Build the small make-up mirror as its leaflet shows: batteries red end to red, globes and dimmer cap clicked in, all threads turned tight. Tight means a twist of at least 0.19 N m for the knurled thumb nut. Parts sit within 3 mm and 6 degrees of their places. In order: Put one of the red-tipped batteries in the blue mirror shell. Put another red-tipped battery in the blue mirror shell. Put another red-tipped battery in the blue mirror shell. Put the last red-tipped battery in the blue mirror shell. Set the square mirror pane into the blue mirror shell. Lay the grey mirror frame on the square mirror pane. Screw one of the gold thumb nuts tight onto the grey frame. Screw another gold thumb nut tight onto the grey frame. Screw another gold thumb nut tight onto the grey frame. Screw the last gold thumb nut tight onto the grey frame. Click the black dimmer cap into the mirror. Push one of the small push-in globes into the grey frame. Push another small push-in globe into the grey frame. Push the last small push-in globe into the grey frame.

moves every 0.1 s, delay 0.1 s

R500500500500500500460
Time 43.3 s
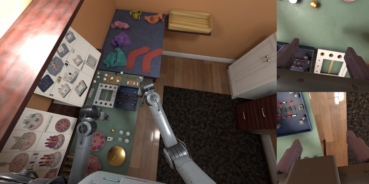C568 R512692314500600500599500485094e545646230 L437694278500600500401500515094e433647188

R503502491500495500460 L503502498500507500500
R509505478500487500460 L507506496500518500500
R515510463500478500500 L511511492500531500500
R519513452500471500500 L515515490500542500500
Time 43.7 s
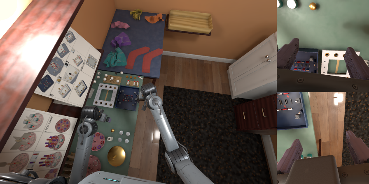C568 R516694304500600500600500504079e548649220 L440697277500600500409500542094e433646186

R521514445499468500461 L517516489500547500500
R522514443499467500500 L517516489500548500500
R522514443500466500500 L517516489500549500500
R522515443500466500500 L517516490500548500500
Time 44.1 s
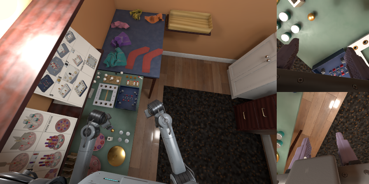C568 R524699283500600500588500547054e552652201 L446703273500600500453500588094e433645184

R522514443500466499500 L515514491500541500500
R523514444499466499500 L511510493500531500500
R523514444499466500500 L508507495500519499500
R522514445500467500500 L503502499500508499500
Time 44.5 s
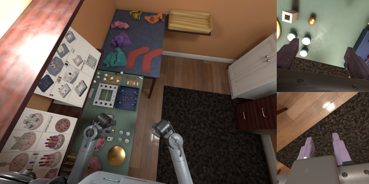C568 R534706257500600500551500586040e558649175 L452709269499600500508500600094e428644184

R519512451500471500500 L501500500500501500500
R515509462499478500500
R508506478499487500500
R503503492500495500500
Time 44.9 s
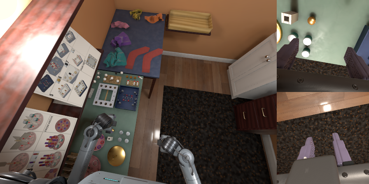C568 R542710238500600500514500599040e570640158 L453709269500600500512500599094e427645184

R500501498500499500500
hold
R500500500
B501499502
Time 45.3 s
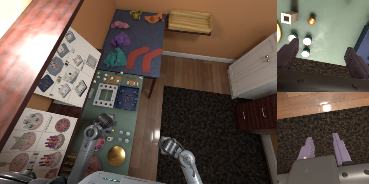C568 R542711237500600500511500599040e573639157 L453709269500600500512500599094e427645184

B503497507
L500500500 B506494513
B510491520
B513488527
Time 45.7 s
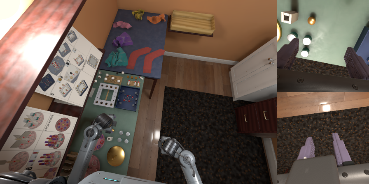C569 R540711236500600500510500599040e571639157 L450710267500600500510500599094e426645182

B516486533
B518484539
B521481545
B524478551
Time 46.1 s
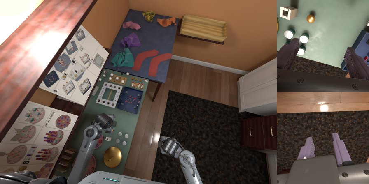C569 R544709238500600500509500600040e577637160 L454707267500600500509500600094e431642182

B527476556
B529475560
B531474564
B533472569
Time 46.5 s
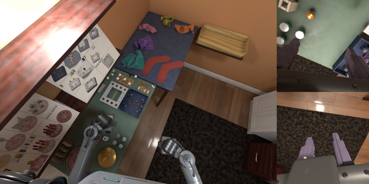C570 R545712233500600500509500600040e575641151 L455711264500600500509500600094e429646179

B535470572
B536469575
B538469577
B539468580
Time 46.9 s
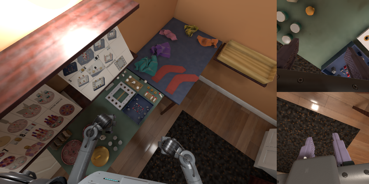C569 R548708236500600500509500600040e577637153 L457707265500600500509500600094e431642180

B539467581
B539467581
B540467582
B540467582
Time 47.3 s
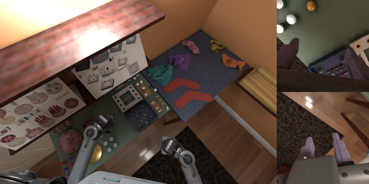C568 R545708239500600500509500600040e574636157 L454706269500600500509500600094e429642184

B540467581
B539467579
B537468577
B536470575
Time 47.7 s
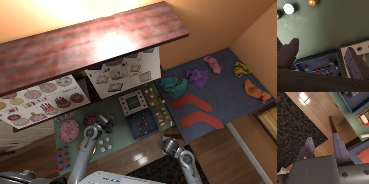C568 R542710238500600500509500600040e571638156 L452708269500600500509500600094e426644183

B535471573
B533472569
B531473564
B529475560
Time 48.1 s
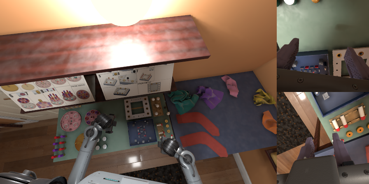C569 R544710239500600500506500600040e578638161 L453708267500600500506500600094e432644181

B527477556
R499500500 B524479551
B521481545
B518483539
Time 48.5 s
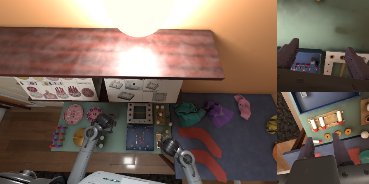C569 R544711239500600500509500600040e577639160 L454709268500600500509500600094e431645182

B516485533
B513488527
B509491521
B506494514
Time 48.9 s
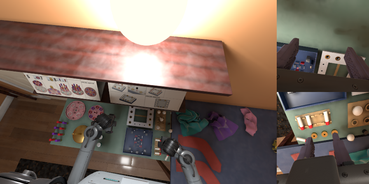C569 R544712236500600500511500599040e575640156 L454710268500600500511500599094e429646182

B503497507
hold
hold
hold
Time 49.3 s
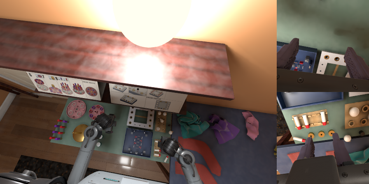C569 R543712235500600500512500599040e573640156 L453710268500600500512500599094e428645183

hold
R500501500 L500501500
R500505500e500505500 L500505500e500505500
R500513500e499514499 L500513500e501514500
R500520500e499520500 L500520500e500520500
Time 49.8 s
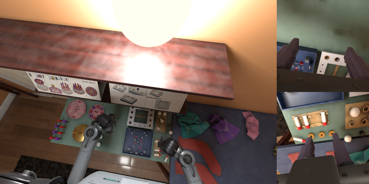C569 R543712235500600500512500599040e574640156 L453711268500600500512500599094e427646183

R500522500e502521501 L500522500e499521500
R500521500e501520500 L500521500e500520500
R500516500e496518498 L500515500e502518499
Re496510498 L500507500e502510499
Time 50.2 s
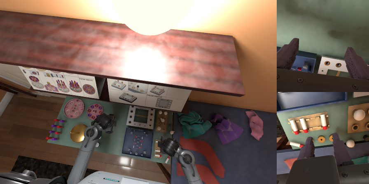C569 R541714238500600500512500599040e571643158 L451712270500600500512500599094e425648185

hold
R500500500
hold
hold
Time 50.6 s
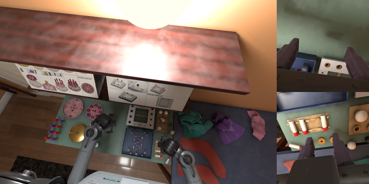C569 R539713232500600500512500599040e570641152 L450711265500600500512500599094e424646180

R499515502500500500484
R498529503
R500532504
R499530502
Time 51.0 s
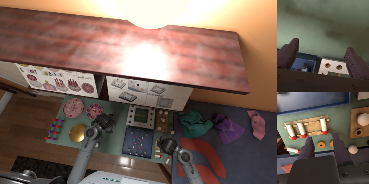C569 R539721233501600500512500599040e580642160 L450711265500600500512500599094e424647180

R499518501
R500505500
hold
hold
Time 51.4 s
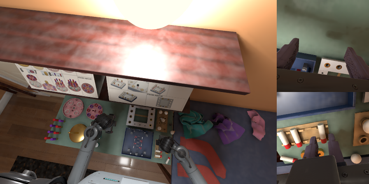C569 R539727233500600500512500599024e583642163 L450711265500600500512500599094e424647180

hold
hold
R500508500500501501500
R499516500
R499517501
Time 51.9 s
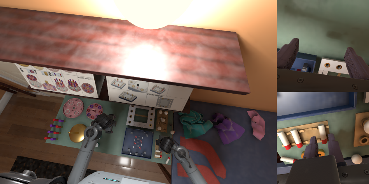C569 R539730233499600500513500599024e584643165 L450711264500600500512500599094e424647180

R500514501
R500508500
hold
hold
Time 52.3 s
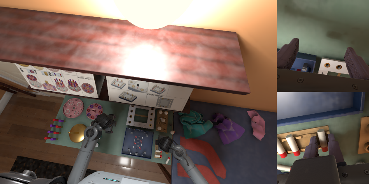C569 R539735233499600500513500599024e586643167 L450711264500600500512500599094e424647180

R500500500500500500487
hold
hold
hold
hold
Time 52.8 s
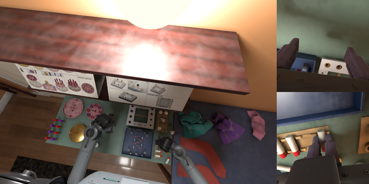C569 R539735233499600500513500599013e586643167 L450711265500600500512500599094e424647180

hold
R500489500
R498477500
R489471500500501500500
R477472501
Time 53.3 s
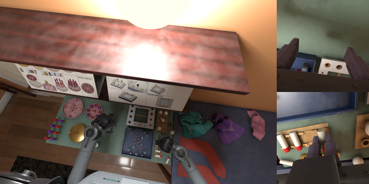C569 R538728233499600500513500599013e584643164 L450711264500600500512500599094e424647180

R462483503500501501500
R451496503
R447502503500501500500
R447503503
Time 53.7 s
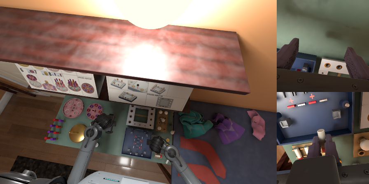C569 R520722234499600500515500599013e579646168 L450711265500600500512500599094e424647180

R448504502500501500500
R454507501500501500500
R472513501
R490517501
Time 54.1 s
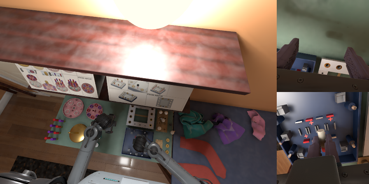C569 R498725235499600500516500599013e572652184 L450711265500600500512500599094e424647180

R499512500
hold
hold
hold
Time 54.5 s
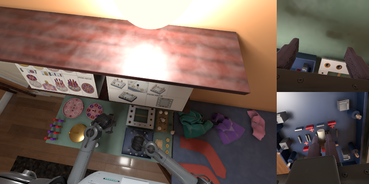C569 R497729235499600500516500599013e571652187 L450711265500600500512500599094e424647180

R501507500
R501513500
R500512500
R500509499
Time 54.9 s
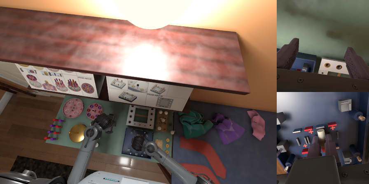C569 R498733235499600500516500599013e571652188 L450711265500600500512500599094e424647180

R500505500
hold
hold
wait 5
R500486500500501500500
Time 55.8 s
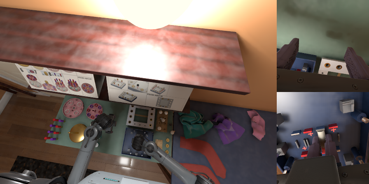C569 R497735235499600500516500599013e571652189 L450711265500600500512500599094e424647180

R502474499500504500500
R508475494500519500500
R516482489500536499500
R520491486499545500500
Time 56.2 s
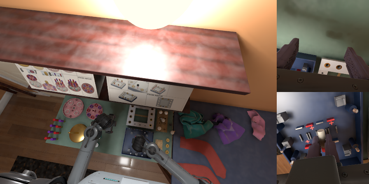C569 R499726234499600501529500596013e572652184 L450711265500600500512500599094e424647180

R520498486499548500500
R520500486500548499500
R521501486500548499500
R521501486500548500500
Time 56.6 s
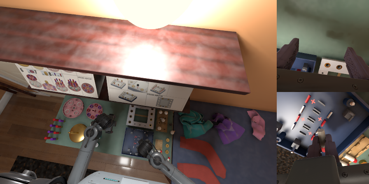C569 R509724228500600500590500544013e580647173 L450711265500600500512500599094e424647180

R520501485500548500500
R520500486500548500500
R521500487500548499500
R521500486500548499500
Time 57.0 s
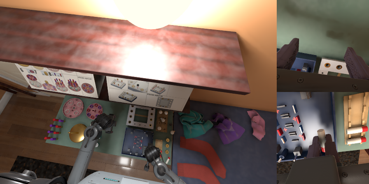C569 R517724222499600500598501479013e581644164 L450711265500600500512500599094e424647180

R521501486500548500500
R520501486500548500500
R520501486500548499500
R520501487500547499500e462481466
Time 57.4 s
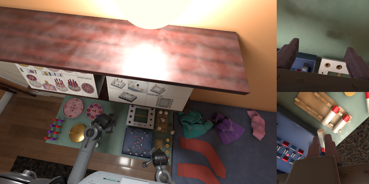C569 R527724215499600500557500418013e572638148 L450711264500600500512500599094e425647180

R519502488500544499500e457480470
R514506491500533499500e460485480
R508510494501520500500e471491490
R504507497501509500500e485496496
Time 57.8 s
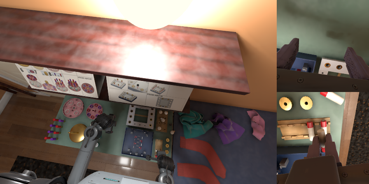C569 R535726210500600500492500400013e551629134 L450711264500600500512500599094e424647180

Re496499500
R500500501500500500500
hold
hold
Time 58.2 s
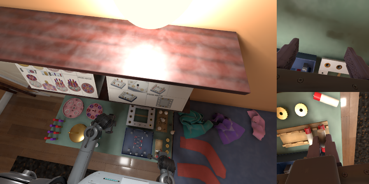C569 R536727210500600500487500401013e549628134 L450711265500600500512500599094e424647180

hold
R500490500500500500540
R500479500500500500540
R500471500500500499540
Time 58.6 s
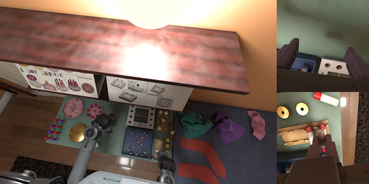C569 R536724210500600500487500401013e550628134 L450711265500600500512500599094e424647180

R500466500500500499540
R500470500500500500540
R500479500e531511518
R500489499e521510515
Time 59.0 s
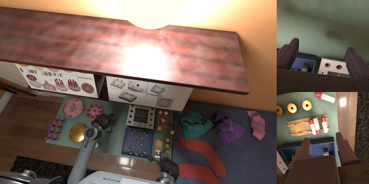C569 R535711209500600501487501401055e562630136 L450711264500600500512500599094e424647180

Re507505507
hold
hold
hold
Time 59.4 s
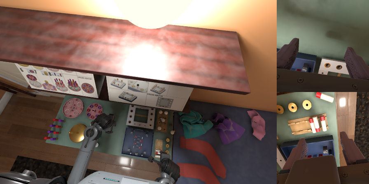C569 R536709209500600500487500401070e568632139 L450711265500600500512500599094e424646180

hold
hold
R500510500500500500460
R500520500500500500460
R499529498500500500460
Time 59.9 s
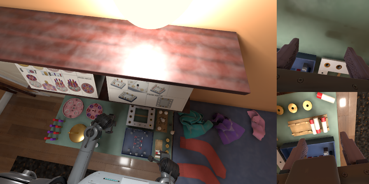C569 R536712209501600500487500401070e566631138 L450711265500600500512500599094e424647180

R499534498
R499530498500500501500
R499522498500500501466
R500511499
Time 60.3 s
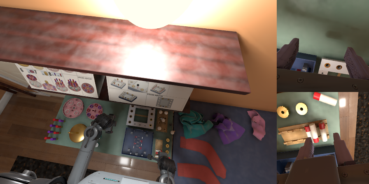C569 R536725209500600499487500401036e553628134 L450711265500600500512500599094e424647180

R500503500
hold
hold
hold
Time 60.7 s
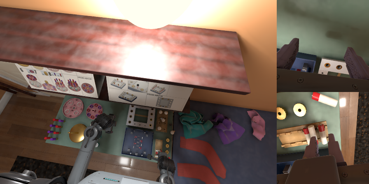C569 R535727209500600500487500401024e550628134 L450711265500600500512500599094e424647180

hold
R500508500
R500516500
R500517500
R500514500
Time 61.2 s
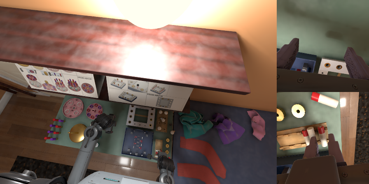C569 R535731209500600500487500401024e548629135 L450711264500600500512500599094e424647180

R500512499
R500512498
hold
hold
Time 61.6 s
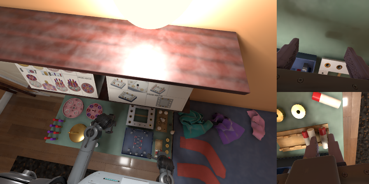C569 R535732209500600502487502401023e547629135 L450711264500600500512500599094e424647180

hold
hold
R500511498497500500488
R500512498
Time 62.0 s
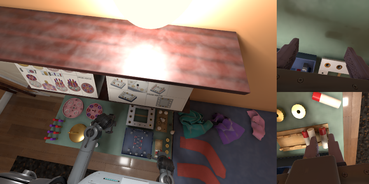C569 R535732209500600502487502401023e547629134 L450711264500600500512500599094e424647180

hold
hold
hold
hold
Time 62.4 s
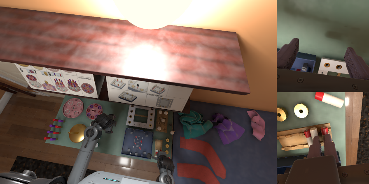C569 R536732210500600503487503401011e547629135 L450711265500600500512500599094e424647180

hold
hold
R500499494497500500500
R499486497498499500500
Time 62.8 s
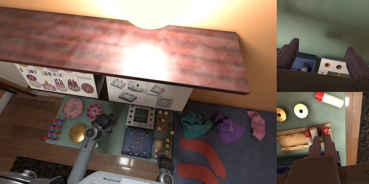C569 R535732210500600502487502401011e548629134 L450711265500600500512500599094e424647180

R497469507500491500500
R493462512501481500500
R487476513500469499500e557519527
R482493514499458499500e556525543
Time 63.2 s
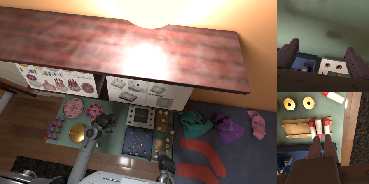C569 R533719213500600503508503400011e565632139 L450711264500600500512500599094e425646180

R481500516499453499500
R481501516499452499500
R480501516499452499500
R480501516499453499500
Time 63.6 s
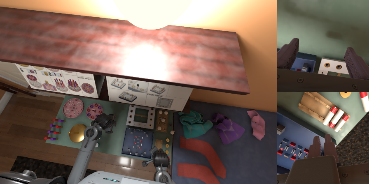C569 R525719220501600502571501430011e582642161 L450711264500600500512500599094e424647180

R479500516499453500500
R479500515499452500500
R479500515499452500500
R480501517499453500500
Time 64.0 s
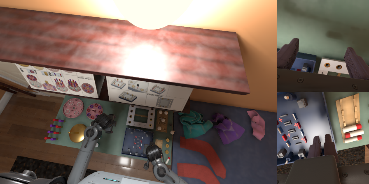C569 R517719226501600502599499486011e583645170 L450711264500600500512500599094e424647180

R480501516499453500500
R480501516499453500500
R481501516499454500500
R481501516500454500500
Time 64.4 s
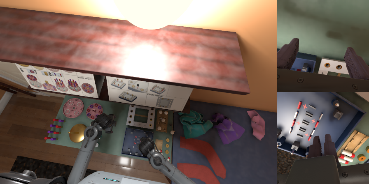C569 R507720234501600501577499564011e575650178 L450711264500600500512500599094e424647180

R481502515500455500500
R482504515499459500500
R488512509499472501500
R495519504500487501500
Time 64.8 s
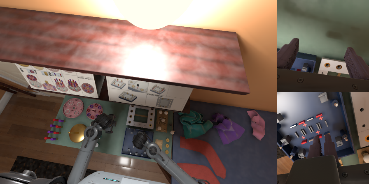C569 R500721240501600500527500596011e569652184 L450711265500600500512500599094e424647180

R500514501500496500500
hold
R499500500
hold
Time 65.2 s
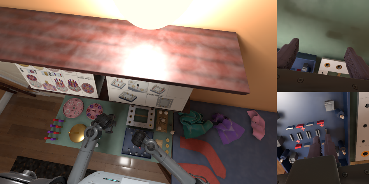C569 R498726241500600500515500599011e567653186 L450711265500600500512500599094e424647180

hold
hold
R506493496500500500513
R514486490
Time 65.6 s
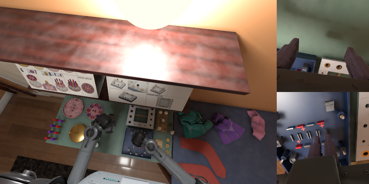C569 R499726241500600500516500599011e567653186 L450711265500600500512500599094e424647180

R528489479
R540495470
R546498465
R547498465
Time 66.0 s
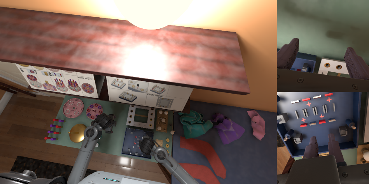C569 R513721231500600500516500599024e578649176 L450711264500600500512500599094e424647180

R546498466
R543498468
R535498474
R525499482
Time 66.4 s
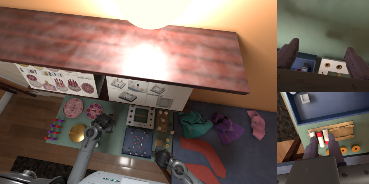C569 R532720216500600500516500599024e596636163 L450711264500600500512500599094e424647180

R512500491
R503500497
hold
hold
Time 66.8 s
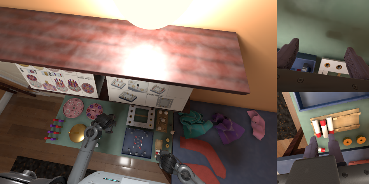C569 R537720212500600500516500599024e602630160 L450711265500600500512500599094e424647180

R500502501497509500537
R499503501494519500500
R497505498492528500500
R500506499490535498500
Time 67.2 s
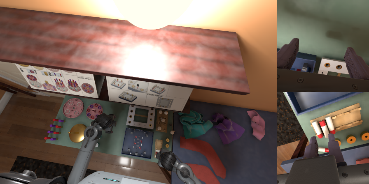C569 R537721212499600493541507591030e585633148 L450711264500600500512500599094e424647180

R501506499487539496500
R499506499486540494500
R498505500487540492500
R500505501487539490500
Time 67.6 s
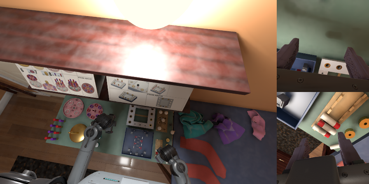C569 R537724211496597476582517554061e560636143 L450711264500600500512500599094e424647180

R500505500486538488500
R499504500487535488500
R499503500490527489500
R499503500492519492500
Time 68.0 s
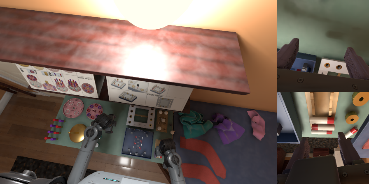C569 R536726211494591459600506499061e549641150 L450711265500600500512500599094e424647180

R500502500496510496500
hold
hold
hold
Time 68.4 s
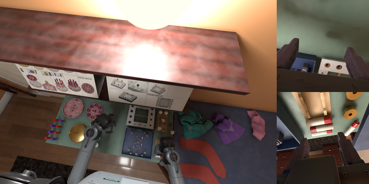C569 R536727211493589455599500486061e548643153 L450711264500600500512500599094e424647180

R500507501
R501513500
R501514501
R500512501
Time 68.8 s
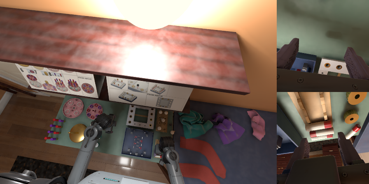C569 R536730211494589455599500486061e548643154 L450711265500600500512500599094e424647180

R500507500
hold
hold
R500500500
R500501500500500499482
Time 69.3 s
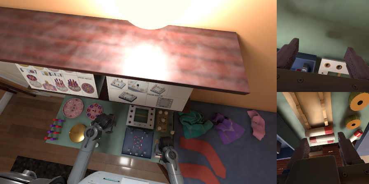C569 R536733211494589455599500486061e548644155 L450711265500600500512500599094e424647180

hold
hold
hold
hold
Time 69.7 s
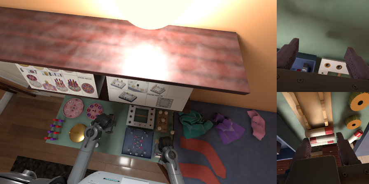C569 R536733211494589455599500486049e549644155 L450711265500600500512500599094e424647180

hold
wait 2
R500491503
R501485507
R501489515
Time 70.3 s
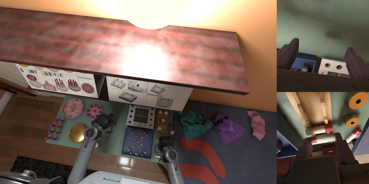C569 R536731212494589456599500486049e549644155 L450711264500600500512500599094e424647180

R501497522
R501504524
R502508520
R501511512
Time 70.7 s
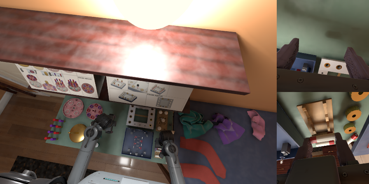C569 R537731222494589455599500486049e548648163 L450711265500600500512500599094e424647180

R500512504
R500508499
hold
hold
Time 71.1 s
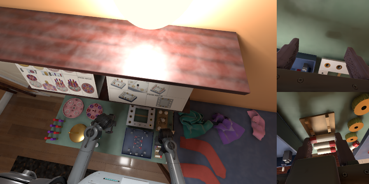C569 R537734223494589455599500486049e548649165 L450711264500600500512500599094e424647180

hold
R500500500500500500511
hold
hold
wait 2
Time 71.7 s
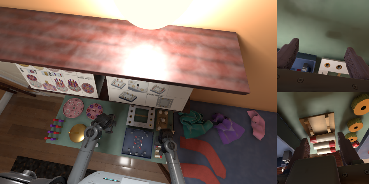C569 R537734223494589455599500486060e548649165 L450711265500600500512500599094e424647180

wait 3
R500490500508502498500
R500482500516506495500
R501486498514519491500
R500493501510534489500
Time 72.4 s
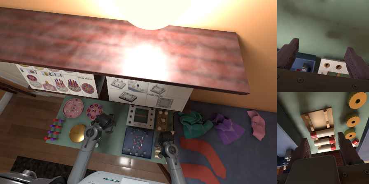C569 R537730223496594467598498482060e552646158 L450711264500600500512500599094e424647180

R499497504509542489500
R500499503508544490500
R501499501507544491500
R500498502508544493500
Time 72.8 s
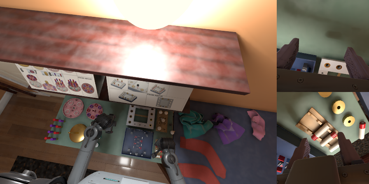C569 R537728224497598483569489429060e557642152 L450711264500600500512500599094e424647180

R500498502508543494500
R500499501507541496500
R501499502506533497500
R500499501505524498500
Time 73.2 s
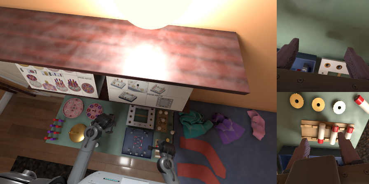C569 R538727225499600496502496400060e548639146 L450711265500600500512500599094e424647180

R501499501503513499500
hold
hold
hold
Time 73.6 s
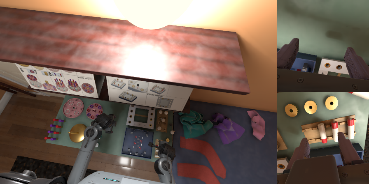C569 R538727225500600500485500401060e544638145 L450711265500600500512500599094e424647180

R500488500
R502475501500498500500
R512468506500490500500
R522468513499479500500
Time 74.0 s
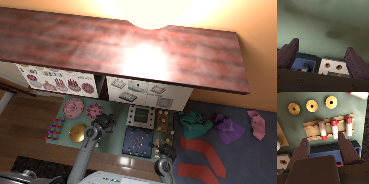C569 R538721225500600500487500401060e551638145 L450711265500600500512500599094e424647180

R536480521499467500500
R546495526500458500500
R545503524500456500500
R545504523500458500500
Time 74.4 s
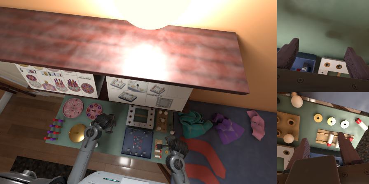C569 R553713234500600500533500406060e556640148 L450711264500600500512500599094e424647180

R538503519500467500500
R525502513500477500500
R513501506500488499500
hold
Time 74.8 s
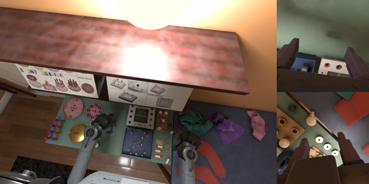C569 R569714242500600500576500435060e542645157 L450711265500600500512500599094e424647180

hold
R499501499500500500500
hold
R500500500 B499499500
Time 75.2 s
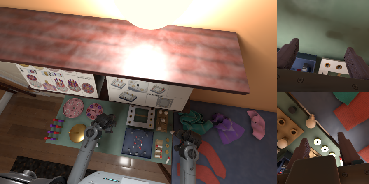C569 R570714243500600500578500437060e543645158 L450711265500600500512500599094e424647180

B494493500
B485482500
B476470500
B470462500
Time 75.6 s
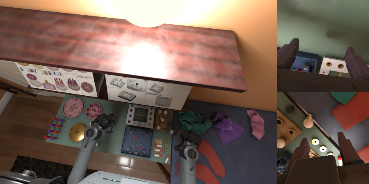C569 R570708240500600500578500438060e545639154 L450705261500600500512500599094e426641176

B468461500
B472465500
B479474500
B489487500
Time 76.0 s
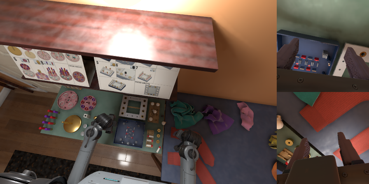C569 R571714242500600500577500436060e543645158 L452711265500600500513500599094e424646181

hold
hold
hold
hold
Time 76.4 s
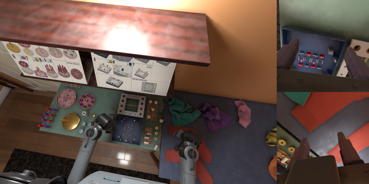C569 R571710244500600500578500437060e544641159 L451707266499600500512500599094e425643181

hold
hold
L511502498500500500460
L525505494500500500460
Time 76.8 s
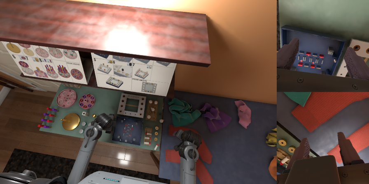C569 R571710243500600500578500437060e544641158 L451707265500600500512500599094e426643181

L537507491500500500460
L546509489
L551510488500501499500
L554511487500501499460
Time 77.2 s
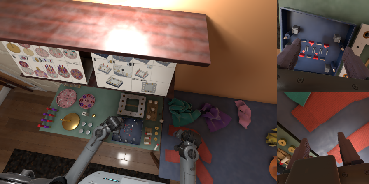C569 R571710243500600500578500437060e544641158 L467710262499600500512500599079e416644189

L555511486500501499460
L554510486
L554510487
L555510487
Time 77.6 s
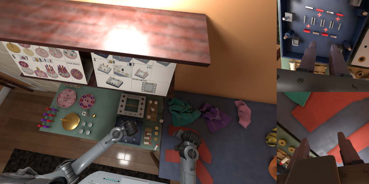C569 R571710243500600500578500437060e544641158 L491715255499600501513499599024e417648205

L553510487
L548510488
L535512492
L520513495
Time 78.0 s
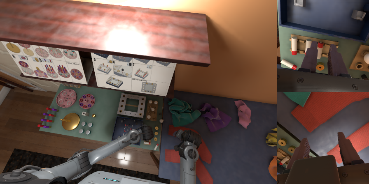C569 R571710243500600500578500437060e544641158 L514720250500600501513499599024e431650216

L507508498
L501502499
L500500500500501500500
hold
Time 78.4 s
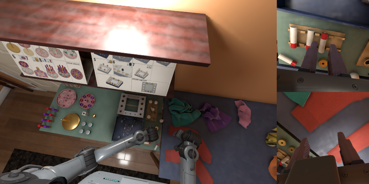C569 R571710243500600500578500437060e544641158 L519724248500600500514500599024e436650218

L500501500
L500508500
L500515500499500500500
L500516500
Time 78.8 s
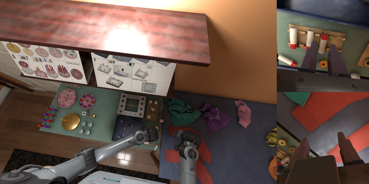C569 R571710243500600500578500437060e544641158 L519726248500600500514500599024e436650219

L500514500
L500508500
L500502500
L500500500
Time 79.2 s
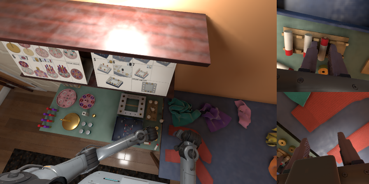C569 R571710243500600500578500437060e544641158 L519731249500600500514501599024e438650220

hold
L500500500500500500485
hold
hold
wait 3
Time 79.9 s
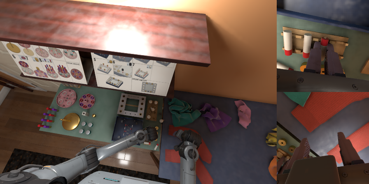C569 R571710243500600500578500437060e544641158 L519731249500600500514500599013e438650220

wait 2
L500489500
L498477501
L490471504
L478472509
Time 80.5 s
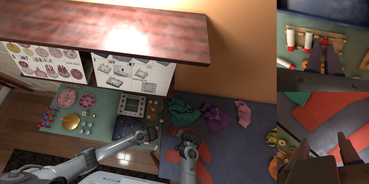C569 R571710243500600500578500437060e544641158 L518724249500600500514500599013e435650217

L464483515500501500500
L453496519
L449502521
L449503521500501501500
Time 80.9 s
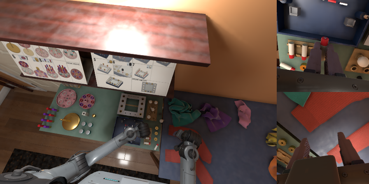C569 R571710243500600500578500437060e544641158 L504718255500600500515500599013e426650211

L452504520
L457507517
L473514511
L489519504
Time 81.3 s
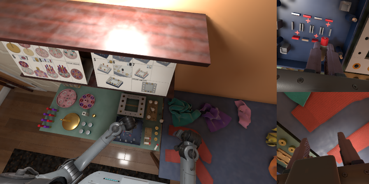C569 R571710243500600500578500437060e544641158 L481721264500600499516501599013e418648203

L498512502
hold
hold
hold
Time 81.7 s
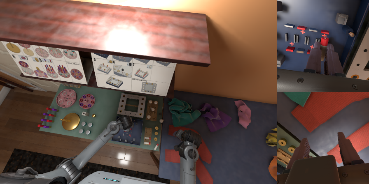C569 R571710243500600500578500437060e544641158 L480726265499600500516500599013e417648205

L500507499
L500513499
L500512500
L500509500
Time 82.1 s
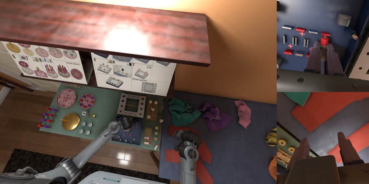C569 R571710243500600500578500437060e544641158 L480729264499600500516501599013e417648207

L500505500
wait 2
L500500500500500500510
L500500500500500500504
hold
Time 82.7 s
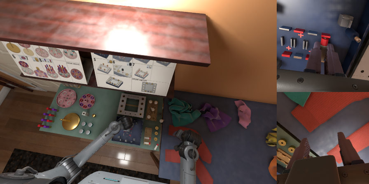C569 R571710243500600500578500437060e544641158 L480731264500600500516501599013e417648208

hold
hold
hold
hold
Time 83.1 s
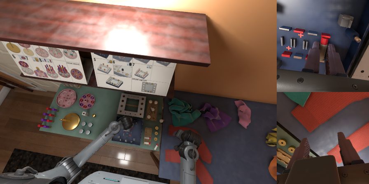C569 R571710243500600500578500437060e544641158 L480731264500600500516501599017e417648208

L500486500
L504473497
L521476486
L540484476
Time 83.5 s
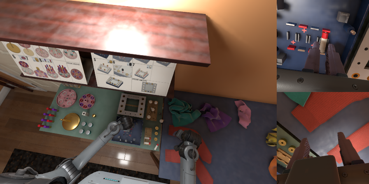C569 R571710243500600500578500437060e544641158 L482724263500600500516500599017e417648205

L550491470500499500500
L552498467
L552501467500499499500
L549502469500499499500
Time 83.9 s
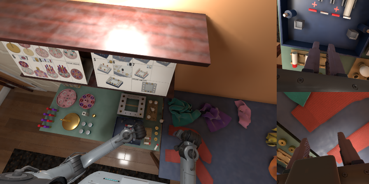C569 R571710243500600500578500437060e544641158 L504721250499600500515500599017e422650211

L537506477
L522510486
L509507494
L502502498
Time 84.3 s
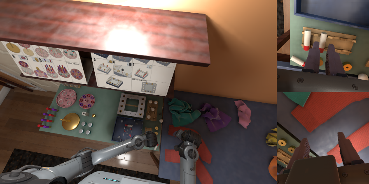C569 R571710243500600500578500437060e544641158 L518724241500600500514500599017e432650216

hold
hold
L500508500500499500507
L500516500
L501516500
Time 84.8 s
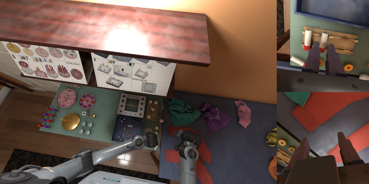C569 R571710243500600500578500437060e544641158 L518725241500600500513500599017e433650217

L501514501
L499508501
L499502500
hold
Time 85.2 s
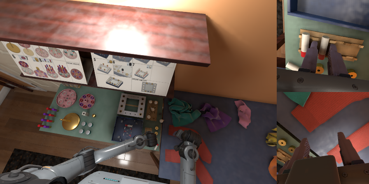C569 R571710243500600500578500437060e544641158 L518731241500600500513500599024e434650218

hold
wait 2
L500500501500500500486
hold
L500500500
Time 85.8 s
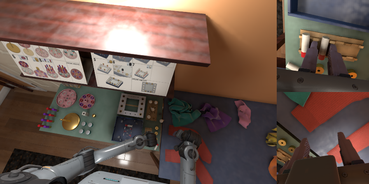C569 R571710243500600500578500437060e544641158 L518731241500600500513500599024e434650218

hold
hold
hold
hold
L500500500500500500497
L500500500500500500497
L500500500500500500497
L500500500500500500497
L500500500500500500506
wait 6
L500489500
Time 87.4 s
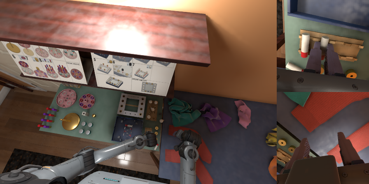C569 R571710243500600500578500437060e544641158 L518731241500600500513500599013e434650218

L499477501
L490472505
L478472510
L463483516500501500500
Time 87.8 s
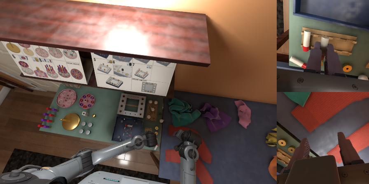C569 R571710243500600500578500437060e544641158 L515721242501600500513500599013e428650214

L454496521
L449502523
L450503523
L453505522500501500500
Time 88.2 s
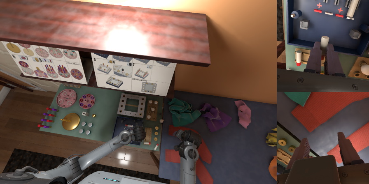C569 R571710243500600500578500437060e544641158 L497719250501600500514500599013e419649208

L457507520
L473513512
L490518505
L498513502
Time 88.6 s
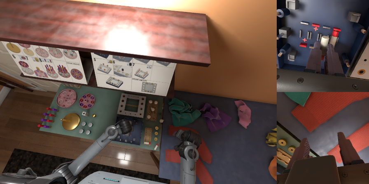C569 R571710243500600500578500437060e544641158 L479724258501600499515500599013e414647202

hold
hold
hold
L500506499
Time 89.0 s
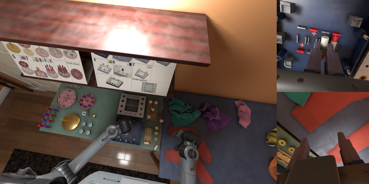C569 R571710243500600500578500437060e544641158 L479726259501600500515500599013e413647202

L500512498e500500503
L500512499e500501503
L501509500e500501504
Le500500503
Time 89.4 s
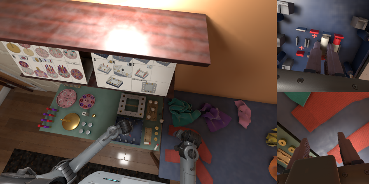C569 R571710243500600500578500437060e544641158 L479730258501600500515500599013e413647203

L500501500
hold
hold
L500500500500500501510
L500500499500500501504
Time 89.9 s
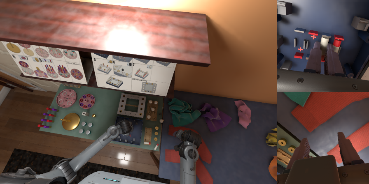C569 R571710243500600500578500437060e544641158 L479731258501600500515500599013e413647204

L500500500500500500500
L500500500
hold
hold
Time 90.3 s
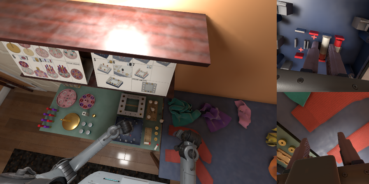C569 R571710243500600500578500437060e544641158 L479731258500600500515500599023e413647205

hold
hold
hold
hold
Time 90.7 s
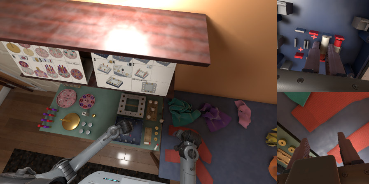C569 R571710243500600500578500437060e544641158 L479731258500600500515500599017e413647205

L500489500
L502479498
L513476490
L526479483
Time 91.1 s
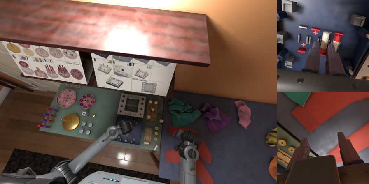C569 R571710243500600500578500437060e544641158 L482724256500600500515500599017e413647202

L536488476500499500500
L541497472
L543500469
L544500469500499500500
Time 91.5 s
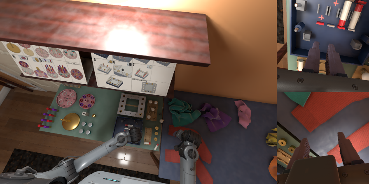C569 R571710243500600500578500437060e544641158 L497721246500600500514500599017e416648207

L543501471
L538502474
L527506481
L515509489
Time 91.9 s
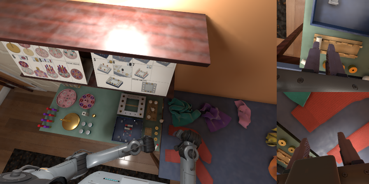C569 R571710243500600500578500437060e544641158 L515722233500600500513500599017e428650215

L506506495
L502502499
hold
L500500500500499500500
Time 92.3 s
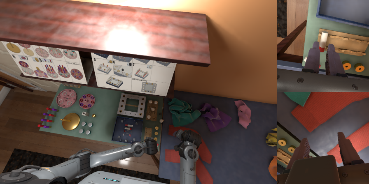C569 R571710243500600500578500437060e544641158 L517724232500600500513500599017e430650215

hold
hold
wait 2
L500508501500501500507
L499516501
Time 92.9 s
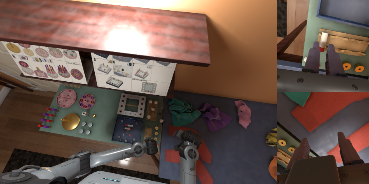C569 R571710243500600500578500437060e544641158 L517724232500600500512500599017e430650215

L500517500
L500514500
L500508500
hold
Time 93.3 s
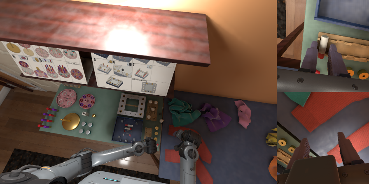C569 R571710243500600500578500437060e544641158 L517731232500600500513500599024e432650216

hold
hold
hold
L500500500500500500486
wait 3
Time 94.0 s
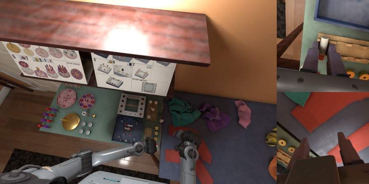C569 R571710243500600500578500437060e544641158 L517731232500600500513500599014e431650216

hold
hold
L500500500500500500497
L500500500500500500497
L500500500500500500497
L500500500500500500506
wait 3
L500488500
L499475500500498500500
L495471503500488500500
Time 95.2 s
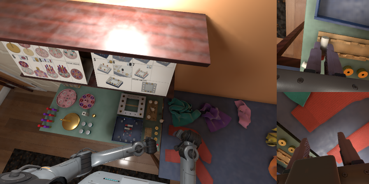C569 R571710243500600500578500437060e544641158 L517727232500600500513500599013e431650216

L490473506500475500500
L484484508500464500500
L481496510500457500500
L480501511500454500500
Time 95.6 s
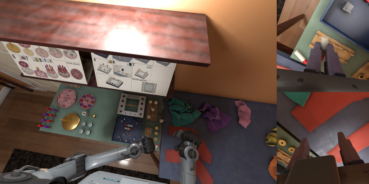C569 R571710243500600500578500437060e544641158 L511718235500600500470500595013e425650213

L480501510500454500500
L480501511500454501500
L480501511500455501500
L480501510500455500500
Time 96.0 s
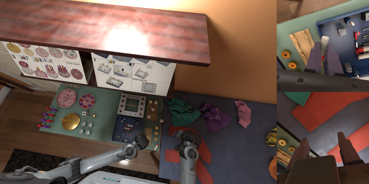C569 R571710243500600500578500437060e544641158 L501719240500600500410500544013e420649208

L480501510500454500500
L480501510501454500500
L481501511501455500500
L480501510500455501500
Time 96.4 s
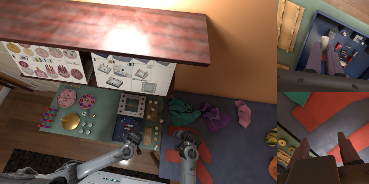C569 R571710243500600500578500437060e544641158 L492719245501600500404501474013e419648201

L480501511500455501500
L481501511500455500500
L480501510500455500500
L481502510500456501500
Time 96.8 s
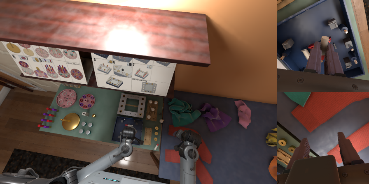C569 R571710243500600500578500437060e544641158 L483719250501600500444500417013e423647194

L483505510500460501500
L489513506500474500500
L495519502501488500500
L498514500501496501500
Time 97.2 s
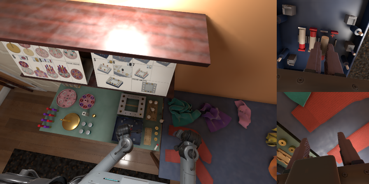C569 R571710243500600500578500437060e544641158 L478723252500600499483499401013e432646187

hold
hold
hold
L501506500
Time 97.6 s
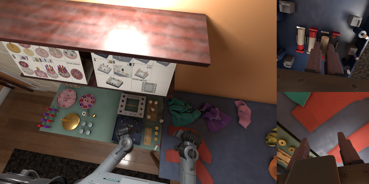C569 R571710243500600500578500437060e544641158 L478726252500600500485500401013e436645185

L500512501
L500512500
L500509500
L500505500
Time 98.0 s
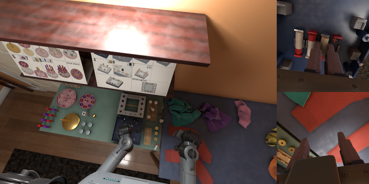C569 R571710243500600500578500437060e544641158 L478731253500600500485500401013e440644183

hold
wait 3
L500499501
L499499501
L499500501
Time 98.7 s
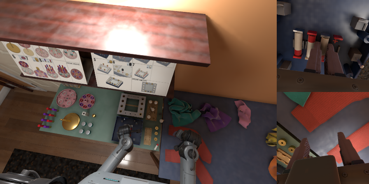C569 R571710243500600500578500437060e544641158 L478731253500600500484500401013e440644183

hold
hold
hold
hold
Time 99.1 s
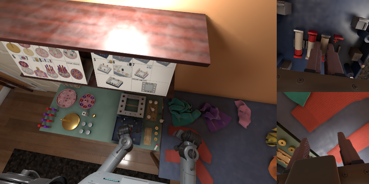C569 R571710243500600500578500437060e544641158 L478731253500600500484500401013e440644183

L500500500500500500510
L500500500500500500504
hold
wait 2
L500500501
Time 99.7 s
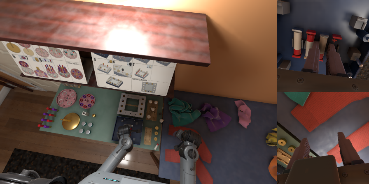C569 R571710244500600500578500437060e544641159 L478731253500600500484500401017e440644183

hold
hold
hold
R496501498500490500464 L500488501
R492503496500480500500 L500475501
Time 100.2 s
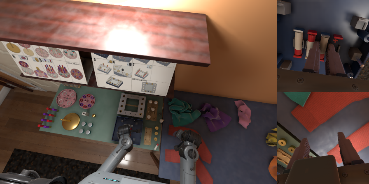C569 R571710243500600500579500439060e544641158 L477730253500600500484500401017e439644184

R489504495500474500500 L500468501500501500500
R488504495500470500500 L501464501
R487504494500467500500 L498465502500505500500e444508558
R484504493500462500500 L487473507499521500500e445499541
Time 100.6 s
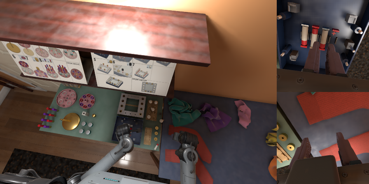C569 R567712241501600500596499471048e546639155 L478717254500600501484501401017e427647194

R481506492500456501500 L477482512498536501500
R481506490500453501500 L475491515499543500500
R481506491500453500500 L476498518499545499500
R482506490500454500500 L476502517499546500500
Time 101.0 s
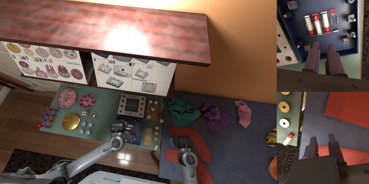C569 R559714238500600500593500536024e553637150 L470708259500600501440500420017e411646201

R481506491500454501500 L475502518501546500500
R480506491500453501500 L474502518501546500500
R481506491500453500500 L475502517500546500500
R482506492500454500500 L475502519500546500500
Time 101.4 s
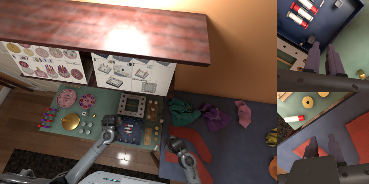C569 R550717233500600500545500589024e569636150 L459709267500600500402500479017e417645190

R481506492500454501500 L475501519501545501500
R480506491500453501500 L475501518501545501500
R480506491500454500500 L475502518500546500500
R482506493500455500500 L476502518500544500500
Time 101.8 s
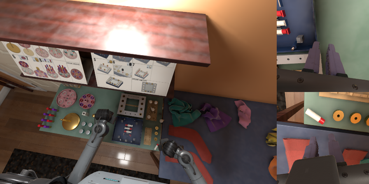C569 R542720229500600500474500596024e588635159 L447710275500600500412500547017e425646188

R483507493499459501500e518502530 L477501516500541500500
R487511494499470501500e511502524 L482500512500533500500
R492512496500482500500e508502518 L488500509501522500500
R497508499500492500500e504501509 L494501505501511500500
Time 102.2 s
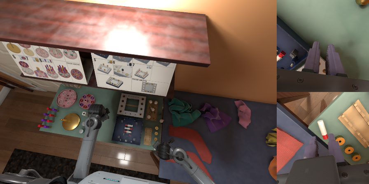C569 R535724226500600500421500562024e598636175 L437711282500600500459500591017e434648192

hold
hold
hold
hold
hold
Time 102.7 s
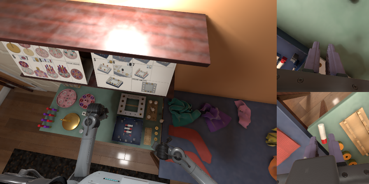C569 R534725226500600500419500559024e598636176 L436711283500600500464500593017e434647193

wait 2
R500507500
R500515500
R501517500
R501514500
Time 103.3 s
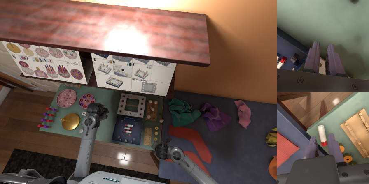C569 R534729225500600500419500559024e598636178 L436711283500600500464500593017e434647193

R500508500
hold
R500500500
hold
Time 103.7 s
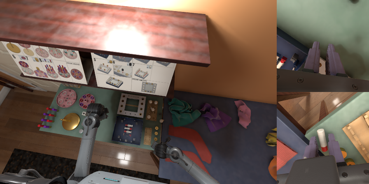C569 R534733226500600500419500559024e599637180 L436711283500600500464500593017e434647193

hold
hold
R500500500500501500486
hold
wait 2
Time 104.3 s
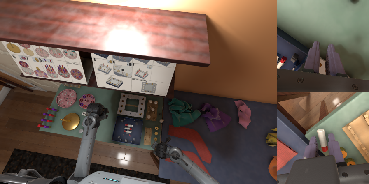C569 R534733225500600500420500559021e598637180 L436711283500600500464500593017e434647193

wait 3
R500500500500500500497
R500500500500500500497
R500500500500500500497
R500500500500500500497
R500500500500500500506
hold
hold
R500486500
R497472501500501500500
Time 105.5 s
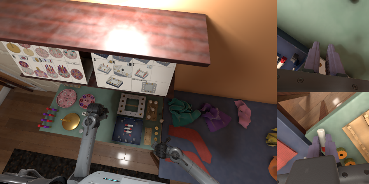C569 R534732225500600500420500559013e599637180 L436711283500600500464500593017e434647193

R486466505500507500500
R472466510500515500500
R456477516500524499500
R445491521500530499500
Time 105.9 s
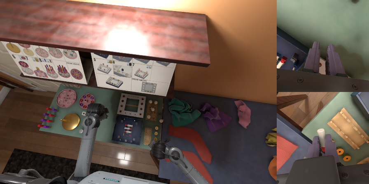C569 R525718229500600500431500572013e591639172 L436711283500600500464500593017e434647193

R441496524500532500500
R440496523500533500500
R440496521500533500500 L500500499
R441498522501532501500
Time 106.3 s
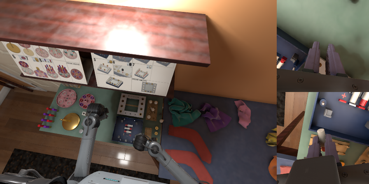C569 R496715240501600499480501598013e567649187 L436711283500600500464500593017e434647192

R446505521501529501500
R454513517500525500500
R474521510500515500500
R492525503
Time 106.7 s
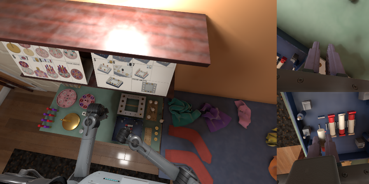C569 R477719247501600500515500599013e553650198 L436711283500600500464500593017e434647192

R502517499
hold
hold
R500500500
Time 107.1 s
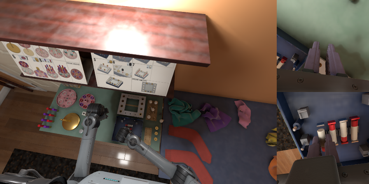C569 R477725247500600500517500599013e551650200 L436711283500600500464500593017e434647192

R500501500
R500507499
R501512499
R501512499500499501500
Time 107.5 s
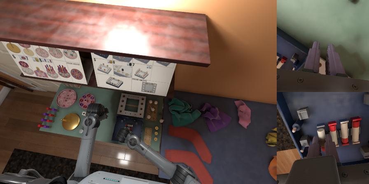C569 R477727247500600500517500599013e551650200 L436711283500600500464500593017e434647192

R501510500
R500506500
hold
R500500500
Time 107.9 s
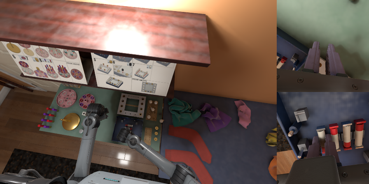C569 R477731247500600500516500599013e551650200 L436711283500600500464500593017e434647192

hold
R500500500500500500510
R500500500500500500504
hold
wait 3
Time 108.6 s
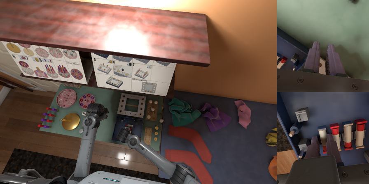C569 R477731247499600500516500599017e551650200 L436711283500600500464500593017e434647193

hold
hold
hold
R500488500 L499493496500495500500
R500474500 L498486491500488500500
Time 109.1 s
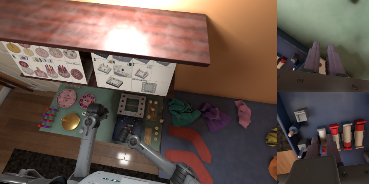C569 R477730247500600500516500599017e551650200 L436710283500600500463500593017e434647192

R500463499 L498485482499477500500
R500457499 L497486475499468500500
R500462500 L495487473500465500500
R500473500 L495487474500466500500
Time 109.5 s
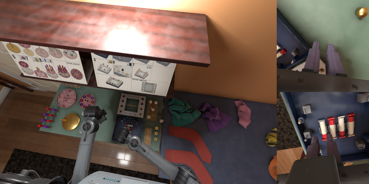C569 R477715247499600500516500599017e553650197 L435704275500600500435500576017e433645185

R500485500 L497490479500473500500
L498493486499482500500
L499496493499491500500
L499499498500497500500
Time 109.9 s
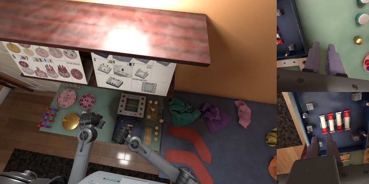C569 R477708247499600500516500599017e553650196 L434700266500600500410500543017e431641176

hold
hold
B501501500
B506507500
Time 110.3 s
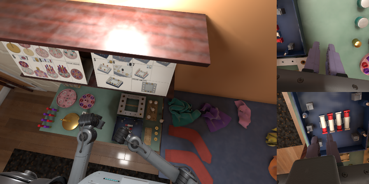C569 R477708247500600500516500599017e552650197 L433699266500600500409500541017e430641176

B516518500
L498499503 B526529500
R497499504 B532536500
B534538500
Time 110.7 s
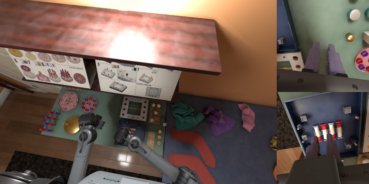C569 R475708245499600500516500599017e552650192 L432699264500600500409500541017e430640171

B533536500
B527530500
B518520500
B507508500
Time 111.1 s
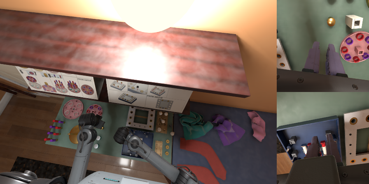C568 R477710251499600500515500599017e555652199 L434701270500600500409500541017e433643178

hold
hold
hold
hold
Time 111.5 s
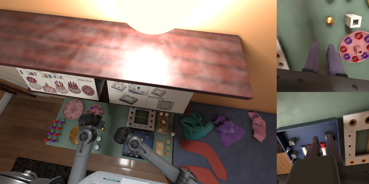C568 R479710249500600500515500599017e554652199 L435701268501600500409501541017e433643178

hold
hold
hold
R499502502501500501500
R499504506502501502500
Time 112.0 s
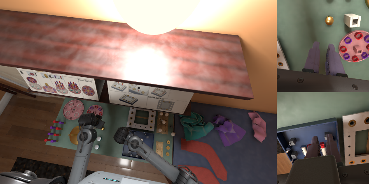C568 R479710249499600500515500599017e554652199 L435701268500600500409500541017e433643178

R500507511504502504500
R500509517507503505500
R503510522510503506500e513500506
R507510529513503506500e515500504
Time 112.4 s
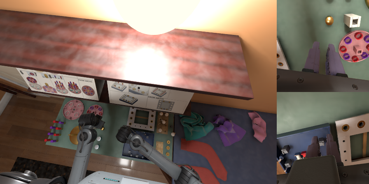C568 R479714257492599511520491598017e559652202 L435701268500600500409500541017e433643178

R512510534516504505500e516499506
R520507541520504503500e519498508
R528503546523504501500e520497509
R536498548525504498500e521497509
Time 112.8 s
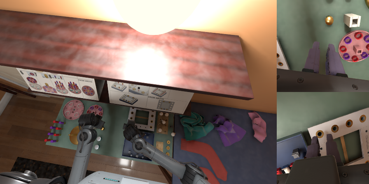C568 R487717274489591539526465590017e566652204 L435701268500600500409500541017e433643178

R544491548527504495500e521497509
R550484545528504492500e521496508
R553478540528504490500e519495508
R554473534527504488500e517495507
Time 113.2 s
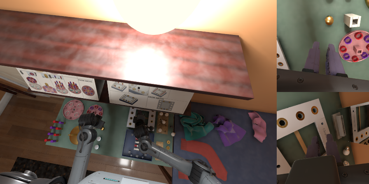C568 R505712292498572569526434570017e573650207 L435701268500600500409500541017e433643178

R552471526524504486500e515496506
R547471519521504486500e512496505
R539473513518504488500e510496504
R530478508514503490500e507497503
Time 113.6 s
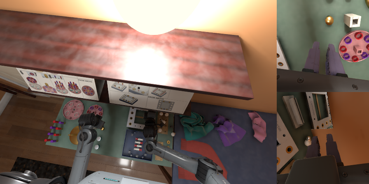C568 R527699303514543589513410542017e581648210 L435701268500600500409500541017e433643178

R520484504509502493500e504499502
R511492502505502496500e501500501
R504497501
hold
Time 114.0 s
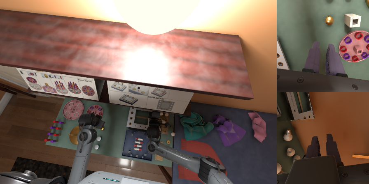C568 R535694305520531593506405530017e583647211 L435701268500600500409500541017e433643178

hold
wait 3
R500500499
hold
R501501499
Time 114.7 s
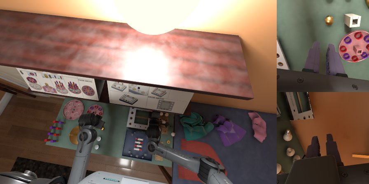C568 R535694305520531593506405530017e583647211 L435701268500600500409500541017e433643178

hold
R500500500
R499501501500500500497 L502501502500503500497
R499505502 L508502507502511500497
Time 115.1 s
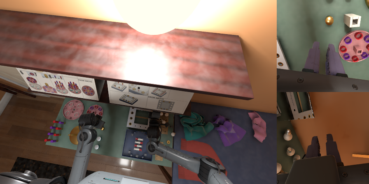C568 R535694304520531593506405530017e583647211 L435701268500600500409500541017e433643178

R500510503e494502495 L516504513504520500500
R500516505e491504492 L525507519505531500500
R500520506 L531509524506539500500
R499522507 L534509528508542501500
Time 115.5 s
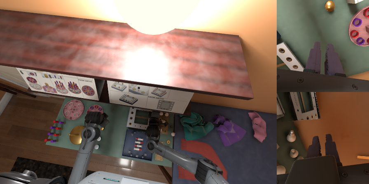C568 R535700306520531593506405530014e580648209 L444704275501600506431497572014e431644181

R499523507 L535509529510542503500
R499522507 L537509531514541504500
R499518506 L539509533519536503500e451500537
R500512504 L537508531525523501500e444493539
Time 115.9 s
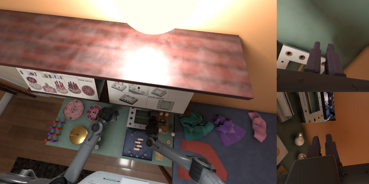C568 R535709309520531593506405530014e574650211 L460708289504597522488478597014e421647193

R500509502 L532506528530512498500e455491536
R500506501 L531505528534508496500e480497528
L534504531539506496500e506505518
L535502533541505497500
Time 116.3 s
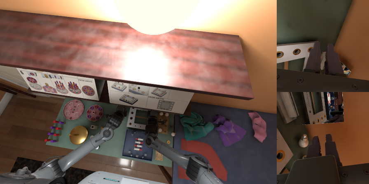C568 R534713310520531593506405530014e571650212 L475711302514577563506436577014e403646210

R501500500 L534501533540504498500
L530501530534502498500
L522502525520501499500
L513503518
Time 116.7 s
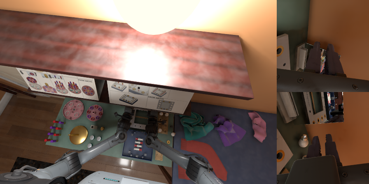C568 R535713310520531593506405530014e571650212 L489713316520534592507406533014e419651216

R499500500 L504501509502500499500
hold
L500501499
hold
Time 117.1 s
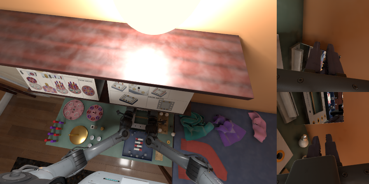C568 R534713310520531593506405530014e571650212 L491713319520531593506405530014e425652220

hold
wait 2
L501500499
hold
hold
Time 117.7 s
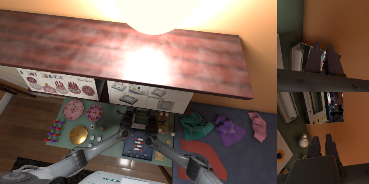C568 R534713310520531593506405530014e571650212 L492713319520531593506405530014e425652220

hold
R500503508500501501500 L502503508
R501506517 L505506517500501501500
R502506522500501500500 L508505523500502501500
R502506520500502500500 L508506521
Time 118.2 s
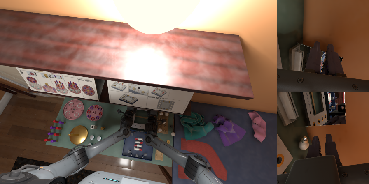C568 R535714314521531593507405530014e569650214 L492715323521531593507405530014e427652223

R499506516 L508506516499501500500
R496505513 L508504512
R498502507 L505502507
hold
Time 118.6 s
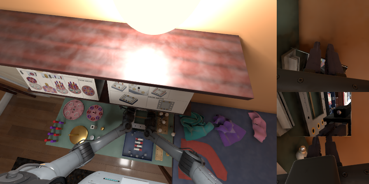C568 R534717322522531593508405530014e562650219 L497717331522531592508405530014e433652229

hold
L500501499
hold
hold
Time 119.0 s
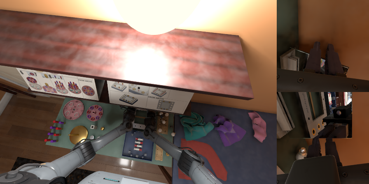C568 R534717322522531592508405530014e562650219 L497717331522531592508405530014e433652229

hold
R498500501 L502499499
R496500501 L504499499
R495500501 L506500499
R494500501
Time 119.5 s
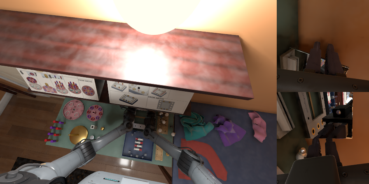C568 R534717322523531592508405530014e562650220 L497717331521532593508405531014e434652229

L507500498
R494498501 L507498498
R494487501 L507487497
R493476499499499501500 L506476496499502499500
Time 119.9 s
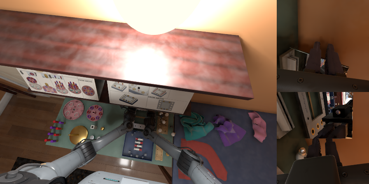C568 R534716322524531592508405530014e561650220 L497716331521532593508405531014e434652229

R491477487493499502500 L504478484493501500500
R489484475487498503500 L502485472487501502500
R489494468485497504500 L502494463484501503500
R489500467484497504500 L502500463484501503500
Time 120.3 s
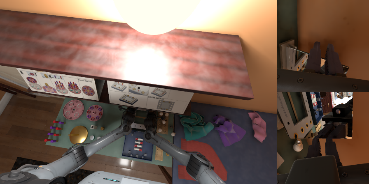C568 R533708313522547586511412545014e574649213 L495708321518547586511412546014e423651221

R489503466483498504500 L501504463483501502500
R488505466483498505500 L501505462483501502500
R488505466483498505500 L500505462483501502500
R489503466483498504500 L501504462483501502500
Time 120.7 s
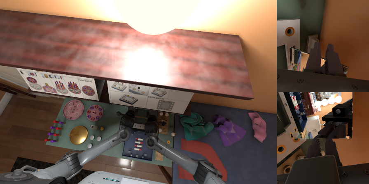C568 R531710300518566573514425564014e579649207 L493710307515566573513425565014e420651216

R489503466483498504500 L501504462483501503500
R489504465483498505500 L501504462482501503500
R489504465483498505500 L501504461482500502500
R489504465483498505500 L500504461482500502500
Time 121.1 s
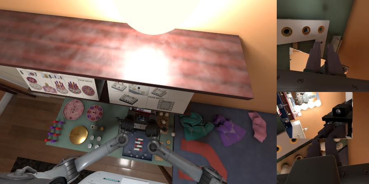C568 R528712282513585551517448584014e582649200 L491713289510586551516448584014e418650209

R489504465483498505500 L500504461482500502500
R490504465483498505500 L500504461483500502500
R490504465482498505500 L500504462483501502500
R489504464482499505500 L499504461482500502500
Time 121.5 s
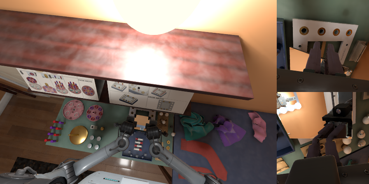C568 R526714268508595530517469593014e582649193 L489715275506595530517469594014e418650207

R489504464483499505500 L499503461482500503500
R490504464483499505500 L499503461482500503500
R489503465483499505500 L499503462482500502500
R490504464483499505500 L499503461482500502500
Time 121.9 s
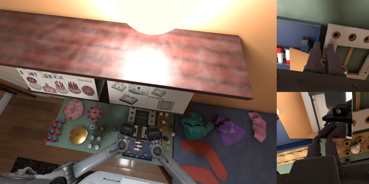C568 R524717251502600500517499598014e573649180 L486717256500600501516499599014e418650204

R490504464483499505500 L499503461482500502500
R490504465483499505500 L498503461483499502500
R490503468485499504500 L499502465484499502500
R491502473488500503500 L500502472487500501500
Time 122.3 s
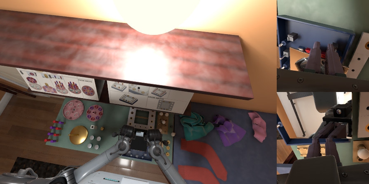C568 R521719235497597476515525596014e564648173 L483719240495597476514525596014e421649199

R494501486493500503500 L502501484492500500500
R495500496 L504499494
hold
L504499499
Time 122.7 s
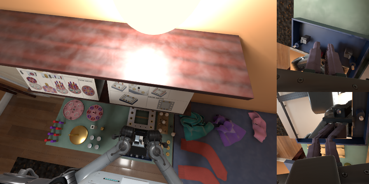C568 R521720231496595469514531594014e562648171 L483719236494595469514531594014e423649197

L504500499
R496505500500501501500 L504505499
R496511500500501500500 L504512499
R496515500 L504517499500501498500
R496517501 L504518500
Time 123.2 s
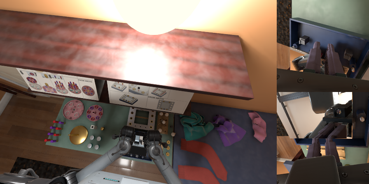C568 R521722231496595469515531594014e561648171 L483722236494595469514532594014e425649196

R496515501 L504514499
R495510501 L504510499
R495505501
hold
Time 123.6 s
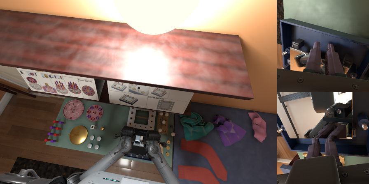C568 R521729231497595469515531594014e556648171 L483729236495595469515531594014e430649193

hold
hold
R496501501 L505502500
R496504502500500500500 L505505500
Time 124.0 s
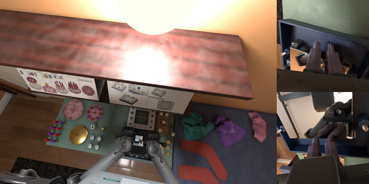C568 R521730231497595469516531594014e556648171 L483730236495595469515531594014e431649193

R495504502 L504506500499500498500
hold
L505500499
hold
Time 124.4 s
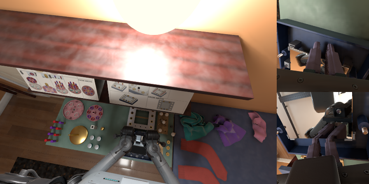C568 R521731231498595469516531594014e556648172 L483731237496595468515532594014e432648192

hold
R500489500500500501529 L500490500
R502477502501500501500 L494478502501501499500
R497470513504501501500 L482470510503502499500
R487470528507500500500 L471466519505503498500
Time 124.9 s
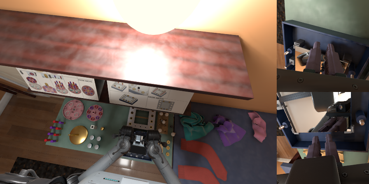C568 R521722233497596472516529595021e561648172 L479723238496596471517530594014e424648192

R477481543511500499500 L460470527507504497500
R472494553514500499500 L454477532509504497500
R470501556515500500500 L450484533510505498500
R473503552514499500500 L450491534510506498500
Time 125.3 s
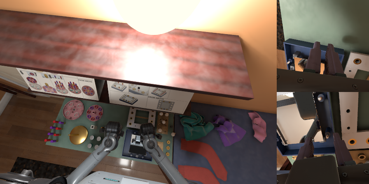C568 R511718252498599488516512598043e561651184 L463713250499598482523518596014e416645189

R482511534509499499500 L451498535510506498500
R492518516505500500500 L454503533510505499500
R498514504 L462504525509504500500
R500505500 L472504517506503500500
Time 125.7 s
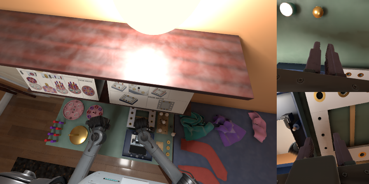C568 R504723265499600500515500599043e555652193 L440712265501600498532502595014e430643180

L485502510
L495501504
L499500500501500501500
hold
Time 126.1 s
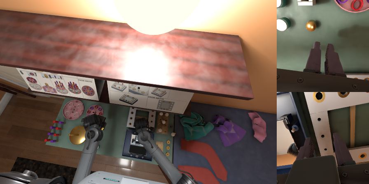C568 R504723265498600500515500599043e554652193 L436712268501600500533500594014e435644180

L500500500
R500501500
R502509500500500499500
R505518500500500498500
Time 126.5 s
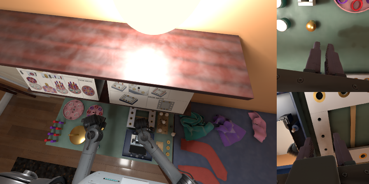C568 R504725265499600500515500599043e554652193 L436712268500600500533499594014e434644180

R504520500
R501518500e488499499
R499510500
R500503500
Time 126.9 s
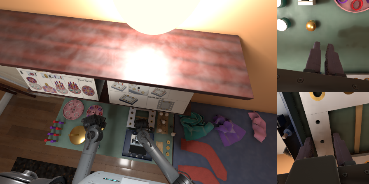C568 R505732265500600500515500599043e551652193 L436712268500600500533499594014e434644180

hold
hold
R499500500500500500477 L500500500
hold
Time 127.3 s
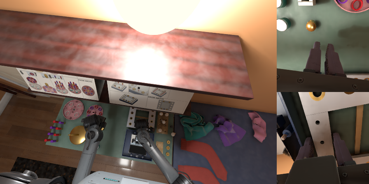C568 R505733265500600500515500599043e550652193 L436713268500600500533499594014e434644180

hold
hold
hold
hold
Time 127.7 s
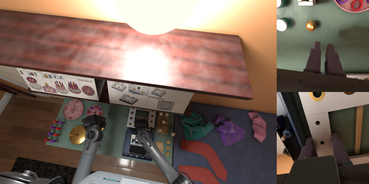C568 R505733265500600500515500599037e550652193 L436713268500600500533499594014e434644180

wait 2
R500491500
R500483500
R500476501
R500473501
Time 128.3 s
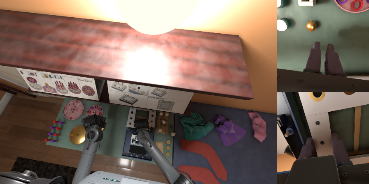C568 R505728265500600500515500599037e554652194 L436713268500600500533499594014e435644180

R500476501
R501482500
R500490500
R500497500
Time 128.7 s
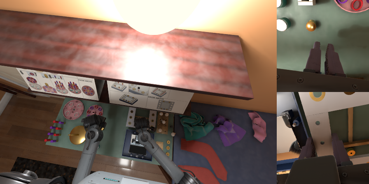C568 R506718265500600500515500599037e558652195 L436713268500600500533499594014e435644180

hold
hold
R498500489
R497500477
R496501465
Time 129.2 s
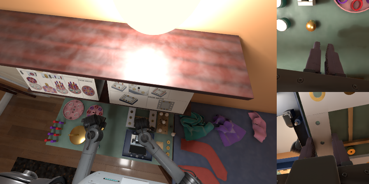C568 R505718262500600500515500599037e561652193 L436712268500600501533499594014e434644180

R495502459
R494502454
R494501452
R494501454
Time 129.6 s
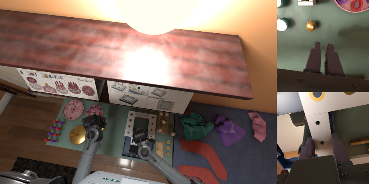C568 R503719246500600500515500599037e568651188 L436713268500600500533499594014e435644180

R495501458
R496501466
R497501475
R498500487
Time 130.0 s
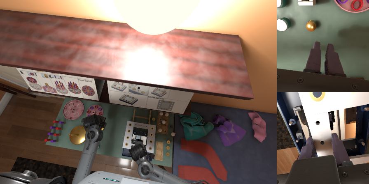C568 R501719227500600500515500599037e576649186 L436713268500600500533500594014e435644180

hold
hold
hold
R500500500501500500500
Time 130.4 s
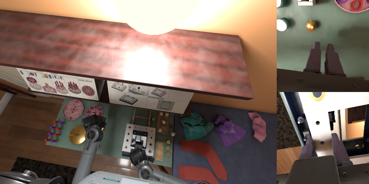C568 R500719223500600500515500599037e577649186 L436713268500600500533499594014e434644180

R499501496
R498501489e499500499
R497502483e500500499
R497503480e503500502
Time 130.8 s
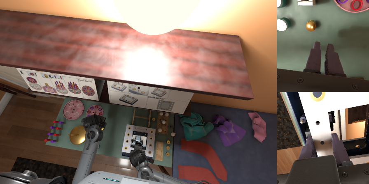C568 R500720221500600500515500599037e577649186 L436713268500600500533499594014e435643180

R499504484e503500501
R499506490e500500495
R499507494
R499506498
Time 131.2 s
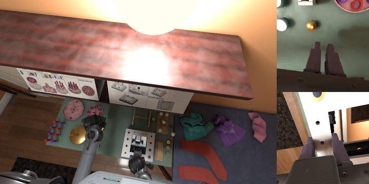C568 R499722214500600500515500599037e577649185 L436713268500600500533499594014e435644180

R500505501
R500506501
R500507500
R500506500
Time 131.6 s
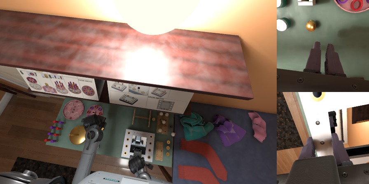C568 R499725213500600500515500599037e575649182 L436713268500600500533499594014e434644180

R500505500
R500504501
hold
R500501500
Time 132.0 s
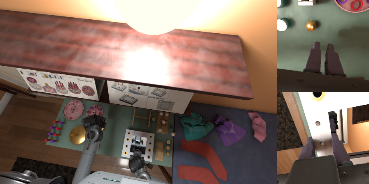C568 R499728213500600500515500599037e574649179 L436713268500600500533499594014e435644180

hold
hold
R500499500
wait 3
R500500500500500500510
R500500500500500500509
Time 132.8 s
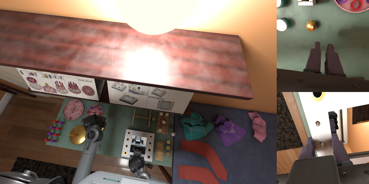C568 R498727213500600500515500599037e574649180 L436713268500600500533499594014e435644180

hold
hold
hold
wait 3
R500489500500500500492
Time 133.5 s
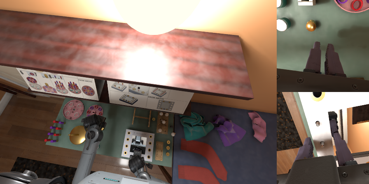C568 R498727213500600500515500599046e574649180 L436713268500600500533499594014e435644180

R504479501500497500500
R520479505500486500500
R537484507500473500500
R548493509500464500500
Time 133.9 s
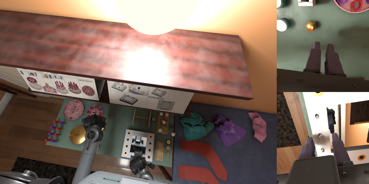C568 R502721214500600500506500600038e581648185 L436713268500600501533499594014e435644180

R552501511500460500500
R552505511500460500500
R552505511500460500500
R554505512500459500500e494480455
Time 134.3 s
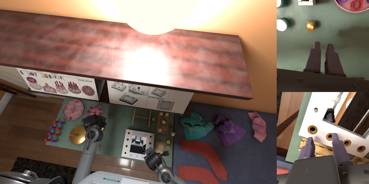C568 R524720219500600500449500586038e594638169 L436713268501600500533499594014e435644180

R556505513501459500500e488485465
R555506512501460500500e492491480
R551507511500463500500
R534512508500475500500
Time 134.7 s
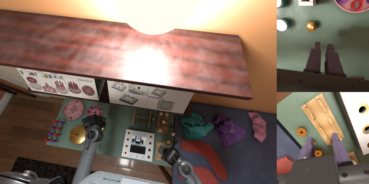C568 R551722225499600500405499532038e591631153 L436713268501600500533499594014e435644180

R516516504500488500500
R506512501500496499500
hold
R500500500500500500500
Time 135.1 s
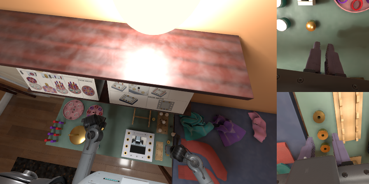C568 R558728226500600500401500515038e595631157 L436713268500600500533499594014e434644180

hold
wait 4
R499500501
hold
hold
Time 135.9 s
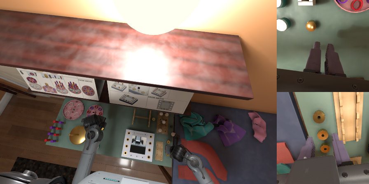C568 R558727226500600500401500515038e594632157 L436713268500600500533499594014e435644180

hold
R500508500
R500516500
R500517500
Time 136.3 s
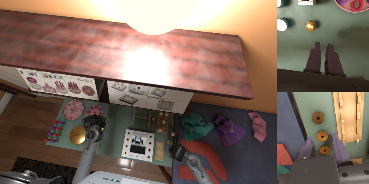C568 R558730226500600500401500515038e595632158 L436713268500600500533499594014e435644180

R500515500
hold
R501502500
hold
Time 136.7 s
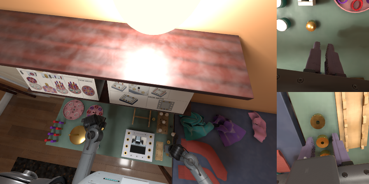C568 R558735226500600500401500515038e596633161 L436713268500600500533499594014e434644180

hold
R499500500500500500474
hold
hold
hold
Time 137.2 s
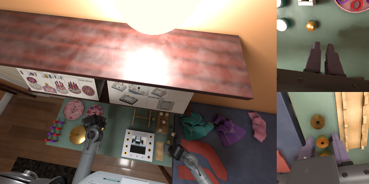C568 R558735226500600500401500515038e596633161 L436713268500600500533499594014e435644180

hold
hold
hold
hold
R500487500e496497492
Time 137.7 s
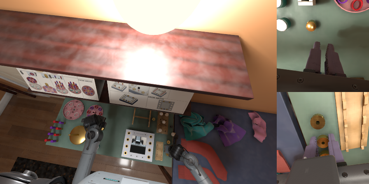C568 R558735226500600500401500515024e596633161 L436713268500600500533499594014e435644180

R498473501500499500500e494496487
R490465505500492500500e490500491
R480463511500483500500
R465473519499472500500
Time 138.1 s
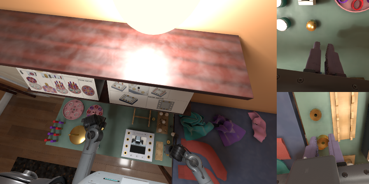C568 R555723228499600500400499506024e594632157 L436713268501600500533499594014e435644180

R453485526499463500500
R448490530500458500500
R448490530500458500500
R449490528500459500500
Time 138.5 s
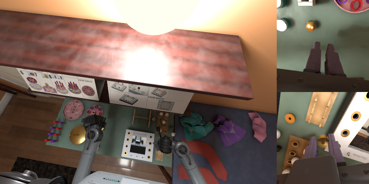C568 R532715241500600500417500444024e575646172 L436713268500600501533499594014e434644180

R452492526499462500500
R465497520499471500500
R477502513500482500500
R491503505500492500500
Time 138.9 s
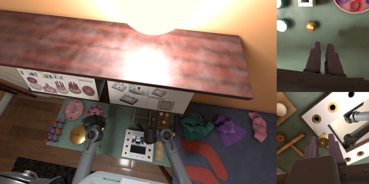C568 R516713249500600499448499415024e560651182 L436713268500600501533499594014e435644180

R498501501500498501500
hold
hold
hold
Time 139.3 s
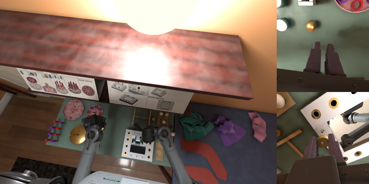C568 R515714250500600499452499413024e560651186 L436713268500600500533499594014e435644180

hold
R500507500
R500514501
R501517502
R500517500e529497520
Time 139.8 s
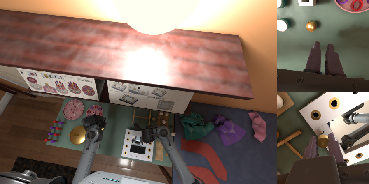C568 R515717250500600499451499413024e566652190 L436713268500600500533499594014e435644180

R500514499e522497515
R500510500e515498511
R500506501501500500500e508499506
R500502500e503500501
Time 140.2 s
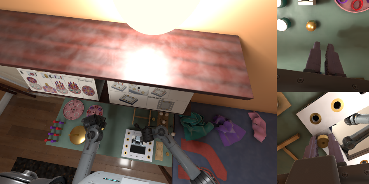C568 R515723250500600499451499413024e575650198 L436713268500600500533499594014e435644180

hold
hold
R500500500500523500500
R500500500500546500500
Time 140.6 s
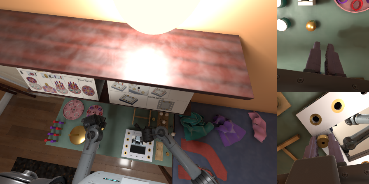C568 R515724250500600500451500413024e576650198 L436712268500600500533499594014e434644180

R500500500500553500500
R500500500500554500500
R500500500500555500500
R500500500500555500500
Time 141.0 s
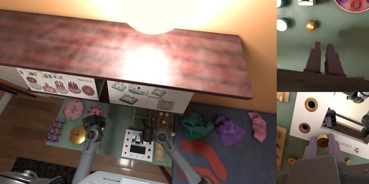C568 R515724250500600500404500470024e574650190 L436712268500600500533499594014e434644180

R500500500500554500500
R500500500500554500500
R500500500500554500500
R500500500500554500500
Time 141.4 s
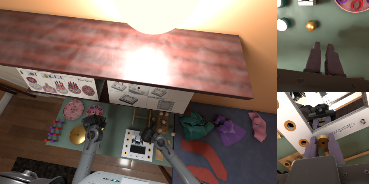C568 R515724250500600500415500552024e573650184 L436712268500600500533499594014e434644180

R500500500500553500500
R500500500500553501500
R500500500500554501500
R500500500500554500500e487500496
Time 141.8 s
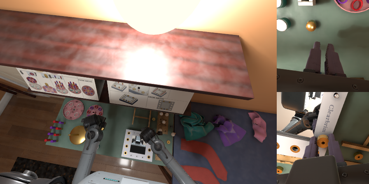C568 R515724250500600500492500600024e570650181 L436712268500600500533499594014e434644180

R500500500500553500500
R500500500500553500500
R499500500500554500500
R499500500500554501500
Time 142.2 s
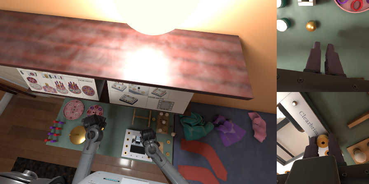C568 R515724250500600500569499573024e564650180 L436713268500600500533499594014e435644180

R499500500500553501500
R499500500500553500500
R499500500500553500500
R499500500500553501500
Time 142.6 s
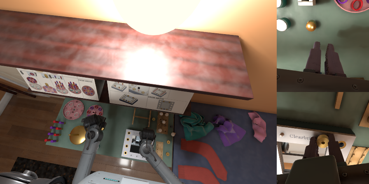C568 R515724250501600500600499508024e558650180 L436713268500600500533499594014e435644180

R499500500500554501500
R499500500500554500500
R499500500500553500500e462492494
R499500500500553501500e480495496
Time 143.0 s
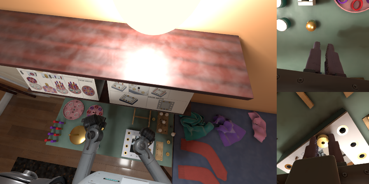C568 R515724250501600500573499431024e542649178 L436713268500600500533499594014e435644180

R499500500500554501500e496499499
R499500500500554500500e501500500
R499500500500553500500e497499499
R499500500500553500500e496499498
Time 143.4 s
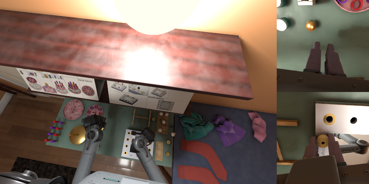C568 R515724250500600500487500401024e537647177 L436713268500600500533499594014e435643180

R499500500500554500500e499500499
R499500500500554500500e501500499
R499500500500554500500e502500499
R499500500500554500500e502501499
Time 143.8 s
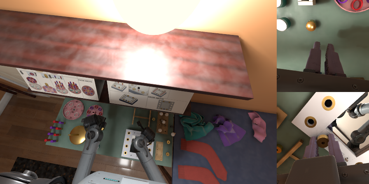C568 R515724250500600499418500443024e537647177 L436713268500600500533499594014e435643180

R499501500500554500500e502501500
R499501500500550500500e502501500
R499500500500531500500e501500500
hold
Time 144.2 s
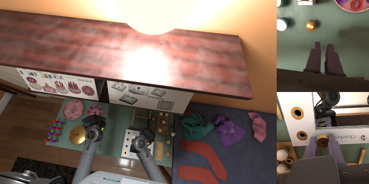C568 R515724250500600500401500515024e538647177 L436713268500600500533499594014e434644180

hold
R499500500500500500500
R499501500500500500510
R499501500500500500507
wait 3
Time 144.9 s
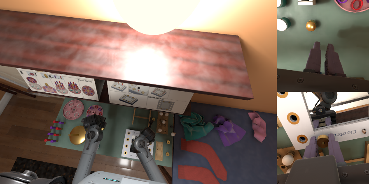C568 R515724250500600500402500520024e537647177 L436713268500600500533499594014e434644180

hold
hold
hold
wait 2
R501499500500496500500
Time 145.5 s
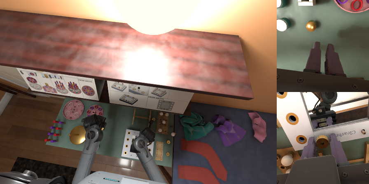C568 R515724250499600500402500519031e537647177 L436713268500600500533499594014e435644180

R500499500500478500500
R500500501500459500500e534508506
R501500501500451500500
R502500500500450500500
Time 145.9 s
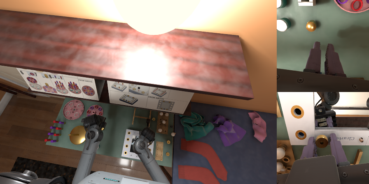C568 R515724250500600500403500477031e549650179 L436713268500600500533499594014e435644180

R500500499500449500500
R499500500500449501500
R500500500500450501500
R500500500500450500500
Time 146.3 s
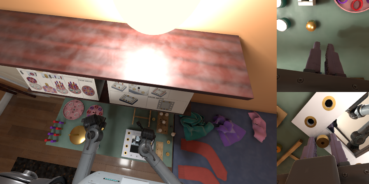C568 R515724250500600500440500420031e558651180 L436713268500600500533499594014e435644180

R500500500500450500500
R500500501500450501500
R500500500500451501500
R499500499500451501500
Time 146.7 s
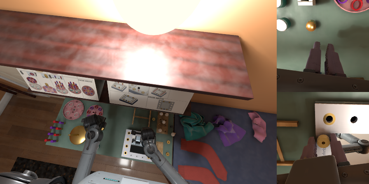C568 R515724250501600500515500401031e566650181 L436713268500600500533499594014e435644180

R500499500500450500500
R500500500500450500500
R500500500499450500500
R500500500499450500500
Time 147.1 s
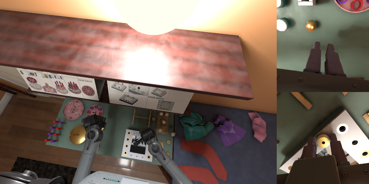C568 R515724250501600501580500440031e570650181 L436713268500600500533499594014e435644180

R500500501500450500500
R500500500500450501500
R500500500499450500500
R500500500500450500500e504501512
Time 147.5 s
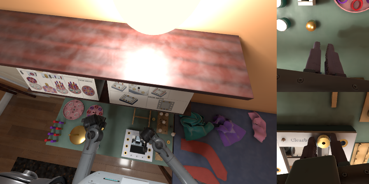C568 R515724250500600500597500524031e573650184 L436713268500600500533499594014e435644180

R500500500500450500500
R501500500499450500500
R499500500499450500500
R499500500500450501500
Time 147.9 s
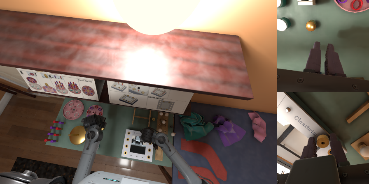C568 R515724250500600500559499580031e574650189 L436713268500600500533499594014e434644180

R500500500500451500500
R500500500500450500500
R499500501499450500500
R501501500499454500500
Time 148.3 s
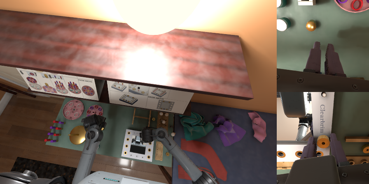C568 R515724250500600501476499597031e578650200 L436713268500600500533499594014e434644180

R500500500500472500500e507497521
R501500500500491500500
hold
hold
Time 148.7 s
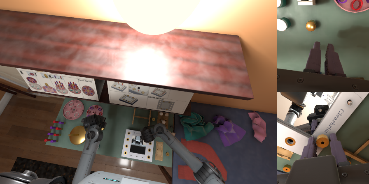C568 R515724250500600501443499582031e580649206 L436713268500600501533499594014e434644180

R500500500500501500482
R500500500
hold
hold
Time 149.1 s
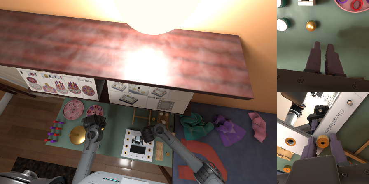C568 R515724250500600500444500583026e580649206 L436713268500600500533499594014e434644180

R499500500500504500500
R499500500500522500500
R499500500500542500500
R499500500500551500500
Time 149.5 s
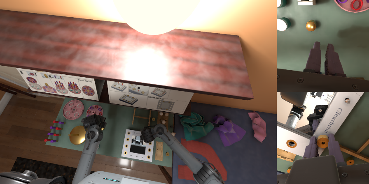C568 R515724250500600500457500590024e579650203 L436713268500600500533499594014e434644180

R499500500500552500500
R499500500500552500500
R499500500500553501500
R499500500500553501500
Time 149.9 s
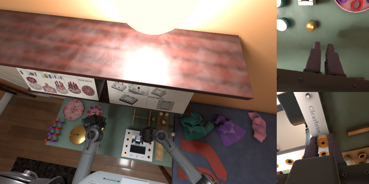C568 R515724250500600500543499590024e575650190 L436713268500600500533499594014e435644180

R499501500500552500500
R499501500500552500500
R499501500500552501500
R499501500500552501500
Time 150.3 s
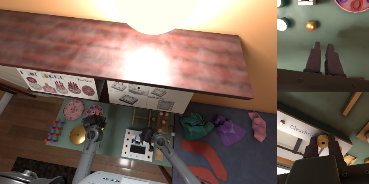C568 R515724250501600500591499540024e573650185 L436713268500600500533499594014e435644180

R499501500500553500500
R499501500500553500500
R499501500500552501500
R499501500500552500500
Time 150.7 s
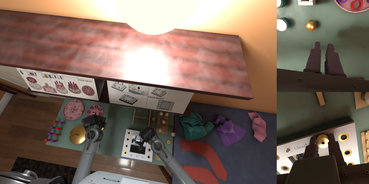C568 R515724250501600500588499453024e570650181 L436713268500600500533499594014e434644180

R499501500500553500500
R499501500500553500500
R499501500500552500500
R499501500501552500500
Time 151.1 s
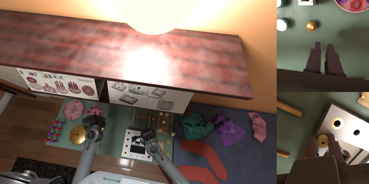C568 R515724250501600499536499407024e567650181 L436713268500600500533499594014e434644180

R499501500501552500500e487500497
R499501500500553501500
R499501500500553501500
R499501500500552500500
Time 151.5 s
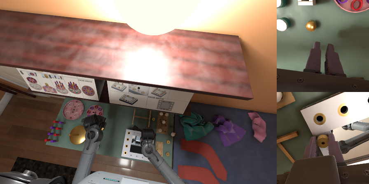C568 R515724250500600500457500409024e560650180 L436713268500600500533499594014e435644180

R499501500500552500500e474499498
R499501500500552500500
R499501500500552500500
R499501500500553500500e458491493
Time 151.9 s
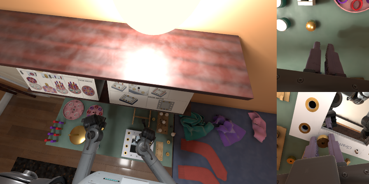C568 R515724250500600500405500468024e549650179 L436713268500600500533499594014e435644180

R499501500500549500500e471493495
R499501500500530500500
hold
hold
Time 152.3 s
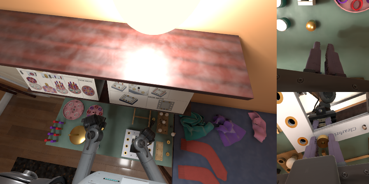C568 R515724250500600500406500534024e536647177 L436713268500600500533499594014e434644180

R500500500
hold
hold
hold
R500500500500500500510
R500500500500500500507
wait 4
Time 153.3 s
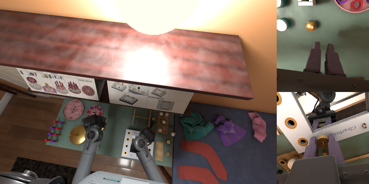C568 R515724250500600500406500534024e536647177 L436713268500600500533499594014e434644180

R500500500500499500500
R499500500500483500500
R499500501500462500500e530508504
R501501501500451500500
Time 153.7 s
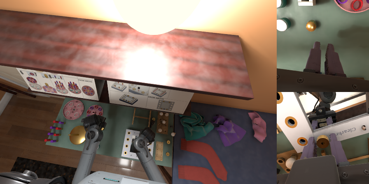C568 R515724250500600500403500523031e538647177 L436712268500600500533499594014e434644180

R501500500500449500500e537506504
R500500500500450501500
R500500500500450501500
R500500500500450500500
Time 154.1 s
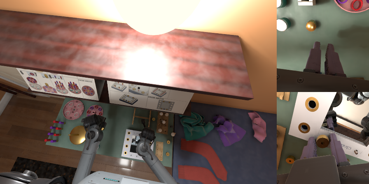C568 R515725250500600500414500449031e554650180 L436713268500600500533499594014e435644180

R500500500500450500500
R500500500500450501500
R499499500500450501500
R500500500500450500500
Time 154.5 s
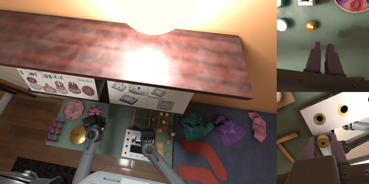C568 R515725250500600500476500403031e563650180 L436713268500600500533499594014e435644180

R501500500500450500500
R500500500500450501500
R499500500499450501500
R500500500499450500500
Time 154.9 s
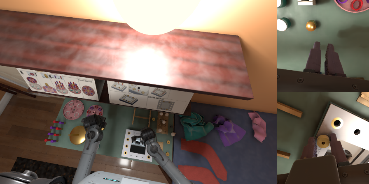C568 R515725250500600500551500414031e569650181 L436713268500600500533499594014e435644180

R500500500500451500500
R500500500500450501500
R500500500500450501500
R500500500500450500500
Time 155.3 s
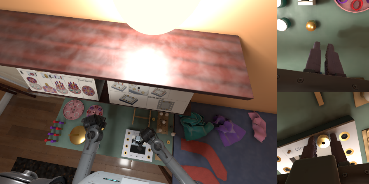C568 R515725250500600500597500476031e571650182 L436713268500600500533499594014e435644180

R500500500500450500500
R500500500500450500500e504502513
R500500500500450500500
R500500501499450500500
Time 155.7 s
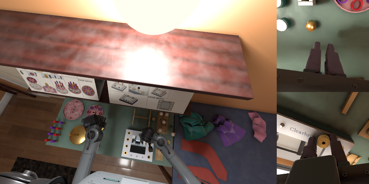C568 R515725250500600501586500551031e574650187 L436713268500600500533499594014e434644180

R499500500499452500500
R499500500500468500500
R501500500500488500500
hold
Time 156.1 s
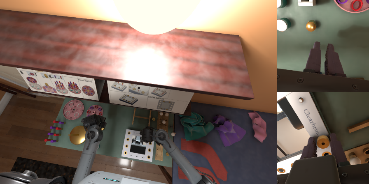C568 R515724250500600501535499593031e576650193 L436712268500600501533499594014e434644180

hold
R499500500500501500482
hold
hold
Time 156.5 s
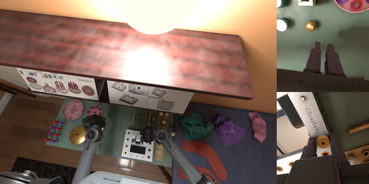C568 R515724250500600500534500594031e576650193 L436712268500600500533499594014e434644180

hold
hold
hold
R500500500500501500500
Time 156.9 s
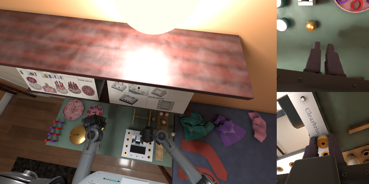C568 R515724250500600500534500594024e576650193 L436712268500600500533499594014e434644180

R500500500500519500500
R500500500500541500500
R500500500500551500500
R500500500500554500500
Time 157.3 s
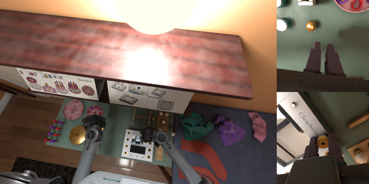C568 R515724250500600501561500579024e575650190 L436712268500600500533499594014e434644180

R500500499500555500500
R500500499500555500500
R499500499500554500500
R499500499500554501500
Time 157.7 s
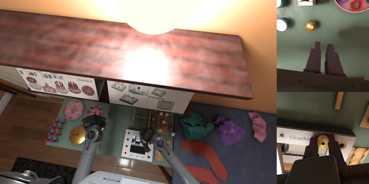C568 R515724250501600500600499508024e573650184 L436712268500600500533499594014e434644180

R499500499500555501500
R499500499500555500500
R499500499500554500500
R498500499500554501500
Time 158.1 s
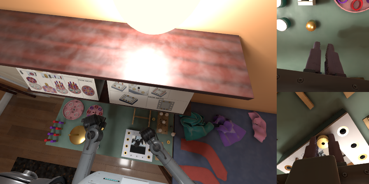C568 R515724250501600500572500431024e570650182 L436712268500600500533499594014e434644180

R498500500500554501500
R498500500500554501500e487500497
R498501500500555501500
R498501500500555501500
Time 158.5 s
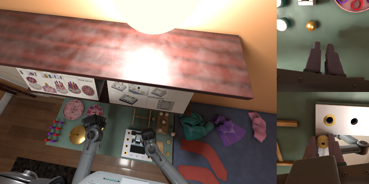C568 R515724250500600500487500401024e563650180 L436712268500600500533499594014e434643180

R498501500500554500500
R498501501500554500500
R498501501500555500500e471499496
R498501501501555500500
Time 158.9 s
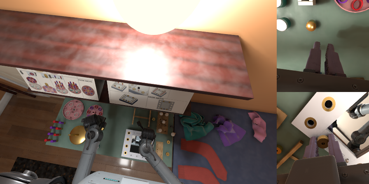C568 R515725250500600499424500435024e556650180 L436713268500600500533499594014e434644180

R499501501501555500500e460494492
R499500501501553500500
R499501501500536500500
hold
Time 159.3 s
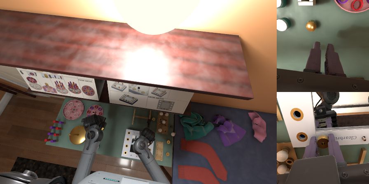C568 R515725250500600500401500512024e540648177 L436713268500600500533499594014e434644180

hold
R500500500
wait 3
R500500500500500500510
R500500500500500500507
hold
hold
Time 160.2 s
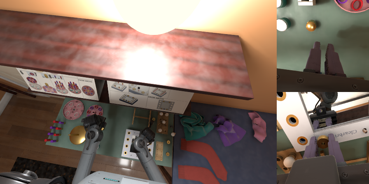C568 R515725250500600500403500524024e537647177 L436713268500600500533499594014e434644180

hold
hold
hold
R500500501500487500500
R499500501500466501500e526506503
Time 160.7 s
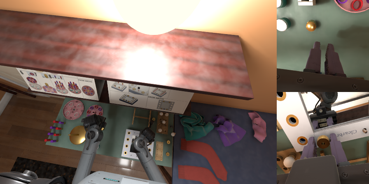C568 R515725250500600500403500524031e537647177 L436713268500600500533499594014e434644180

R500500501500453501500
R501500500500450500500
R500500500500450500500e533504503
R500500500500450501500
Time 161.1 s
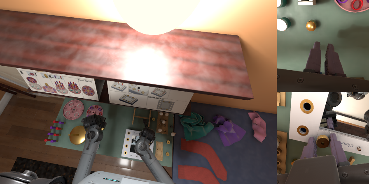C568 R515725250500600500408500461031e550650179 L436713268500600500533499594014e435644180

R501500500500449501500
R499500500500449501500
R499500500500450500500
R500499500500451500500
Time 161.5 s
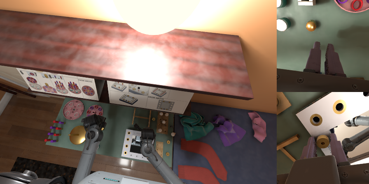C568 R515725250500600500463500407031e561650180 L436713268500600500533499594014e435644180

R500499501500451501500
R500500500500450501500
R500501499500450500500
R500500500500450500500
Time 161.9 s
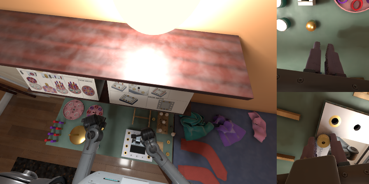C568 R515725250501600500540500408031e568650181 L436713268500600500533499594014e435644180

R500500500499450501500
R500500500499450501500
R500500500500450500500
R500500501500450500500
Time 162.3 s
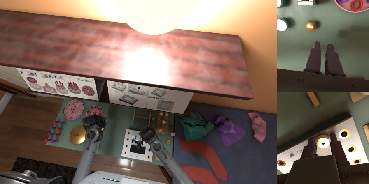C568 R515725250500600500596500472031e572650183 L436713268500600500533499594014e435644180

R500500501500450500500
R500500500500450500500
R500500500500450500500e504501513
R500500500499450500500
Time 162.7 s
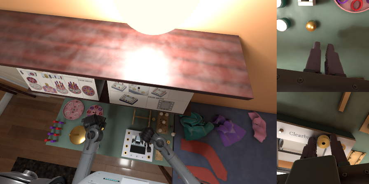C568 R515725250500600501592499540031e574650186 L436713268500600500533499594014e435644180

R500500500499450500500
R499500499499451500500
R500500500500464500500
R500500501500485500500
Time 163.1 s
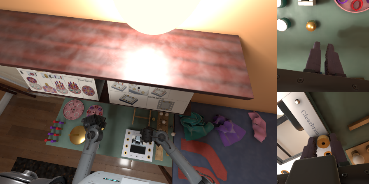C568 R515725250500600500537500593031e575650192 L436713268500600500533499594014e434644180

R500500500499497500500
R499500499
R500500499500501500482
R500500500
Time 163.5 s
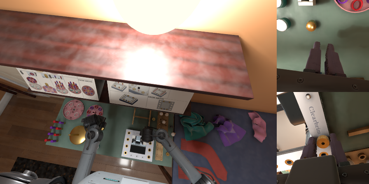C568 R515725250500600500523500597031e575650194 L436713268500600500533499594014e434644180

hold
hold
hold
hold
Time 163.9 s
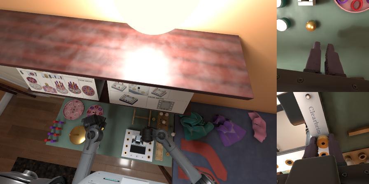C568 R515725250500600500524500597024e575650194 L436713268500600500533499594014e435644180

hold
R500500500500514500500
R500500500500535500500
R500501500500548500500
R500501500500552500500
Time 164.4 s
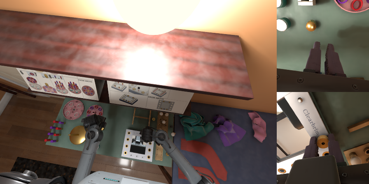C568 R515725250500600500548500588024e575650191 L436713268500600500533499594014e435644180

R500501500500552500500
R500501500500552500500
R499501499500552500500
R499501499500552500500
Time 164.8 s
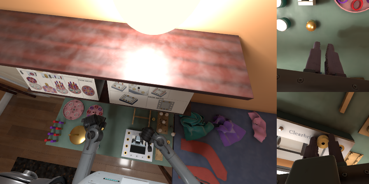C568 R515725250500600500599500517024e572650184 L436713268500600500533499594014e435644180

R499501499500553500500
R499501499500552500500
R499501499500552500500
R499501499500552500500
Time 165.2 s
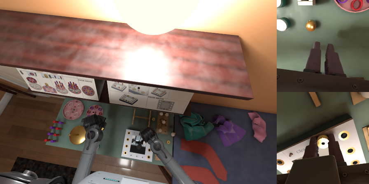C568 R515725250500600500581499441024e569650181 L436713268500600500533499594014e434644180

R499501500500552500500
R499501500500552500500e492501498
R499501500500552500500
R498501500500552500500
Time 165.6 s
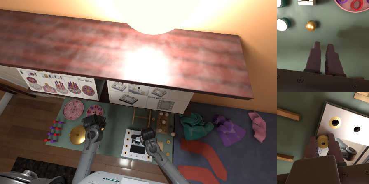C568 R515725250500600499524499403024e566650180 L436713268500600500533499594014e434644180

R498501500500552500500
R498501500501552500500
R498501500501553500500
R499501501500552501500
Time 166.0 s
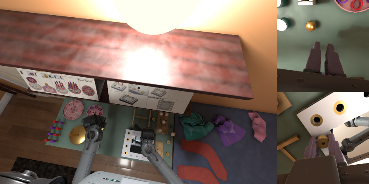C568 R515725250501600500446500416024e560650180 L436712268500600500533499594014e434644180

R499501501500552501500e467497494
R499501501500552500500
R499501501500552500500
R499501501500552500500e463491493
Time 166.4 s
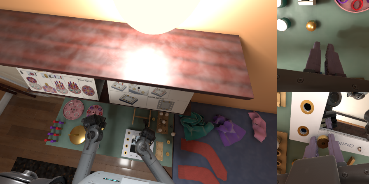C568 R515725250500600499402500480024e546649178 L436712268500600500533499594014e434644180

R499501501501538500500e482494496
R499501501501517500500
R499501501500504500500
hold
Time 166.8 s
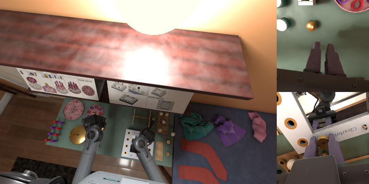C568 R515725250500600500406500534024e537647177 L436713268500600500533499594014e435644180

R500500500500500500500
hold
hold
hold
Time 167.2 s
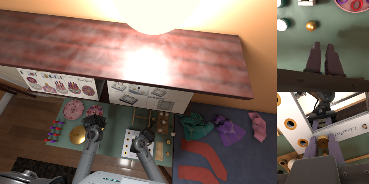C568 R515725250500600500406500535024e537647177 L436713268500600500533499594014e434644180

hold
R500500500500500500510
R500500500500500500507
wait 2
R500500500500490500500
R499500501500469500500e524506503
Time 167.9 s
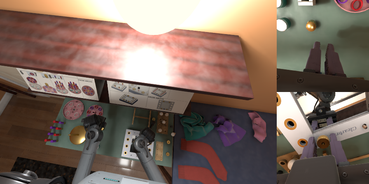C568 R515725250500600500406500535031e537647177 L436713268500600500533499594014e434644180

R500501501500454500500
R501501501500450500500e537507504
R500500500500449501500
R500499500500449501500
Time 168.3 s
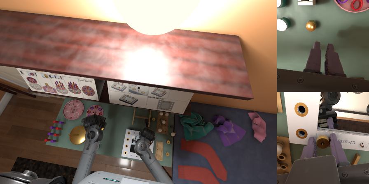C568 R515725250500600500403500474031e550650179 L436713268500600500533499594014e435644180

R500499500500450501500
R500500500500450500500
R500500500500450500500
R500500500500451501500
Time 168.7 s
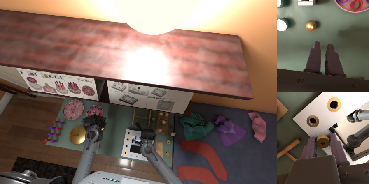C568 R515725250501600500451500413031e561650180 L436713268500600500533499594014e435644180

R499500500500450501500
R500500500500450500500
R500499501500450500500
R500500500499450501500
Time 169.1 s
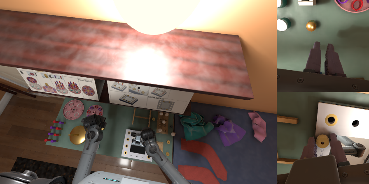C568 R515725250501600500526500403031e568650181 L436713268500600500533499594014e435644180

R500500500499450501500
R500500500500450500500
R500500500500451500500
R500500500500450500500
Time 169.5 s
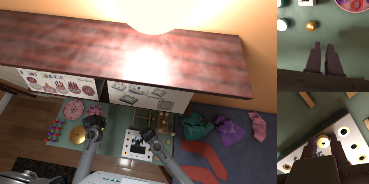C568 R515725250501600500591499459031e572650183 L436713268500600500533499594014e435644180

R500500500500450500500
R500500500499450500500e504501511
R500500501499450501500
R500500501500450501500
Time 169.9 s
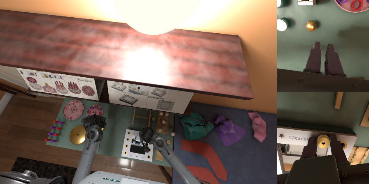C568 R515725250501600500593499536031e574650187 L436713268500600500533499594014e435643180

R499500499500450500500
R500500499499450500500
R500500500499460500500
R500500501500481500500
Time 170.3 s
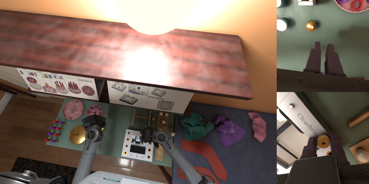C568 R515725250500600500550500587031e576650192 L436713268500600500533499594014e435644180

R500501500
R500501499500500500500
hold
hold
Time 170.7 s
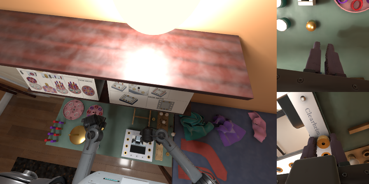C568 R515725250500600500534500594031e576650195 L436713268500600500533499594014e435644180

R500500500500500500482
hold
hold
hold
R500500500
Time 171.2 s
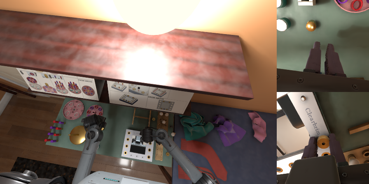C568 R515725250500600501534500594025e577650195 L436713268500600500533499594014e435644180

hold
R500500500500510500500
R500500500500530500500
R500500500500545500500
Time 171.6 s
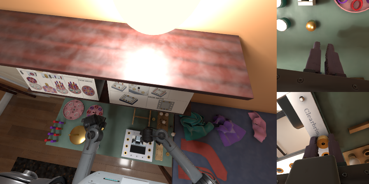C568 R515725250500600501546500589024e576650192 L436713268500600500533499594014e435644180

R500500500500549500500
R500500500500550500500
R499500500500550500500
R499500500500550500500
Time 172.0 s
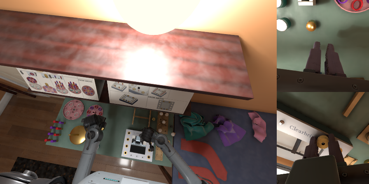C568 R515725250500600500591499542024e574650187 L436713268500600500533499594014e435644180

R499499500500550500500
R499499500500550500500
R499499500500550501500
R499499500500550501500
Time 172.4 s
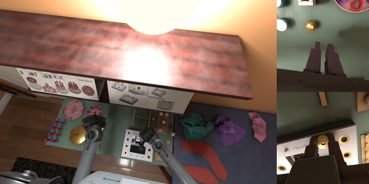C568 R515725250501600500591499458024e571650182 L436713268500600500533499594014e435644180

R499499500500550500500
R499499500500550500500
R499499500500550500500e493501497
R499499500500550500500
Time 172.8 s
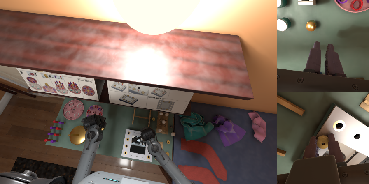C568 R515725250501600500545500411024e568650181 L436713268500600500533499594014e435644180

R499499500500550500500
R499499500500543500500
R499500500500530500500
R500500500500520500500
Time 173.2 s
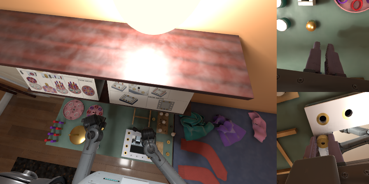C568 R515725250500600499468499405023e562650180 L436712268500600500533499594014e434644180

R500500500500517500500
R500500500500499500500
hold
hold
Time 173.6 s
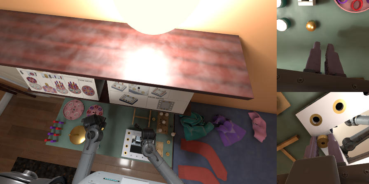C568 R515725250500600500456500410023e561650179 L436712268500600500533499594014e434644180

R500500500500498500500
hold
R500500500500499500500
R500500500500510500500
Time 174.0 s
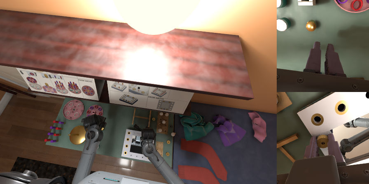C568 R515725250500600500459500409022e561650179 L436713268500600500533499594014e434644180

R500500500500525500500
R500500500500534500500
R500500500500534500500
R500500500500523499500
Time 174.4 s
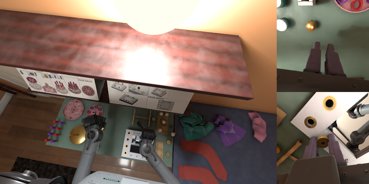C568 R515725250499600500428499430025e557650179 L436712268500600500533499594014e434644180

hold
R500500500499502500500
hold
R500500500500500500500
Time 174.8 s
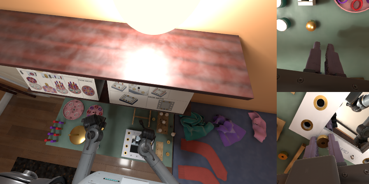C568 R515725250500600499419500441024e555650179 L436712268500600500533499594014e434644180

hold
R500500500500500500510
R500500500500500500507
hold
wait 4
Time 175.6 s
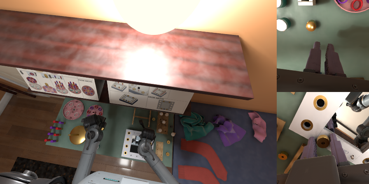C568 R515725250500600500419500441031e555650179 L436712268500600500533499594014e434644180

hold
R501488499500498500507
R504478496500494500500
R518483487500479500500
R529493476500464500500
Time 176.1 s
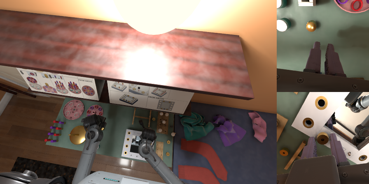C568 R516720250500600500422500438031e562651182 L436712268500600500533499594014e435644180

R534500468500456500500
R536504469500454500500
R536505470500454500500e507475447
R536505470500454500500e504472451
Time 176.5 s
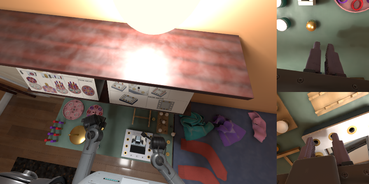C568 R532719236500600500482500402038e573641159 L436712268500600500533499594014e435644180

R536504470500454500500e501472456
R536504470500454500500e501473463
R535506471500456500500e506475471
R532508473500459500500e513479481
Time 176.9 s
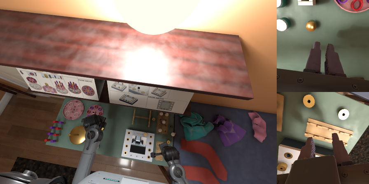C568 R548721222500600500551500414038e575629142 L436712268500600500533499594014e435644180

R521513482500472500500e514489493
R510517491500486501500e511498502
R503512497500495501500e505501504
Re501501502
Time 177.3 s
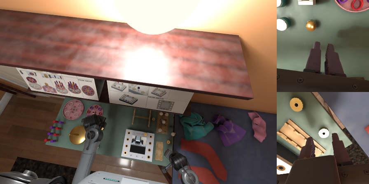C568 R556727216500600500579501439038e580626141 L436712268500600500533499594014e434643180

R500500500
hold
R500501500
R500508501
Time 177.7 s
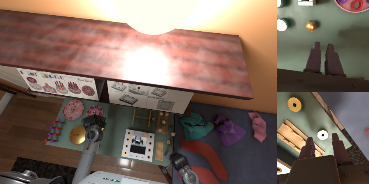C568 R557728215499600500579501438038e580626141 L436713268500600500533499594014e434644180

R500514501499501499500
R499516501
R499515500
R500509499
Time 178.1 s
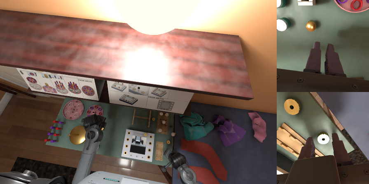C568 R556734216500600499578499438038e579629144 L436713268500600500533499594014e434644180

hold
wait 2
R500500500500500500474
hold
hold
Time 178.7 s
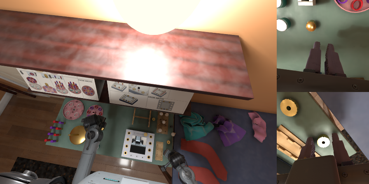C568 R556735216500600499578499438038e579629145 L436713268500600500533499594014e434644180

hold
hold
hold
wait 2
R500486500
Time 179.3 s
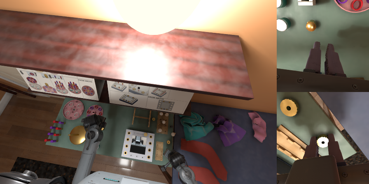C568 R556735216500600499578499438023e579629145 L436713268500600500533499594014e434644180

R499471500500499500500
R496461500500492500500
R490458501500483500500
R481471501499469500500
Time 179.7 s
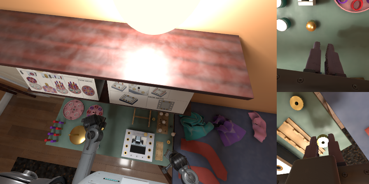C568 R556724216500600500581500442023e581625141 L436713268500600500533499594014e435644180

R474489500499456500500
R472497500500451500500
R472498499500450501500
R471499499500450501500
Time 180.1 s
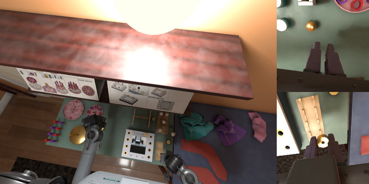C568 R545716216501600500600499498023e600626153 L436713268500600500533499594014e434644180

R470499499500451501500
R471499500499451500500
R471499499499450500500
R470498499500450501500
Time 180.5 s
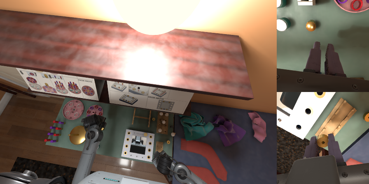C568 R533715216501600500573499568023e606632172 L436713268500600501533499594014e434644180

R471498500500451501500
R472498499500452500500
R471498498500452500500
R472498500500451500500
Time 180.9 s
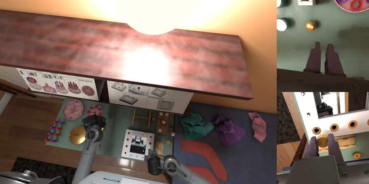C568 R520714215500600501505499600023e600640184 L436713268500600500533499594014e434644180

R472498500500451500500
R471498499500452500500
R471498500500452500500
R472497500500451500500
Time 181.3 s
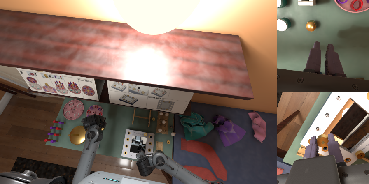C568 R505713215499600501428499569023e582648188 L436713268500600500533499594014e434644180

R472497499500451500500
R472498500500452500500e469507502
R474499500500456500500e476504505
R481502499500466500500e485504510
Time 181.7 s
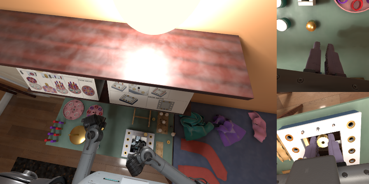C568 R494712215499600500401499510023e570651188 L436712268500600500533499594014e434644180

R487505500501477500500e495503515
R494504500500489500500
R499501500500497501500
hold
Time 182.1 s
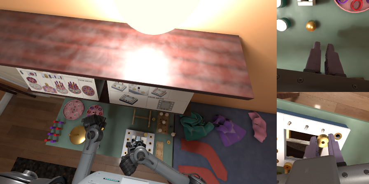C568 R488714215499600500404499472023e566652193 L436712268500600501533499594014e434644180

hold
hold
hold
R500507500500500499500
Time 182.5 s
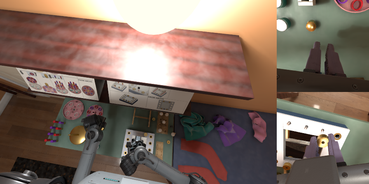C568 R488713215498600500404498472023e567652193 L436712268500600500533499594014e434644180

R500514501
R500517501500500499500
R500517500
R500514500
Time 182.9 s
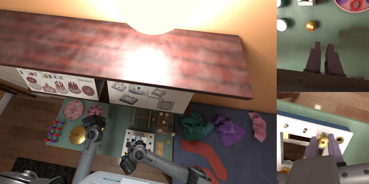C568 R488720215500600500404500472023e568652201 L436712268500600501533499594014e434644180

R500511501
R500506500
R500502500
hold
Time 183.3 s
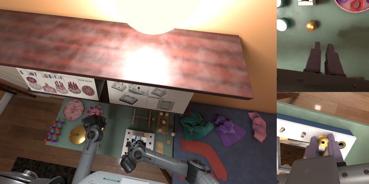C568 R488723215500600500404500472022e569651208 L436712268500600500533499594014e434644180

hold
R500500500499522500500
R500501500500545500500
R500501500500552500500
R500501500500553500500
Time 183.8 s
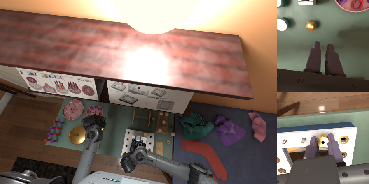C568 R488723215500600500401500516022e571651205 L436712268501600500533499594014e434644180

R500501500500553500500
R499501500500553501500
R499501500500553501500
R499501500500552500500
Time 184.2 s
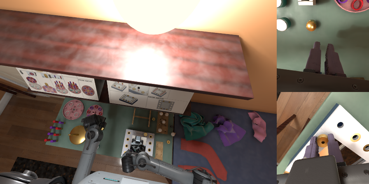C568 R488724215500600500444500583022e574651199 L436712268501600500533499594014e434644180

R499501500500552500500
R499501501500553501500
R499501501500553501500
R499501501500553501500
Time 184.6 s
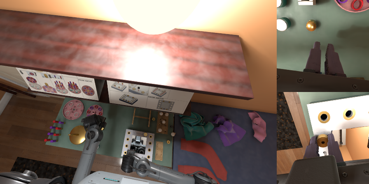C568 R488724215500600500531500595022e574651194 L436712268500600500533499594014e434644180

R499501501500553500500
R499501501500553500500
R499501501500553501500
R499501502500553500500
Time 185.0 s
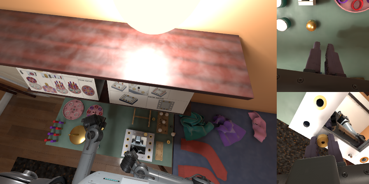C568 R488724215500600500590500543022e572651191 L436712268500600500533499594014e434644180

R499501502500552500500
R500501502501552500500
R500501502501553500500
R500501502500553500500
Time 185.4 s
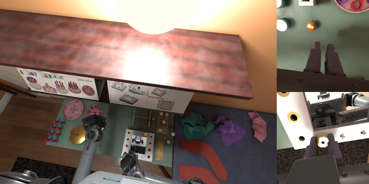C568 R488724215500600500594500465022e568651188 L436712268500600500533499594014e434644180

R500501502500553500500
R500501502501553500500
R500501501500553500500
R500501501500553500500
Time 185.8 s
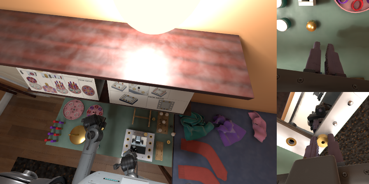C568 R488724215500600500548500412022e561651183 L436712268500600500533499594014e434644180

R500501501500553500500
R500501501500553500500e472488469
R500501501500552500500
R500501500500552500500e473485473
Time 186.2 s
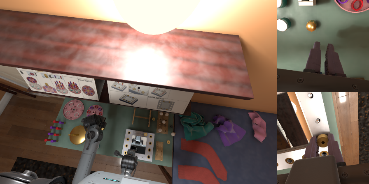C568 R488724215500600500469500405022e549647170 L436713268500600500533500594014e435644180

R500501500500552500500
R500501500500552500500e474484480
R500501500500553500500e483490488
R500501500500549500500e495497496
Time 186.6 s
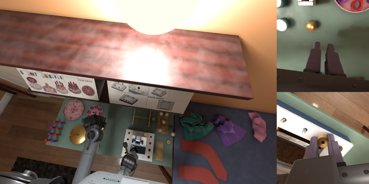C568 R488724215500600500406500467022e536639158 L436713268500600500533499594014e434644180

R500501500500529500500e501501501
R500501500500509500500
hold
hold
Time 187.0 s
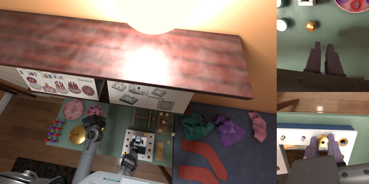C568 R488724215500600500400500493022e536639158 L436712268500600500533499594014e434644180

R500500500500500500500
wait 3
R500500500500499500510
R500500500500499500509
hold
hold
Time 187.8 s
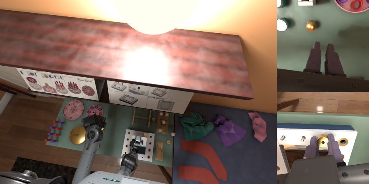C568 R488724215500600500400500493022e536639158 L436712268500600500533499594014e434644180

hold
hold
R500500500500491500500
R500501500500470500500e515510511
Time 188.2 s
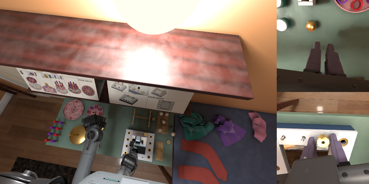C568 R488724215500600500400500491031e537640159 L436712268500600500533499594014e434644180

R500501500500453500500
R501501500500447500500e527516523
R500500500500447500500
R500500500500447500500e528513528
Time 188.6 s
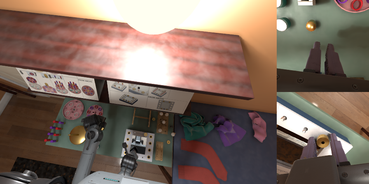C568 R488724215500600500423500436031e545645165 L436712268500600500533499594014e434644180

R500500500500447500500
R501500500500447500500e528509529
R500500500499447500500
R500500501499447500500
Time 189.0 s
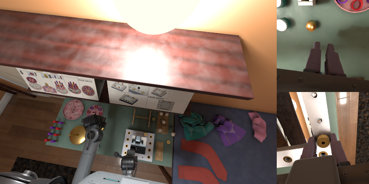C568 R488724215500600501496501400031e557650178 L436712268500600500533499594014e434644180

R499500500499447501500
R500500499499447501500
R500499500500447500500
R500499501500447500500
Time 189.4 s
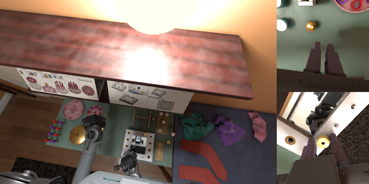C568 R488724215501600500578500437031e568651189 L436712268500600500533499594014e434644180

R499500500499447501500
R499500500499447501500
R500500500500447500500
R500500501500448500500
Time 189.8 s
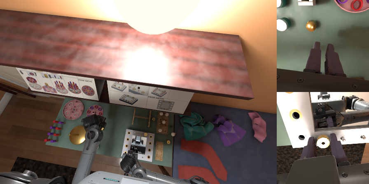C568 R488724215500600500600500505031e572651191 L436712268500600500533499594014e434644180

R499500500499447500500
R500500499499447500500
R500500500500447501500
R500500500500447501500
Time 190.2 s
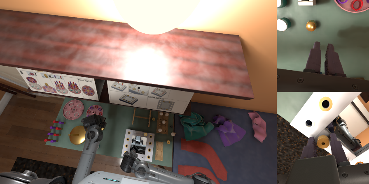C568 R488724215500600500563500577031e574651194 L436712268500600500533499594014e434644180

R500500500500447500500
R500500500500447500500
R500500500499447500500
R500500500500447499500
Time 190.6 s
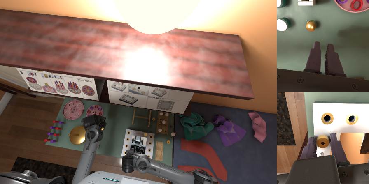C568 R488724215499600501486499599031e575651198 L436712268500600500533499594014e434644180

R499500500500447500500
R499500500499447500500
R500500499500447500500e490500518
R500500500500447500500
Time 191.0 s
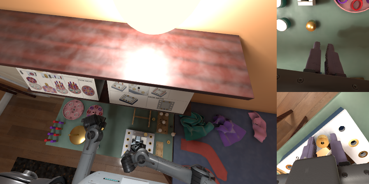C568 R488724215500600500417500556031e572651202 L436712268500600500533499594014e434644180

R500500501500448500500
R500500500500448500500
R500500500500447499500
R500500500500447499500
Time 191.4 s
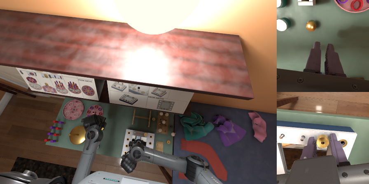C568 R488724215499600501403499477031e568650215 L436712268500600500533499594014e434644180

R500500500499456500500
R501501500499477500500
hold
hold
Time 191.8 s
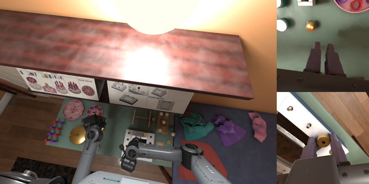C568 R488724215500600500435500424031e564647227 L436712268500600501533499594014e434644180

hold
R500500501500500500481
hold
hold
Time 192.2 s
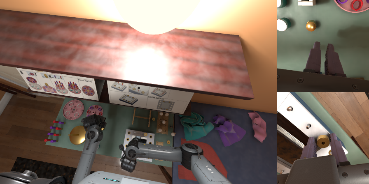C568 R488724215500600500435500424031e564647227 L436712268500600500533499594014e434644180

hold
hold
hold
R500500500500509500500
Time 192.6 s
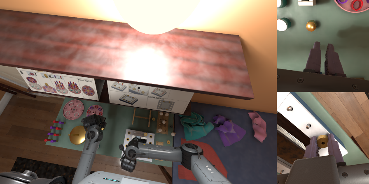C568 R488724215500600500435500424022e564647227 L436712268500600500533499594014e434644180

R500500500500531500500
R500500500500548500500
R500500500500553500500
R500500500500554500500
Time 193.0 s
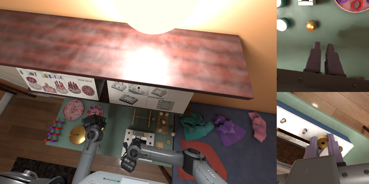C568 R488724215500600500409500458022e566649219 L436712268500600500533499594014e434644180

R500500500500554500500
R500500500500554500500
R500500500500554500500
R500500500499554500500
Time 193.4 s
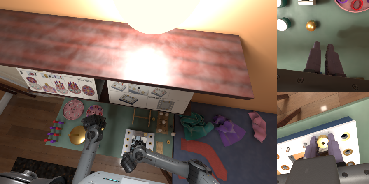C568 R488724215500600500408499539022e571651206 L436712268500600500533499594014e434644180

R499500500499554500500
R499500500500554500500
R499500500500554500500
R499500500500554500500
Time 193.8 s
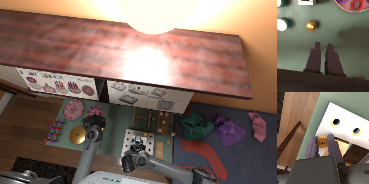C568 R488724215500600500467500594022e574651199 L436712268501600500533499594014e434644180

R499500500500553500500
R499500500500553500500
R499500500500554500500
R500500501500554500500
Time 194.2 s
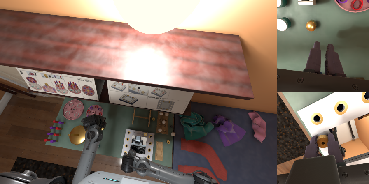C568 R488724215500600500548500588022e574651195 L436712268500600500533499594014e434644180

R500500501500553501500
R500500501500553500500
R500500501500553500500
R500500501500554500500
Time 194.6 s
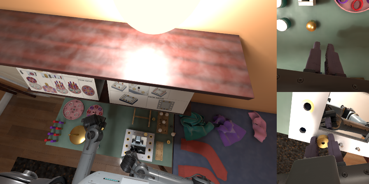C568 R488724215500600500599500512022e572651191 L436712268500600500533499594014e434644180

R500500501500554500500
R500500501500553500500
R500500500500553500500
R500500500501553500500
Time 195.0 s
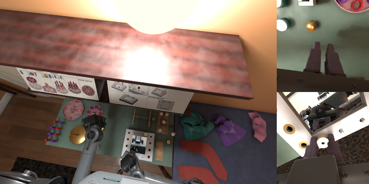C568 R488724215500600500582500443022e568651188 L436712268500600500533499594014e434644180

R500500500500554500500
R500500500500554500500
R499500500500553500500
R499500500500553500500e473492471
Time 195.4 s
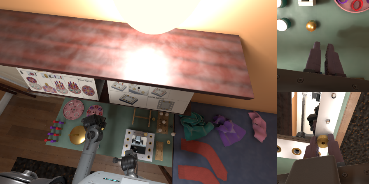C568 R488724215500600500501500400022e556650177 L436712268500600500533499594014e434644180

R499500500500553500500
R499500500500553500500e472487471
R499500500500554500500
R499500500500553500500e472484475
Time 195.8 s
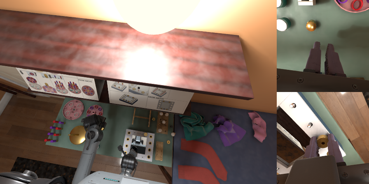C568 R488724215500600500434500425022e547646167 L436712268500600500533499594014e434643180

R499500500500553500500e474484479
R499500500500545500500e482489487
R499500500500523500500
R499500500500506500500
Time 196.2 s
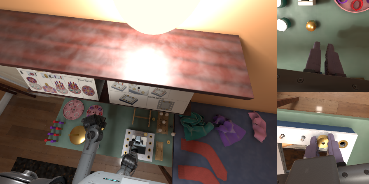C568 R488724215500600500400500493022e536639159 L436712268500600500533499594014e434644180

hold
hold
R499500500500499500510
R499500500500499500509
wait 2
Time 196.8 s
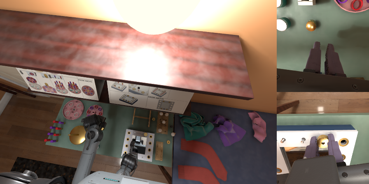C568 R488724215500600500400500498022e535639158 L436712268500600500533499594014e434644180

hold
hold
R501500500500492500500
R501500500500471500500e506504503
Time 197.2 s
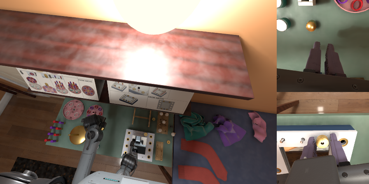C568 R488724215500600500400500496031e535639158 L436712268500600500533499594014e434644180

R500500500501453500500
R499500501500447500500e524514518
R501500500500446500500e530517526
R501500501500447500500e533517530
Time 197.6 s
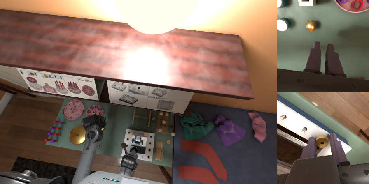C568 R488724215500600500426500432031e542643163 L436712268500600500533499594014e434644180

R500501500500447500500
R500500500499447500500e529511529
R500500500499447500500
R501500501500447500500
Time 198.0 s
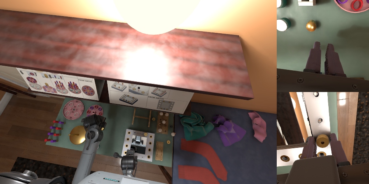C568 R488724215501600500500500400031e555649176 L436712268500600500533499594014e434644180

R499499500499447501500
R499499500499447501500
R500500500500447500500
R500500500500447500500
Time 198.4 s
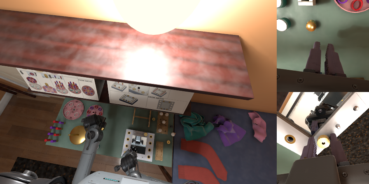C568 R488724215501600500574500433031e565651186 L436712268500600500533499594014e434644180

R499500500499447501500
R500500499499447501500
R500500500500447500500
R500500501500447500500
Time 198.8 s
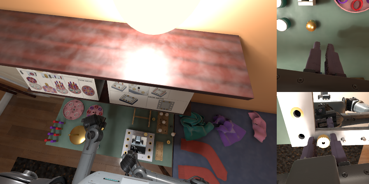C568 R488725215500600500599500510031e571651190 L436712268500600500533499594014e434644180

R499499500499447500500
R499500499499448500500
R500500500500448501500
R500500500500447501500
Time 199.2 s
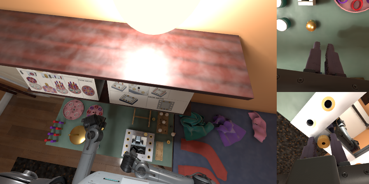C568 R488724215500600500551500586031e574651195 L436712268500600500533499594014e434644180

R500500500500447500500
R500500500500447499500
R500500500499447499500
R500500500499447500500
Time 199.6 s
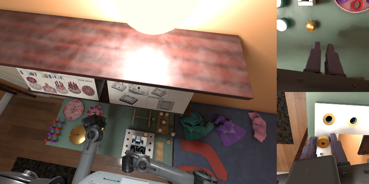C568 R488724215500600500471500596031e574651198 L436712268500600500533499594014e434644180

R499500500500447501500
R500500500500447500500
R500500500500447499500
R500500500499447500500
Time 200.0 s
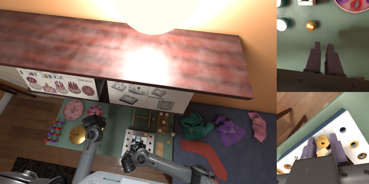C568 R488724215500600500415500552031e572651203 L436712268500600500533499594014e434644180

R500500500499447500500
R500501500500447500500
R499500500500447500500
R500500500500447499500
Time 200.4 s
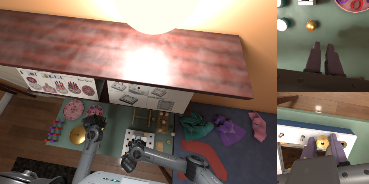C568 R488724215499600500404500472031e569650213 L436712268500600500533499594014e434644180

R500500500499456499500
R500500500499477500500
hold
hold
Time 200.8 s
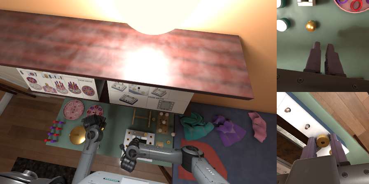C568 R488724215500600500431500428031e564648224 L436712268500600501533499594014e434644180

R500500500
R500500501500500500481
hold
hold
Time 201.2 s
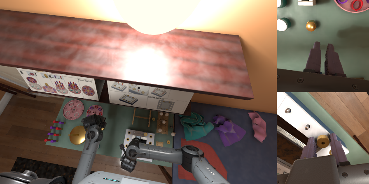C568 R488724215500600500431500428031e564648224 L436712268500600500533499594014e434644180

hold
hold
hold
hold
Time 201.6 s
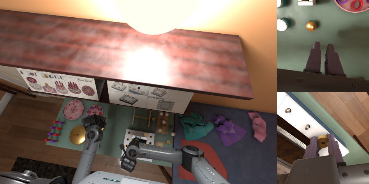C568 R488724215500600500431500428022e564648224 L436712268500600500533499594014e434644180

hold
R500500500500509500500
R500500500500531500500
R499500500500548500500
R499500499500553500500
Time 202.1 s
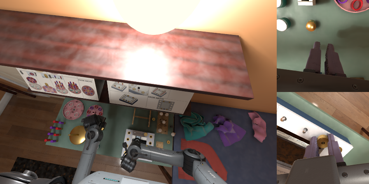C568 R488724215500600500412500453022e566649220 L436712268500600500533499594014e434644180

R499500499500554500500
R499500499500554500500
R499500499500554500500
R499500499500554500500
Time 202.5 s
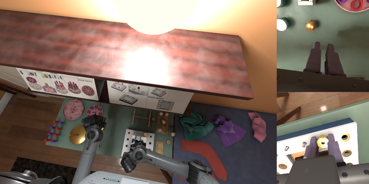C568 R488724215500600500406500534022e570651207 L436713268501600500533499594014e434644180

R499500499500554500500
R499500500500554500500
R499500500500554501500
R499500500500554501500
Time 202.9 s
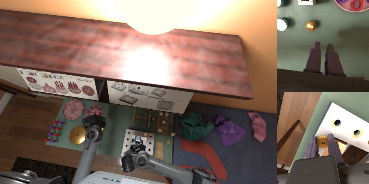C568 R488724215500600500462500593022e573651200 L436713268501600500533499594014e434644180

R499500500500554500500
R499500500500554500500
R499500500500554501500
R499500500500554501500
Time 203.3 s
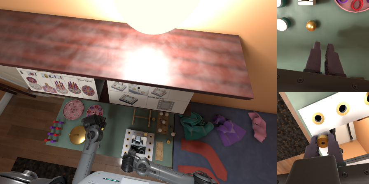C568 R488724215500600500544500590022e574651195 L436712268500600500533499594014e434644180

R499501500500553500500
R499501500500553500500
R499501500500554500500
R499501501500554500500
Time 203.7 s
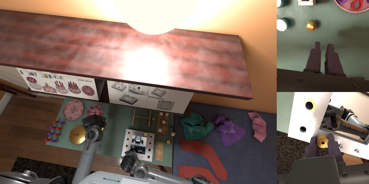C568 R488725215500600500599500517022e572651191 L436712268500600500533499594014e434644180

R499501501500553500500
R500501501500553500500
R500501501500554500500
R500501500500554500500
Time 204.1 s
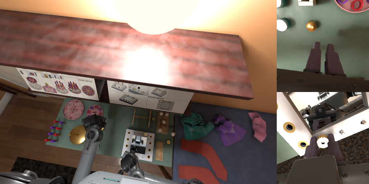C568 R488725215500600500585500447022e568651188 L436712268500600500533499594014e434644180

R500501500500554500500
R500501500500553500500
R500501500500553500500
R500501500500554500500e473493472
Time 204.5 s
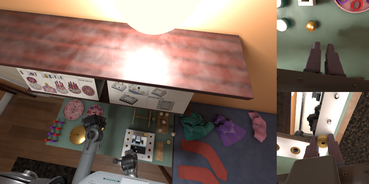C568 R488725215500600500507500400022e556650177 L436712268500600500533499594014e434644180

R500501500500554500500
R500501500500553500500e471487471
R500501500500553500500
R500501500500554500500e471484476
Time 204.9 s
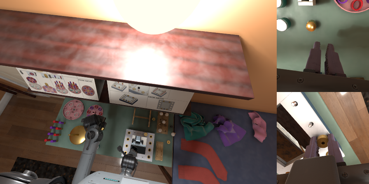C568 R488724215500600500438500421022e547646167 L436712268500600500533499594014e434644180

R500501500500554500500
R500501499500553500500e480488487
R500501499500544500500e494496496
R500501499500523500500
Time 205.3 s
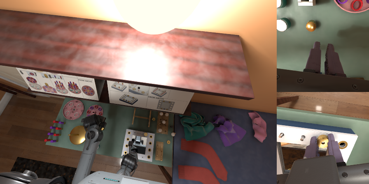C568 R488725215500600500400500491022e536639158 L436712268500600500533499594014e434644180

hold
R499501499500500500500
hold
R499501499500499500510
R500501499500499500509
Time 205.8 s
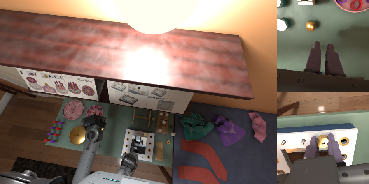C568 R488725215500600500400500504022e535639158 L436712268500600500533499594014e434644180

hold
hold
R499500501500491500500
R499499501500470500500e506504506
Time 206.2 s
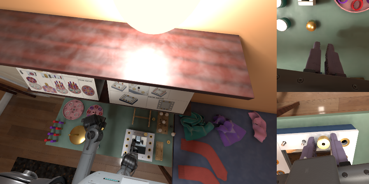C568 R488725215500600500400500498031e536639158 L436712268500600500533499594014e434644180

R500500501500453500500
R500500500500447500500e524515518
R500500500500446500500e531518525
R500500501500446500500e534517530
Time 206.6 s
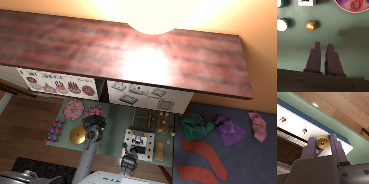C568 R488725215500600500430500429031e545645166 L436712268500600500533499594014e434644180

R500500500500447500500
R500500500499447500500e529511528
R499500500499447500500
R501500501499447500500
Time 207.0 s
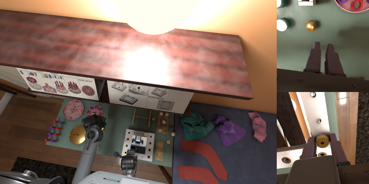C568 R488725215501600500506500400031e558650179 L436713268500600500533499594014e434644180

R500500500499447501500
R499500500500447501500
R499499500500447501500
R500499500499447500500
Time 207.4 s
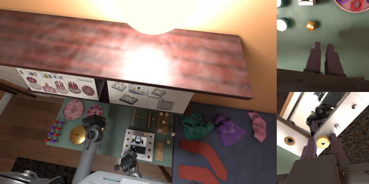C568 R488725215500600501578500437031e567651187 L436712268500600500533499594014e434644180

R500500500499447500500
R500500500500448501500
R500500500500448501500
R500500500500447500500
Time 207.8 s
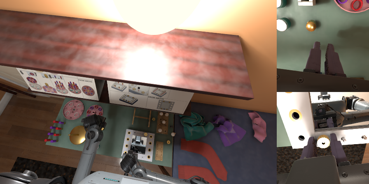C568 R488725215500600501599500515031e572651191 L436713268500600500533499594014e434644180

R499500500499447500500
R499500500499447500500
R500500500500447500500
R501500500500447500500
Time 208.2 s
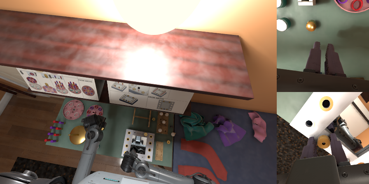C568 R488725215500600500564500577031e574651194 L436713268500600500533499594014e434644180

R500500500499447500500
R499500500499447500500
R499500500500447500500
R500500500500447500500
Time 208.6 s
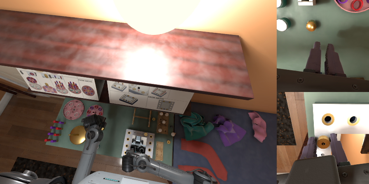C568 R488725215500600500486500599031e574651197 L436712268500600500533499594014e434644180

R500500500500447500500
R500500500499447500500
R500500500499447500500
R500500499500447500500
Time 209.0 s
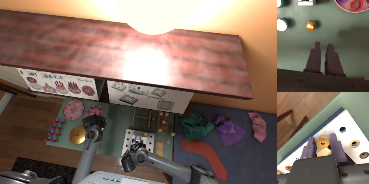C568 R488725215500600500417500556031e572651203 L436713268500600500533499594014e434644180

R500500500500447500500
R500500500500448500500
R499500500500448500500
R500500500500447499500
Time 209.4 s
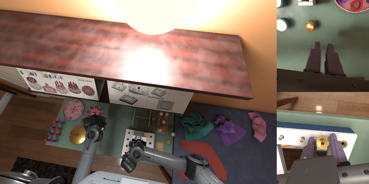C568 R488725215499600501403499477031e568650214 L436713268500600500533499594014e434644180

R500500501499455499500
R500500500499477500500
hold
R501500499500500500500
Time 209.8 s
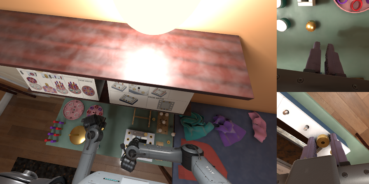C568 R488725215500600500427500432031e564648226 L436712268500600501533499594014e434644180

hold
R500500500500500500481
hold
hold
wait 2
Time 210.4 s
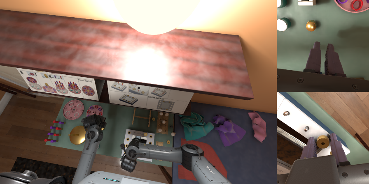C568 R488725215500600500427500432030e564647226 L436712268500600500533499594014e434644180

hold
R499500500
hold
R499500500500509500500
R499500500500530500500
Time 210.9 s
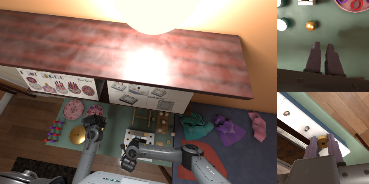C568 R488725215500600500427500432022e564647226 L436713268500600500533499594014e434644180

R499500500500547500500
R499500500500553500500
R499500500500554500500
R499500500500553500500
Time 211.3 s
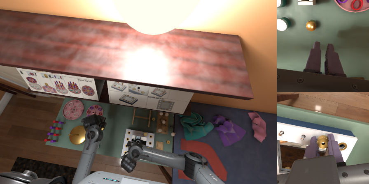C568 R488725215500600500401500486022e568650214 L436713268501600500533499594014e434644180

R499501500500553500500
R500501500500554500500
R500501500500554500500
R500501500500553500500
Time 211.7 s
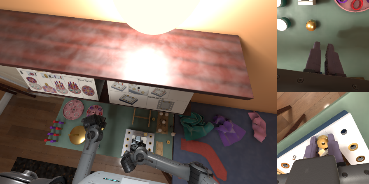C568 R488725215500600500423500564022e572651204 L436713268501600500533499594014e434644180

R500501500500554500500
R500501500500554501500
R500501500500553501500
R500501500500553500500
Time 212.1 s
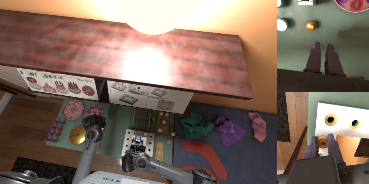C568 R488725215500600500504500600022e574651197 L436713268500600500533499594014e435644180

R500501500500554500500
R500501500500554500500
R500501499500554500500
R500501499500553500500
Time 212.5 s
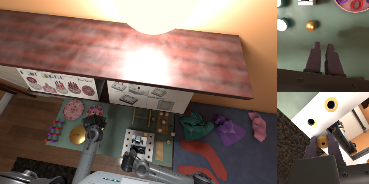C568 R488725215500600500577500564022e573651193 L436713268500600500533499594014e434644180

R500501499500553500500
R500501499500554500500
R500501499500553500500
R500501499500553500500
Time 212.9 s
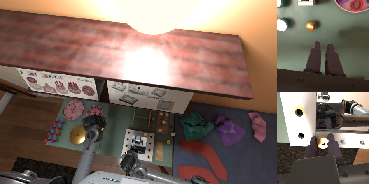C568 R488725215500600500600500498022e571651190 L436712268500600500533499594014e434644180

R499501499500554500500
R499501499500554500500
R499501499500554500500
R499501499500554500500
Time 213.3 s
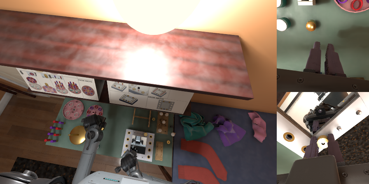C568 R488725215500600500567500426022e565651185 L436713268500600500533499594014e434644180

R500500500500491500500
hold
hold
hold
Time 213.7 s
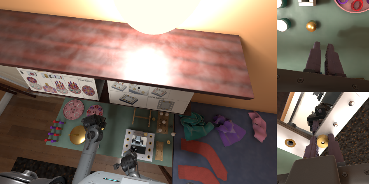C568 R488725215500600500558500418023e564651183 L436712268500600500533499594014e434644180

hold
R500500501500515500500
R500500501500529500500
R500500500500534500500e488499491
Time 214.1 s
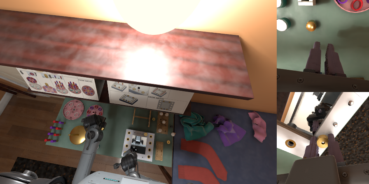C568 R488725215500600499545499411024e561651181 L436713268500600500533499594014e434644180

R500500500501532499500
R500500500501520499500
R499500500500507500500
hold
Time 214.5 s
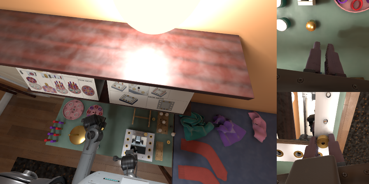C568 R488725215501600500509500400024e558650179 L436712268500600500533499594014e434644180

hold
R500500500500500500510
R500500500500500500508
hold
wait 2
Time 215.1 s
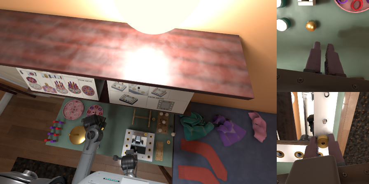C568 R488725215501600500509500400024e558650178 L436712268500600500533499594014e434644180

hold
hold
hold
R499491500
R499482501e510505529
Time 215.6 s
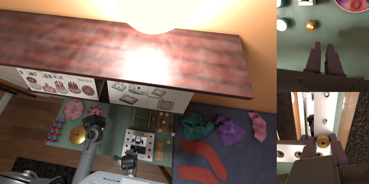C568 R488725215501600500509500400031e558650178 L436712268500600500533499594014e434644180

R499475502e517506552
R501472501e519503566
R502476500e515499557
R502482499e510497536
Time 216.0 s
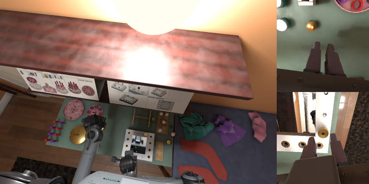C568 R488715215500600500509500400031e564652199 L436713268500600500533499594014e435644180

R500490498e505498517
R500497500
hold
hold
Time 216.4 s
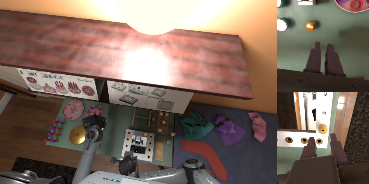C568 R488710215501600500509500400031e567651209 L436713268500600500533499594014e434644180

hold
R499500501500499500500
R498499502500497500500
R496498504500495501500
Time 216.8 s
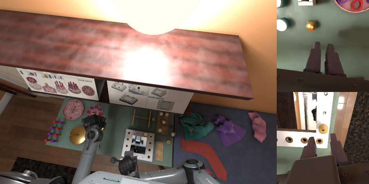C568 R488710215501600500510500401031e567651209 L436712268500600500533499594014e434644180

R494497506500492502500
R493496508500489502500
R492495511500486502500
R492495514500483503500
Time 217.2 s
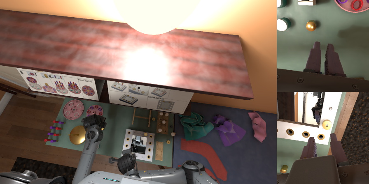C568 R485708219498600500524500403031e566651207 L436713268500600500533499594014e434644180

R492495516501481503500
R493495518502479503500
R495495521502477504500
R498496522502475504500
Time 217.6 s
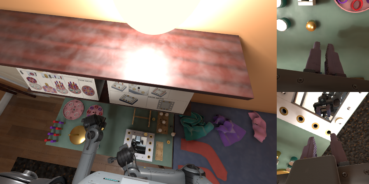C568 R482706226493600500553503415031e565652203 L436712268500600500533499594014e434644180

R501497523503473503500
R504498525504472503500
R508499526505470503500
R513502524505469502500
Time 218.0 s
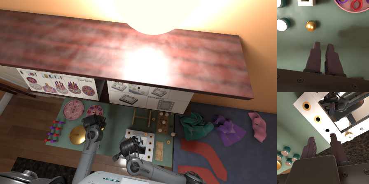C568 R483705238488599501586511450031e563652192 L436712268500600500533499594014e435644180

R519504524506468501500
R523505523506467500500
R528507520506467500500
R532509517507467499500
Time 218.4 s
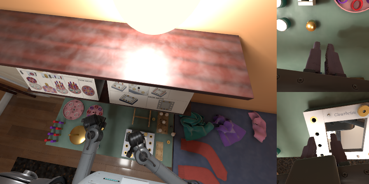C568 R492706248486599502599514493031e563651186 L436712268500600500533499594014e435644180

R537511513507466498500
R540512510506466497500
R542512505505467497500
R544512500504468496500
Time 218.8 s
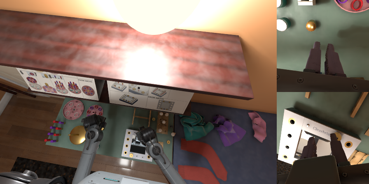C568 R509712253487599505589509545031e564649175 L436712268501600500533499594014e435644180

R544512497504468496500
R545511494503469496500
R544510490502470495500
R542509487501472495500
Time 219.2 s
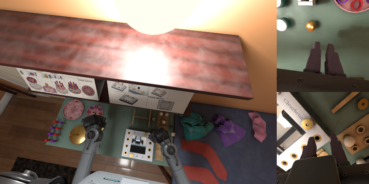C568 R529717251491599504557502582031e564646166 L436712268500600500533499594014e435644180

R540507486501474496500e501492483
R537506484500476496500e499491483
R533505483499478496500
R530503485499480497500
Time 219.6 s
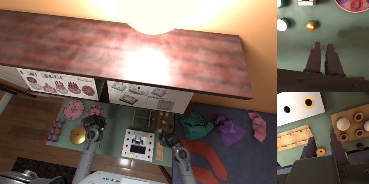C568 R546720244496600502521499598031e565642158 L436712268500600500533499594014e435644180

R527502487499483498500
R521502487499486498500
R516502489499489498500e504495492
R513501492500492498500
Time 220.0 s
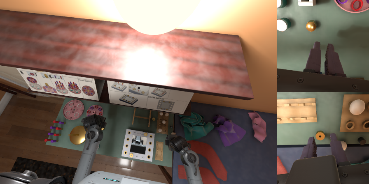C568 R558721238499600500494500600031e566639153 L436713268500600500533499594014e435644180

R506500496500495499500
R503500499
R501500500
hold
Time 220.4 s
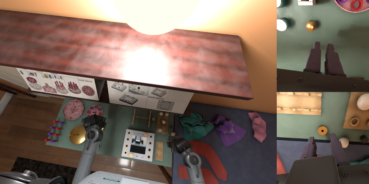C568 R560721236500600500489500599031e567638153 L436713268500600500533499594014e435644180

hold
R500506500500500500507
R500513500
R500515500500500501500
R500513500
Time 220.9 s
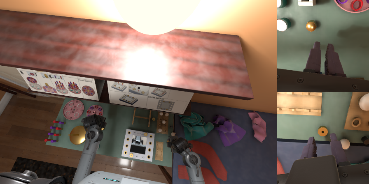C568 R560724236500600500489500599031e570639153 L436713268500600500533499594014e435644180

hold
R500502500
hold
hold
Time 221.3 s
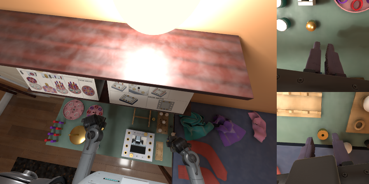C568 R560727236499600500489500599038e571639155 L436713268500600500533499594014e435644180

hold
hold
R500508499
R501515499499501499500
R502516500
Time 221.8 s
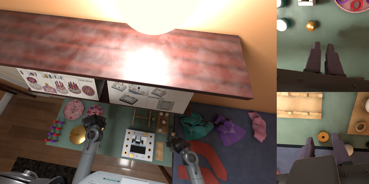C568 R560730236500600500490500599038e572639155 L436713268500600500533499594014e435644180

R500514500
R499509500
hold
hold
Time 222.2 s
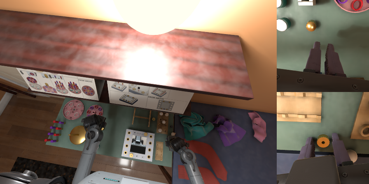C568 R560735236500600499490501600038e575640158 L436713268500600500533499594014e435644180

hold
R500500499500500500474
hold
hold
hold
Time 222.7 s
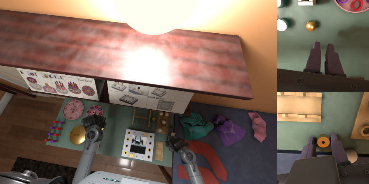C568 R560735236500600499490501600024e575640158 L436713268500600500533499594014e435644180

hold
hold
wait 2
R500488500
R499474500500498500500
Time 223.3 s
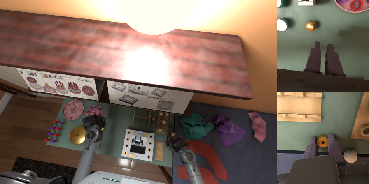C568 R560734236500600499490501600023e575640158 L436713268500600500533499594014e435644180

R494466497500491500500
R488464493499481500500
R480475490499469500500
R473489488500458500500e535494505
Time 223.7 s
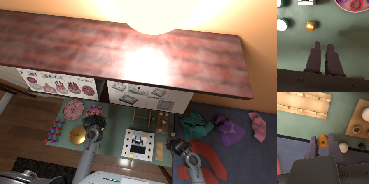C568 R556720234500600499469501595023e572638153 L436713268500600500533499594014e435644180

R471495487500454500500
R470496486500453501500
R469496486500453501500
R470496486500453501500
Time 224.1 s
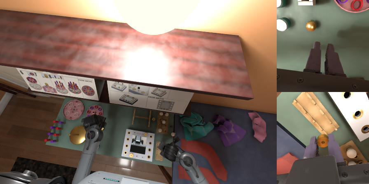C568 R543717228501600500415501552023e590635159 L436713268500600500533499594014e434644180

R470497485500453501500
R470497485499454500500
R471496485499453500500
R470496485499453501500
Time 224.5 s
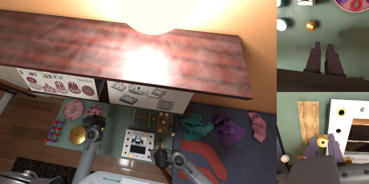C568 R530715222501600501401501483023e600637175 L436713268500600500533499594014e434644180

R471497486500454500500
R470497486500454500500
R471496486500455500500
R473497486499459500500
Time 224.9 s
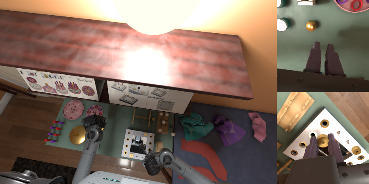C568 R517713215500600501437501422023e595643187 L436713268500600501533499594014e434644180

R480501490500469499500
R487505494500480499500
R495504498500490500500
hold
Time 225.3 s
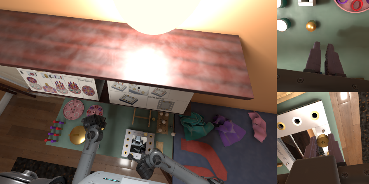C568 R509713212500600501476501403023e586647192 L436713268500600500533499594014e434644180

hold
hold
R499507501e505499511
R499514501499500500500e509498526
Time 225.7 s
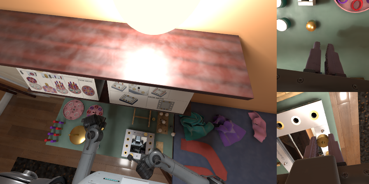C568 R509714211500600501475501403023e586647192 L436713268500600500533499594014e434644180

R501516502
R501516501
R501515500
R501511500
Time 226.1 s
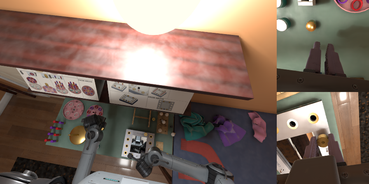C568 R509721212500600500476501403023e589646205 L436713268500600500533499594014e434644180

R500505500
hold
hold
R500500500500523500500
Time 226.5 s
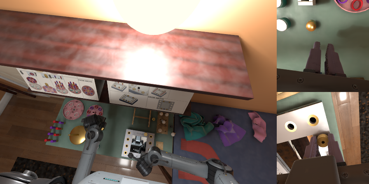C568 R509723212500600500476500403023e590645210 L436713268500600500533499594014e434644180

R500500500500546500500
R500500500500552500500
R500500499500552500500
R500500499500553500500
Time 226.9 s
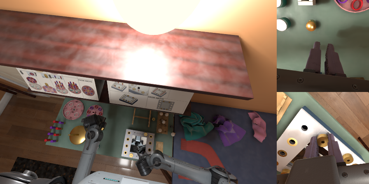C568 R509723212500600500422500437022e592645202 L436713268500600500533499594014e435644180

R500500499500553500500
R499500499500553500500
R499500499499553501500
R499500499499553501500
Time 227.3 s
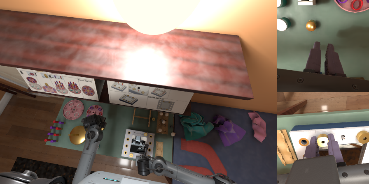C568 R509723212500600500403500524022e593644192 L436713268501600500533499594014e435644180

R499500499500553500500
R499500499500553500500
R498500499500553500500
R498500499500553501500e492501484
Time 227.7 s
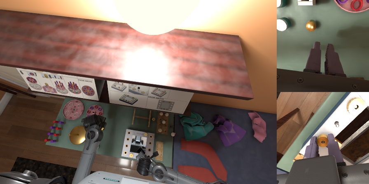C568 R509724212501600500451500587022e593644187 L436713268500600500533499594014e435644180

R498500499500553501500
R498500500500553501500
R498500500500553501500
R498500500500553500500
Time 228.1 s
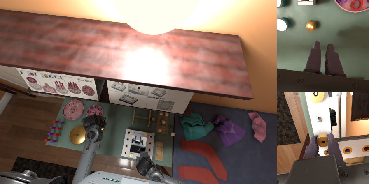C568 R509724212500600500520500598022e590644182 L436713268500600500533499594014e434644180

R498500500500553500500
R498500501500553501500
R498500501500553501500
R498500501500553500500e471499473
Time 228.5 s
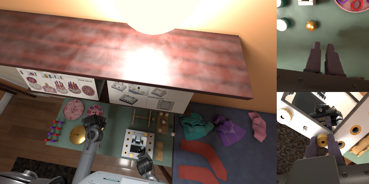C568 R509724212500600500590500544022e580645173 L436713268500600500533499594014e434644180

R498500501500553500500
R498500501500553501500
R499500501501553501500
R499500501501553500500e464489472
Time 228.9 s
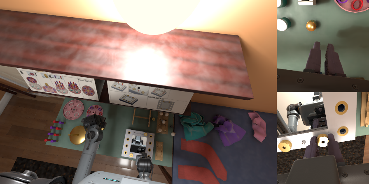C568 R509724212500600500597500474022e570644163 L436713268500600500533499594014e435644180

R499500501500553500500
R499500501500553500500
R500500501500553500500
R500500501500552500500e464483483
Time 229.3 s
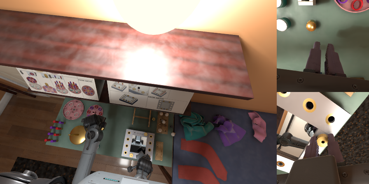C568 R509724212500600500537500407022e548636148 L436713268500600500533499594014e435644180

R500500500500552500500
R500501500500552500500
R500501500500552500500e476488494
R500501499500553500500e493496498
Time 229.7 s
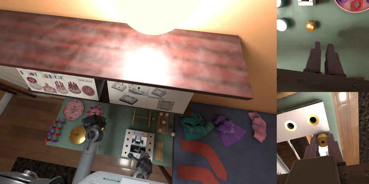C568 R509724212500600500459500409022e534629144 L436713268500600500533499594014e435644180

R500501499500553500500e498499499
R500501499500552500500e502501500
R500501499500552500500e505503501
R500501499500552500500e502501501
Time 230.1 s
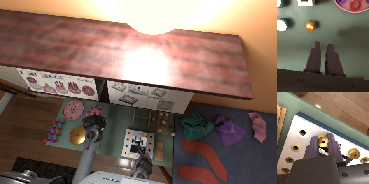C568 R509724212500600500409500459022e534628144 L436712268500600501533499594014e434644180

R499501499500548500500e498499500
R499501499500530500500e498499500
hold
hold
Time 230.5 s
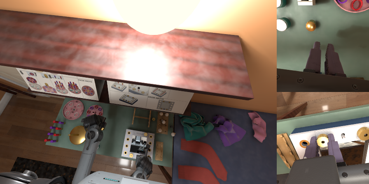C568 R509724212500600500401500515022e533628144 L436712268500600500533499594014e434644180

hold
R500500500500500500500
hold
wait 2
R500500500500499500510
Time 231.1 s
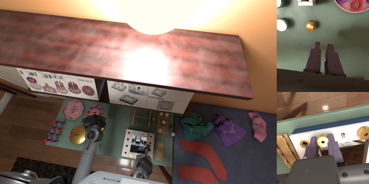C568 R509724212500600500401500515022e533628144 L436712268500600500533499594014e434644180

R500500500500500500509
R500500500500500500500
hold
R499500500500491500500
R499500499500469500500
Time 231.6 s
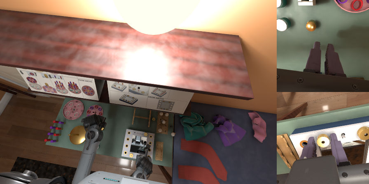C568 R509724212500600500401500515031e533628144 L436712268500600500533499594014e434644180

R500501499500452500500e536518509
R500501500500447500500
R500500500499447500500e539519517
R499500500499447500500
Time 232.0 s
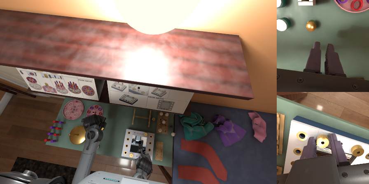C568 R509724212500600501417500445031e551637149 L436712268500600500533499594014e434643180

R501500500500447500500e538515522
R500500500500447500500
R500500500500447500500e537512527
R500500500499447501500
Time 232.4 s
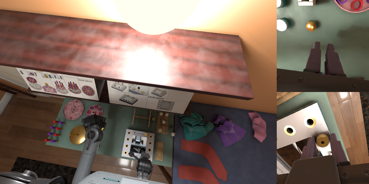C568 R509724212501600501474501403031e563642157 L436713268500600500533499594014e434644180

R501500500499447500500
R499500500500447500500e530505528
R499500501500447501500
R500499500499447500500
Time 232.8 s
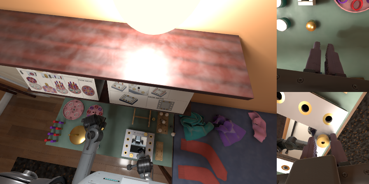C568 R509724212500600501554500416031e578645171 L436712268500600500533499594014e434644180

R499499500499447500500
R499500501499447501500
R499500499499447501500
R499499500500447501500
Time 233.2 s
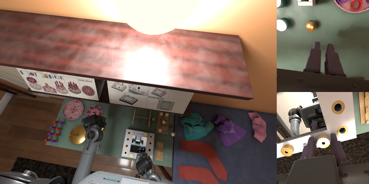C568 R509724212500600500599500484031e587645179 L436712268500600501533499594014e434644180

R500499500500447500500
R500500500500448500500
R499500500499447500500
R499500500499447500500
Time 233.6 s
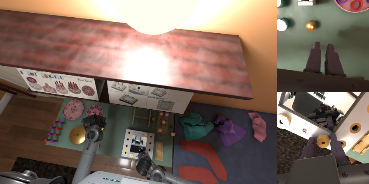C568 R509724212500600500579499562031e592644186 L436712268500600500533499594014e434644180

R499500500500447501500
R500500500500447501500
R500500500499447500500
R500500500499447500500
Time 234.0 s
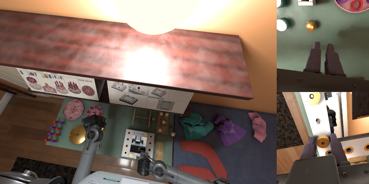C568 R509724212500600500507500600031e594644192 L436712268500600500533499594014e434644180

R500500500500447500500
R500500500500448500500
R500500500500447500500
R500500499500447500500
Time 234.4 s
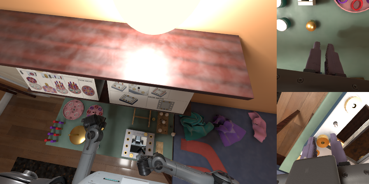C568 R509724212500600500431500573031e593645199 L436712268500600500533499594014e434644180

R500500500500447500500
R499500500499447499500
R500501500499448499500e488499534
R499501499500448500500
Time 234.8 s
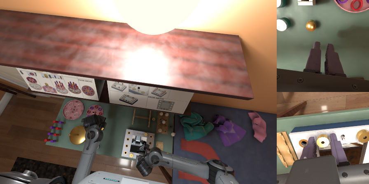C568 R509724212500600500400500497031e590645210 L436712268500600501533499594014e434644180

R501500501500456500500
R501500500499477500500
R500501499499494500500
hold
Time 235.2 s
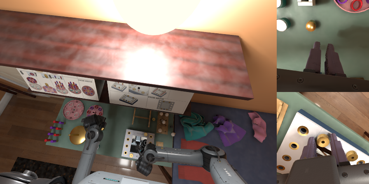C568 R509724212500600500420500440031e586643225 L436713268500600500533499594014e434644180

hold
R500500500500501500481
hold
hold
hold
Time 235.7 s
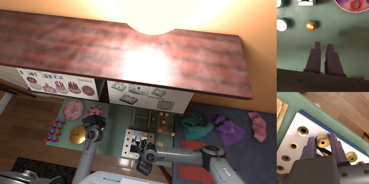C568 R509724212500600500420500440031e586643225 L436713268500600500533499594014e435644180

hold
hold
R499500500500509500500
R499499500500530500500
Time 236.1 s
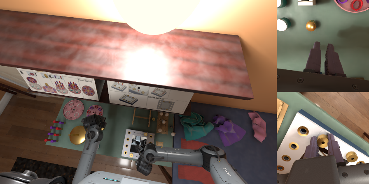C568 R509724212500600500419500442022e586643225 L436713268500600500533499594014e435644180

R499500500500547500500
R499500500500553500500
R499500500500554500500
R499500500500554500500
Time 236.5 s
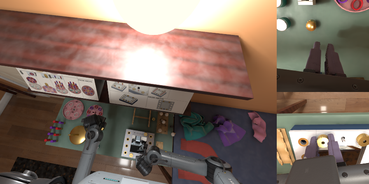C568 R509724212500600500400500509022e589645212 L436713268501600500533499594014e435644180

R499500500500555500500
R499500500500555500500
R499500500500554500500
R499500500500554500500
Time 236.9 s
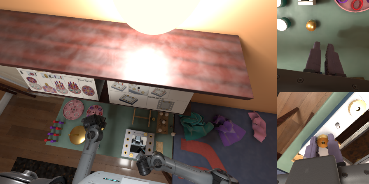C568 R509724212500600500440500580022e592645199 L436713268501600500533499594014e435644180

R499500500500554500500
R499500500500554500500
R499500500500554500500
R499500500500554500500
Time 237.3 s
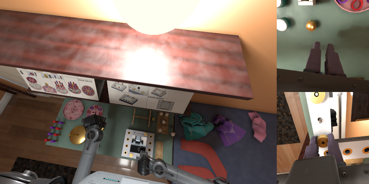C568 R509724212500600500519500598022e593644191 L436713268501600500533499594014e435644180

R499500500500554500500
R499500500500554500500
R499500500500554500500
R499500500500554500500
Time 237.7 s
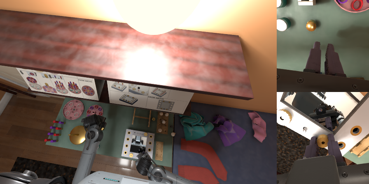C568 R509724212500600499586500551022e591644185 L436713268500600500533499594014e435644180

R499500501500554500500
R499500501500554500500
R499500501500554500500
R499500501500554500500
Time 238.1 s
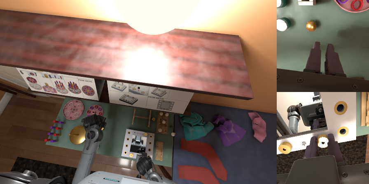C568 R509724212500600500592500461022e585645176 L436713268500600500533499594014e435644180

R499500501500554500500
R499500500500554500500
R499500500500554500500
R499500500500554500500e469495473
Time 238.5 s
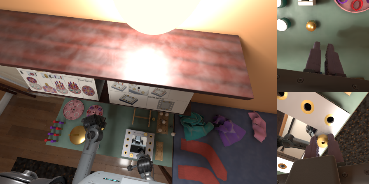C568 R509724212500600500542500409022e577645169 L436713268500600500533499594014e435644180

R499500500500554500500
R499500500500554500500e463489472
R499500500500554500500
R499500500500554500500e461485476
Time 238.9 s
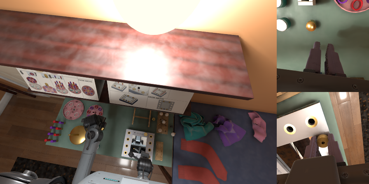C568 R509724212500600500460500408022e562641156 L436713268500600500533499594014e434644180

R499500500500554500500
R499500500500553500500e461482483
R499500500500553500500
R499500499500554500500e463482490
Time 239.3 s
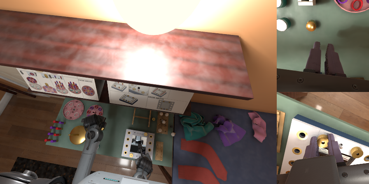C568 R509724212500600500405500467022e544634147 L436713268500600500533499594014e435644180

R499500499500545500500e475488495
R499500499500524500500
hold
hold
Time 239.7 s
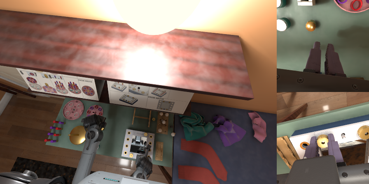C568 R509724212500600500402500520022e533628144 L436712268500600501533499594014e434644180

R499500499500499500510
R499500499500499500509
hold
hold
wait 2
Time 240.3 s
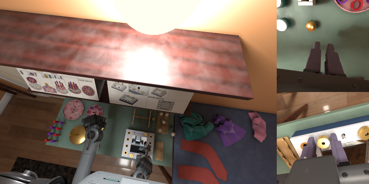C568 R509724211500600500402500520031e533628144 L436713268500600500533499594014e434644180

R499500501500498500500
R500500501500481500500e515509503
R500500501500459500500
R501500501500448500500e539519511
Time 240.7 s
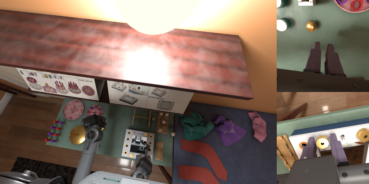C568 R509724212500600500400500508031e535629144 L436712268500600500533499594014e434644180

R500500500500446500500
R501500500500447500500e540518518
R500500500499447500500
R500500501499446500500e538515524
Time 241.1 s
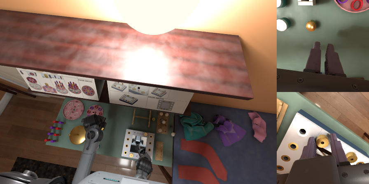C568 R509724212500600501426501432031e553638150 L436713268500600500533499594014e434644180

R499500500500446501500
R500500500500447501500e537510527
R500500500500447500500
R500500501500446500500
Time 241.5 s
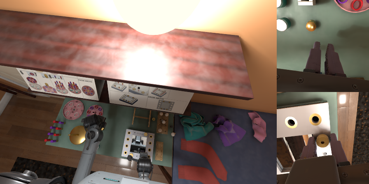C568 R509724212500600500501500400031e569643162 L436713268500600500533499594014e434644180

R499500500499446500500
R500500500499447500500
R500499500499447501500
R499499500499447501500
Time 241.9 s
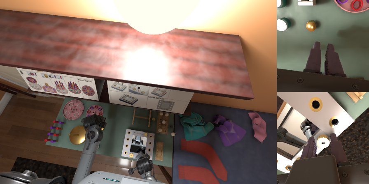C568 R509724212500600500582500442031e584645176 L436712268500600501533499594014e434644180

R499500500500447500500
R499500500500447501500
R499499500499447501500
R500499499500447500500
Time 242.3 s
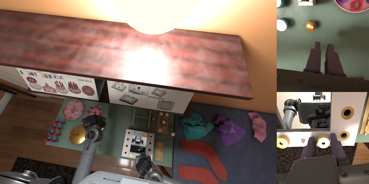C568 R509724212500600500599500512031e589645182 L436712268500600501533499594014e434644180

R500500500500447500500
R500500501499447500500
R499500499499447500500
R499500500500446500500
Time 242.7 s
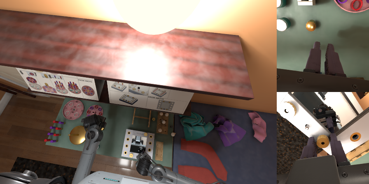C568 R509724212500600500549500587031e593644189 L436712268500600500533499594014e434644180

R500500501500446500500
R500500500499447500500
R500500499499447500500e497501517
R500500499499447500500
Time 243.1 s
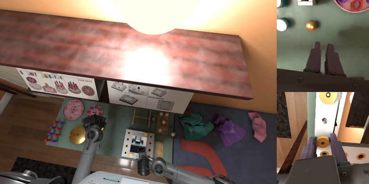C568 R509724212500600500478500597031e593644194 L436712268500600500533499594014e434644180

R500500501500447500500
R499501499500447500500
R500500500499448500500
R500500501499465500500
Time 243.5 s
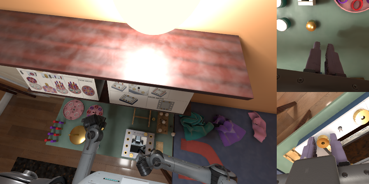C568 R509724212500600501408500540031e591645208 L436713268500600500533499594014e434644180

R500501500
hold
R500500499500500500500
hold
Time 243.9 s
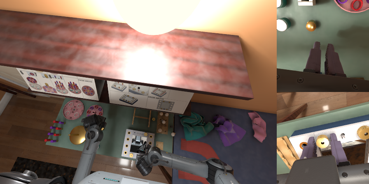C568 R509725212500600500402500520031e590645210 L436713268500600500533499594014e435644180

hold
R500500500500501500481
hold
hold
hold
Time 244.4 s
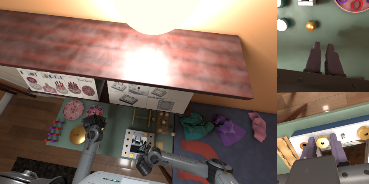C568 R509724212500600500402500520031e590645210 L436713268500600500533499594014e435644180

hold
hold
R499500500500501500500
R499500500500518500500
R499500500500541500500
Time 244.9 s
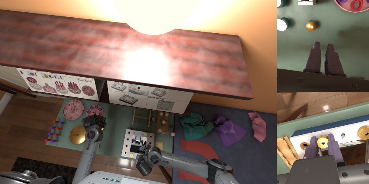C568 R509724212500600500402500521022e590645210 L436713268500600500533499594014e435644180

R499500500500552500500
R499500500500554500500
R499500500500554500500
R499500500500554500500
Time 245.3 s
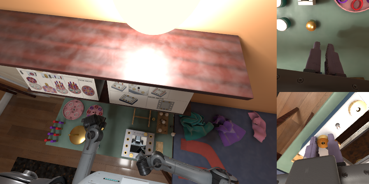C568 R509725212500600500440500580022e592645199 L436713268501600500533499594014e435644180

R499500500500554500500
R499500500500554501500
R499500500500554501500
R499500500500555500500
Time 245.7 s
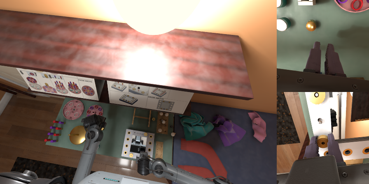C568 R509725212500600500519500598022e593644191 L436713268501600500533499594014e435644180

R499500500500554500500
R499500500500554500500
R499500500500554500500
R499500500500554500500
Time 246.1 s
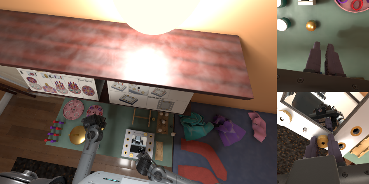C568 R509725212500600500586500552022e591644185 L436713268500600500533499594014e435644180

R499500500500555500500
R499500500500555500500
R499500500500554500500
R499500500500554500500
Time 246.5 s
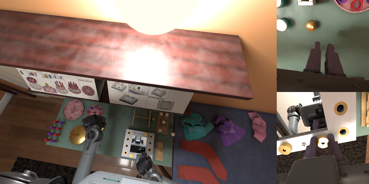C568 R509725212500600500595500470022e586645178 L436713268500600500533499594014e435644180

R499500500500554500500e478500478
R499500500500554500500
R499500500500554500500
R498500500500554500500e467494471
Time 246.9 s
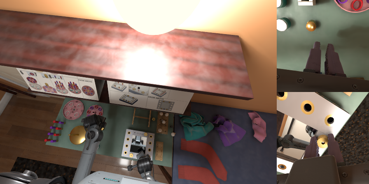C568 R509725212500600500542500409022e576645168 L436713268500600500533499594014e435644180

R498500500500554500500
R498500500501554500500e463488471
R498500500501555500500
R498500500500555500500e460485477
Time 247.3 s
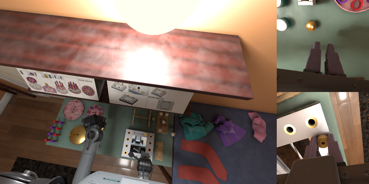C568 R509725212500600500461500408022e561641155 L436713268500600500533499594014e435644180

R499500500500554500500
R499500500500553500500e460482483
R499500500500554500500
R499500500500553500500e465483491
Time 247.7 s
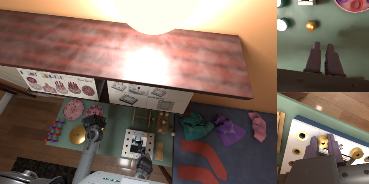C568 R509725212500600500406500467022e543633146 L436713268500600500533499594014e435644180

R499500500500535500500e484492497
R499500500500513500500
hold
hold
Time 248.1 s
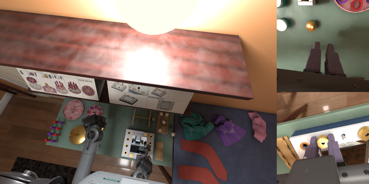C568 R509725212500600500402500520022e534629144 L436712268500600500533499594014e434644180

R499500500500500500510
R499500500500500500509
hold
hold
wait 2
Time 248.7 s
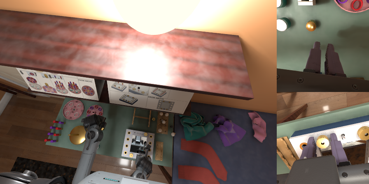C568 R509725212500600500402500520031e534629144 L436712268500600500533499594014e434644180

R500500500500491500500
R500500500500470500500e523511504
R501500500500453500500
R501500500500447500500e540519513
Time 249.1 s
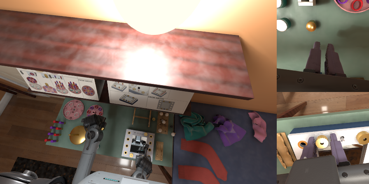C568 R509725212500600500401500488031e542633146 L436712268500600500533499594014e435643180

R500500500500446500500
R500501501500446500500e540517520
R500500501500447500500
R501500500500447500500e538513525
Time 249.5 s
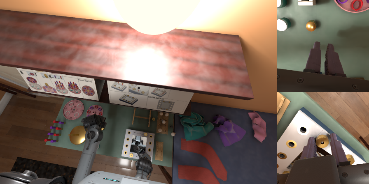C568 R509725212500600500434501425031e556639152 L436712268500600500533499594014e434644180

R499500500499446501500
R500500500499447500500e535509529
R500499500500447500500
R500500500500446500500
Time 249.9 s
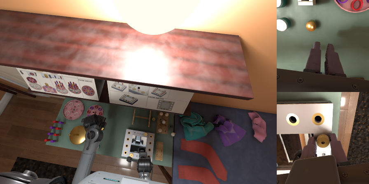C568 R509725212501600501522501402031e576645168 L436712268500600500533499594014e434643180

R499500500499446501500
R499500501499447501500
R499499500499447500500
R499499500500447500500
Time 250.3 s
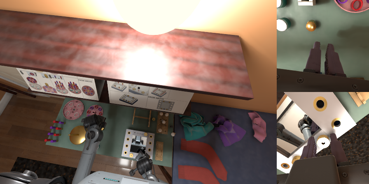C568 R509725212500600500582500442031e583645175 L436713268500600500533499594014e435644180

R500500500500447501500
R500500499499447501500
R499499500499447500500
R499499501500447500500
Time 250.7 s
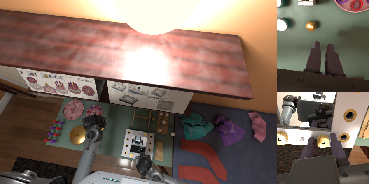C568 R509725212500600500597500522031e590644183 L436713268500600500533499594014e435644180

R500500500500447500500
R500501499499446500500
R499500500499446500500
R499500500500447500500
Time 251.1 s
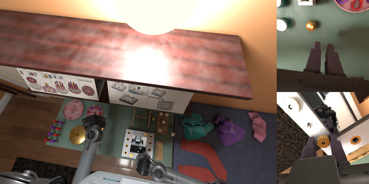C568 R509725212500600500548500587031e593644189 L436713268500600500533499594014e434644180

R500500500500447500500
R500500500499447500500
R500500500499447500500
R500500500499447500500e495502523
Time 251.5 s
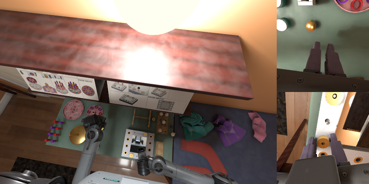C568 R509725212500600500468500595031e593645197 L436713268500600500533499594014e434644180

R500500500500447500500
R500500500500446500500
R500501500499455500500
R500500500499477500500
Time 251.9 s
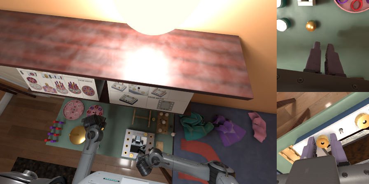C568 R509725212500600501408500539031e591645210 L436713268500600500533499594014e434644180

R500500499
hold
hold
R500500500500500500481
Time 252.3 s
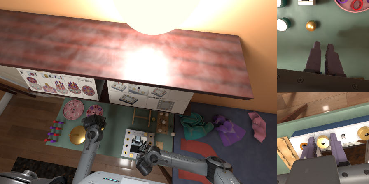C568 R509725212500600500402500520031e590645213 L436713268500600500533499594014e435644180

R500500500
hold
hold
hold
hold
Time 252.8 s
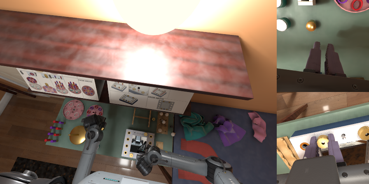C568 R509725212500600500402500520023e590645212 L436713268500600500533499594014e435644180

R499500500500509500500
R499500500500530500500
R499500500500547500500
R499500500500552500500
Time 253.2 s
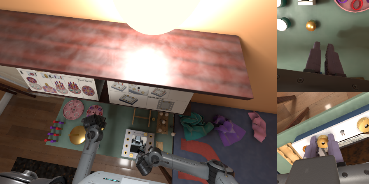C568 R509725212500600500418500557022e591645205 L436713268500600500533499594014e435644180

R499500500500547500500
R499500500500534500500
R499500500500522500500
R499500500500518500500
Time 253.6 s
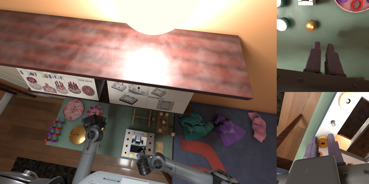C568 R509725212500600500457500590022e592645199 L436713268501600500533499594014e435644180

R499500500500518500500
R499500500500518500500
R499500500500523500500
R499500500500537500500
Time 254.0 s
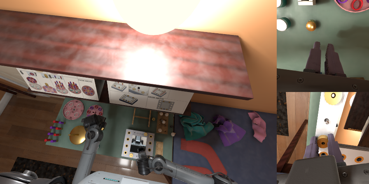C568 R509725212500600500490500599022e593644195 L436713268500600500533499594014e435644180

R499500500500548500500
R499500500500552500500
R499500500500548500500
R499500500500534500500
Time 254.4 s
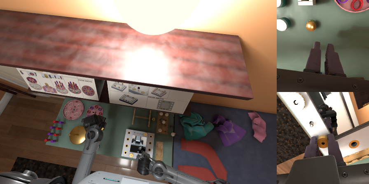C568 R509725212500600500554500584022e593644190 L436713268500600500533499594014e435644180

R499500500500522500500
R499500500500518500500
R499500500500517500500
R499500499500517500500
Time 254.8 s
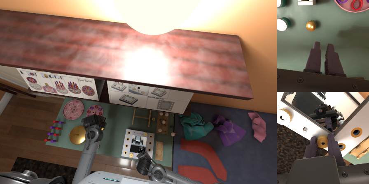C568 R509725212500600500582500557022e592644186 L436713268500600500533499594014e435644180

R499500500500523500500
R499500500500537500500
R499500500500548500500
R499500500500552500500
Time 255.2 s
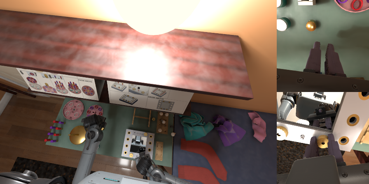C568 R509725212500600500599500517022e590644183 L436713268500600500533499594014e435644180

R499500500500553500500
R499500500500554500500
R499500500500553500500
R499500500500553500500e479501480
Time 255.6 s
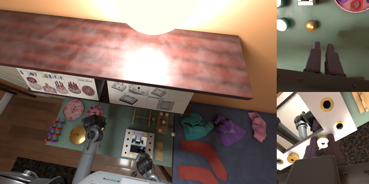C568 R509725212500600500579500439022e584645176 L436713268500600500533499594014e435644180

R499500500500548500500
R499500500500534500500
R499500500500522500500
R500500500500494500500
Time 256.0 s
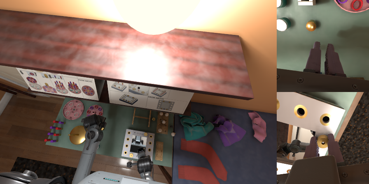C568 R509725212500600500527500404022e574644167 L436712268500600500533499594014e434644180

hold
hold
hold
hold
R500500500500514500500
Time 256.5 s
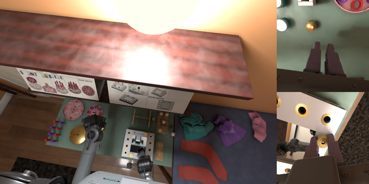C568 R509725212500600500537500407022e576645168 L436712268500600500533499594014e434644180

R500500500500528500500
R500500500500534500500e482496484
R500500500500533500500
R501500500500520500500
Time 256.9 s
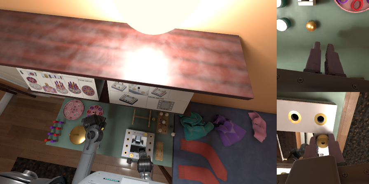C568 R509725212500600500505500400024e571643163 L436712268500600500533499594014e434643180

hold
hold
R500500500500501499500
hold
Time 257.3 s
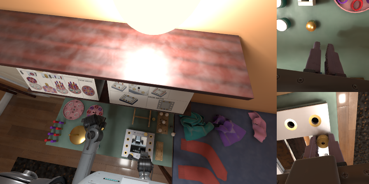C568 R509725212500600500487500401024e568643160 L436713268500600500533499594014e435644180

R500500500500500500510
R500500500500500500507
hold
hold
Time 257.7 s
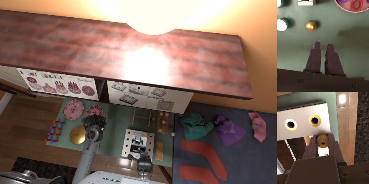C568 R509725212501600500487500401032e567643161 L436713268500600500533499594014e434644180

hold
hold
hold
hold
R501487503501498500500
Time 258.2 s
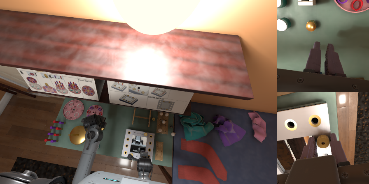C568 R509725212501600500487500401031e567643161 L436713268500600500533499594014e435644180

R503476509501494500500
R510482529502481500500e524513543
R517492548504467499500e532508543
R522497558505461497500e524502526
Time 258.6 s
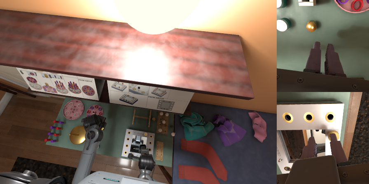C568 R513717224501600504516504401031e577647176 L436712268500600501533499594014e434644180

R522499560504459496500
R521501559504459496500
R522503560505459496500
R522506560505459495500
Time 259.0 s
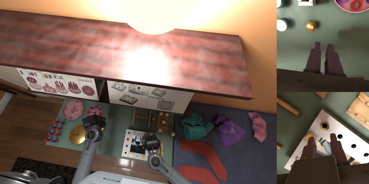C568 R522718248502599511566507425031e579647179 L436712268500600501533499594014e434644180

R521508559505460493500
R520508558504463493500
R519509553503469494500
R512515535502482497500
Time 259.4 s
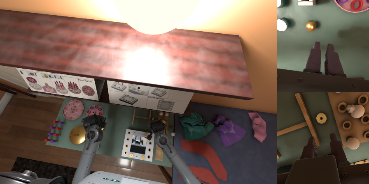C568 R531721274503598518597501475031e573650185 L436712268500600501533499594014e434644180

R506519516
R502513504501499500500
R500504500
hold
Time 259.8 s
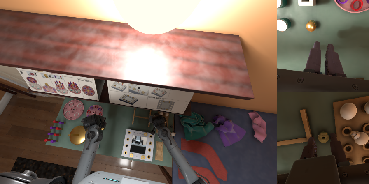C568 R534727281503598520599500486031e569651190 L436712268500600500533499594014e434644180

hold
R500508500489502502500
R500516499480502503500
R497516500485501503500
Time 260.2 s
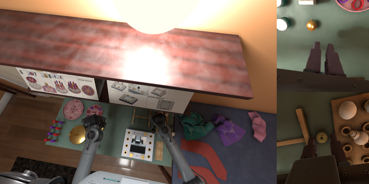C568 R534731281501600505599500484031e561652195 L436712268500600500533499594014e434643180

R499514498494500501500
R501509498
R501503500
hold
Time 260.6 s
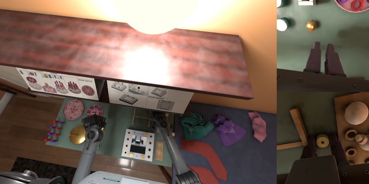C568 R534735280500600500599500484031e558652197 L436712268500600500533499594014e434644180

hold
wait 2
R500500500500500500481
hold
hold
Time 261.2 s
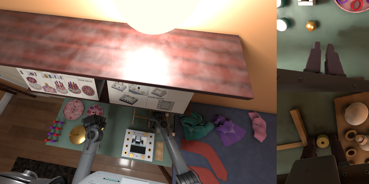C568 R534735280500600500599500484031e558652197 L436712268500600500533499594014e434644180

hold
hold
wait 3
R500486501508501499500
R500472501516499497500
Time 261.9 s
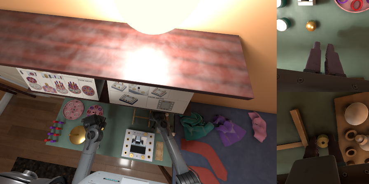C568 R534734281500600502599500484023e558652197 L436712268500600500533499594014e434644180

R495465497518487495500
R488465493516474493500
R482477489507463491500
R479490485497456489500
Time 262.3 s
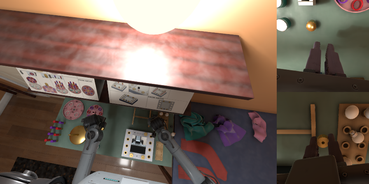C568 R529719277504596527598491519023e582649193 L437712268501600500533499594014e434644180

R477495485493452489500
R477496485493451489500
R478496485493451490500
R478495485493452491500
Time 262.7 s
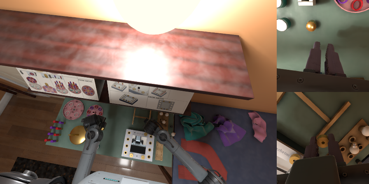C568 R519717270503598520556482581023e582649198 L436712268500600500533499594014e434644180

R477496485493452493500
R478496485493451493500
R478495485494451494500
R478495485494452495500
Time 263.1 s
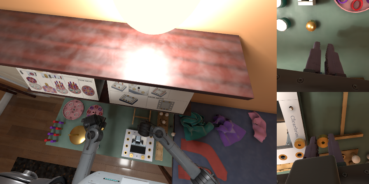C568 R510715264502599513492487599023e576650199 L436712268500600500533499594014e434644180

R478496485494452496500
R477496484494451497500
R478495485494452498500
R480496486495455499500
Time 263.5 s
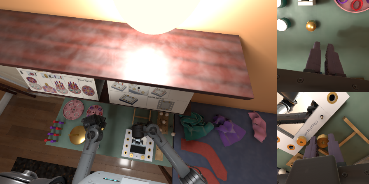C568 R499713257501600504420498559023e559652198 L436712268500600500533499594014e434644180

R484501489496465500500
R490505493497478500500
R496503497499489500500
R499501499
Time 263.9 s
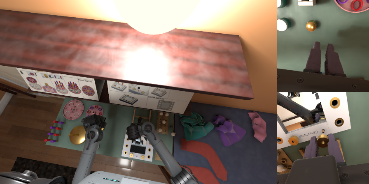C568 R494714253500600500403500526023e553652199 L436712268500600500533499594014e434644180

hold
hold
R500507501
R500514502
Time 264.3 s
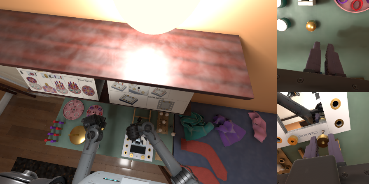C568 R494714253500600500403500525023e553652200 L436712268500600500533499594014e434644180

R501517502
R501517501
R501514500
R500511500
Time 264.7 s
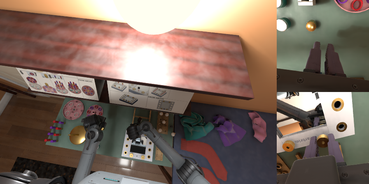C568 R495722254501600500403500525023e561652208 L436712268500600500533499594014e434644180

R500506500
hold
hold
R500501500500523500500
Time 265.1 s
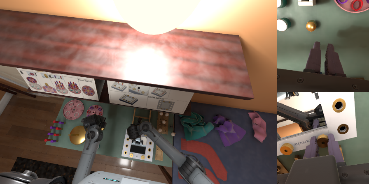C568 R494724254500600500403500525023e563651211 L436712268500600500533499594014e434644180

R500501500500547500500
R500501500500554500500
R500501500500554500500
R500501500500555500500
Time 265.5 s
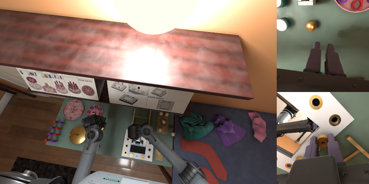C568 R495724254500600500447500585022e563652203 L436712268500600500533499594014e434644180

R499501500500555500500
R499501500500555501500
R499501500500555501500
R499501501500554500500
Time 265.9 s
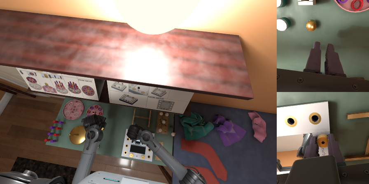C568 R495724254500600500528500596022e562652197 L436712268500600500533499594014e434644180

R499501501500555500500
R499501501500555501500
R500501501500554501500
R500501501500555500500
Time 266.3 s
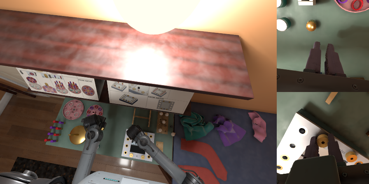C568 R495724254500600500585500553022e561652195 L436712268500600500533499594014e434644180

R500501501500555500500
R500501501500555500500
R500501501500555500500
R500501501500554500500
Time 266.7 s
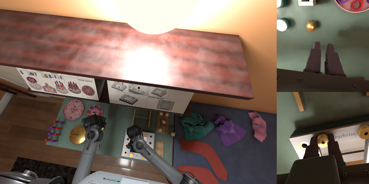C568 R494724254500600500596500472022e558652193 L436712268500600500533499594014e434644180

R500501501500555500500
R501501501501555500500
R501501501501555500500e475497495
R501501501500555500500
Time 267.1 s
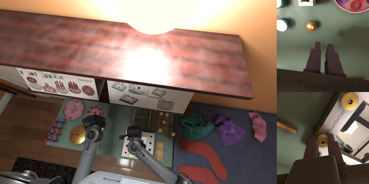C568 R494724254500600500543500410022e552652192 L436712268500600500533499594014e434644180

R501501501500554500500
R501501500500554500500e470493490
R501501500500555500500e481495492
R501501500500555500500e493498496
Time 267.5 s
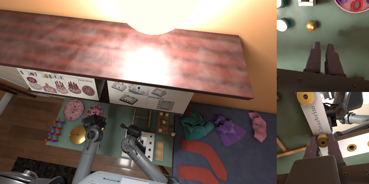C568 R494724254500600500452500412022e537649189 L436713268500600500533499594014e435644180

R501501500500554500500e498500498
R500501500500554500500e499500499
R500501499500551500500e500500499
R500501499500531500500
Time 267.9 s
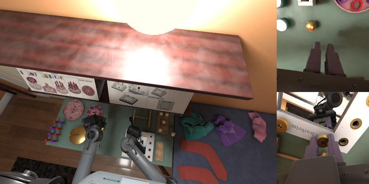C568 R495724254500600500403500475022e537649189 L436713268500600500533499594014e434644180

R500501499500510500500e500500499
hold
R500501499500500500500
R500501499500500500510
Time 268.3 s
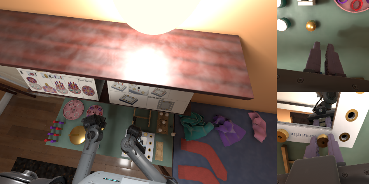C568 R495724254500600500401500484022e537649189 L436712268500600500533499594014e434644180

R500501499500500500509
hold
hold
R499500500500496500500
R499500501500477500500
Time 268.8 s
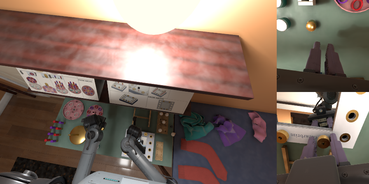C568 R495724254500600500401500484031e537649189 L436712268500600500533499594014e434644180

R500500501500457500500
R501500500500450500500e530506506
R500500500500449501500
R500500500500448501500
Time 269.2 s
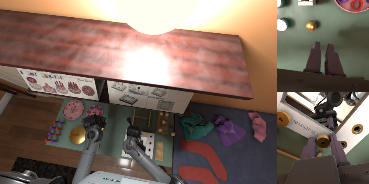C568 R494724254501600500424501435031e545651192 L436712268500600500533499594014e434644180

R499499499500448500500
R500499500500448500500
R500500500499449501500
R500500500499449501500
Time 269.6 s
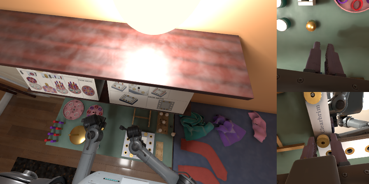C568 R495724254501600500505500400031e556652193 L436713268500600500533499594014e435644180

R500500500500449500500
R501500500500449500500
R500500500500448501500
R500500500500449501500
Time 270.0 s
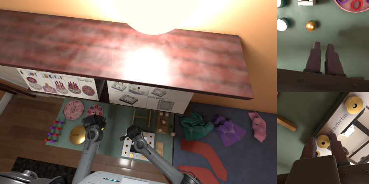C568 R495724254500600500568500427031e559652194 L436713268500600500533499594014e434644180

R500500500499449500500
R499500500499449500500
R499500500500449500500
R500500500500448500500
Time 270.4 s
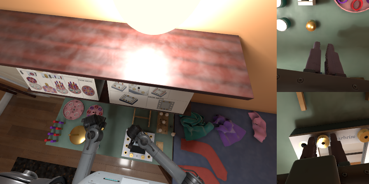C568 R494724254500600500600500508031e562652196 L436712268500600500533499594014e434644180

R501500500500448500500
R500500500500449500500e501500513
R500501500500449500500
R500500501499449500500
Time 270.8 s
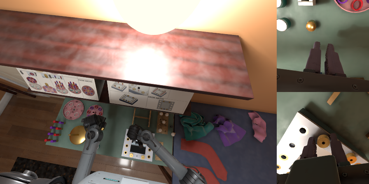C568 R495724254500600500570500571031e563652200 L436713268500600500533499594014e434644180

R500500500499449500500
R499500500500449500500
R500500500500449500500
R500500500499449500500
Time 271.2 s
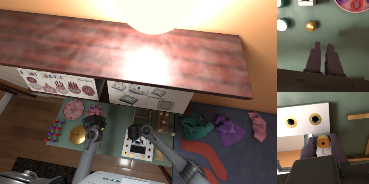C568 R494724254500600501497499600031e563652207 L436712268500600500533499594014e434644180

R500500500499452500500
R500500500500471500500
hold
hold
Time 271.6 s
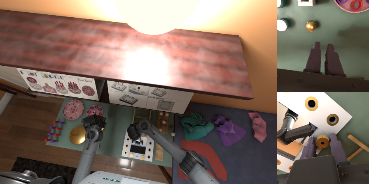C568 R495724254500600500437500577031e564650217 L436712268500600501533499594014e434644180

R499500500499500500500
hold
hold
R500500500500501500481
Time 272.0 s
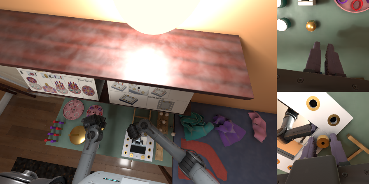C568 R495724254500600499436500577031e564650217 L436712268500600500533499594014e434644180

R500500500
hold
hold
hold
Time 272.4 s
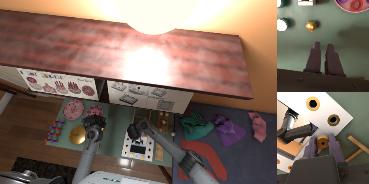C568 R495724254500600500437500577024e564650217 L436712268500600500533499594014e434644180

hold
R500500500501503500500
R500500500501522500500
R500500500500542500500
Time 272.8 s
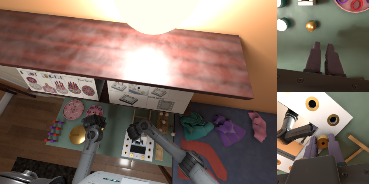C568 R495724254500600500442500581024e564650217 L436712268500600500533499594014e434644180

R500500500500550500500
R500500500500552500500
R500500500500553500500
R500500500500552500500
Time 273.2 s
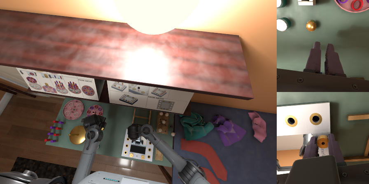C568 R495724254500600500515500599024e563652206 L436712268500600500533499594014e434644180

R500500500500552500500
R500500500500552500500
R500500500500552500500
R500500500500552500500
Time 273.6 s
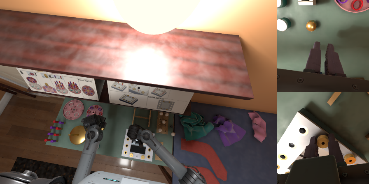C568 R495724254500600500582500558024e562652199 L436712268500600500533499594014e434644180

R500500500500552500500
R500500500500552500500
R500500500500552500500
R500500500500551500500
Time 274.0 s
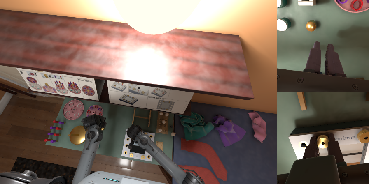C568 R495724254500600500595500470024e561652194 L436712268500600500533499594014e434644180

R500500500500551500500
R500500500500551500500
R500500500500552500500
R500500500500552500500e492500498
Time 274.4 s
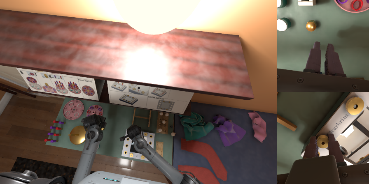C568 R495724254500600500554500416024e558652193 L436712268500600500533499594014e434644180

R499500500500551500500
R499500500500551500500
R500500500500551500500
R500500500500551500500
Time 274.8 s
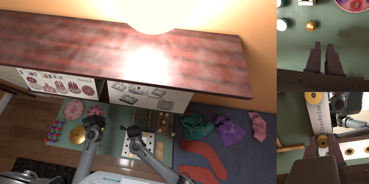C568 R495724254500600500467500406024e552652192 L436712268500600500533499594014e434644180

R499500500500552500500
R499500500500552500500e477496494
R499500500500551500500
R499500500500547500500e475495492
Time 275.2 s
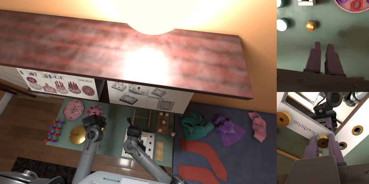C568 R495725254500600500414500450024e544651191 L436713268500600500533499594014e434644180

R499500500500529500500
R500500500500510500500
hold
hold
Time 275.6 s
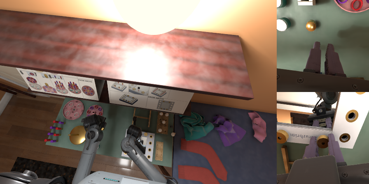C568 R495724254500600500401500484024e537649189 L436712268500600500533499594014e434644180

R500500500500499500510
R499500500500499500507
hold
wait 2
R500500500
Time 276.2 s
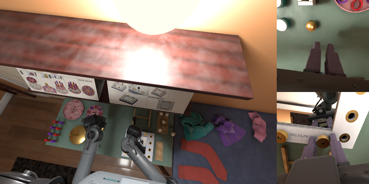C568 R494724254500600500401500483031e537649189 L436713268500600500533499594014e434644180

R501500500500497500500
R500500500500478500500e516504504
R500500501500458500500
R501500501500449500500
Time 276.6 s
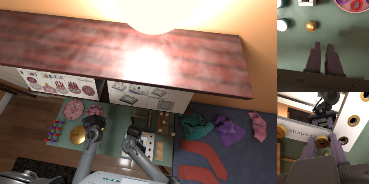C568 R494725254500600500408500461031e540650190 L436712268500600500533499594014e435644180

R500500500500448501500
R500500499500448501500
R500500500500448500500
R500500501500449500500
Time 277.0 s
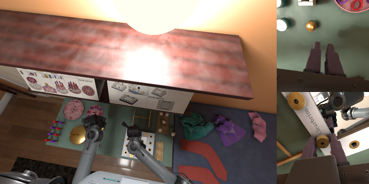C568 R495725254500600500465500406031e551652192 L436713268500600500533499594014e435644180

R500500500500449501500
R500500500500449501500
R500500500500449500500
R500500501500449500500
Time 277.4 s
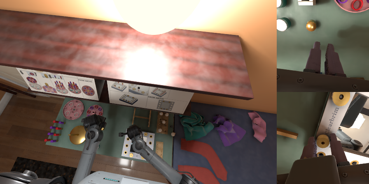C568 R494725254500600500543500410031e557652193 L436713268500600500533499594014e434644180

R500500500499449501500
R500500499499449500500
R500500499500448500500
R500500500500448500500
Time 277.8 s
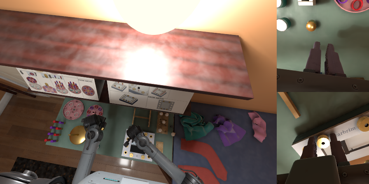C568 R495725254500600500595500469031e561652195 L436713268500600500533499594014e435644180

R500500500499449500500
R500500501499449500500
R500500500500449500500e502500512
R500500500500449500500
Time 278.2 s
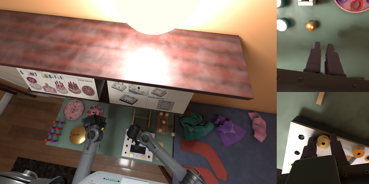C568 R494725254500600500588500547031e562652197 L436713268500600500533499594014e434644180

R500500501499449500500
R499500500499449500500
R499500500500448500500
R500500500500449500500e501498522
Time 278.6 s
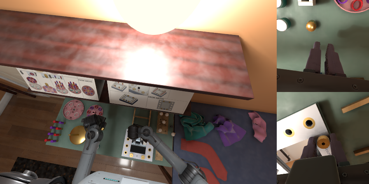C568 R494725254500600500527500596031e563652204 L436712268500600500533499594014e434644180

R501500500499449500500
R500500500499449500500
R499500500499453500500
R500500500499471500500
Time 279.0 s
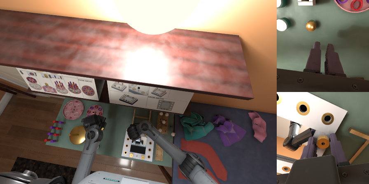C568 R494724254500600500450500587031e564651215 L436712268500600500533499594014e434644180

R500500500500491500500
R500500499500499500500
hold
hold
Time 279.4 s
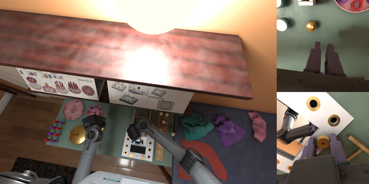C568 R495724254500600500436500577031e564650219 L436712268500600500533499594014e434644180

R500500500500500500482
hold
hold
hold
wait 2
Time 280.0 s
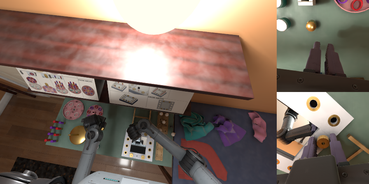C568 R495724254500600500436500577024e564650219 L436712268500600500533499594014e434644180

R500500500500504500500
R499500500500523500500
R499500500500542500500
R499500500500550500500
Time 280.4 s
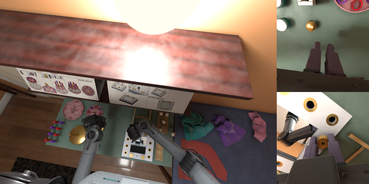C568 R495724254500600500457500590024e563651213 L436712268500600500533499594014e434644180

R499500500500552500500
R499500500500553501500
R499500500500552501500
R499500500500552500500
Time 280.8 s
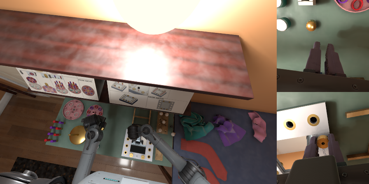C568 R495724254500600500525500597024e563652205 L436712268500600500533499594014e434644180

R499500500500552500500
R499500500500552501500
R499500500500552501500
R499500500500552501500
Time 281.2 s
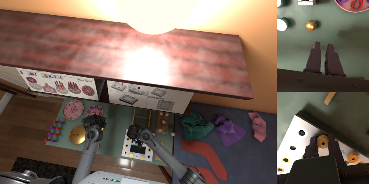C568 R495724254500600500587500549024e563652199 L436712268500600500533499594014e434644180

R499500500500552500500
R499500500500552500500
R499500499500553501500
R499500499500552501500
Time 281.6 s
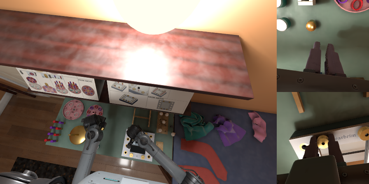C568 R495725254501600500596500471023e561652195 L436712268500600500533499594014e434644180

R499500499500552500500
R499500500500552500500
R499501500500552500500
R499501500500552500500e491500499
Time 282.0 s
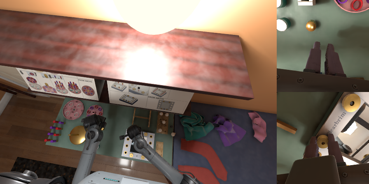C568 R495725254500600500536500407022e556652193 L436712268500600500533499594014e434644180

R499501500500552500500
R499501500500552500500
R499501500500552500500
R499501500500552500500
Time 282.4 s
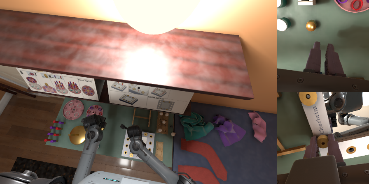C568 R495725254500600500467500406022e552652192 L436712268500600500533499594014e434644180

R499501500500552500500
R499501500500552500500e473495493
R499501500500548500500
R499501500500529500500
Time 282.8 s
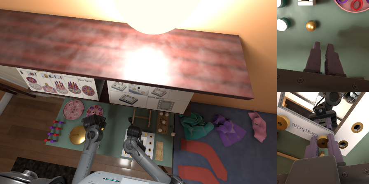C568 R495725254500600500409500458022e542651190 L436712268500600500533499594014e434644180

R499501500500510500500
hold
hold
R500500500
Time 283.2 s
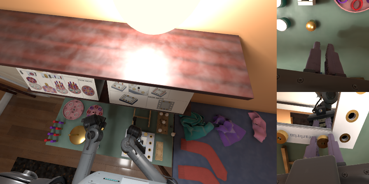C568 R495725254500600500401500484022e537649188 L436712268500600500533499594014e434644180

hold
R500500500500500500500
hold
R499500500500500500510
R500500500500500500509
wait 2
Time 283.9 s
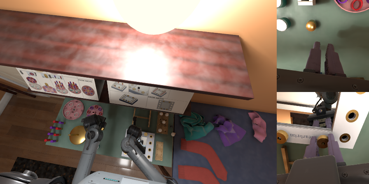C568 R495725254500600500401500484022e537649188 L436712268500600500533499594014e434644180

hold
hold
R499500500500491500500
R499500500500470500500
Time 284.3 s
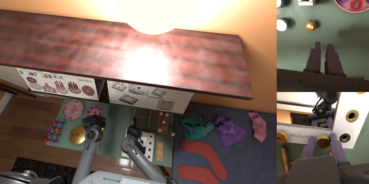C568 R495725254500600500402500482031e537649188 L436712268500600500533499594014e434644180

R501501501500454500500e528506507
R501500501500449500500
R500500500500448500500
R499500500500448501500
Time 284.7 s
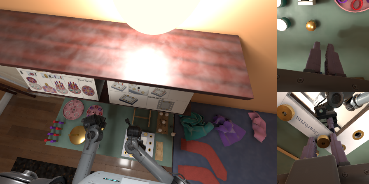C568 R495725254501600500436501423031e547651192 L436713268500600500533499594014e434644180

R500500500500449501500
R501500500500449500500
R500500500500449500500
R500500500499449501500
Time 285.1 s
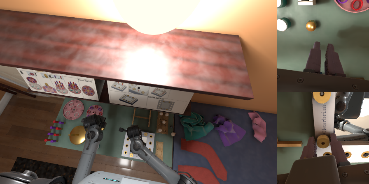C568 R494725254501600501521500402031e556652193 L436712268500600500533499594014e434644180

R500500500499449501500
R500500500500448500500
R500500500500449500500
R500500500500449500500
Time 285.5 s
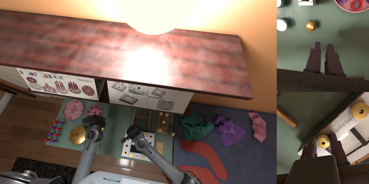C568 R494725254500600500579500439031e559652194 L436712268500600500533499594014e434644180

R500500500500449501500
R500500500499449501500
R500500500499449500500
R499500500500449500500
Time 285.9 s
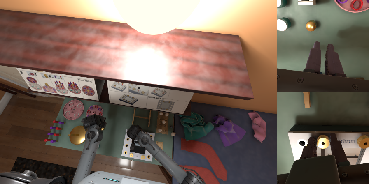C568 R495725254500600500599500514031e562652196 L436713268500600500533499594014e434644180

R500500500500448500500e502500514
R500500500500448500500
R500500501500449500500
R500500500499449500500
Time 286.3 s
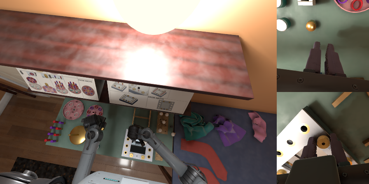C568 R494725254500600501558500582031e563652202 L436712268500600501533499594014e434644180

R500500500499449500500
R500500500500449500500
R500500500500449500500
R500500500500449500500
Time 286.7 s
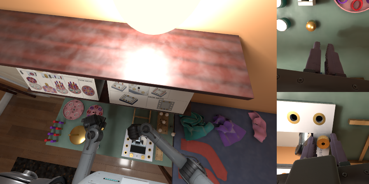C568 R495725254500600500471500596031e564651213 L436712268500600500533499594014e434644180

R500500500500457500500
R501500500499478499500
hold
R499500499500500500500
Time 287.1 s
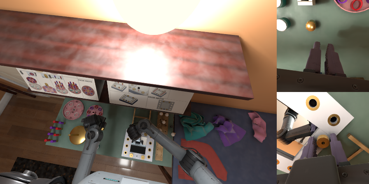C568 R495725254500600500436500577031e564650219 L436712268500600500533499594014e434644180

R500500500500500500500
R500500501500500500481
hold
hold
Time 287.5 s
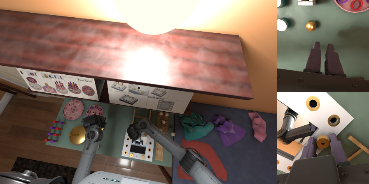C568 R495725254500600500436500577025e564649219 L436712268500600500533499594014e434644180

hold
hold
hold
R499500500500509500500
R499500500500529501500
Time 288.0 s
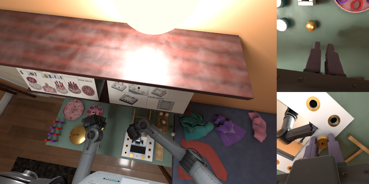C568 R495725254500600500440500580024e564650218 L436712268500600500533499594014e434644180

R499500500500546501500
R499500500500551500500
R499500500500552500500
R499500500500553500500
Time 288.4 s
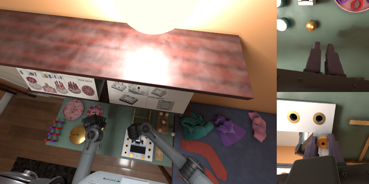C568 R495725254500600500501500600024e563651210 L436712268500600500533499594014e434644180

R499500500500552500500
R499500500500552501500
R499500500500552501500
R499500500500552500500
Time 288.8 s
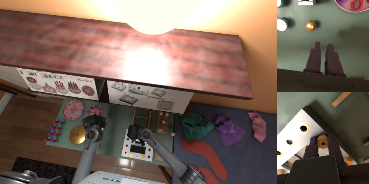C568 R495725254500600500573500569024e563652201 L436712268500600500533499594014e434644180

R499500500500553500500
R499500500500552501500
R499500500500552501500
R499500500500552500500
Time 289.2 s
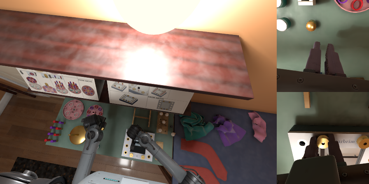C568 R495725254500600500600500495023e562652196 L436712268500600500533499594014e434644180

R499500500500552500500
R499500500500553500500
R499500500500553500500
R499500500500552500500
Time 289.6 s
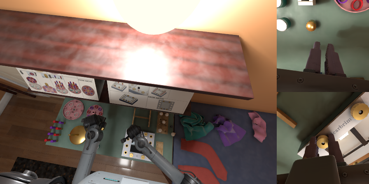C568 R495725254500600500565500424023e559652194 L436712268500600500533499594014e434644180

R499501500500552500500e492500497
R499501500500552500500
R499501500501552500500
R499501500501552500500
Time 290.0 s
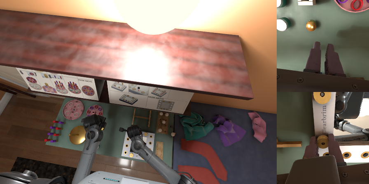C568 R495725254500600500491500400023e555652193 L436712268500600500533499594014e434644180

R499501500500552500500
R499501500500552501500
R499501500501552501500
R499501500500553500500e470494492
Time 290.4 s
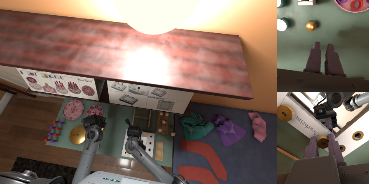C568 R495725254500600500416500445023e543651190 L436712268500600500533499594014e434644180

R499501500500544500500e478495495
R499501500500523500500
hold
R499501500500501500500
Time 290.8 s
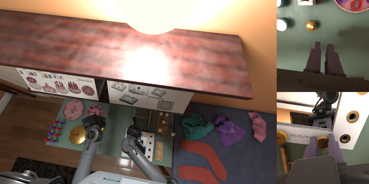C568 R495725254500600500401500483023e537649188 L436712268500600500533499594014e434644180

hold
R500500500
hold
hold
hold
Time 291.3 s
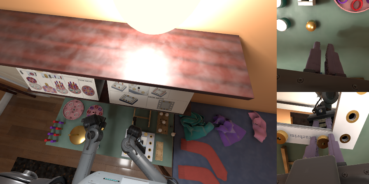C568 R495725254500600500401500484023e537649188 L436712268500600500533499594014e434644180

R499500500500500500510
R499500500500500500507
hold
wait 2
R500500500
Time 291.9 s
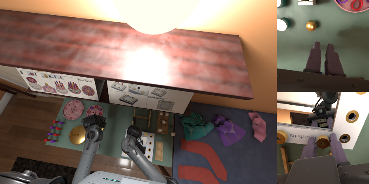C568 R494725254500600500401500484032e537649188 L436712268500600500533499594014e434644180

R501500500500494500500
R500500500500474500500
R500501501500455500500
R501500501500448500500e529505507
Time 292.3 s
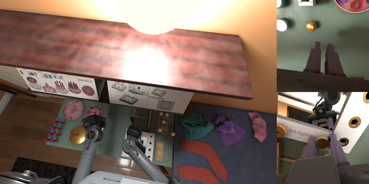C568 R494725254500600500414500448030e543651190 L436712268500600500533499594014e434644180

R500500500500446500500
R500500500500446501500
R499500500499446501500
R500500500500447500500
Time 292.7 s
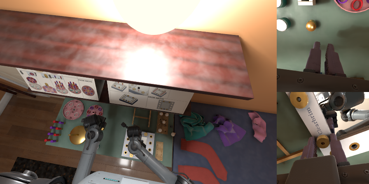C568 R494725254500600500471500404030e551652192 L436712268500600500533499594014e434644180

R500500500500447500500
R500500499499447501500
R500499500500447501500
R500500500500446500500
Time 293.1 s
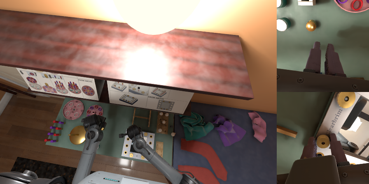C568 R494725254500600500552500414030e558652193 L436712268500600500533499594014e434644180

R500500501500446500500
R500500500499447501500
R500500500499447500500
R500500500500447500500
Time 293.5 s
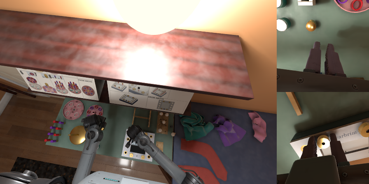C568 R495725254500600500598500481030e561652195 L436712268500600500533499594014e434644180

R500500501500447500500
R500500500499446500500e502500512
R500500500499446500500
R500500500500447500500
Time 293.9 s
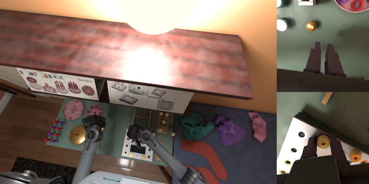C568 R495725254500600500579500561030e563652200 L436712268500600500533499594014e434644180

R500500499500447500500
R500500500499447500500
R499500500499447500500
R499500500499447500500e501496528
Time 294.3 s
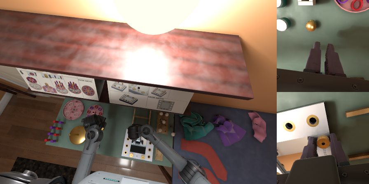C568 R494725254500600500508500600030e563652207 L436712268500600500533499594014e434644180

R500500500499452500500
R501500501500472500500
hold
hold
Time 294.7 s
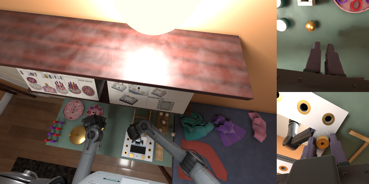C568 R495725254500600500453500588030e565650217 L436713268500600501533499594014e434644180

hold
R499500501500500500482
R500500500
hold
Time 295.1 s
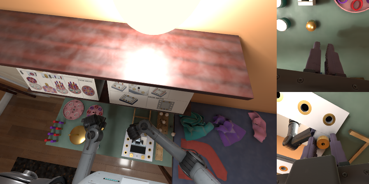C568 R494725254500600500453500588030e565650217 L436713268500600500533499594014e434644180

hold
hold
hold
R500500500500505500500
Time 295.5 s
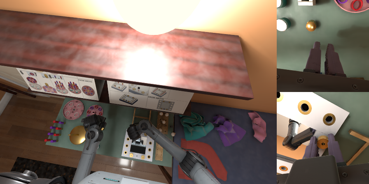C568 R495725254500600500454500589023e565650217 L436713268500600500533499594014e435644180

R499500500500525500500
R499500500500543500500
R499500500500550500500
R499500500500552500500
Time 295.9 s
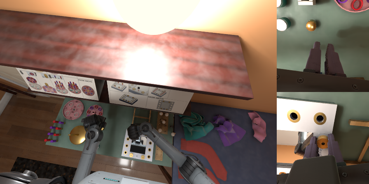C568 R495725254500600500497500600022e564651212 L436713268500600500533499594014e434644180

R499500500500552501500
R499500500500552501500
R499500500500552501500
R499500500500552500500
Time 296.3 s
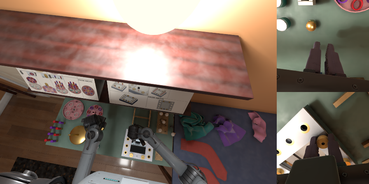C568 R495725254500600500570500572022e563652202 L436713268500600500533499594014e434644180

R499500500500552500500
R499500500500549501500
R499500500500536501500
R499500500500523500500
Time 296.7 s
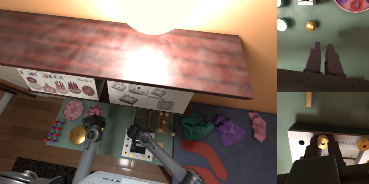C568 R495725254500600500600500505022e562652197 L436713268500600500533499594014e435644180

R499500500500518500500
R499500500500517500500
R499500500500517500500
R499500500500521500500
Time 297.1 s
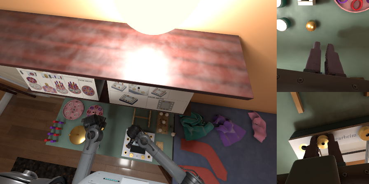C568 R495725254500600500596500474022e561652195 L436713268500600500533499594014e434644180

R499500500500533500500
R499500500500545500500
R499500500500551500500
R499500500500552500500
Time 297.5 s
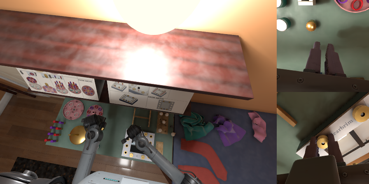C568 R495725254500600500570500428022e559652194 L436713268500600500533499594014e434644180

R499500500500552500500e493501498
R499499500500552500500
R499499500500551500500
R499499500500551500500
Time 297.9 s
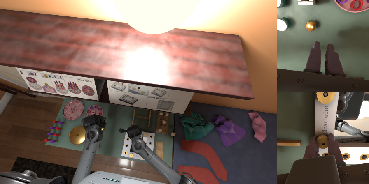C568 R495725254500600500487500401022e554652192 L436712268500600500533499594014e434644180

R499499500500552500500
R499499500500547500500
R499499500500528500500
R500500500500493500500
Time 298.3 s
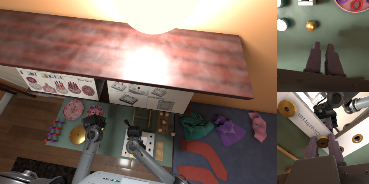C568 R495725254500600500433500426024e548652191 L436712268500600500533499594014e434644180

hold
hold
hold
hold
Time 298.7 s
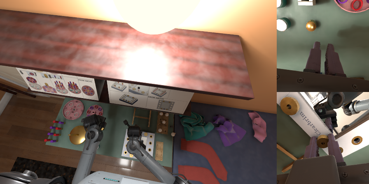C568 R495725254500600500442500419023e549652191 L436712268500600500533499594014e434644180

R500500499500515500500
R500500499500529500500
R500500500500534500500
R500500500499532500500e484497498
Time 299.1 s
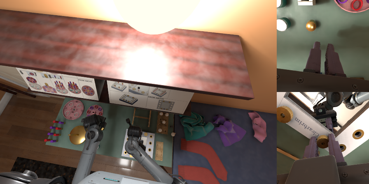C568 R495725254500600501422500438025e546651190 L436712268500600500533499594014e434644180

R500500500499520500500
R500500499500507500500
hold
hold
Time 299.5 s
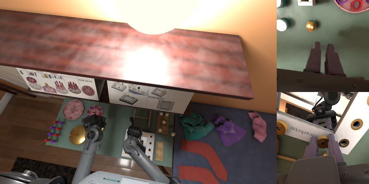C568 R495725254499600500409500459023e541650189 L436712268500600500533499594014e434644180

R500500500500500499510
R500500500500500499508
hold
hold
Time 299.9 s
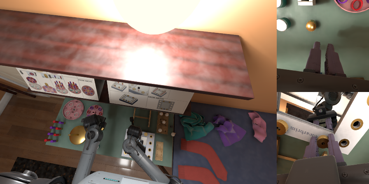C568 R495725254500600500409500459023e541650189 L436712268500600500533499594014e434644180

hold
R500500500
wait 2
R501489501500499500500
R505478501500497500500
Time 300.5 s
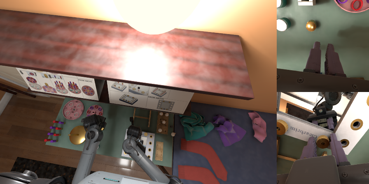C568 R495725254500600500409500459031e541650189 L436712268500600500533499594014e434644180

R523481504501489500500
R542490506501480500500
R553497507501475499500
R556501508502474499500
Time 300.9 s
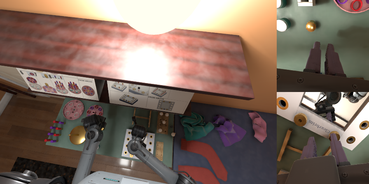C568 R504718255500600502417501444031e555652193 L436712268500600500533499594014e434644180

R556503508502473499500
R556503508502473498500
R556502509502473498500
R556502510502473498500
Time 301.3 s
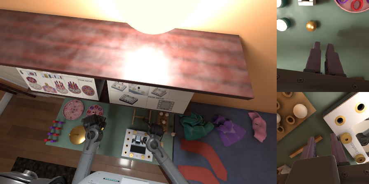C568 R533719260501600505451505413031e562649176 L436712268501600500533499594014e434644180

R556504509503473498500
R556505509503474498500
R553508507501475497500
R548511507499477497500
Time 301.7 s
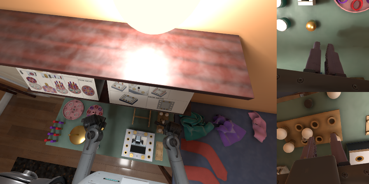C568 R555720263501600508486508401031e554648171 L436712268500600500533499594014e434644180

R532515505496485499500
R514518502492493501500
R504512500494498501500
hold
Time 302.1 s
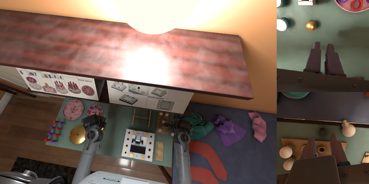C568 R569727265500600501511501401031e551650179 L436712268500600501533499594014e434644180

hold
hold
R500508501
R501516501
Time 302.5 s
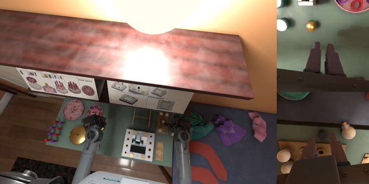C568 R569727265500600500510500401031e552650179 L436712268500600500533499594014e434644180

R500517501e503502506
R500515501
R500509500
R499502500500500500500
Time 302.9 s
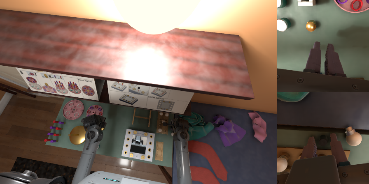C568 R570735265500600500510500401031e552651181 L436712268500600500533499594014e434644180

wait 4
R500500500500500500477
hold
hold
hold
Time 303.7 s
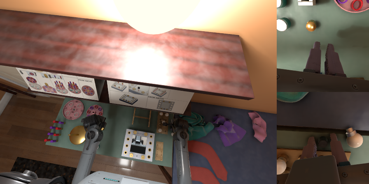C568 R570735265500600500510500401031e552651182 L436712268500600500533499594014e434644180

hold
hold
hold
hold
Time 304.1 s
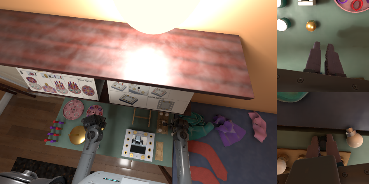C568 R570735265500600500510500401017e552651182 L436712268500600500533499594014e434644180

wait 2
R500487500502500500500
R499473500504500499500
R496460497506497499500
R490455493506493499500
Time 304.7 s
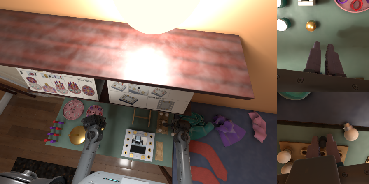C568 R569727265501600505511504401017e552650178 L436712268500600500533499594014e434644180

R474469481503482498500
R459488470500471497500
R452497464498467498500
R450498464497466498500
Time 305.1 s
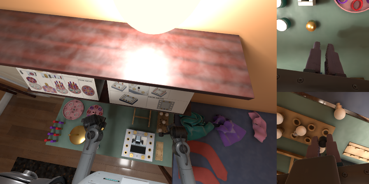C568 R556715256502600509542507410017e560645164 L436712268500600500533500594014e434644180

R449498465497466498500
R450499464497465499500
R450499463497465500500
R450499462497466499500
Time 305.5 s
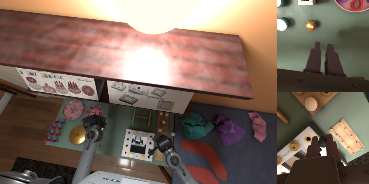C568 R533714240501600506582502443017e584641164 L436712268500600500533499594014e434644180

R451499463497466499500
R451499464497466500500
R451499463497466500500
R455500465497468500500
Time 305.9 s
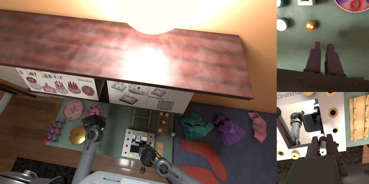C568 R512714224500600503600500491017e593643182 L436712268500600500533499594014e434644180

R467503475498476500500
R478506483498485500500
R490505492499493500500
hold
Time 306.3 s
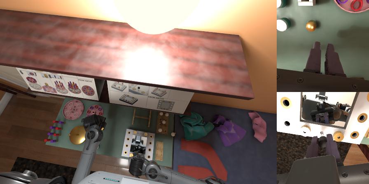C568 R499715214500600500597500522017e586647191 L436712268500600500533499594014e434644180

R501501500500499500500
hold
R500501500
R500506501
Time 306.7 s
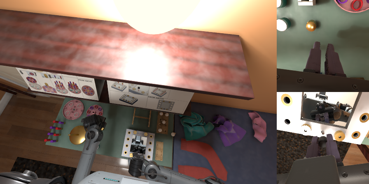C568 R499715213500600500597500524017e586647191 L436712268500600500533499594014e434644180

R501511502
R501512501
R501511500
R501509500
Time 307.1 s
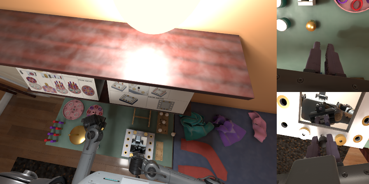C568 R499721214500600500597500524017e585648192 L436712268500600500533499594014e434644180

R500508500
R500507500
R500507500
R500508501
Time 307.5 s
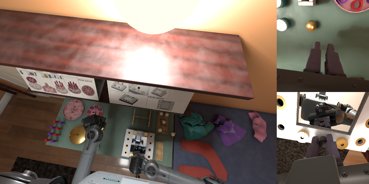C568 R499723214500600500597500524017e585648192 L436712268500600500533499594014e434644180

R501507500
R501505501
hold
hold
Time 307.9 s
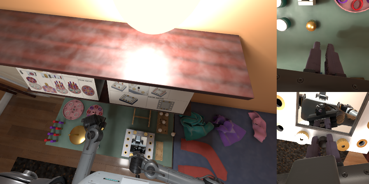C568 R499725214500600500597500524017e584648192 L436712268500600500533499594014e434644180

R501502501
R501499501
hold
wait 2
R501498501500501500510
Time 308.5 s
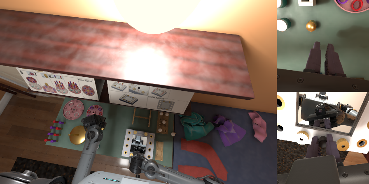C568 R499724214500600500597500524017e584648192 L436712268500600500533499594014e434643180

R501498501500501500508
hold
hold
hold
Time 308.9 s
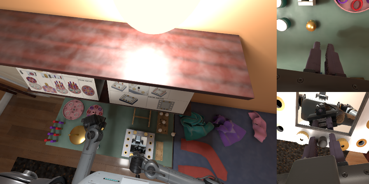C568 R499724214500600500597500523027e584648192 L436712268500600500533499594014e434644180

hold
hold
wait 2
R502487501500498499517
R508476504501494498500
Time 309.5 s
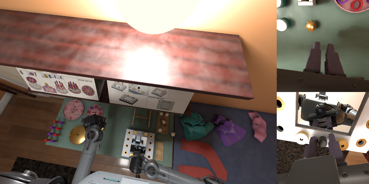C568 R499723214500600500597500523025e585648192 L436712268500600500533499594014e434644180

R527483514502479494500
R547495524503464488500
R558501530501458485500
R560504531499456483500
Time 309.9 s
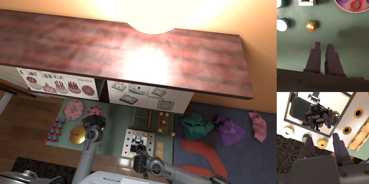C568 R511717220509599505585490552042e592645195 L436712268500600500533499594014e434644180

R559505529497456482500
R559505531495457481500
R559505531493458480500
R559504531491459479500
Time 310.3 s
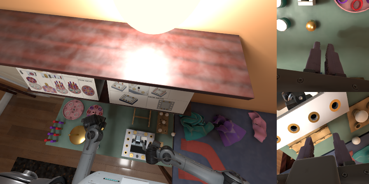C568 R541719235532593515519478596042e604638202 L436712268500600500533499594014e434644180

R558505529489461479500
R553508527488466480500
R536514519492478486500
R518519510496490493500
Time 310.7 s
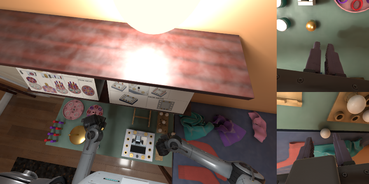C568 R563722247547585523465494593042e609634211 L436712268500600500533499594014e434644180

R507513504
R502504500
hold
hold
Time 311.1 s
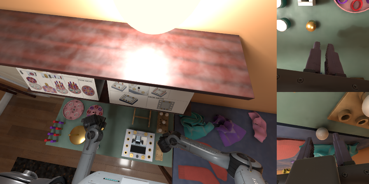C568 R568727249550583524456500590042e609632218 L436712268500600500533499594014e434644180

R503507502500501500500e495501508
R508513503500501499500e494499514
R509514505500501499500
R508512503
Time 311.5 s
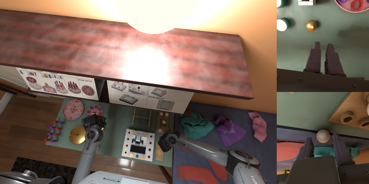C568 R570730250551582524457500590042e607632222 L436712268500600500533499594014e434643180

R504507502
hold
hold
hold
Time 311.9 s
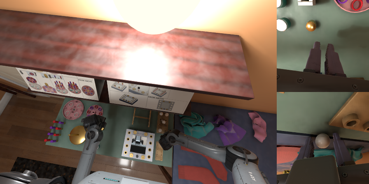C568 R572733251551582524458500591042e607631225 L436712268500600500533499594014e434644180

hold
hold
R500500500500500500473
hold
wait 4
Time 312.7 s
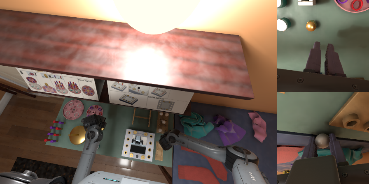C568 R572733251551582524458500591028e607631225 L436712268500600500533499594014e434644180

hold
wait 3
R499488499
R498475499500500501500
R496467499499500503500
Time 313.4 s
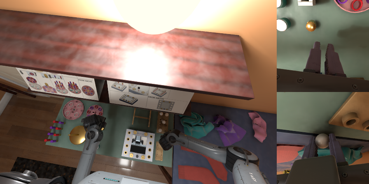C568 R572731251551583524458500591027e608631223 L436712268500600500533499594014e434644180

R492462500499501505500
R480470499496502515500
R460487497492504531500
R445497497489505541500
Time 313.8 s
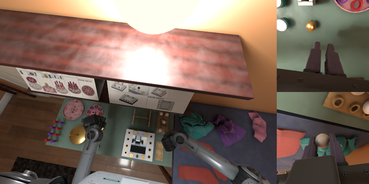C568 R567717250540589519459498591027e611633204 L436712268500600500533499594014e434644180

R439499495486506544500e489508482
R439499494484506543500e488508491
R442498494484506542500e488508498
R452498496487505535500
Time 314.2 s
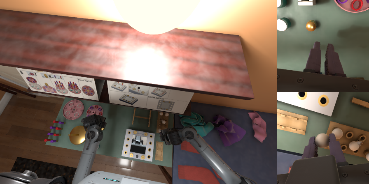C568 R538716248472596496472496596027e605637195 L436712268500600500533499594014e434643180

R467503497491503524500
R481506498494501514500
R492503500498501506500
hold
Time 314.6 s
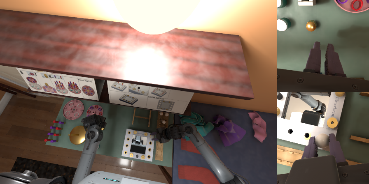C568 R526717246444582487476500597027e602640196 L436712268500600500533499594014e434644180

hold
hold
R500505499499500501500
R500510498498500501500
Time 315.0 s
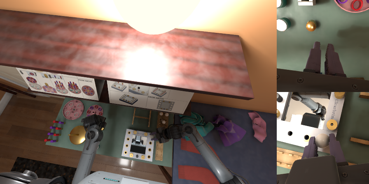C568 R526717247443581487477499597027e602640196 L436712268500600500533499594014e434644180

R500512499
R500511500
hold
hold
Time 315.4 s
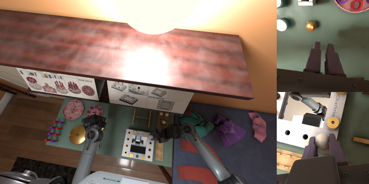C568 R526722246442580486477501597027e600641196 L436712268500600500533499594014e434644180

R501500500
hold
R501501501
R501502501
hold
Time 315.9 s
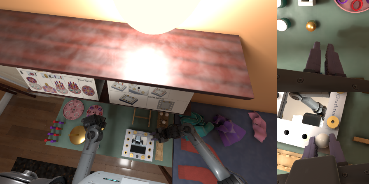C568 R526723246442580486477501597027e600641197 L436712268500600500533499594014e434644180

R501502501500500500500
R501503500
R501505500
R501507500
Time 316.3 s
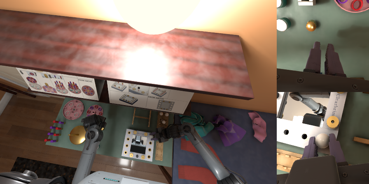C568 R526723246441580485477501597027e600641197 L436712268500600500533499594014e434644180

R501508500
R501508500
R501508500
hold
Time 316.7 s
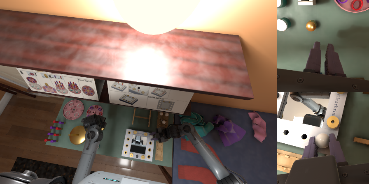C568 R526723246440579485476501597027e600641197 L436713268500600500533499594014e434644180

hold
R501504500
R501500500
R501499500
hold
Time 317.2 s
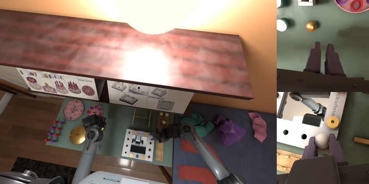C568 R526723246441580485477501597027e600641197 L436712268500600500533499594014e434644180

hold
R501499500500500500510
R501499500500500500507
hold
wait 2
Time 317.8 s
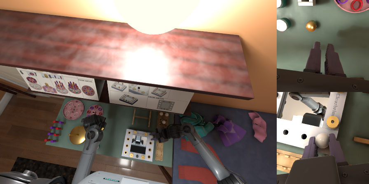C568 R526723246442580485477501597032e600641197 L436712268500600500533499594014e434644180

hold
hold
hold
R500489500
R501477502500502500500
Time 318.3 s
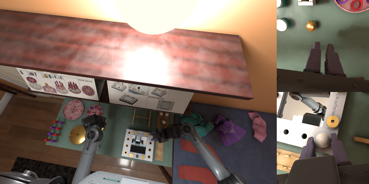C568 R526722246442580485477501597034e600641197 L436712268500600500533499594014e434644180

R506475516502509499500
R510481532504518499500
R513496545505526501500
R516510553506531503500
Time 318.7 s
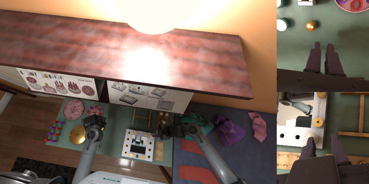C568 R530714259441581505503496600034e603639192 L436712268501600500533499594014e434644180

R519515556506531505500e484509486
R520513557506528507500
R520508557504518505500
R520503556502508502500
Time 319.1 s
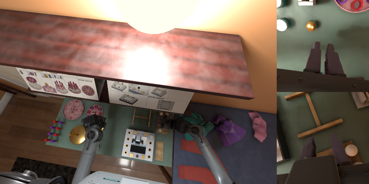C568 R538719284442574533541491591034e597642193 L436712267500600500533500594014e434643180

R521500556502503501500
R520501553
R516506549498500500500
R513512544496500500500
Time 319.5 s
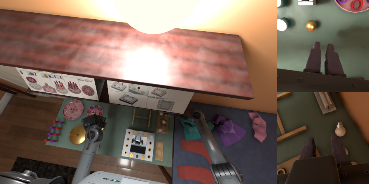C568 R547720308442574535543491590034e595642215 L436712268500600500533499594014e434644180

R505518527494500501500
R499520510492500501500
R498514501
hold
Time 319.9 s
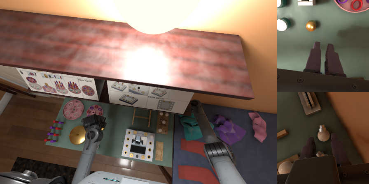C568 R548727316441575528543500590034e590639230 L436712268500600500533499594014e434644180

hold
hold
hold
hold
R495506503499500500508
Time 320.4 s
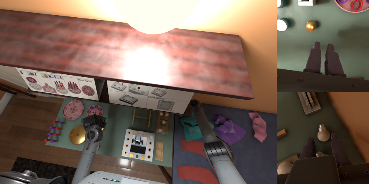C568 R548727315441576528543500590034e590639231 L436712268500600500533499594014e434644180

R491512506
R489513507
R491512504
R495507502500500499500
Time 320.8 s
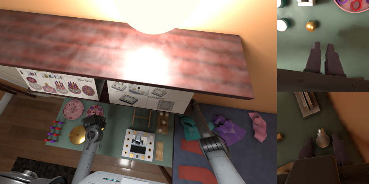C568 R544732318441576528543501590042e585638236 L436712268500600500533499594014e434644180

hold
hold
hold
hold
hold
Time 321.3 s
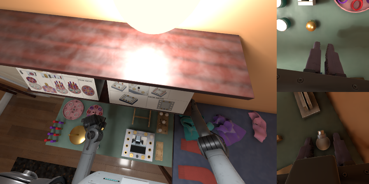C568 R543733318442576528543500590042e584638238 L436712268500600500533499594014e434644180

R500500500500500500473
hold
hold
hold
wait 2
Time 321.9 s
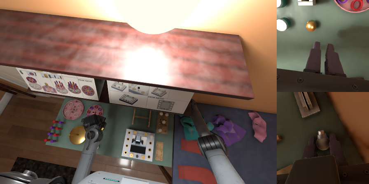C568 R543733318442576528543500590027e584638238 L436712268500600500533499594014e434644180

hold
hold
R500487500508500499500
R500472500516500498500
R500463496521500497500e514516440
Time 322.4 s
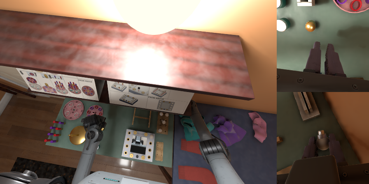C568 R543727318443574536543489590027e588641227 L436712268500600500533499594014e434644180

R499456496525500497500
R496463483522501497500
R491479460512501498500
R487492445503502502500
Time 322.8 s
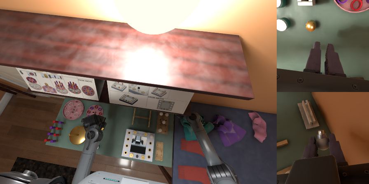C568 R542713312446564555542463583027e592645207 L436712268501600500533499594014e434644180

R486498441498504506500
R487499448490511514500
R490498460481520524500
R491498470475524531500
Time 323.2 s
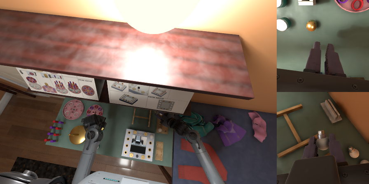C568 R536712286443560556562487577027e591643178 L436712268501600500533500594014e434644180

R492498473473525533500
R493498473472525533500
R493498472470524532500e477500478
R492497473470523532500
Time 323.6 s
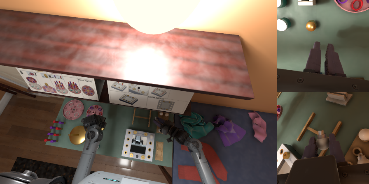C568 R533711275437555555578543546027e584643170 L436712268500600500533499594014e434644180

R492497474469523532500
R493498473468522532500
R493498473468521532500
R492497473467521532500
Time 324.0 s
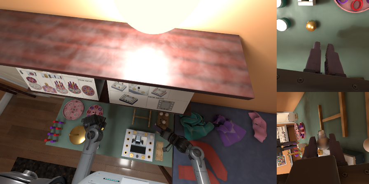C568 R530709263430548553551585489027e575642161 L436712268500600500533499594014e434644180

R492497473467520531500
R493498473466518531500
R493498473465517531500
R493497474464517531500
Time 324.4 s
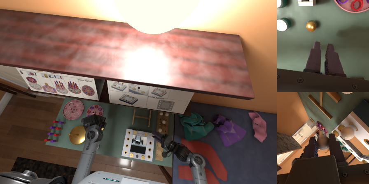C568 R527708251425541552498577436027e567640155 L436712268500600500533499594014e434644180

R493497473464516531500
R493501474465515530500e497495493
R494507476466513527500e507496495
R495515481474509520500e507501502
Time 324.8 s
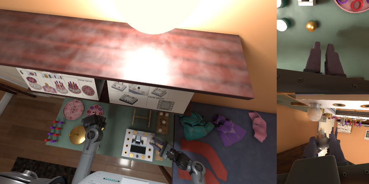C568 R524708239420533550454521414027e562638151 L436712268500600500533499594014e434644180

R498522491488504510500
R499520499
R501510501
hold
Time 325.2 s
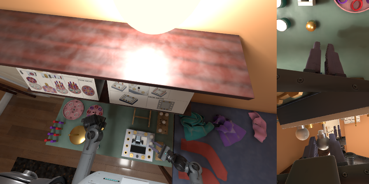C568 R523716236419530550448500415027e565640155 L436712268500600501533499594014e434644180

hold
hold
R500506500499500501500
R500512500
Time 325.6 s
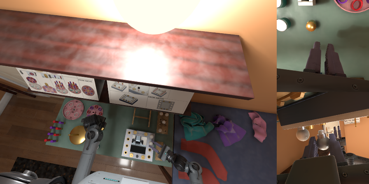C568 R523717236419530550448500415027e565640155 L436712268500600500533499594014e434644180

R500511500500500501500
R500508500
R500506500
R500506500
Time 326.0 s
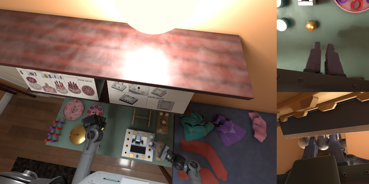C568 R523721236418529550448499415027e567642159 L436712268500600500533499594014e434644180

R500506500
R500508500
R500508499
hold
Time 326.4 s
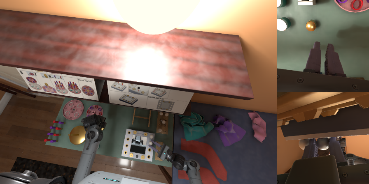C568 R523722236417527550448499415027e567643161 L436712268500600500533499594014e434644180

hold
R500504499
R500500499
R500499499
hold
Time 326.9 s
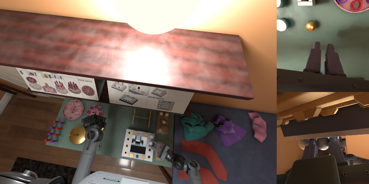C568 R523721236418529550448499415027e567642159 L436712268500600500533499594014e434644180

hold
R500499499500500500510
R500499499500500500507
hold
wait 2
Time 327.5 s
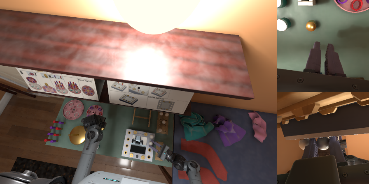C568 R523721235418529550448499415033e567642159 L436712268500600500533499594014e434643180

hold
hold
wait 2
R500487501
R501475503500500498500
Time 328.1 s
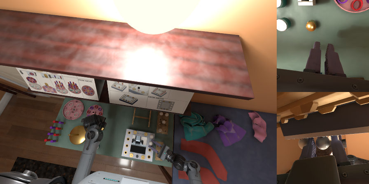C568 R523719236418529550448499415034e566641157 L436712268500600500533499594014e434644180

R508475514503499485500
R517479529506498471500
R525492542507497459500
R530505548506495453500
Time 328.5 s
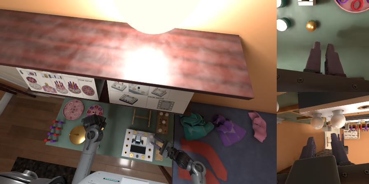C568 R528711245430551550453520414034e563637150 L436712268500600500533499594014e434644180

R530508546504493455500
R528508541502492458500
R526507536501491462500
R521506530499492468500e501511519
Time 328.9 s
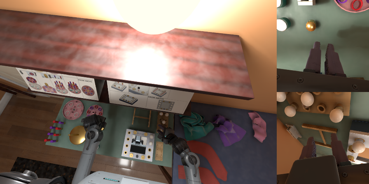C568 R541714264470582548486546412034e559639153 L436712268500600500533499594014e434644180

R519505527497493472500
R517505526497493473500e536514535
R520505528496492472500e552514554
R525505532494491470500e550513574
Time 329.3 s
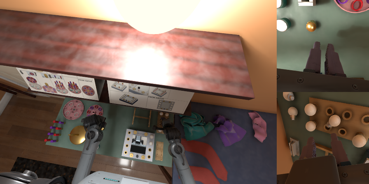C568 R551716278506590542520541411034e573646171 L436712268500600500533499594014e434643180

R526506534493492471500e529510578
R520513524496495481500e505506548
R511519511
R505515502
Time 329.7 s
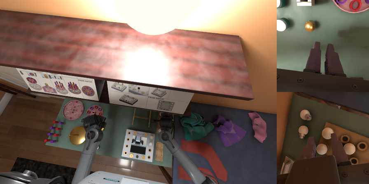C568 R558720288528588539536527411034e579649191 L436712268500600501533499594014e434644179

hold
hold
hold
R501507501484500502508
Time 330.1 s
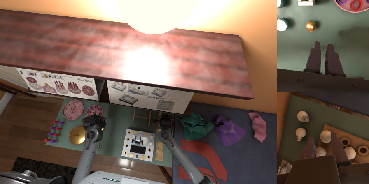C568 R559722289528588539536527411034e577650192 L436712268500600500533499594014e434644180

R503513502471500504500
R503514504478500504500
R503516500489500502500
R502512498
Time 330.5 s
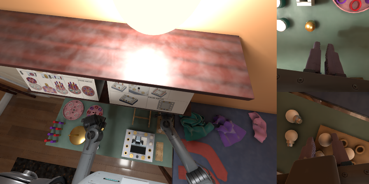C568 R560728290524596511536501407042e570651201 L436712268500600501533499594014e434644179

hold
hold
hold
hold
hold
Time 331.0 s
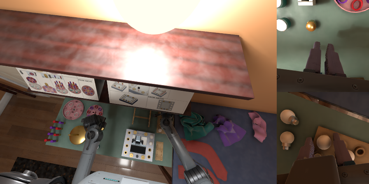C568 R561729290524597509536500407042e568652202 L436712268500600500533499594014e434644180

hold
hold
R501500500
hold
R501500500
hold
hold
R500500500500500500473
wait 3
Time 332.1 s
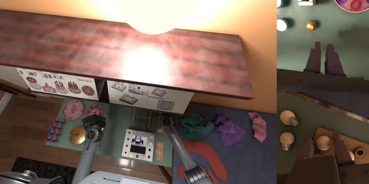C568 R561730290524597509536500407042e569652202 L436712268500600500533499594014e434644180

hold
hold
hold
hold
R500493500
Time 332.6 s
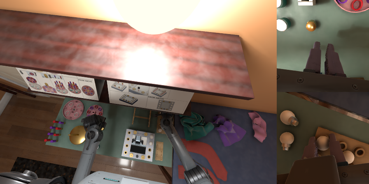C568 R561730290524597509536500407027e569652202 L436712268500600500533499594014e434644180

R500486501502500500500
R501478501513500498500
R499471500523498496500
R486470493521489494500
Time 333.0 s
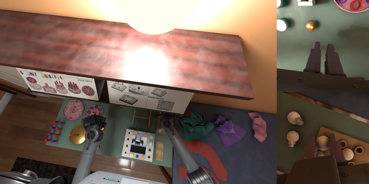C568 R561723290525595518536508407027e573651199 L436712268500600501533499594014e434644180

R470473487513478493500
R458485482500469493500
R452497477489463493500
R448501476486460493500
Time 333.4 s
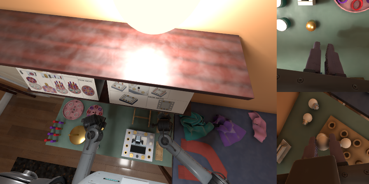C568 R549713285523587543563520425027e588647196 L436712268501600500533499594014e434644180

R448501476486458494500
R447501475487457495500
R447500475489457496500
R447500475491457497500
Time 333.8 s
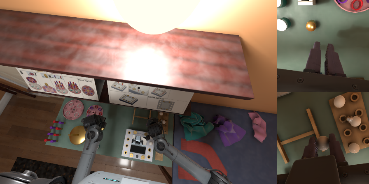C568 R524713273506594533599499484027e586647197 L436712268500600500533499594014e434644180

R448500476493457498500
R447500475495457500500
R448500475496457501500
R450500477498458502500
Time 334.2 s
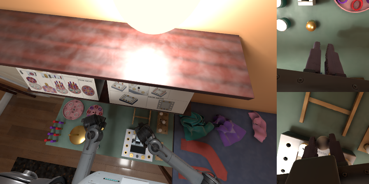C568 R503713263492597523591498541027e578650194 L436712268500600500533499594014e434644180

R454502479500462503500
R469508485501474502500
R484514492500487501500e494501506
R494510497500495501500
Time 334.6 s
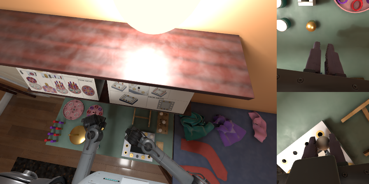C568 R485715254479597515556500583027e569651193 L436712268500600500533500594014e434644180

R499503500
hold
R501500500500500500500
R500501500
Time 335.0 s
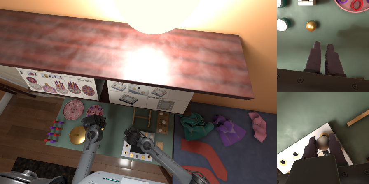C568 R483717253478597514552500585027e568652194 L436712268500600500533499594014e434644180

R500506501500500501500
R501511502
R501510501500500501500
R500507500
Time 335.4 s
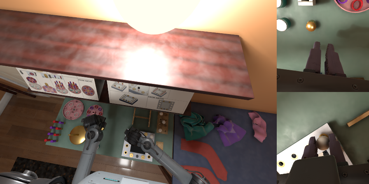C568 R483721254477596513552501585027e568652194 L436712268500600500533499594014e434644180

R500507500
R501507500
R501506500
R501509500
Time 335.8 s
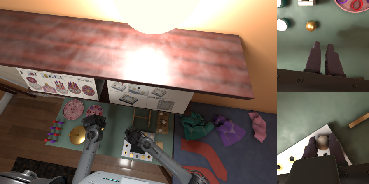C568 R483722254476596514552501585027e568652195 L436712268500600500533499594014e434644180

hold
R502508500
hold
hold
R502504500
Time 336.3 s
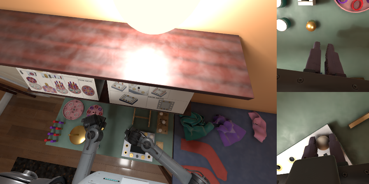C568 R483723254476596514552501585027e568652195 L436712268500600500533499594014e434644180

R502500500
R502499500
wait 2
R501500500500500500500
hold
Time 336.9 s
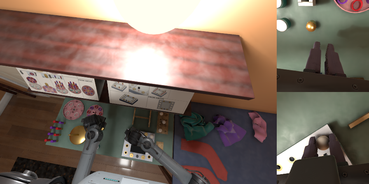C568 R483722254476596514552501585027e568652195 L436712268500600500533499594014e434644180

hold
hold
R500500500
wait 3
R500500500500500500510
R500500500500500500507
hold
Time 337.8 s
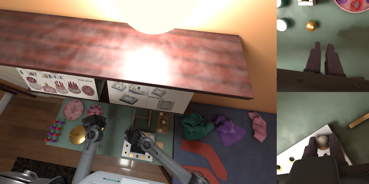C568 R483723254476596514552501585027e568652195 L436712268500600500533499594014e434644180

hold
hold
hold
hold
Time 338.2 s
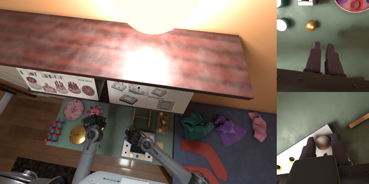C568 R483723254476596514552501585034e568652195 L436712268500600500533499594014e434644180

hold
R501488500
R504476501500502500500
R517475508500509499500
R530480516501516498500
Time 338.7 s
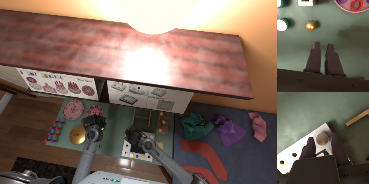C568 R484716254476596515555501584034e569651193 L436712268500600500533499594014e434644180

R542491523502522498500
R549501527502525498500
R551504527503526499500
R551505527504527500500
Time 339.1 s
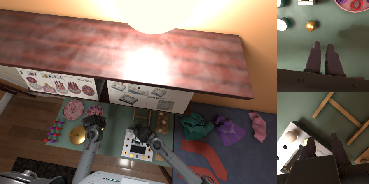C568 R504713265486596524580497560034e576650191 L436712268501600500533499594014e434644180

R552505528505527500500
R551505528506527501500
R551505528506526502500
R551505526507526502500
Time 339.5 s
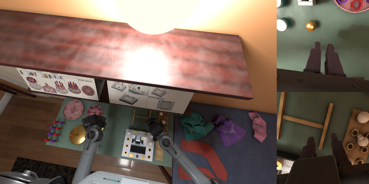C568 R530715279498593536598496517034e585647188 L436712268501600500533499594014e434644180

R548505526507525503500
R544508524505521503500
R528514516499514502500
R512517509493506502500
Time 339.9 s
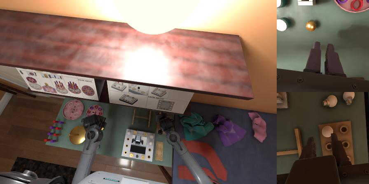C568 R547718288506591541599500487034e584647187 L436712268500600500533499594014e434644180

R503511504
R500504500498500500500
hold
hold
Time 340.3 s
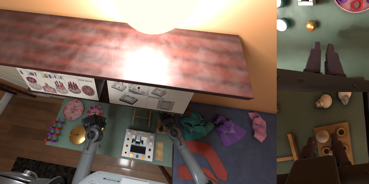C568 R549723289506593535599500484034e578649188 L436712268500600500533499594014e434644180

hold
hold
R501507503495500501508
R501514505490500502500
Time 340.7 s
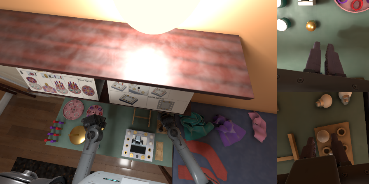C568 R549723289506594534599500484034e578649189 L436712268500600500533499594014e434644180

R499516505493500501500
R500514503497500500500
R501509501
R500502501
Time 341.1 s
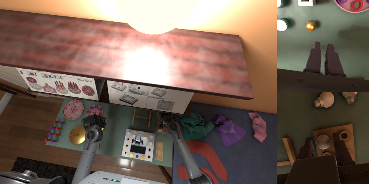C568 R549729291504597525599500484042e572651194 L436712268500600500533499594014e434644180

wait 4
R500500500500500500473
hold
hold
hold
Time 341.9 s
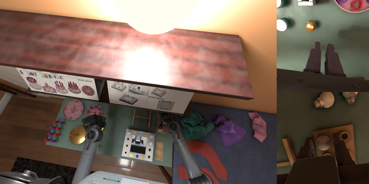C568 R549729291504597525599500484042e572651194 L436712268500600500533499594014e434644180

hold
hold
hold
hold
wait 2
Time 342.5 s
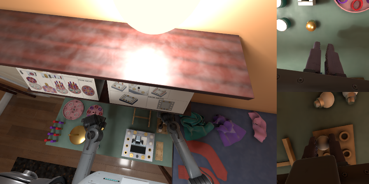C568 R549729291504597525599500484027e572651194 L436712268500600500533499594014e434644180

R500494500
R500485501502500500500
R500472502513500498500
R496463498523497496500
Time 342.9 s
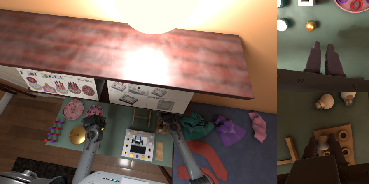C568 R549724292505595530599500484027e572651193 L436712268500600500533499594014e434644180

R480469483515487494500
R461480470503476492500
R450489465495470492500
R449495462490467493500
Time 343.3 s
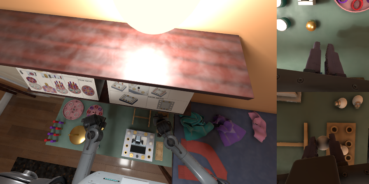C568 R537713283503589546599492510027e590645189 L436712268500600500533499594014e434644180

R448496462489466494500
R446496462489466495500
R446496462490465497500
R447495461492464499500
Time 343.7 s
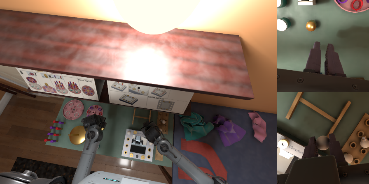C568 R511710264490596527576490565027e585647190 L436712268500600500533499594014e434644180

R448495460493464500500
R448496462494465501500
R450502464495467503500
R457509468496471504500
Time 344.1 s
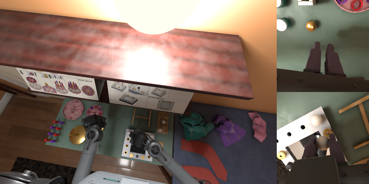C568 R491709249479597512537497593027e574650187 L436712268500600500533499594014e434644180

R475517481498483503500
R492523494
R501516501500499500500
R501505501
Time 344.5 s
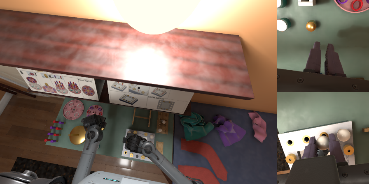C568 R481717242475597504516500599027e567651187 L436712268500600500533499594014e434644180

hold
hold
R500506500500500501500
R499512500
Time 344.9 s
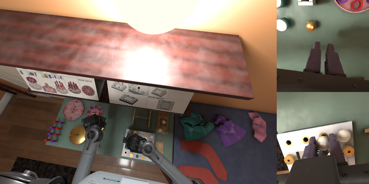C568 R481717242474597504516500599027e567651187 L436712268500600500533499594014e434644180

R499511500501500501500
R500507500
R500506500
R500506500
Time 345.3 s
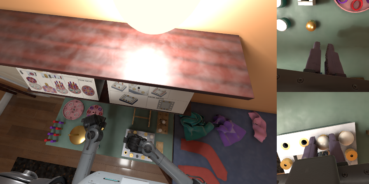C568 R481722242473596505516499599027e568651189 L436712268500600500533499594014e434644180

R500506500
R501509499
hold
hold
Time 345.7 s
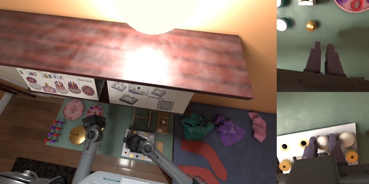C568 R481723242473596505516499599027e568651189 L436712268500600500533499594014e434644180

R501503500
R501499500
hold
R501498500
hold
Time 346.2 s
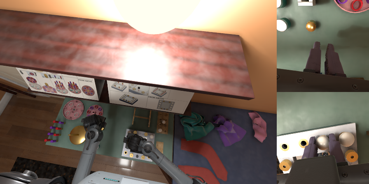C568 R481722242473596505516499599027e568651189 L436712268500600500533499594014e434644180

hold
R500500500500500500500
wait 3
R501500500500500500510
R501500500500500500507
hold
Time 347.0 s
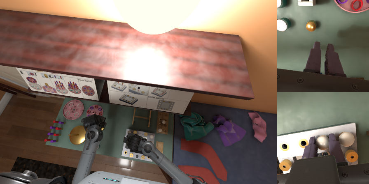C568 R481722242473596505516499599027e568651189 L436712268500600500533499594014e434644180

hold
hold
hold
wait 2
R500487500
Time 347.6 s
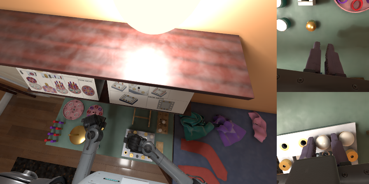C568 R481722242473596505516499599034e568651189 L436712268500600500533499594014e434644180

R501475501499503500500
R511475510499516499500
R522481519498530498500
R529492525498539499500
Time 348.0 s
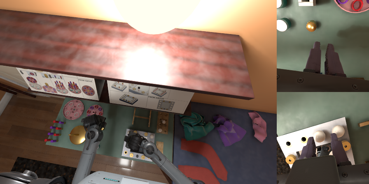C568 R485713245475596509533500595034e568651186 L436712268500600500533499594014e434644180

R531501528499543501500
R533504529500544502500
R533505529501545504500
R533505529502545505500
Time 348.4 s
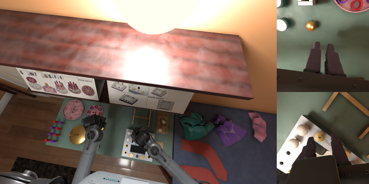C568 R501714259484596523589504546034e575649185 L436712268500600500533499594014e434644180

R533504529502544506500
R533504529504544508500
R532505528505543509500
R533504529505543511500
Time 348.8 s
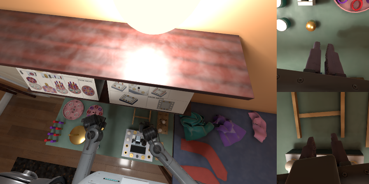C568 R514715270491594534598514488034e574649183 L436712268500600500533499594014e434644180

R532504529506542512500
R532504528508542513500e473501490
R533504529509542515500e471500493
R533504529509540516500
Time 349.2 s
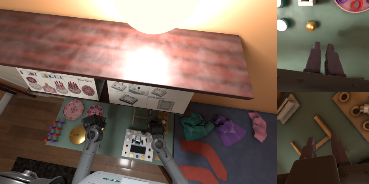C568 R528717283499589546566535434034e563650178 L436712268500600500533499594014e434644180

R532503529510538517500
R536503532510534516500
R540503535508527513500
R541504536502515508500
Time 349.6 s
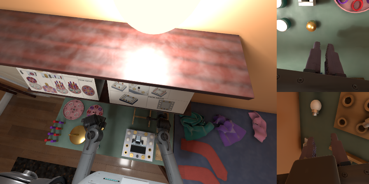C568 R544719297507582556512555418034e549650179 L436712268500600500533499594014e434644180

R537508533496504504500e510507536
R523515521488500502500
R508520507484500502500
R499513502489500502500
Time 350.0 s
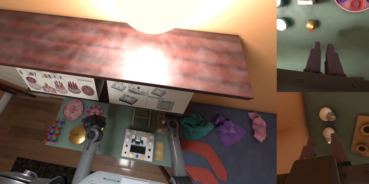C568 R557724309506588546501547411034e550652194 L436712268501600501533499594014e434644180

R500504500
R501500499
hold
hold
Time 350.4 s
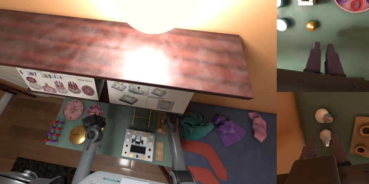C568 R557726309505591541501541409034e550652199 L436712268500600500533499594014e434644180

hold
R500508501489499502508
R499516502480499503500
R499515506486499502500
R500514503494499501500
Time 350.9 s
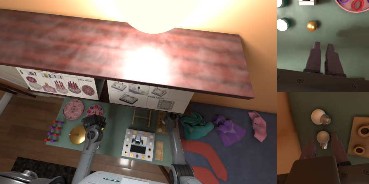C568 R557730309503596526501526404034e551652208 L436712268500600500533499594014e434643180

R500509499
R500502501
hold
hold
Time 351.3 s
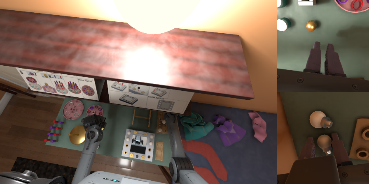C568 R557733310502598521501521402042e551651213 L436712268500600500533499594014e434644180

hold
hold
hold
hold
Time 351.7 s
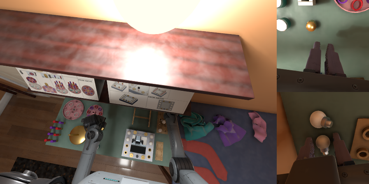C568 R557734310502598521501521402042e551651213 L436712268500600500533499594014e434644180

R500500500500500500473
hold
hold
hold
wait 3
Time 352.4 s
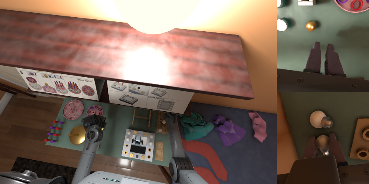C568 R557734310502598521501521402027e551651213 L436712268500600500533499594014e434644180

hold
R501490500509500499500
R500478501519500497500
R499467499528500495500e498502445
R494459497534500495500
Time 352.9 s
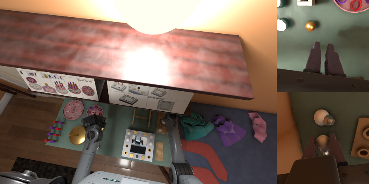C568 R557727310504592540502540408027e550652198 L436712268500600500533500594014e434644180

R477468484526499496500
R459483470513497496500
R449492465503488492500
R446496464497478487500
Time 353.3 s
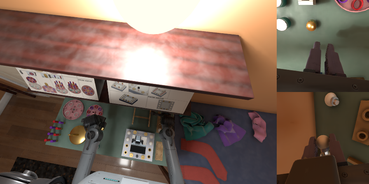C568 R547716303508575566507565424027e546650181 L436712268500600500533500594014e434644180

R447497464496472485500
R447497463496469484500e517497483
R446498462496467483500
R447497463497467484500
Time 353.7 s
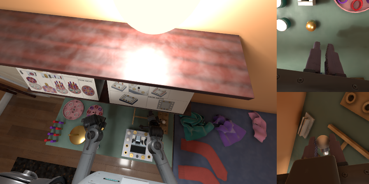C568 R521714284497578563557553437027e552647169 L436712268500600500533500594014e434644180

R446496464498467485500
R446497464499466485500
R447497464501466485500
R447496463502466486500
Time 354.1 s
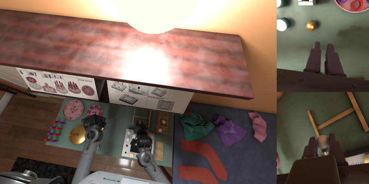C568 R499712270487581557588536470027e554647168 L436712268500600500533499594014e434644180

R447496463503466487500
R447497463504466488500
R447496463506466488500
R449499465507467489500e493504514
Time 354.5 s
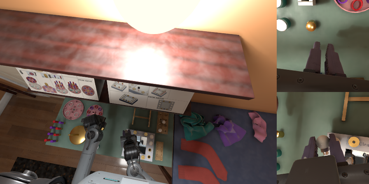C568 R476711253475582551596516521027e554648170 L436712268500600500533499594014e434644180

R460516473505475492500
R475535483503483495500
R487543491502491498500
R497542497
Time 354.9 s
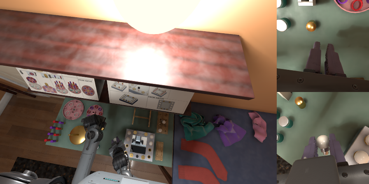C568 R458718241467582547582500558027e550649176 L436712268500600500533499594014e434644180

R501533500
R501522501
R501511500
hold
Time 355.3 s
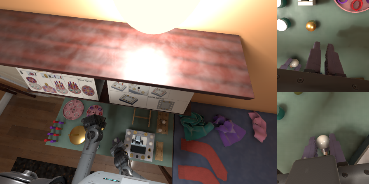C568 R457733240466582547580500559027e546649179 L436712268500600500533499594014e434644180

hold
R500500500499500500510
R500500500499500500507
hold
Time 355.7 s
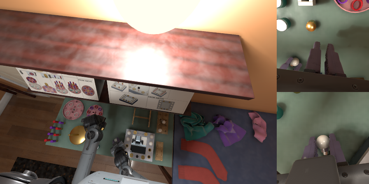C568 R457733240466582546580500559027e547649179 L436712268500600500533499594014e434644180

hold
hold
hold
R500500500
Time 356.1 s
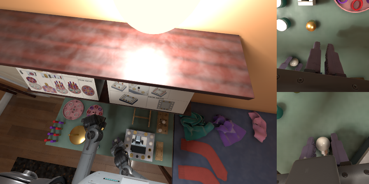C568 R457733240466582546580500559034e547649179 L436712268500600500533499594014e434644180

hold
hold
hold
R500487500 L503501496500502500528
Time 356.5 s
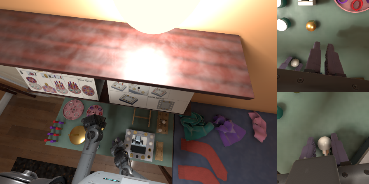C568 R457733240466582546580500559034e547649179 L436712268500600500533499594014e434644180

R500471500 L506503492500505500500
R500456499 L509505488500507500500
R504449500500501500500e511499493 L512506486500508500500
R521456502496506501500 L514507482500510500500
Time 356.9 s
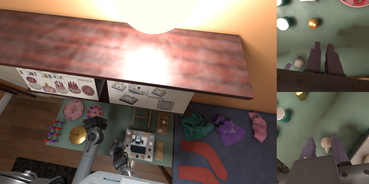C568 R457721240466582546580500559034e549649176 L439713265500600500539499592014e434642177

R542470503491511502500 L516508479500512500500
R555484503488515502500 L518509477499513499500
R561493504487518502500 L519510477499514499500
R563497504487519502500 L518510478500514500500
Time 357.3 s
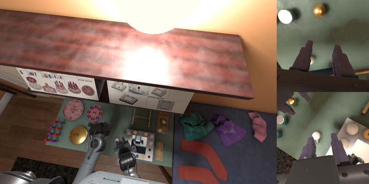C568 R473707241470586540588509546034e559647170 L446717256501600500555500584042e430638171

R564498504487519501500 L518509477500514500500
R564498504487519501500 L517509478500513499500
R563497504488519500500 L516509480500512499500e489496497
R563497503488519499500 L514509482499510500500e490498500
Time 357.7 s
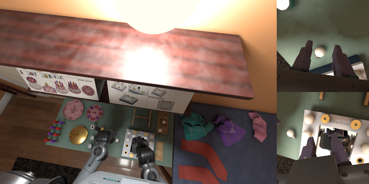C568 R501705243478593530597518516034e570642161 L454721246501600499571500570042e422635168

R562497505489520499500 L510509486499508500500
R562497504490520499500 L506508493
R564497503490520498500 L502508497500502500500
R565497503490520497500 L501505499
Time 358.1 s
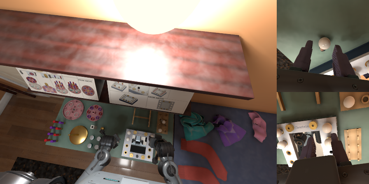C568 R529704244486597519597517483034e560636148 L458725239501600498579500561042e419635169

R564496504490520496500
R562496505491520495500
R560496505492519495500
R548497504494516496500
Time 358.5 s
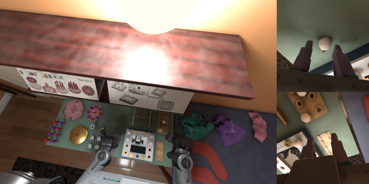C568 R558702245495600506588508452034e548639153 L459727239501600498580500560042e419635169

R534498504496512497500
R519499503498506498500
hold
hold
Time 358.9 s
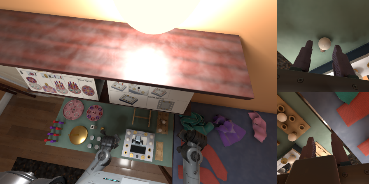C568 R573701246499600500578501437034e551643159 L459727239501600498580500560042e419635169

hold
hold
hold
L499500501
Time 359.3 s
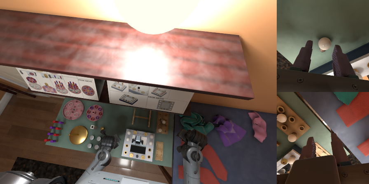C568 R573701246500600500578500437034e551643159 L459727239501600498580500560042e419635169

hold
R499500500
hold
hold
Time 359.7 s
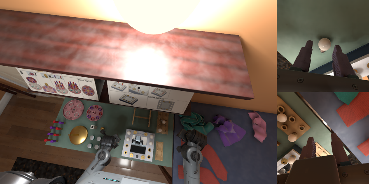C568 R573701246500600500578501437034e551643159 L458727239501600498580500560042e419635169

hold
L502508501500503500500
L504515502499507501500
L503516501
L501514500
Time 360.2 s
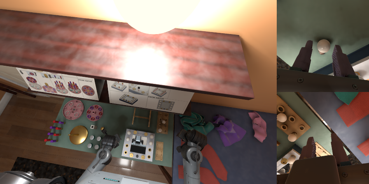C568 R573701246500600500578501437034e552643159 L460731240500600498583501555042e420637172

L500509499
L500503500500501500500
hold
hold
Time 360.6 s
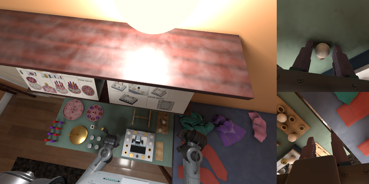C568 R573701246500600500578501437034e551643159 L459734240500600497584502555042e421638172

L500500500500500500473
hold
L500500500
hold
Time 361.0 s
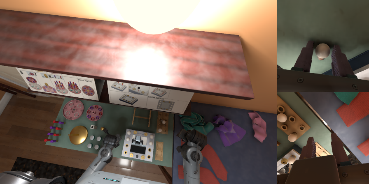C568 R573701246500600500578501437034e551643159 L459734240500600497584502554031e421638172

hold
hold
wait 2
L500486500
L500470500
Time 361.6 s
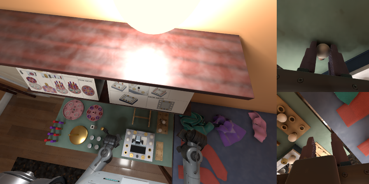C568 R573701246500600500578501437034e551643159 L459734240500600497584502555027e421638172

L499455500
L501448501502501500500
L507462500510506499500e444494533
L512481497519511498500e455495536
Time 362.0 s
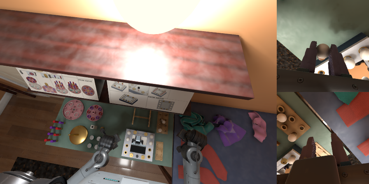C568 R573701246500600500578501437034e551643159 L460714240500600502585499553027e405635176

L514489494523514497500e473495524
L514493494528516500500e491497505
R500500500 L517497494535518502500
L521498493540519505500
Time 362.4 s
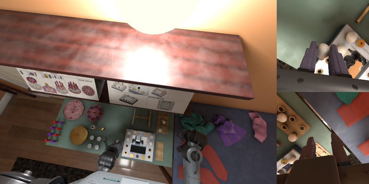C568 R573701246500600500578501437034e552643159 L467709238506592540594481528027e392633186

L523496491542518508500
L523497490542516510500
L521501491539512511500e544510480
L518506492534509510500e552506475
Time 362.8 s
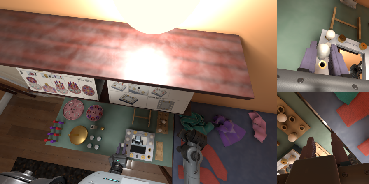C568 R573701246500600500578501437034e552643159 L477709234513547587599492489027e407636177

L512515493520506506500e545502479
L505523496506502502500e530502490
L500516500e514502498
L500505501
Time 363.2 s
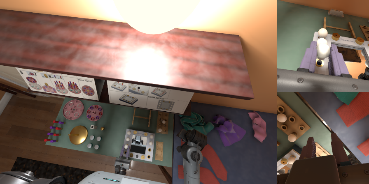C568 R573701246500600500578501437034e551643159 L480716232516531594599500484027e421638172

hold
hold
L500506500500500501500
L500512500
L501511501500500501500
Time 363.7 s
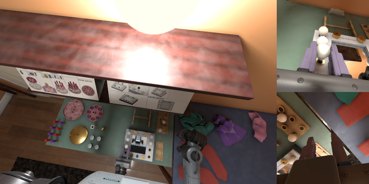C568 R573701246500600500578501437034e551643159 L480718232515531594599501484027e424638172

L500508500
L499506500
L500506500
L500506500
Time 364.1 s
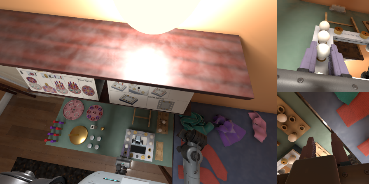C568 R573701246500600500578501437034e551643159 L480721232515531594599501484027e426639173

L500508500
hold
L500508500
hold
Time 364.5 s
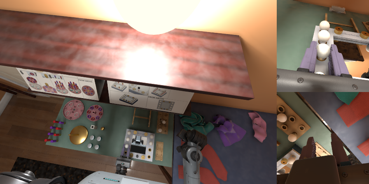C568 R573701246500600500578501437034e551643159 L480721232515530594599501484027e428639173

hold
L500503500
L500500500
L500499500
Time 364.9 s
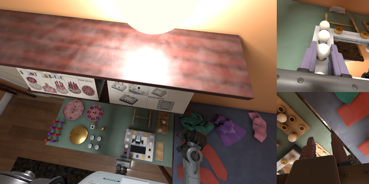C568 R573701246500600500578501437034e551643159 L480721232515530594599501484027e427639173

hold
hold
L500499500500500500510
L500499500500500500507
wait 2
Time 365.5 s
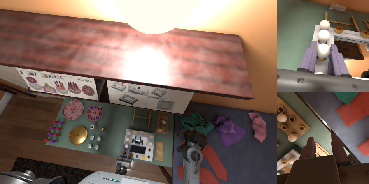C568 R573701246500600500578501437034e551643159 L480721232515532594599501484027e426639173

hold
hold
hold
hold
R498503503501496500500 L500487500
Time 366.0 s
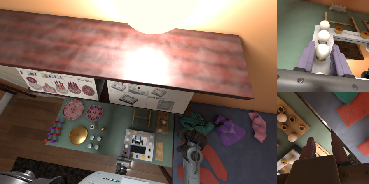C568 R573701246500600500578501437034e551643159 L480721232515532594599501484034e426639173

R495505506502491500500 L499473501499500498500
R492507509502486500500 L493469505494495488500
R491509511503482500500 L488472510487490476500
R491511514505478499500 L484484514482485468500
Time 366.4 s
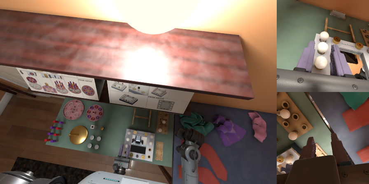C568 R571704250499600504589502454034e549643161 L478709235515539591598481493034e411634170

R488514515506476499500 L480498516480480464500
R488514516506474499500 L481503517479477463500
R488513517506473498500 L482503517479475464500
R487513517506473497500 L481503517479472465500
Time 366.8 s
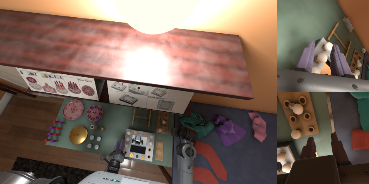C568 R565710257498599512600503493034e544644164 L469709242512559580568437537034e400628170

R488514516506474497500 L481504516480470467500
R488514516506474496500 L480504515480468470500
R487514517506474496500 L480503516480466472500
R488513517506475496500 L481502516480464473500
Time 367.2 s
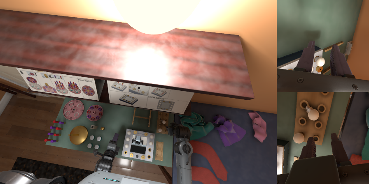C568 R560716264498598519596497529034e548645165 L461710248510575566515434573034e396625170

R488513516506476496500 L480502516480462475500
R490513513505479495500e519503506 L480503515480460478500
R492512511505483496500e517503506 L481503515481459480500
R495511509503489498500e511503506 L480502515482458483500
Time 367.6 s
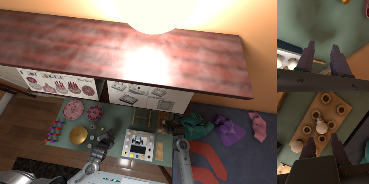C568 R555722271497596527578486561034e558647168 L451712256506590543440469574034e396626170

R497509505501495499500 L481501515482457486500e535513490
R499505502 L481501516482456488500e559520489
L480502514483455490500e570525498
L479502514484455494500
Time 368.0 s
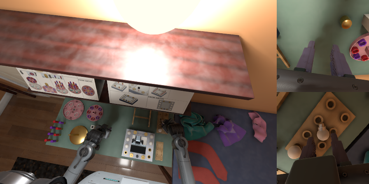C568 R554725272496596527575484565034e560648170 L443712262503597523405496530034e410631167

L481501513484457497500
L487501511487464498500
L490500509491474500500
R499501500 L493500504495487501500
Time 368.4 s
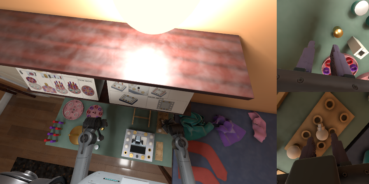C568 R554725272496596528575484565034e560648170 L436712267501600502404502471034e436641175

L498500502499496501500
hold
L500500500
R500501500
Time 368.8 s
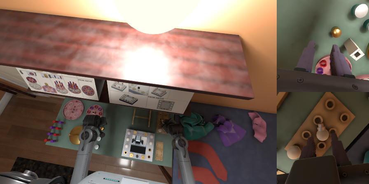C568 R554725272496596527575485565034e560648170 L435712268500600500407500464034e436643179

R499508502
R499514504499500499500
R499516505
R500514504
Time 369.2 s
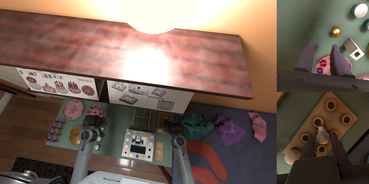C568 R554730274497596527575485565034e561649174 L435712268500600500407500464034e435643178

R500508502
hold
hold
R500500500500500500481
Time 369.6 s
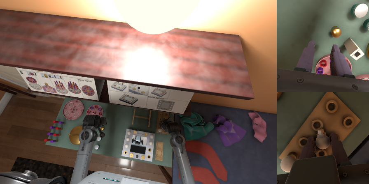C568 R554732275497596527575484565034e561649175 L435712268500600500407500464034e435643178

hold
hold
hold
hold
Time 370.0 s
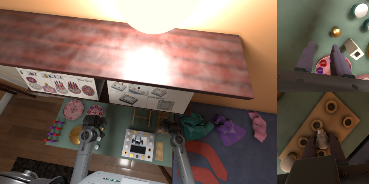C568 R554732275497596527575484565028e561649175 L435712268500600500407500464034e435643178

hold
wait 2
R500488500
R500474500
R499461498501497499500
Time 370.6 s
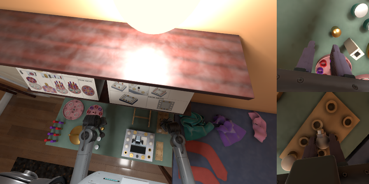C568 R554728275497596527575484565027e561648173 L435712268500600500407500464034e436643178

R497455495503492498500
R492468487510479495500e523487471
R485485478516466491500e549478465
R482494473519461488500e561471470
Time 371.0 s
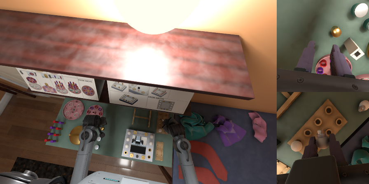C568 R552713272496594533562476574027e566645165 L435712268500600500407500464034e436643178

R481497473520462486500e553470478
R480498473521463483500e538474482
R481497472522465481500e525479484
R483496472523467478500e516483486
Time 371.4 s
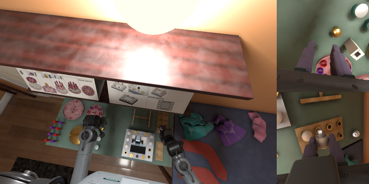C568 R542712258488580559497441580027e591631153 L435713268500600500407500464034e436643179

R483496473523468476500e509486489
R482496473523471474500e503490491
R482496473524473472500
R482496472525475470500
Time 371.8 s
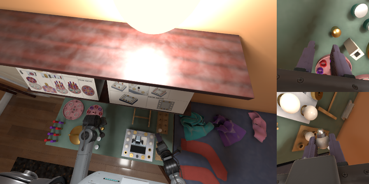C568 R536710247483564575447430548027e594627149 L435712268500600500407500464034e436643178

R482495473526478469500
R481495473526480467500
R482496473525483467500
R484503474524487468500
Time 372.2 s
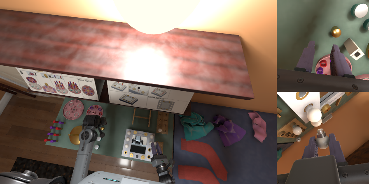C568 R527707233479537590407464493027e589628147 L435712268500600500407500464034e435643178

R485511477522490472500
R490518487513494483500
R497521496
R501514501
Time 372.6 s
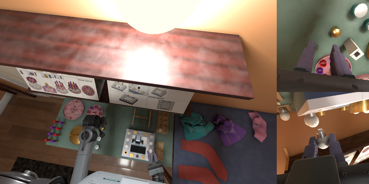C568 R522712225477520595403500477027e579633149 L435712268500600500407500464034e435643179

hold
R500501500
R500500500500500500500
R500501500
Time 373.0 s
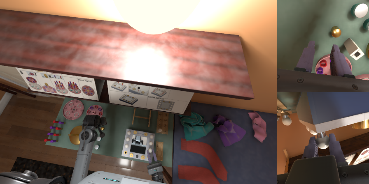C568 R522716225477521595403500477027e577634150 L435712268500600500407500464034e435643178

R500506500500500502500
R500510499501500504500
R500510499501500503500
R500508500
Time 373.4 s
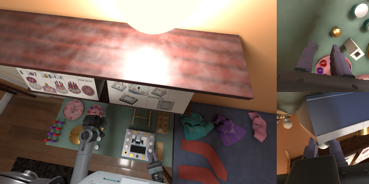C568 R522719225476519595403497477027e573636151 L435712268500600500407500464034e435643178

R501506500
R500506500
R500506500
R500508500
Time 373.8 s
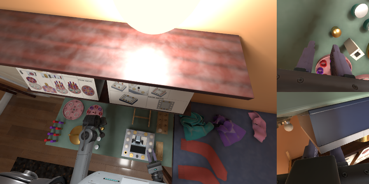C568 R522721225476517596403497477027e571637152 L435712268500600500407500464034e435643178

R500508500498500500500
hold
hold
R500504500
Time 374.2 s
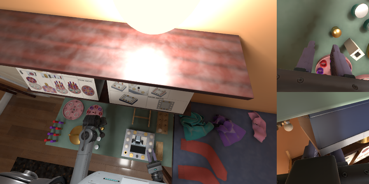C568 R522721225476516596403496477027e570638152 L435713268500600500407500464034e435643179

R500500500
hold
R500499500
hold
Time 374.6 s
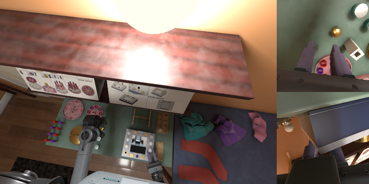C568 R522721225476519595403496477027e572637151 L435712268500600500407500464034e436643178

hold
R500499500500500500510
R500499500500500500507
hold
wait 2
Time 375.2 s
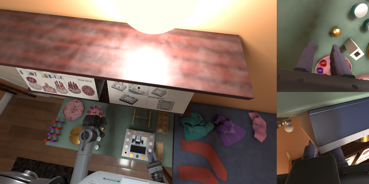C568 R522720225476519595403496477031e572637151 L435712268500600500407500464034e436643178

hold
hold
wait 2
R500487500
R501474502499501502500
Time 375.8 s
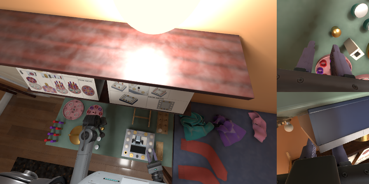C568 R522720225476519595403496477034e572637151 L435712268500600500407500464034e435643178

R507474511493504514500
R512480522487509528500
R516491529483513535500
R517501532482515538500
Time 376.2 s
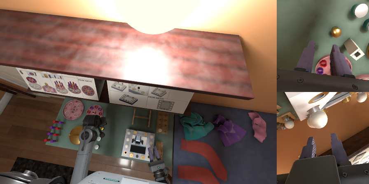C568 R526710232479526594407465489034e583631148 L435712268500600500407500464034e436643178

R517504532482517539500
R517504532482519539500
R518504531483522538500
R518504532484524538500
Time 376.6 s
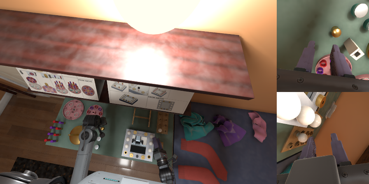C568 R533711246485541590445421527034e586630148 L435712268500600500407500464034e436643178

R517504532485525537500
R518504532486526536500
R518504531487528535500
R517504531487529534500e478512506
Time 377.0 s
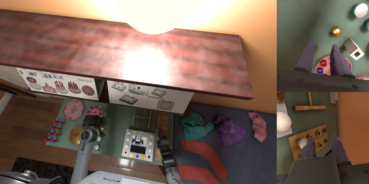C568 R541713261492555583511417555034e582633149 L435712268500600500407500464034e435643178

R517505531488531533500
R518505531489532532500
R518506531491534531500
R519506531491535529500
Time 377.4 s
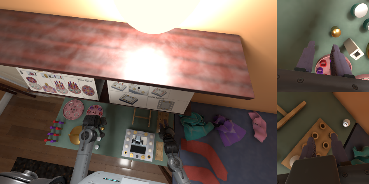C568 R550716276501568574578454542034e567641156 L435712268500600500407500464034e435643178

R517506531492536528500
R518505532494537527500
R520504536495537525500
R522504540495534521500
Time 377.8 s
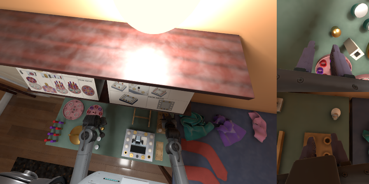C568 R558718289508576564600490499034e555646166 L435712268500600500407500464034e435643178

R524504546496521513500
R524506546497508505500
R518513531494502501500
R508520514491500501500
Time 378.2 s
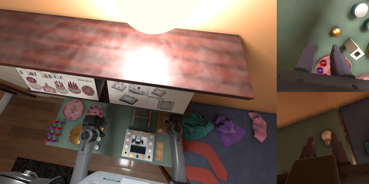C568 R568721309512582557596506472034e548651189 L435712268500600500407500464034e435643178

R502515504494500501500
R501505501498500500500
hold
hold
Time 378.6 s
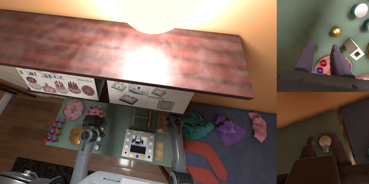C568 R569726311511586550596505472034e550652198 L435712268500600500407500464034e435643178

R500507499485500502508
R501514499471500504500
R502513505478500503500
R501514503490500502500
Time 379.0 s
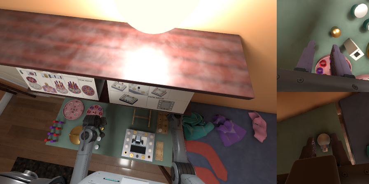C568 R569730311508596528596501471041e553652208 L435712268500600500407500464034e435643178

R499512498
hold
hold
hold
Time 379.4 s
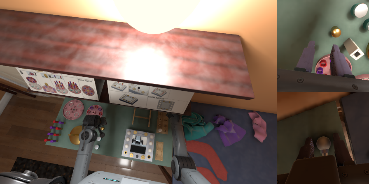C568 R569733311506597523596500471042e554651214 L435712268500600500407500464034e435643178

hold
hold
R500500500500500500473
hold
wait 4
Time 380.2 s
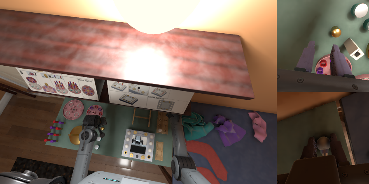C568 R569733311506597523596500471028e554651214 L435712268500600500407500464034e436643178

hold
hold
R500492501508500498500
R500482500517500497500
R499474494524500497500
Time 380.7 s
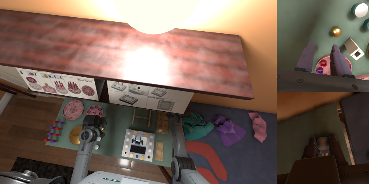C568 R569732312508596527596501471027e553651211 L435712268500600500407500464034e435643178

R499469489528500496500
R497478470520500497500
R494490451509500498500
R493498443505499499500
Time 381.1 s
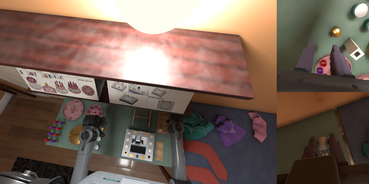C568 R568721305512581557596506472027e548651187 L435712268500600500407500464034e436643178

R493501442504498499500
R494501442504497498500
R493501442504496497500
R493501442504496497500e496471452
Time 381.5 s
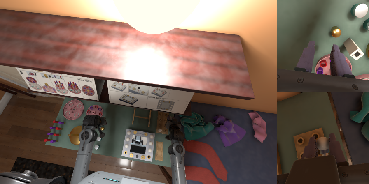C568 R565720279512577563597505475027e545643162 L435712268500600500407500464034e436643179

R493501443504497498500
R492501443504497498500
R493501443504497497500
R493502444504497497500
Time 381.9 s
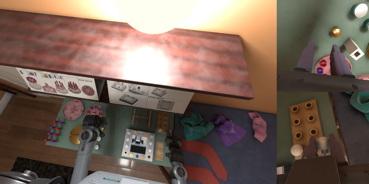C568 R561720250511572569598502481027e544626138 L435712268500600500407500464034e436643179

R494505449504497498500
R496516466
R498527483501499499500
R499525496
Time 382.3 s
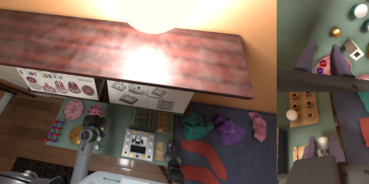C568 R559726231511568572599501485027e546621133 L435712268500600500407500464034e436643179

R500517499
R500509499
hold
hold
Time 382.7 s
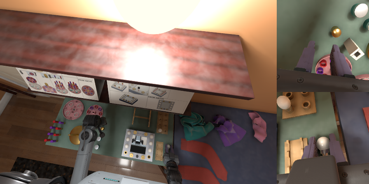C568 R559732230511568572599500485027e546623135 L435712268500600500407500464034e435643178

hold
R500500500500500500510
R500500500500500500507
hold
hold
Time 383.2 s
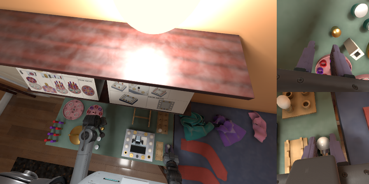C568 R559732230511568572599500485034e546623135 L435712268500600500407500464034e435643178

hold
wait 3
R500488500
R500476500499498498500
R500476499495488489500
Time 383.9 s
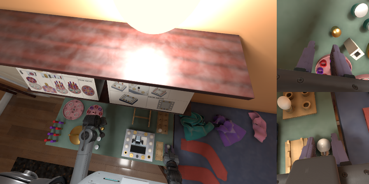C568 R559730231511568572599500485034e546622134 L435712268500600500407500464034e436643178

R500482500490478479500
R500491500487471474500
R499498499486467473500
R500501499486465474500
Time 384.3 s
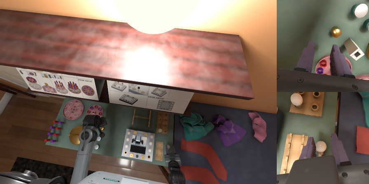C568 R559722230510576564592469524034e555618130 L435712268500600500407500464034e436643178

R500502499486464475500
R500502499486463477500
R499501499486462478500
R500501499487461480500e527507510
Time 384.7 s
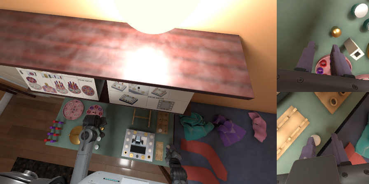C568 R559723230507585553555452569034e565619131 L435712268500600500407500464034e436643178

R500501499487461481500
R500501499487460483500
R499501499487459485500
R500501499488458486500
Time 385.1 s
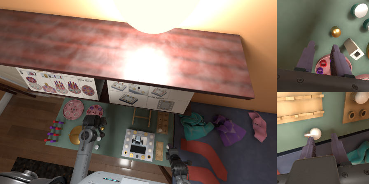C568 R559723229505593537481465592034e583623139 L435712268500600500407500464034e435643178

R500501499488457488500
R500501498488457490500e533503525
R500501498489457492500
R499501498489458494500e522504523
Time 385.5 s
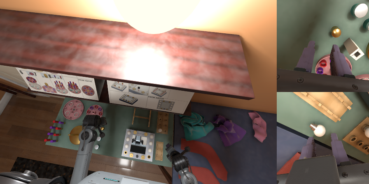C568 R559723228503598522423488562034e598624150 L435712268500600500407500464034e435643178

R499501499490461495500
R499505500493471497500
R500510500495482499500
R499508500497492500500
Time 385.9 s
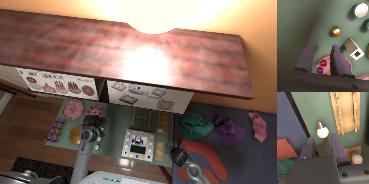C568 R559725228502599510401500516034e603627158 L435712268500600500407500464034e435643178

hold
hold
hold
hold
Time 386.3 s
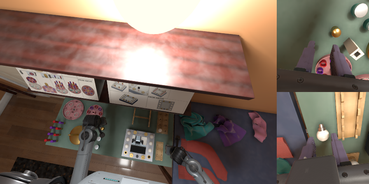C568 R558727228501600509401500512034e602628159 L435712268500600500407500464034e435643178

R500508500500500500508e496502500
R500516500
R500517501
R500514502
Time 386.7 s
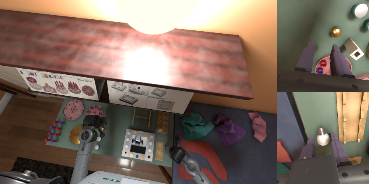C568 R558732228501600508401500512041e601630160 L435712268500600500407500464034e435643179

R500508501
hold
hold
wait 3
R500500500500500501473
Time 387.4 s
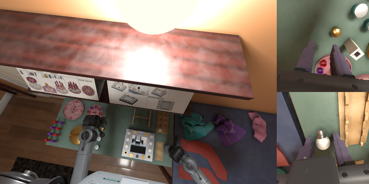C568 R558734228501600509401500512042e600631161 L435712268500600500407500464034e435643178

hold
R500500500500500500500
hold
hold
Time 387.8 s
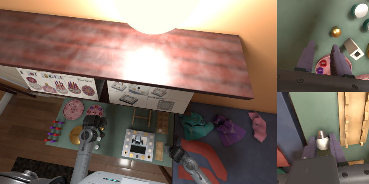C568 R558734228501600509401500512028e600630161 L435712268500600500407500464034e435643178

hold
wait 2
R500489500
R499476500
R497464499503499501500e510485488
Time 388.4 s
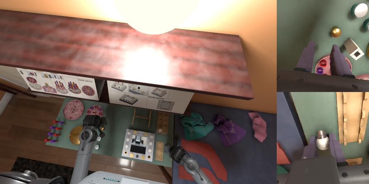C568 R558731228501600509401500512027e601630160 L435712268500600500407500464034e436643178

R493459498506498502500e518478488
R488472496510497502500e524478498
R485489496513496502500e518483499 L500500500
R484496495515496502500e503490491
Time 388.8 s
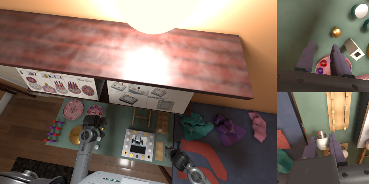C568 R554717227497598520400496508027e608621157 L435712268500600500407500464034e436643179

R484496494516496502500e495493485
R485495494516496502500e496495489
R479494494521495503500e497498495
R468492490531493503500e493505499
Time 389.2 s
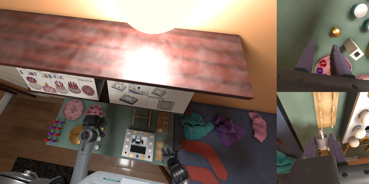C568 R547715225491590543400490500027e608618153 L435712268500600500407500464034e436643178

R460490485539492502500e484516501
R458487483542492501500e470524498
R460488484540493500500
R464496485535495500500
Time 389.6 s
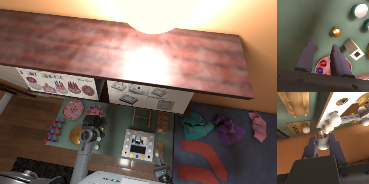C568 R530710219482552583402493483027e601624152 L435712268500600500407500464034e435643178

R470506487529497500500
R482515493516498500500
R494518498
R501512500
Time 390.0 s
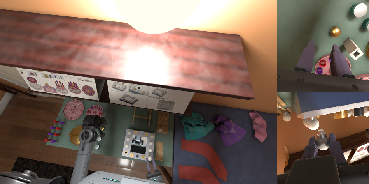C568 R520713214478521595403500477027e577634149 L435712268499600500407500464034e436643178

hold
hold
hold
R500506500501500500500
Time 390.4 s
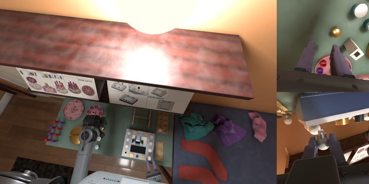C568 R520715214478521595403500477027e575635150 L435712268500600500407500464034e436643178

R500512499
R499511500
R500508500
R501507500
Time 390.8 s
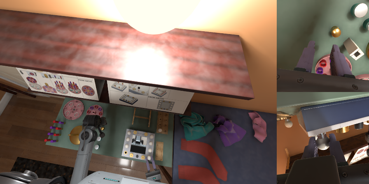C568 R520720214478520595403500477027e570637151 L435712268500600500407500464034e436643178

R500506500
R499506500
R500507500
R500507500
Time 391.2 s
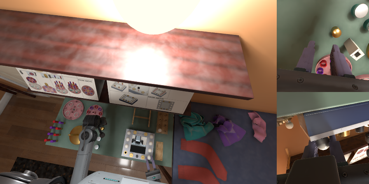C568 R520721214478519596403501477027e567638152 L435713268500600500407500464034e435643178

hold
hold
R499503499
R499500499
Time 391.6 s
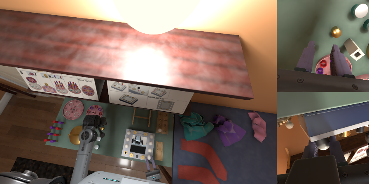C568 R520721214478518596403501477027e566638152 L435713268500600500407500464034e435643178

R499499499
hold
hold
R500500500
hold
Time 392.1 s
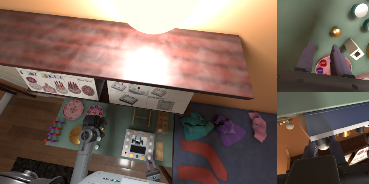C568 R520721214478521595403500477027e569637151 L435712268500600500407500464034e436643178

hold
hold
R500500500500500500510
R500500500500500500507
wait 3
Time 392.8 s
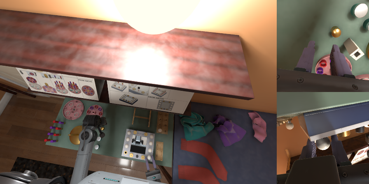C568 R520721214478521595403500477034e569638151 L435712268500600500407500464034e436643178

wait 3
R500487500
R501474502498500501500
R507476512489503505500
R511482522480505510500e554485507
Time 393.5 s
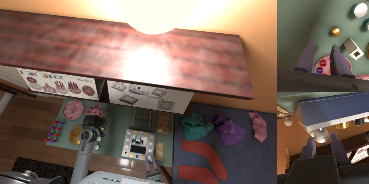C568 R521714215478524595402498478034e581633150 L435712268500600500407500464034e436643178

R515490531472508515500
R519501538464513517500
R520507541461517517500
R519508540461520515500e509499507
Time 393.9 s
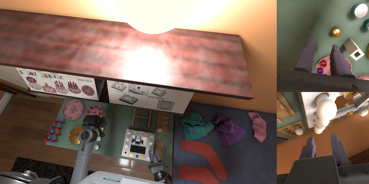C568 R528712230483561577405470503034e600628157 L435712268500600500407500464034e436643178

R519507536464521510500e486506495
R518506530468521506500e470515496
R517506528470521505500e463523506
R518506529471522502500e449532515
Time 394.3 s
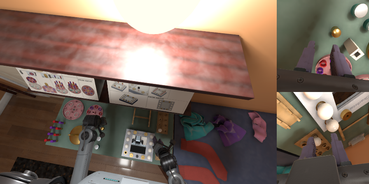C568 R536715246491591541418470549034e589635157 L435712268500600500407500464034e435643178

R521507529471523498500
R515511523475520498500
R507516515484513499500
R504517507492506499500
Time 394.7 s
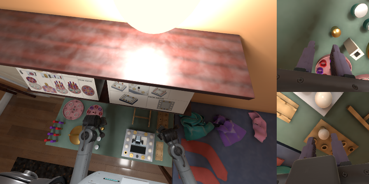C568 R543718257499600505439495579034e564647169 L435712268499600500407500464034e435643178

R502509502497502499500
hold
hold
hold
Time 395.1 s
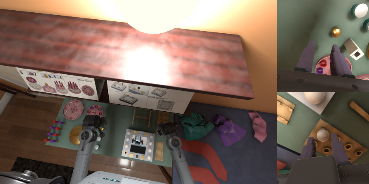C568 R544722258500600500441500581034e563648172 L435712268500600500407500464034e435643178

R500508500500500500508
R499516500
R499517500
R500514500
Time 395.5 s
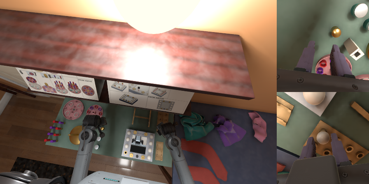C568 R544726258500600500441500581040e564648173 L435712268500600500407500464034e435643178

R500509500
hold
hold
hold
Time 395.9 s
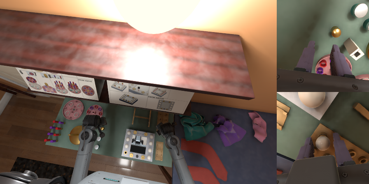C568 R544730258500600500441500581042e564649174 L435712268500600500407500464034e435643178

hold
hold
R500500500500500500473
hold
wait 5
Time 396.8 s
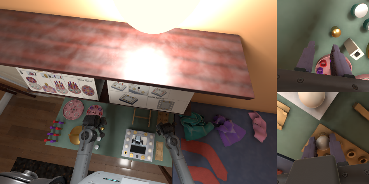C568 R544730258500600500441500581027e564649174 L435712268500600500407500464034e436643178

hold
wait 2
R500494500
R500486500
R500475500
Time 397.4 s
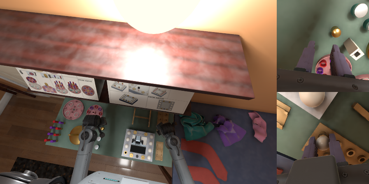C568 R544727258500600500441500581027e564648173 L435712268500600500407500464034e436643178

R499466500
R496457498500502500500
R489455493500504500500
R472472484500509500500
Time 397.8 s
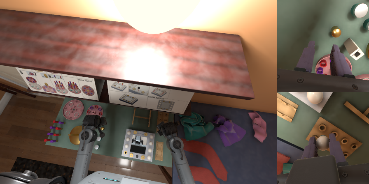C568 R542711258500600501443499582027e564647170 L435712268500600500407500464034e436643178

R457491476499515500500
R451500472499517500500
R450502471500517500500
R450502470500517501500
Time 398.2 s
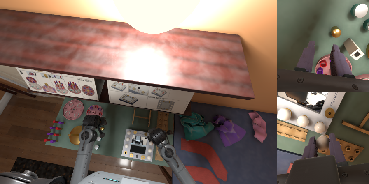C568 R524706247501600501463500593027e575646172 L435712268500600500407500464034e436643178

R450502470500517501500
R449502470499517501500
R450502471499517501500
R450502470499517500500
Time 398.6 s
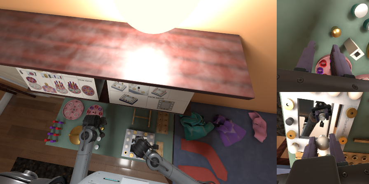C568 R499707232500600500491500600027e579649189 L435712268500600500407500464034e435643178

R451503471500517500500
R455508475500515501500
R463515478500512501500
R479521487500507500500
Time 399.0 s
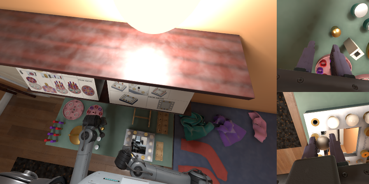C568 R479711220500600501514499599027e567652198 L435712268500600500407500464034e435643178

R494523496
R500514500
R501504500
hold
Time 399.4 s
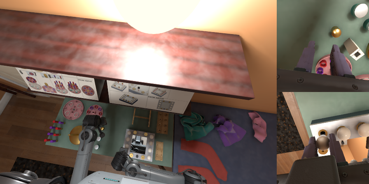C568 R478717219500600500516499599027e564652197 L435712268500600500407500464034e435643178

hold
R500500500
hold
R500504500500500501500
R500510500500500503500
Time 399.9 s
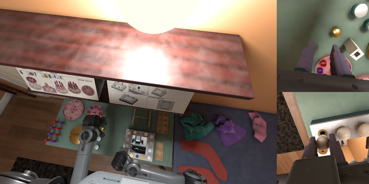C568 R478717219500600501516499599027e564652197 L435712268500600500407500464034e436643178

R501511499500500504500
R501508499
R500507501
R499507501
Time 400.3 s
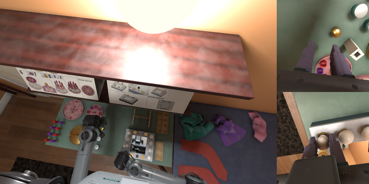C568 R478721219496600501516500599027e565652193 L435712268500600500407500464034e436643178

R500506500
R501507500
R501508500
R501508500
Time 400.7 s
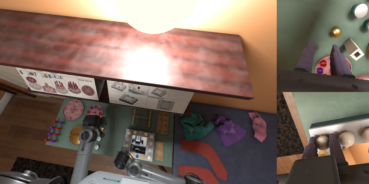C568 R478723219496600500516500599027e565652193 L435712268500600500407500464034e436643178

hold
hold
R501503500
R501499500
hold
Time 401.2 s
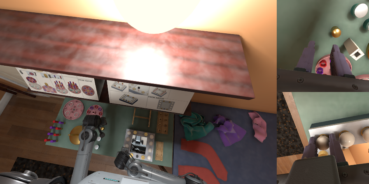C568 R478723219496600500516500599027e565652193 L435712268500600500407500464034e436643178

hold
hold
R501498500500500499510
R501498500500500499507
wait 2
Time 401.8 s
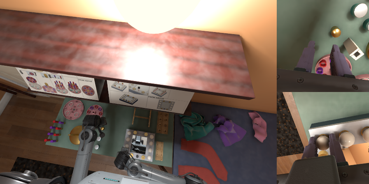C568 R478722219497600500516500599031e565652193 L435712268500600500407500464034e436643178

hold
hold
hold
hold
R500489500
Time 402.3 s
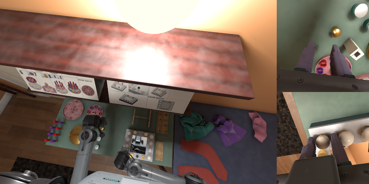C568 R478722219497600500516500599034e565652193 L435712268500600500407500464034e436643178

R502476501
R513468505
R527465508
R540470511
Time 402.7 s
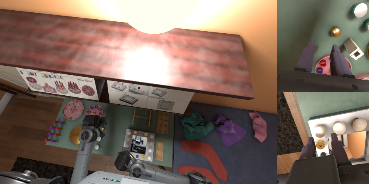C568 R482711221496600501516500599034e569652195 L435712268500600500407500464034e436643178

R548476514e538490489
R550479514e537488485
R547481513e531487481
R537485511e522489482
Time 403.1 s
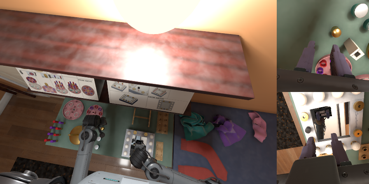C568 R502700226496600500516500599034e584648190 L435712268500600500407500464034e436643178

R527489508e515492486
R514495504e508496494
R505499502
hold
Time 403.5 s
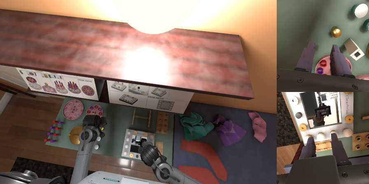C568 R512696229497600500516500599034e591644184 L435712268500600500407500464034e436643178

hold
hold
hold
hold
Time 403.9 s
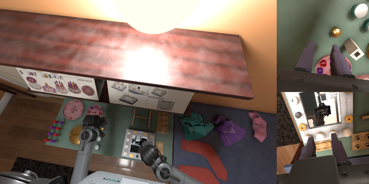C568 R512696229497600500516500599034e591644184 L435712268500600500407500464034e436643178

hold
hold
hold
hold
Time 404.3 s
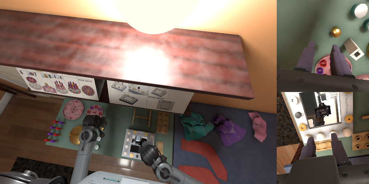C568 R512696229497600500516500599034e591644184 L435712268500600500407500464034e436643178

done
